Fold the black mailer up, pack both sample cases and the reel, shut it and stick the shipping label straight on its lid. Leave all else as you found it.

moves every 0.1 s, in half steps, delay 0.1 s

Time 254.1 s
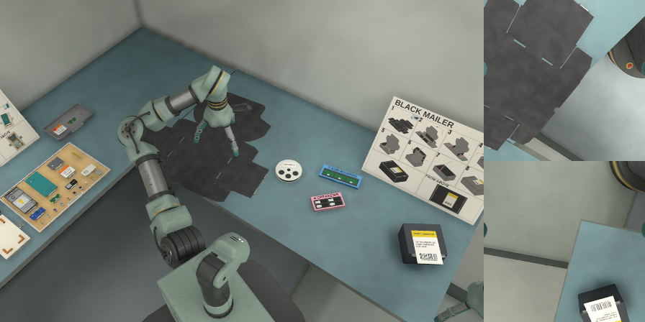C552 R632776345500600500441500581142t500418647i571541647m429541647e599738286 L473769490500600500559500419142t500582647i571459647m429459647e412740468

R498498498 L498496498
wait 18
B500502501
B499508505
L498498498 B498517510
B497527515
B496535520
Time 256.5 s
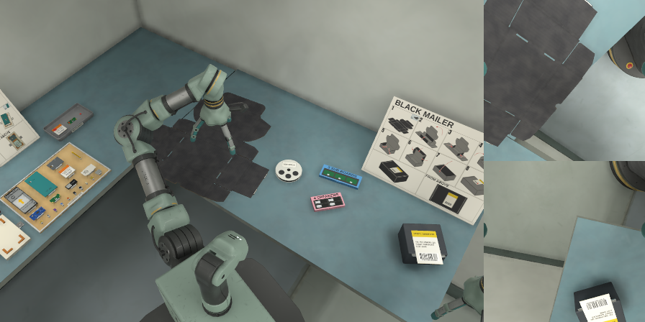C552 R630777350499600500440499580142t500418647i571541647m429541647e597738290 L468769492499600500560501420142t500582647i571459647m429459647e409740470

B494543524
B493550528
B492557532
B491562536
B490566538
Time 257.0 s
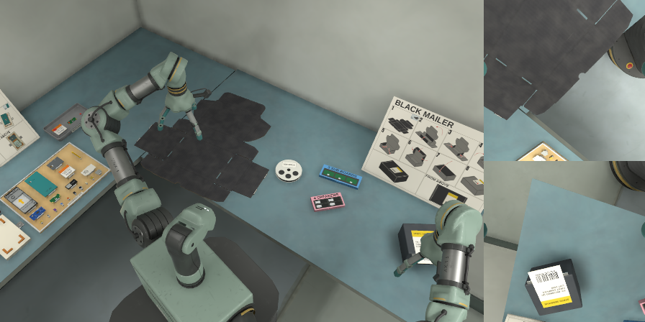C552 R610777382500600500433500574142t500418647i571541647m429541647e586738316 L437769508500600500567500426142t500582647i571459647m429459647e382740479

B490569539
B489572540
B489573541
B489572541
B490570540
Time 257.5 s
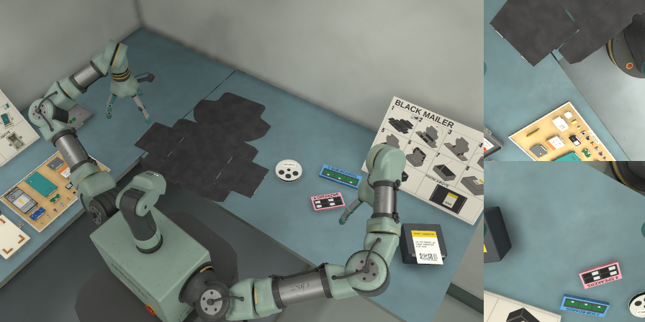C552 R577776425500600500423500564142t500418647i571541647m429541647e563738356 L388769526500600500577500436142t500582647i571459647m429459647e339740490

B490567539
B491563536
B492558533
B493552530
B494546526
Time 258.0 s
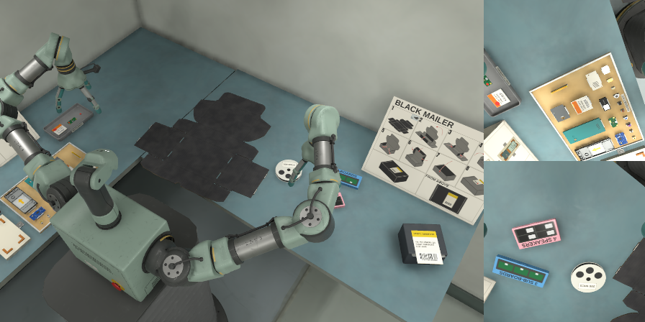C552 R543776460500600500416500554142t500418647i571541647m429541647e536738390 L342769537500600500584500446142t500582647i571459647m429459647e298740494

B495538522
B496530517
B497520512
B498511506
hold
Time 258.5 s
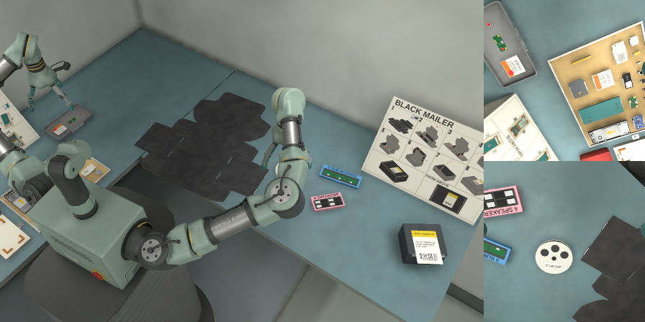C552 R524776475500600500413500549142t500418647i571541647m429541647e520738407 L319770539500600500587500452142t500582647i571459647m429459647e275739494

hold
hold
hold
hold
hold
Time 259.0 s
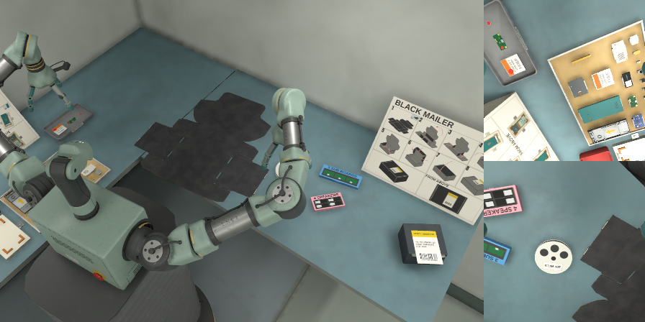C552 R524777475500600500413500548142t500418647i571541647m429541647e519738408 L319769539500600500587500452142t500582647i571459647m429459647e273740494

hold
R502498496
hold
hold
hold
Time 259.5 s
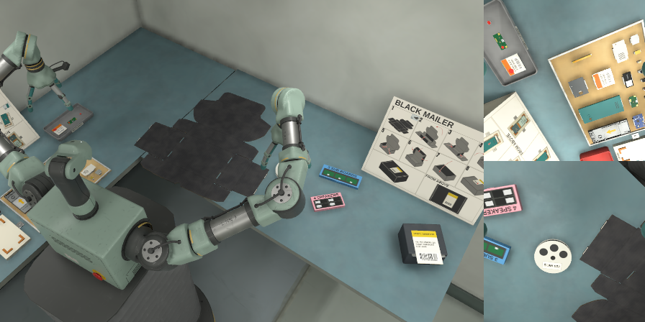C552 R524776475500600500413500548142t500418647i571541647m429541647e519738408 L319769539500600500587500452142t500582647i571459647m429459647e273740494

hold
R494504508t500508500i493496500m507496500 L526506506500476500500t500492500i493504500m507504500
R488510520502500502500t500512500i490494500m510494500 L554516515498452500500t500488500i489506500m511506500
R482518536t500511500i490494500m510494500 L584526523496428500500t500489500i490506500m510506500
R479524546502500504500t500509499i491495499m509495499 L596530529496416498500t500491500i491505500m509505500
R475528552502500504500t500506500i491495500m509495500 L602530531496410498500t500494500i490506500m510506500
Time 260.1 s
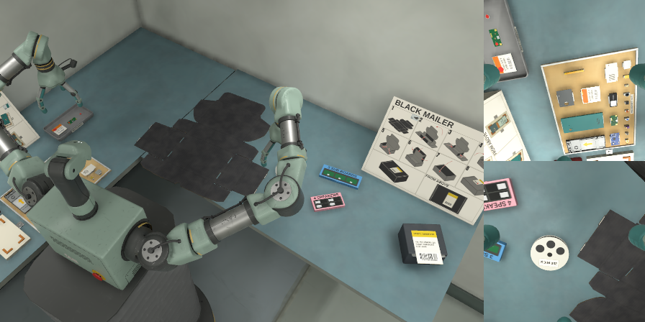C552 R522778479499600500413499549123t500430647i560535647m440535647e519739410 L328772542500600498597500477123t500570647i560465647m440465647e278739498

R471528554t500505500i491495500m509495500 L602532531498408498500t500495500i490506500m510506500
R469528554504500504500t500505500i490494500m510494500 L602532529498408498500t500495500i491505500m509506500
R469528554t500507500i490494500m510494500 L602532527498406498500t500493500i490506500m510506500
R471530556504500504500t500508500i490494500m510494500 L602532529496406498500t500492500i490506500m510506500
R471534556502500504500t500508500i490494499m510494499 L602534529496406498500t500492500i490506500m510505500
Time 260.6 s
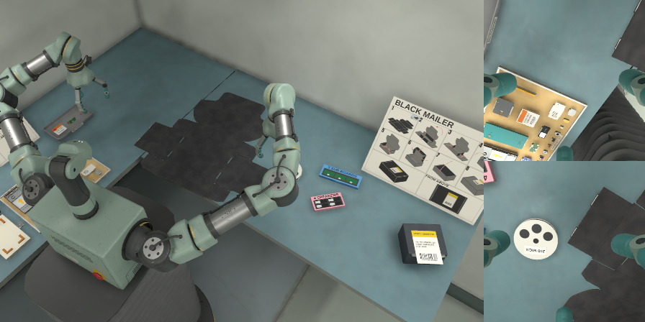C552 R516785491496600502413496549095t500440647i546527647m454527647e516743421 L350780549502600497590499543095t500560647i546473647m454474647e291741511

R473536556504500504500t500508500i490494495m510494495 L602538531496408498500t500492500i490506495m510506495
R473536554504500504500t500508500i490494491m510494491 L602540529496408498500t500492500i490506491m510506491
R471538552504500504500t500509500i488493487m512493487 L602542529494408500500t500491499i489506486m511506487
R471538550t500511496i490494490m510494490 L602542529494406500500t500490497i490506490m510505490
R473540550502500504500t500512492i490495494m510495494 L602544529492406500500t500488492i490505494m510505494
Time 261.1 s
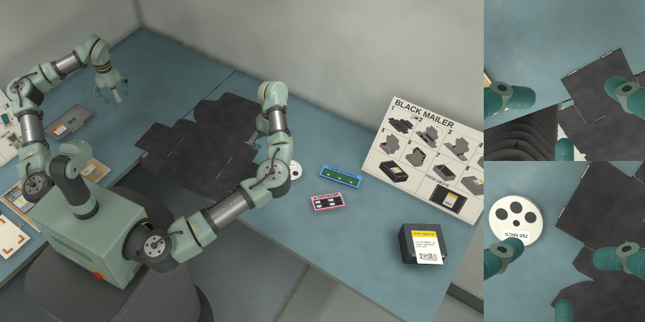C552 R510793504493600504413492548060t500453647i529517636m471517636e512748431 L371788556505600495543502590061t500547646i529483636m470483636e308746521

R473542550502500504500t500512488i497499498m503499498 L602546529494408502500t500488489i497502498m503502498
R473542550504500504500t500512490i496498500m504498500 L602550529492408502500t500488489i496502499m504503499
R473544550t500510493 L602552529492408502500t500490493
R475544548504502502500t500508497 L602552529492408500500t500492497
R473546548502500504500t500502501i497498498m503498498 L602552529492408500500t500497501i497502499m503502499
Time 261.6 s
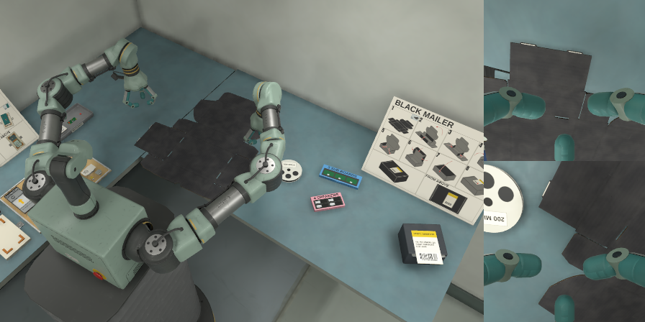C552 R505803515491599505413489548037t500471633i522513633m478513633e507754441 L393799563508599493476509597038t500529633i522487632m477487633e329753528

R473542546t500503500i488493493m512493493 L602552529492408502500t500497500i488507494m512507493
R475540544502500504500t500498500i501500500m499500500 L600550529492408502500t500502499i500500501m500499500
R480532536t500505498i499500500m501500500 L592546527492416502500t500495498i499501500m501500500
R484528528504502502500t500501499i506503503m494503503 L580540523494428500500t500499499i506497503m494496503
R488514516 L552526513496452500500
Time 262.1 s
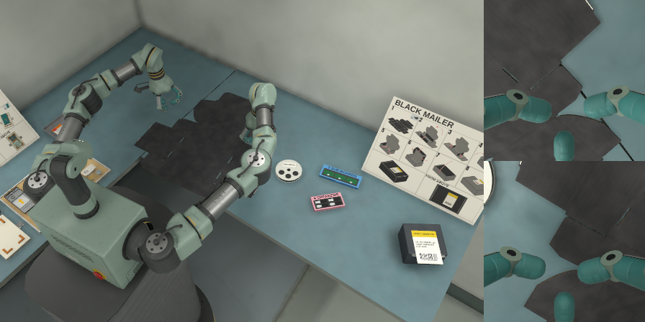C552 R500812525488599506414487549029t500475633i518511631m482511631e500760450 L415811570511599493422513562029t500525632i518489631m482489631e352761529

R494506506502500500500 Li503498501
L504500498
hold
hold
R498498496
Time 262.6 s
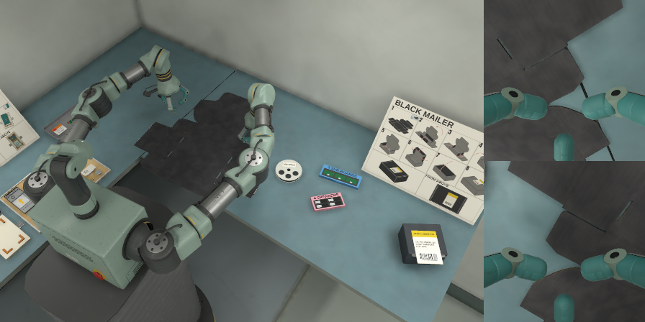C552 R499813527488599507414486549033t500475632i521512632m479512632e498762452 L420813572512599493414514549034t500525632i522488632m479487632e361763527

hold
L498496494
L496494492
hold
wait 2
R496528494 L498528492
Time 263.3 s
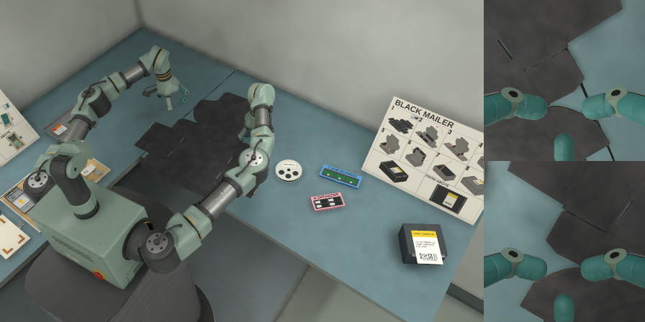C552 R499813527488599507414486549033t500475632i521512632m479512632e498762452 L419813571512599493414514549034t500525632i522488632m479487632e360763528

R492560492 L496562488
R488592488 L492594486
R486600490 L492600486
R488586492 L492586488
R492566492 L496566490
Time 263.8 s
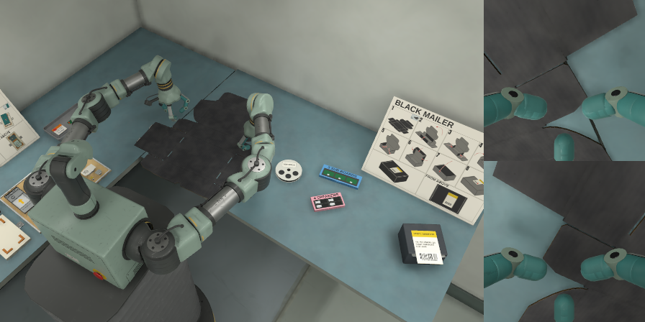C552 R498826526488599506414486549033t500475632i521512632m479512632e500770451 L419826570512599493414514549034t500525632i522487632m479487632e357772528

R494544494 L498546492
R496532494 L500532494
L500518496
R498506498 L500506496
R498504498t500499502 Lt500500501
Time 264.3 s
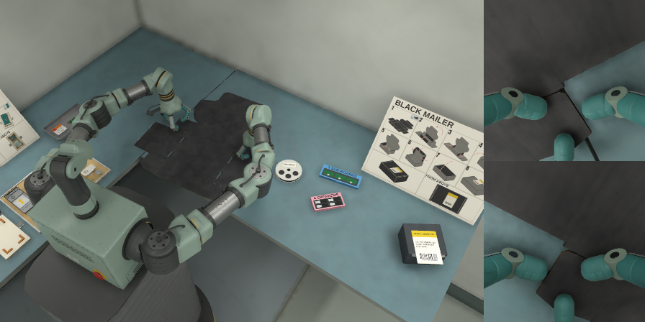C552 R497836525488599507414486549033t500476631i521512632m479512632e500776450 L418836569512599493414514549034t500525632i522487632m479487632e356779528

hold
Ri501501501 Lt500500502
hold
R494502500t500499503 L504500494t500501502
R490500504 L508500492
R486500506t500498503 L512498490
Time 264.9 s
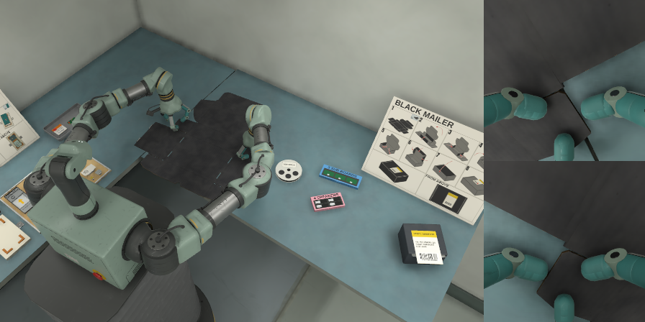C552 R497836525488599507414487549033t500475632i522512633m479512632e500776450 L418836569512599494414514549033t500525632i522487632m479487632e356779528

R484498506 L512498490
R486492504504498506500 L508490490496500496500
R490484500506498510500 L504482492494500492500
R492474500510498516500 L504472494490500486500t500500501
R492466500512500520500t500502500 L504464494490500480500
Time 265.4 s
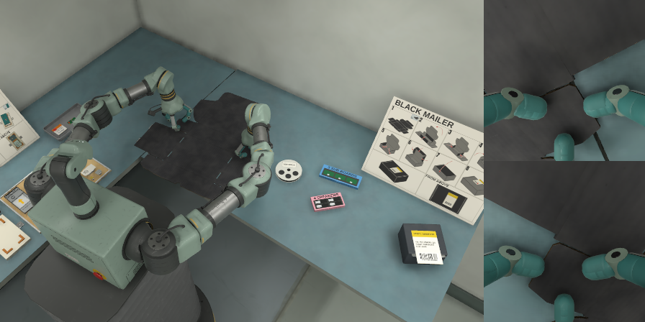C552 R495835526485599508414483548036t500472635i522513633m479512632e499776451 L420835568514599492414517548035t500527634i522487632m479487632e357778528

R490454500514500524500t500503499 L506454492486500474500t500498499
R486450502516500530500t500505498 L508450488484500470500t500496498
R480446506520500534500t500506497 L514446486480500466500t500495497
R474446510520500534500t500507496 L520446482480500466500t500494497
R464448516516498526500t500508496 L530450476484500474500t500493497
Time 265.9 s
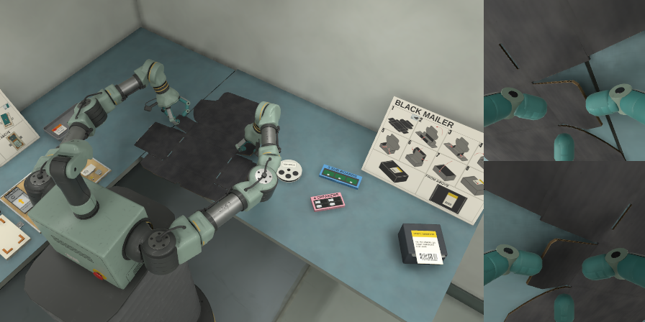C552 R493826527467593519419462546037t500471635i522513633m479512632e503776447 L422825567533593482419538545036t500529634i522487632m479487632e352778529

R454454521510498518500t500508496 L540456473490500484500t500494498
R444462525 L548464469494500492500
R440470529502500506500t500502500 L554470465
R436480531502500504500t500500502 L559480463498500496500t500500501
R436490531504500504500t500498503 L563490461498500496500t500501502
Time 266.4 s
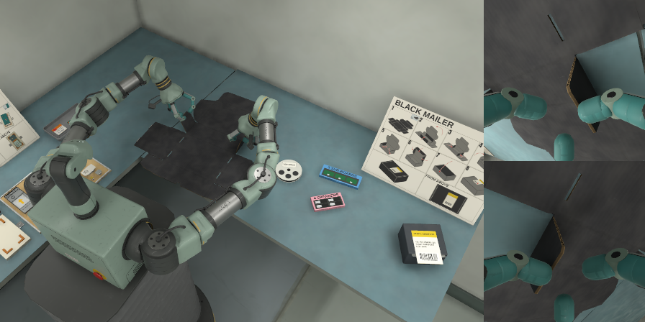C552 R483817533458588524424452543031t500480630i522513633m479512632e502775448 L431817562542588476423548542031t500521630i522487632m479487632e354776528

R438504529504500506500t500497503 L561504463496500494500t500502502e546520487
R440516529504500508500t500496503 L559516463496500492500t500503503
R446530527504500510500t500495502 L552530467494500490500
R452536523506500510500 L544538471494500490500t500504502
R462540517506500508500t500497501 L536540476494500490500
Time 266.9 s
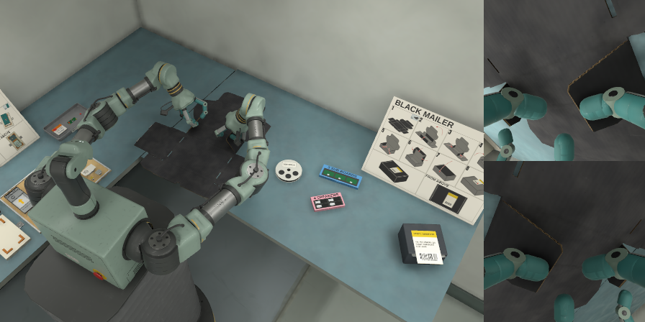C552 R471820540453585526426447542033t500476633i522513633m479512632e496777454 L444820554546585474426553541033t500524633i522487632m479487632e361780527

R468540512506500508500 L526540480496500492500
R478536508506500506500 L518538484498500492500
R484532504504500506500 L512532488498500494500
R492520502 L506520492
R496506498t500500499 L502504496
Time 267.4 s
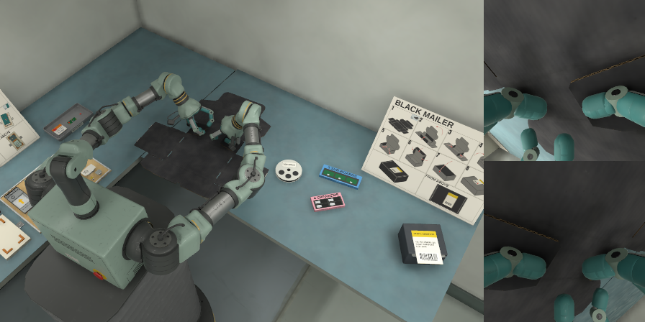C552 R465828543449581528429442540035t500474633i522513633m479512632e493784455 L450828551551581471429558540034t500526633i522487632m479487632e364787525

R502482496500500498500 L496482498502500502500
R506464492498500494500e496482508 L490464502504500504500
R520446484496500492500t500501500 L476446510506500508500t500500499
R534438474494500490500 L462438517506500510500
R552440467494500490500 L446440525506500510500t500499499
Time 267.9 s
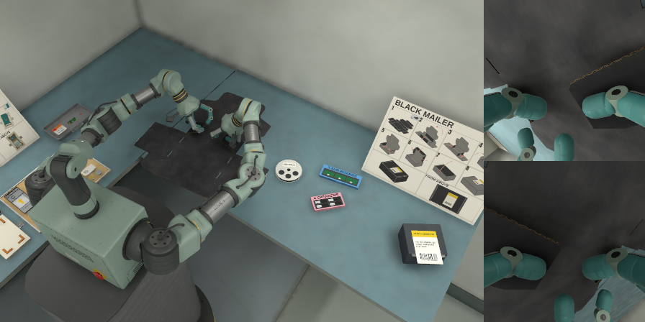C552 R467823542451583527427444540034t500474632i522513633m479512632e493783455 L448823552548583473427555541034t500526633i522487632m479487632e364785525

R563448459494500488500 L434448531506500510500
R571452449494500488500 L420450535506500512500
R571450437492500488500 L410450529506500514500
R549454413490500484500 L402454497510500516500
R520464390488500482500 L397464459512500518500
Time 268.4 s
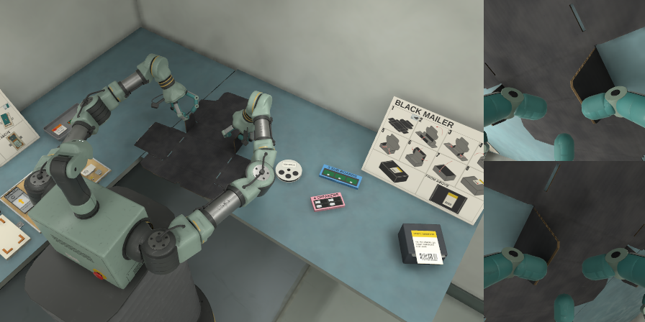C552 R481812532459588523423453543034t500475633i522513633m479512632e501774449 L432812560541588477423547543034t500525632i522487632m479487632e356775528

R490482372488500478500 L397482425512500522500e394506505
R476496368486500478500 L397496409512500522500
R468514368486500478500 L405516403512500524500
R466530372486500480500 L409528403512500522500
R464540373486500480500 L413540403510502522500
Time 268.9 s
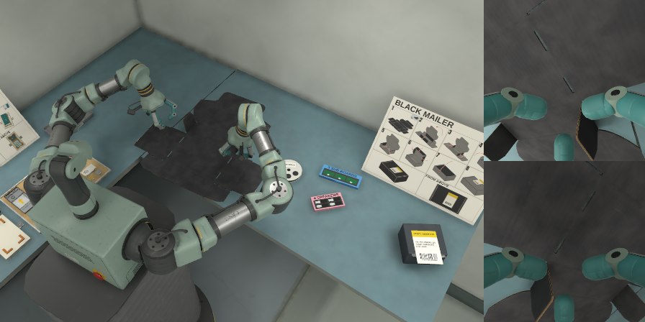C552 R480811506474595516417469547034t500475633i522513633m479512632e514771432 L410811544527595486417530546034t500525632i522487632m479487632e333775529

R464544377486500480500 L415544405510502520500
R466542388488498482500 L423542411508502520500
R469536406490498486500 L435534425508500516500
R481522440494500492500 L459522451
R490510470496500496500 L480510476502500506500
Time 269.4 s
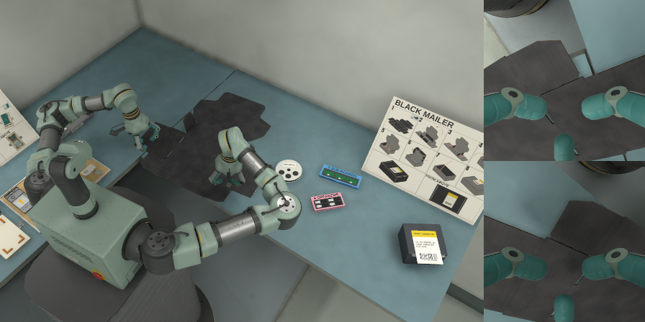C552 R474819484486599509414484548034t500475633i522513633m479512632e520774421 L395819528515599493414516548034t500525632i522487632m479487632e319778527

hold
hold
hold
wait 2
R498494496
R498494496
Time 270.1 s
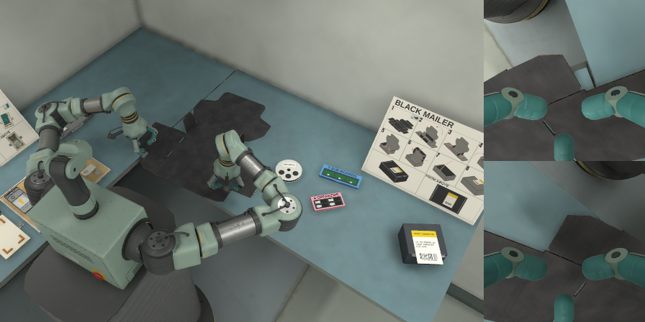C552 R473821480488599507414486548034t500475633i522513633m479512632e520774420 L392820525512599493414514548034t500525632i522487632m479487632e317778526

hold
hold
hold
R496524500 L500524496
R494552500 L500552496
R492574500 L502574494
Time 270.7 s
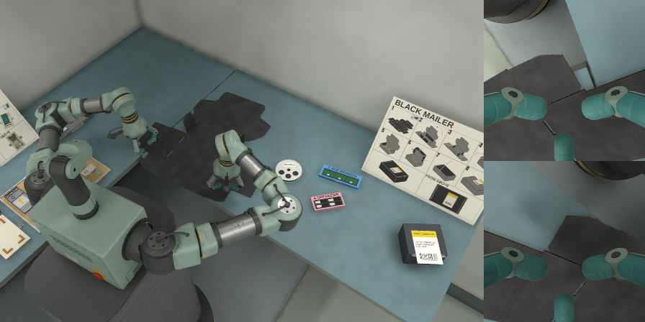C552 R473821480488599507414486548034t500475633i522513633m479512632e520774420 L393821525512599494414514549034t500525632i522487632m479487632e317779526

R492574502 L502572496
R494558500 L502558496
R494542500 L502542496
R494522500 L504522494
R490508504 L508508492
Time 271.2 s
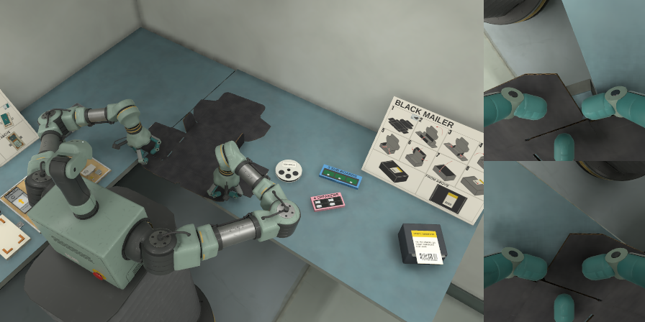C552 R471835480488599507414486548034t500475633i522513633m479512632e519783419 L393835524512599493414514548034t500525632i522487632m479487632e317787525

R488500506 L510500490
R488498506 L512498490498500498500t500500501
R492492504502500504500 L508490494496500496500
R494482502506500510500 L506482496494500490500t500500501
R494472500510500516500 L504472496492500486500
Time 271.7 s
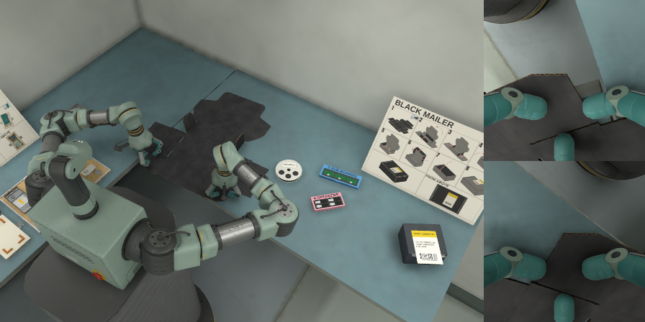C552 R469836481488599507414486548035t500474633i522513633m479512632e518784421 L395836523512599493414514548035t500526633i522487632m479487632e318788525

R494464500512500520500t500503499 L504464496490500480500t500497499
R492456500514500524500 L506456492486500474500
R488450504518500528500t500505498 L510450492484500470500t500495497
R484446506520500534500t500506498 L516448488480500466500t500493497
R478446510520498534500t500507497 L522446486480500466500
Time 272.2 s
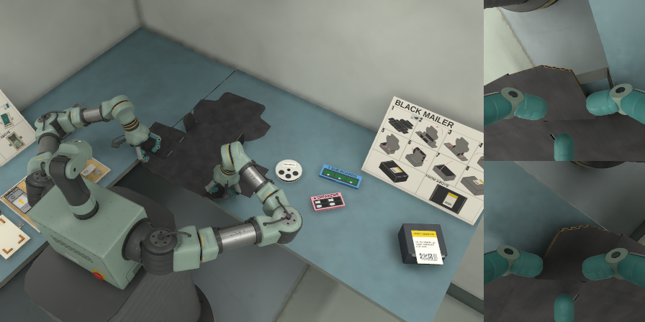C552 R468829482474596515417470547037t500471634i522513633m479512632e520785415 L396829523526595485417530546037t500530635i522487632m479487632e313789523

R468450516516498528500t500508497 L532450480484500472500t500492497
R458456521t500507498 L540456475t500493498
R448462525506500510500 L550464469494502492500t500496500
R442468529 L556470467498502494500
R440480531502500506500t500499502 L560478465498500494500t500501502
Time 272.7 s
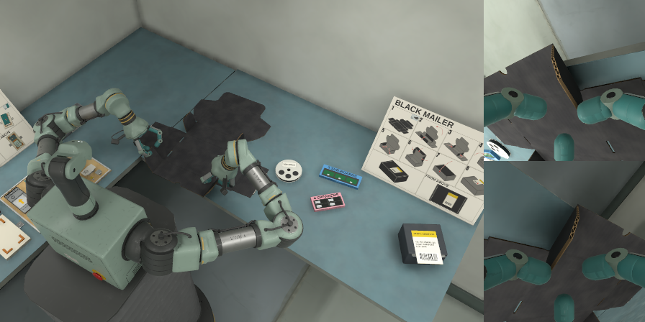C552 R462819486459588523423453543031t500479630i522513633m479512632e520787414 L403819519541588477423547543031t500521630i522487632m479487632e313791522

R438490533502500504500 L561488463498500494500t500503503
R438504531504500506500t500497503 L561502463496500494500t500504503
R440514531506500508500t500496503 L558516465496500492500t500504503
R446528527506500510500t500496503 L552530469494500492500t500504502
R454536523506500510500t500496502 L546538471494500490500t500504502
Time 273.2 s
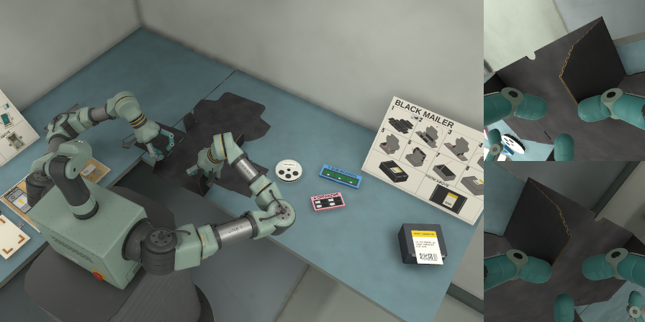C552 R449817493455586525425449542032t500478632i522513633m479512632e515790425 L416817512545586475425551542032t500522632i522487632m479487632e325794525

R462542519506500508500t500497501 L536540476494500490500
R470542514506500508500t500498500 L528540480
R478538510504500506500 L518536486498500492500t500501500
R484530506504500506500 L514532490498500494500
R490520502 Lt500500499
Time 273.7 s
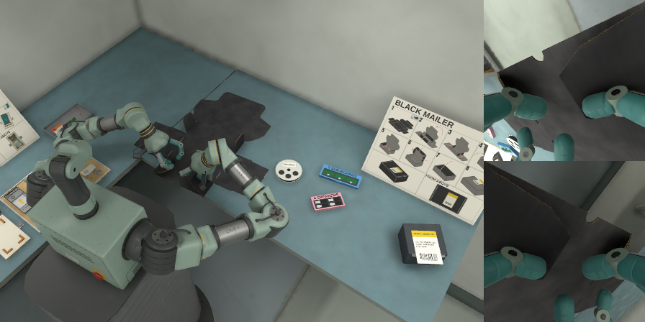C552 R441826497450582528429443540034t500474633i522513633m479512632e511799427 L424826507550582472428557540034t500526634i522487632m479487632e329803522

R496506500t500500499
R502484496500500498500 L496484500502500502500
R510462494498500494500 L490464504502500504500
R522444486496500492500 L476444512504500508500t500499500
R536438478494500490500t500501500 L462438517506500510500
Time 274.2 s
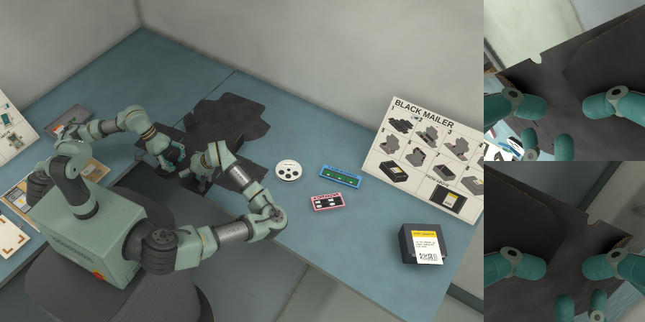C552 R440826498450582528429442540034t500474633i522513633m479512632e510799428 L424826507550582472429558540034t500526633i522487632m479487632e329803522

R550442469492500490500 L448442527508500512500
R565450461492500488500 L436448533508500512500
R579452455492500488500 L421452545506500512500
R593450453492500486500 L413450555506500514500
R609454459490500482500 L409456573510500518500
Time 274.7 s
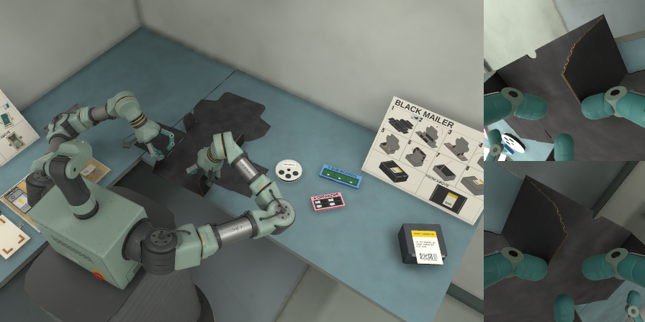C552 R451815492456587524424450542034t500475632i522513633m479512632e516788424 L413815513544587476424550542034t500525633i522487632m479487632e323791525

R622466472486500476500 L413466587514500524500
R630488488484500472500 L423488605516500528500
R634508502482500470500 L434508615518500530500
R630532516484500472500 L446530619516500528500
R624546526484500474500 L456544619516500526500
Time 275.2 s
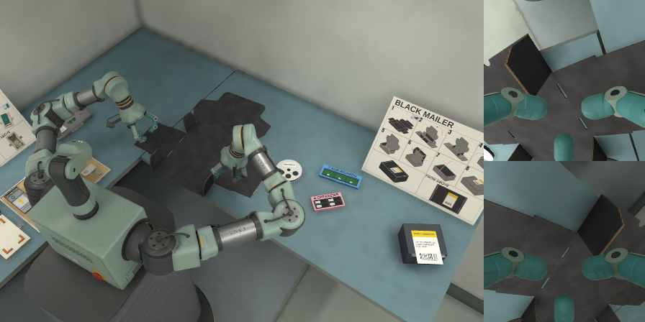C552 R477810486471594516418467546034t500475632i522513633m479512632e522774415 L395810533529594484418533546034t500525633i522487632m479487632e314777525

R610550530488500476500 L467550608514500522500
R592544527490500480500 L475546592512500520500
R560528517494500486500 L485530558
L494512526506500506500
hold
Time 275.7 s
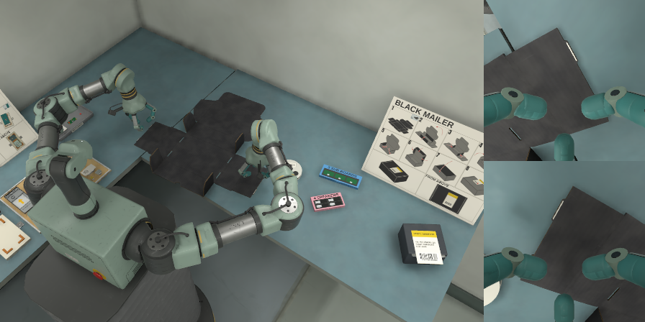C552 R500820492486599507414485548034t500475632i522513633m479512632e521770418 L387820555513599491414515548034t500525633i522487632m479487632e318773527

R498498496
hold
hold
hold
R500500500 L500498500
R498500500 L502498500
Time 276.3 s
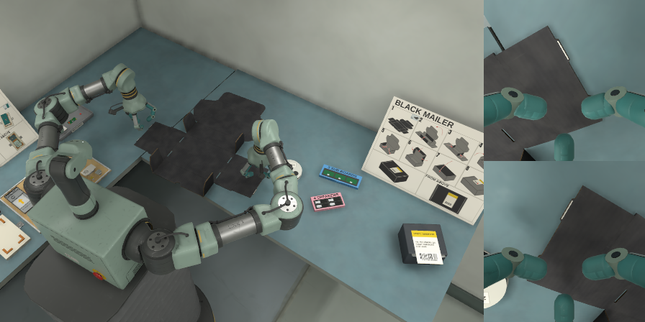C552 R501820492488599507414486548034t500475632i522513633m479512632e521770419 L387820556512599493414514549034t500525633i522487632m479487632e318773527

hold
hold
hold
R498524498 L500526498
R496552500 L502552496
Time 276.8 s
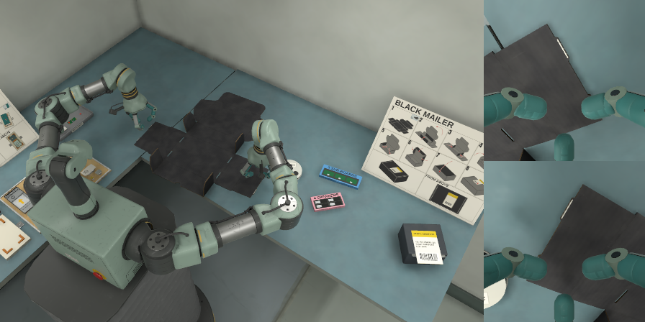C552 R501821492488599507414486548034t500475632i522513633m479512632e521771419 L388821556512599493414514548034t500525633i522487632m479487632e319773527

R494574500 L502574496
R494572502 L504570498
R496556500 L502558498
R496540498 L502542496
R496522500 L502522494
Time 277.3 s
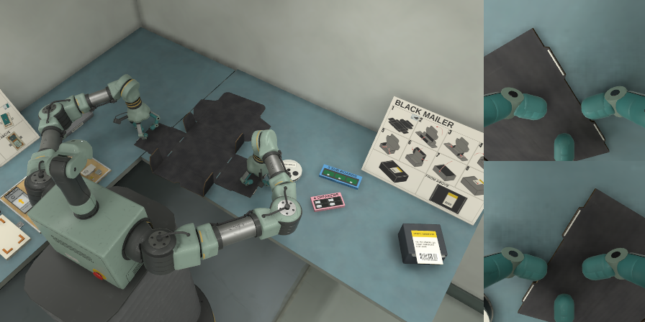C552 R500834493487599507414486548034t500475632i522513633m479512632e520778419 L388835556512599493414514549034t500525633i522487632m479487632e319781526

R492508502 L506508494
R488500504 L508500492
R486498506 L512498490
R488492504502500504500 L510492492498500498500
R492484502504500508500t500500501 L506484494494500492500
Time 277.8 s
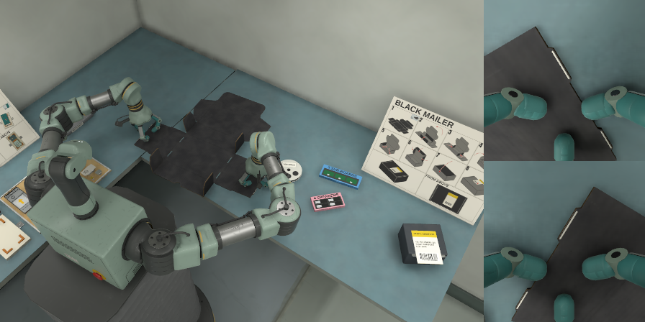C552 R499836493488599507414486549034t500474632i522513633m479512632e519780420 L390836555512599493414514548034t500526632i522487632m479487632e320782526

R492474502508500514500 L506474494492500486500t500499500
R492464502512500518500 L504464494490500482500t500497499
R490454502514500522500t500504499 L506456492488500478500
R488450504516500526500t500506498 L510450490484502474500t500495498
R482448506518500530500t500507497 L516448486482502470500t500493497
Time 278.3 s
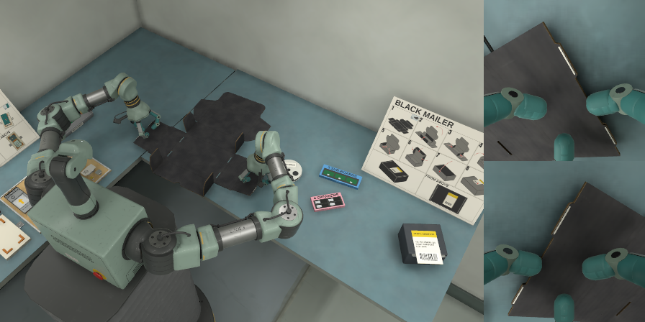C552 R498830494478597513416474548037t500470635i522513633m479512632e520780417 L391830555522597488415526547037t500530635i522487632m479487632e318782526

R476448510518498532500t500509496 L522446484482502468500t500492496
R466452516514498524500t500510496 L530452478486500476500t500491496
R456456521t500510496 L540456475t500491497
R448466525 L548466469t500493498
R448478525 L548478469t500496500
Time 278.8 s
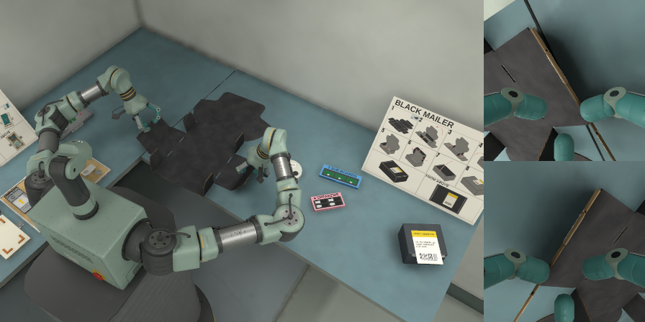C552 R493820497462590522421457544031t500479630i522513633m479512632e521780414 L396820552538590479421543544032t500522630i522487632m479487632e316782525

R462508519494500490500t500501502 L536508476506502510500t500498502
R474542512488500478500t500499503 L524542484512502522500t500501503
R484568506482500470500t500496505 L514570488516500530500t500504504
R486586506482500472500t500491508 L512586490516500530500t500509507
R488574510486500476500t500493504 L514578492514500524500t500508505
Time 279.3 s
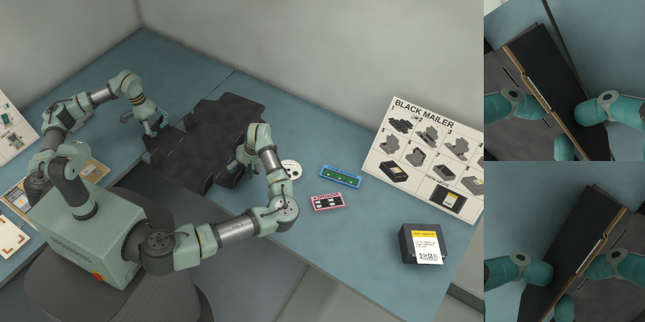C552 R487826500473595515417469547031t500479631i522513633m479512632e518779422 L402826548526595484417531546031t500520631i522487632m479487632e323781527

R486556506488500478500t500495502 L512556490514500520500t500505503
R484532502 L510534488510500514500
R486512500t500499500 L508512490
R490494502502500500500 L506494492500500500500
R492484502504500506500t500501499 L506484492496500494500t500499500
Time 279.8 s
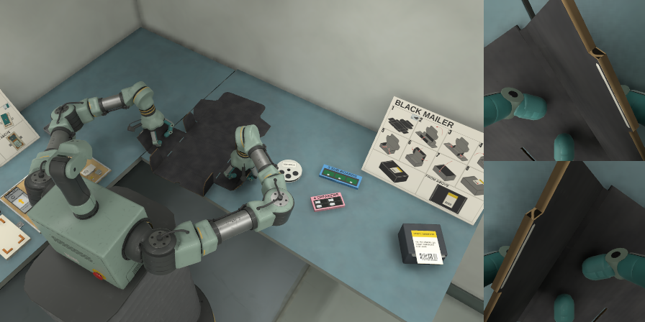C552 R485835501485598509414482548035t500473634i522513633m479512632e515781429 L404835547515599492414517548035t500527634i522487632m479487632e329784528

R492472502506500510500t500502499 L508472492494500490500
R490464502506500510500t500503498 L508464492494500488500t500497498
R486456504506500510500t500504498 L512456490494500490500t500496498
R482452508t500505498 L516452488496500492500t500495497
R476450512t500506498 L522450484498500498500t500494497
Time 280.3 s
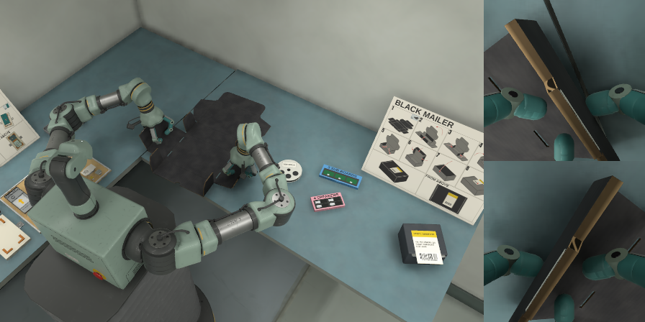C552 R483830502479597512416476548036t500471634i522513633m479512632e516780428 L406830546521597488415524547036t500529634i522487632m479487632e328783528

R468452516498500498500 L530450480502500502500t500494497
R460454519494500490500t500506498 L538454477506500510500t500494497
R454460523490500482500t500506498 L544462473510502518500t500494498
R450470525486498476500t500506498 L546470471514502524500
R448480527484498472500 L548480469516502528500
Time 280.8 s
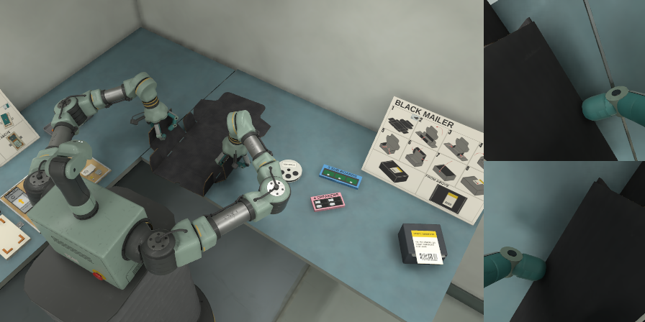C552 R477820506485598509415482549034t500475631i522513633m479512632e513773434 L412820543515598492414517548033t500525631i522487632m479487632e334777529

R448492527482498470500 L550490469518500532500t500497501
R452498523482500470500t500502502 L546498471516500530500t500498502
R486506506492500486500t500501503 L514506490506500514500t500499503m500500501
R524514484504500506500t500499504 L476516512494500492500t500501504
R554526467512500522500i499500500m499501501 L442526531486500480500
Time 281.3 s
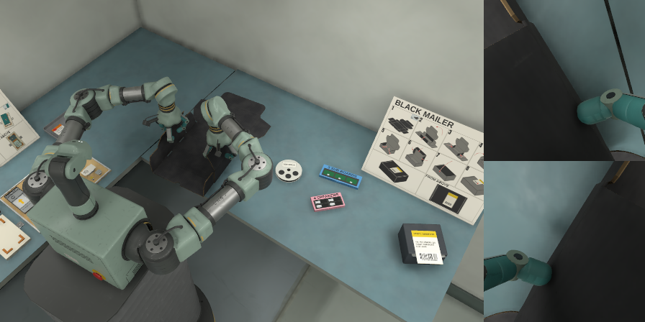C552 R470818510503600499413503549030t500480629i522513633m479512632e501763449 L419818539497600502413497549031t500520629i522487632m478487632e352767529

R565530461514500526500t500495506 L434530535486500476500t500505505
R563512463510500522500t500494506 L436510533488500482500t500506506
R556478465508500516500t500495506 L444478529492500486500t500505506
R540428475t500497502 L458428521t500502502
R524392480t500500499 L470392512t500500499
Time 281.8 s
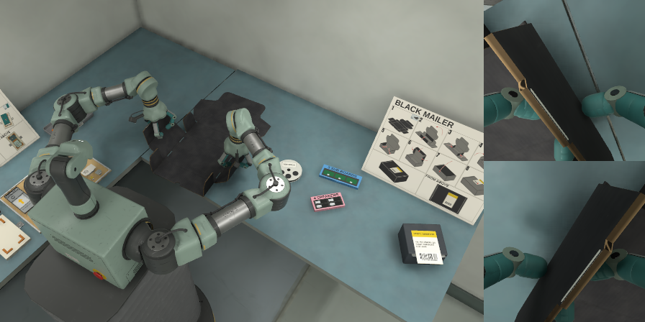C552 R482819503488599506414487549034t500475635i521513633m478513633e513770435 L407819546511599494413513549034t500526635i522487632m478487633e335773529

R510384486t500501498 L484384502t500499497
R508398492t500501498i501500500 L490398502e514444500
R504434496 L496434500498500500500e510466498
hold
hold
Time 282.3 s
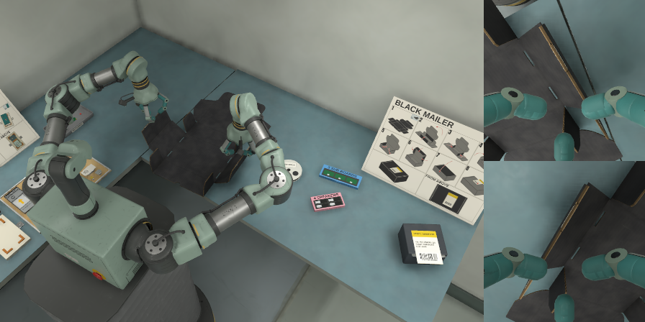C552 R485799501488599508414486549034t500475633i522513633m478513633e514757432 L404800547512599493414514549034t500525633i522487632m478487633e333761529

hold
L498496498
hold
hold
hold
hold
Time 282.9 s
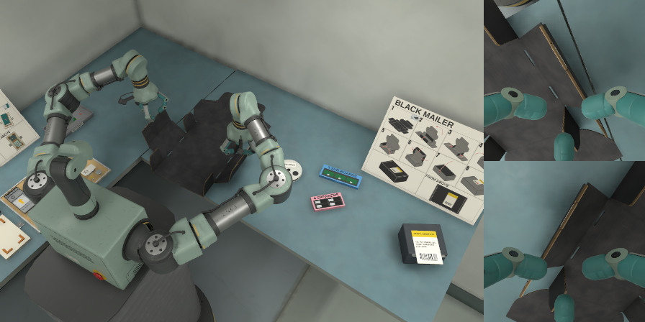C552 R485799501488599507414486549035t500475633i522513633m478513633e514757432 L404799547512599493414514549034t500525632i522487632m478487633e333760529

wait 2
R486498504500484498500t500492500i507504501m493504501 L490498482500500498500
R472498512502468496500t500489506i514508511m486508511 L480500464498500496500
R460498519502454494500t500476513i517510512m483510512 L471500444496500492500
R458498521504452494500t500478512i517510510m483510510 L465502434494500490500
R458498521504452494500i512507505m488507505 L465504426494500490500
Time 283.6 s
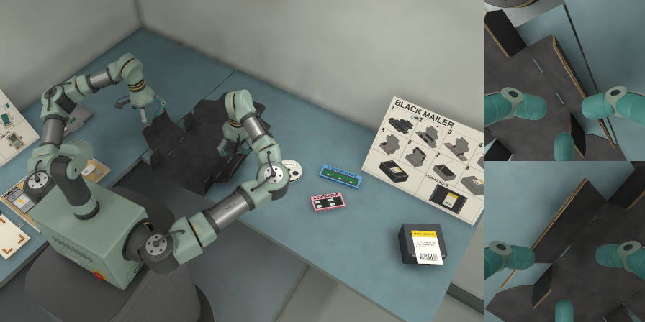C552 R481799504489599506406487533068t500458643i537521643m463521643e512756435 L401800541515599492414517548034t500525632i522487632m478487633e328762529

R460498521504454494500 L467506418494500492500
R460500521504452494500t500498500 L479510414494500492500
R458504521502452494500 L491514412496500492500
R456510521502452494500 L507520414496500494500
R454520523502454494500 L519524414
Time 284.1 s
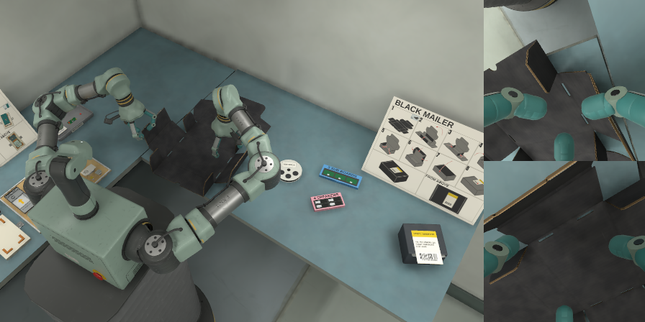C552 R472800509491600504400491498090t500447647i546527647m454527647e506753442 L396802524521597489415524548034t500525632i522487632m478487633e319769527

R452532525502454494500 L529528418
R448548527500452492500 L537528423
R442572529498454492500 L541528427
R438592533498458490500 L541526431
R440598531498464490500 L535524438
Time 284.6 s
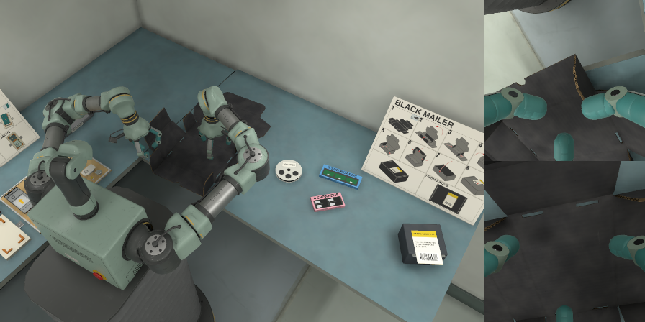C552 R461810515495600502407496464090t500447647i546527647m454527647e498755451 L403808508522597488416525547034t500525632i522487632m478487633e325776528

R450588525498472492500 L529520448498500498500
R468558514500482494500 L518512466
hold
hold
hold
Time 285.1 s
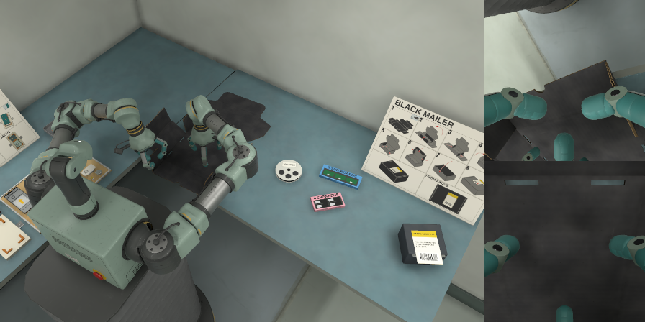C552 R453825519500600500414500449090t500447647i546527647m454527647e490763459 L408812500523597487416526547034t500525632i522487632m478487633e333781529

R500496498500500500500
hold
hold
R500518498 L498516496
R500536498 L496534492
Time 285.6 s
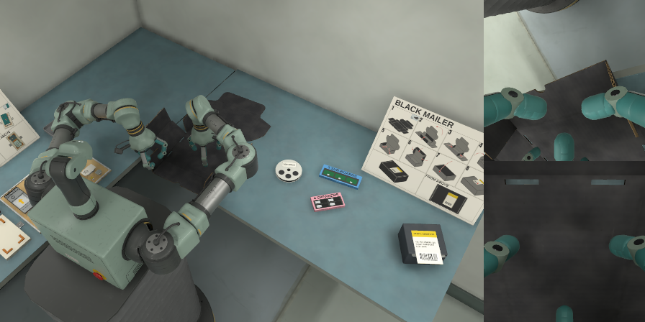C552 R453824520500600500414500449090t500447647i546527647m454527647e490763459 L408812500523596487416526547034t500525632i522487632m478487633e333781529

R500550498 L494552490
R500546498 L494554490
R500536498 L494548492
R500526498 L496538494
R500520496 L504522504502500500500
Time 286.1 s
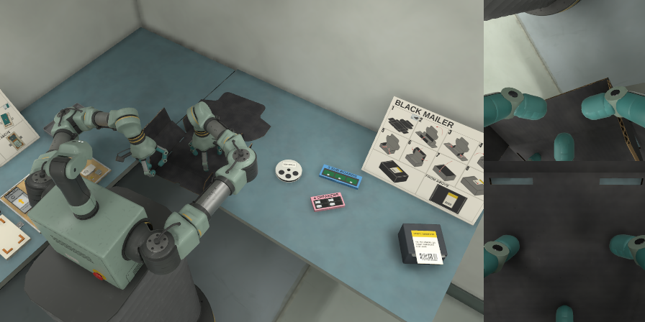C552 R453832520500600500414500449090t500447647i546527646m455527646e490769460 L406822499523596487416526547034t500525632i522487632m478487633e331787527

L512508518
Ri499500501 L518488528
L520472530
L520464532
Rm499501501 L524464536
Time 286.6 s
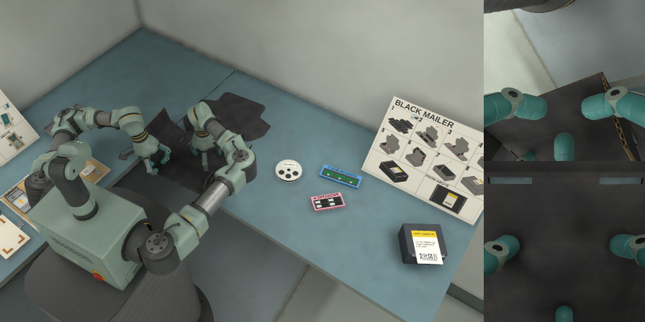C552 R453833520499600500414499449090t500447646i547526646m455526646e489769460 L409822503523597487416526547034t500525632i522487632m478487633e331787527

L527466542500502500500
Ri498501502 L531470548
L533476554
L533484558
L535494560t500501501
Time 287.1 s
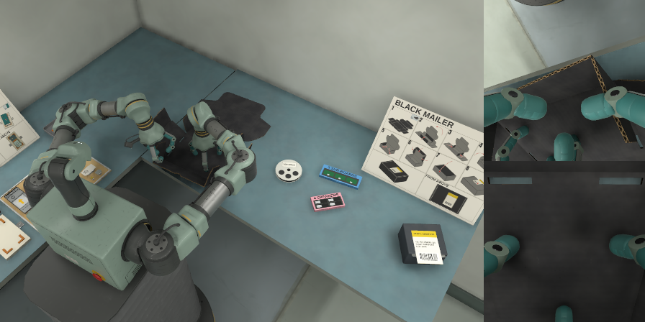C552 R453832520499600500414499449090t500447646i546526646m454526646e489769460 L414816512522597487416526547033t500524632i522487632m478487633e335781529

Rm499502501 L535502560
L533510556
L531516552
L527522544
L522520534
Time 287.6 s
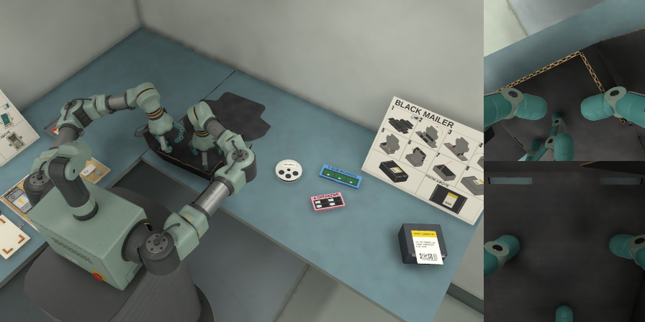C552 R453832520499600500414499449090t500447646i546526646m454526646e489769460 L421817524522597487416526548033t500524632i522487632m478487633e340779529

Ri498502502 L504502504t500502502
Rm498502502 L486480472
Rt500500501 L469470446
L463472431
Rt500501500m498502501 L461482429
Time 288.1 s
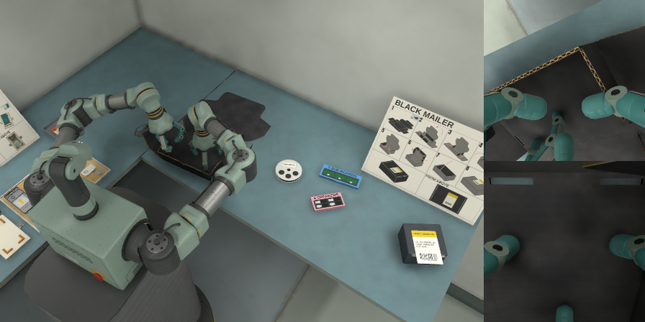C552 R453832520499600500414499449090t500447647i546527647m455526647e489769460 L419815521522597488416525548034t500525633i522487632m478487633e340778529

Rt500500499i498501501 L461484439t500501500
L458466479
L456446525500500500500t500499499
Rm498502500 L475438574502500498500
L501448602506500496500
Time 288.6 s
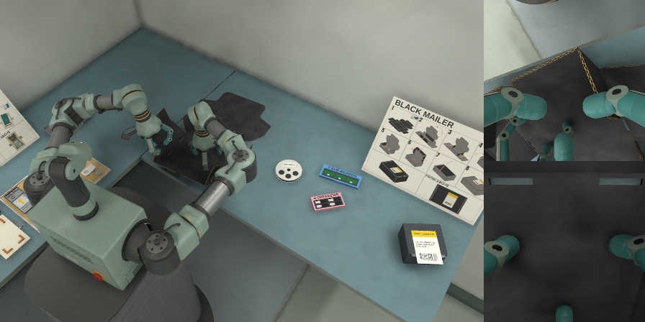C552 R453832520499600500414499449090t500447646i546527647m454526647e489769460 L411808516523597488416526548034t500526633i522487632m478487633e333776529

Ri498501500 L532468616510500494500
Rm497502500 L554484621512500494500
L566496619514500494500
L572500617514500492500
L576506613516500492500
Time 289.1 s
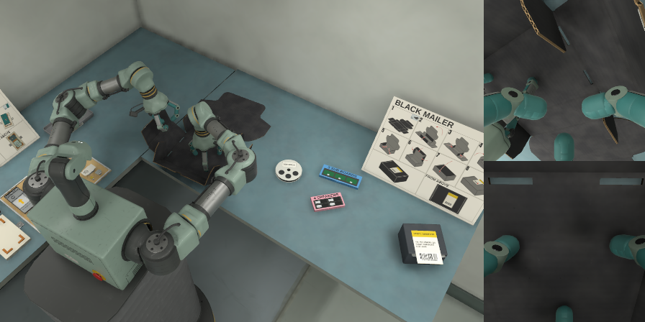C552 R453833520499600500414499449090t500447646i546527646m454526646e489769460 L419803541526596494417526550034t500525633i522487632m478487633e337769530

Rm497502501 L581512609514500492500
Rt500500501 L591524599
L599534587508498496500
Ri497501501 L597540569
Ri497501502 L587540551
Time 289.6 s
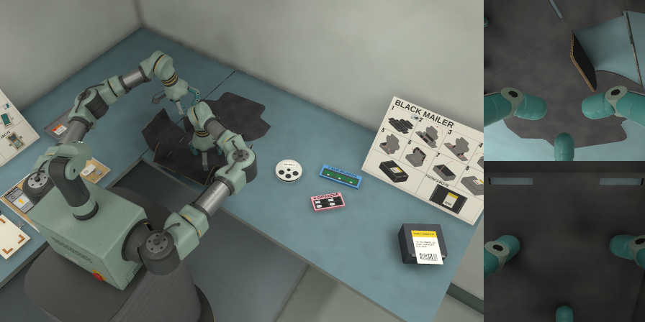C552 R453832520499600500414500449090t500447647i546527646m454526646e489769460 L437807563530595500418526551034t500525633i522487632m478487633e357766528

Rm497502501 L558528529
L530514512502500500500
Rt500499500m497502501
hold
Rt500499499
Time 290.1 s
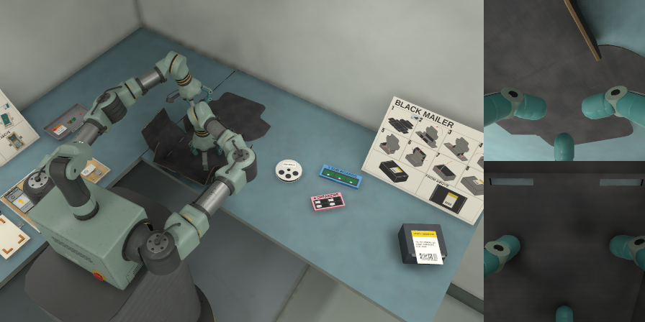C552 R453832520500600500414499449090t500447647i546527647m454527647e489769460 L446812569530595502418525551034t500525633i522487632m478487633e374766523

hold
hold
hold
Rt500501500 L498500496
hold
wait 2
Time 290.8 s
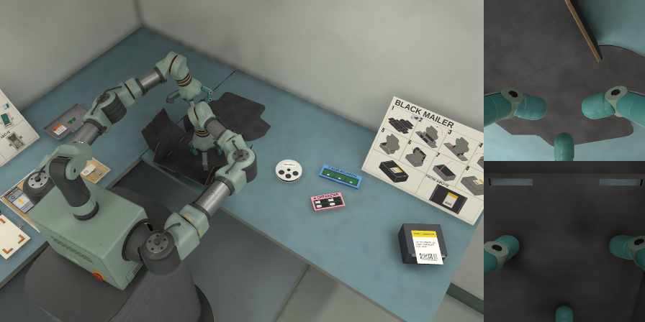C552 R453832520499600499414499449090t500447646i546527647m454527647e489769460 L446812568530595502418525552034t500525633i522487632m478487633e374766524

Ri498500501 L502526502
L504554506
L506572506
L504566506
L498542494
Rm498502501 L490518480
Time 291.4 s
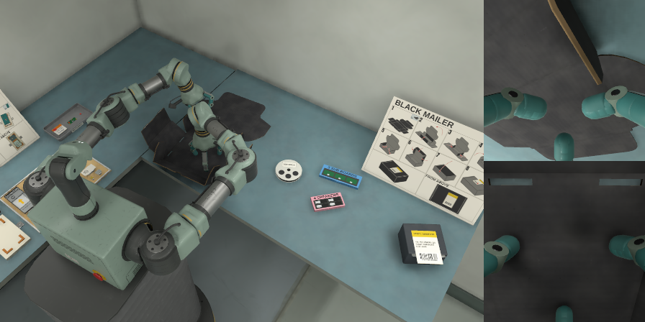C552 R453832520499600499414499449090t500447646i546527647m454526647e489769460 L447822570530595502418525552034t500525633i522487632m478487633e376772523

L482490468504500498500
L477472462506500496500e438514521
L475464460510500494500e430516519
L475464454508500494500
Ri498500501 L473468448510498494500
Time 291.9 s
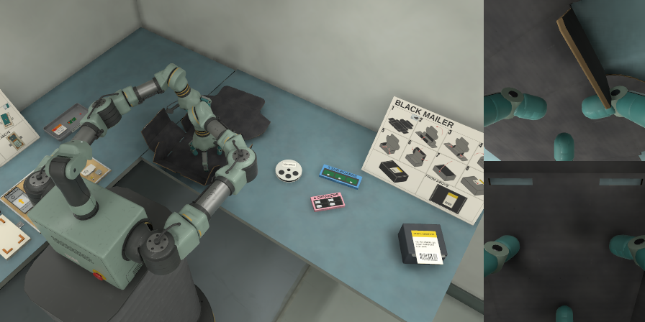C552 R453832520499600499414499449090t500447646i546527647m454527647e489769460 L444821565532595505419525553034t500525633i522487632m478487633e365775526

L469472442508498494500
L465480438510498494500
L463488435510498494500
L465498436510498492500
L465508438510498492500
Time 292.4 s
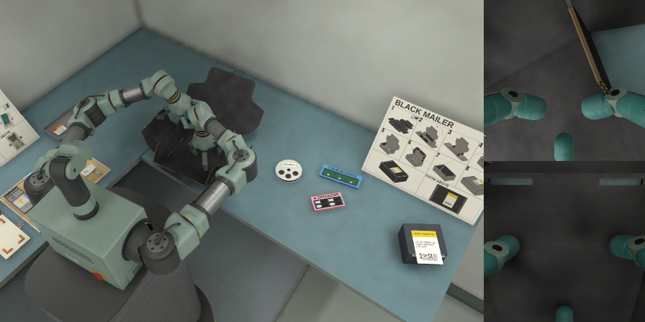C552 R453832520499600500414499449090t500447646i546527646m454527647e489769460 L438815554536592513420524555034t500525633i522487632m478487633e351777529

L469518442508500494500
L471524448508500494500
L477526458506500496500
R500518496 L480526466504500496500t500501500
R502512496 L488520478502500498500
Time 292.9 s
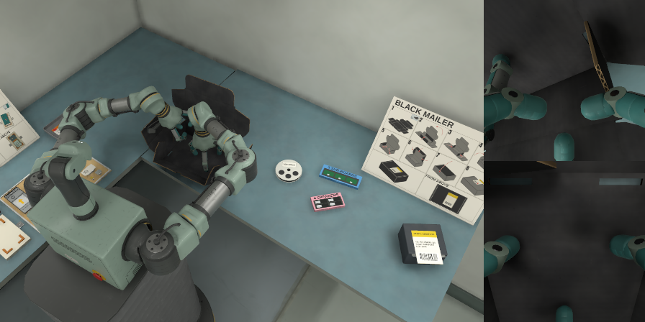C552 R453832520499600500414499449090t500447646i546526646m454526647e489769460 L432817542541589521421523557033t500524632i522487632m478487633e340783529

R502500496
R502478496
R502460496 Lt500503502
R500458498i501500500m500501500
R500472498m501499499 Lt500504503
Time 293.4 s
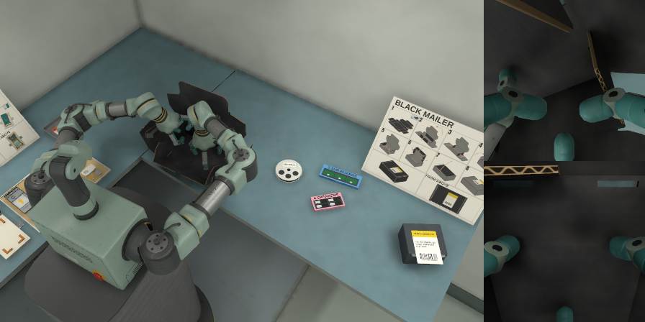C552 R453830520500600500414500449091t500447646i544527647m452528648e490767459 L430819540541588522421522557032t500523631i522487632m478487633e338784528

Rm502498499
Ri501500499 Lt500504503
R500498498 Lt500505503
R500494498t500505500i497498499m503498500 Lt500505504
R498472494500498500500t500512496i490494496m510494496
R498446490504494500500t500512496i490494496m510494496 Lt500505504
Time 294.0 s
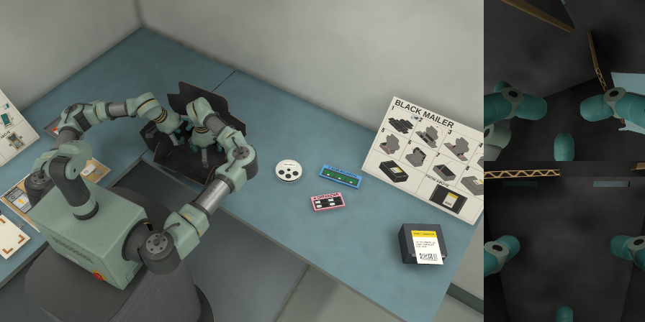C552 R453827519500600500414500449088t500448646i545526646m454526647e490765459 L430819540541588522421522557033t500524632i522487632m478487633e338784528

R498424484510484500500t500511493i490494493m511494493
R498420478516476498500t500512490i488493489m513493489e528464474 Lt500505503
R498428472518468498500t500512491i489494490m511494490e534466466 Lt500506503
R498440468518464498500t500508497i497498500m503498500e534476466
R496454466516462498500t500507499i489494498m510494498
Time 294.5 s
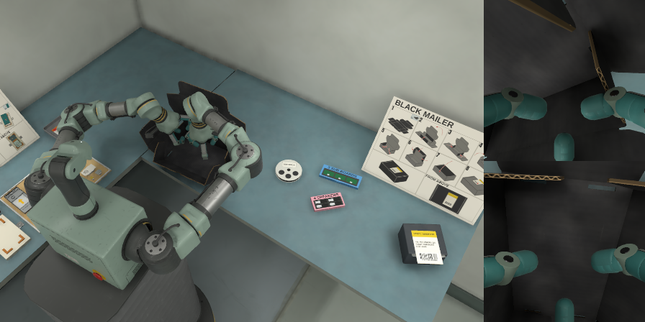C552 R453813516500600508421505439047t500468635i527516635m473516635e494757455 L430819540541588522421522557033t500524633i522487632m478487633e338784528

R495466462516460498500t500495502i499499498m501499498
R493478460514460498500t500495498i501500496m499500496
R493484458512460498500t500498497i503501498m498501498
R491490456510460498500t500502498i500500499m500500499
R489494454508460498500t500508497i488493494m512493494
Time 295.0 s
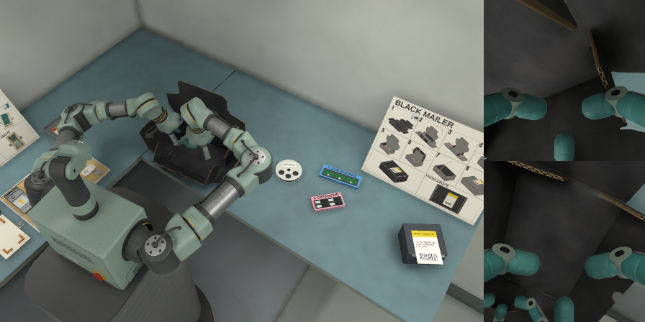C552 R452806509498598519441514420043t500468634i525514633m475514633e502754448 L430819540541588523421522557034t500525633i522487632m478487633e338784528

R489498454508458498500t500501500i499500500m501500500
R489500454508458498500t500501500i502501501m498501501
R489502454508458498500
R489502452508460498500
R489500452508460498500
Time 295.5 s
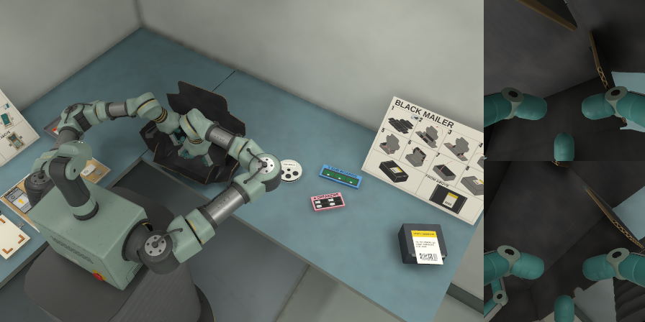C552 R449806500493597524468521408038t500472632i523513632m477513632e507755441 L430819540541588523421522557034t500525633i522487632m478487633e338784528

R489502454508460498500
R491512458508460498500
R491524462506466498500
R494538474504476498500
R496544488
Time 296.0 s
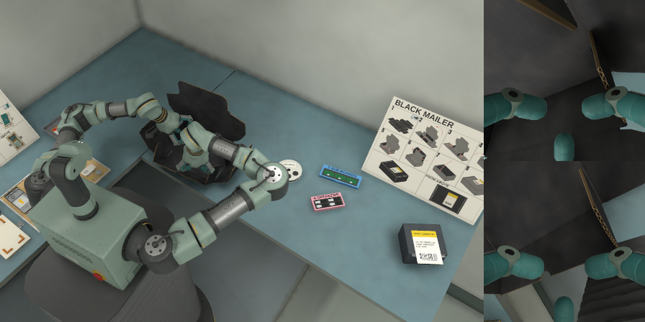C552 R447808490487595527496527404039t500472632i524514632m476514632e512757434 L430819540541588523421522557034t500525633i522487632m478487633e338784528

R504542506
R510534518500502502500
R518516532504510508500
R523498538508520514500
R527488542508530516500
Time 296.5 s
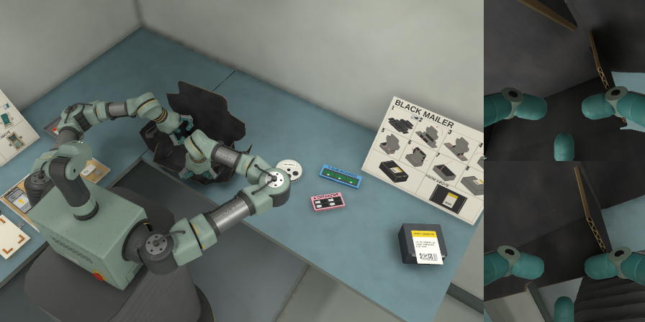C552 R448816491485595528500528404039t500472632i524514632m476514632e513763434 L430819540541588523421522557034t500525633i522487632m478487633e338784528

R527488542506534516500
R525492540502538518500 Lt500504503
R523496538498540518500
R526498536492542520500i501499501
R526502534488542518500
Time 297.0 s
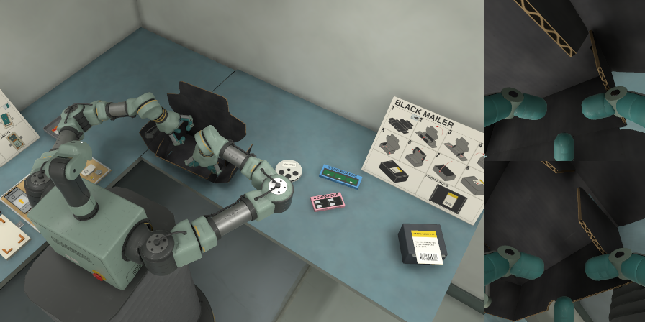C552 R454814500481592535473529408039t500472632i523515632m476514632e515767431 L431819539541588523421522557034t500525633i522487632m478487633e338784528

R522504528488536516500
R516504522490530512500i502499501
R514506518490524510500
R512506516490522508500 Lt500505503
R512506516488522508500
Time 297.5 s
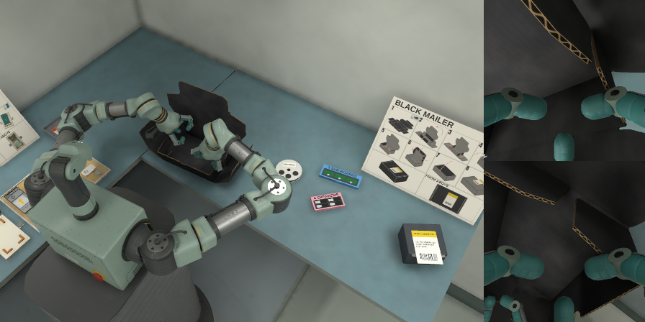C552 R458815506480593532447517417039t500472632i523514632m476514632e514769433 L430819540541588523421522557034t500525633i522487632m478487633e338784528

R512506514488522508500i502499501
R512508514486522508500
R512508514488522508500i502499501
R512510514486522508500 L500510502
R512510512488522508500i502499501
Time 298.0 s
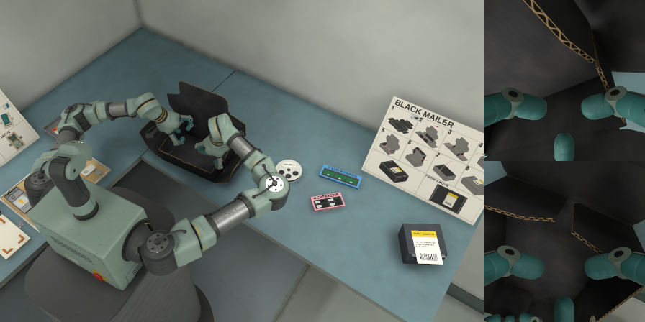C552 R461816509479594526433506426039t500472632i524514632m476514632e512770436 L430819540541588523421522557034t500525633i522487632m478487633e338784528

R512510510486522508500
R512510510486522508500i502500501
R514512512482528510500
R516514512482530512500
R512518508486524510500 Lt500505502
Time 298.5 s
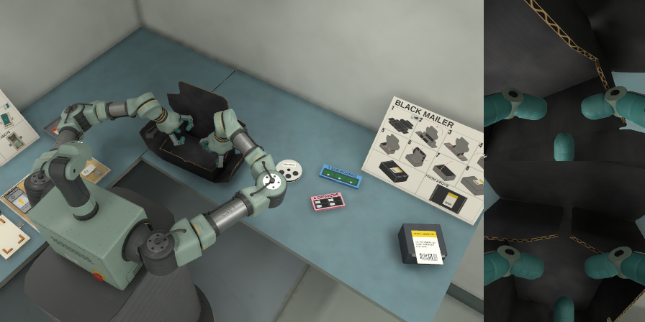C552 R464818511477595520421494438040t500472632i524514632m476514632e510770438 L430819540541588523421522557034t500525633i522487632m478487633e338784528

R506520504
R502516500498504500500
R500514500i503498502
Rt500499501i503497502
hold
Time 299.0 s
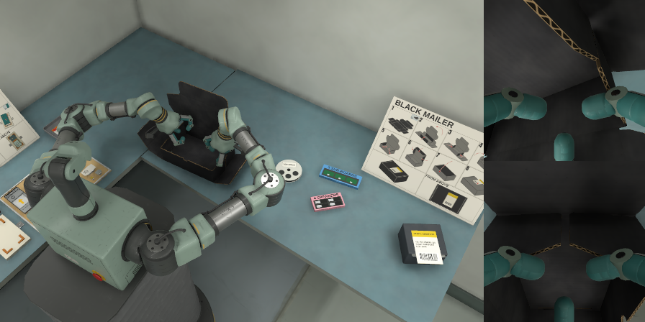C552 R465819512476596516416487448039t500473632i524515632m476514632e509771440 L430819539541588523421522557034t500525632i522487632m478487633e338784528

Rt500498501
Ri503497503 L500504502t500509502i504498500m496498499
Rt500498502i503496503 L496480496t500512502i505497500m495497499
L490452494498504500500t500512502m496498500
Rt500498502i504496503 L472432500502520502500
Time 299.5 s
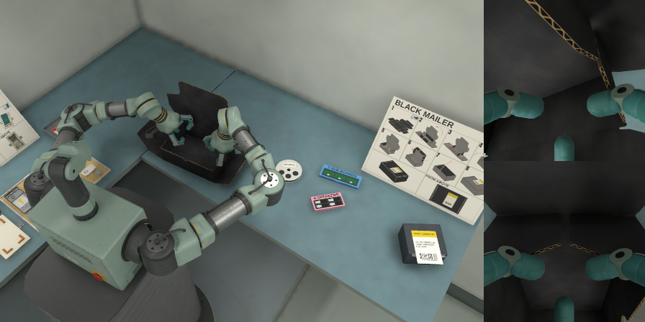C552 R465819512476596515415487448039t500473632i524515633m476514632e509771440 L430818539541589522421522557044t500533634i525485632m475486632e338783528

R500514498t500497502 L454432505506538508500t500497499
L438454517508554512500t500494498
Ri504496502 L432476523508562514500
L432492527508566514500t500497499
L432498527510568514500
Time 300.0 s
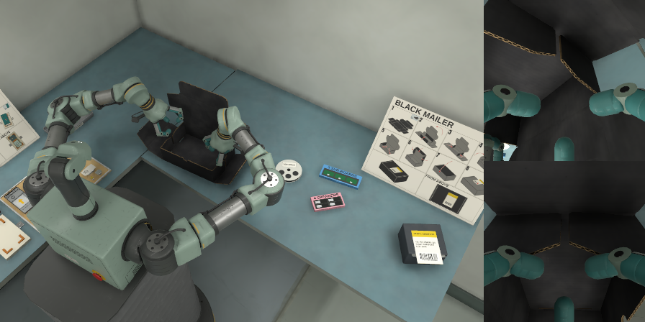C552 R465819512476596515415487448039t500472633i524514633m476514632e509771440 L419807541541590513441515580045t500531632i527484632m474485633e330775529

L434498527510568514500
Ri504496501 L432498529510566516500
Rt500497501 L424498533510564516500
L411500541510560514500
L397502551508546510500
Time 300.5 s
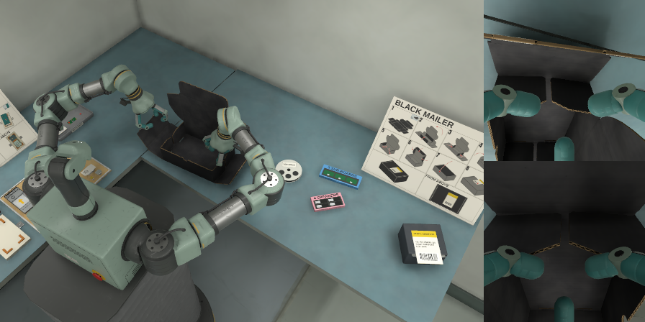C552 R465819512476596515415487449039t500472632i524514633m476514632e509771440 L404807548534594501485505599045t500531632i527484632m474485633e320769527

Rt500497502 L391508557506528506500
L395526557504512506500
L407546551504504506500
L440582533504500510500
L472608516506498512500
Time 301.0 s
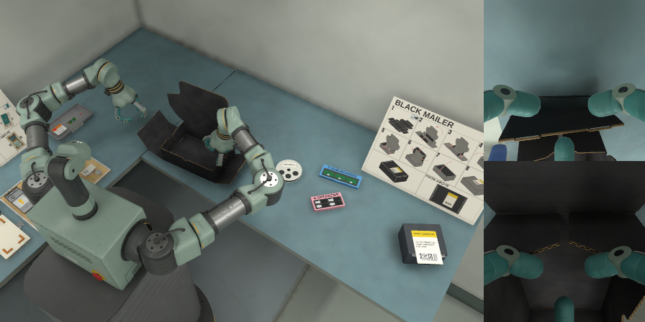C552 R465819512476596515415487449040t500472632i525513633m476514632e509771440 L382813559529596499502501600045t500531632i527484632m474485633e307767523

Ri503497501 L498616502508498512500
L506602498508498512500
L506566496
hold
Ri503498502
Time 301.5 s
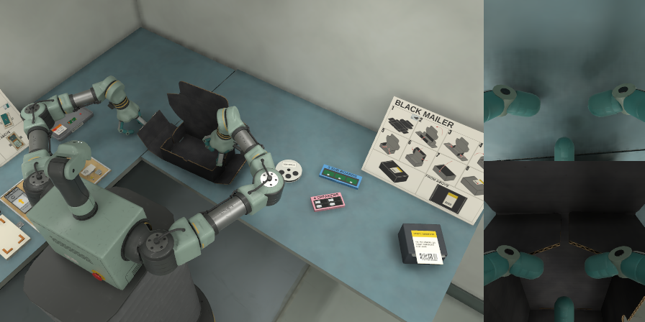C552 R465819512476596516415487449040t500472632i525513632m476514632e509771440 L380834560522598503501497600045t500531632i527484632m474485633e307776523

Ri502498502
Rt500498502
hold
L500498500
L512498492
L536496480
L558494469498500496500
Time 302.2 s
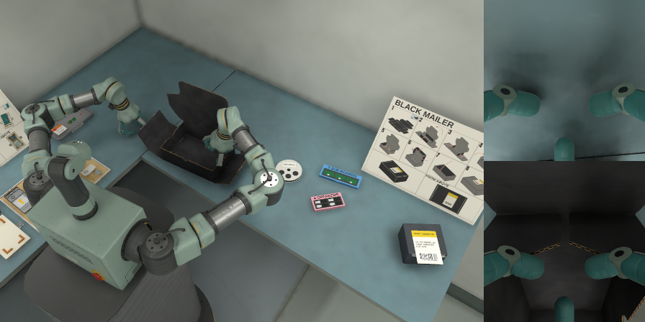C552 R465819512476596516415487449039t500472632i524514633m476514632e509771440 L381834560522598503500497600045t500531632i527484632m474485633e307777523

Rt500497502 L566488465494502488500
L562478465486504478500
L556468467482506468500
L554458467478506464500m499499500
L554454467479506460500
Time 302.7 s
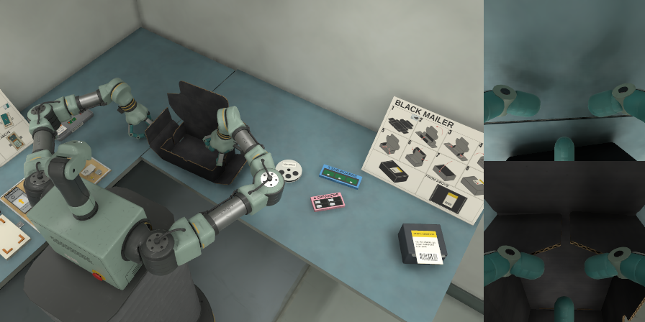C552 R465819513476596516415487448039t500473632i524514633m476514632e509771440 L394830553534594496503504600045t500531632i527484632m474485633e311779524

L558454465479506462500
Ri503498501 L561454463480506464500
Rt500496502 L565458461484506472500
L569466461488504480500
L571478459494502492500
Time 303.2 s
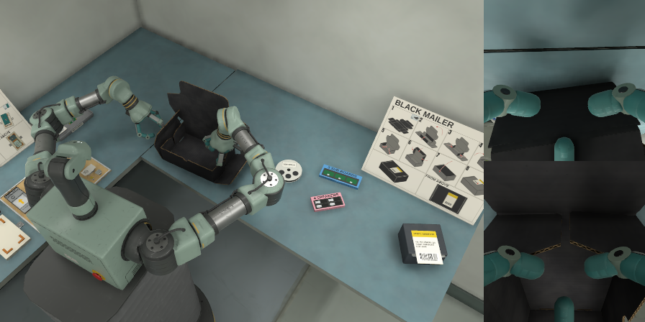C552 R465819513476596516415487448039t500472632i524513633m476514632e509771440 L406821545556581481509516598045t500531632i527484632m474485632e311784524

L573494457502500504500
L563504463510496516500
L544512475516496528500
Rt500496503i503499501 L526516484520494536500m495498503
L516520492523494542500m495497504
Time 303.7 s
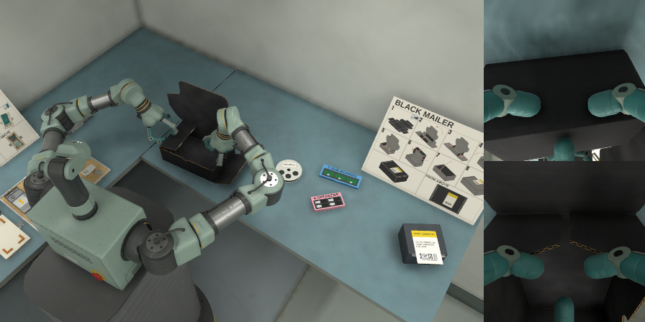C552 R465819513476596516415488448039t500472632i524513633m476514632e509771440 L418820538551585485507513599043t500531632i527484632m476486629e322783527

L508518496525492542500m496498504
L506518498525492542500m497498504
Ri504499502 L504516500527492538500t500499500i496502499m503502500
L504516506532492536500t500498500i495503498m506503498
Rt500495503 L506516514538492527500
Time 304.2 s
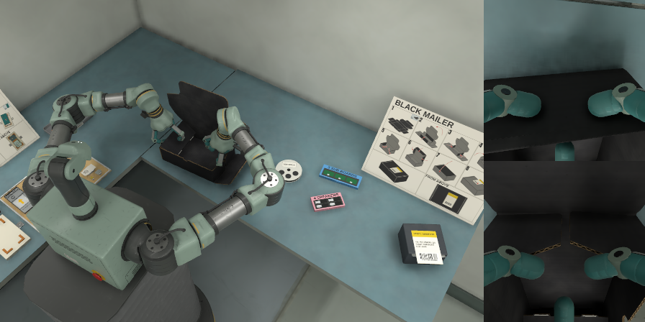C552 R465819513476596516415488448039t500473633i524514632m476514632e509771440 L420824538525597503500497600045t500530632i526485632m472484633e334773529

L512518524542492517500t500498499m505503498
L514518526536494506500t500497499i496502499m505503499
hold
Ri504500502 Lt500497500i497501500
L500500502502500500500t500499500m502502500
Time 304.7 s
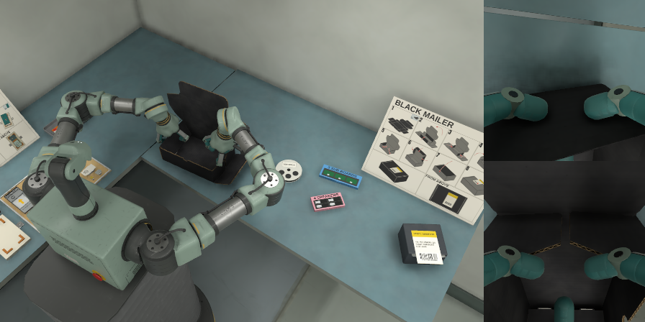C552 R465819512476596516415488449039t500472633i524514632m476514632e509771440 L421827543515595526497474596035t500527631i521488631m478486631e342769530

Li500500501m500501500
Ri505500502 Lt500501501i501499501
L500502502t500497499i496502498m505504498
L498508502
Rt500494502 L498514504t500495498i493503497m507505497
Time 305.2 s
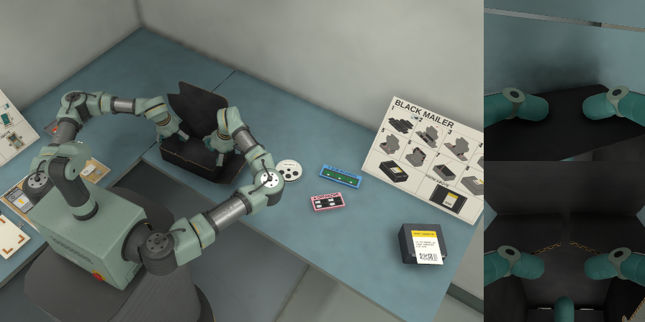C552 R465819512476596516415488448039t500472633i524514632m476514632e509771440 L421827543515595527497473596033t500525631i520489631m478486631e342769530

L498516504t500496499i494503498m507505497
L498518504t500496499i494502498m508505497
L496520504i495502498
L496522502t500497499i495501498m508505498
Rt500496503i506500503 L496522502t500497499i495501498
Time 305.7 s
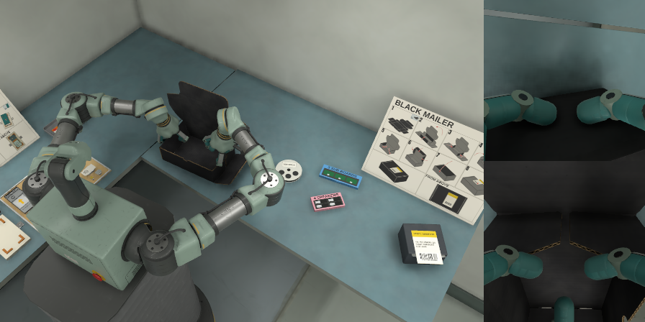C552 R465819512476596516415488448040t500471632i523514632m476514632e509771440 L421829543516595527497473596023t500520630i515493628m481489629e342771530

L496522502i495500499m508505498
L496522502502500500500t500497499i495500499m509505497
L494524502i495500499
L494522502t500498499m509505496
L494520502502500500500t500498499i496500499m509504496
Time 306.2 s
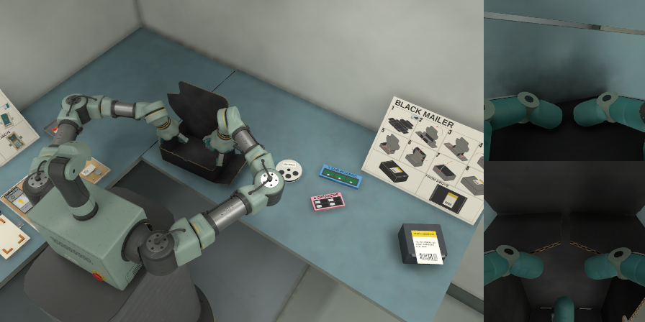C552 R465819513476596516415488449040t500472633i524514633m476514632e509771440 L421832544516595528497472596017t500517629i512496626m483491629e341773530

Rt500496502 L494516502504500498500t500498499i496499499m510504496
L494514502t500498499i495499498m510504496
Ri507499502 Lt500498499i495500498m510504496
Lm510504495
Lt500498499i495500498m510504495
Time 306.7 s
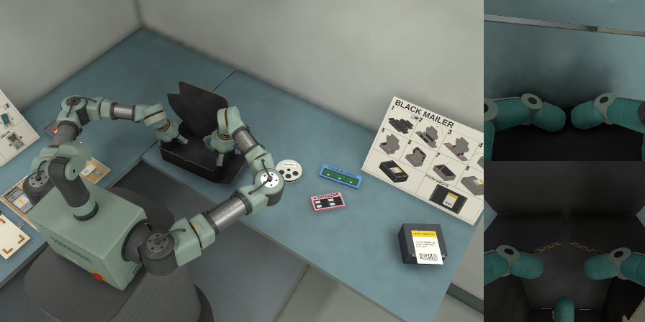C552 R465819513476596516415488449040t500472633i524514633m476514632e509771440 L420834544517594530497470595012t500515628i510497625m485493627e340775530

Lm511504495
Lt500498499i495500498m511504495
L496504502504498500500t500491497i489503496m516507493
Rt500497502 L496502500514498492500m516507492
L496502500528500486500t500494498i491502497m514506494
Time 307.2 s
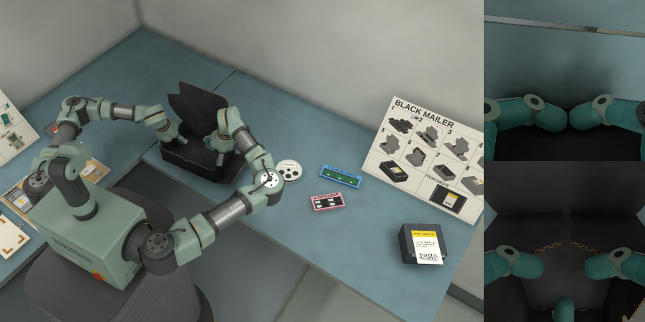C552 R465819513476596516415488449040t500472633i524514633m476514632e509771440 L420834544517593531497469595008t500513628i508499625m486493628e340775530

L496504500536500480500t500497498i495499498m512506495
Ri507499503 L498508500538500479500t500498499i497498499m510505496e476516498
L498516498528498484500t500499499i498497500m509504496e492498500
L498526498520498492500m508504497e504484502
L496538498512502496500t500500499i498497500m506504497e510488500
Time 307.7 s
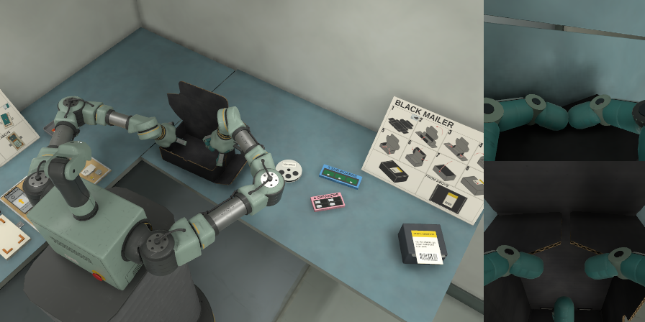C552 R465819513476596516415488449040t500472633i524514633m476514632e509771440 L421833545526583550490451586008t500512629i508499627m487492630e337776529

L496542500i499497501e502500500
Rt500497502 L496542500508502500500i499496501e508506500
L496540502510500500500t500499500m505503497e510510500
Ri508500503 L496538502i499496501m505502498e506512500
Rt500498502 Lt500499500e500516500
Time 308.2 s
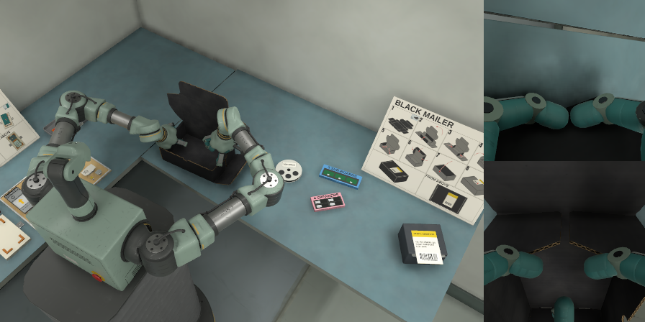C552 R465819512476596516415488448040t500471633i524513633m476514632e509771440 L421834544524582552490449585009t500515629i509499627m487493629e341769530

hold
hold
Rt500498501
Li499498500m503501499
Lt500499500i500499500m501500500e502516500
Ri508501502 L496534502514502496500t500501500i501500500m499500500
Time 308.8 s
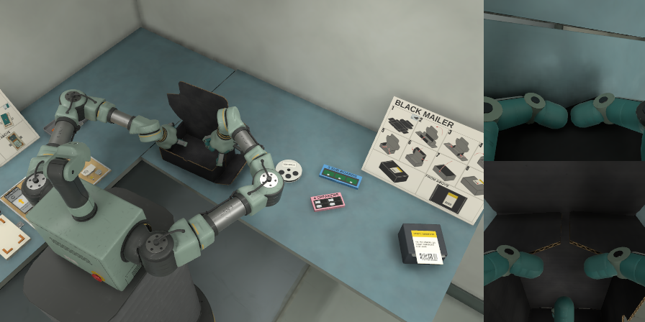C552 R465819512476596516415488448039t500472633i524513633m476514632e509771440 L421834544524582551490449586010t500515629i509499627m487494629e341768530

L496532502512502494500t500502500i502499500m498499500e500512500
Rt500498501 L496528502t500504500i503498500m497498500e496518500
L496516502508504492500t500505501i505496501m496497501e490510502
L498502502506504494500t500512504i513489504m492495502e488508502
Ri508500503 L498490502504504494500t500514504i516487505m493495502
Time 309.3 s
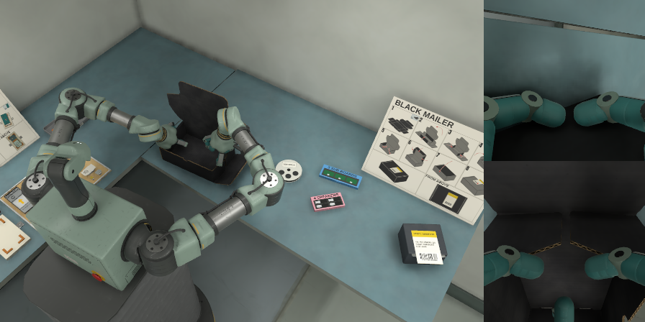C552 R465819513476596516415487448039t500472633i524514632m476514632e509771440 L421834544525582551491450586016t500519629i512498627m484492630e341766530

L498480500500504496500t500510502i517485505m494496502
L498478498496504498500t500502500i515486505m497497501
L500482496494502500500t500498500i511488504m498498501
Lt500497500i504494502
L502492498i495503500
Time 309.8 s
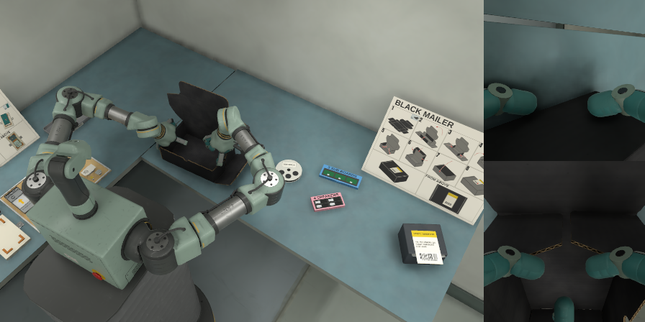C552 R465819513476596516415487449040t500473632i525514632m476514632e509771440 L421831544527584548493452588046t500530633i531481633m477487632e339764530

Li493506499
Rt500496502i506500504 Li493506499
hold
hold
hold
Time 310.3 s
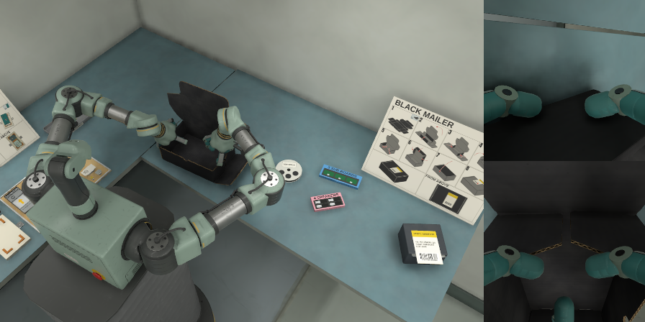C552 R465819513476596516415487448040t500472633i525514633m476514632e509770440 L421830544527584547492453588040t500528633i525485633m476486632e339764530

L500500500
Ri506500503
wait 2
Rt500495501i508502502m498502500 L498476496488500508500
R500510496 L496450492476500516500
R498486490t500494501 L496422488464500522500
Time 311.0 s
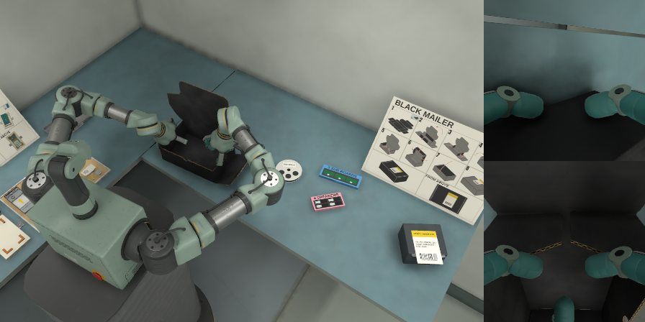C552 R465819513476596516415487448042t500471632i525514633m475514632e509770440 L420829544525586545493455589040t500528633i524486633m476486632e339763530

R500458484t500495502i508502503 L496416484458500525500
R518432470504498500500 L504428476454500525500
R545420461508500496500t500502500i501501500 L510448470452500525500
R577436449512500492500t500504499i496500498 L516480468460500521500
R601454445514500490500i494499497 L516506476470500518500
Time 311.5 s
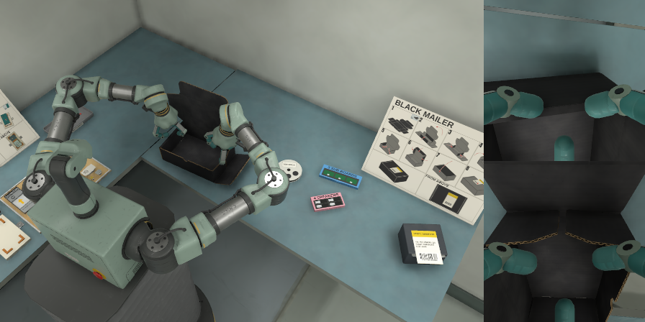C552 R470809508477596518415489448050t500467634i532516635m474515632e512765436 L421816540508598515499485599040t500528633i524486633m476486632e344751528

R613474442512500490500t500502499 L512526486482500510500
R617482440510500492500 L506532492
R613492438i499500500 L500530498
R611502440 L498532500
R593534449500500500500 L498534500i500499503
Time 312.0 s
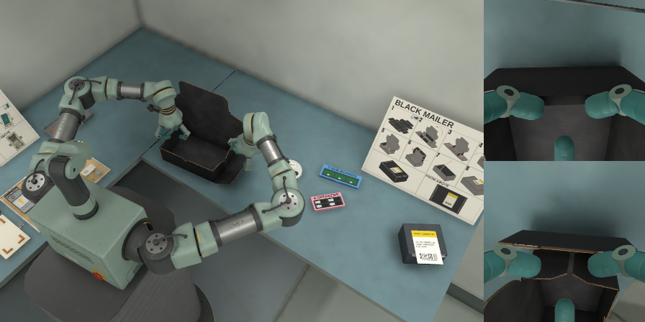C552 R493804496482595525415498447045t500469633i527515633m474515632e521762417 L422818537503600505499495600039t500528632i524487630m476486632e351752528

R571568463502500502500 L498534500i501499504
R538602481502500504500 Lt500499501i500499503m503502499
R514618494502500506500 L498530500500500500500t500496500i496501502m507504497
R498616502502498506500 L498520500t500492498i492504499m511506494
R494600502 L498510500t500491498i490505499m511506494
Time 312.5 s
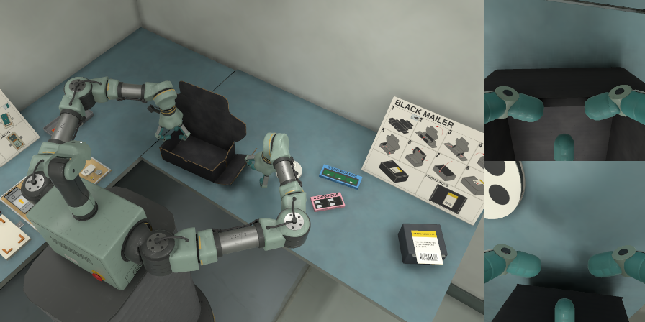C552 R505821490480594526415497447045t500470633i527515633m474515632e525770405 L422819537502600505499495600035t500527630i524487628m480488631e352753528

R496564502502500502500 L498506500t500494499i492504500m505503497
R496530498 Lt500500502i498501503m499499501
R496504498502500500500 L496502496t500504503i502499504m494497503
Lt500505504i505497505m493496504
Lt500505503m494497503
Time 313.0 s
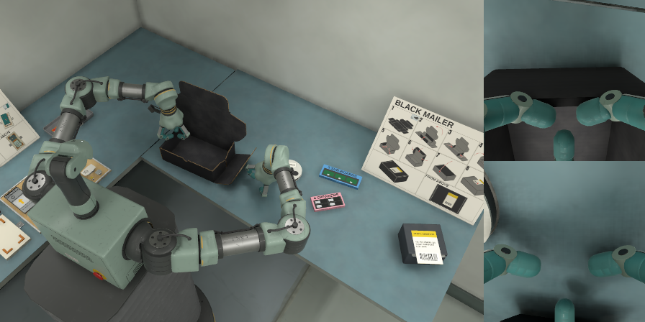C552 R505832490478594527415496447045t500470633i527515633m474515632e524778404 L423819537502600505499495600021t500521629i515492627m484490629e352753528

Lt500505503i506495504m495498502
R482496510 Li506495504m497498501
R460492523500500498500 Lm498499501
R440480533502498502500 Lt500504502i506496504m498499501
R431470537506498510500
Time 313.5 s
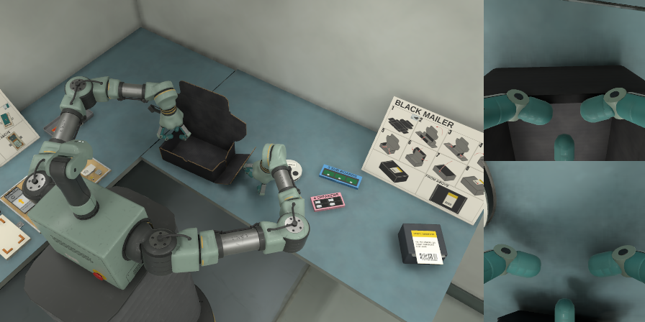C552 R501832492478594528416496447045t500470633i527515633m474515632e524778405 L423819537502600505499495600030t500524630i518491628m478487631e352752528

R434460535512496522500 Li505496504
R436458533518494532500 Lt500503502
R438454533520494536500
R438456533520494534500m499500500
R434458535516496526500 Li505496504
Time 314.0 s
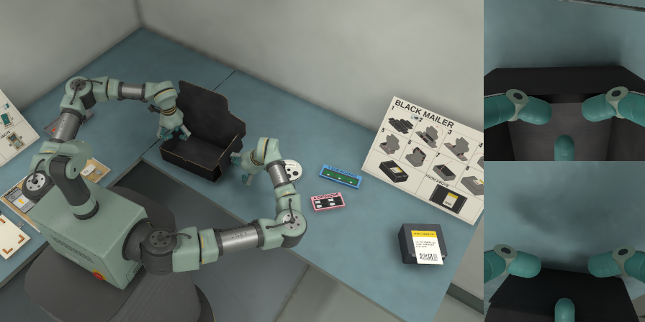C552 R487824500461585535419486443045t500470633i527515633m474515632e523780410 L423819537502600505499495600032t500525630i518490628m477487632e352752528

R429468537510498518500
R425480539504500506500m499500501
R427494539498500494500
R440504531490502480500
R458510521484504470500
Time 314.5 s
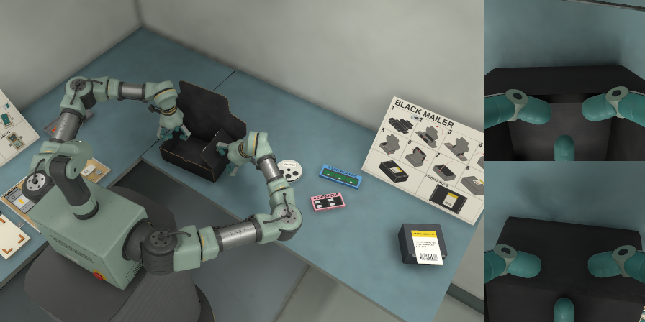C552 R473819508454580539421483441043t500470633i527515633m476514631e520783417 L423819537502600505499495600032t500525630i519490629m477487632e352752528

R474516512479506462500m495503504
R484520508477506460500m494504505
R492520504475508458500m494504505
R496518502477508456500
R500516504481508454500i498499499m502500500
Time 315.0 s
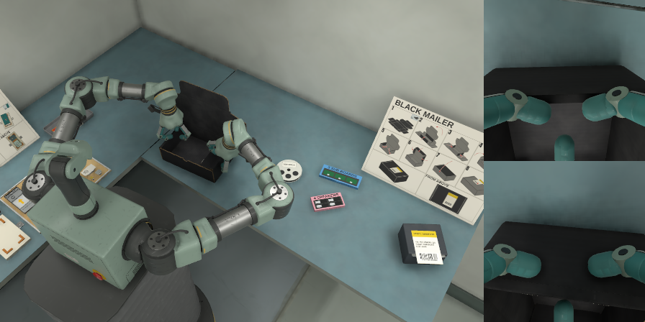C552 R469822510478594527416496446047t500469633i527515633m471516634e515774431 L423819537502600505499495600032t500525631i519490629m477487632e352752528

R504514506489508454500t500502500i495497498m508496497
R510516514499508456500t500502499m508496496
R516518522511508458500
R514516522512504468500t500504499i495498499m506496498
R510510514510502482500t500499501i502502502m499500502
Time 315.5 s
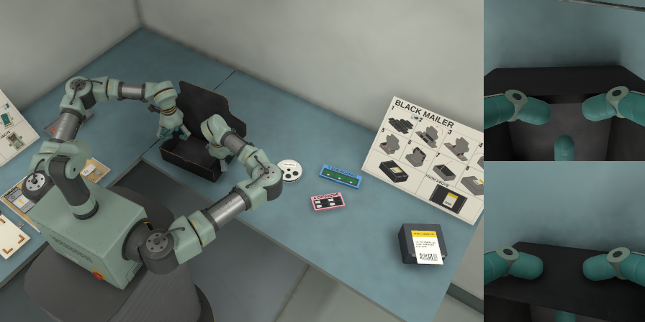C552 R472826513510596524415521451039t500471632i523512631m476515631e508766442 L423819537502600505500495600032t500525631i518490629m477487632e352752528

Rt500498501i504503502m496501503
hold
Rt500498500m496501501
hold
hold
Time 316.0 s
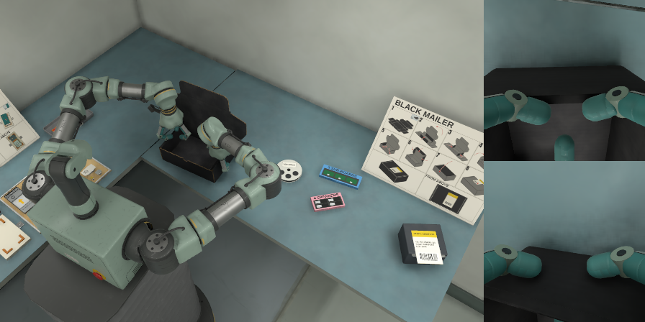C552 R473827514515595527416527452045t500470633i526515633m472516633e507766443 L423819537502600505499495600032t500525631i518489629m477487632e352752528

Rm501500500
hold
Rt500501500i497498500m501500500
R500504500t500503500i495497500
R500508500
R502514500t500505500i495497500
R502514498t500505500i495497500
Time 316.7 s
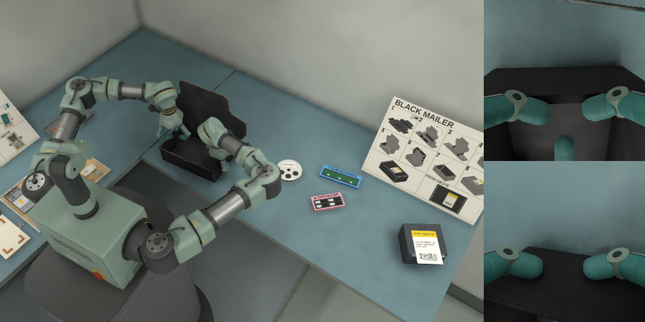C552 R473827514515595527416527452042t500472632i522513633m471516633e507766443 L423819537502600505499495600032t500525631i518489629m477487632e352752528

R502514498t500505500i495497500
R502514496i495497500
R500514496t500502500i495497500
R502514496t500502500i495497500
R502514498500502498500t500502500i499500500
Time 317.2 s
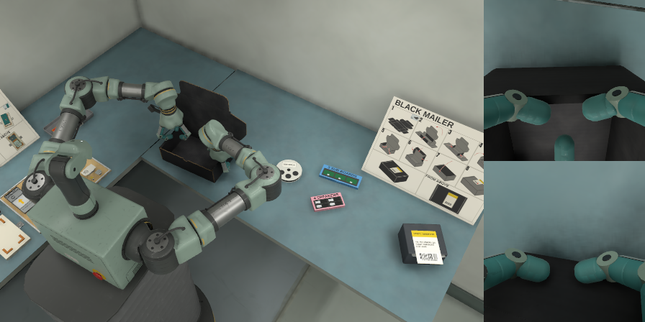C552 R473830514515595527416527452033t500478632i515509633m470516633e507768442 L423819537502600505499495600032t500525631i518489629m477487632e352752528

R502514498502502498500t500503500
R502516498t500503500
R502516496502500498500t500503500
R504514496502500498500t500503500
R502512496502500498500t500503500
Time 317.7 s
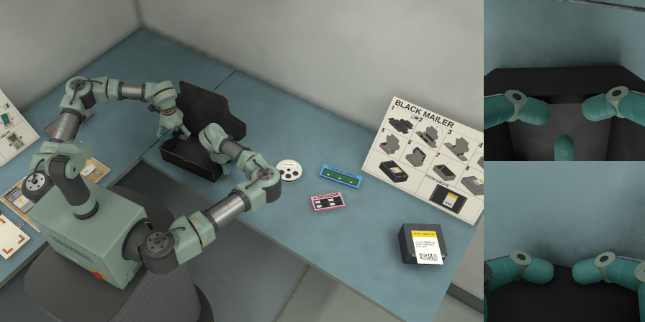C552 R474833514515595528416528453031t500481632i515508633m469517633e507770442 L423819537502600505499495600032t500525631i518489629m477487632e352752528

R502508496502500498500
Rt500502500
Rt500502500
Rt500502500
Rt500503500
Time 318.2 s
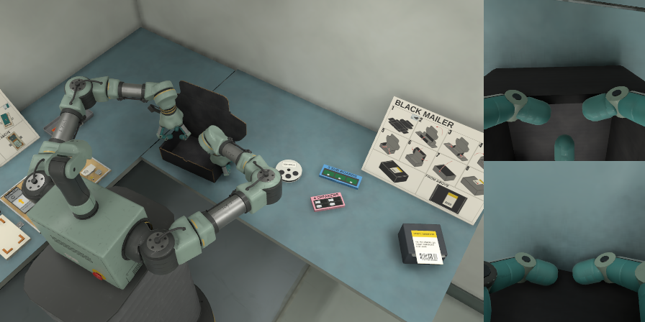C552 R474834514516594530417529453028t500485633i514509633m469516633e508771442 L423819537502600505499495600032t500525631i518489629m477487632e352752528

R502502498500502498500
R502500498512502492500t500503500
R502498496524500484500t500499500i499499500m504500500
R502498496536500478500t500504496i491495494m513494496
R500500496538500477500t500510492i484491488m521489490
R500510496530502480500t500510492i485491488e502506498
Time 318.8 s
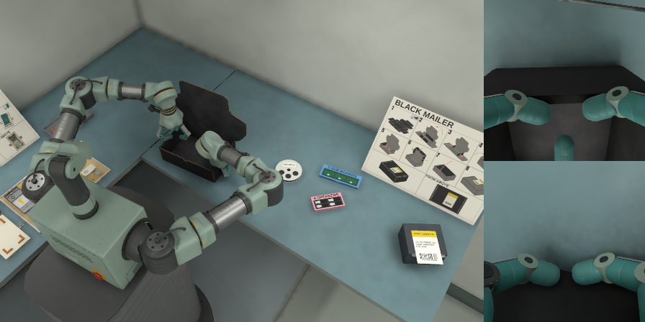C552 R474834514522589540419540457026t500487632i513507632m469517633e509772440 L423819537502600505499495600032t500525631i518489629m477487632e352752528

R498522494520500486500t500508495i491496494m516489491e496502506 Le500504500
R498536494514498490500t500505496i494499497m510493494e496504506
R496544494t500504497i496500498m504497498e496514504
R498544492510496492500t500506497i494499498m502499500e496518504
R498542494508498490500
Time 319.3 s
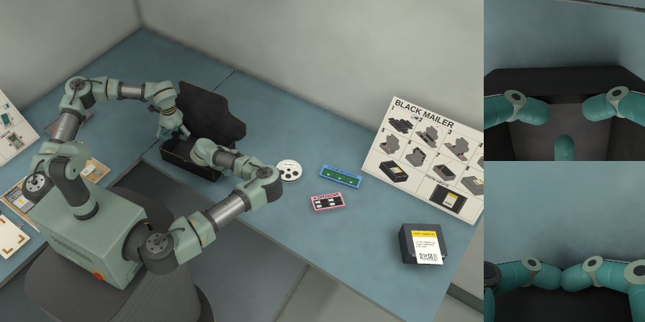C552 R475834515530583547421549464008t500489631i507501628m484509627e508769442 L423819537502600505499495600033t500526631i519489629m477487632e352752528

Rt500506497i495501499m501500501
R502538496510496490500t500507497i494500498
hold
Ri494500498
Rm502499500
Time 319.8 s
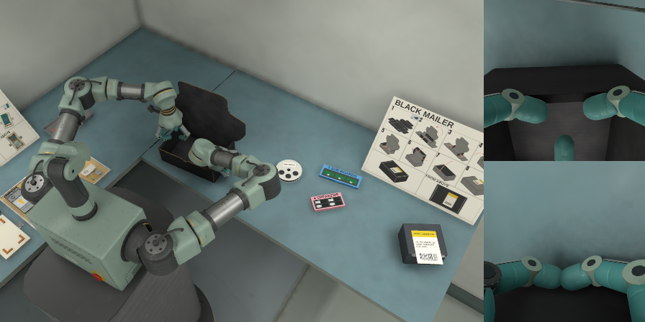C552 R474834515532583546421550464008t500490632i507501629m484509628e506767443 L422819536502600505499495600034t500526631i520488629m477487632e352752528

Rt500505497i495500498m501499500
R504536496t500502499i498500499m501500500e500518500
R504536496514498490500t500499500i501500500m499500500e498516502
R504534496514496492500t500498500i502501500m498501500e502512498
R504532496516496494500t500496500i503502500m497502500
R504520496514496496500t500496500i504503500m496503500
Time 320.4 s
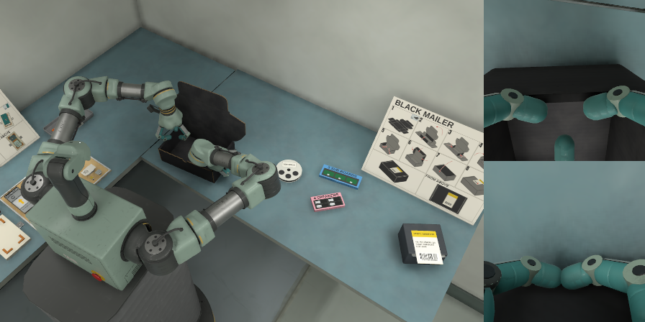C552 R474834515532583546421550464010t500489632i508501629m483509629e506766444 L422819537502600504499496600035t500526631i521487630m477487632e352752528

R504502498512494496500t500484500i515511502m489507507
R504490498510494498500t500481501i518514503
R504480498508494500500t500484500i519516503m493504504
R502478498504496502500t500496500i517515503
R500480498500498504500t500502500i512512503m499500498
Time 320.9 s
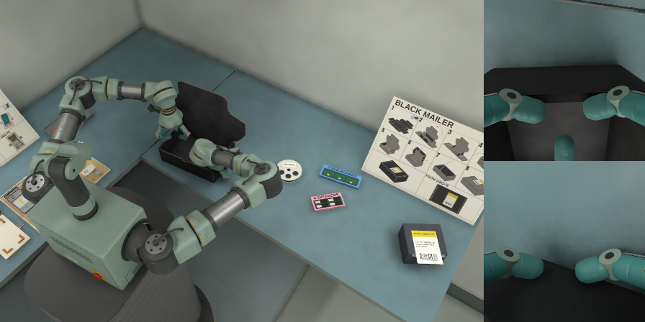C552 R474833515529583548421549462042t500470633i522510630m472517635e507765442 L422819537502600504499496600035t500526631i521487629m477487632e352752528

R498486500498498504500
Rt500502500i496497501
Ri492494500m501499499
Ri492493500m502499499
hold
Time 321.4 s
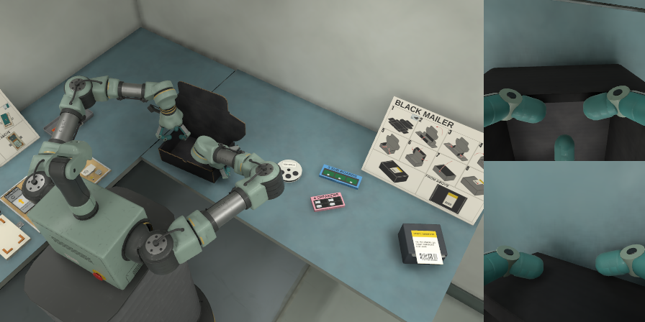C552 R474831515526584547421547461049t500472632i529518633m470517633e508764441 L423819537502600504499496600036t500526631i521487629m477487632e352752528

hold
Rm503498499
R500498498
hold
hold
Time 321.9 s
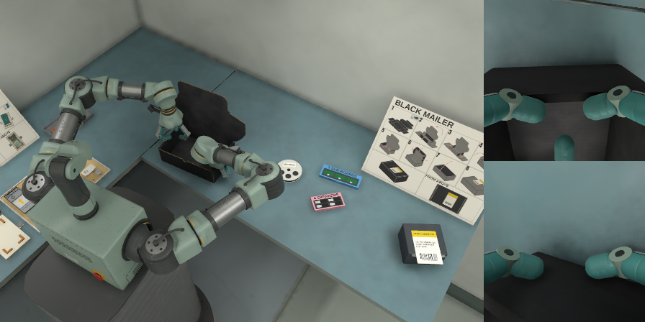C552 R474830515526584548421547461044t500472632i524514633m471517633e508764441 L423819537502600504499496600036t500526631i521487629m477487632e352752528

Rm503499500
R498498500t500505500i495497500m502499500
R494500500496498502500m501500500
R492502500492498504500
R494506500490498506500t500503501i495497500
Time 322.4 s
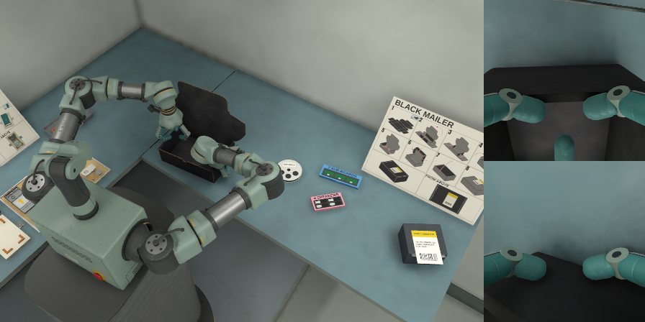C552 R473830515526584547421547461038t500475632i521512633m472516633e508764441 L423819537502600504499496600036t500526631i521487629m477487632e352752528

R496508498490498506500i495497500
R500508498490498506500t500502500
R502508498490498506500t500503500i500501500
R502508500490500506500
R502508498490500504500t500503500
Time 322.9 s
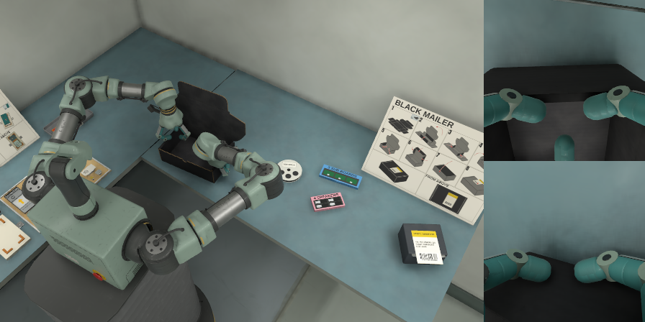C552 R473832514522588541420540456032t500479633i516509633m472516633e508764441 L423819537502600504499496600036t500526631i521487629m477487632e352752528

R502508498492500504500t500503500
R502506498494500502500t500503500
R502506498t500503500
R502504498498500500500t500503500
R502504498t500503500
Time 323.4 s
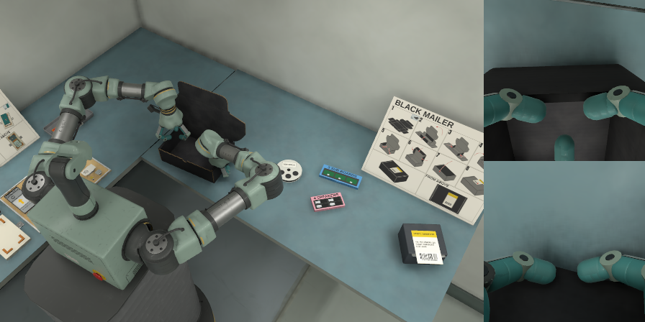C552 R473834514519591536419536454031t500483633i518511633m472516633e508765442 L423819537502600504499496600036t500526631i521487629m477487632e352752528

hold
Rt500503500
Rt500503499
Rt500504499
Rt500503496i494495496m508496497
Rt500511491i484489488m519489489
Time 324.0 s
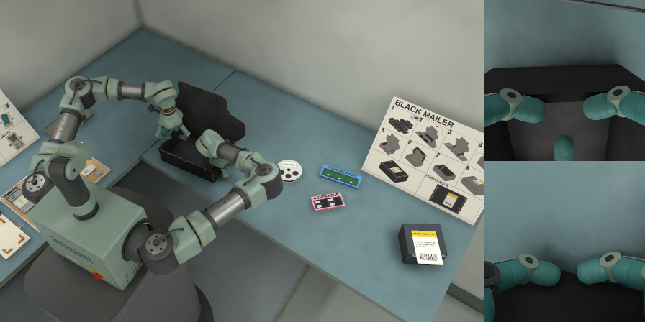C552 R473834514519591536418535454028t500487633i517511632m472516633e508765442 L423819537502600504499496600036t500526631i521487629m477487632e352752528

Rt500517485i476485478m527484480
Rt500514489i482490485m521488485
Rt500513490m514492490
Rt500513490m515491490
R496496500506498498500t500514492i486492491m514492492
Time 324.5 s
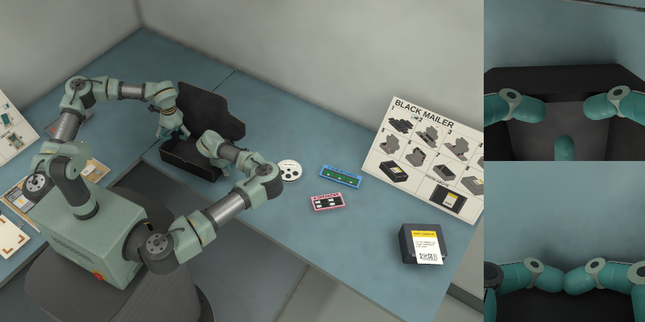C552 R474835514520591535418535455006t500492629i507504626m484509628e508765442 L423819537502600504499496600036t500526631i521487629m477487632e352752528

R496494500512498494500t500511494i489494494m510494494
R496494500522498488500t500509495i492495496m508495496
R496498498532498484500t500507495i494496495m506495496
R494504500532498482500t500505496i495497496m504496497e504512496
R494518498526498486500i496497496m503496497
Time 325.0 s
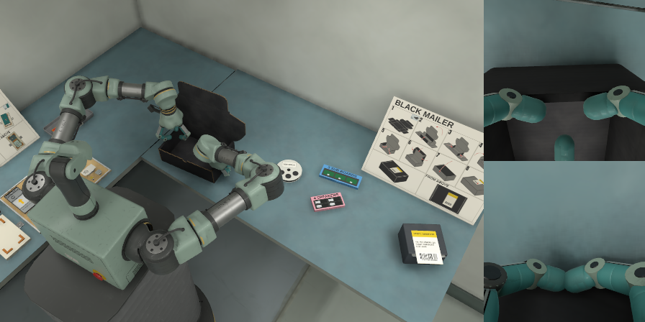C552 R474834514526586544420545460006t500494631i507504629m485511630e508765441 L423819537502600504499496600036t500526631i521487629m477487632e352752528

R494530498518496490500t500504496i497498497m502496497
R496540500m502498498
R496544500512494492500t500504497i497499498
R496542500510496490500i498500499m501499499
R498540500510496488500
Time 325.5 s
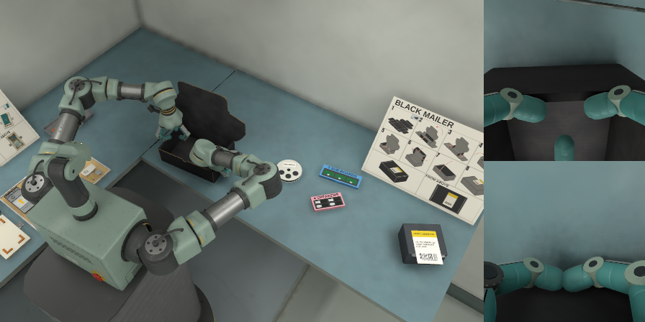C552 R474834514530583546421549464007t500491631i507502628m485509629e507765443 L423819536502600505499495600036t500527632i521488630m477487632e352752528

hold
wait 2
Rt500504498i499501499
Rt500501500i499500500m501500500
Rt500499500i501500500m499500500
Rt500498500i502501500m498501500
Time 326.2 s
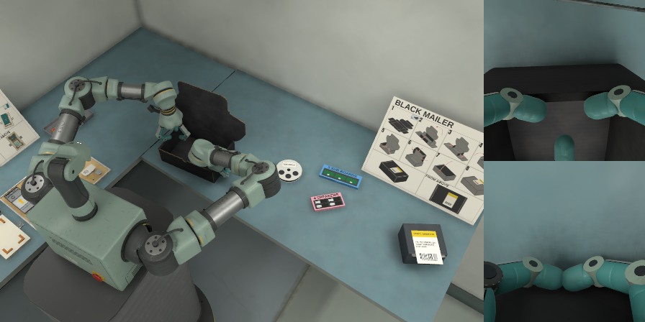C552 R474834514532583546421550464007t500491631i508502628m484509629e506765444 L423819536502600505499495600036t500527632i521488630m477487632e352752528

R500536500t500497500i503502500m496502500
Rt500495500i505504501m495503500
Rt500482501i516512503m488507507
R502534498512498490500t500480501i519515504m491506505
R504536496t500481501i521517505m494504502
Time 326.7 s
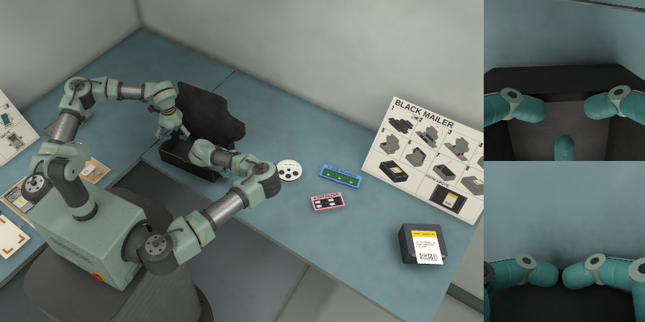C552 R473835515530583546422549462019t500483631i511502627m479512630e506766444 L422819537502600505499495600036t500527631i521487630m477487632e352752528

Rt500496501i521517507m500500499
Rt500503500i521518508m503498499
Ri522519509
Rt500503500i523521510m502499500
Ri524522510
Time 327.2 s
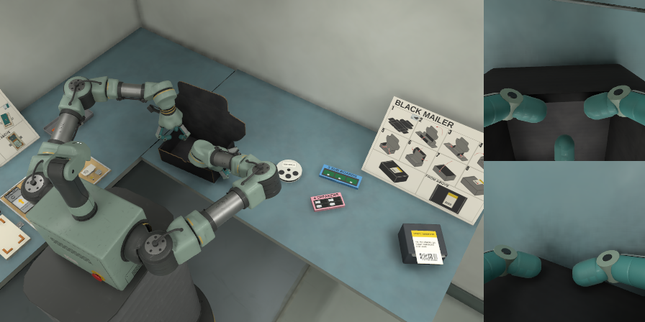C552 R473834515530582549423551462035t500471632i518506626m475514632e507766443 L422819537502600505499495600036t500527631i521487630m477487632e352752528

Ri525524510
R504540492506504494500i527525510
Ri528526510
R504540492508504494500i529528509
Ri529529508
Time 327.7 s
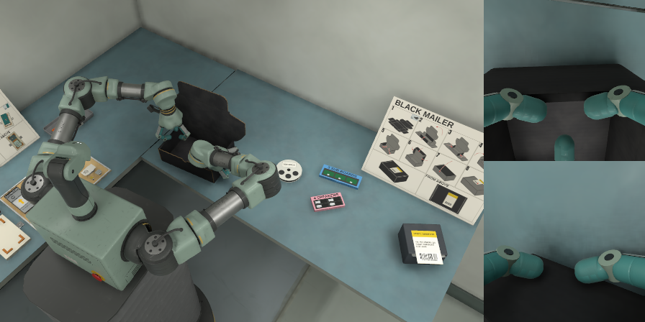C552 R473834515531581549424552462035t500472633i519507629m476514632e506765444 L422819537502600505499495600036t500527631i521487630m477487632e352752528

R506540490508504496500i530530508
R506540490508502498500i530531507
R504534490506502500500i530531507
R504528490i530532506
R504520490504502502500
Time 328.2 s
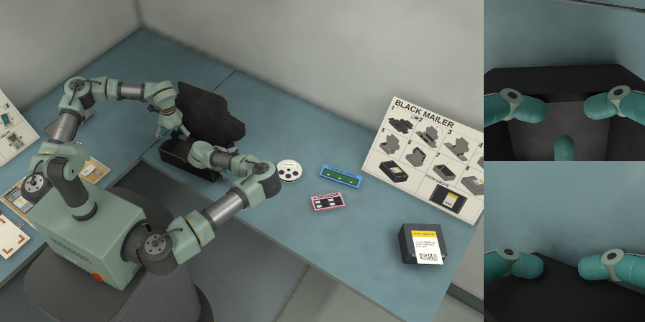C552 R473833516531580551424554462037t500472633i521509632m476514632e507765443 L422819537502600505499495600036t500527631i521487630m477487632e352752528

R502510488504502504500i529532504
R500502486500500506500
R500496488498500508500i525528501
R498494492496500508500i520523501
R498496494496500508500i516518501
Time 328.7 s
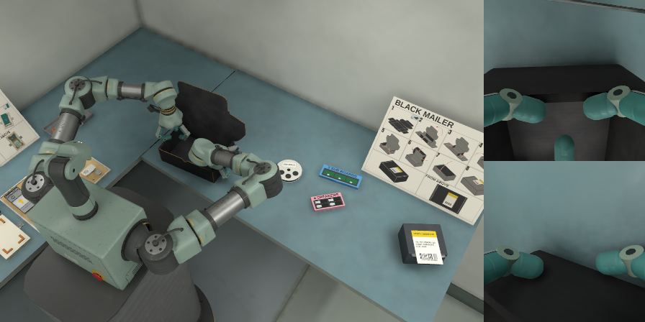C552 R473831515529582550423551461047t500472633i532523635m476514632e507764442 L422819537502600504499496600036t500526631i521487630m477487632e352752528

Ri511512502
Ri506506502
Ri501502502
Ri498499502
R500504498i495497501
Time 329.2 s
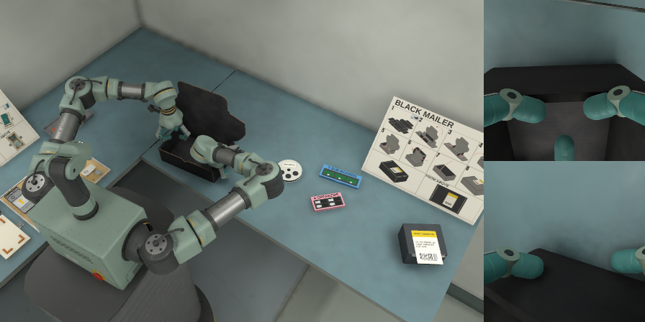C552 R473830515526584548422547460053t500472633i538530636m476514632e508763441 L423819537502600504499496600036t500526631i521487630m477487632e352752528

Ri493494501
Ri492492500
Ri492491499
Ri493491497
R498498498500500500500i495493496
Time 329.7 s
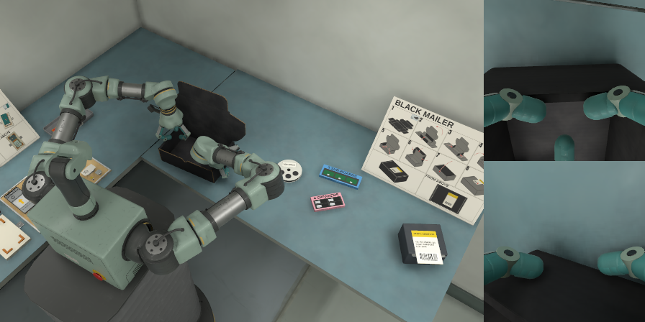C552 R473830515526584548422547460046t500472633i529522637m476514632e508764441 L423819537502600504499496600036t500527631i521487630m477487632e352752528

hold
Ri499497498
R498488498494500502500e498486502
R498466494484500508500i500499500e496468502
R496440490470500516500
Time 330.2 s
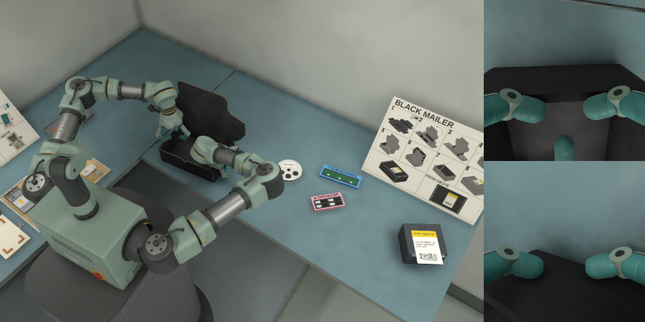C552 R473830514525585547421546459040t500472633i524514633m476514632e508763441 L423819537502600504499496600036t500527631i521487630m477487632e352752528

R492420488460500521500
R486420488454500525500
R476436492452500527500
R468464498456500525500
R468496502464500522500
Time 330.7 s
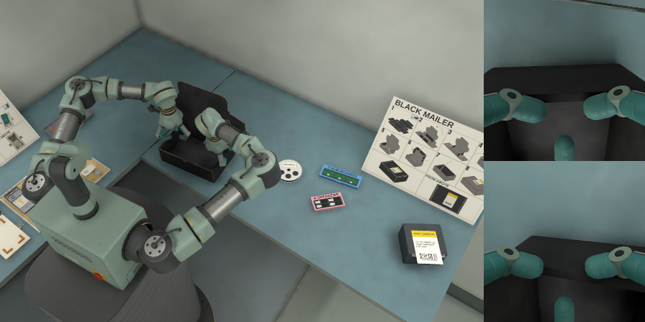C552 R470816511511598519416519449040t500472633i524514633m476514632e505752443 L423819537502600504499496600036t500527631i521487630m477487632e352751528

R474516504476500514500
R486528502486500508500
R496530500
R500530498
R500532500
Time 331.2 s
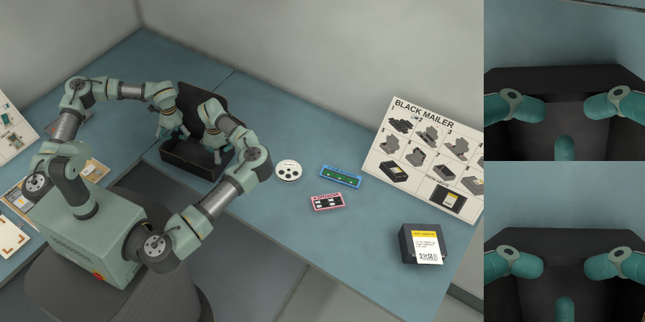C552 R466818511502600505415504448039t500472632i524513630m476514632e500752449 L423819537502600505499495600036t500527631i521487630m477487632e352751528

R500534500i501502504
Rt500501501i500501503m502499499
R500532500t500504500i496498501m507496497
R500524500t500507498i492496499m511494494 L496506500
R500508500t500509498i489494498m512493494 L492498496500496500500
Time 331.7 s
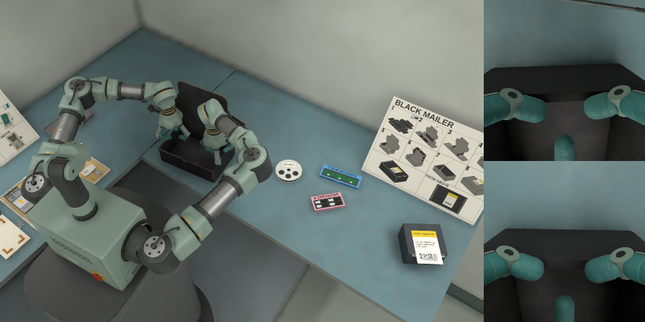C552 R466819511503600504415505448036t500473630i523513628m479512631e500753449 L423819536502600505499495600036t500527631i521488630m477487632e352752528

R498484498i492495500m507496496 L490482494
R498454498t500501502i498499503m499500501 L490458494
R496438494t500497503i503502504m495503504 L492446494
R498448494t500492504i509506505m488507506 L494456494i502499501m499499501
Rt500493503 L498478494
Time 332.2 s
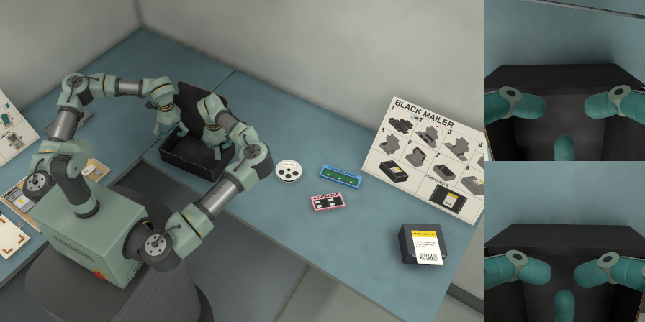C552 R466813512502600504415504447023t500478630i517510629m484509629e500750448 L421813536502600505497496600037t500527632i523487632m477487632e350748527

hold
hold
hold
R506476492 L488472496
R518454484500498500500 L470446490498500498500
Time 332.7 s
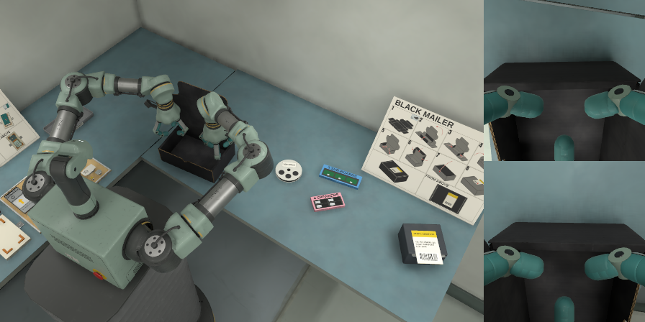C552 R466811512502600504415504448039t500472633i524514632m476514632e500748448 L421812536502600505498496600039t500528632i524486633m476486633e350747527

R550448467500496500500 L434430481496500496500
R579464449498492500500 L402438471494500494500
R601480437498490500500 L378448466494500494500
R607488433496490502500 L372454466492500494500
R609490433496490502500 L370454466492502494500
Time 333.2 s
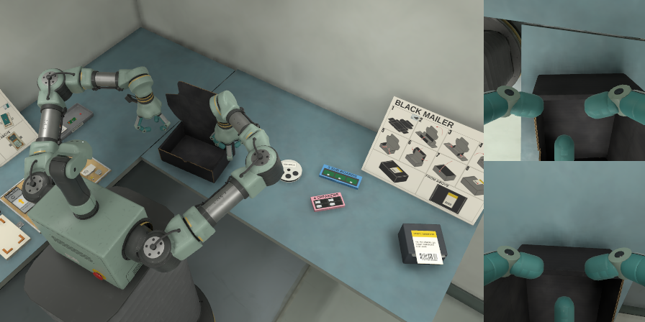C552 R480804504502600504417504444040t500472633i524514632m476514632e506743439 L405800532506600502497498600039t500528632i524486633m476486633e334742526

R611490434496490502500 L370454464490502494500
R611490434498490500500 L370454464492502494500
R609488433498490500500 L372456464492500496500
R609490433498490500500 L382460466492500496500
R607490435496490500500 L400466473492500496500
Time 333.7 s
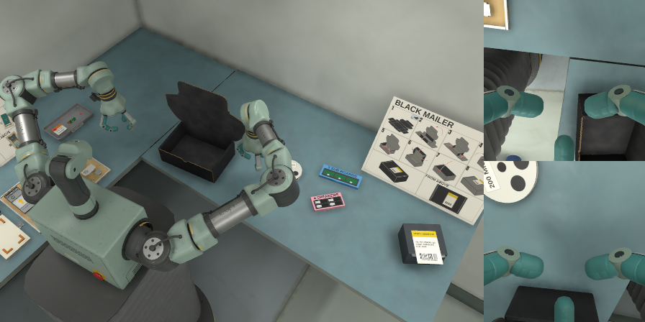C552 R503802490500600502422502438040t500472633i524514632m476514632e516743421 L378790524511599496498504600039t500528632i524486633m476486633e305741519

R597492441496490500500 L436476481
R583492449
R552494467498496500500 L492496496
hold
R506498494
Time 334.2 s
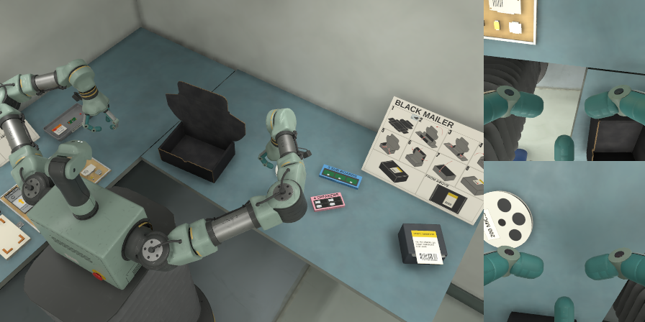C552 R521801479500600500425500434040t500472633i524514632m476514632e520743409 L367787521512599493498507600039t500528632i524486633m476486633e292743512

hold
hold
hold
L500496498
Lt500503503i502499502m498499502
Lt500513510i512493510m488493510
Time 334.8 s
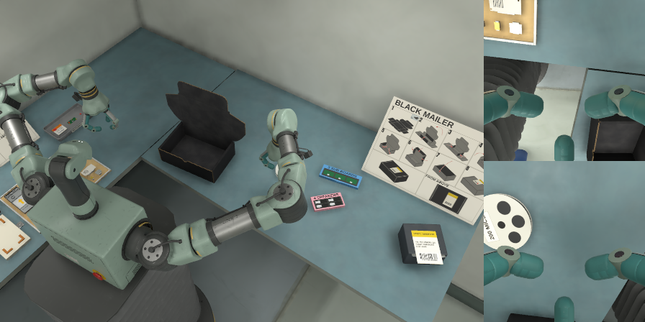C552 R521801479500600500425500433040t500472633i524514632m476514632e520743408 L367787521512599493498507600039t500528632i524486633m476486633e292743512

Lt500530515i529483515m471483515
Lt500546512i538478512m461478512
Lt500538505i534480504m465480504
Lt500525499i522488499m478487499
Lt500511498i510494498
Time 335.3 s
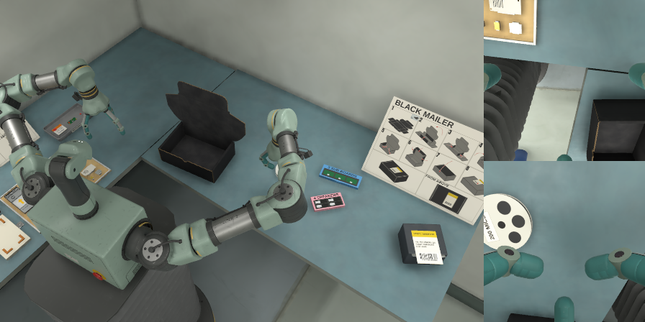C552 R521801479500600500425500433040t500472633i524514632m476514632e520743408 L367787522512599493498507600133t500575648i565463648m435463648e292743512

hold
hold
Rt500498502i503501503m498501502
Rt500487510i512507511m488507511
Rt500473514i529516516m471517516
Rt500454512i538522512m462522512
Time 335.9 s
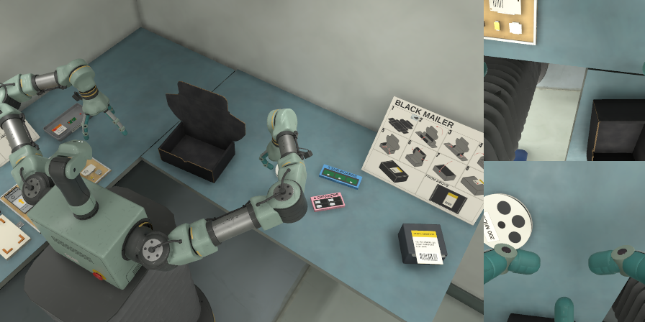C552 R521801479500600500425500433054t500465639i530518639m470517639e520743408 L367787522512599493498507600142t500582647i571459647m429459647e292743512

Rt500462505i535520504m466520504
Rt500474499i522513498m478513498
Rt500489498i510506498m490506498
hold
hold
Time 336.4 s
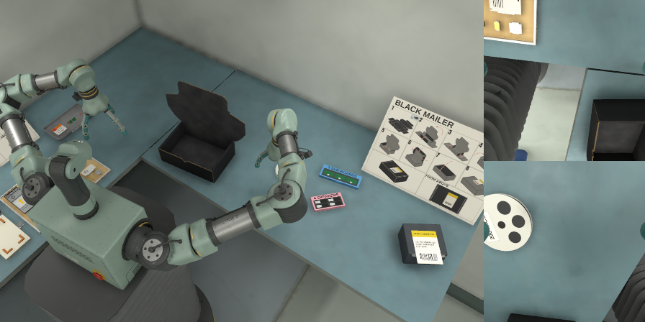C552 R521801479500600500425500433142t500419647i570541647m430541647e520743408 L367787522512599493498507600142t500582647i571459647m429459647e292743512

B503498502
B513491507
B526483514
B538475520
B543472523
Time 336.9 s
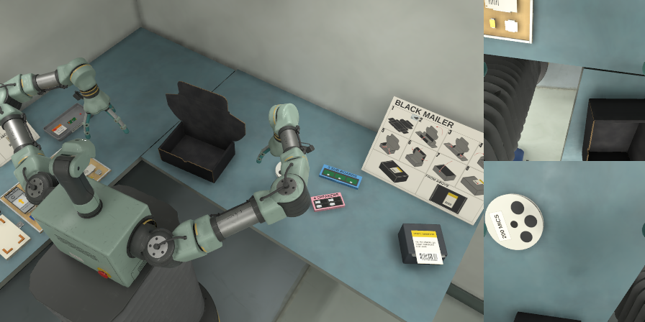C552 R524800486501600500427501432142t500418647i571541647m429541647e525743414 L369787524513599494496507600142t500582647i571459647m429459647e295743513

B541473522
B532479517
B519488510
hold
hold
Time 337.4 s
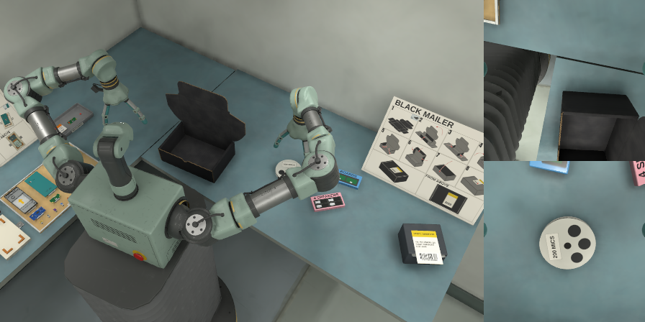C552 R539802504499600499431499428142t500418647i571541647m429541647e543742432 L382787533512599494490507599142t500582647i571459647m429459647e306743517

hold
hold
hold
hold
hold
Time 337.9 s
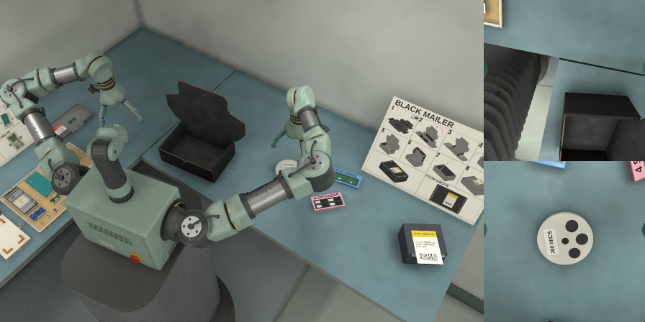C552 R537801503500600500431500428142t500418647i571541647m429541647e542743433 L380787533512599494490507599142t500582647i571459647m429459647e306743517

hold
hold
hold
hold
R500504500t500501500i499499500m501499500
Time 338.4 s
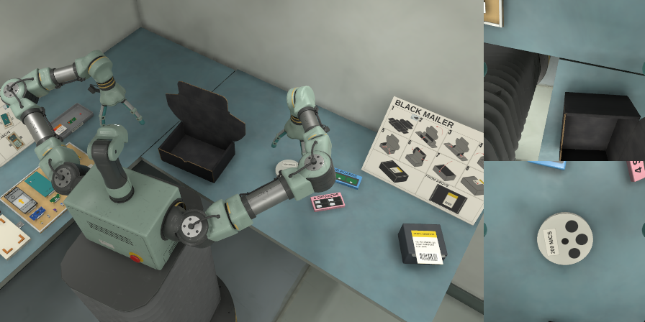C552 R537801503500600500431500428142t500418647i571541647m429541647e542743432 L380787532513599494490507599142t500582647i571459647m429459647e306743517

R494528500t500509500i492495500m508495500
R486560500t500512500i490494500m510494500
R480592500i493496500m507496500
R476610500t500508502i489494503m511494503
R478610502t500497500i499499500m502499500
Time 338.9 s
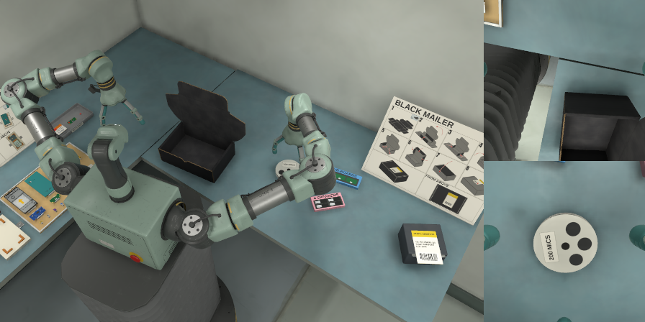C552 R535812503500600500431500428125t500430647i561536647m439535647e543747433 L380787533512599494490507599142t500582647i571459647m429459647e306743517

R480602502t500498499i499500499
R484588500t500499498
R488572498t500509501i490494501m511494501
R492546498t500525501i470483499m530483499
Rt500500499i502501500m498501499
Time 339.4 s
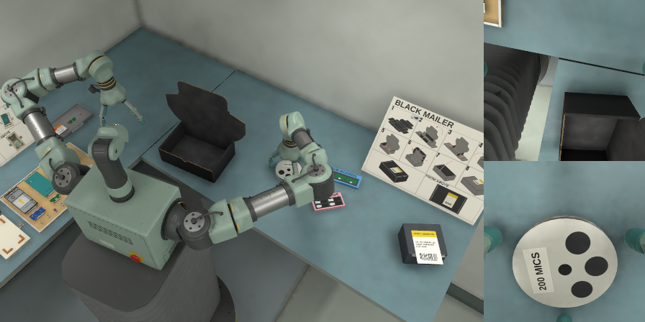C552 R531832504500600499431500428112t500434647i554532648m446531648e544759436 L380787533512599494490507599142t500582647i571459647m429459647e306743517

Rt500493498m489506498
Rt500488498i515509498m485509498
R502504496t500495500i514508498m492505499
Rt500503500i505503498m501500500
Rt500513500i497499499m505497500
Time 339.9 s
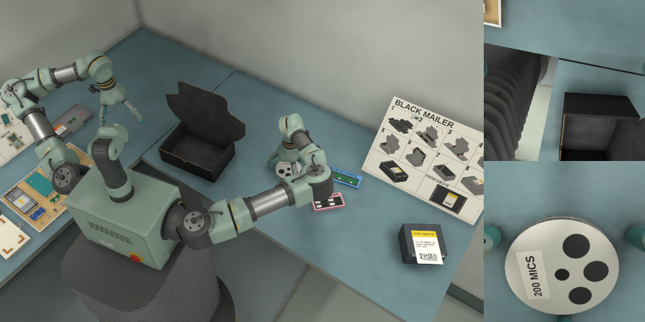C552 R531833504500600500431500428125t500430646i562536647m439535646e544760436 L380787533513599494490507599142t500582647i571459647m429459647e306743517

Rt500511500i495497500m505497500
Rt500505500i494497500m505497500
Rt500500501i494496501m506497501
Rt500498501m506497501
Rt500499500i494496501
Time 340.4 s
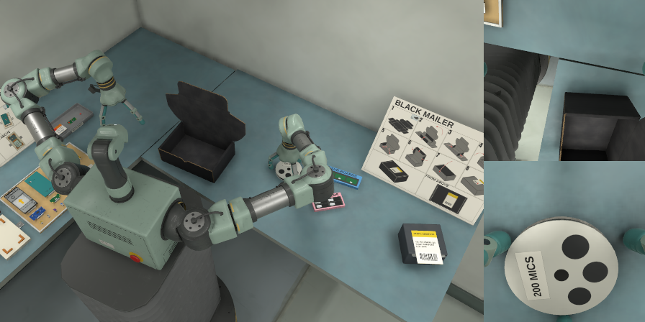C552 R531833504500600500431500428111t500439647i556532646m444532646e544760436 L380787533513599494490507599142t500582647i571459647m429459647e306743517

Rt500500499m505497500
R502500498500498500500t500502499i495497500
Rt500503500i495497500m505497500
Rt500503500i495497500m505497500
R500500498i495497501m506497501
Rt500498501i494497501
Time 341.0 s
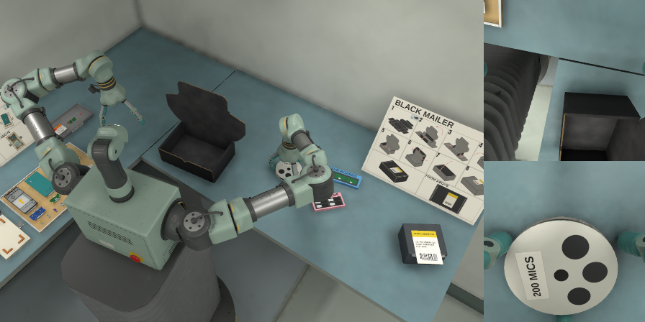C552 R531833504500600500432500427103t500441646i552530646m448530646e544760436 L380787533513599494490507599142t500582647i571459647m429459647e306743517

Rm505497501
Rt500497500
Rm505498500
Ri495498500
Rm504498500
Ri499500500m505497500
Ri501500500
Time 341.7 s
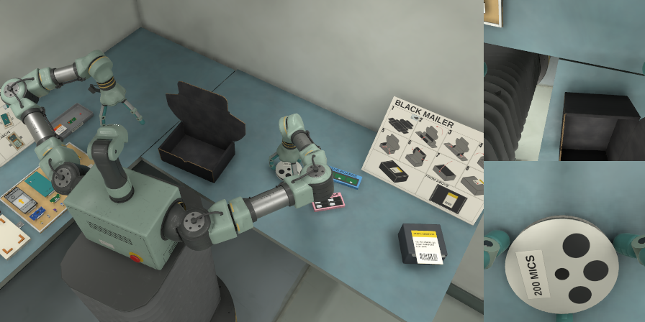C552 R531833504500600500432500427100t500438646i549528646m452528646e544760436 L380787533513599494490507599142t500582647i571459647m429459647e306743517

hold
Rt500504500i498499500m502499500
Rt500509500i491495500m508495500
Rt500514500i484491499m515491499
Rt500516500i480488499m520488498
R504486496
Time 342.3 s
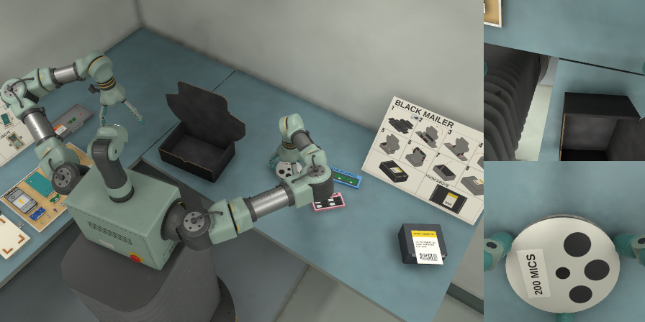C552 R531833504500600500432500427095t500443647i548528646m454527646e544760436 L380787533513599494490507599142t500582647i571459647m429459647e306743517

R508466496m519489498
R512434496
R514406494i481490498m518490498
R512414494
R506446494
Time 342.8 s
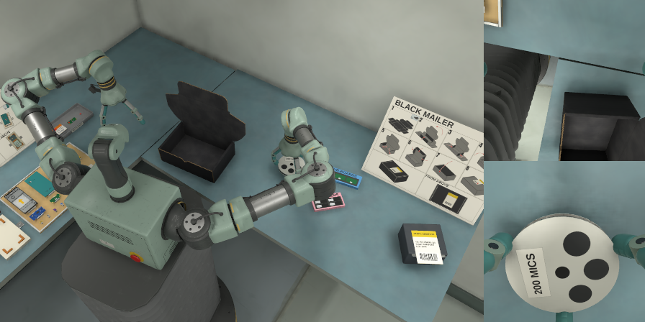C552 R533823504500600500432500427094t500442647i547527647m455526646e544756435 L380787533512599494490507599142t500582647i571459647m429459647e306743517

hold
R500496498
hold
hold
hold
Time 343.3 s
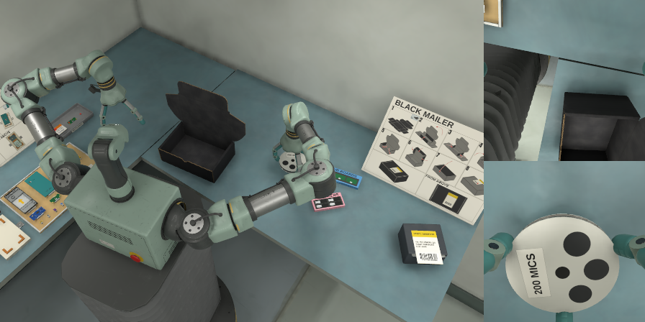C552 R534819503500600500432500427094t500443647i547527647m454526646e544753434 L380787533512599494490507599142t500582647i571459647m429459647e306743517

hold
R500494496
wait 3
R456484487500498500500
R414468479500494500500
R376454470500490500500
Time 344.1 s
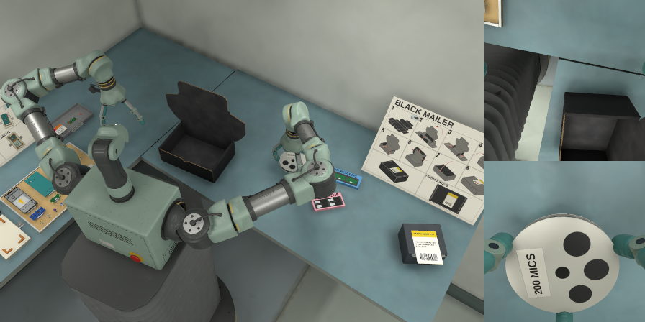C552 R533818503500600500432500427094t500443647i547527647m454526646e544752433 L380787533512599494490507599142t500582647i571459647m429459647e306743517

R368452468500490500500
R366454470500490500500
R366456478500490500500
R364462488500490502500e465470560
R364466500500488502500
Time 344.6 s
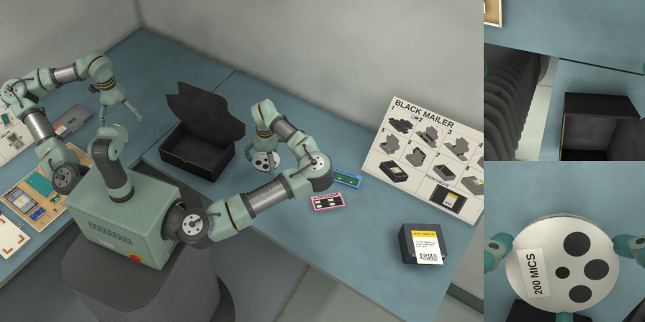C552 R506809497501600500437501422094t500443647i547527647m454526646e542747437 L380787533513599494490507599142t500582647i571459647m429459647e306743517

R364472514500488502500
R366476526498488500500
R367484538498490500500
R371490548500490502500
R373494556500490502500
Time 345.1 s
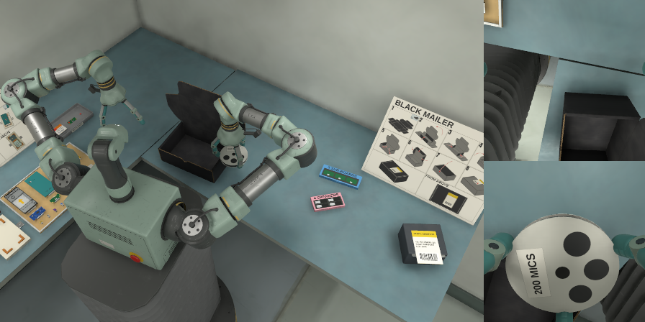C552 R477803501501600500444500417094t500443647i547527647m454526646e530741455 L380787533512599494490507599142t500582647i571459647m429459647e306743517

R377496560502490502500
R379498562500490500500
R385506562502490500500
R403532553t500514499m519491498
R429562541502494502500
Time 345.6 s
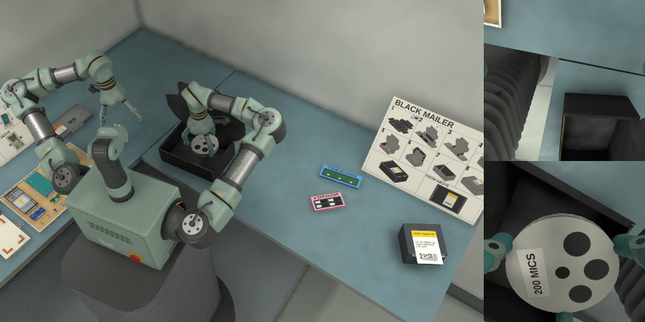C552 R451803514501600499450500413094t500443647i547527647m454526646e509740475 L380787533512599494490507599142t500582647i571459647m429459647e306743517

R462592525
R488604514
R500604506
R504594500
R502574498
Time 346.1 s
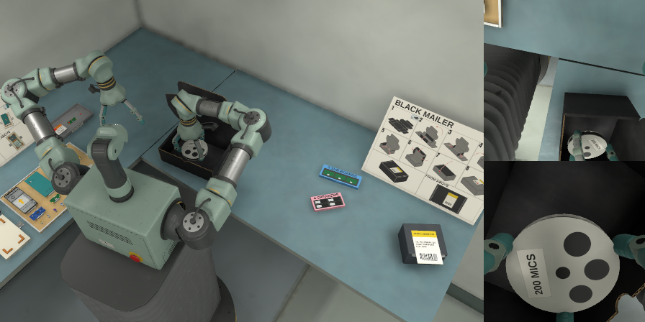C552 R442821521500600499452499412094t500443647i547527647m455527646e500753483 L380787533512599494490507599142t500582647i571459647m429459647e307743517

R502552498
R500526498
hold
hold
hold
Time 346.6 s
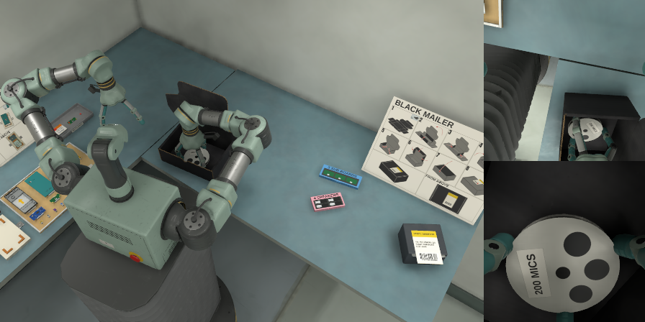C552 R442832521500600500452500412094t500443647i547527647m455527646e501760484 L380787533513599494490507599142t500582647i571459647m429459647e306743517

hold
Rt500510500i485493499m514492499
Rt500503500i495498500m505497500
R502496498t500499500i501500500m499500500
R502490498t500498500i502501500m498501500
R500466496t500497500i503501500m497502500
R498438494t500496500i503502500m497502500
R498406492t500495500i505503500m493504500
R500388492t500498500
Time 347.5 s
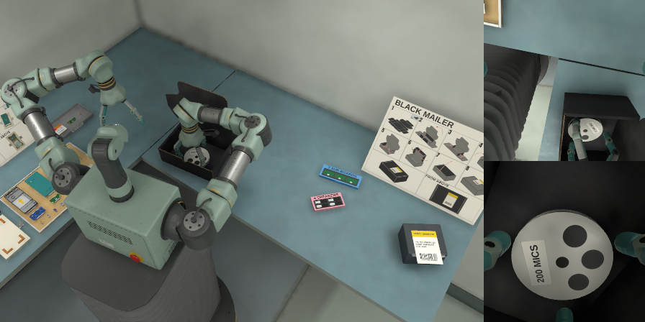C552 R442826521500600500452500412102t500438647i551529647m451529647e501757484 L380787533513599494490507599142t500582647i571459647m429459647e307743517

R508380486500498500500
R522386480500496500500
R555414463500492500500
R587448447500486500500
R611478434498484500500
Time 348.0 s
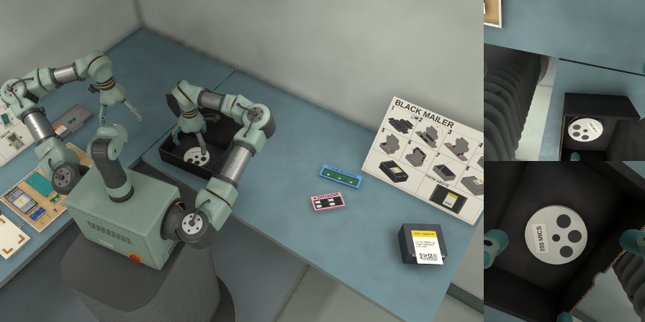C552 R446804517500600500455500411110t500437647i554531647m446532647e503742479 L380787533513599494490507599142t500582647i571459647m429459647e307743517

R619492432500482500500
R621496432498482500500
R619498432500482500500
R619498432498482500500
R619500434500482498500
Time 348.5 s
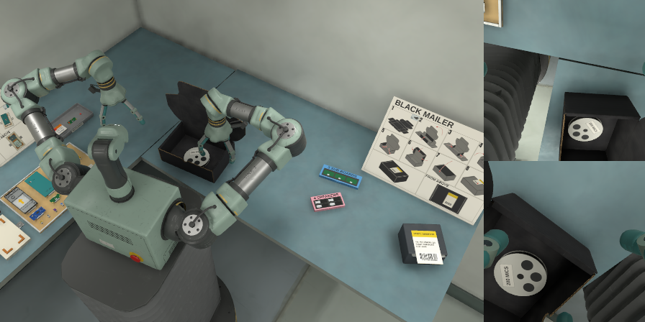C552 R471803503499600500467500406110t500437647i554531647m446532647e524740461 L380787533513599494490507599142t500582647i571459647m429459647e306743517

R623500438500480498500
R623500440500480498500
R625502442498482500500
R625502444498482500500
R627504448500482500500
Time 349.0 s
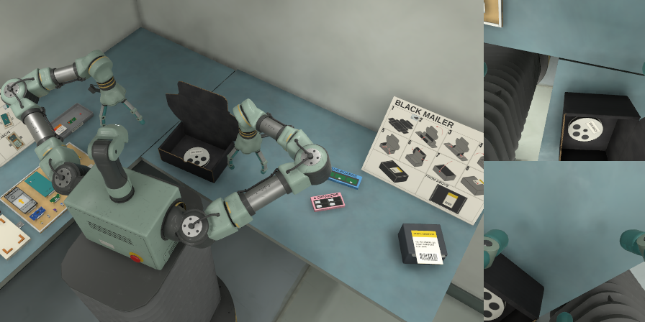C552 R497804490500600500480500402110t500437647i554531647m446532647e540741437 L380787533513599494490507599142t500582647i571459647m429459647e306743517

R627504452500482500500
R629506456500482498500
R629506458500482498500
R631506460500480498500
R631506462500480498500
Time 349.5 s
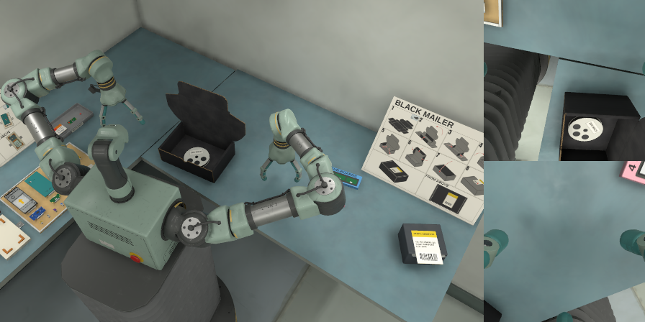C552 R525805481499600500494500400110t500437647i554531647m446532647e547745415 L380787533513599494490507599142t500582647i571459647m429459647e306743517

R631508462500480498500
R629508462500482498500
R629508464500482498500e502506468
R627508464500482498500
R616506468500484498500
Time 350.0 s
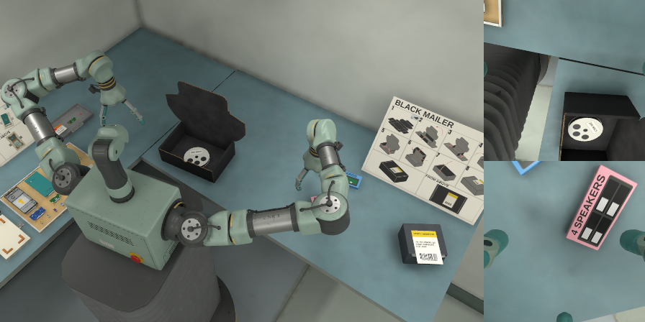C552 R553807473499600500507500400110t500437647i554531647m446532647e549749403 L380787533512599494490507599142t500582647i571459647m429459647e306743517

R598504471500486498500
R562502481
hold
R506498496500498500500
R498496498
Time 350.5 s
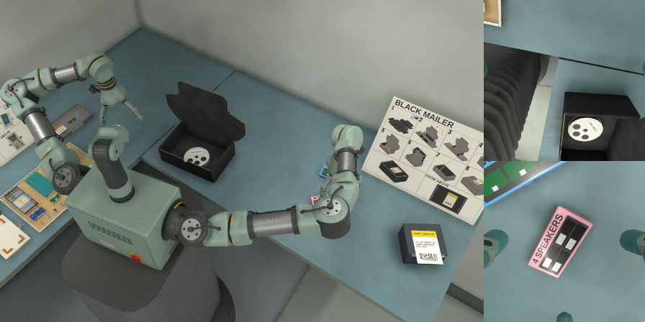C552 R569809469500600500515500401110t500437647i554531647m446532647e549750401 L380787533512599494490507599142t500582647i571459647m429459647e306743517

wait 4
R496496500
hold
hold
R498498500
hold
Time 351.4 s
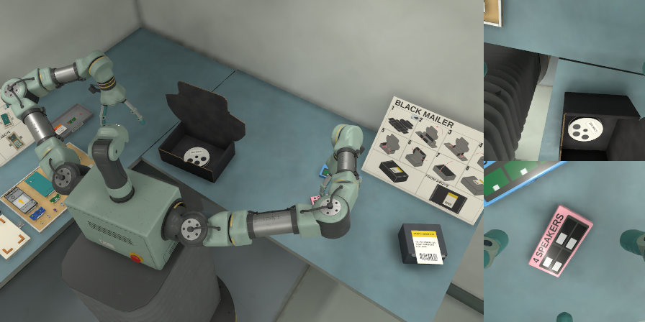C552 R569808469499600500515500401110t500437647i554531647m446532647e549750401 L380787533512599494490507599142t500582647i571459647m429459647e306743517

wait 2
R494520494
R488544488500498498500
R482572482
R480582480
R482582482500498500500
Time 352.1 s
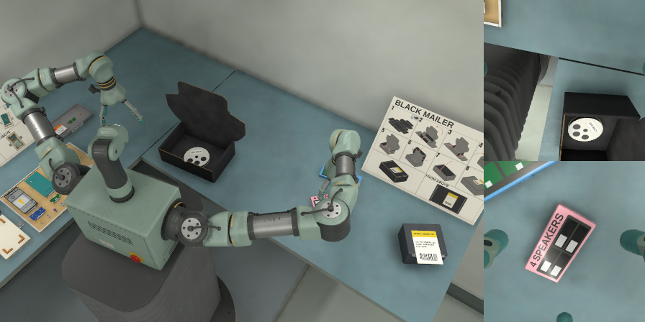C552 R567815468500600500516500401110t500437647i554531647m446532647e550753399 L380787533512599494490507599142t500582647i571459647m429459647e306743517

R486576484
R490564490
R492554492
R494534496
R496516496
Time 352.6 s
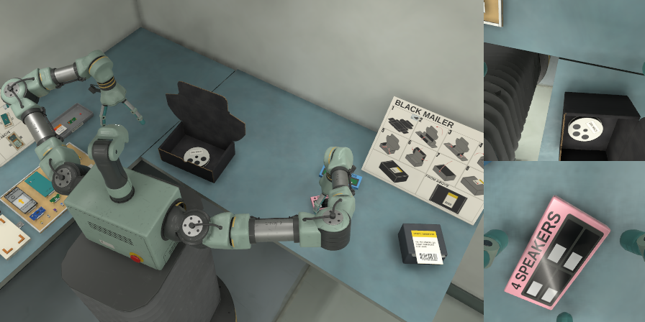C552 R565831465500600500517500401110t500437647i554531647m446532647e550759397 L380787533512599494490507599142t500582647i571459647m429459647e306743517

hold
hold
Rt500508500i496498500m504498500
Rt500509500m504497500
Rt500507500m504497500
Rt500501500i495497500m505497500
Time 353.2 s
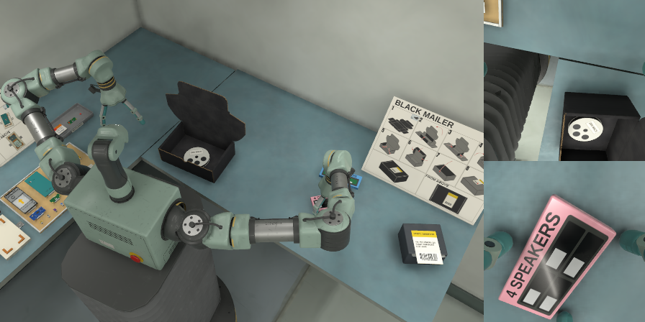C552 R564833465500600500517500401104t500443647i553531646m447531646e550760397 L380787533512599494490507599142t500582647i571459647m429459647e306743517

Rm505497500
Ri495497500m505497500
Rt500501500i495497500m505497500
Rt500502500m505497501
Rt500503500i495497501m505497501
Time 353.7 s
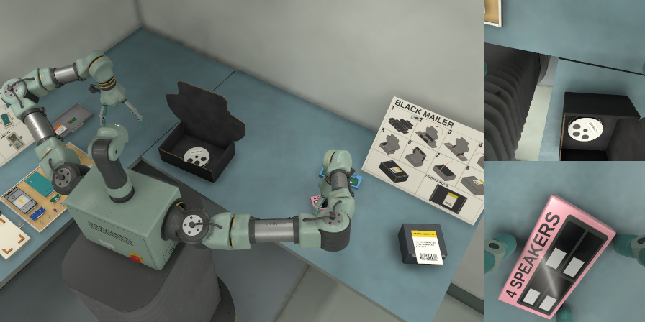C552 R564833465500600500517500401094t500444647i548527646m453527646e550760397 L380787533512599494490507599142t500582647i571459647m429459647e306743517

Rt500503500i495497501
Ri495497500m504497500
Rt500503500m504498500
Rt500504500i496498500m504498500
Rt500504500i496498500m504498500
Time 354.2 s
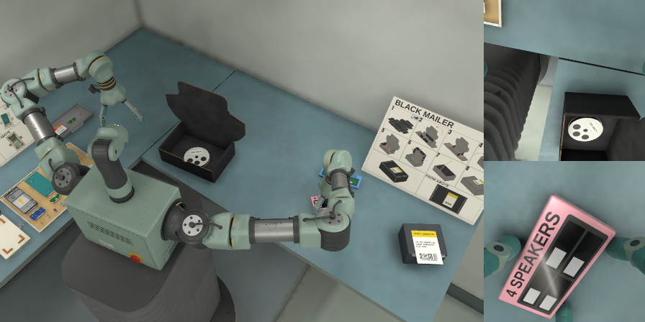C552 R564833465500600500517500401086t500448647i543525647m456525647e550760397 L380787533512599494490507599142t500582647i571459647m429459647e306743517

Rt500505500i496498500
Rt500505500i496498500m504498500
Rt500499500i500499500m504498500
Rt500499500
Rm504497500
Rm504497500
Rm504497500
Rm504497500
Rm504497500
Rm504497500
hold
Ri499500500m501499500
Rt500506499i492496499m507496499
Rt500512498i485492497m514492497
R500496500t500515497i482490496m519489495
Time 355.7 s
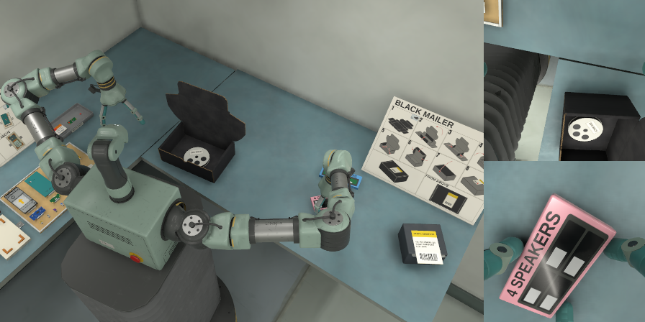C552 R564833465500600499517500401078t500451647i540523646m460523647e550760397 L380787533512599494490507599142t500582647i571459647m429459647e307743517

R502480502t500515498i487490497m515490496
R504456504t500519497i491489498m510488497
R508422506t500518497i496488498m504488498
R510404508m502488499
R506422506i498487498m501487499
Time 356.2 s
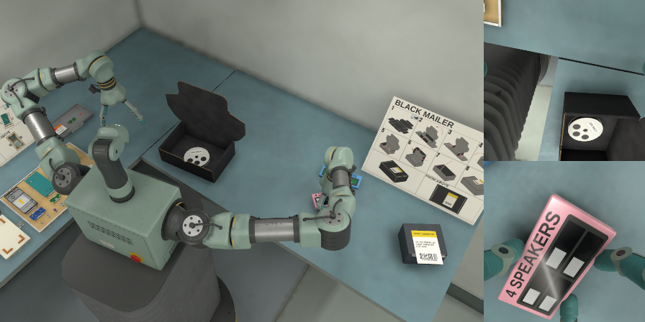C552 R565828465500600500517500401061t500453646i528521645m473521645e550758397 L380787533512599494490507599142t500582647i571459647m429459647e306743517

Re498478512
Ri499487498m501487498
R500496500
Rt500518497i500486498m500486498
R492494500
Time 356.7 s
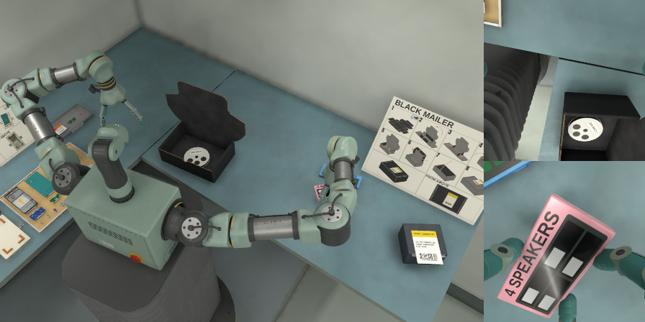C552 R566819466500600500517500401062t500452647i528520645m472520645e550754398 L380787533512599494490507599142t500582647i571459647m429459647e306743517

R456488511500506500500i501486499m499486499
R416478525500512500500
R381470536500518500500
R369468538500520500500
R365468540500520500500
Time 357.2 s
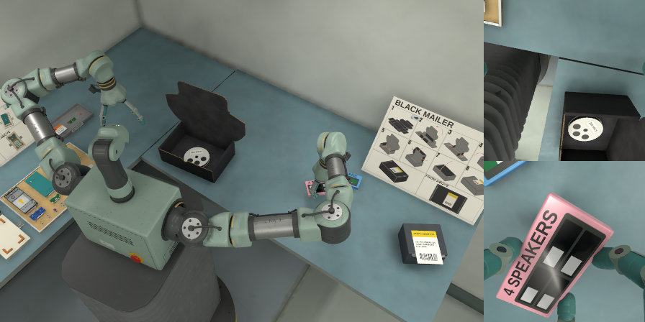C552 R556816470500600500512500401062t500450647i528519646m472519646e550753400 L380787532512599494490507599142t500582647i571459647m429459647e306743517

R367468540500520500500
R367468540500520500500e491468568
R367468538500520502500
R367470540500518502500
R369472542502518502500
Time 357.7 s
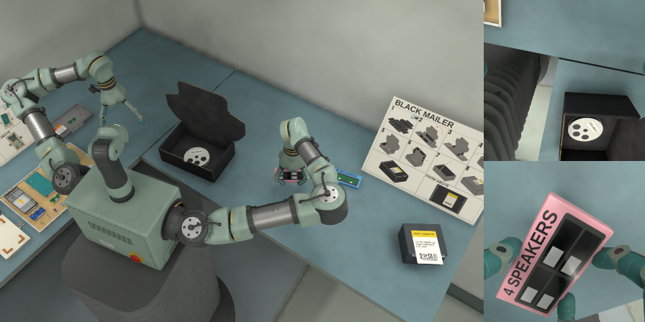C552 R528810479501600500497500400062t500450647i528519646m472518646e548747412 L380787533512599494490507599142t500582647i571459647m429459647e306743517

R371476546502520500500
R371478548502520500500
R371482550500520502500
R373484552500520502500e446480617
R373486554500520502500
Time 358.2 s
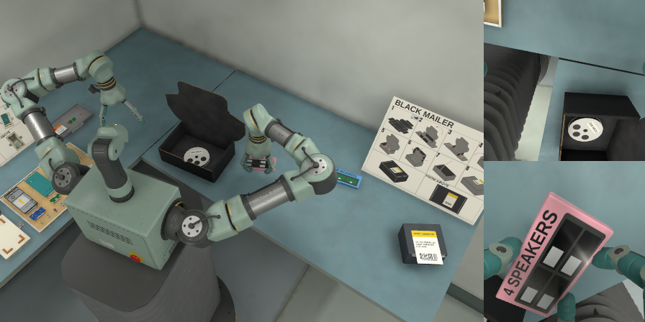C552 R500805489501600500483500401062t500450647i528519646m472518646e542742433 L380787533512599494490507599142t500582647i571459647m429459647e306743517

R375488558500520500500
R377492560500520502500
R379496560500520502500
R381498562502518502500
R381496562502518500500
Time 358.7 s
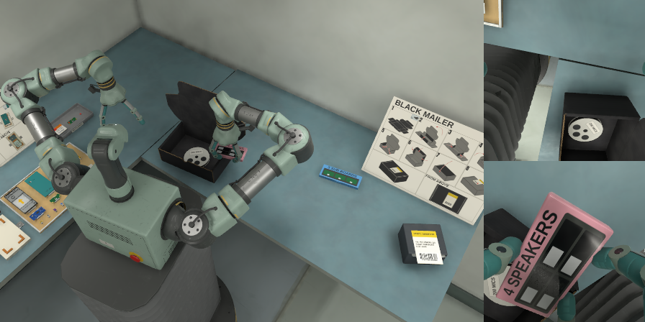C552 R474803502500600499469499405062t500450647i528519646m472518646e528740457 L380787533512599494490507599142t500582647i571459647m429459647e306743517

R381498562502518500500
R383500562502518500500
R393520559502518500500
R411544551502514500500
R446576533502510502500
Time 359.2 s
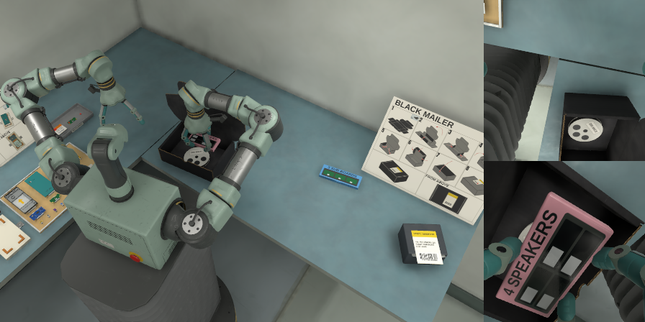C552 R449804516501600499456500410062t500450647i528519646m472518646e506740477 L380787533513599494490507599142t500582647i571459647m429459647e306743517

R476594518
R498600508
R504592502
R502572500
R500550498
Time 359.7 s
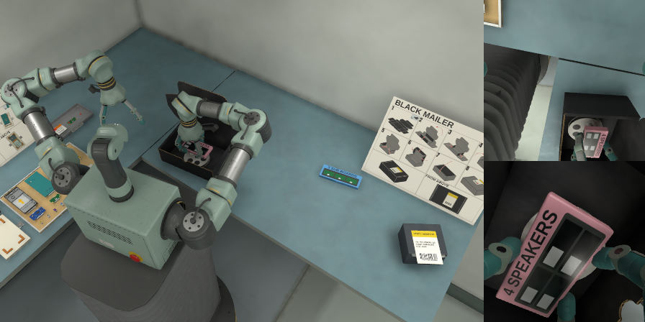C552 R442823521500600500452500412062t500450647i528519646m472518646e500753483 L380787533512599494490507599142t500582647i571459647m429459647e307743517

R500526498
hold
R502500496
hold
hold
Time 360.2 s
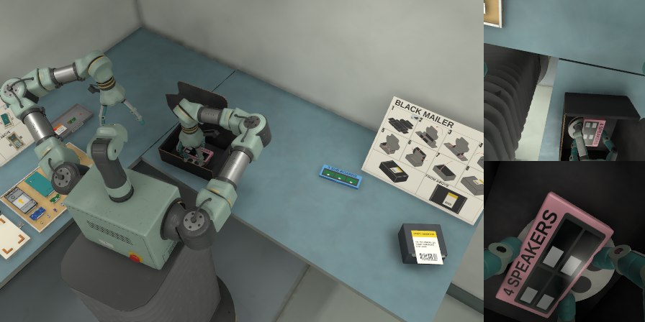C552 R442829521500600500452500412062t500450647i528519646m472518646e500758484 L380787533513599494490507599142t500582647i571459647m429459647e306743517

Rt500515498i498495499m501495499
R502498496t500505500i500497500m500497500
Rt500499500i501500500m499500500
R500490496t500498500i503500500m498500500
R500466496t500497500i504501500m496501500
R498434494t500496500i505502500m495502500
R498400492t500488500i519509501m480510501
R502384488t500483500i523511501m476512501
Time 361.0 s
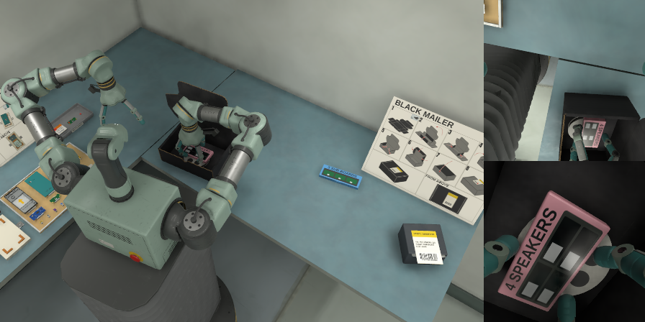C552 R441825521500600500452500412069t500446647i531520646m469520646e500755484 L380787533513599494490507599142t500582647i571459647m429459647e307743517

R526388476t500489500
R555404461t500498500
R589438445498498500500t500505500
R611468436m499500500
R623490430
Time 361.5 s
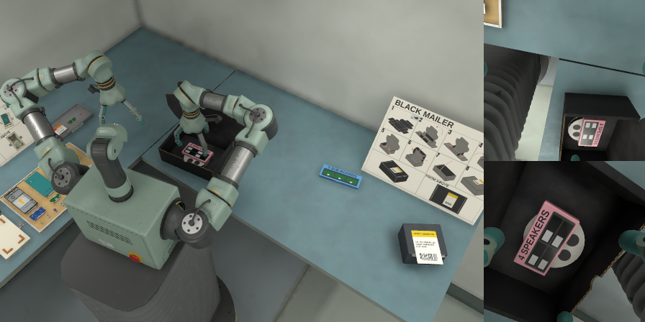C552 R448804516500600501452501412111t500434647i554531647m446532647e507741476 L380787533513599494490507599142t500582647i571459647m429459647e307743517

R627498428500498500500
R625498428
R625498428
R625498430498498498500
R629498434
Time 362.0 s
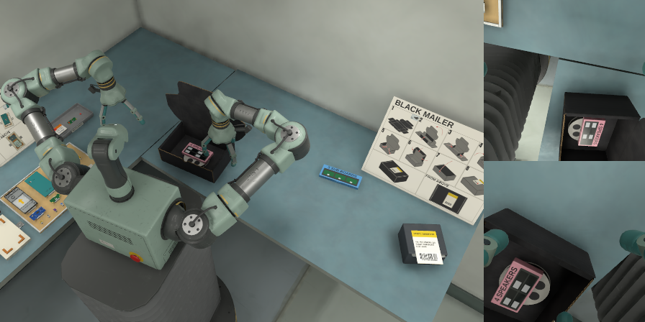C552 R475803501500600501454500411110t500437647i554531647m446532647e529740456 L380787533513599494490507599142t500582647i571459647m429459647e306743517

R631498442500496498500
R635500448
R637502458500498500500
R638502468500498500500
R640504478
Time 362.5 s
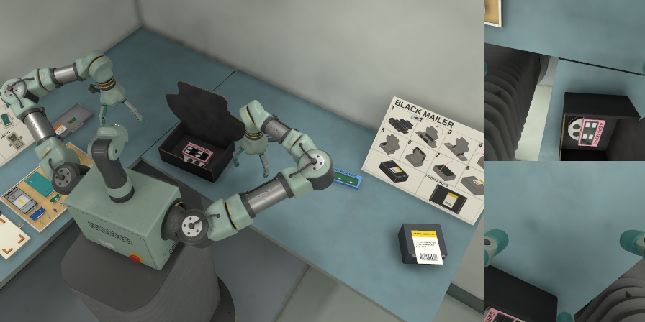C552 R503804489500600501456501410110t500437647i554531647m446532647e543743431 L380787533513599494490507599142t500582647i571459647m429459647e306743517

R642504486498498498500
R642506496498498498500
R640506506
R640506512500498498500
R640506516502496498500
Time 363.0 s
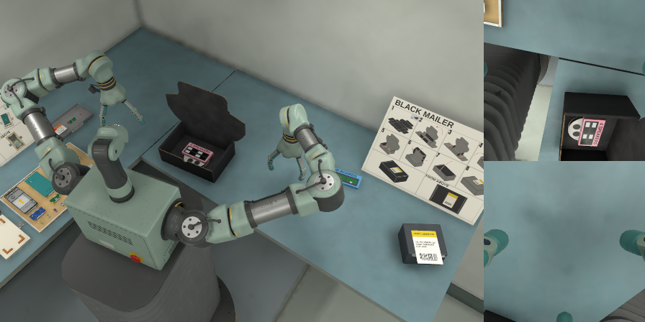C552 R533805487499600499457499410110t500437647i554531647m446532647e547746418 L380787533513599494490507599142t500582647i571459647m429459647e306743517

R642506516
R640506516
R640506516500498498500
R638506518
R626506518500498498500
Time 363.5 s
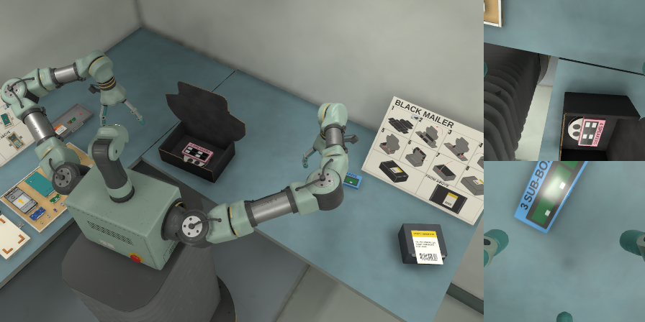C552 R563807491499600500458500409110t500437647i554531647m446532647e547747422 L380787533512599494490507599142t500582647i571459647m429459647e306743517

R606506515
R566502509
R530498504
R506496500
hold
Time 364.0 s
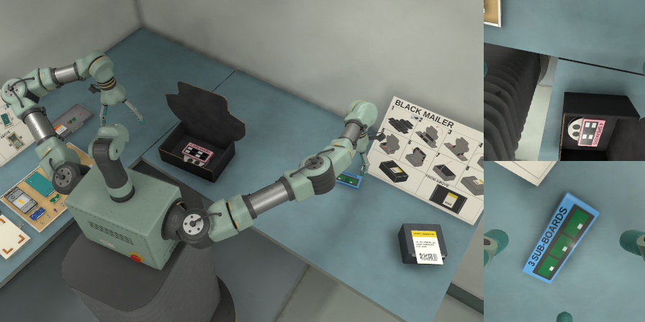C552 R584808493499600500459499409110t500437647i554531647m446532647e543750435 L380787533512599494490507599142t500582647i571459647m429459647e306743517

hold
R490522498
R482548498
R472574496500502500500
R470584496
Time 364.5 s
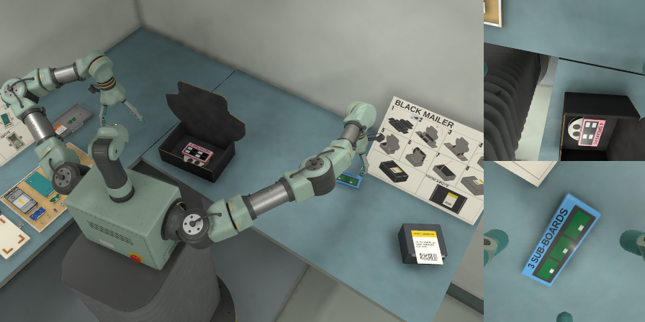C552 R583812493500600500459500409110t500437647i554531647m446532647e544751434 L380787533512599494490507599142t500582647i571459647m429459647e306743517

R474582496502504500500
R478576496
R486564498
R488556498500500500500
R492536498
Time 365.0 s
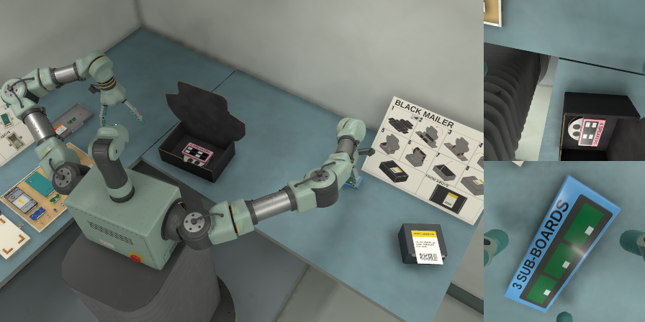C552 R578829493500600500457500409110t500437647i554531647m446532647e546759430 L380787533512599494490507599142t500582647i571459647m429459647e306743517

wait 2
Rm499500500
hold
Rt500504500i496498500m503498500
Rt500505500
Ri495498500m504497500
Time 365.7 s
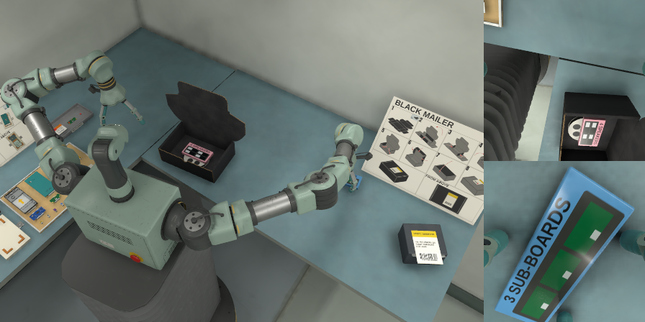C552 R577833493500600500458500409109t500437647i554531647m446531647e546762430 L380787533512599494490507599142t500582647i571459647m429459647e306743517

Rt500503500i495497500m504497500
Ri495497500m504497500
Ri495497500m505497500
Rt500502500i495497501
Ri495497501m505497501
R500500498t500503500i495497501m505497501
Rt500503500m505497500
Ri496498500
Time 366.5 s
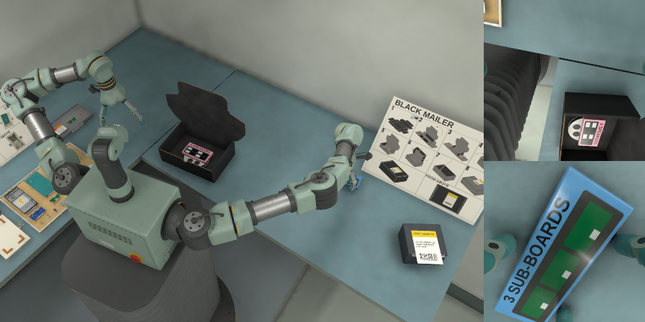C552 R577833493500600500458500409096t500444647i548528647m451528647e546762430 L380787533512599494490507599142t500582647i571459647m429459647e306743517

Rt500502500i496498500m504498500
Rt500502500m505497500
Rt500502500i500499500
Rt500503500
Rt500504500m505497500
Rt500504500
Rt500505500m504497500
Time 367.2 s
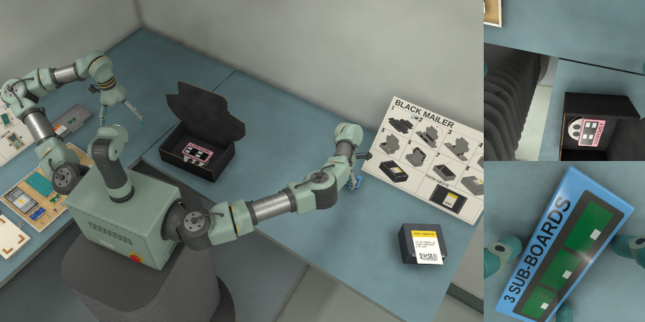C552 R577833493500600500458500409087t500450647i547527646m457525646e546762431 L380787533512599494490507599142t500582647i571459647m429459647e306743517

Rt500505500m504497500
Rt500505499m504498500
Rt500500499m501500500
Rt500505499i492495500m507496499
Rt500509499i485491499m514492498
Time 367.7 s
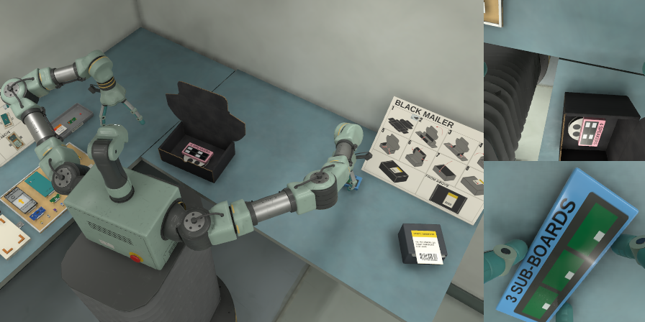C552 R577833493500600500458500409082t500455646i547527646m459524646e546762431 L380787533512599494490507599142t500582647i571459647m429459647e306743517

Rt500514498i480489498m518489497
R500498498i483490498m514490497
R502480498t500518497i487490498m513488497
R506458498t500520496i493490498m510487497
R512424498t500518497i498490499m505487498
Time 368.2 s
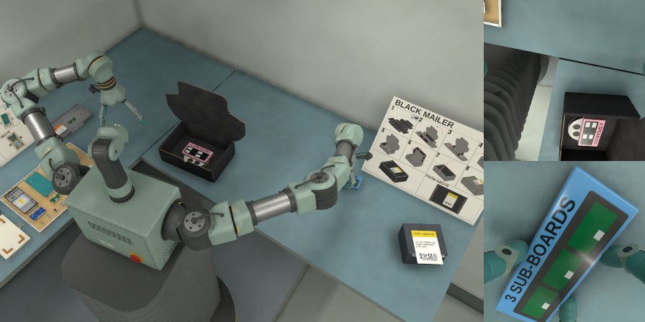C552 R577833493500600500458500409064t500456646i533523646m471522645e546762430 L380787533512599494490507599142t500582647i571459647m429459647e306743517

R512404500i499489499m504485497
R508420500i500489499m503484497
hold
Rt500518496i500489499m502484498
hold
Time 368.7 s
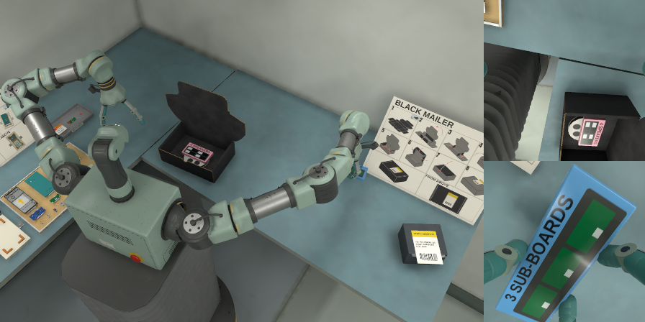C552 R580819493500600500458500409064t500455647i533522646m471520645e545755431 L380787532512599494490507599142t500582647i571459647m429459647e306743517

Ri501489499m501484498
hold
Ri503489499
R498496496
hold
R498496496
hold
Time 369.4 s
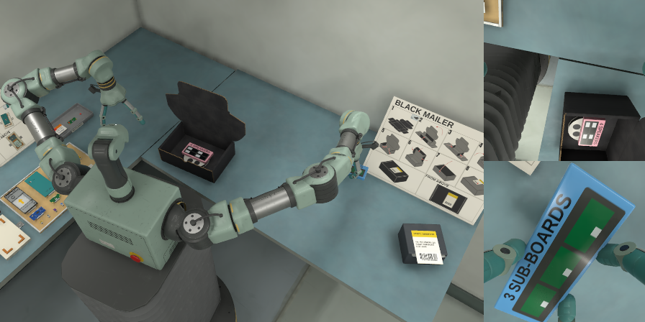C552 R580819493500600500458500409064t500454647i533520646m471520646e545755431 L380787533512599494490507599142t500582647i571459647m429459647e306743517

hold
R456490495
R412482493e509480462
R374474490500502500500e509472448
R366470488
R364470488500502500500
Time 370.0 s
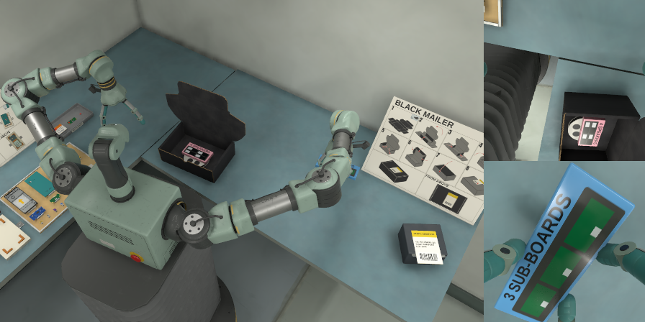C552 R569817492500600500457500409064t500454647i533520646m471520646e547752425 L380787533512599494490507599142t500582647i571459647m429459647e306743517

R366472490
R364474490
R366474490500502502500
R364472490
R366472490500502502500
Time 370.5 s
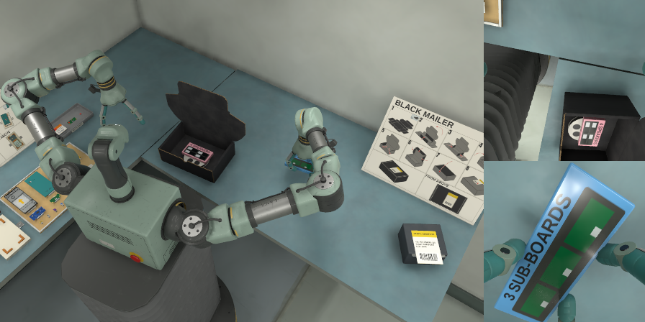C552 R543812491501600500457501410064t500454647i533520646m471520646e547748420 L380787533512599494490507599142t500582647i571459647m429459647e306743517

R366474492
R366476498500502502500
R366478506
R368482512500502500500
R370484520e463478587
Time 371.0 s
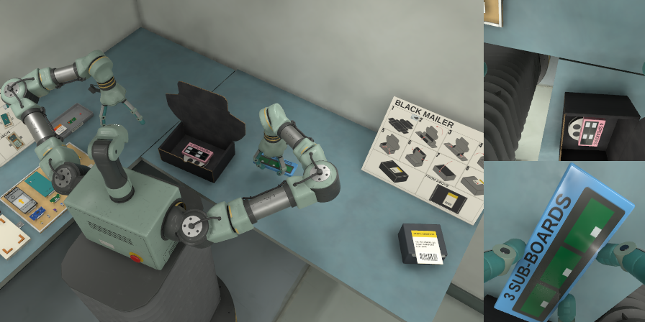C552 R512806490501600500455501411064t500454647i533520646m471520646e545745427 L380787533512599494490507599142t500582647i571459647m429459647e306743517

R370486526500502500500
R372486534500502502500
R373490540
R377492548500502502500
R381496554
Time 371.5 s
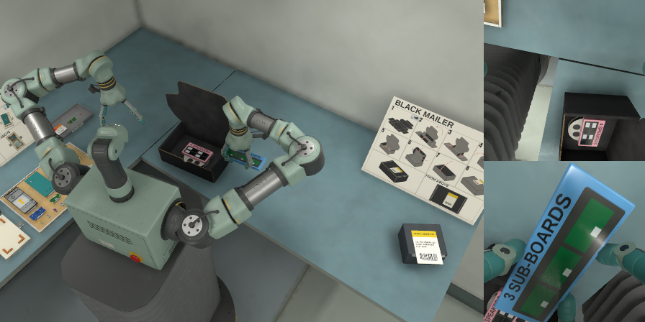C552 R485804496501600500454500411064t500454647i533520646m471520646e535741447 L380787533512599494490507599142t500582647i571459647m429459647e306743517

R383496558
R383498558
R385498560
R387500560502502500500
R393512559
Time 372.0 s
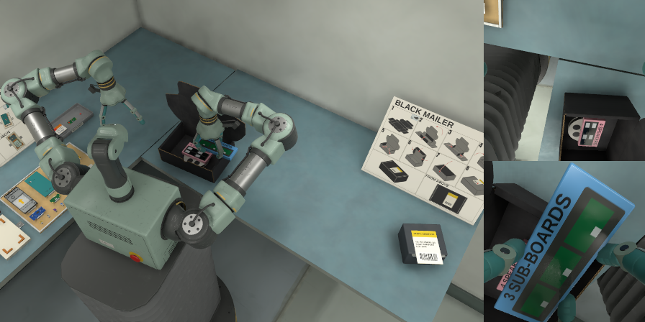C552 R460804509501600500453500411064t500454647i533520646m471520646e517740469 L380787533512599494490507599142t500582647i571459647m429459647e306743517

R405530553
R433560539
R466584524
R492594510500502502500
R502586504
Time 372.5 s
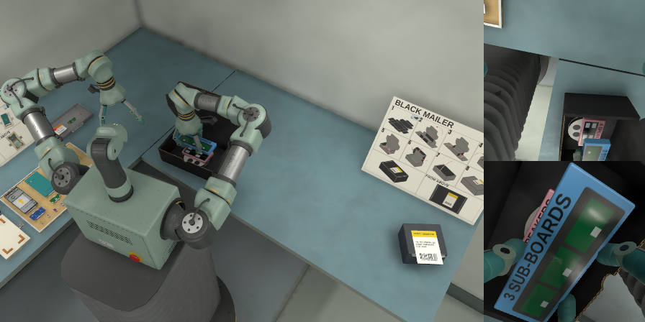C552 R441812520501600500453500412064t500454647i533520646m471520646e500746482 L380787533513599494490507599142t500582647i571459647m429459647e307743517

R504566502
R502546500
R500524498
hold
hold
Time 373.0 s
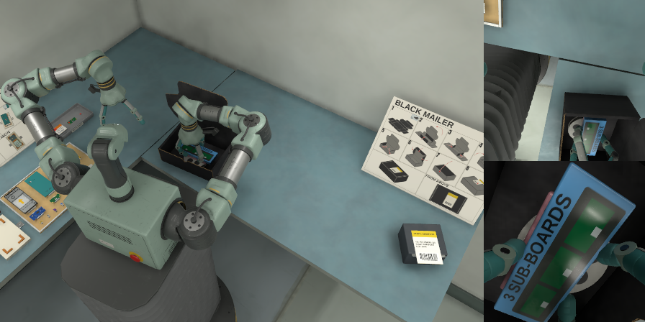C552 R441826521500600500452500412064t500454647i534520646m471519646e500755484 L380787533513599494490507599142t500582647i571459647m429459647e306743517

hold
Rt500516497i502494500m503494499 L502496498t500495500i496502500m504502500
R502502496t500505500i501498500m500496500 Lt500488500i490506500m510506500
Rt500499500i501500500m499500500 L500494498t500488500i490506500m510506500
R502496496t500497500i502501500m497500500 L504492498500502500500t500490499i491505499m509505499
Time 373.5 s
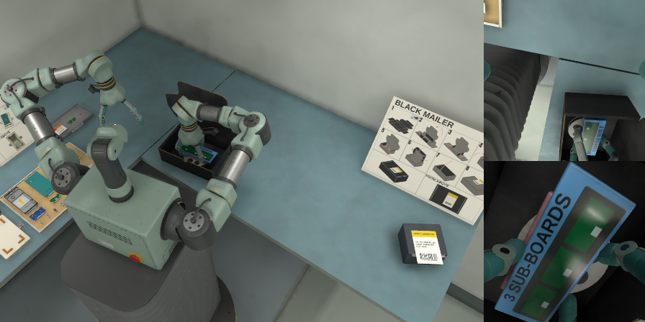C552 R441826521500600500452500412065t500453647i534520646m472521645e500755484 L380787533513599494490507599138t500577647i566461647m434461647e307743517

R500472494t500497500i503501500m496501500 L514490504502510494500t500493500i491505500m509505500
R500440494t500496500i504502500m495501500 L528488512502522488500t500495500i491505500m509506500
R500406490t500488500i513507501m483508501 L542482521504534482500t500495500i496503500m504503500
R504390488502498502500i514508501m482508501 L552476525504542478500t500494500i496502500m503502500
R524386480506494506500t500494500m485507501 L560472529506546476500t500501500i495503500m504502500
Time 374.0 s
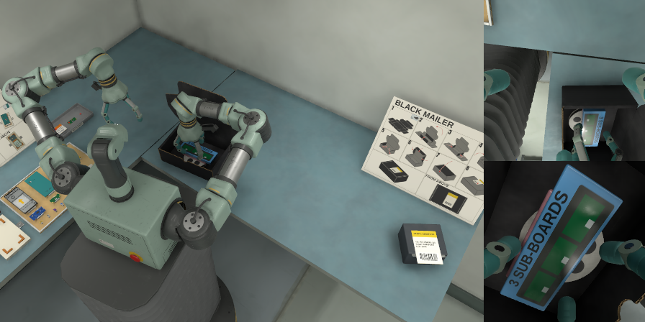C552 R441819520500600500452500412078t500446647i539523646m465523646e500751483 L383785535517598494501506600108t500564647i553469647m447470647e308743518

R550392475510488512500t500501500m492503500 L564470531506548474500t500489501i479512499m521512499
R578404465514484518500 L566470535506548472500t500498500i499500500m501501500
R597414463518480522500i501500500 L566470537506550472500t500493500i495503500m506503500
R607420459520478524500 L563472541506548474500t500502499i510494500m490494500
R607424459520478524500 L561474545506548474500
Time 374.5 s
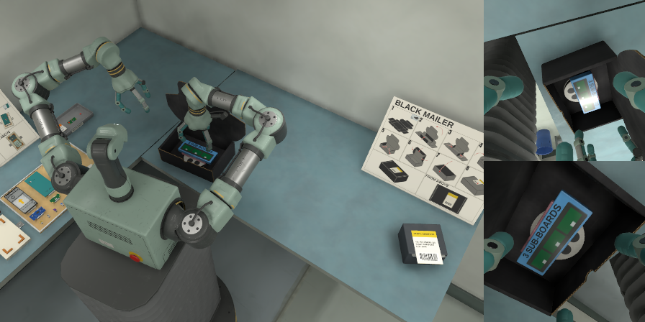C552 R452797516491599507459503409100t500442647i550529647m450529647e515740470 L397779542532594489536499593090t500557647i544474647m455474647e315743523

R607424461520478524500 L559478553506544476500
R608426467520478524500 L557482559506542476500
R612430488522476524500 L553488563504536480500
R612438510522476524500 L549492567504532482500
R603456547520476524500 L543496567504526486500
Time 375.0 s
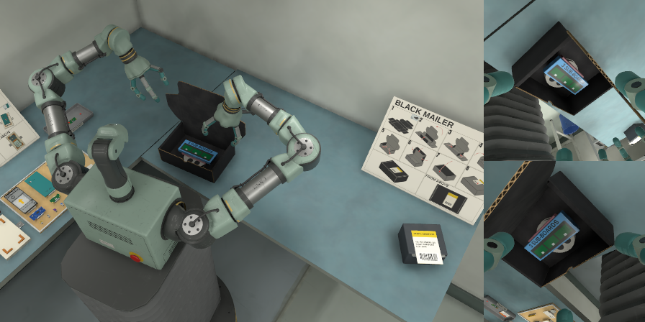C552 R474781509471594519474511404100t500442647i550529647m450529647e536741446 L410775554543588480563487577101t500558646i550471647m449471647e327743529

R589472575518480522500 L539498567504522488500
R571488589516482518500 L533498558504518490500
R553496583512488514500 L525498548502516490500
R531498554508492508500 L516496528
L506496512
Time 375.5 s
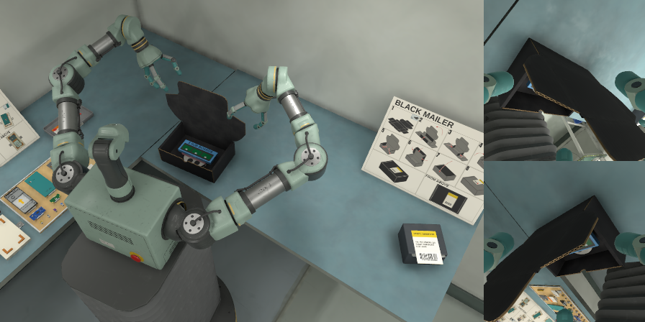C552 R492775524454585525486520403100t500442647i550529647m450529647e538746444 L418775567547584473573480565101t500558646i550471647m449471647e342743534

hold
hold
hold
hold
hold
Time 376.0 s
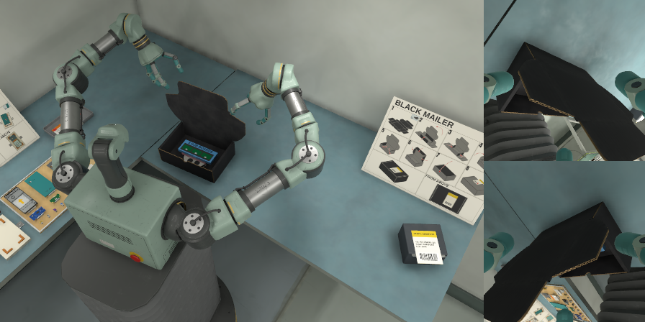C552 R494775527452584525487521403100t500442647i550529647m450529647e537747446 L419775569547584473574478563101t500558646i550471647m449471647e345743534

R500500500
R500498500
hold
R500498498
hold
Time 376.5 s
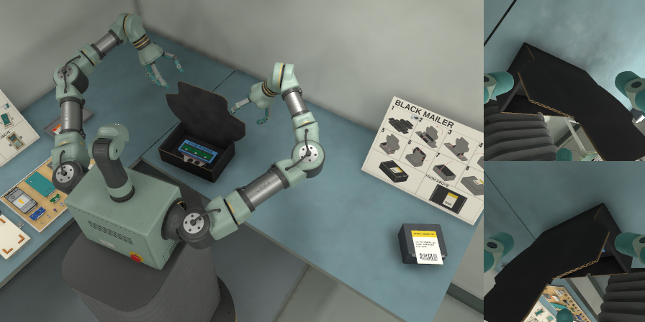C552 R494775527452584525486521403100t500442647i550529647m450529647e537747446 L419775569547584473574478563101t500558646i550471647m449471647e345743534

hold
R484506506t500498500i502501500m498501500 L516506488t500502500i502499500m498499500
R468512516 L532514478
R450520523m498501500 L548522467
R446522527 L552524467
R446522527 L552522467
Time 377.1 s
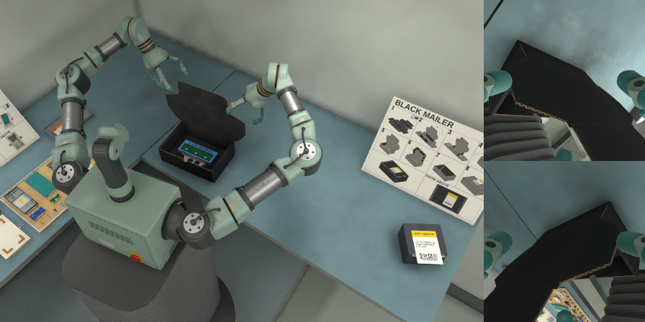C552 R489778530452584525486521403104t500440647i552530647m448530647e536748449 L425777566547584473574479563104t500560647i552470647m448470647e346744535

R452520525500502500500 L548520469500496502500
R470514514492518500500 L530516478496480508500
R490510502482536500500 L510510490490462516500
R502506490476552500500 L492506494486448520500
R502504482474558502500 L484502490486442520500
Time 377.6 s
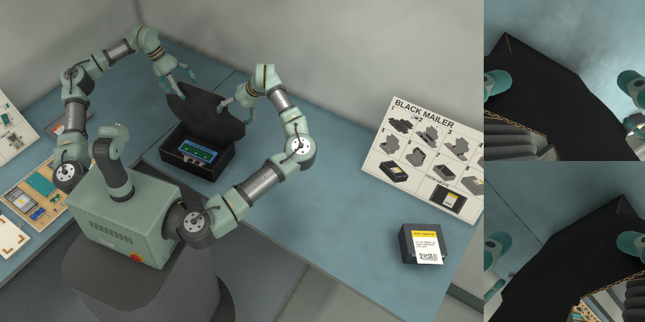C552 R482782534455586526475515404104t500440647i552530647m448530647e532749455 L432782562546586476566485573104t500560647i552470647m448470647e348746536

R494500476478560508500 L482500482482442516500e474492494
R488496474482558516500 L482498476478442508500
R484494474488554528500 L488496472468446496500
R480496478491546540500i499503500m499498500 L492496472462454485500m500502500
R482496482501536550500m498497500 L498496474458464471500i498497500m499503500
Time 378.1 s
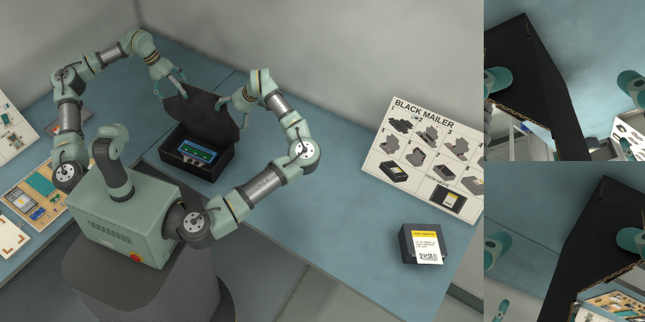C552 R481782530458585531438498422105t500440647i555528646m449532647e535749451 L429782559549585481532502595105t500560647i554472647m448468647e341746534

R484496488509526556500i497504500 L498496480459472461500i497496500
R490496490519520560500i496504501m498497500 L498496484461480451500i496496500m499503499
R494498490525514560500i495504501 L496496490463486445500i495496500
R498498490531510558500i494503501 L492498492467490444500
R502500490533508556500i495503500 L492498496471492442500i495497500
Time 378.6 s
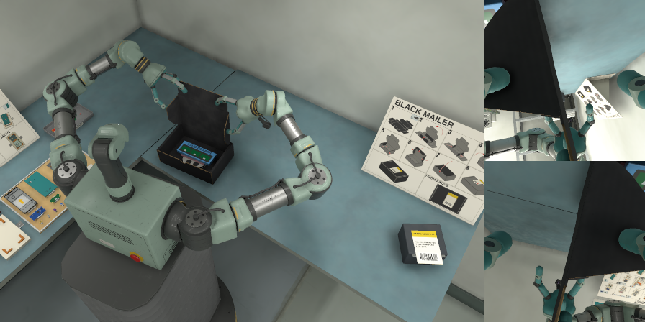C552 R478781528437563545430479431106t500440647i555530647m447530647e543766441 L429781555572563471520521596105t500560647i555470646m448471646e330760533

R504500490535508556500i495502500 L488500498471492442500i495498500
R508504490533506556500m501501500 L488502502471494440500m500500501
R512506490531504558500 L486508504469494442500i496499501m500499501
R514512492525502560500i497500500 L488512508465496446500
R514518500509498560500 L494518510457502461500i497500501
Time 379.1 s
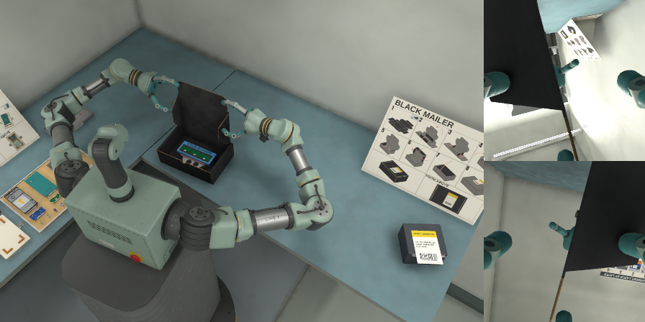C552 R479781527421516559440467427105t500440647i551532647m447530647e544790428 L427781555592516465528533590105t500560647i552468646m447471647e321780529

R512522508489492556500i498499500 L502520512448510479500i498501501
R506524514467486544500i498499500 L510522510446516503500
R500522518456482529500i499498500 L516524508444518521500i499501500
R492512514458484505500 L518526504439518537500i499501500
R488500510466486484500 L518528502433516543500i500501500
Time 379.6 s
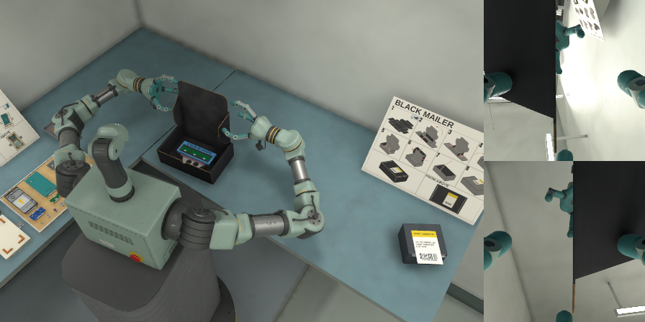C552 R481786529415497552460439432104t500440647i550532646m448530647e539804429 L428785558590496457536562570104t500560647i550469647m447470647e327790529

R484492508476484468500i501498501 L512532498425512547500
R482492510478480464500 L508536494421506547500i501501500
R478492514482480464500 L504538488421502547500
R474492518486482466500i501498500 L508536486427500545500
R470488520496488470500i501498500 L516528484443498537500
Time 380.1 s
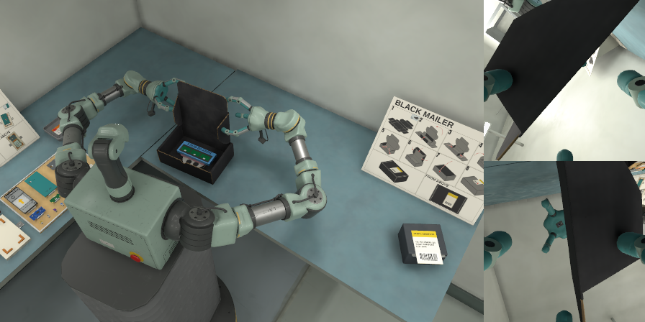C552 R478786531411524539455436437104t500440647i551531647m448530647e540790439 L430793558588500452512597523104t500560647i552471647m447470647e332788532

R468486524508490474500i501498500 L526518486462498531500i499499500
R470482526520492476500 L532512488474498526500
R470480530528490476500 L534512494476500526500
R474478530530488478500 L532512498474500526500i499499500
R478480530532488478500 L530514502472500526500
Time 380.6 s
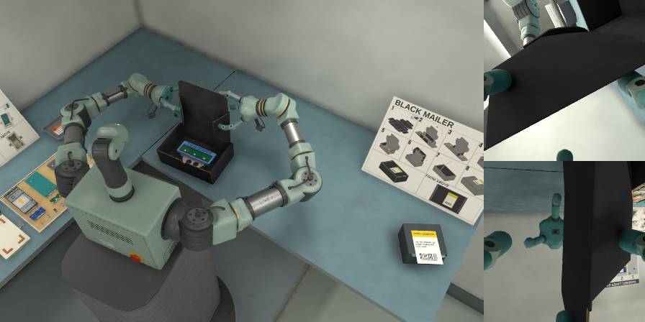C552 R472783537414538535450452428105t500440647i554530646m448530647e537781449 L435798556587506451490599495105t500560647i553470646m447470647e334787533

R484484526530488482500i498499500 L524510504474500522500
R488486520528490486500 L520508504478500518500
R492490512520492492500i496499501 L512504502486500510500i497500501
Rm500502500
Ri495498501 L502498498498500502500
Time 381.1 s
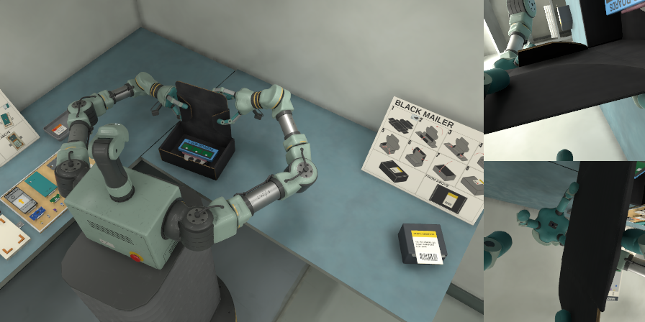C552 R469781542415541535452472417106t500440647i555531646m448529647e534778455 L439800557586509450478595478106t500560646i554469646m447470647e341785535

Ri494497501 Li496500500
Rm499503500
Ri493497500 Lt500501500i496500500
Ri493497500m499504499 Li496500500
R496494498504498498500 L498498496500498500500
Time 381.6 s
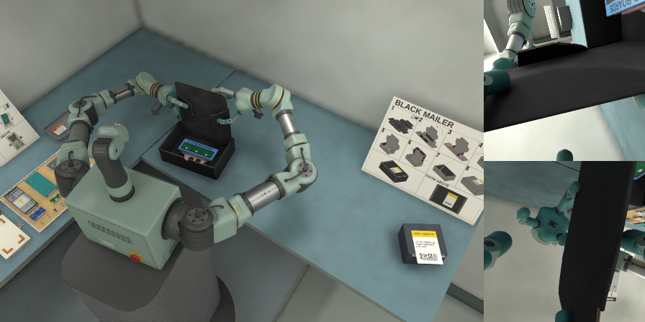C552 R469781542416541535452472417105t500440647i554531647m448529647e534778455 L439801557586509449477595478105t500560646i553469646m447470647e341785535

R486490502516486492500i494497500 L490498498504492498500e484496498
R476486504532476486500 L482496500506486496500
R474486498540476481500 L482496502i497501501
R478488488544484481500i496495501m499504500 Li496501501
R486492478542492479500 Lt500502500
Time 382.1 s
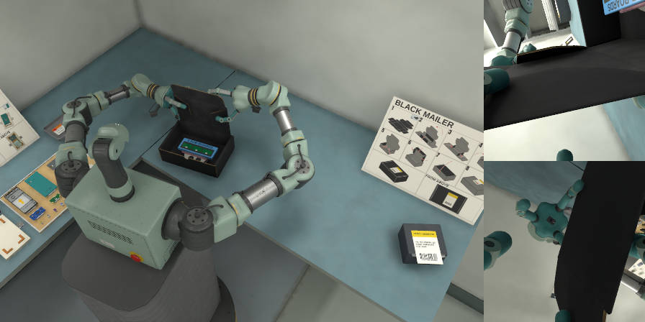C552 R466779542415542532461490409104t500440647i551532646m448528646e532777458 L437800558589509455480596480106t500560647i555470646m447470647e336785534

R490498476542498481500m499506500 Li492500501
R492504476542500479500i499495500 Li490499501
R488508478542502481500i500495500m499508500 Lt500497500i490500501m505502500
R488514478540502481500 L500498500498498502500t500491500i485504501m511506500
R488520480536502482500i503494500m499510500 Lt500486499i478508500m518510499
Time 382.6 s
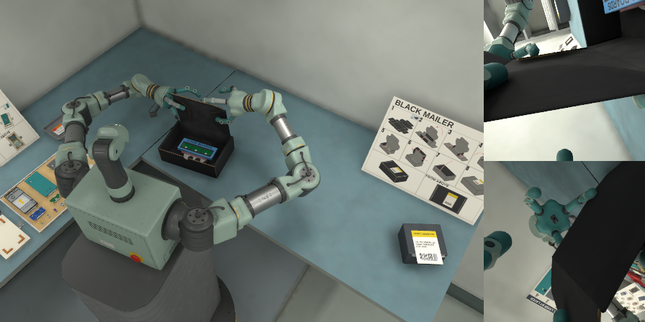C552 R464779538420541544462523410101t500440647i548531647m448526647e536779452 L437800558589509455480596481105t500559647i559472646m449471647e336785534

R490528482530500484500
R490534486518500488500i505495500m499511499 Lt500497500i483504501m504502500
R494540488496500492500i506497500m499512499 Lt500504501i489501501m495497501
R496544488476502494500m500512499 Lt500507501i492499501m491495501
R500542488458502491500i505499499m502511499 Lt500507500i494498500m491495500
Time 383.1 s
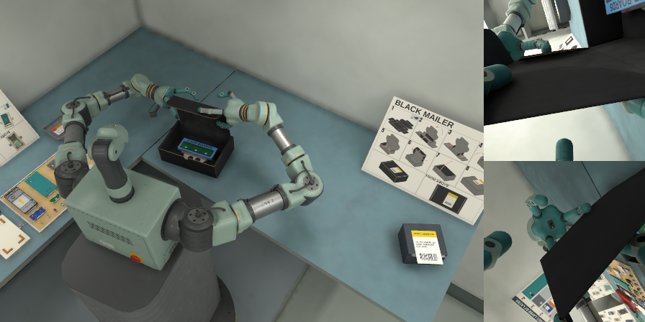C552 R463784535424541550464537414104t500440647i551527647m445529646e538783447 L437800557589509455480596480089t500550647i556473647m460477647e336785534

R502536488448502487500i504500499 Lt500506500i494498501m493496500
R506526490444504481500m506507500 Lt500505500i495498501m494497500
R506518490446504475500i502501500m508505501 L498496500502500500500i495498501m496497500
R508506490450502471500i501501500m509503501 L492492496512500492500t500503500m497498500
R506500492456498469500i500502500m510500501 L484486492524498486500
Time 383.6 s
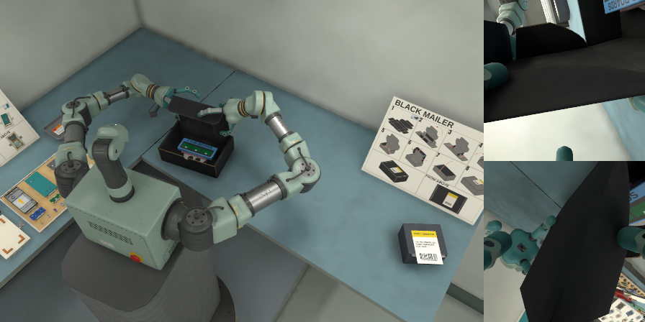C552 R464791533430564533464508407111t500440647i555528646m442537645e536773452 L437800558589509455480596481103t500557647i558471647m451472647e336785534

R506496494464496474500i498502500m511499501 L472482492532498478500i496498500m498499500
R504494496472496478500i497502501m512497502 L466478494538498475500t500502500i496499500m497499500
R502494498478496482500m513496502 L464478500538500471500i496499499
R500496500484498484500m513495502 L468476504542502469500i495500499
Ri499500500m513494501 L474472508553502463500
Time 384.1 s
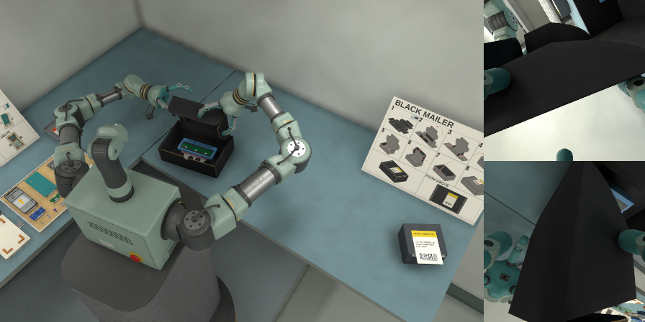C552 R465790532441580514466492406109t500440647i553530647m446538646e530760461 L431797557590505458497600505105t500560647i553470647m448470647e329786532

R502500498m512494501 L482468508571502459500i497500500
Rm510491501 L490460504589502457500
Rm510493501 L494454498603502461500
Rm510493501 L498452486606506467500i500500501
R504502498498500498500m509493501 L502456478606512479500
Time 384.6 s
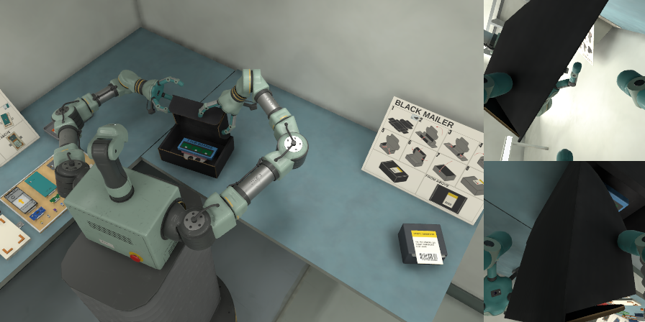C552 R465789532444582512466491406105t500440647i553530647m449534647e528757463 L427790559591503458524577559103t500560647i550469646m447470647e327788530

Rm508492501 L508464468602518497500i501501500
Rm508492500 L514470464600518515500i501501500
Rm507493500 L519480462594518531500i502501500
L523490460583520541500
L529504462567528551500
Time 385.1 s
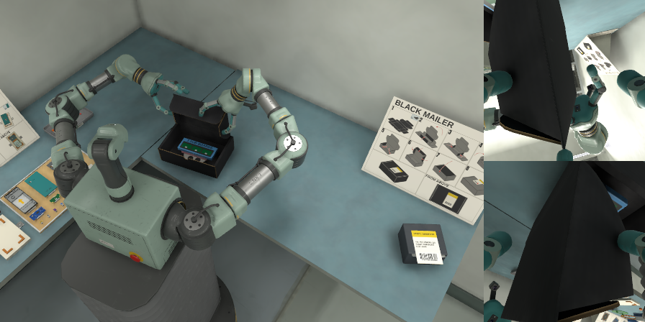C552 R465789532444582511467490406103t500440647i553530647m449528647e527757463 L429785553583538460534521592104t500560647i552470647m447470647e326777532

Rm507497500 L532512466551534559500
R504504498m506498500 L534518474537534563500
L530518480525528560500
Rm506499500 L520514486513516542500
hold
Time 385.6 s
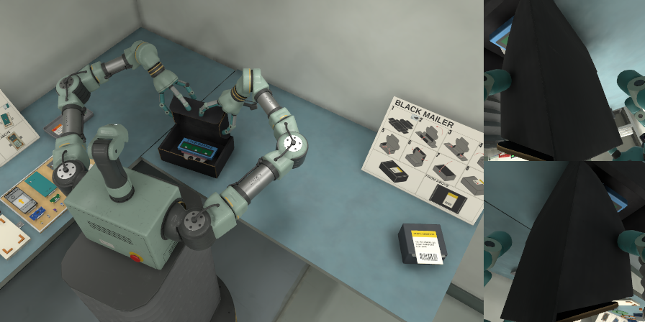C552 R465790532444582511467490406104t500440647i553530647m448528646e527757463 L434789547550579464550508586105t500560647i553470647m447470647e341757536

L500500496502502506500
Rm506499501
Lm501500500
Lm502500499
Rm504499501
Rm504499500
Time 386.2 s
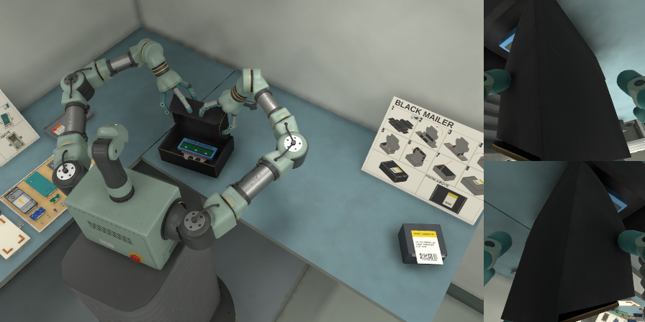C552 R465790532444582511467490406104t500440647i553530647m449530647e527757463 L435790547544582464551510586105t500560647i553470647m447470647e346754537

L500498496i499500500m502500500
hold
Rm504499500
hold
Rm503499500
hold
Lm502501501
R494508496494488500500 L498506490494510506500i498500500
R482518492484470502500 L492518478484524514500
R472528488474454502500 L490530464480538522500i499500500
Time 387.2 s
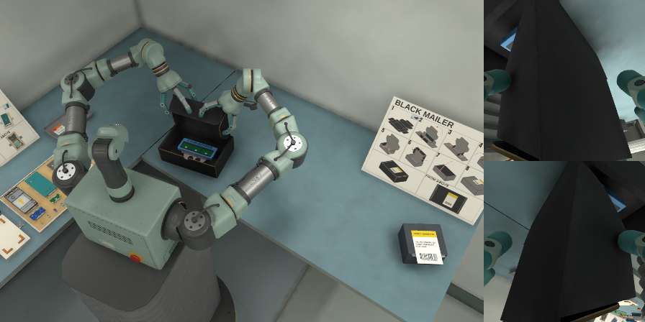C552 R465790532444582508470489405105t500440647i553530647m448531646e527757463 L434790546542582462553512584105t500560647i552470647m447469647e346754537

R466536482468446500500m503498501 L489536456480544524500
R462540471474450492500 L491538450494540522500i501500500m502501500
R463544461488460482500m502496501 L489540446512532518500
R465546454508476470500i499499500m502495501 L485542446532518508500
R471546452530490464500m502494501 L483544448548506499500
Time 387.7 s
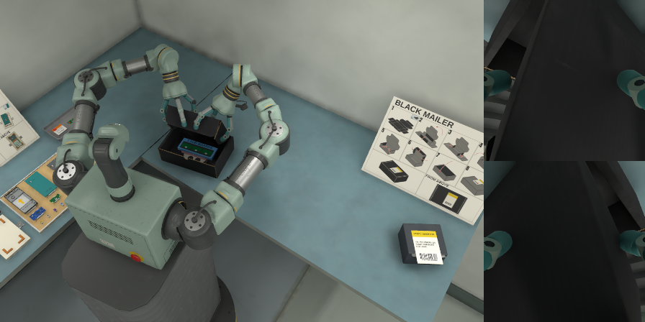C552 R458798526450583476502473404106t500440647i553531647m448534646e515755475 L432799536517584449570526566105t500560647i552470647m447469646e357753538

R477546454547500461500m502493501 L483542456558498491500m502502501
R481544458555506461500 L485542460562494489500e444496493
R485544462555506459500i499500500m502493501 L486540466564496493500m502503500e462488493
R488544466549504455500m502493501 L486540470562498497500t500498500e486480494
R496538468528494464500t500502500 L480534476542506507500m501503500
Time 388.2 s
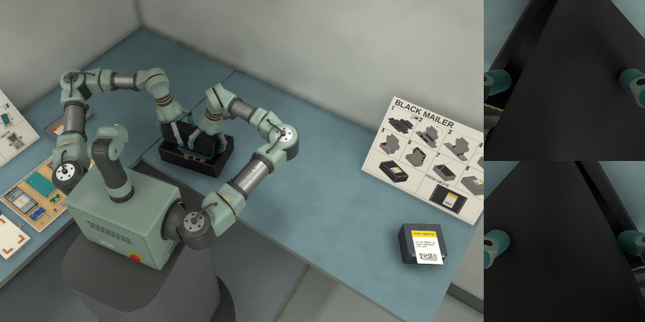C552 R455808518476597507499507400106t500438647i553530647m448531647e521753469 L428808529521597489570493571106t500562647i552470647m449469647e346752537

R508530466496484482500 L470526482510516514500t500497500
R514522468468482496500t500504500m502495500 L466520488480518526500t500496500m500502500
R514524474450486501500t500506500i502503500m503496500 L472520490464514536500t500493500
R508502482456494501500t500508500i505507501m503497500 L486496492468508532500
R504464488476498502500i503503500 L494460492482502518500t500492501
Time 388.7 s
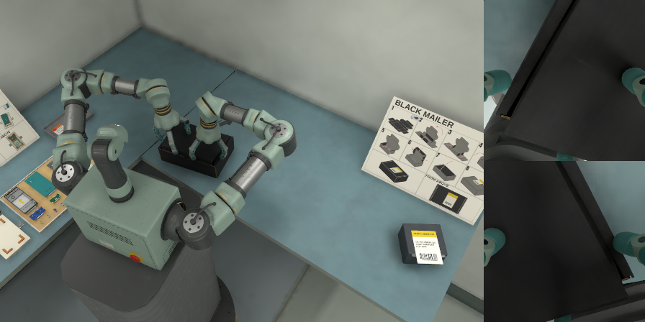C552 R456814512488599498510499400105t500435646i551529646m448527647e519751470 L422814526507599489577502563105t500562646i552470647m448472647e347749536

R500426490496502502500t500507501m500502500 L500422494498500502500m499498500
R498406492508502500500t500501501m499504500 L498406492506498494500t500501500
R498420492508502500500t500498500m498504499 L498422492508498494500t500503500
R498452496t500497500 L498454496504500496500
Rt500497500 Lt500502500
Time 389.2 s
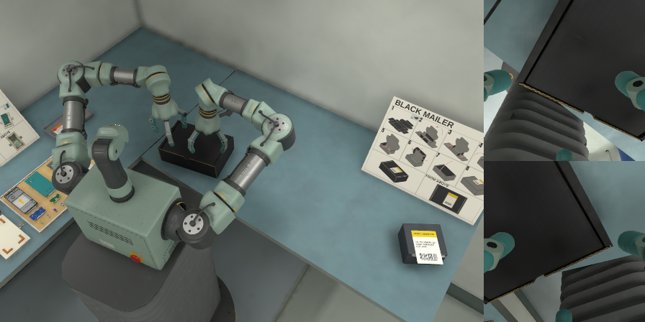C552 R456800511488599495509496400103t500442647i553531647m448529647e517743469 L422800525505599488577504563104t500559647i552470647m448470647e349741534

hold
Rt500499500
hold
R500496494
hold
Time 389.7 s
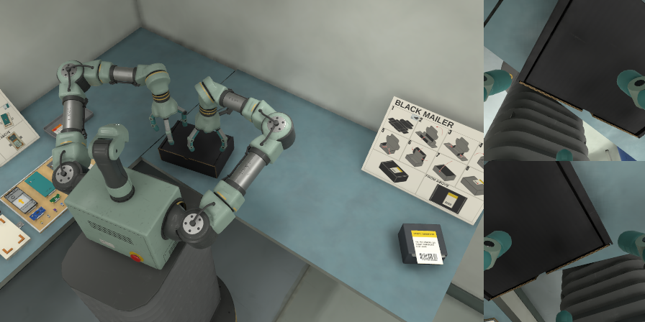C552 R456800511487599495509496400105t500440647i553531647m448530646e517741469 L422799526505599487578504563104t500560647i552470647m448470647e349740534

R500496494 L498496496
R500496494
hold
L500496496
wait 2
R528494492494518506500t500502500i498499500m502499500 L498498516498488496500t500498500i499501500m501501500
R558492487486536512500t500510500i491495500m510495500 L498498536496478492500t500489500i491505500m508505500
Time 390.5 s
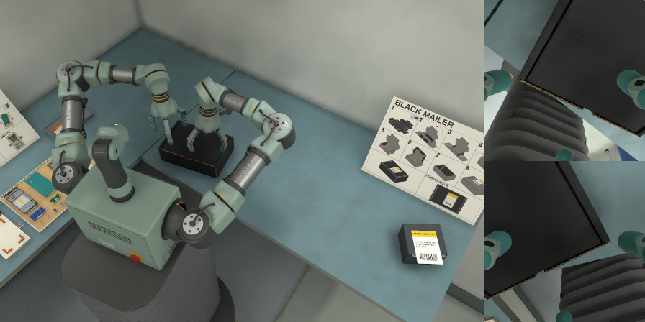C552 R456799511487599495509496400105t500440647i553531647m448530646e518741468 L422799525506599487578504563104t500560647i552470647m448470647e348740534

R592488481476556518500t500512500i489494500m511494500 L495498560492464488500t500488500i490506500m510506500
R608488477470566520500i490494500m511494500 L497498572492458486500i490506500m510506500
R618488476468570522500t500505500i490494500m511494500 L495498580490450486500t500495500i490506500m510506500
R620490474466572524500t500503500i490494500m510494500 L495496584490448484500t500497500i490506500m510506500
R620492472466572526500t500505500i490494500m510494500 L493496586490446482500t500494500i489506500m511506500
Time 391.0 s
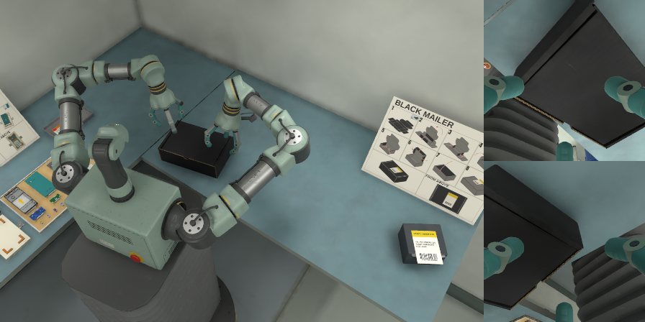C552 R473797507473595486474479406079t500451647i541524647m460523646e530746457 L421799537517598485560502580079t500548647i541476647m459477647e342745534

R620496472466572526500t500511500i490494500m510494500 L493496588490448482500t500488500i489506500m511506500
R620500472466572526500t500512500i490494500m510494500 L493498588490448482500t500488500i489506500m511506500
R622506472466572526500t500512500i490494500m509495500 L493498588490448484500t500488500i489506500m511506500
R622510472466570528500t500512500i496497500m504498500 L493498588490446484500t500488500i489506500m511506500
R622514472466570530500t500508500i495497500m504498500 L493496588490446482500t500488500i489506500m511506500
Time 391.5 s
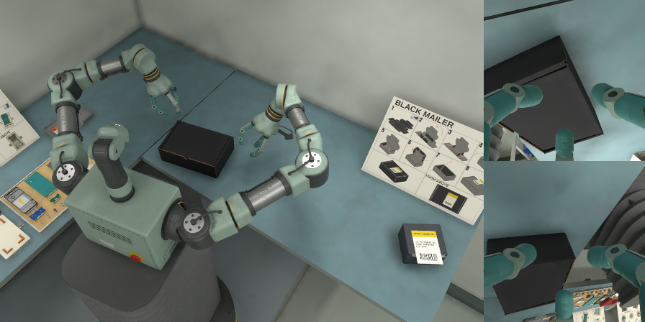C552 R499796502447584485438450439047t500465647i526515647m475515646e541753441 L421798556534593487526504596046t500534647i526485647m474485647e337751534

R620516472466568532500t500506500 L493496584490448482500t500488500i490506500m510505500
R618518472468568532500t500503499i495497499m505497499 L493498582490450484500t500488500i495503500m505503500
R606516473470562530500t500511496i485492494m514492494 L493498572492456486500t500495500i496502500m504502500
R590516475476552524500t500501500i500501500m500500501 L495498558494464488500t500497499i498501499m502501499
R558510483484534516500t500499501i503502501m497502501 L496498536496476492500t500496498i493504497m507504497
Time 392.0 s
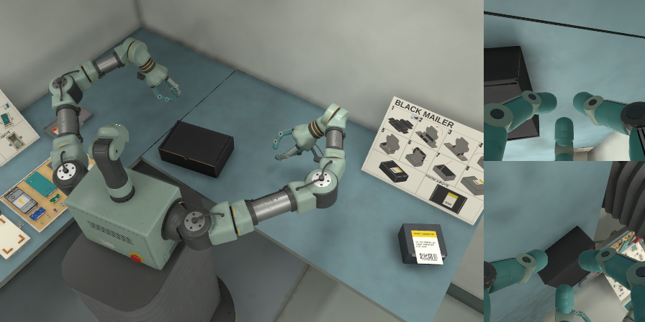C552 R524800497425566499434426489028t500476646i518510645m482511645e547761429 L420798575548588496489511599017t500517647i514492647m486492647e335756535

Rm493504503 Lt500498500i499500500m500501500
Li501500500m499500500
L498498498
hold
hold
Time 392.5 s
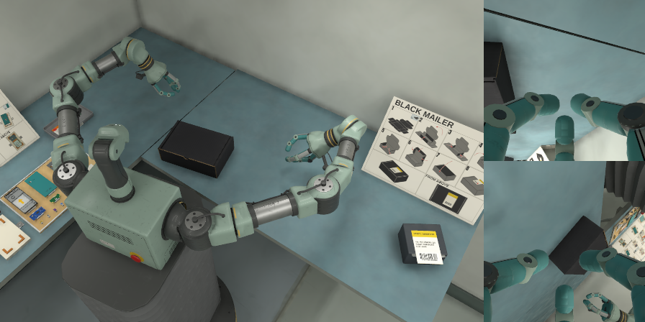C552 R531801495421561506439421504033t500475647i521512646m479512646e547763427 L420798580551586499479513597013t500515647i512493646m487493646e335757535

hold
R496496500
R494498502
L498498500
hold
hold
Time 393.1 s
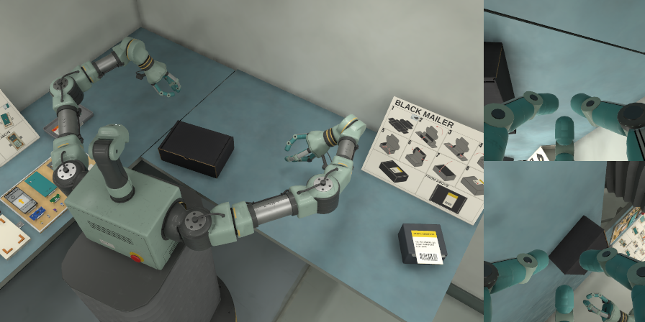C552 R531801496421561506439421504033t500475647i521512646m479512647e547763428 L420798580551586499480513597014t500515647i513493646m487493646e336757535

hold
hold
B500498500
B499492499
B499485498
R502498496500500500500 B498477496
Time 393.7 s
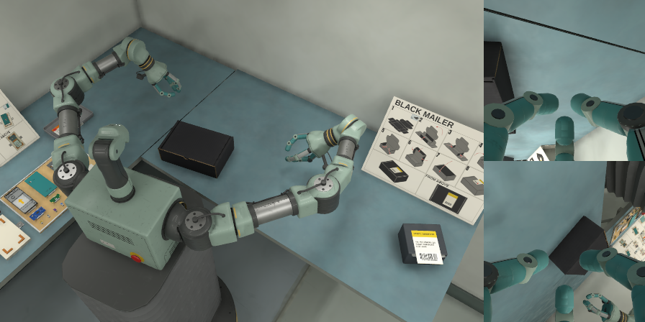C552 R532801495421562506439421504033t500475647i521512646m479512647e548763427 L421799580552586499480513597014t500515647i513493646m487493646e337757535

B497469495
L506496494 B496461494
B496455493
B495449492
B494444491
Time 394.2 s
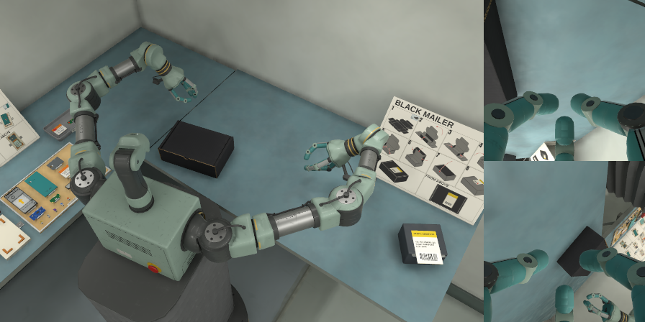C552 R549801483422562508439421505033t500475647i521512646m479512647e562763417 L440798570551586498482513597014t500515647i513493646m487493646e353757528

B494439490
B494434489
B493430489
B493428489
B493426489
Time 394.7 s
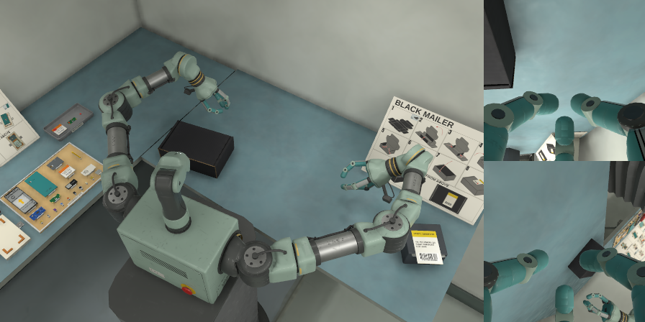C552 R579801462422561510439421507033t500475647i521512646m479512647e589763396 L473798553551586496485513598014t500515647i513493646m487493646e383757514

B493425488
R496498498 B492425488
B492425488
B493426489
B493428489
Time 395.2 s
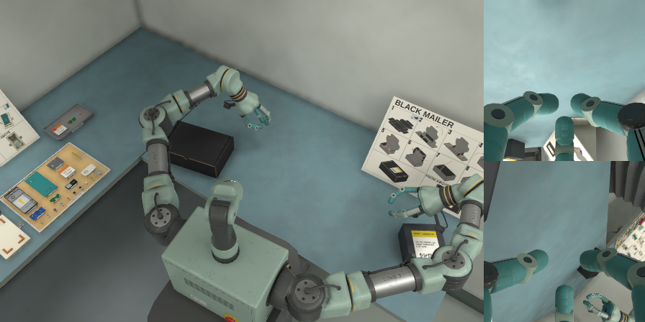C552 R613801436422561514439421510033t500475647i521512646m479512647e620763370 L511798531551586494489513599014t500515647i513493646m487493646e419757496

B493432489
B493436490
B494440491
B495445491
B496451492
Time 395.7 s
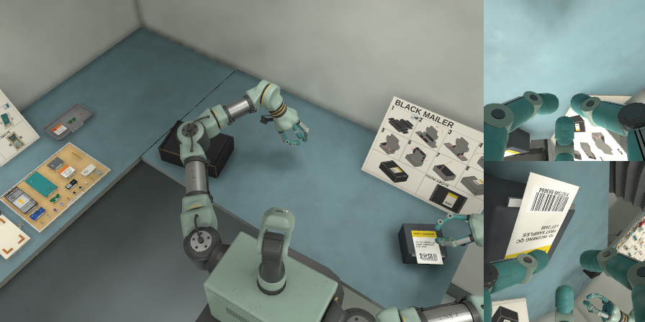C552 R642801412423561516440421512033t500475647i521512646m479512647e647763345 L543798510551586493492513599014t500515647i513493646m487493646e450757478

B496457493
B497464495
B497471495
B498479497
B498486498
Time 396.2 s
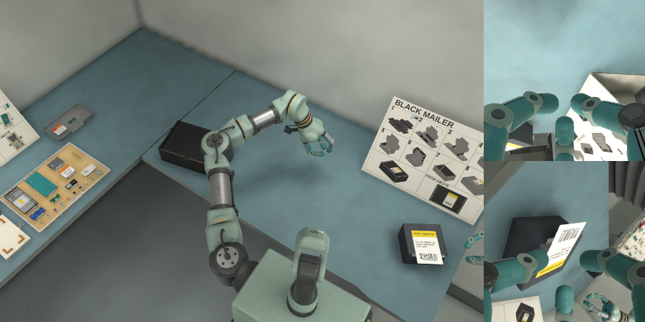C552 R658801398423561518440421513033t500475647i521512646m479512647e663763330 L561798498550586492495513599014t500515647i513493646m487493646e470758467

hold
hold
hold
hold
hold
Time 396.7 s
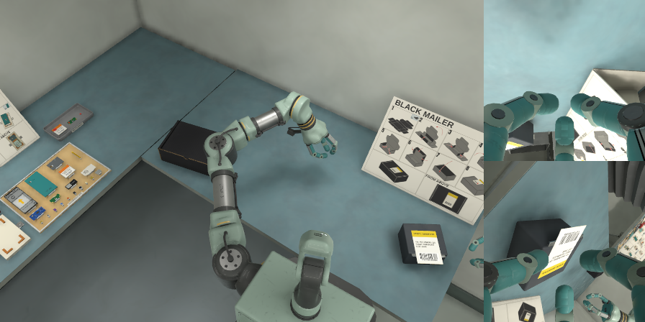C552 R660801397423561518440421513033t500475647i521512646m479512647e666763327 L563798497551586491495513599014t500515647i513493646m487493646e473758465

hold
R482522502
R464544508
R448566511 L496498500
R444568511
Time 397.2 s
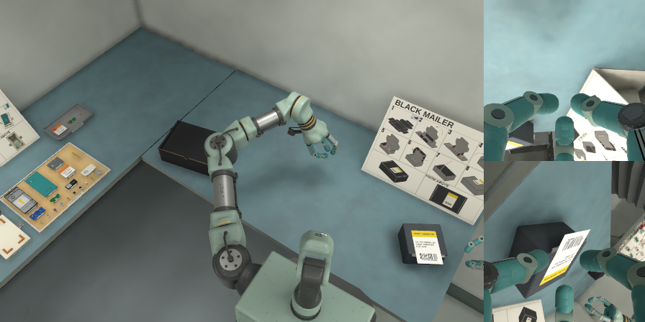C552 R657806397423561518440421513033t500475647i521512646m479512647e666765326 L563798496551586492495513599014t500515647i513493646m487493646e473757465

R442554511500500500500
R444536509
R446516509
R450506509
R452500509
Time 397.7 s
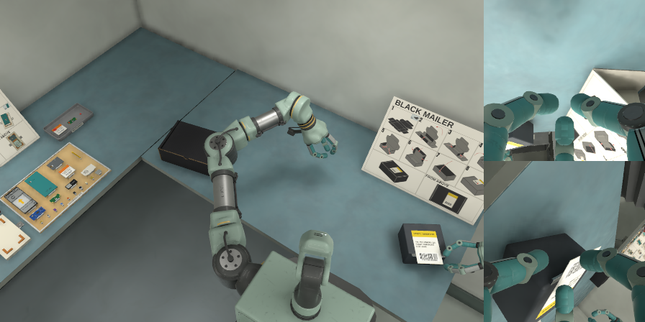C552 R645816400423562518440421513033t500475647i521512646m479512647e666771323 L563798497551586491495513599014t500515647i513493646m487493646e473757465

R456498507
R470498504 L498498498
R484496502
hold
hold
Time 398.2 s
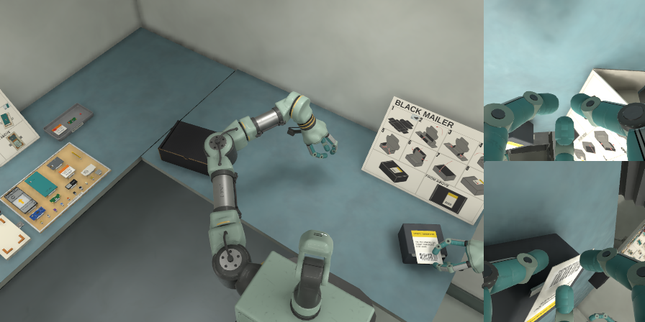C552 R639816401423561518440421514033t500475647i521512646m479512647e666772322 L563798497551586492495513599014t500515647i513493646m487493646e473757465

Rt500504500i497498500m503498500
Rt500505500i496498500m504497500
Rt500505500i496498500
Rt500505500i496498500m504497500
Rt500505500i496498500m504498500
Rt500505500i496497500m505498500
Rt500505500i496497500m505498500
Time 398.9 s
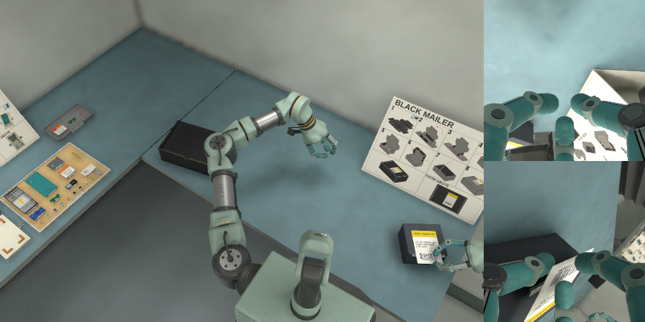C552 R639816401423561518440421513021t500482647i516510646m484509647e666772323 L563798497551586492495513599014t500515647i513493646m487493646e473758465

Rt500505500i496497500m505498500
Rt500505500i496498500m505497500
Rt500505500i496498500m505497500
Rt500505500i496498500m505497500
Rt500505500i496497500m505496499
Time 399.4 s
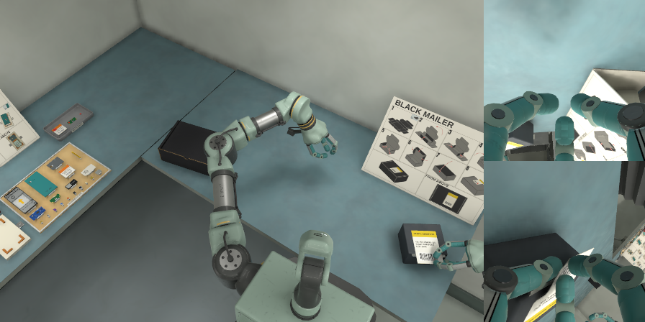C552 R639816401423561518440421513007t500490647i511506647m490507647e666772323 L563798497551586492495513599014t500515647i513493646m487493646e473758465

Rt500500499i495497500m506495499
Rt500503498i497498498m504496497
Rt500507496i493495495m508493494
Rt500512494i489493492m512491491
R498498498t500512494i488492492m513490491
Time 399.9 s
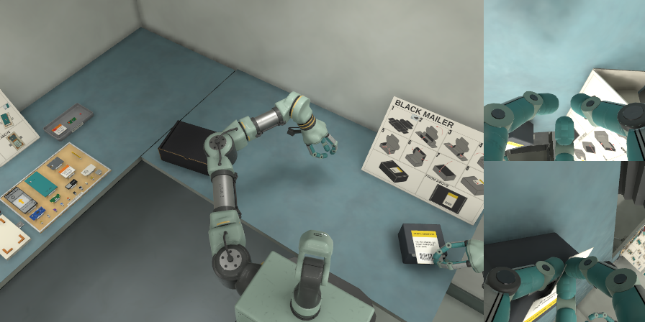C552 R639816401423561518440421513001t500491647i507505647m494506647e666772323 L563798497551586492495513599014t500515647i513493646m487493646e473758465

R498484498
R498466500m511489491
R494448502
R484438508i489492492m512490491
R464436524
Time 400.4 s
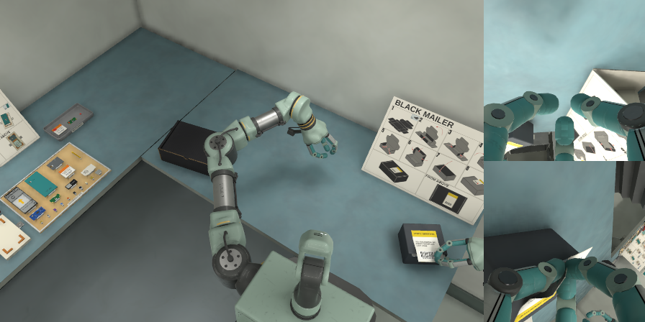C552 R639812402423561518440421513000t500493646i507504646m495505646e666771323 L563798497551586491495513599014t500515647i513493646m487493646e473758465

R443438541
R427442557498500502500
R419446563498502504500
R413454567494506508500
R409460569492512514500e487494568 Le506502500
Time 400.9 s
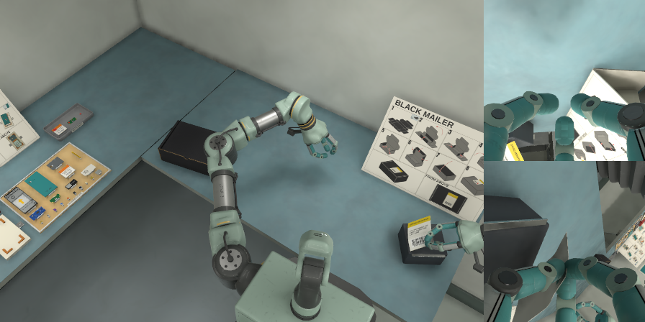C552 R628800410423561517441421514000t500493646i507504646m495505646e665767330 L563798497551586492495513599014t500515647i513493646m487493646e473757465

R403470573486516522500
R401478577484522528500
R397484579480526532500
R397488581478528534500
R395490581476528536500
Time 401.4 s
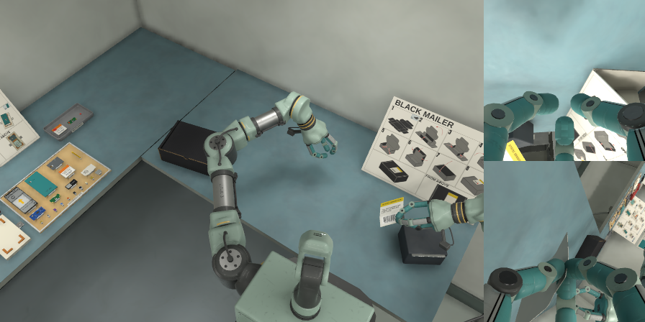C552 R608793427417551521455415529000t500493646i507504646m495505646e662768344 L563798497551586492495513599014t500515647i513493646m487493646e473757465

R395490581478528536500
R395490579477528538500
R395490579478528536500
R395490579478528536500
R395488581478528536500
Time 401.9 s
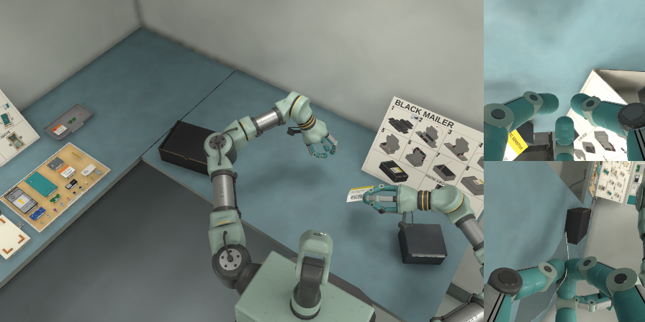C552 R585791444411533531486415550000t500493646i507504646m495505646e656775358 L563798497551586491495513599014t500515647i513493646m487493646e473757465

R395490579478530536500
R397490579478530536500
R407490571480526532500i490492493
R421492559482522528500
R449494537488514518500
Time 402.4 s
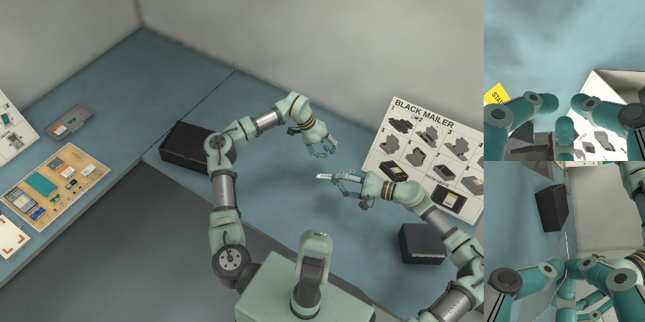C552 R563789462412517544518425564000t500493646i507504646m495505646e646781372 L563798497551586491495513599014t500515647i513493646m487493646e473757465

hold
R494496502500504502500
Rm513490491
hold
hold
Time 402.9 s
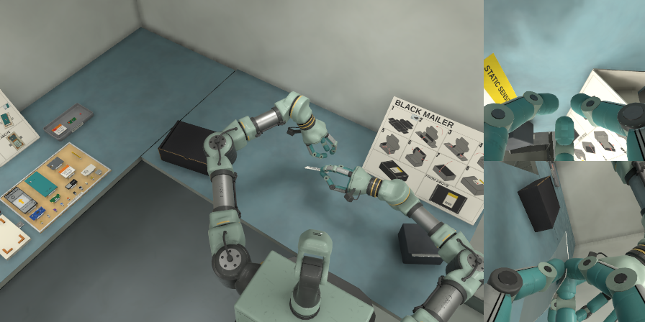C552 R556788467414513549528431566000t500493646i507504646m495505646e642782377 L563798497551586491495513599014t500515647i513493646m487493646e473757465

hold
hold
R502498496
R504496494t500510495m513489490
hold
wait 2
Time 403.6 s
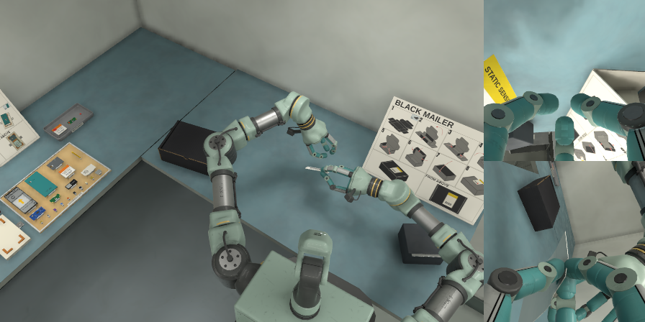C552 R557788467414513550528430566000t500493646i507504646m495505646e642782376 L563798497551586491495513599014t500515647i513493646m487493646e473757465

hold
B500502500
Ri491493494 B499506500
B498514500
B498522500
B497531500
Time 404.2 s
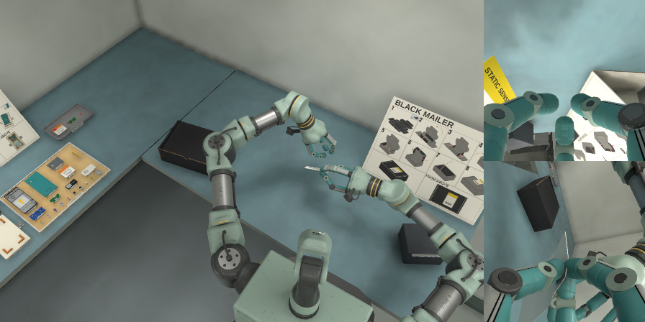C552 R556788468414512550528430566000t500493647i507504646m495504646e640782377 L561798497550586492495513599014t500515647i513493646m487493646e471757466

B496538500
B495544499
R496498498 B495550499
B494556499
B493561500
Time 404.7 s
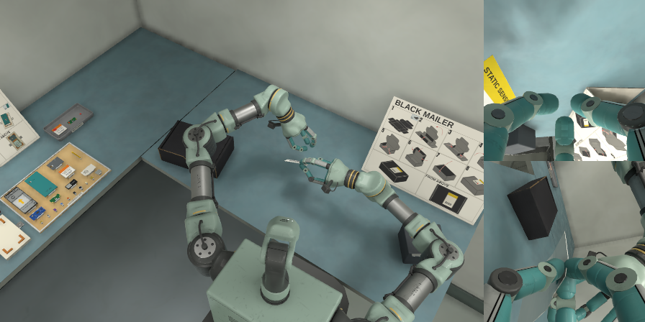C552 R538788477414513550528430566000t500493647i507504646m495504646e623782386 L544798506551586491495513599014t500515647i513493646m487493646e454757475

B493565500
Rm513488489 B493568500
B492571499
B492572499
B492573499
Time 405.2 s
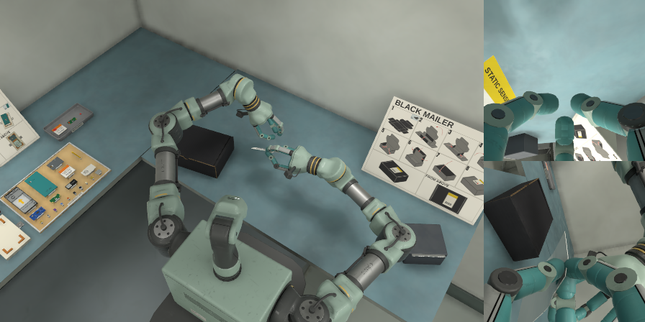C552 R509788492414513550528430566000t500492647i507503646m495504646e594782400 L515798521551586491495513599014t500515647i513493646m487493646e425757490

B492573499
B492572499
B493569499
B493566500
B493562500
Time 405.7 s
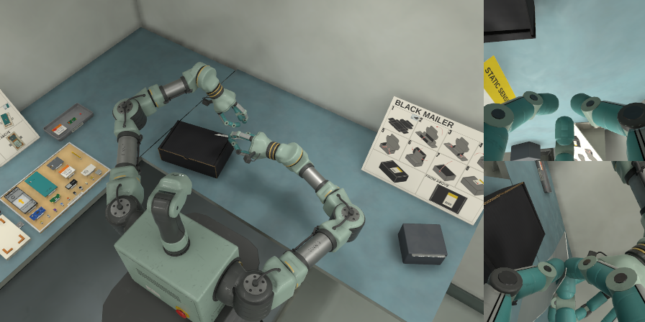C552 R481788506414513550528430566000t500492647i507503646m495504646e562782416 L486798536551586491495513599014t500515647i513493646m487493646e394757506

B494558500
B495552499
B495546499
B495540500
B496533500
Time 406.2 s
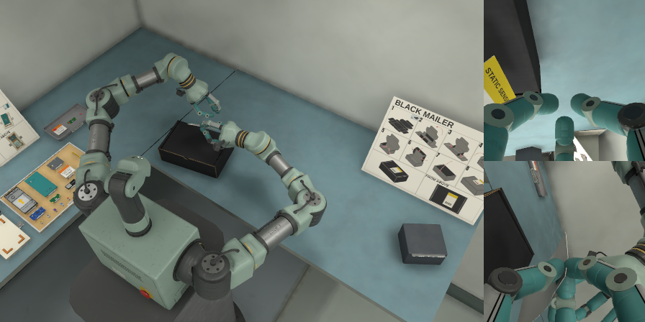C552 R453788521414513550528430566000t500492647i507503646m495504646e538782429 L459798550551586491496513599014t500515647i513493646m487493646e370757519

B497525500
B498517500
B499509500
hold
hold
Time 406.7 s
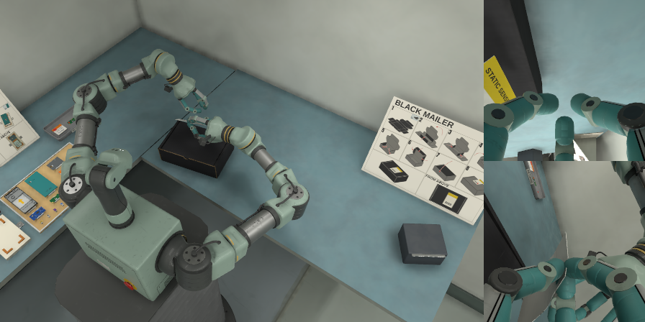C552 R443788526414513550528430566000t500492647i507503646m495504646e527782434 L449798556551586491496513599014t500515647i513493646m487493646e359757525

hold
Ri492493495m513487489
hold
hold
hold
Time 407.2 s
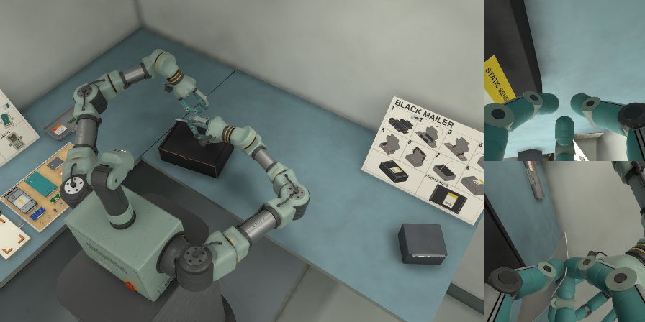C552 R443788526414513550528430566000t500492647i507503646m495504646e527782434 L449798555551586491496513599014t500515647i513493646m487493646e359757525

hold
R504498496500500502500
R512508494496502510500
R524520492490504518500 L498498494
R532532490486506524500 L498510478
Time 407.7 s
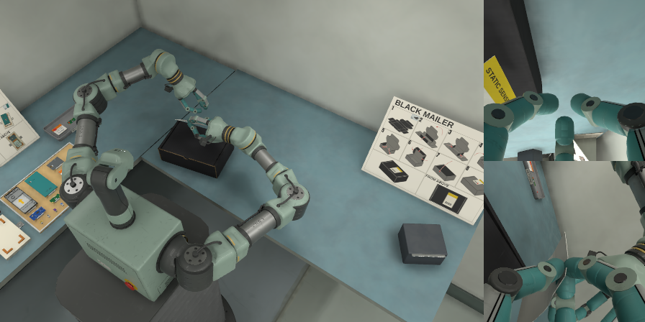C552 R443788526414512550529431566000t500492647i507503646m495504646e527783434 L449798555551586491496513599014t500515647i513493646m487493646e359757525

R534536488488506526500 L499522460
R524538484492506520500 L501532444
R510538482496504512500 L499536440
R498536480 L499536438
R494536480 L499536440500498500500
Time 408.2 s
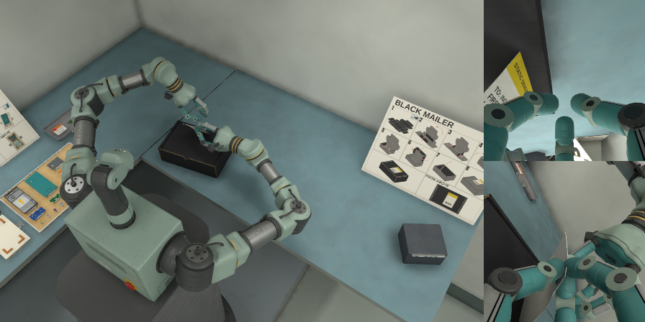C552 R449796524415503553542442570000t500492647i507503646m495504646e528795428 L449803548551586491495513599014t500515647i513493646m487493646e355760524

R494538480 L499534452
R494534480 L498530466
R494524486 L498528482
L498524490
R498500496 L498520494
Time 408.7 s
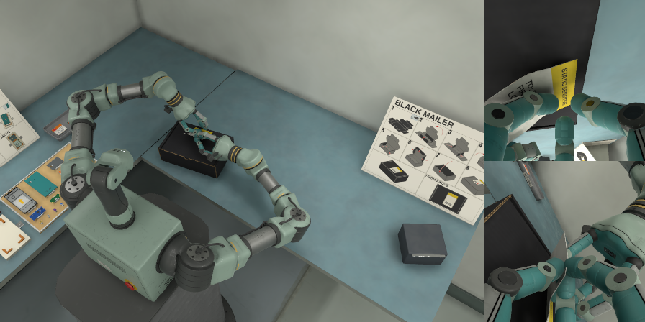C552 R448804520416503553542442570000t500492647i507503646m496504646e528801425 L448811539551586492494513599014t500515647i513493646m487493646e351765524

L500518496
L500516496
L500518496
L500518496i503500502
Li504500503
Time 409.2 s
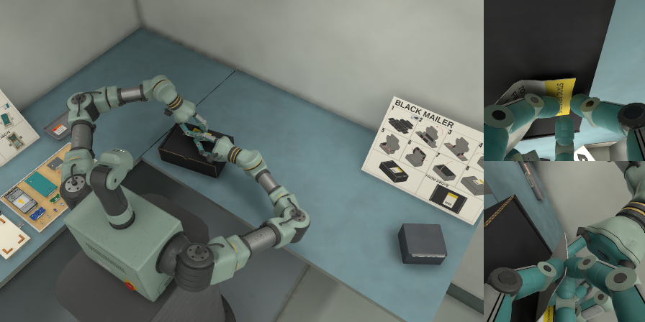C552 R448805520415503553542442570000t500492647i507503646m496504646e528801425 L448814539551585492495512599012t500515646i510492645m487493646e350766524

Li505500503
Li507500503
Li508500503
Rt500509495i494495496m511490491 Lt500502502i509500504
Rt500503498i498498498m504496497 Li510500504
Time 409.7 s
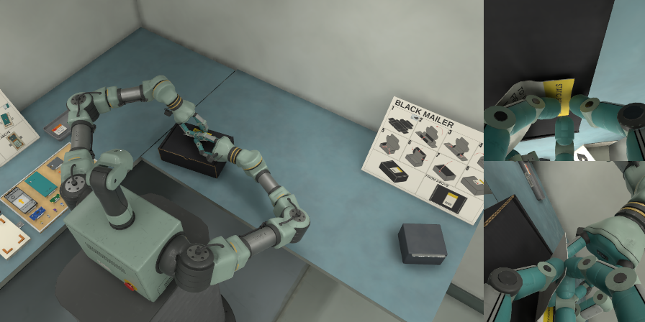C552 R448805520415503553542442570000t500492647i507503646m496504646e528801425 L448814539552585493495512599011t500514646i509493645m487493646e350767524

Rt500499500i501500500m499500500
Rt500498500i502501500m498501500 Lt500503502i511500504
Rt500497500i503502500m497502500 Li512500504
Rt500496500i504502500m497502500 Li513500504
Rt500494500i504503500m494503500 Lt500504502i514500504
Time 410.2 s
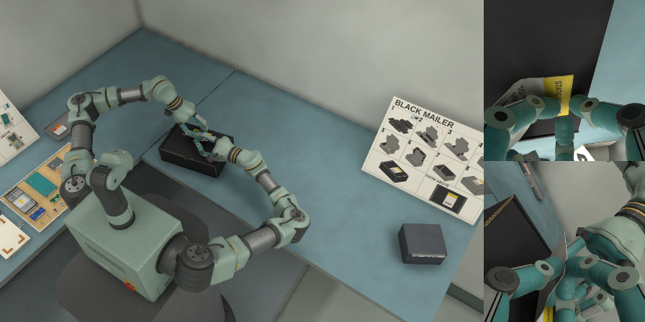C552 R448805520415503553542442570003t500490647i509504646m494505646e528801425 L448814539552585493495512599011t500514646i509492645m487493646e350767524

Rt500494500 Li515500505
Li515500505
Rm497501501 Lt500505502
R500498498t500499499 Li516500505
Rt500500499 Li517499505
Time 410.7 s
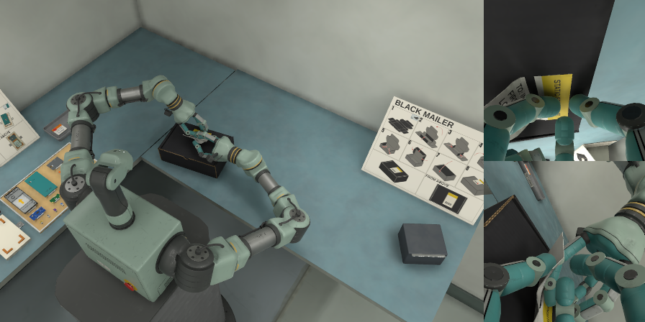C552 R448804520415503553542442570015t500483647i513507646m488508646e528801425 L448814539552585493495512599011t500514646i510493645m487493646e350767524

R498498498
Rt500501500 Li518499505
R498498500t500502500 Lt500505503i518499506
Li519498506
R500496498 Li520498506
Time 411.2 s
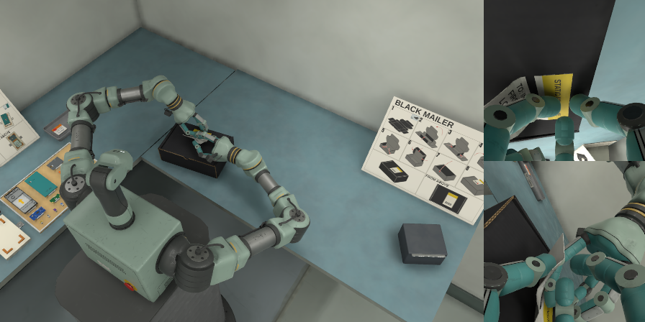C552 R447804520415503553542442570015t500483646i513507646m487508647e528801425 L448814539552585493494512599012t500514646i510493645m487493646e350767524

R500496496t500501500 Li520498506
R500494496 Lt500505502i520498506
R500492494 Li521497506
R500490492 Li522497506
R500490490 Lt500506502
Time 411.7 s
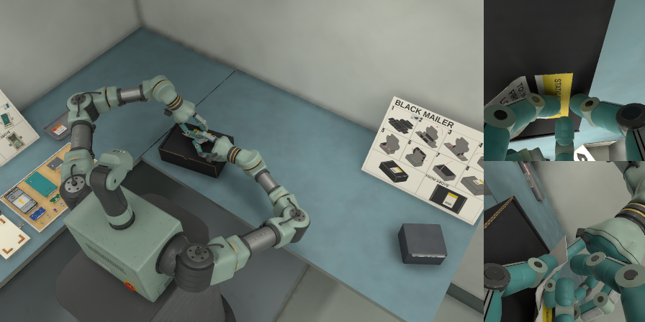C552 R447804520416503553542442570015t500484646i513507646m487508647e528801425 L448814539552585492495512599012t500514647i511493645m487493646e350766524

R500488490t500501500 Li523497506
R500486488
R500488490 Li523497506
R500492492 Li524496507
R500492494
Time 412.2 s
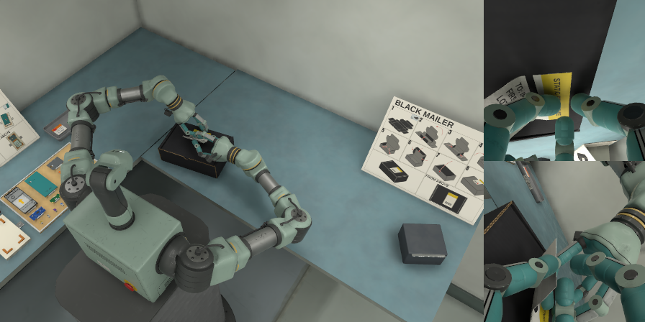C552 R447802518415503553542442570014t500485647i513507646m487508647e529800425 L448814539552585492495512599013t500516647i511494645m487493646e350766524

R500490492t500499500 Li524495507
R500488492 Li525495507
R500488490 Lt500504502
R502490492 Li526494507
R500492494
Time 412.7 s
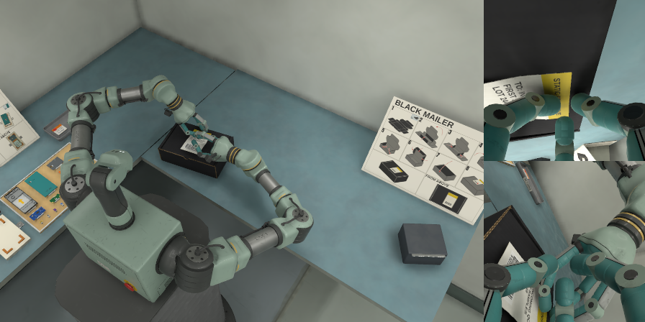C552 R447800517415503553542442570015t500484647i513507646m487508647e530798424 L448814539552585492495512599013t500516647i511494646m487493646e350766524

Lt500504501
Li527494507
R500498498
Li527493507
Lt500503501i528493507
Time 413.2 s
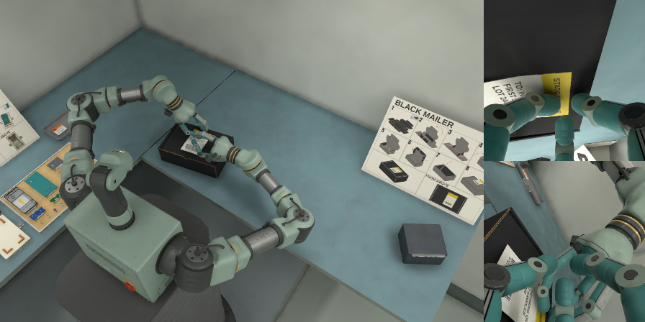C552 R447800516415503553542442570015t500484647i513507646m487508647e531798423 L448814539551585492495512599013t500516647i511494646m487493646e351766524

Lt500502501
R500500500 Li529492507
R500500502
hold
Lt500501501i529492508
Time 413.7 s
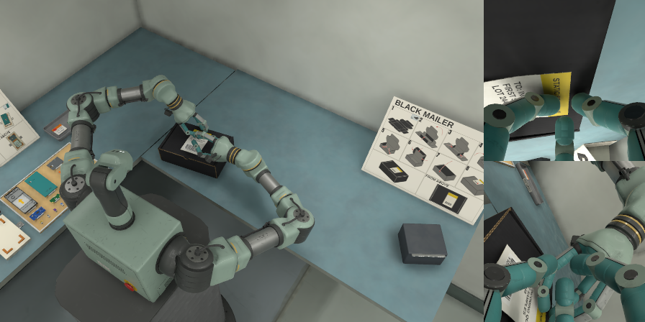C552 R447800516415503553542442570015t500484647i513507646m487508647e531798423 L448814539551585492495512599014t500516647i512493646m487493646e351766524

Li530492508
hold
Lt500501501i530491508
R506494492 L500516496i531491508
R524480478 L500508496
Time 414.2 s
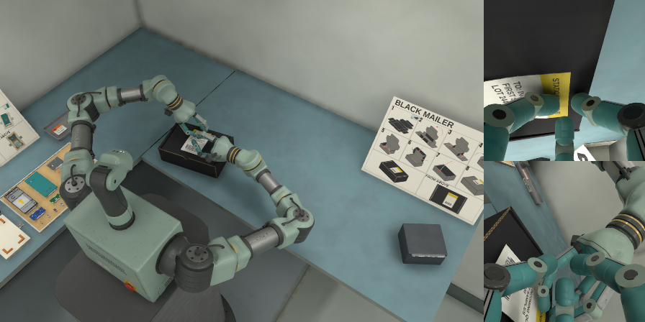C552 R447800517415503553542442570015t500484647i513507646m487508647e531798423 L448813539552585492495512599014t500516647i512493646m487493646e351766524

R547464461 L498502494t500501500
R569450447 L496504488t500499499i531491507
R583446439 L490506478
R593444435e547470423 L484510466
R599446435500498500500e543472419 L479512456i527490505
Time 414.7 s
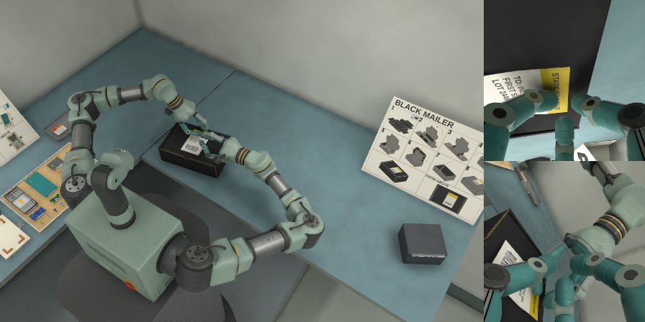C552 R457793509416503554543442570015t500484647i513507646m487508647e538793414 L448812538551585492495512599016t500516647i516494648m487493646e350766524

R601446435e537474421 L477512450i525489505
R599450439e531476424 L477514446t500499500i524489505
R589454445 L477514444i523489505
R569464457 L477514444
R540476473 L477514446i523487506
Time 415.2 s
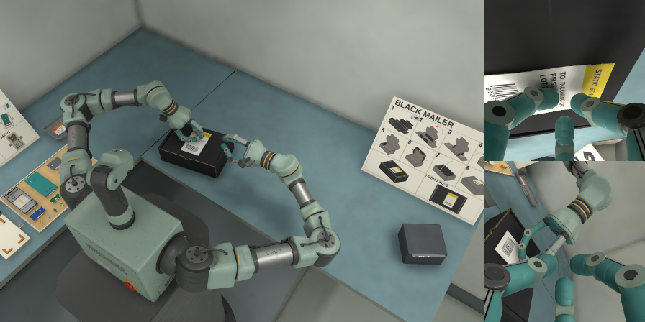C552 R478783496415503553542442570015t500484647i513507646m487508647e546787397 L444812530551585493495512599015t500515647i517496647m487493646e345766522

L479512452i522487506
L481512458i520487506
L486502466i520487506
L490478476i519488506
L490450486
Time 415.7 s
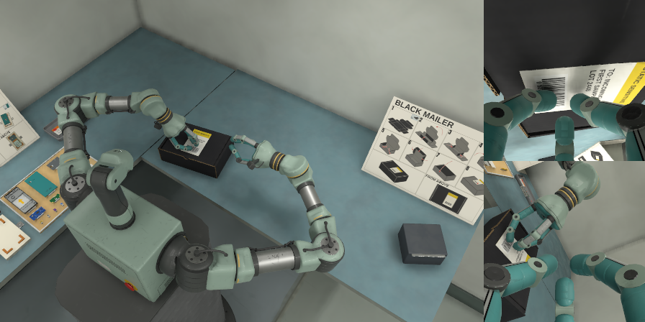C552 R483780493415503553542442570015t500484647i513507646m487508647e547785393 L441813521551586492495512599016t500515647i516492648m487493646e340766521

L478424496i514492503
L460410501i496502498
L434410505i483509495
L416420505i482510494e436464469
L404428507i487507495
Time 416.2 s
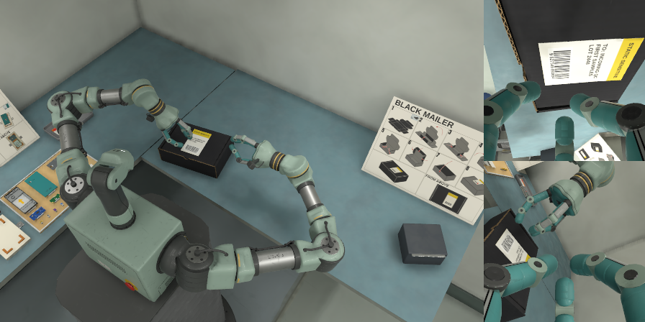C552 R483780493415503553542442570015t500484647i513507646m487508647e547785393 L435799520551586492494513599024t500515647i527485651m487493646e335760519

L406434507
L416442507
L434454505
L462472503
L484486500i499500500
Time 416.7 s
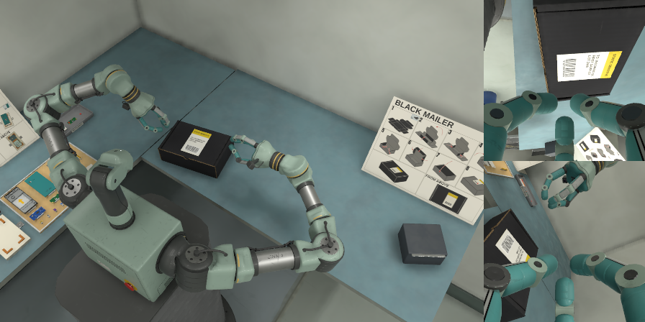C552 R483780493415503553542442570015t500484647i513507646m487508647e547785393 L416786522551586492495513599014t500515647i514492646m487493646e321756511

hold
hold
hold
hold
hold
hold
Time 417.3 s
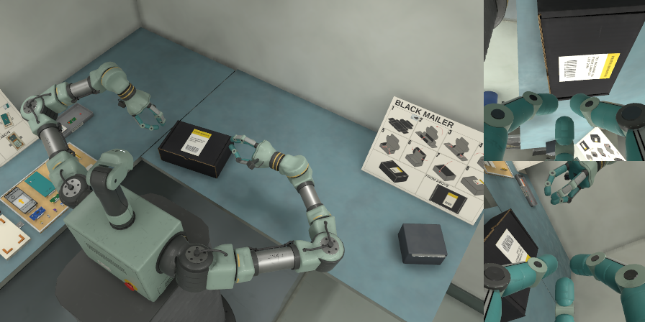C552 R483780493415503553542442570015t500484647i513507646m487508647e547785393 L414785522551586492495513599014t500515647i513492646m487493646e320756510

hold
R500498496 L516514510
L536530524
L555550541
R500498498 L567558549
L573564555
L575566555
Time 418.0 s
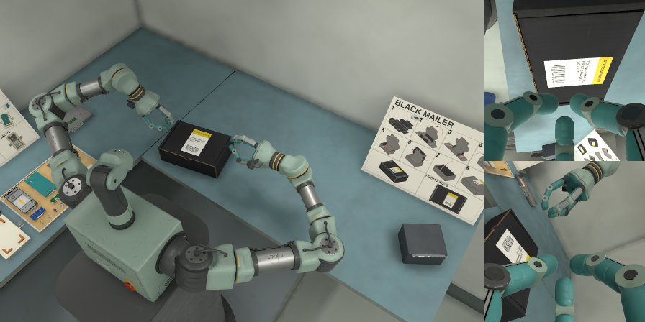C552 R483780493415503553542442570015t500484647i513507646m487508647e547785393 L422792528550586491495513599014t500515647i513492646m487493646e326758514

L575566555
L573566553
L565560547
L553554539
L534542524
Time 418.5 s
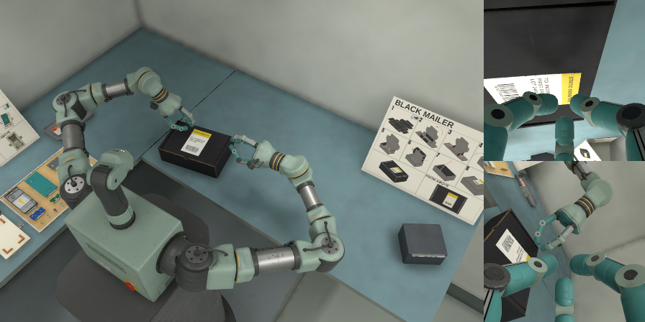C552 R483780493415503553542443570015t500484647i513507646m487508647e547785393 L438806540550586491495513599014t500515647i513492646m487493646e342763521

L516534512
L504522502
L502514496
L510506492
L520504488
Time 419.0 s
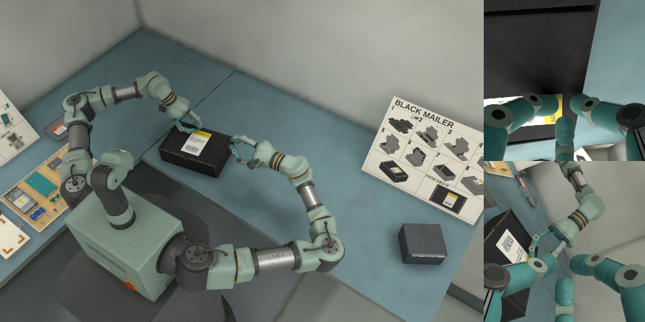C552 R483780493415503553542442570015t500484647i513507646m487508647e547785393 L442813543551586492495513599013t500515647i512492646m487493646e346767523

L532502484i503500502
L540502481
Re498502506 L544502479t500501500i504499503e540496509
L544502479i505498503
L540502479
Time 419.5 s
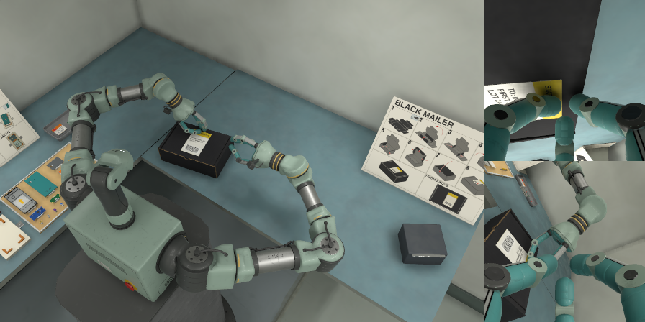C552 R483780493415503553542442570015t500484647i513507646m487508647e547785393 L448814541551586492495513599011t500514647i510494645m487493646e351767524

L536502480i506497503
L528502484t500501500i507497503
L520498488
L510474492i508496503
L500446494
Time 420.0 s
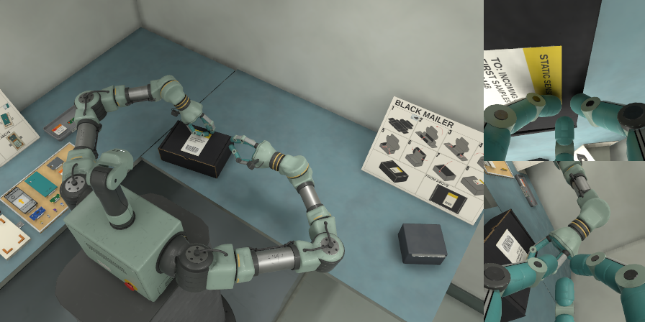C552 R483780493415503553542442570015t500484647i513507646m487508647e547785393 L455814538551586492495513599012t500515646i511494646m487493646e357766525

L476422490t500499500
L448414483i498501499
L416420479i496502498
L398430475
L386440474i497501499
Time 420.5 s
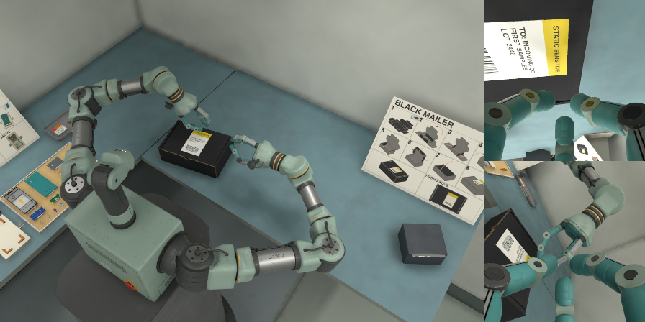C552 R483780493415503553542442570015t500484647i513507646m487508647e547785393 L449800536551586492494513599016t500515646i516492647m487493646e351759524

L386444472
L386444472
L388446472
L398450475
L414458479
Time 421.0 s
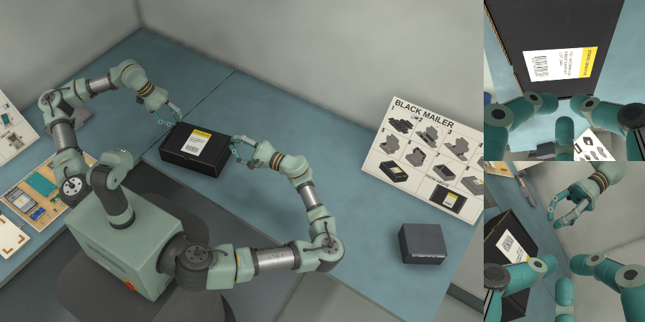C552 R483780493415503553542442570015t500484647i513507646m487508647e547785393 L425788531551586492494512599014t500515647i513493646m487493646e330756516

L446470485
hold
hold
hold
hold
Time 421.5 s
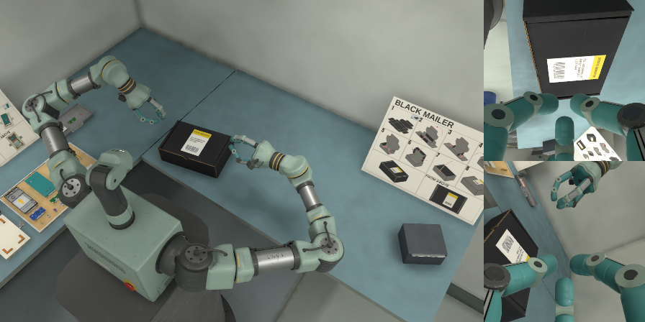C552 R483780493415503553542442570015t500484647i513507646m487508647e547785393 L414783528551586492495513599014t500515647i513493646m487493646e321755511

R500494486t500496500i504503501m496502500 L490494492t500505500i504498500m496498500
R502492474t500488500i511507501m489506500 L478488486t500513500i511494500m489493500
R505490462t500480500i518511500m482510500 L466484480t500521500i518490500m482489500
R507488456t500483500 L458480475i516491500
R509486450 L454478471
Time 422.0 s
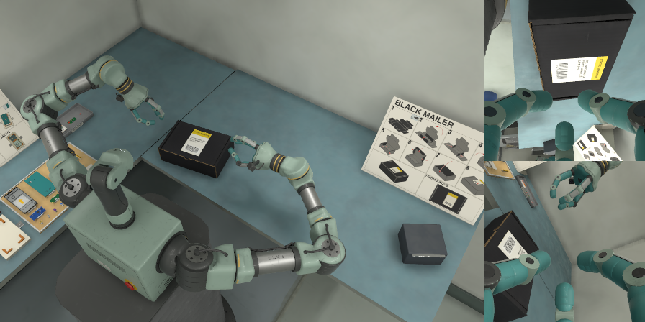C552 R484779490415503553542442570035t500473647i522513647m478513647e548785390 L411782527551586492494513599035t500526647i521488646m478487646e319756510

R509486446 L450474471t500504500i505497500
R509486446 L450476471m498499500
R509488450 L452476473
R509490456 L458480477
R506492464 L466484482
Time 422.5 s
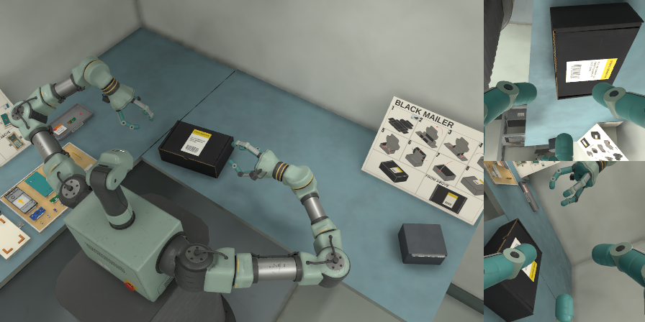C552 R486777480415503553542442570057t500463647i532518646m468518647e550783380 L401777521551586492494513599057t500537647i532482646m468482646e311756504

R504494476 L478488488
hold
hold
hold
hold
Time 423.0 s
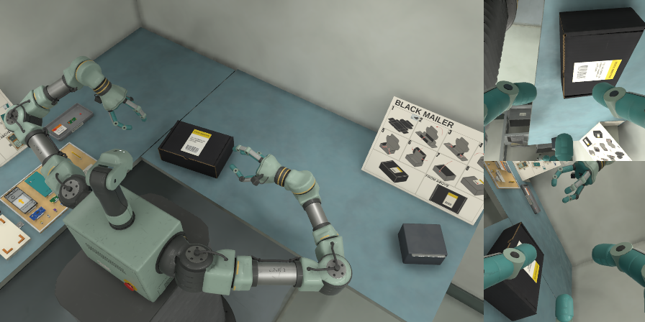C552 R486776475415503553542442570057t500463647i532518646m468518647e550782375 L396775519551586492495513599058t500537647i532482646m468481646e308757502

hold
hold
hold
hold
hold
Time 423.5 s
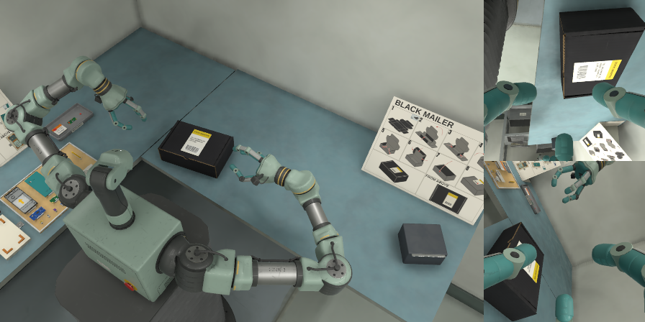C552 R486776475415503553542442570057t500463647i532518646m468518647e550782375 L397775519551586492495513599058t500537647i532482646m468481646e308757502

hold
hold
hold
hold
hold
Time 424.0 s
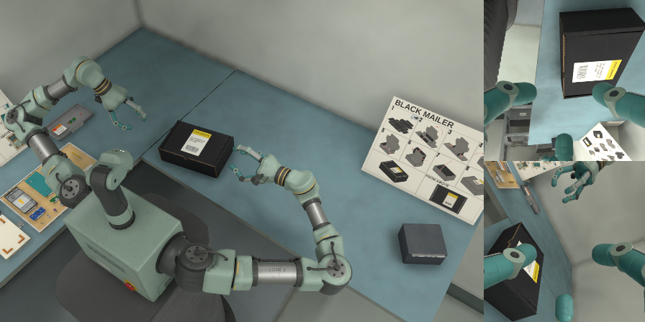C552 R486776475415503553542442570057t500463647i532518646m468518647e550782375 L397775519551586492495513599058t500537647i532482646m468481646e308757502

done
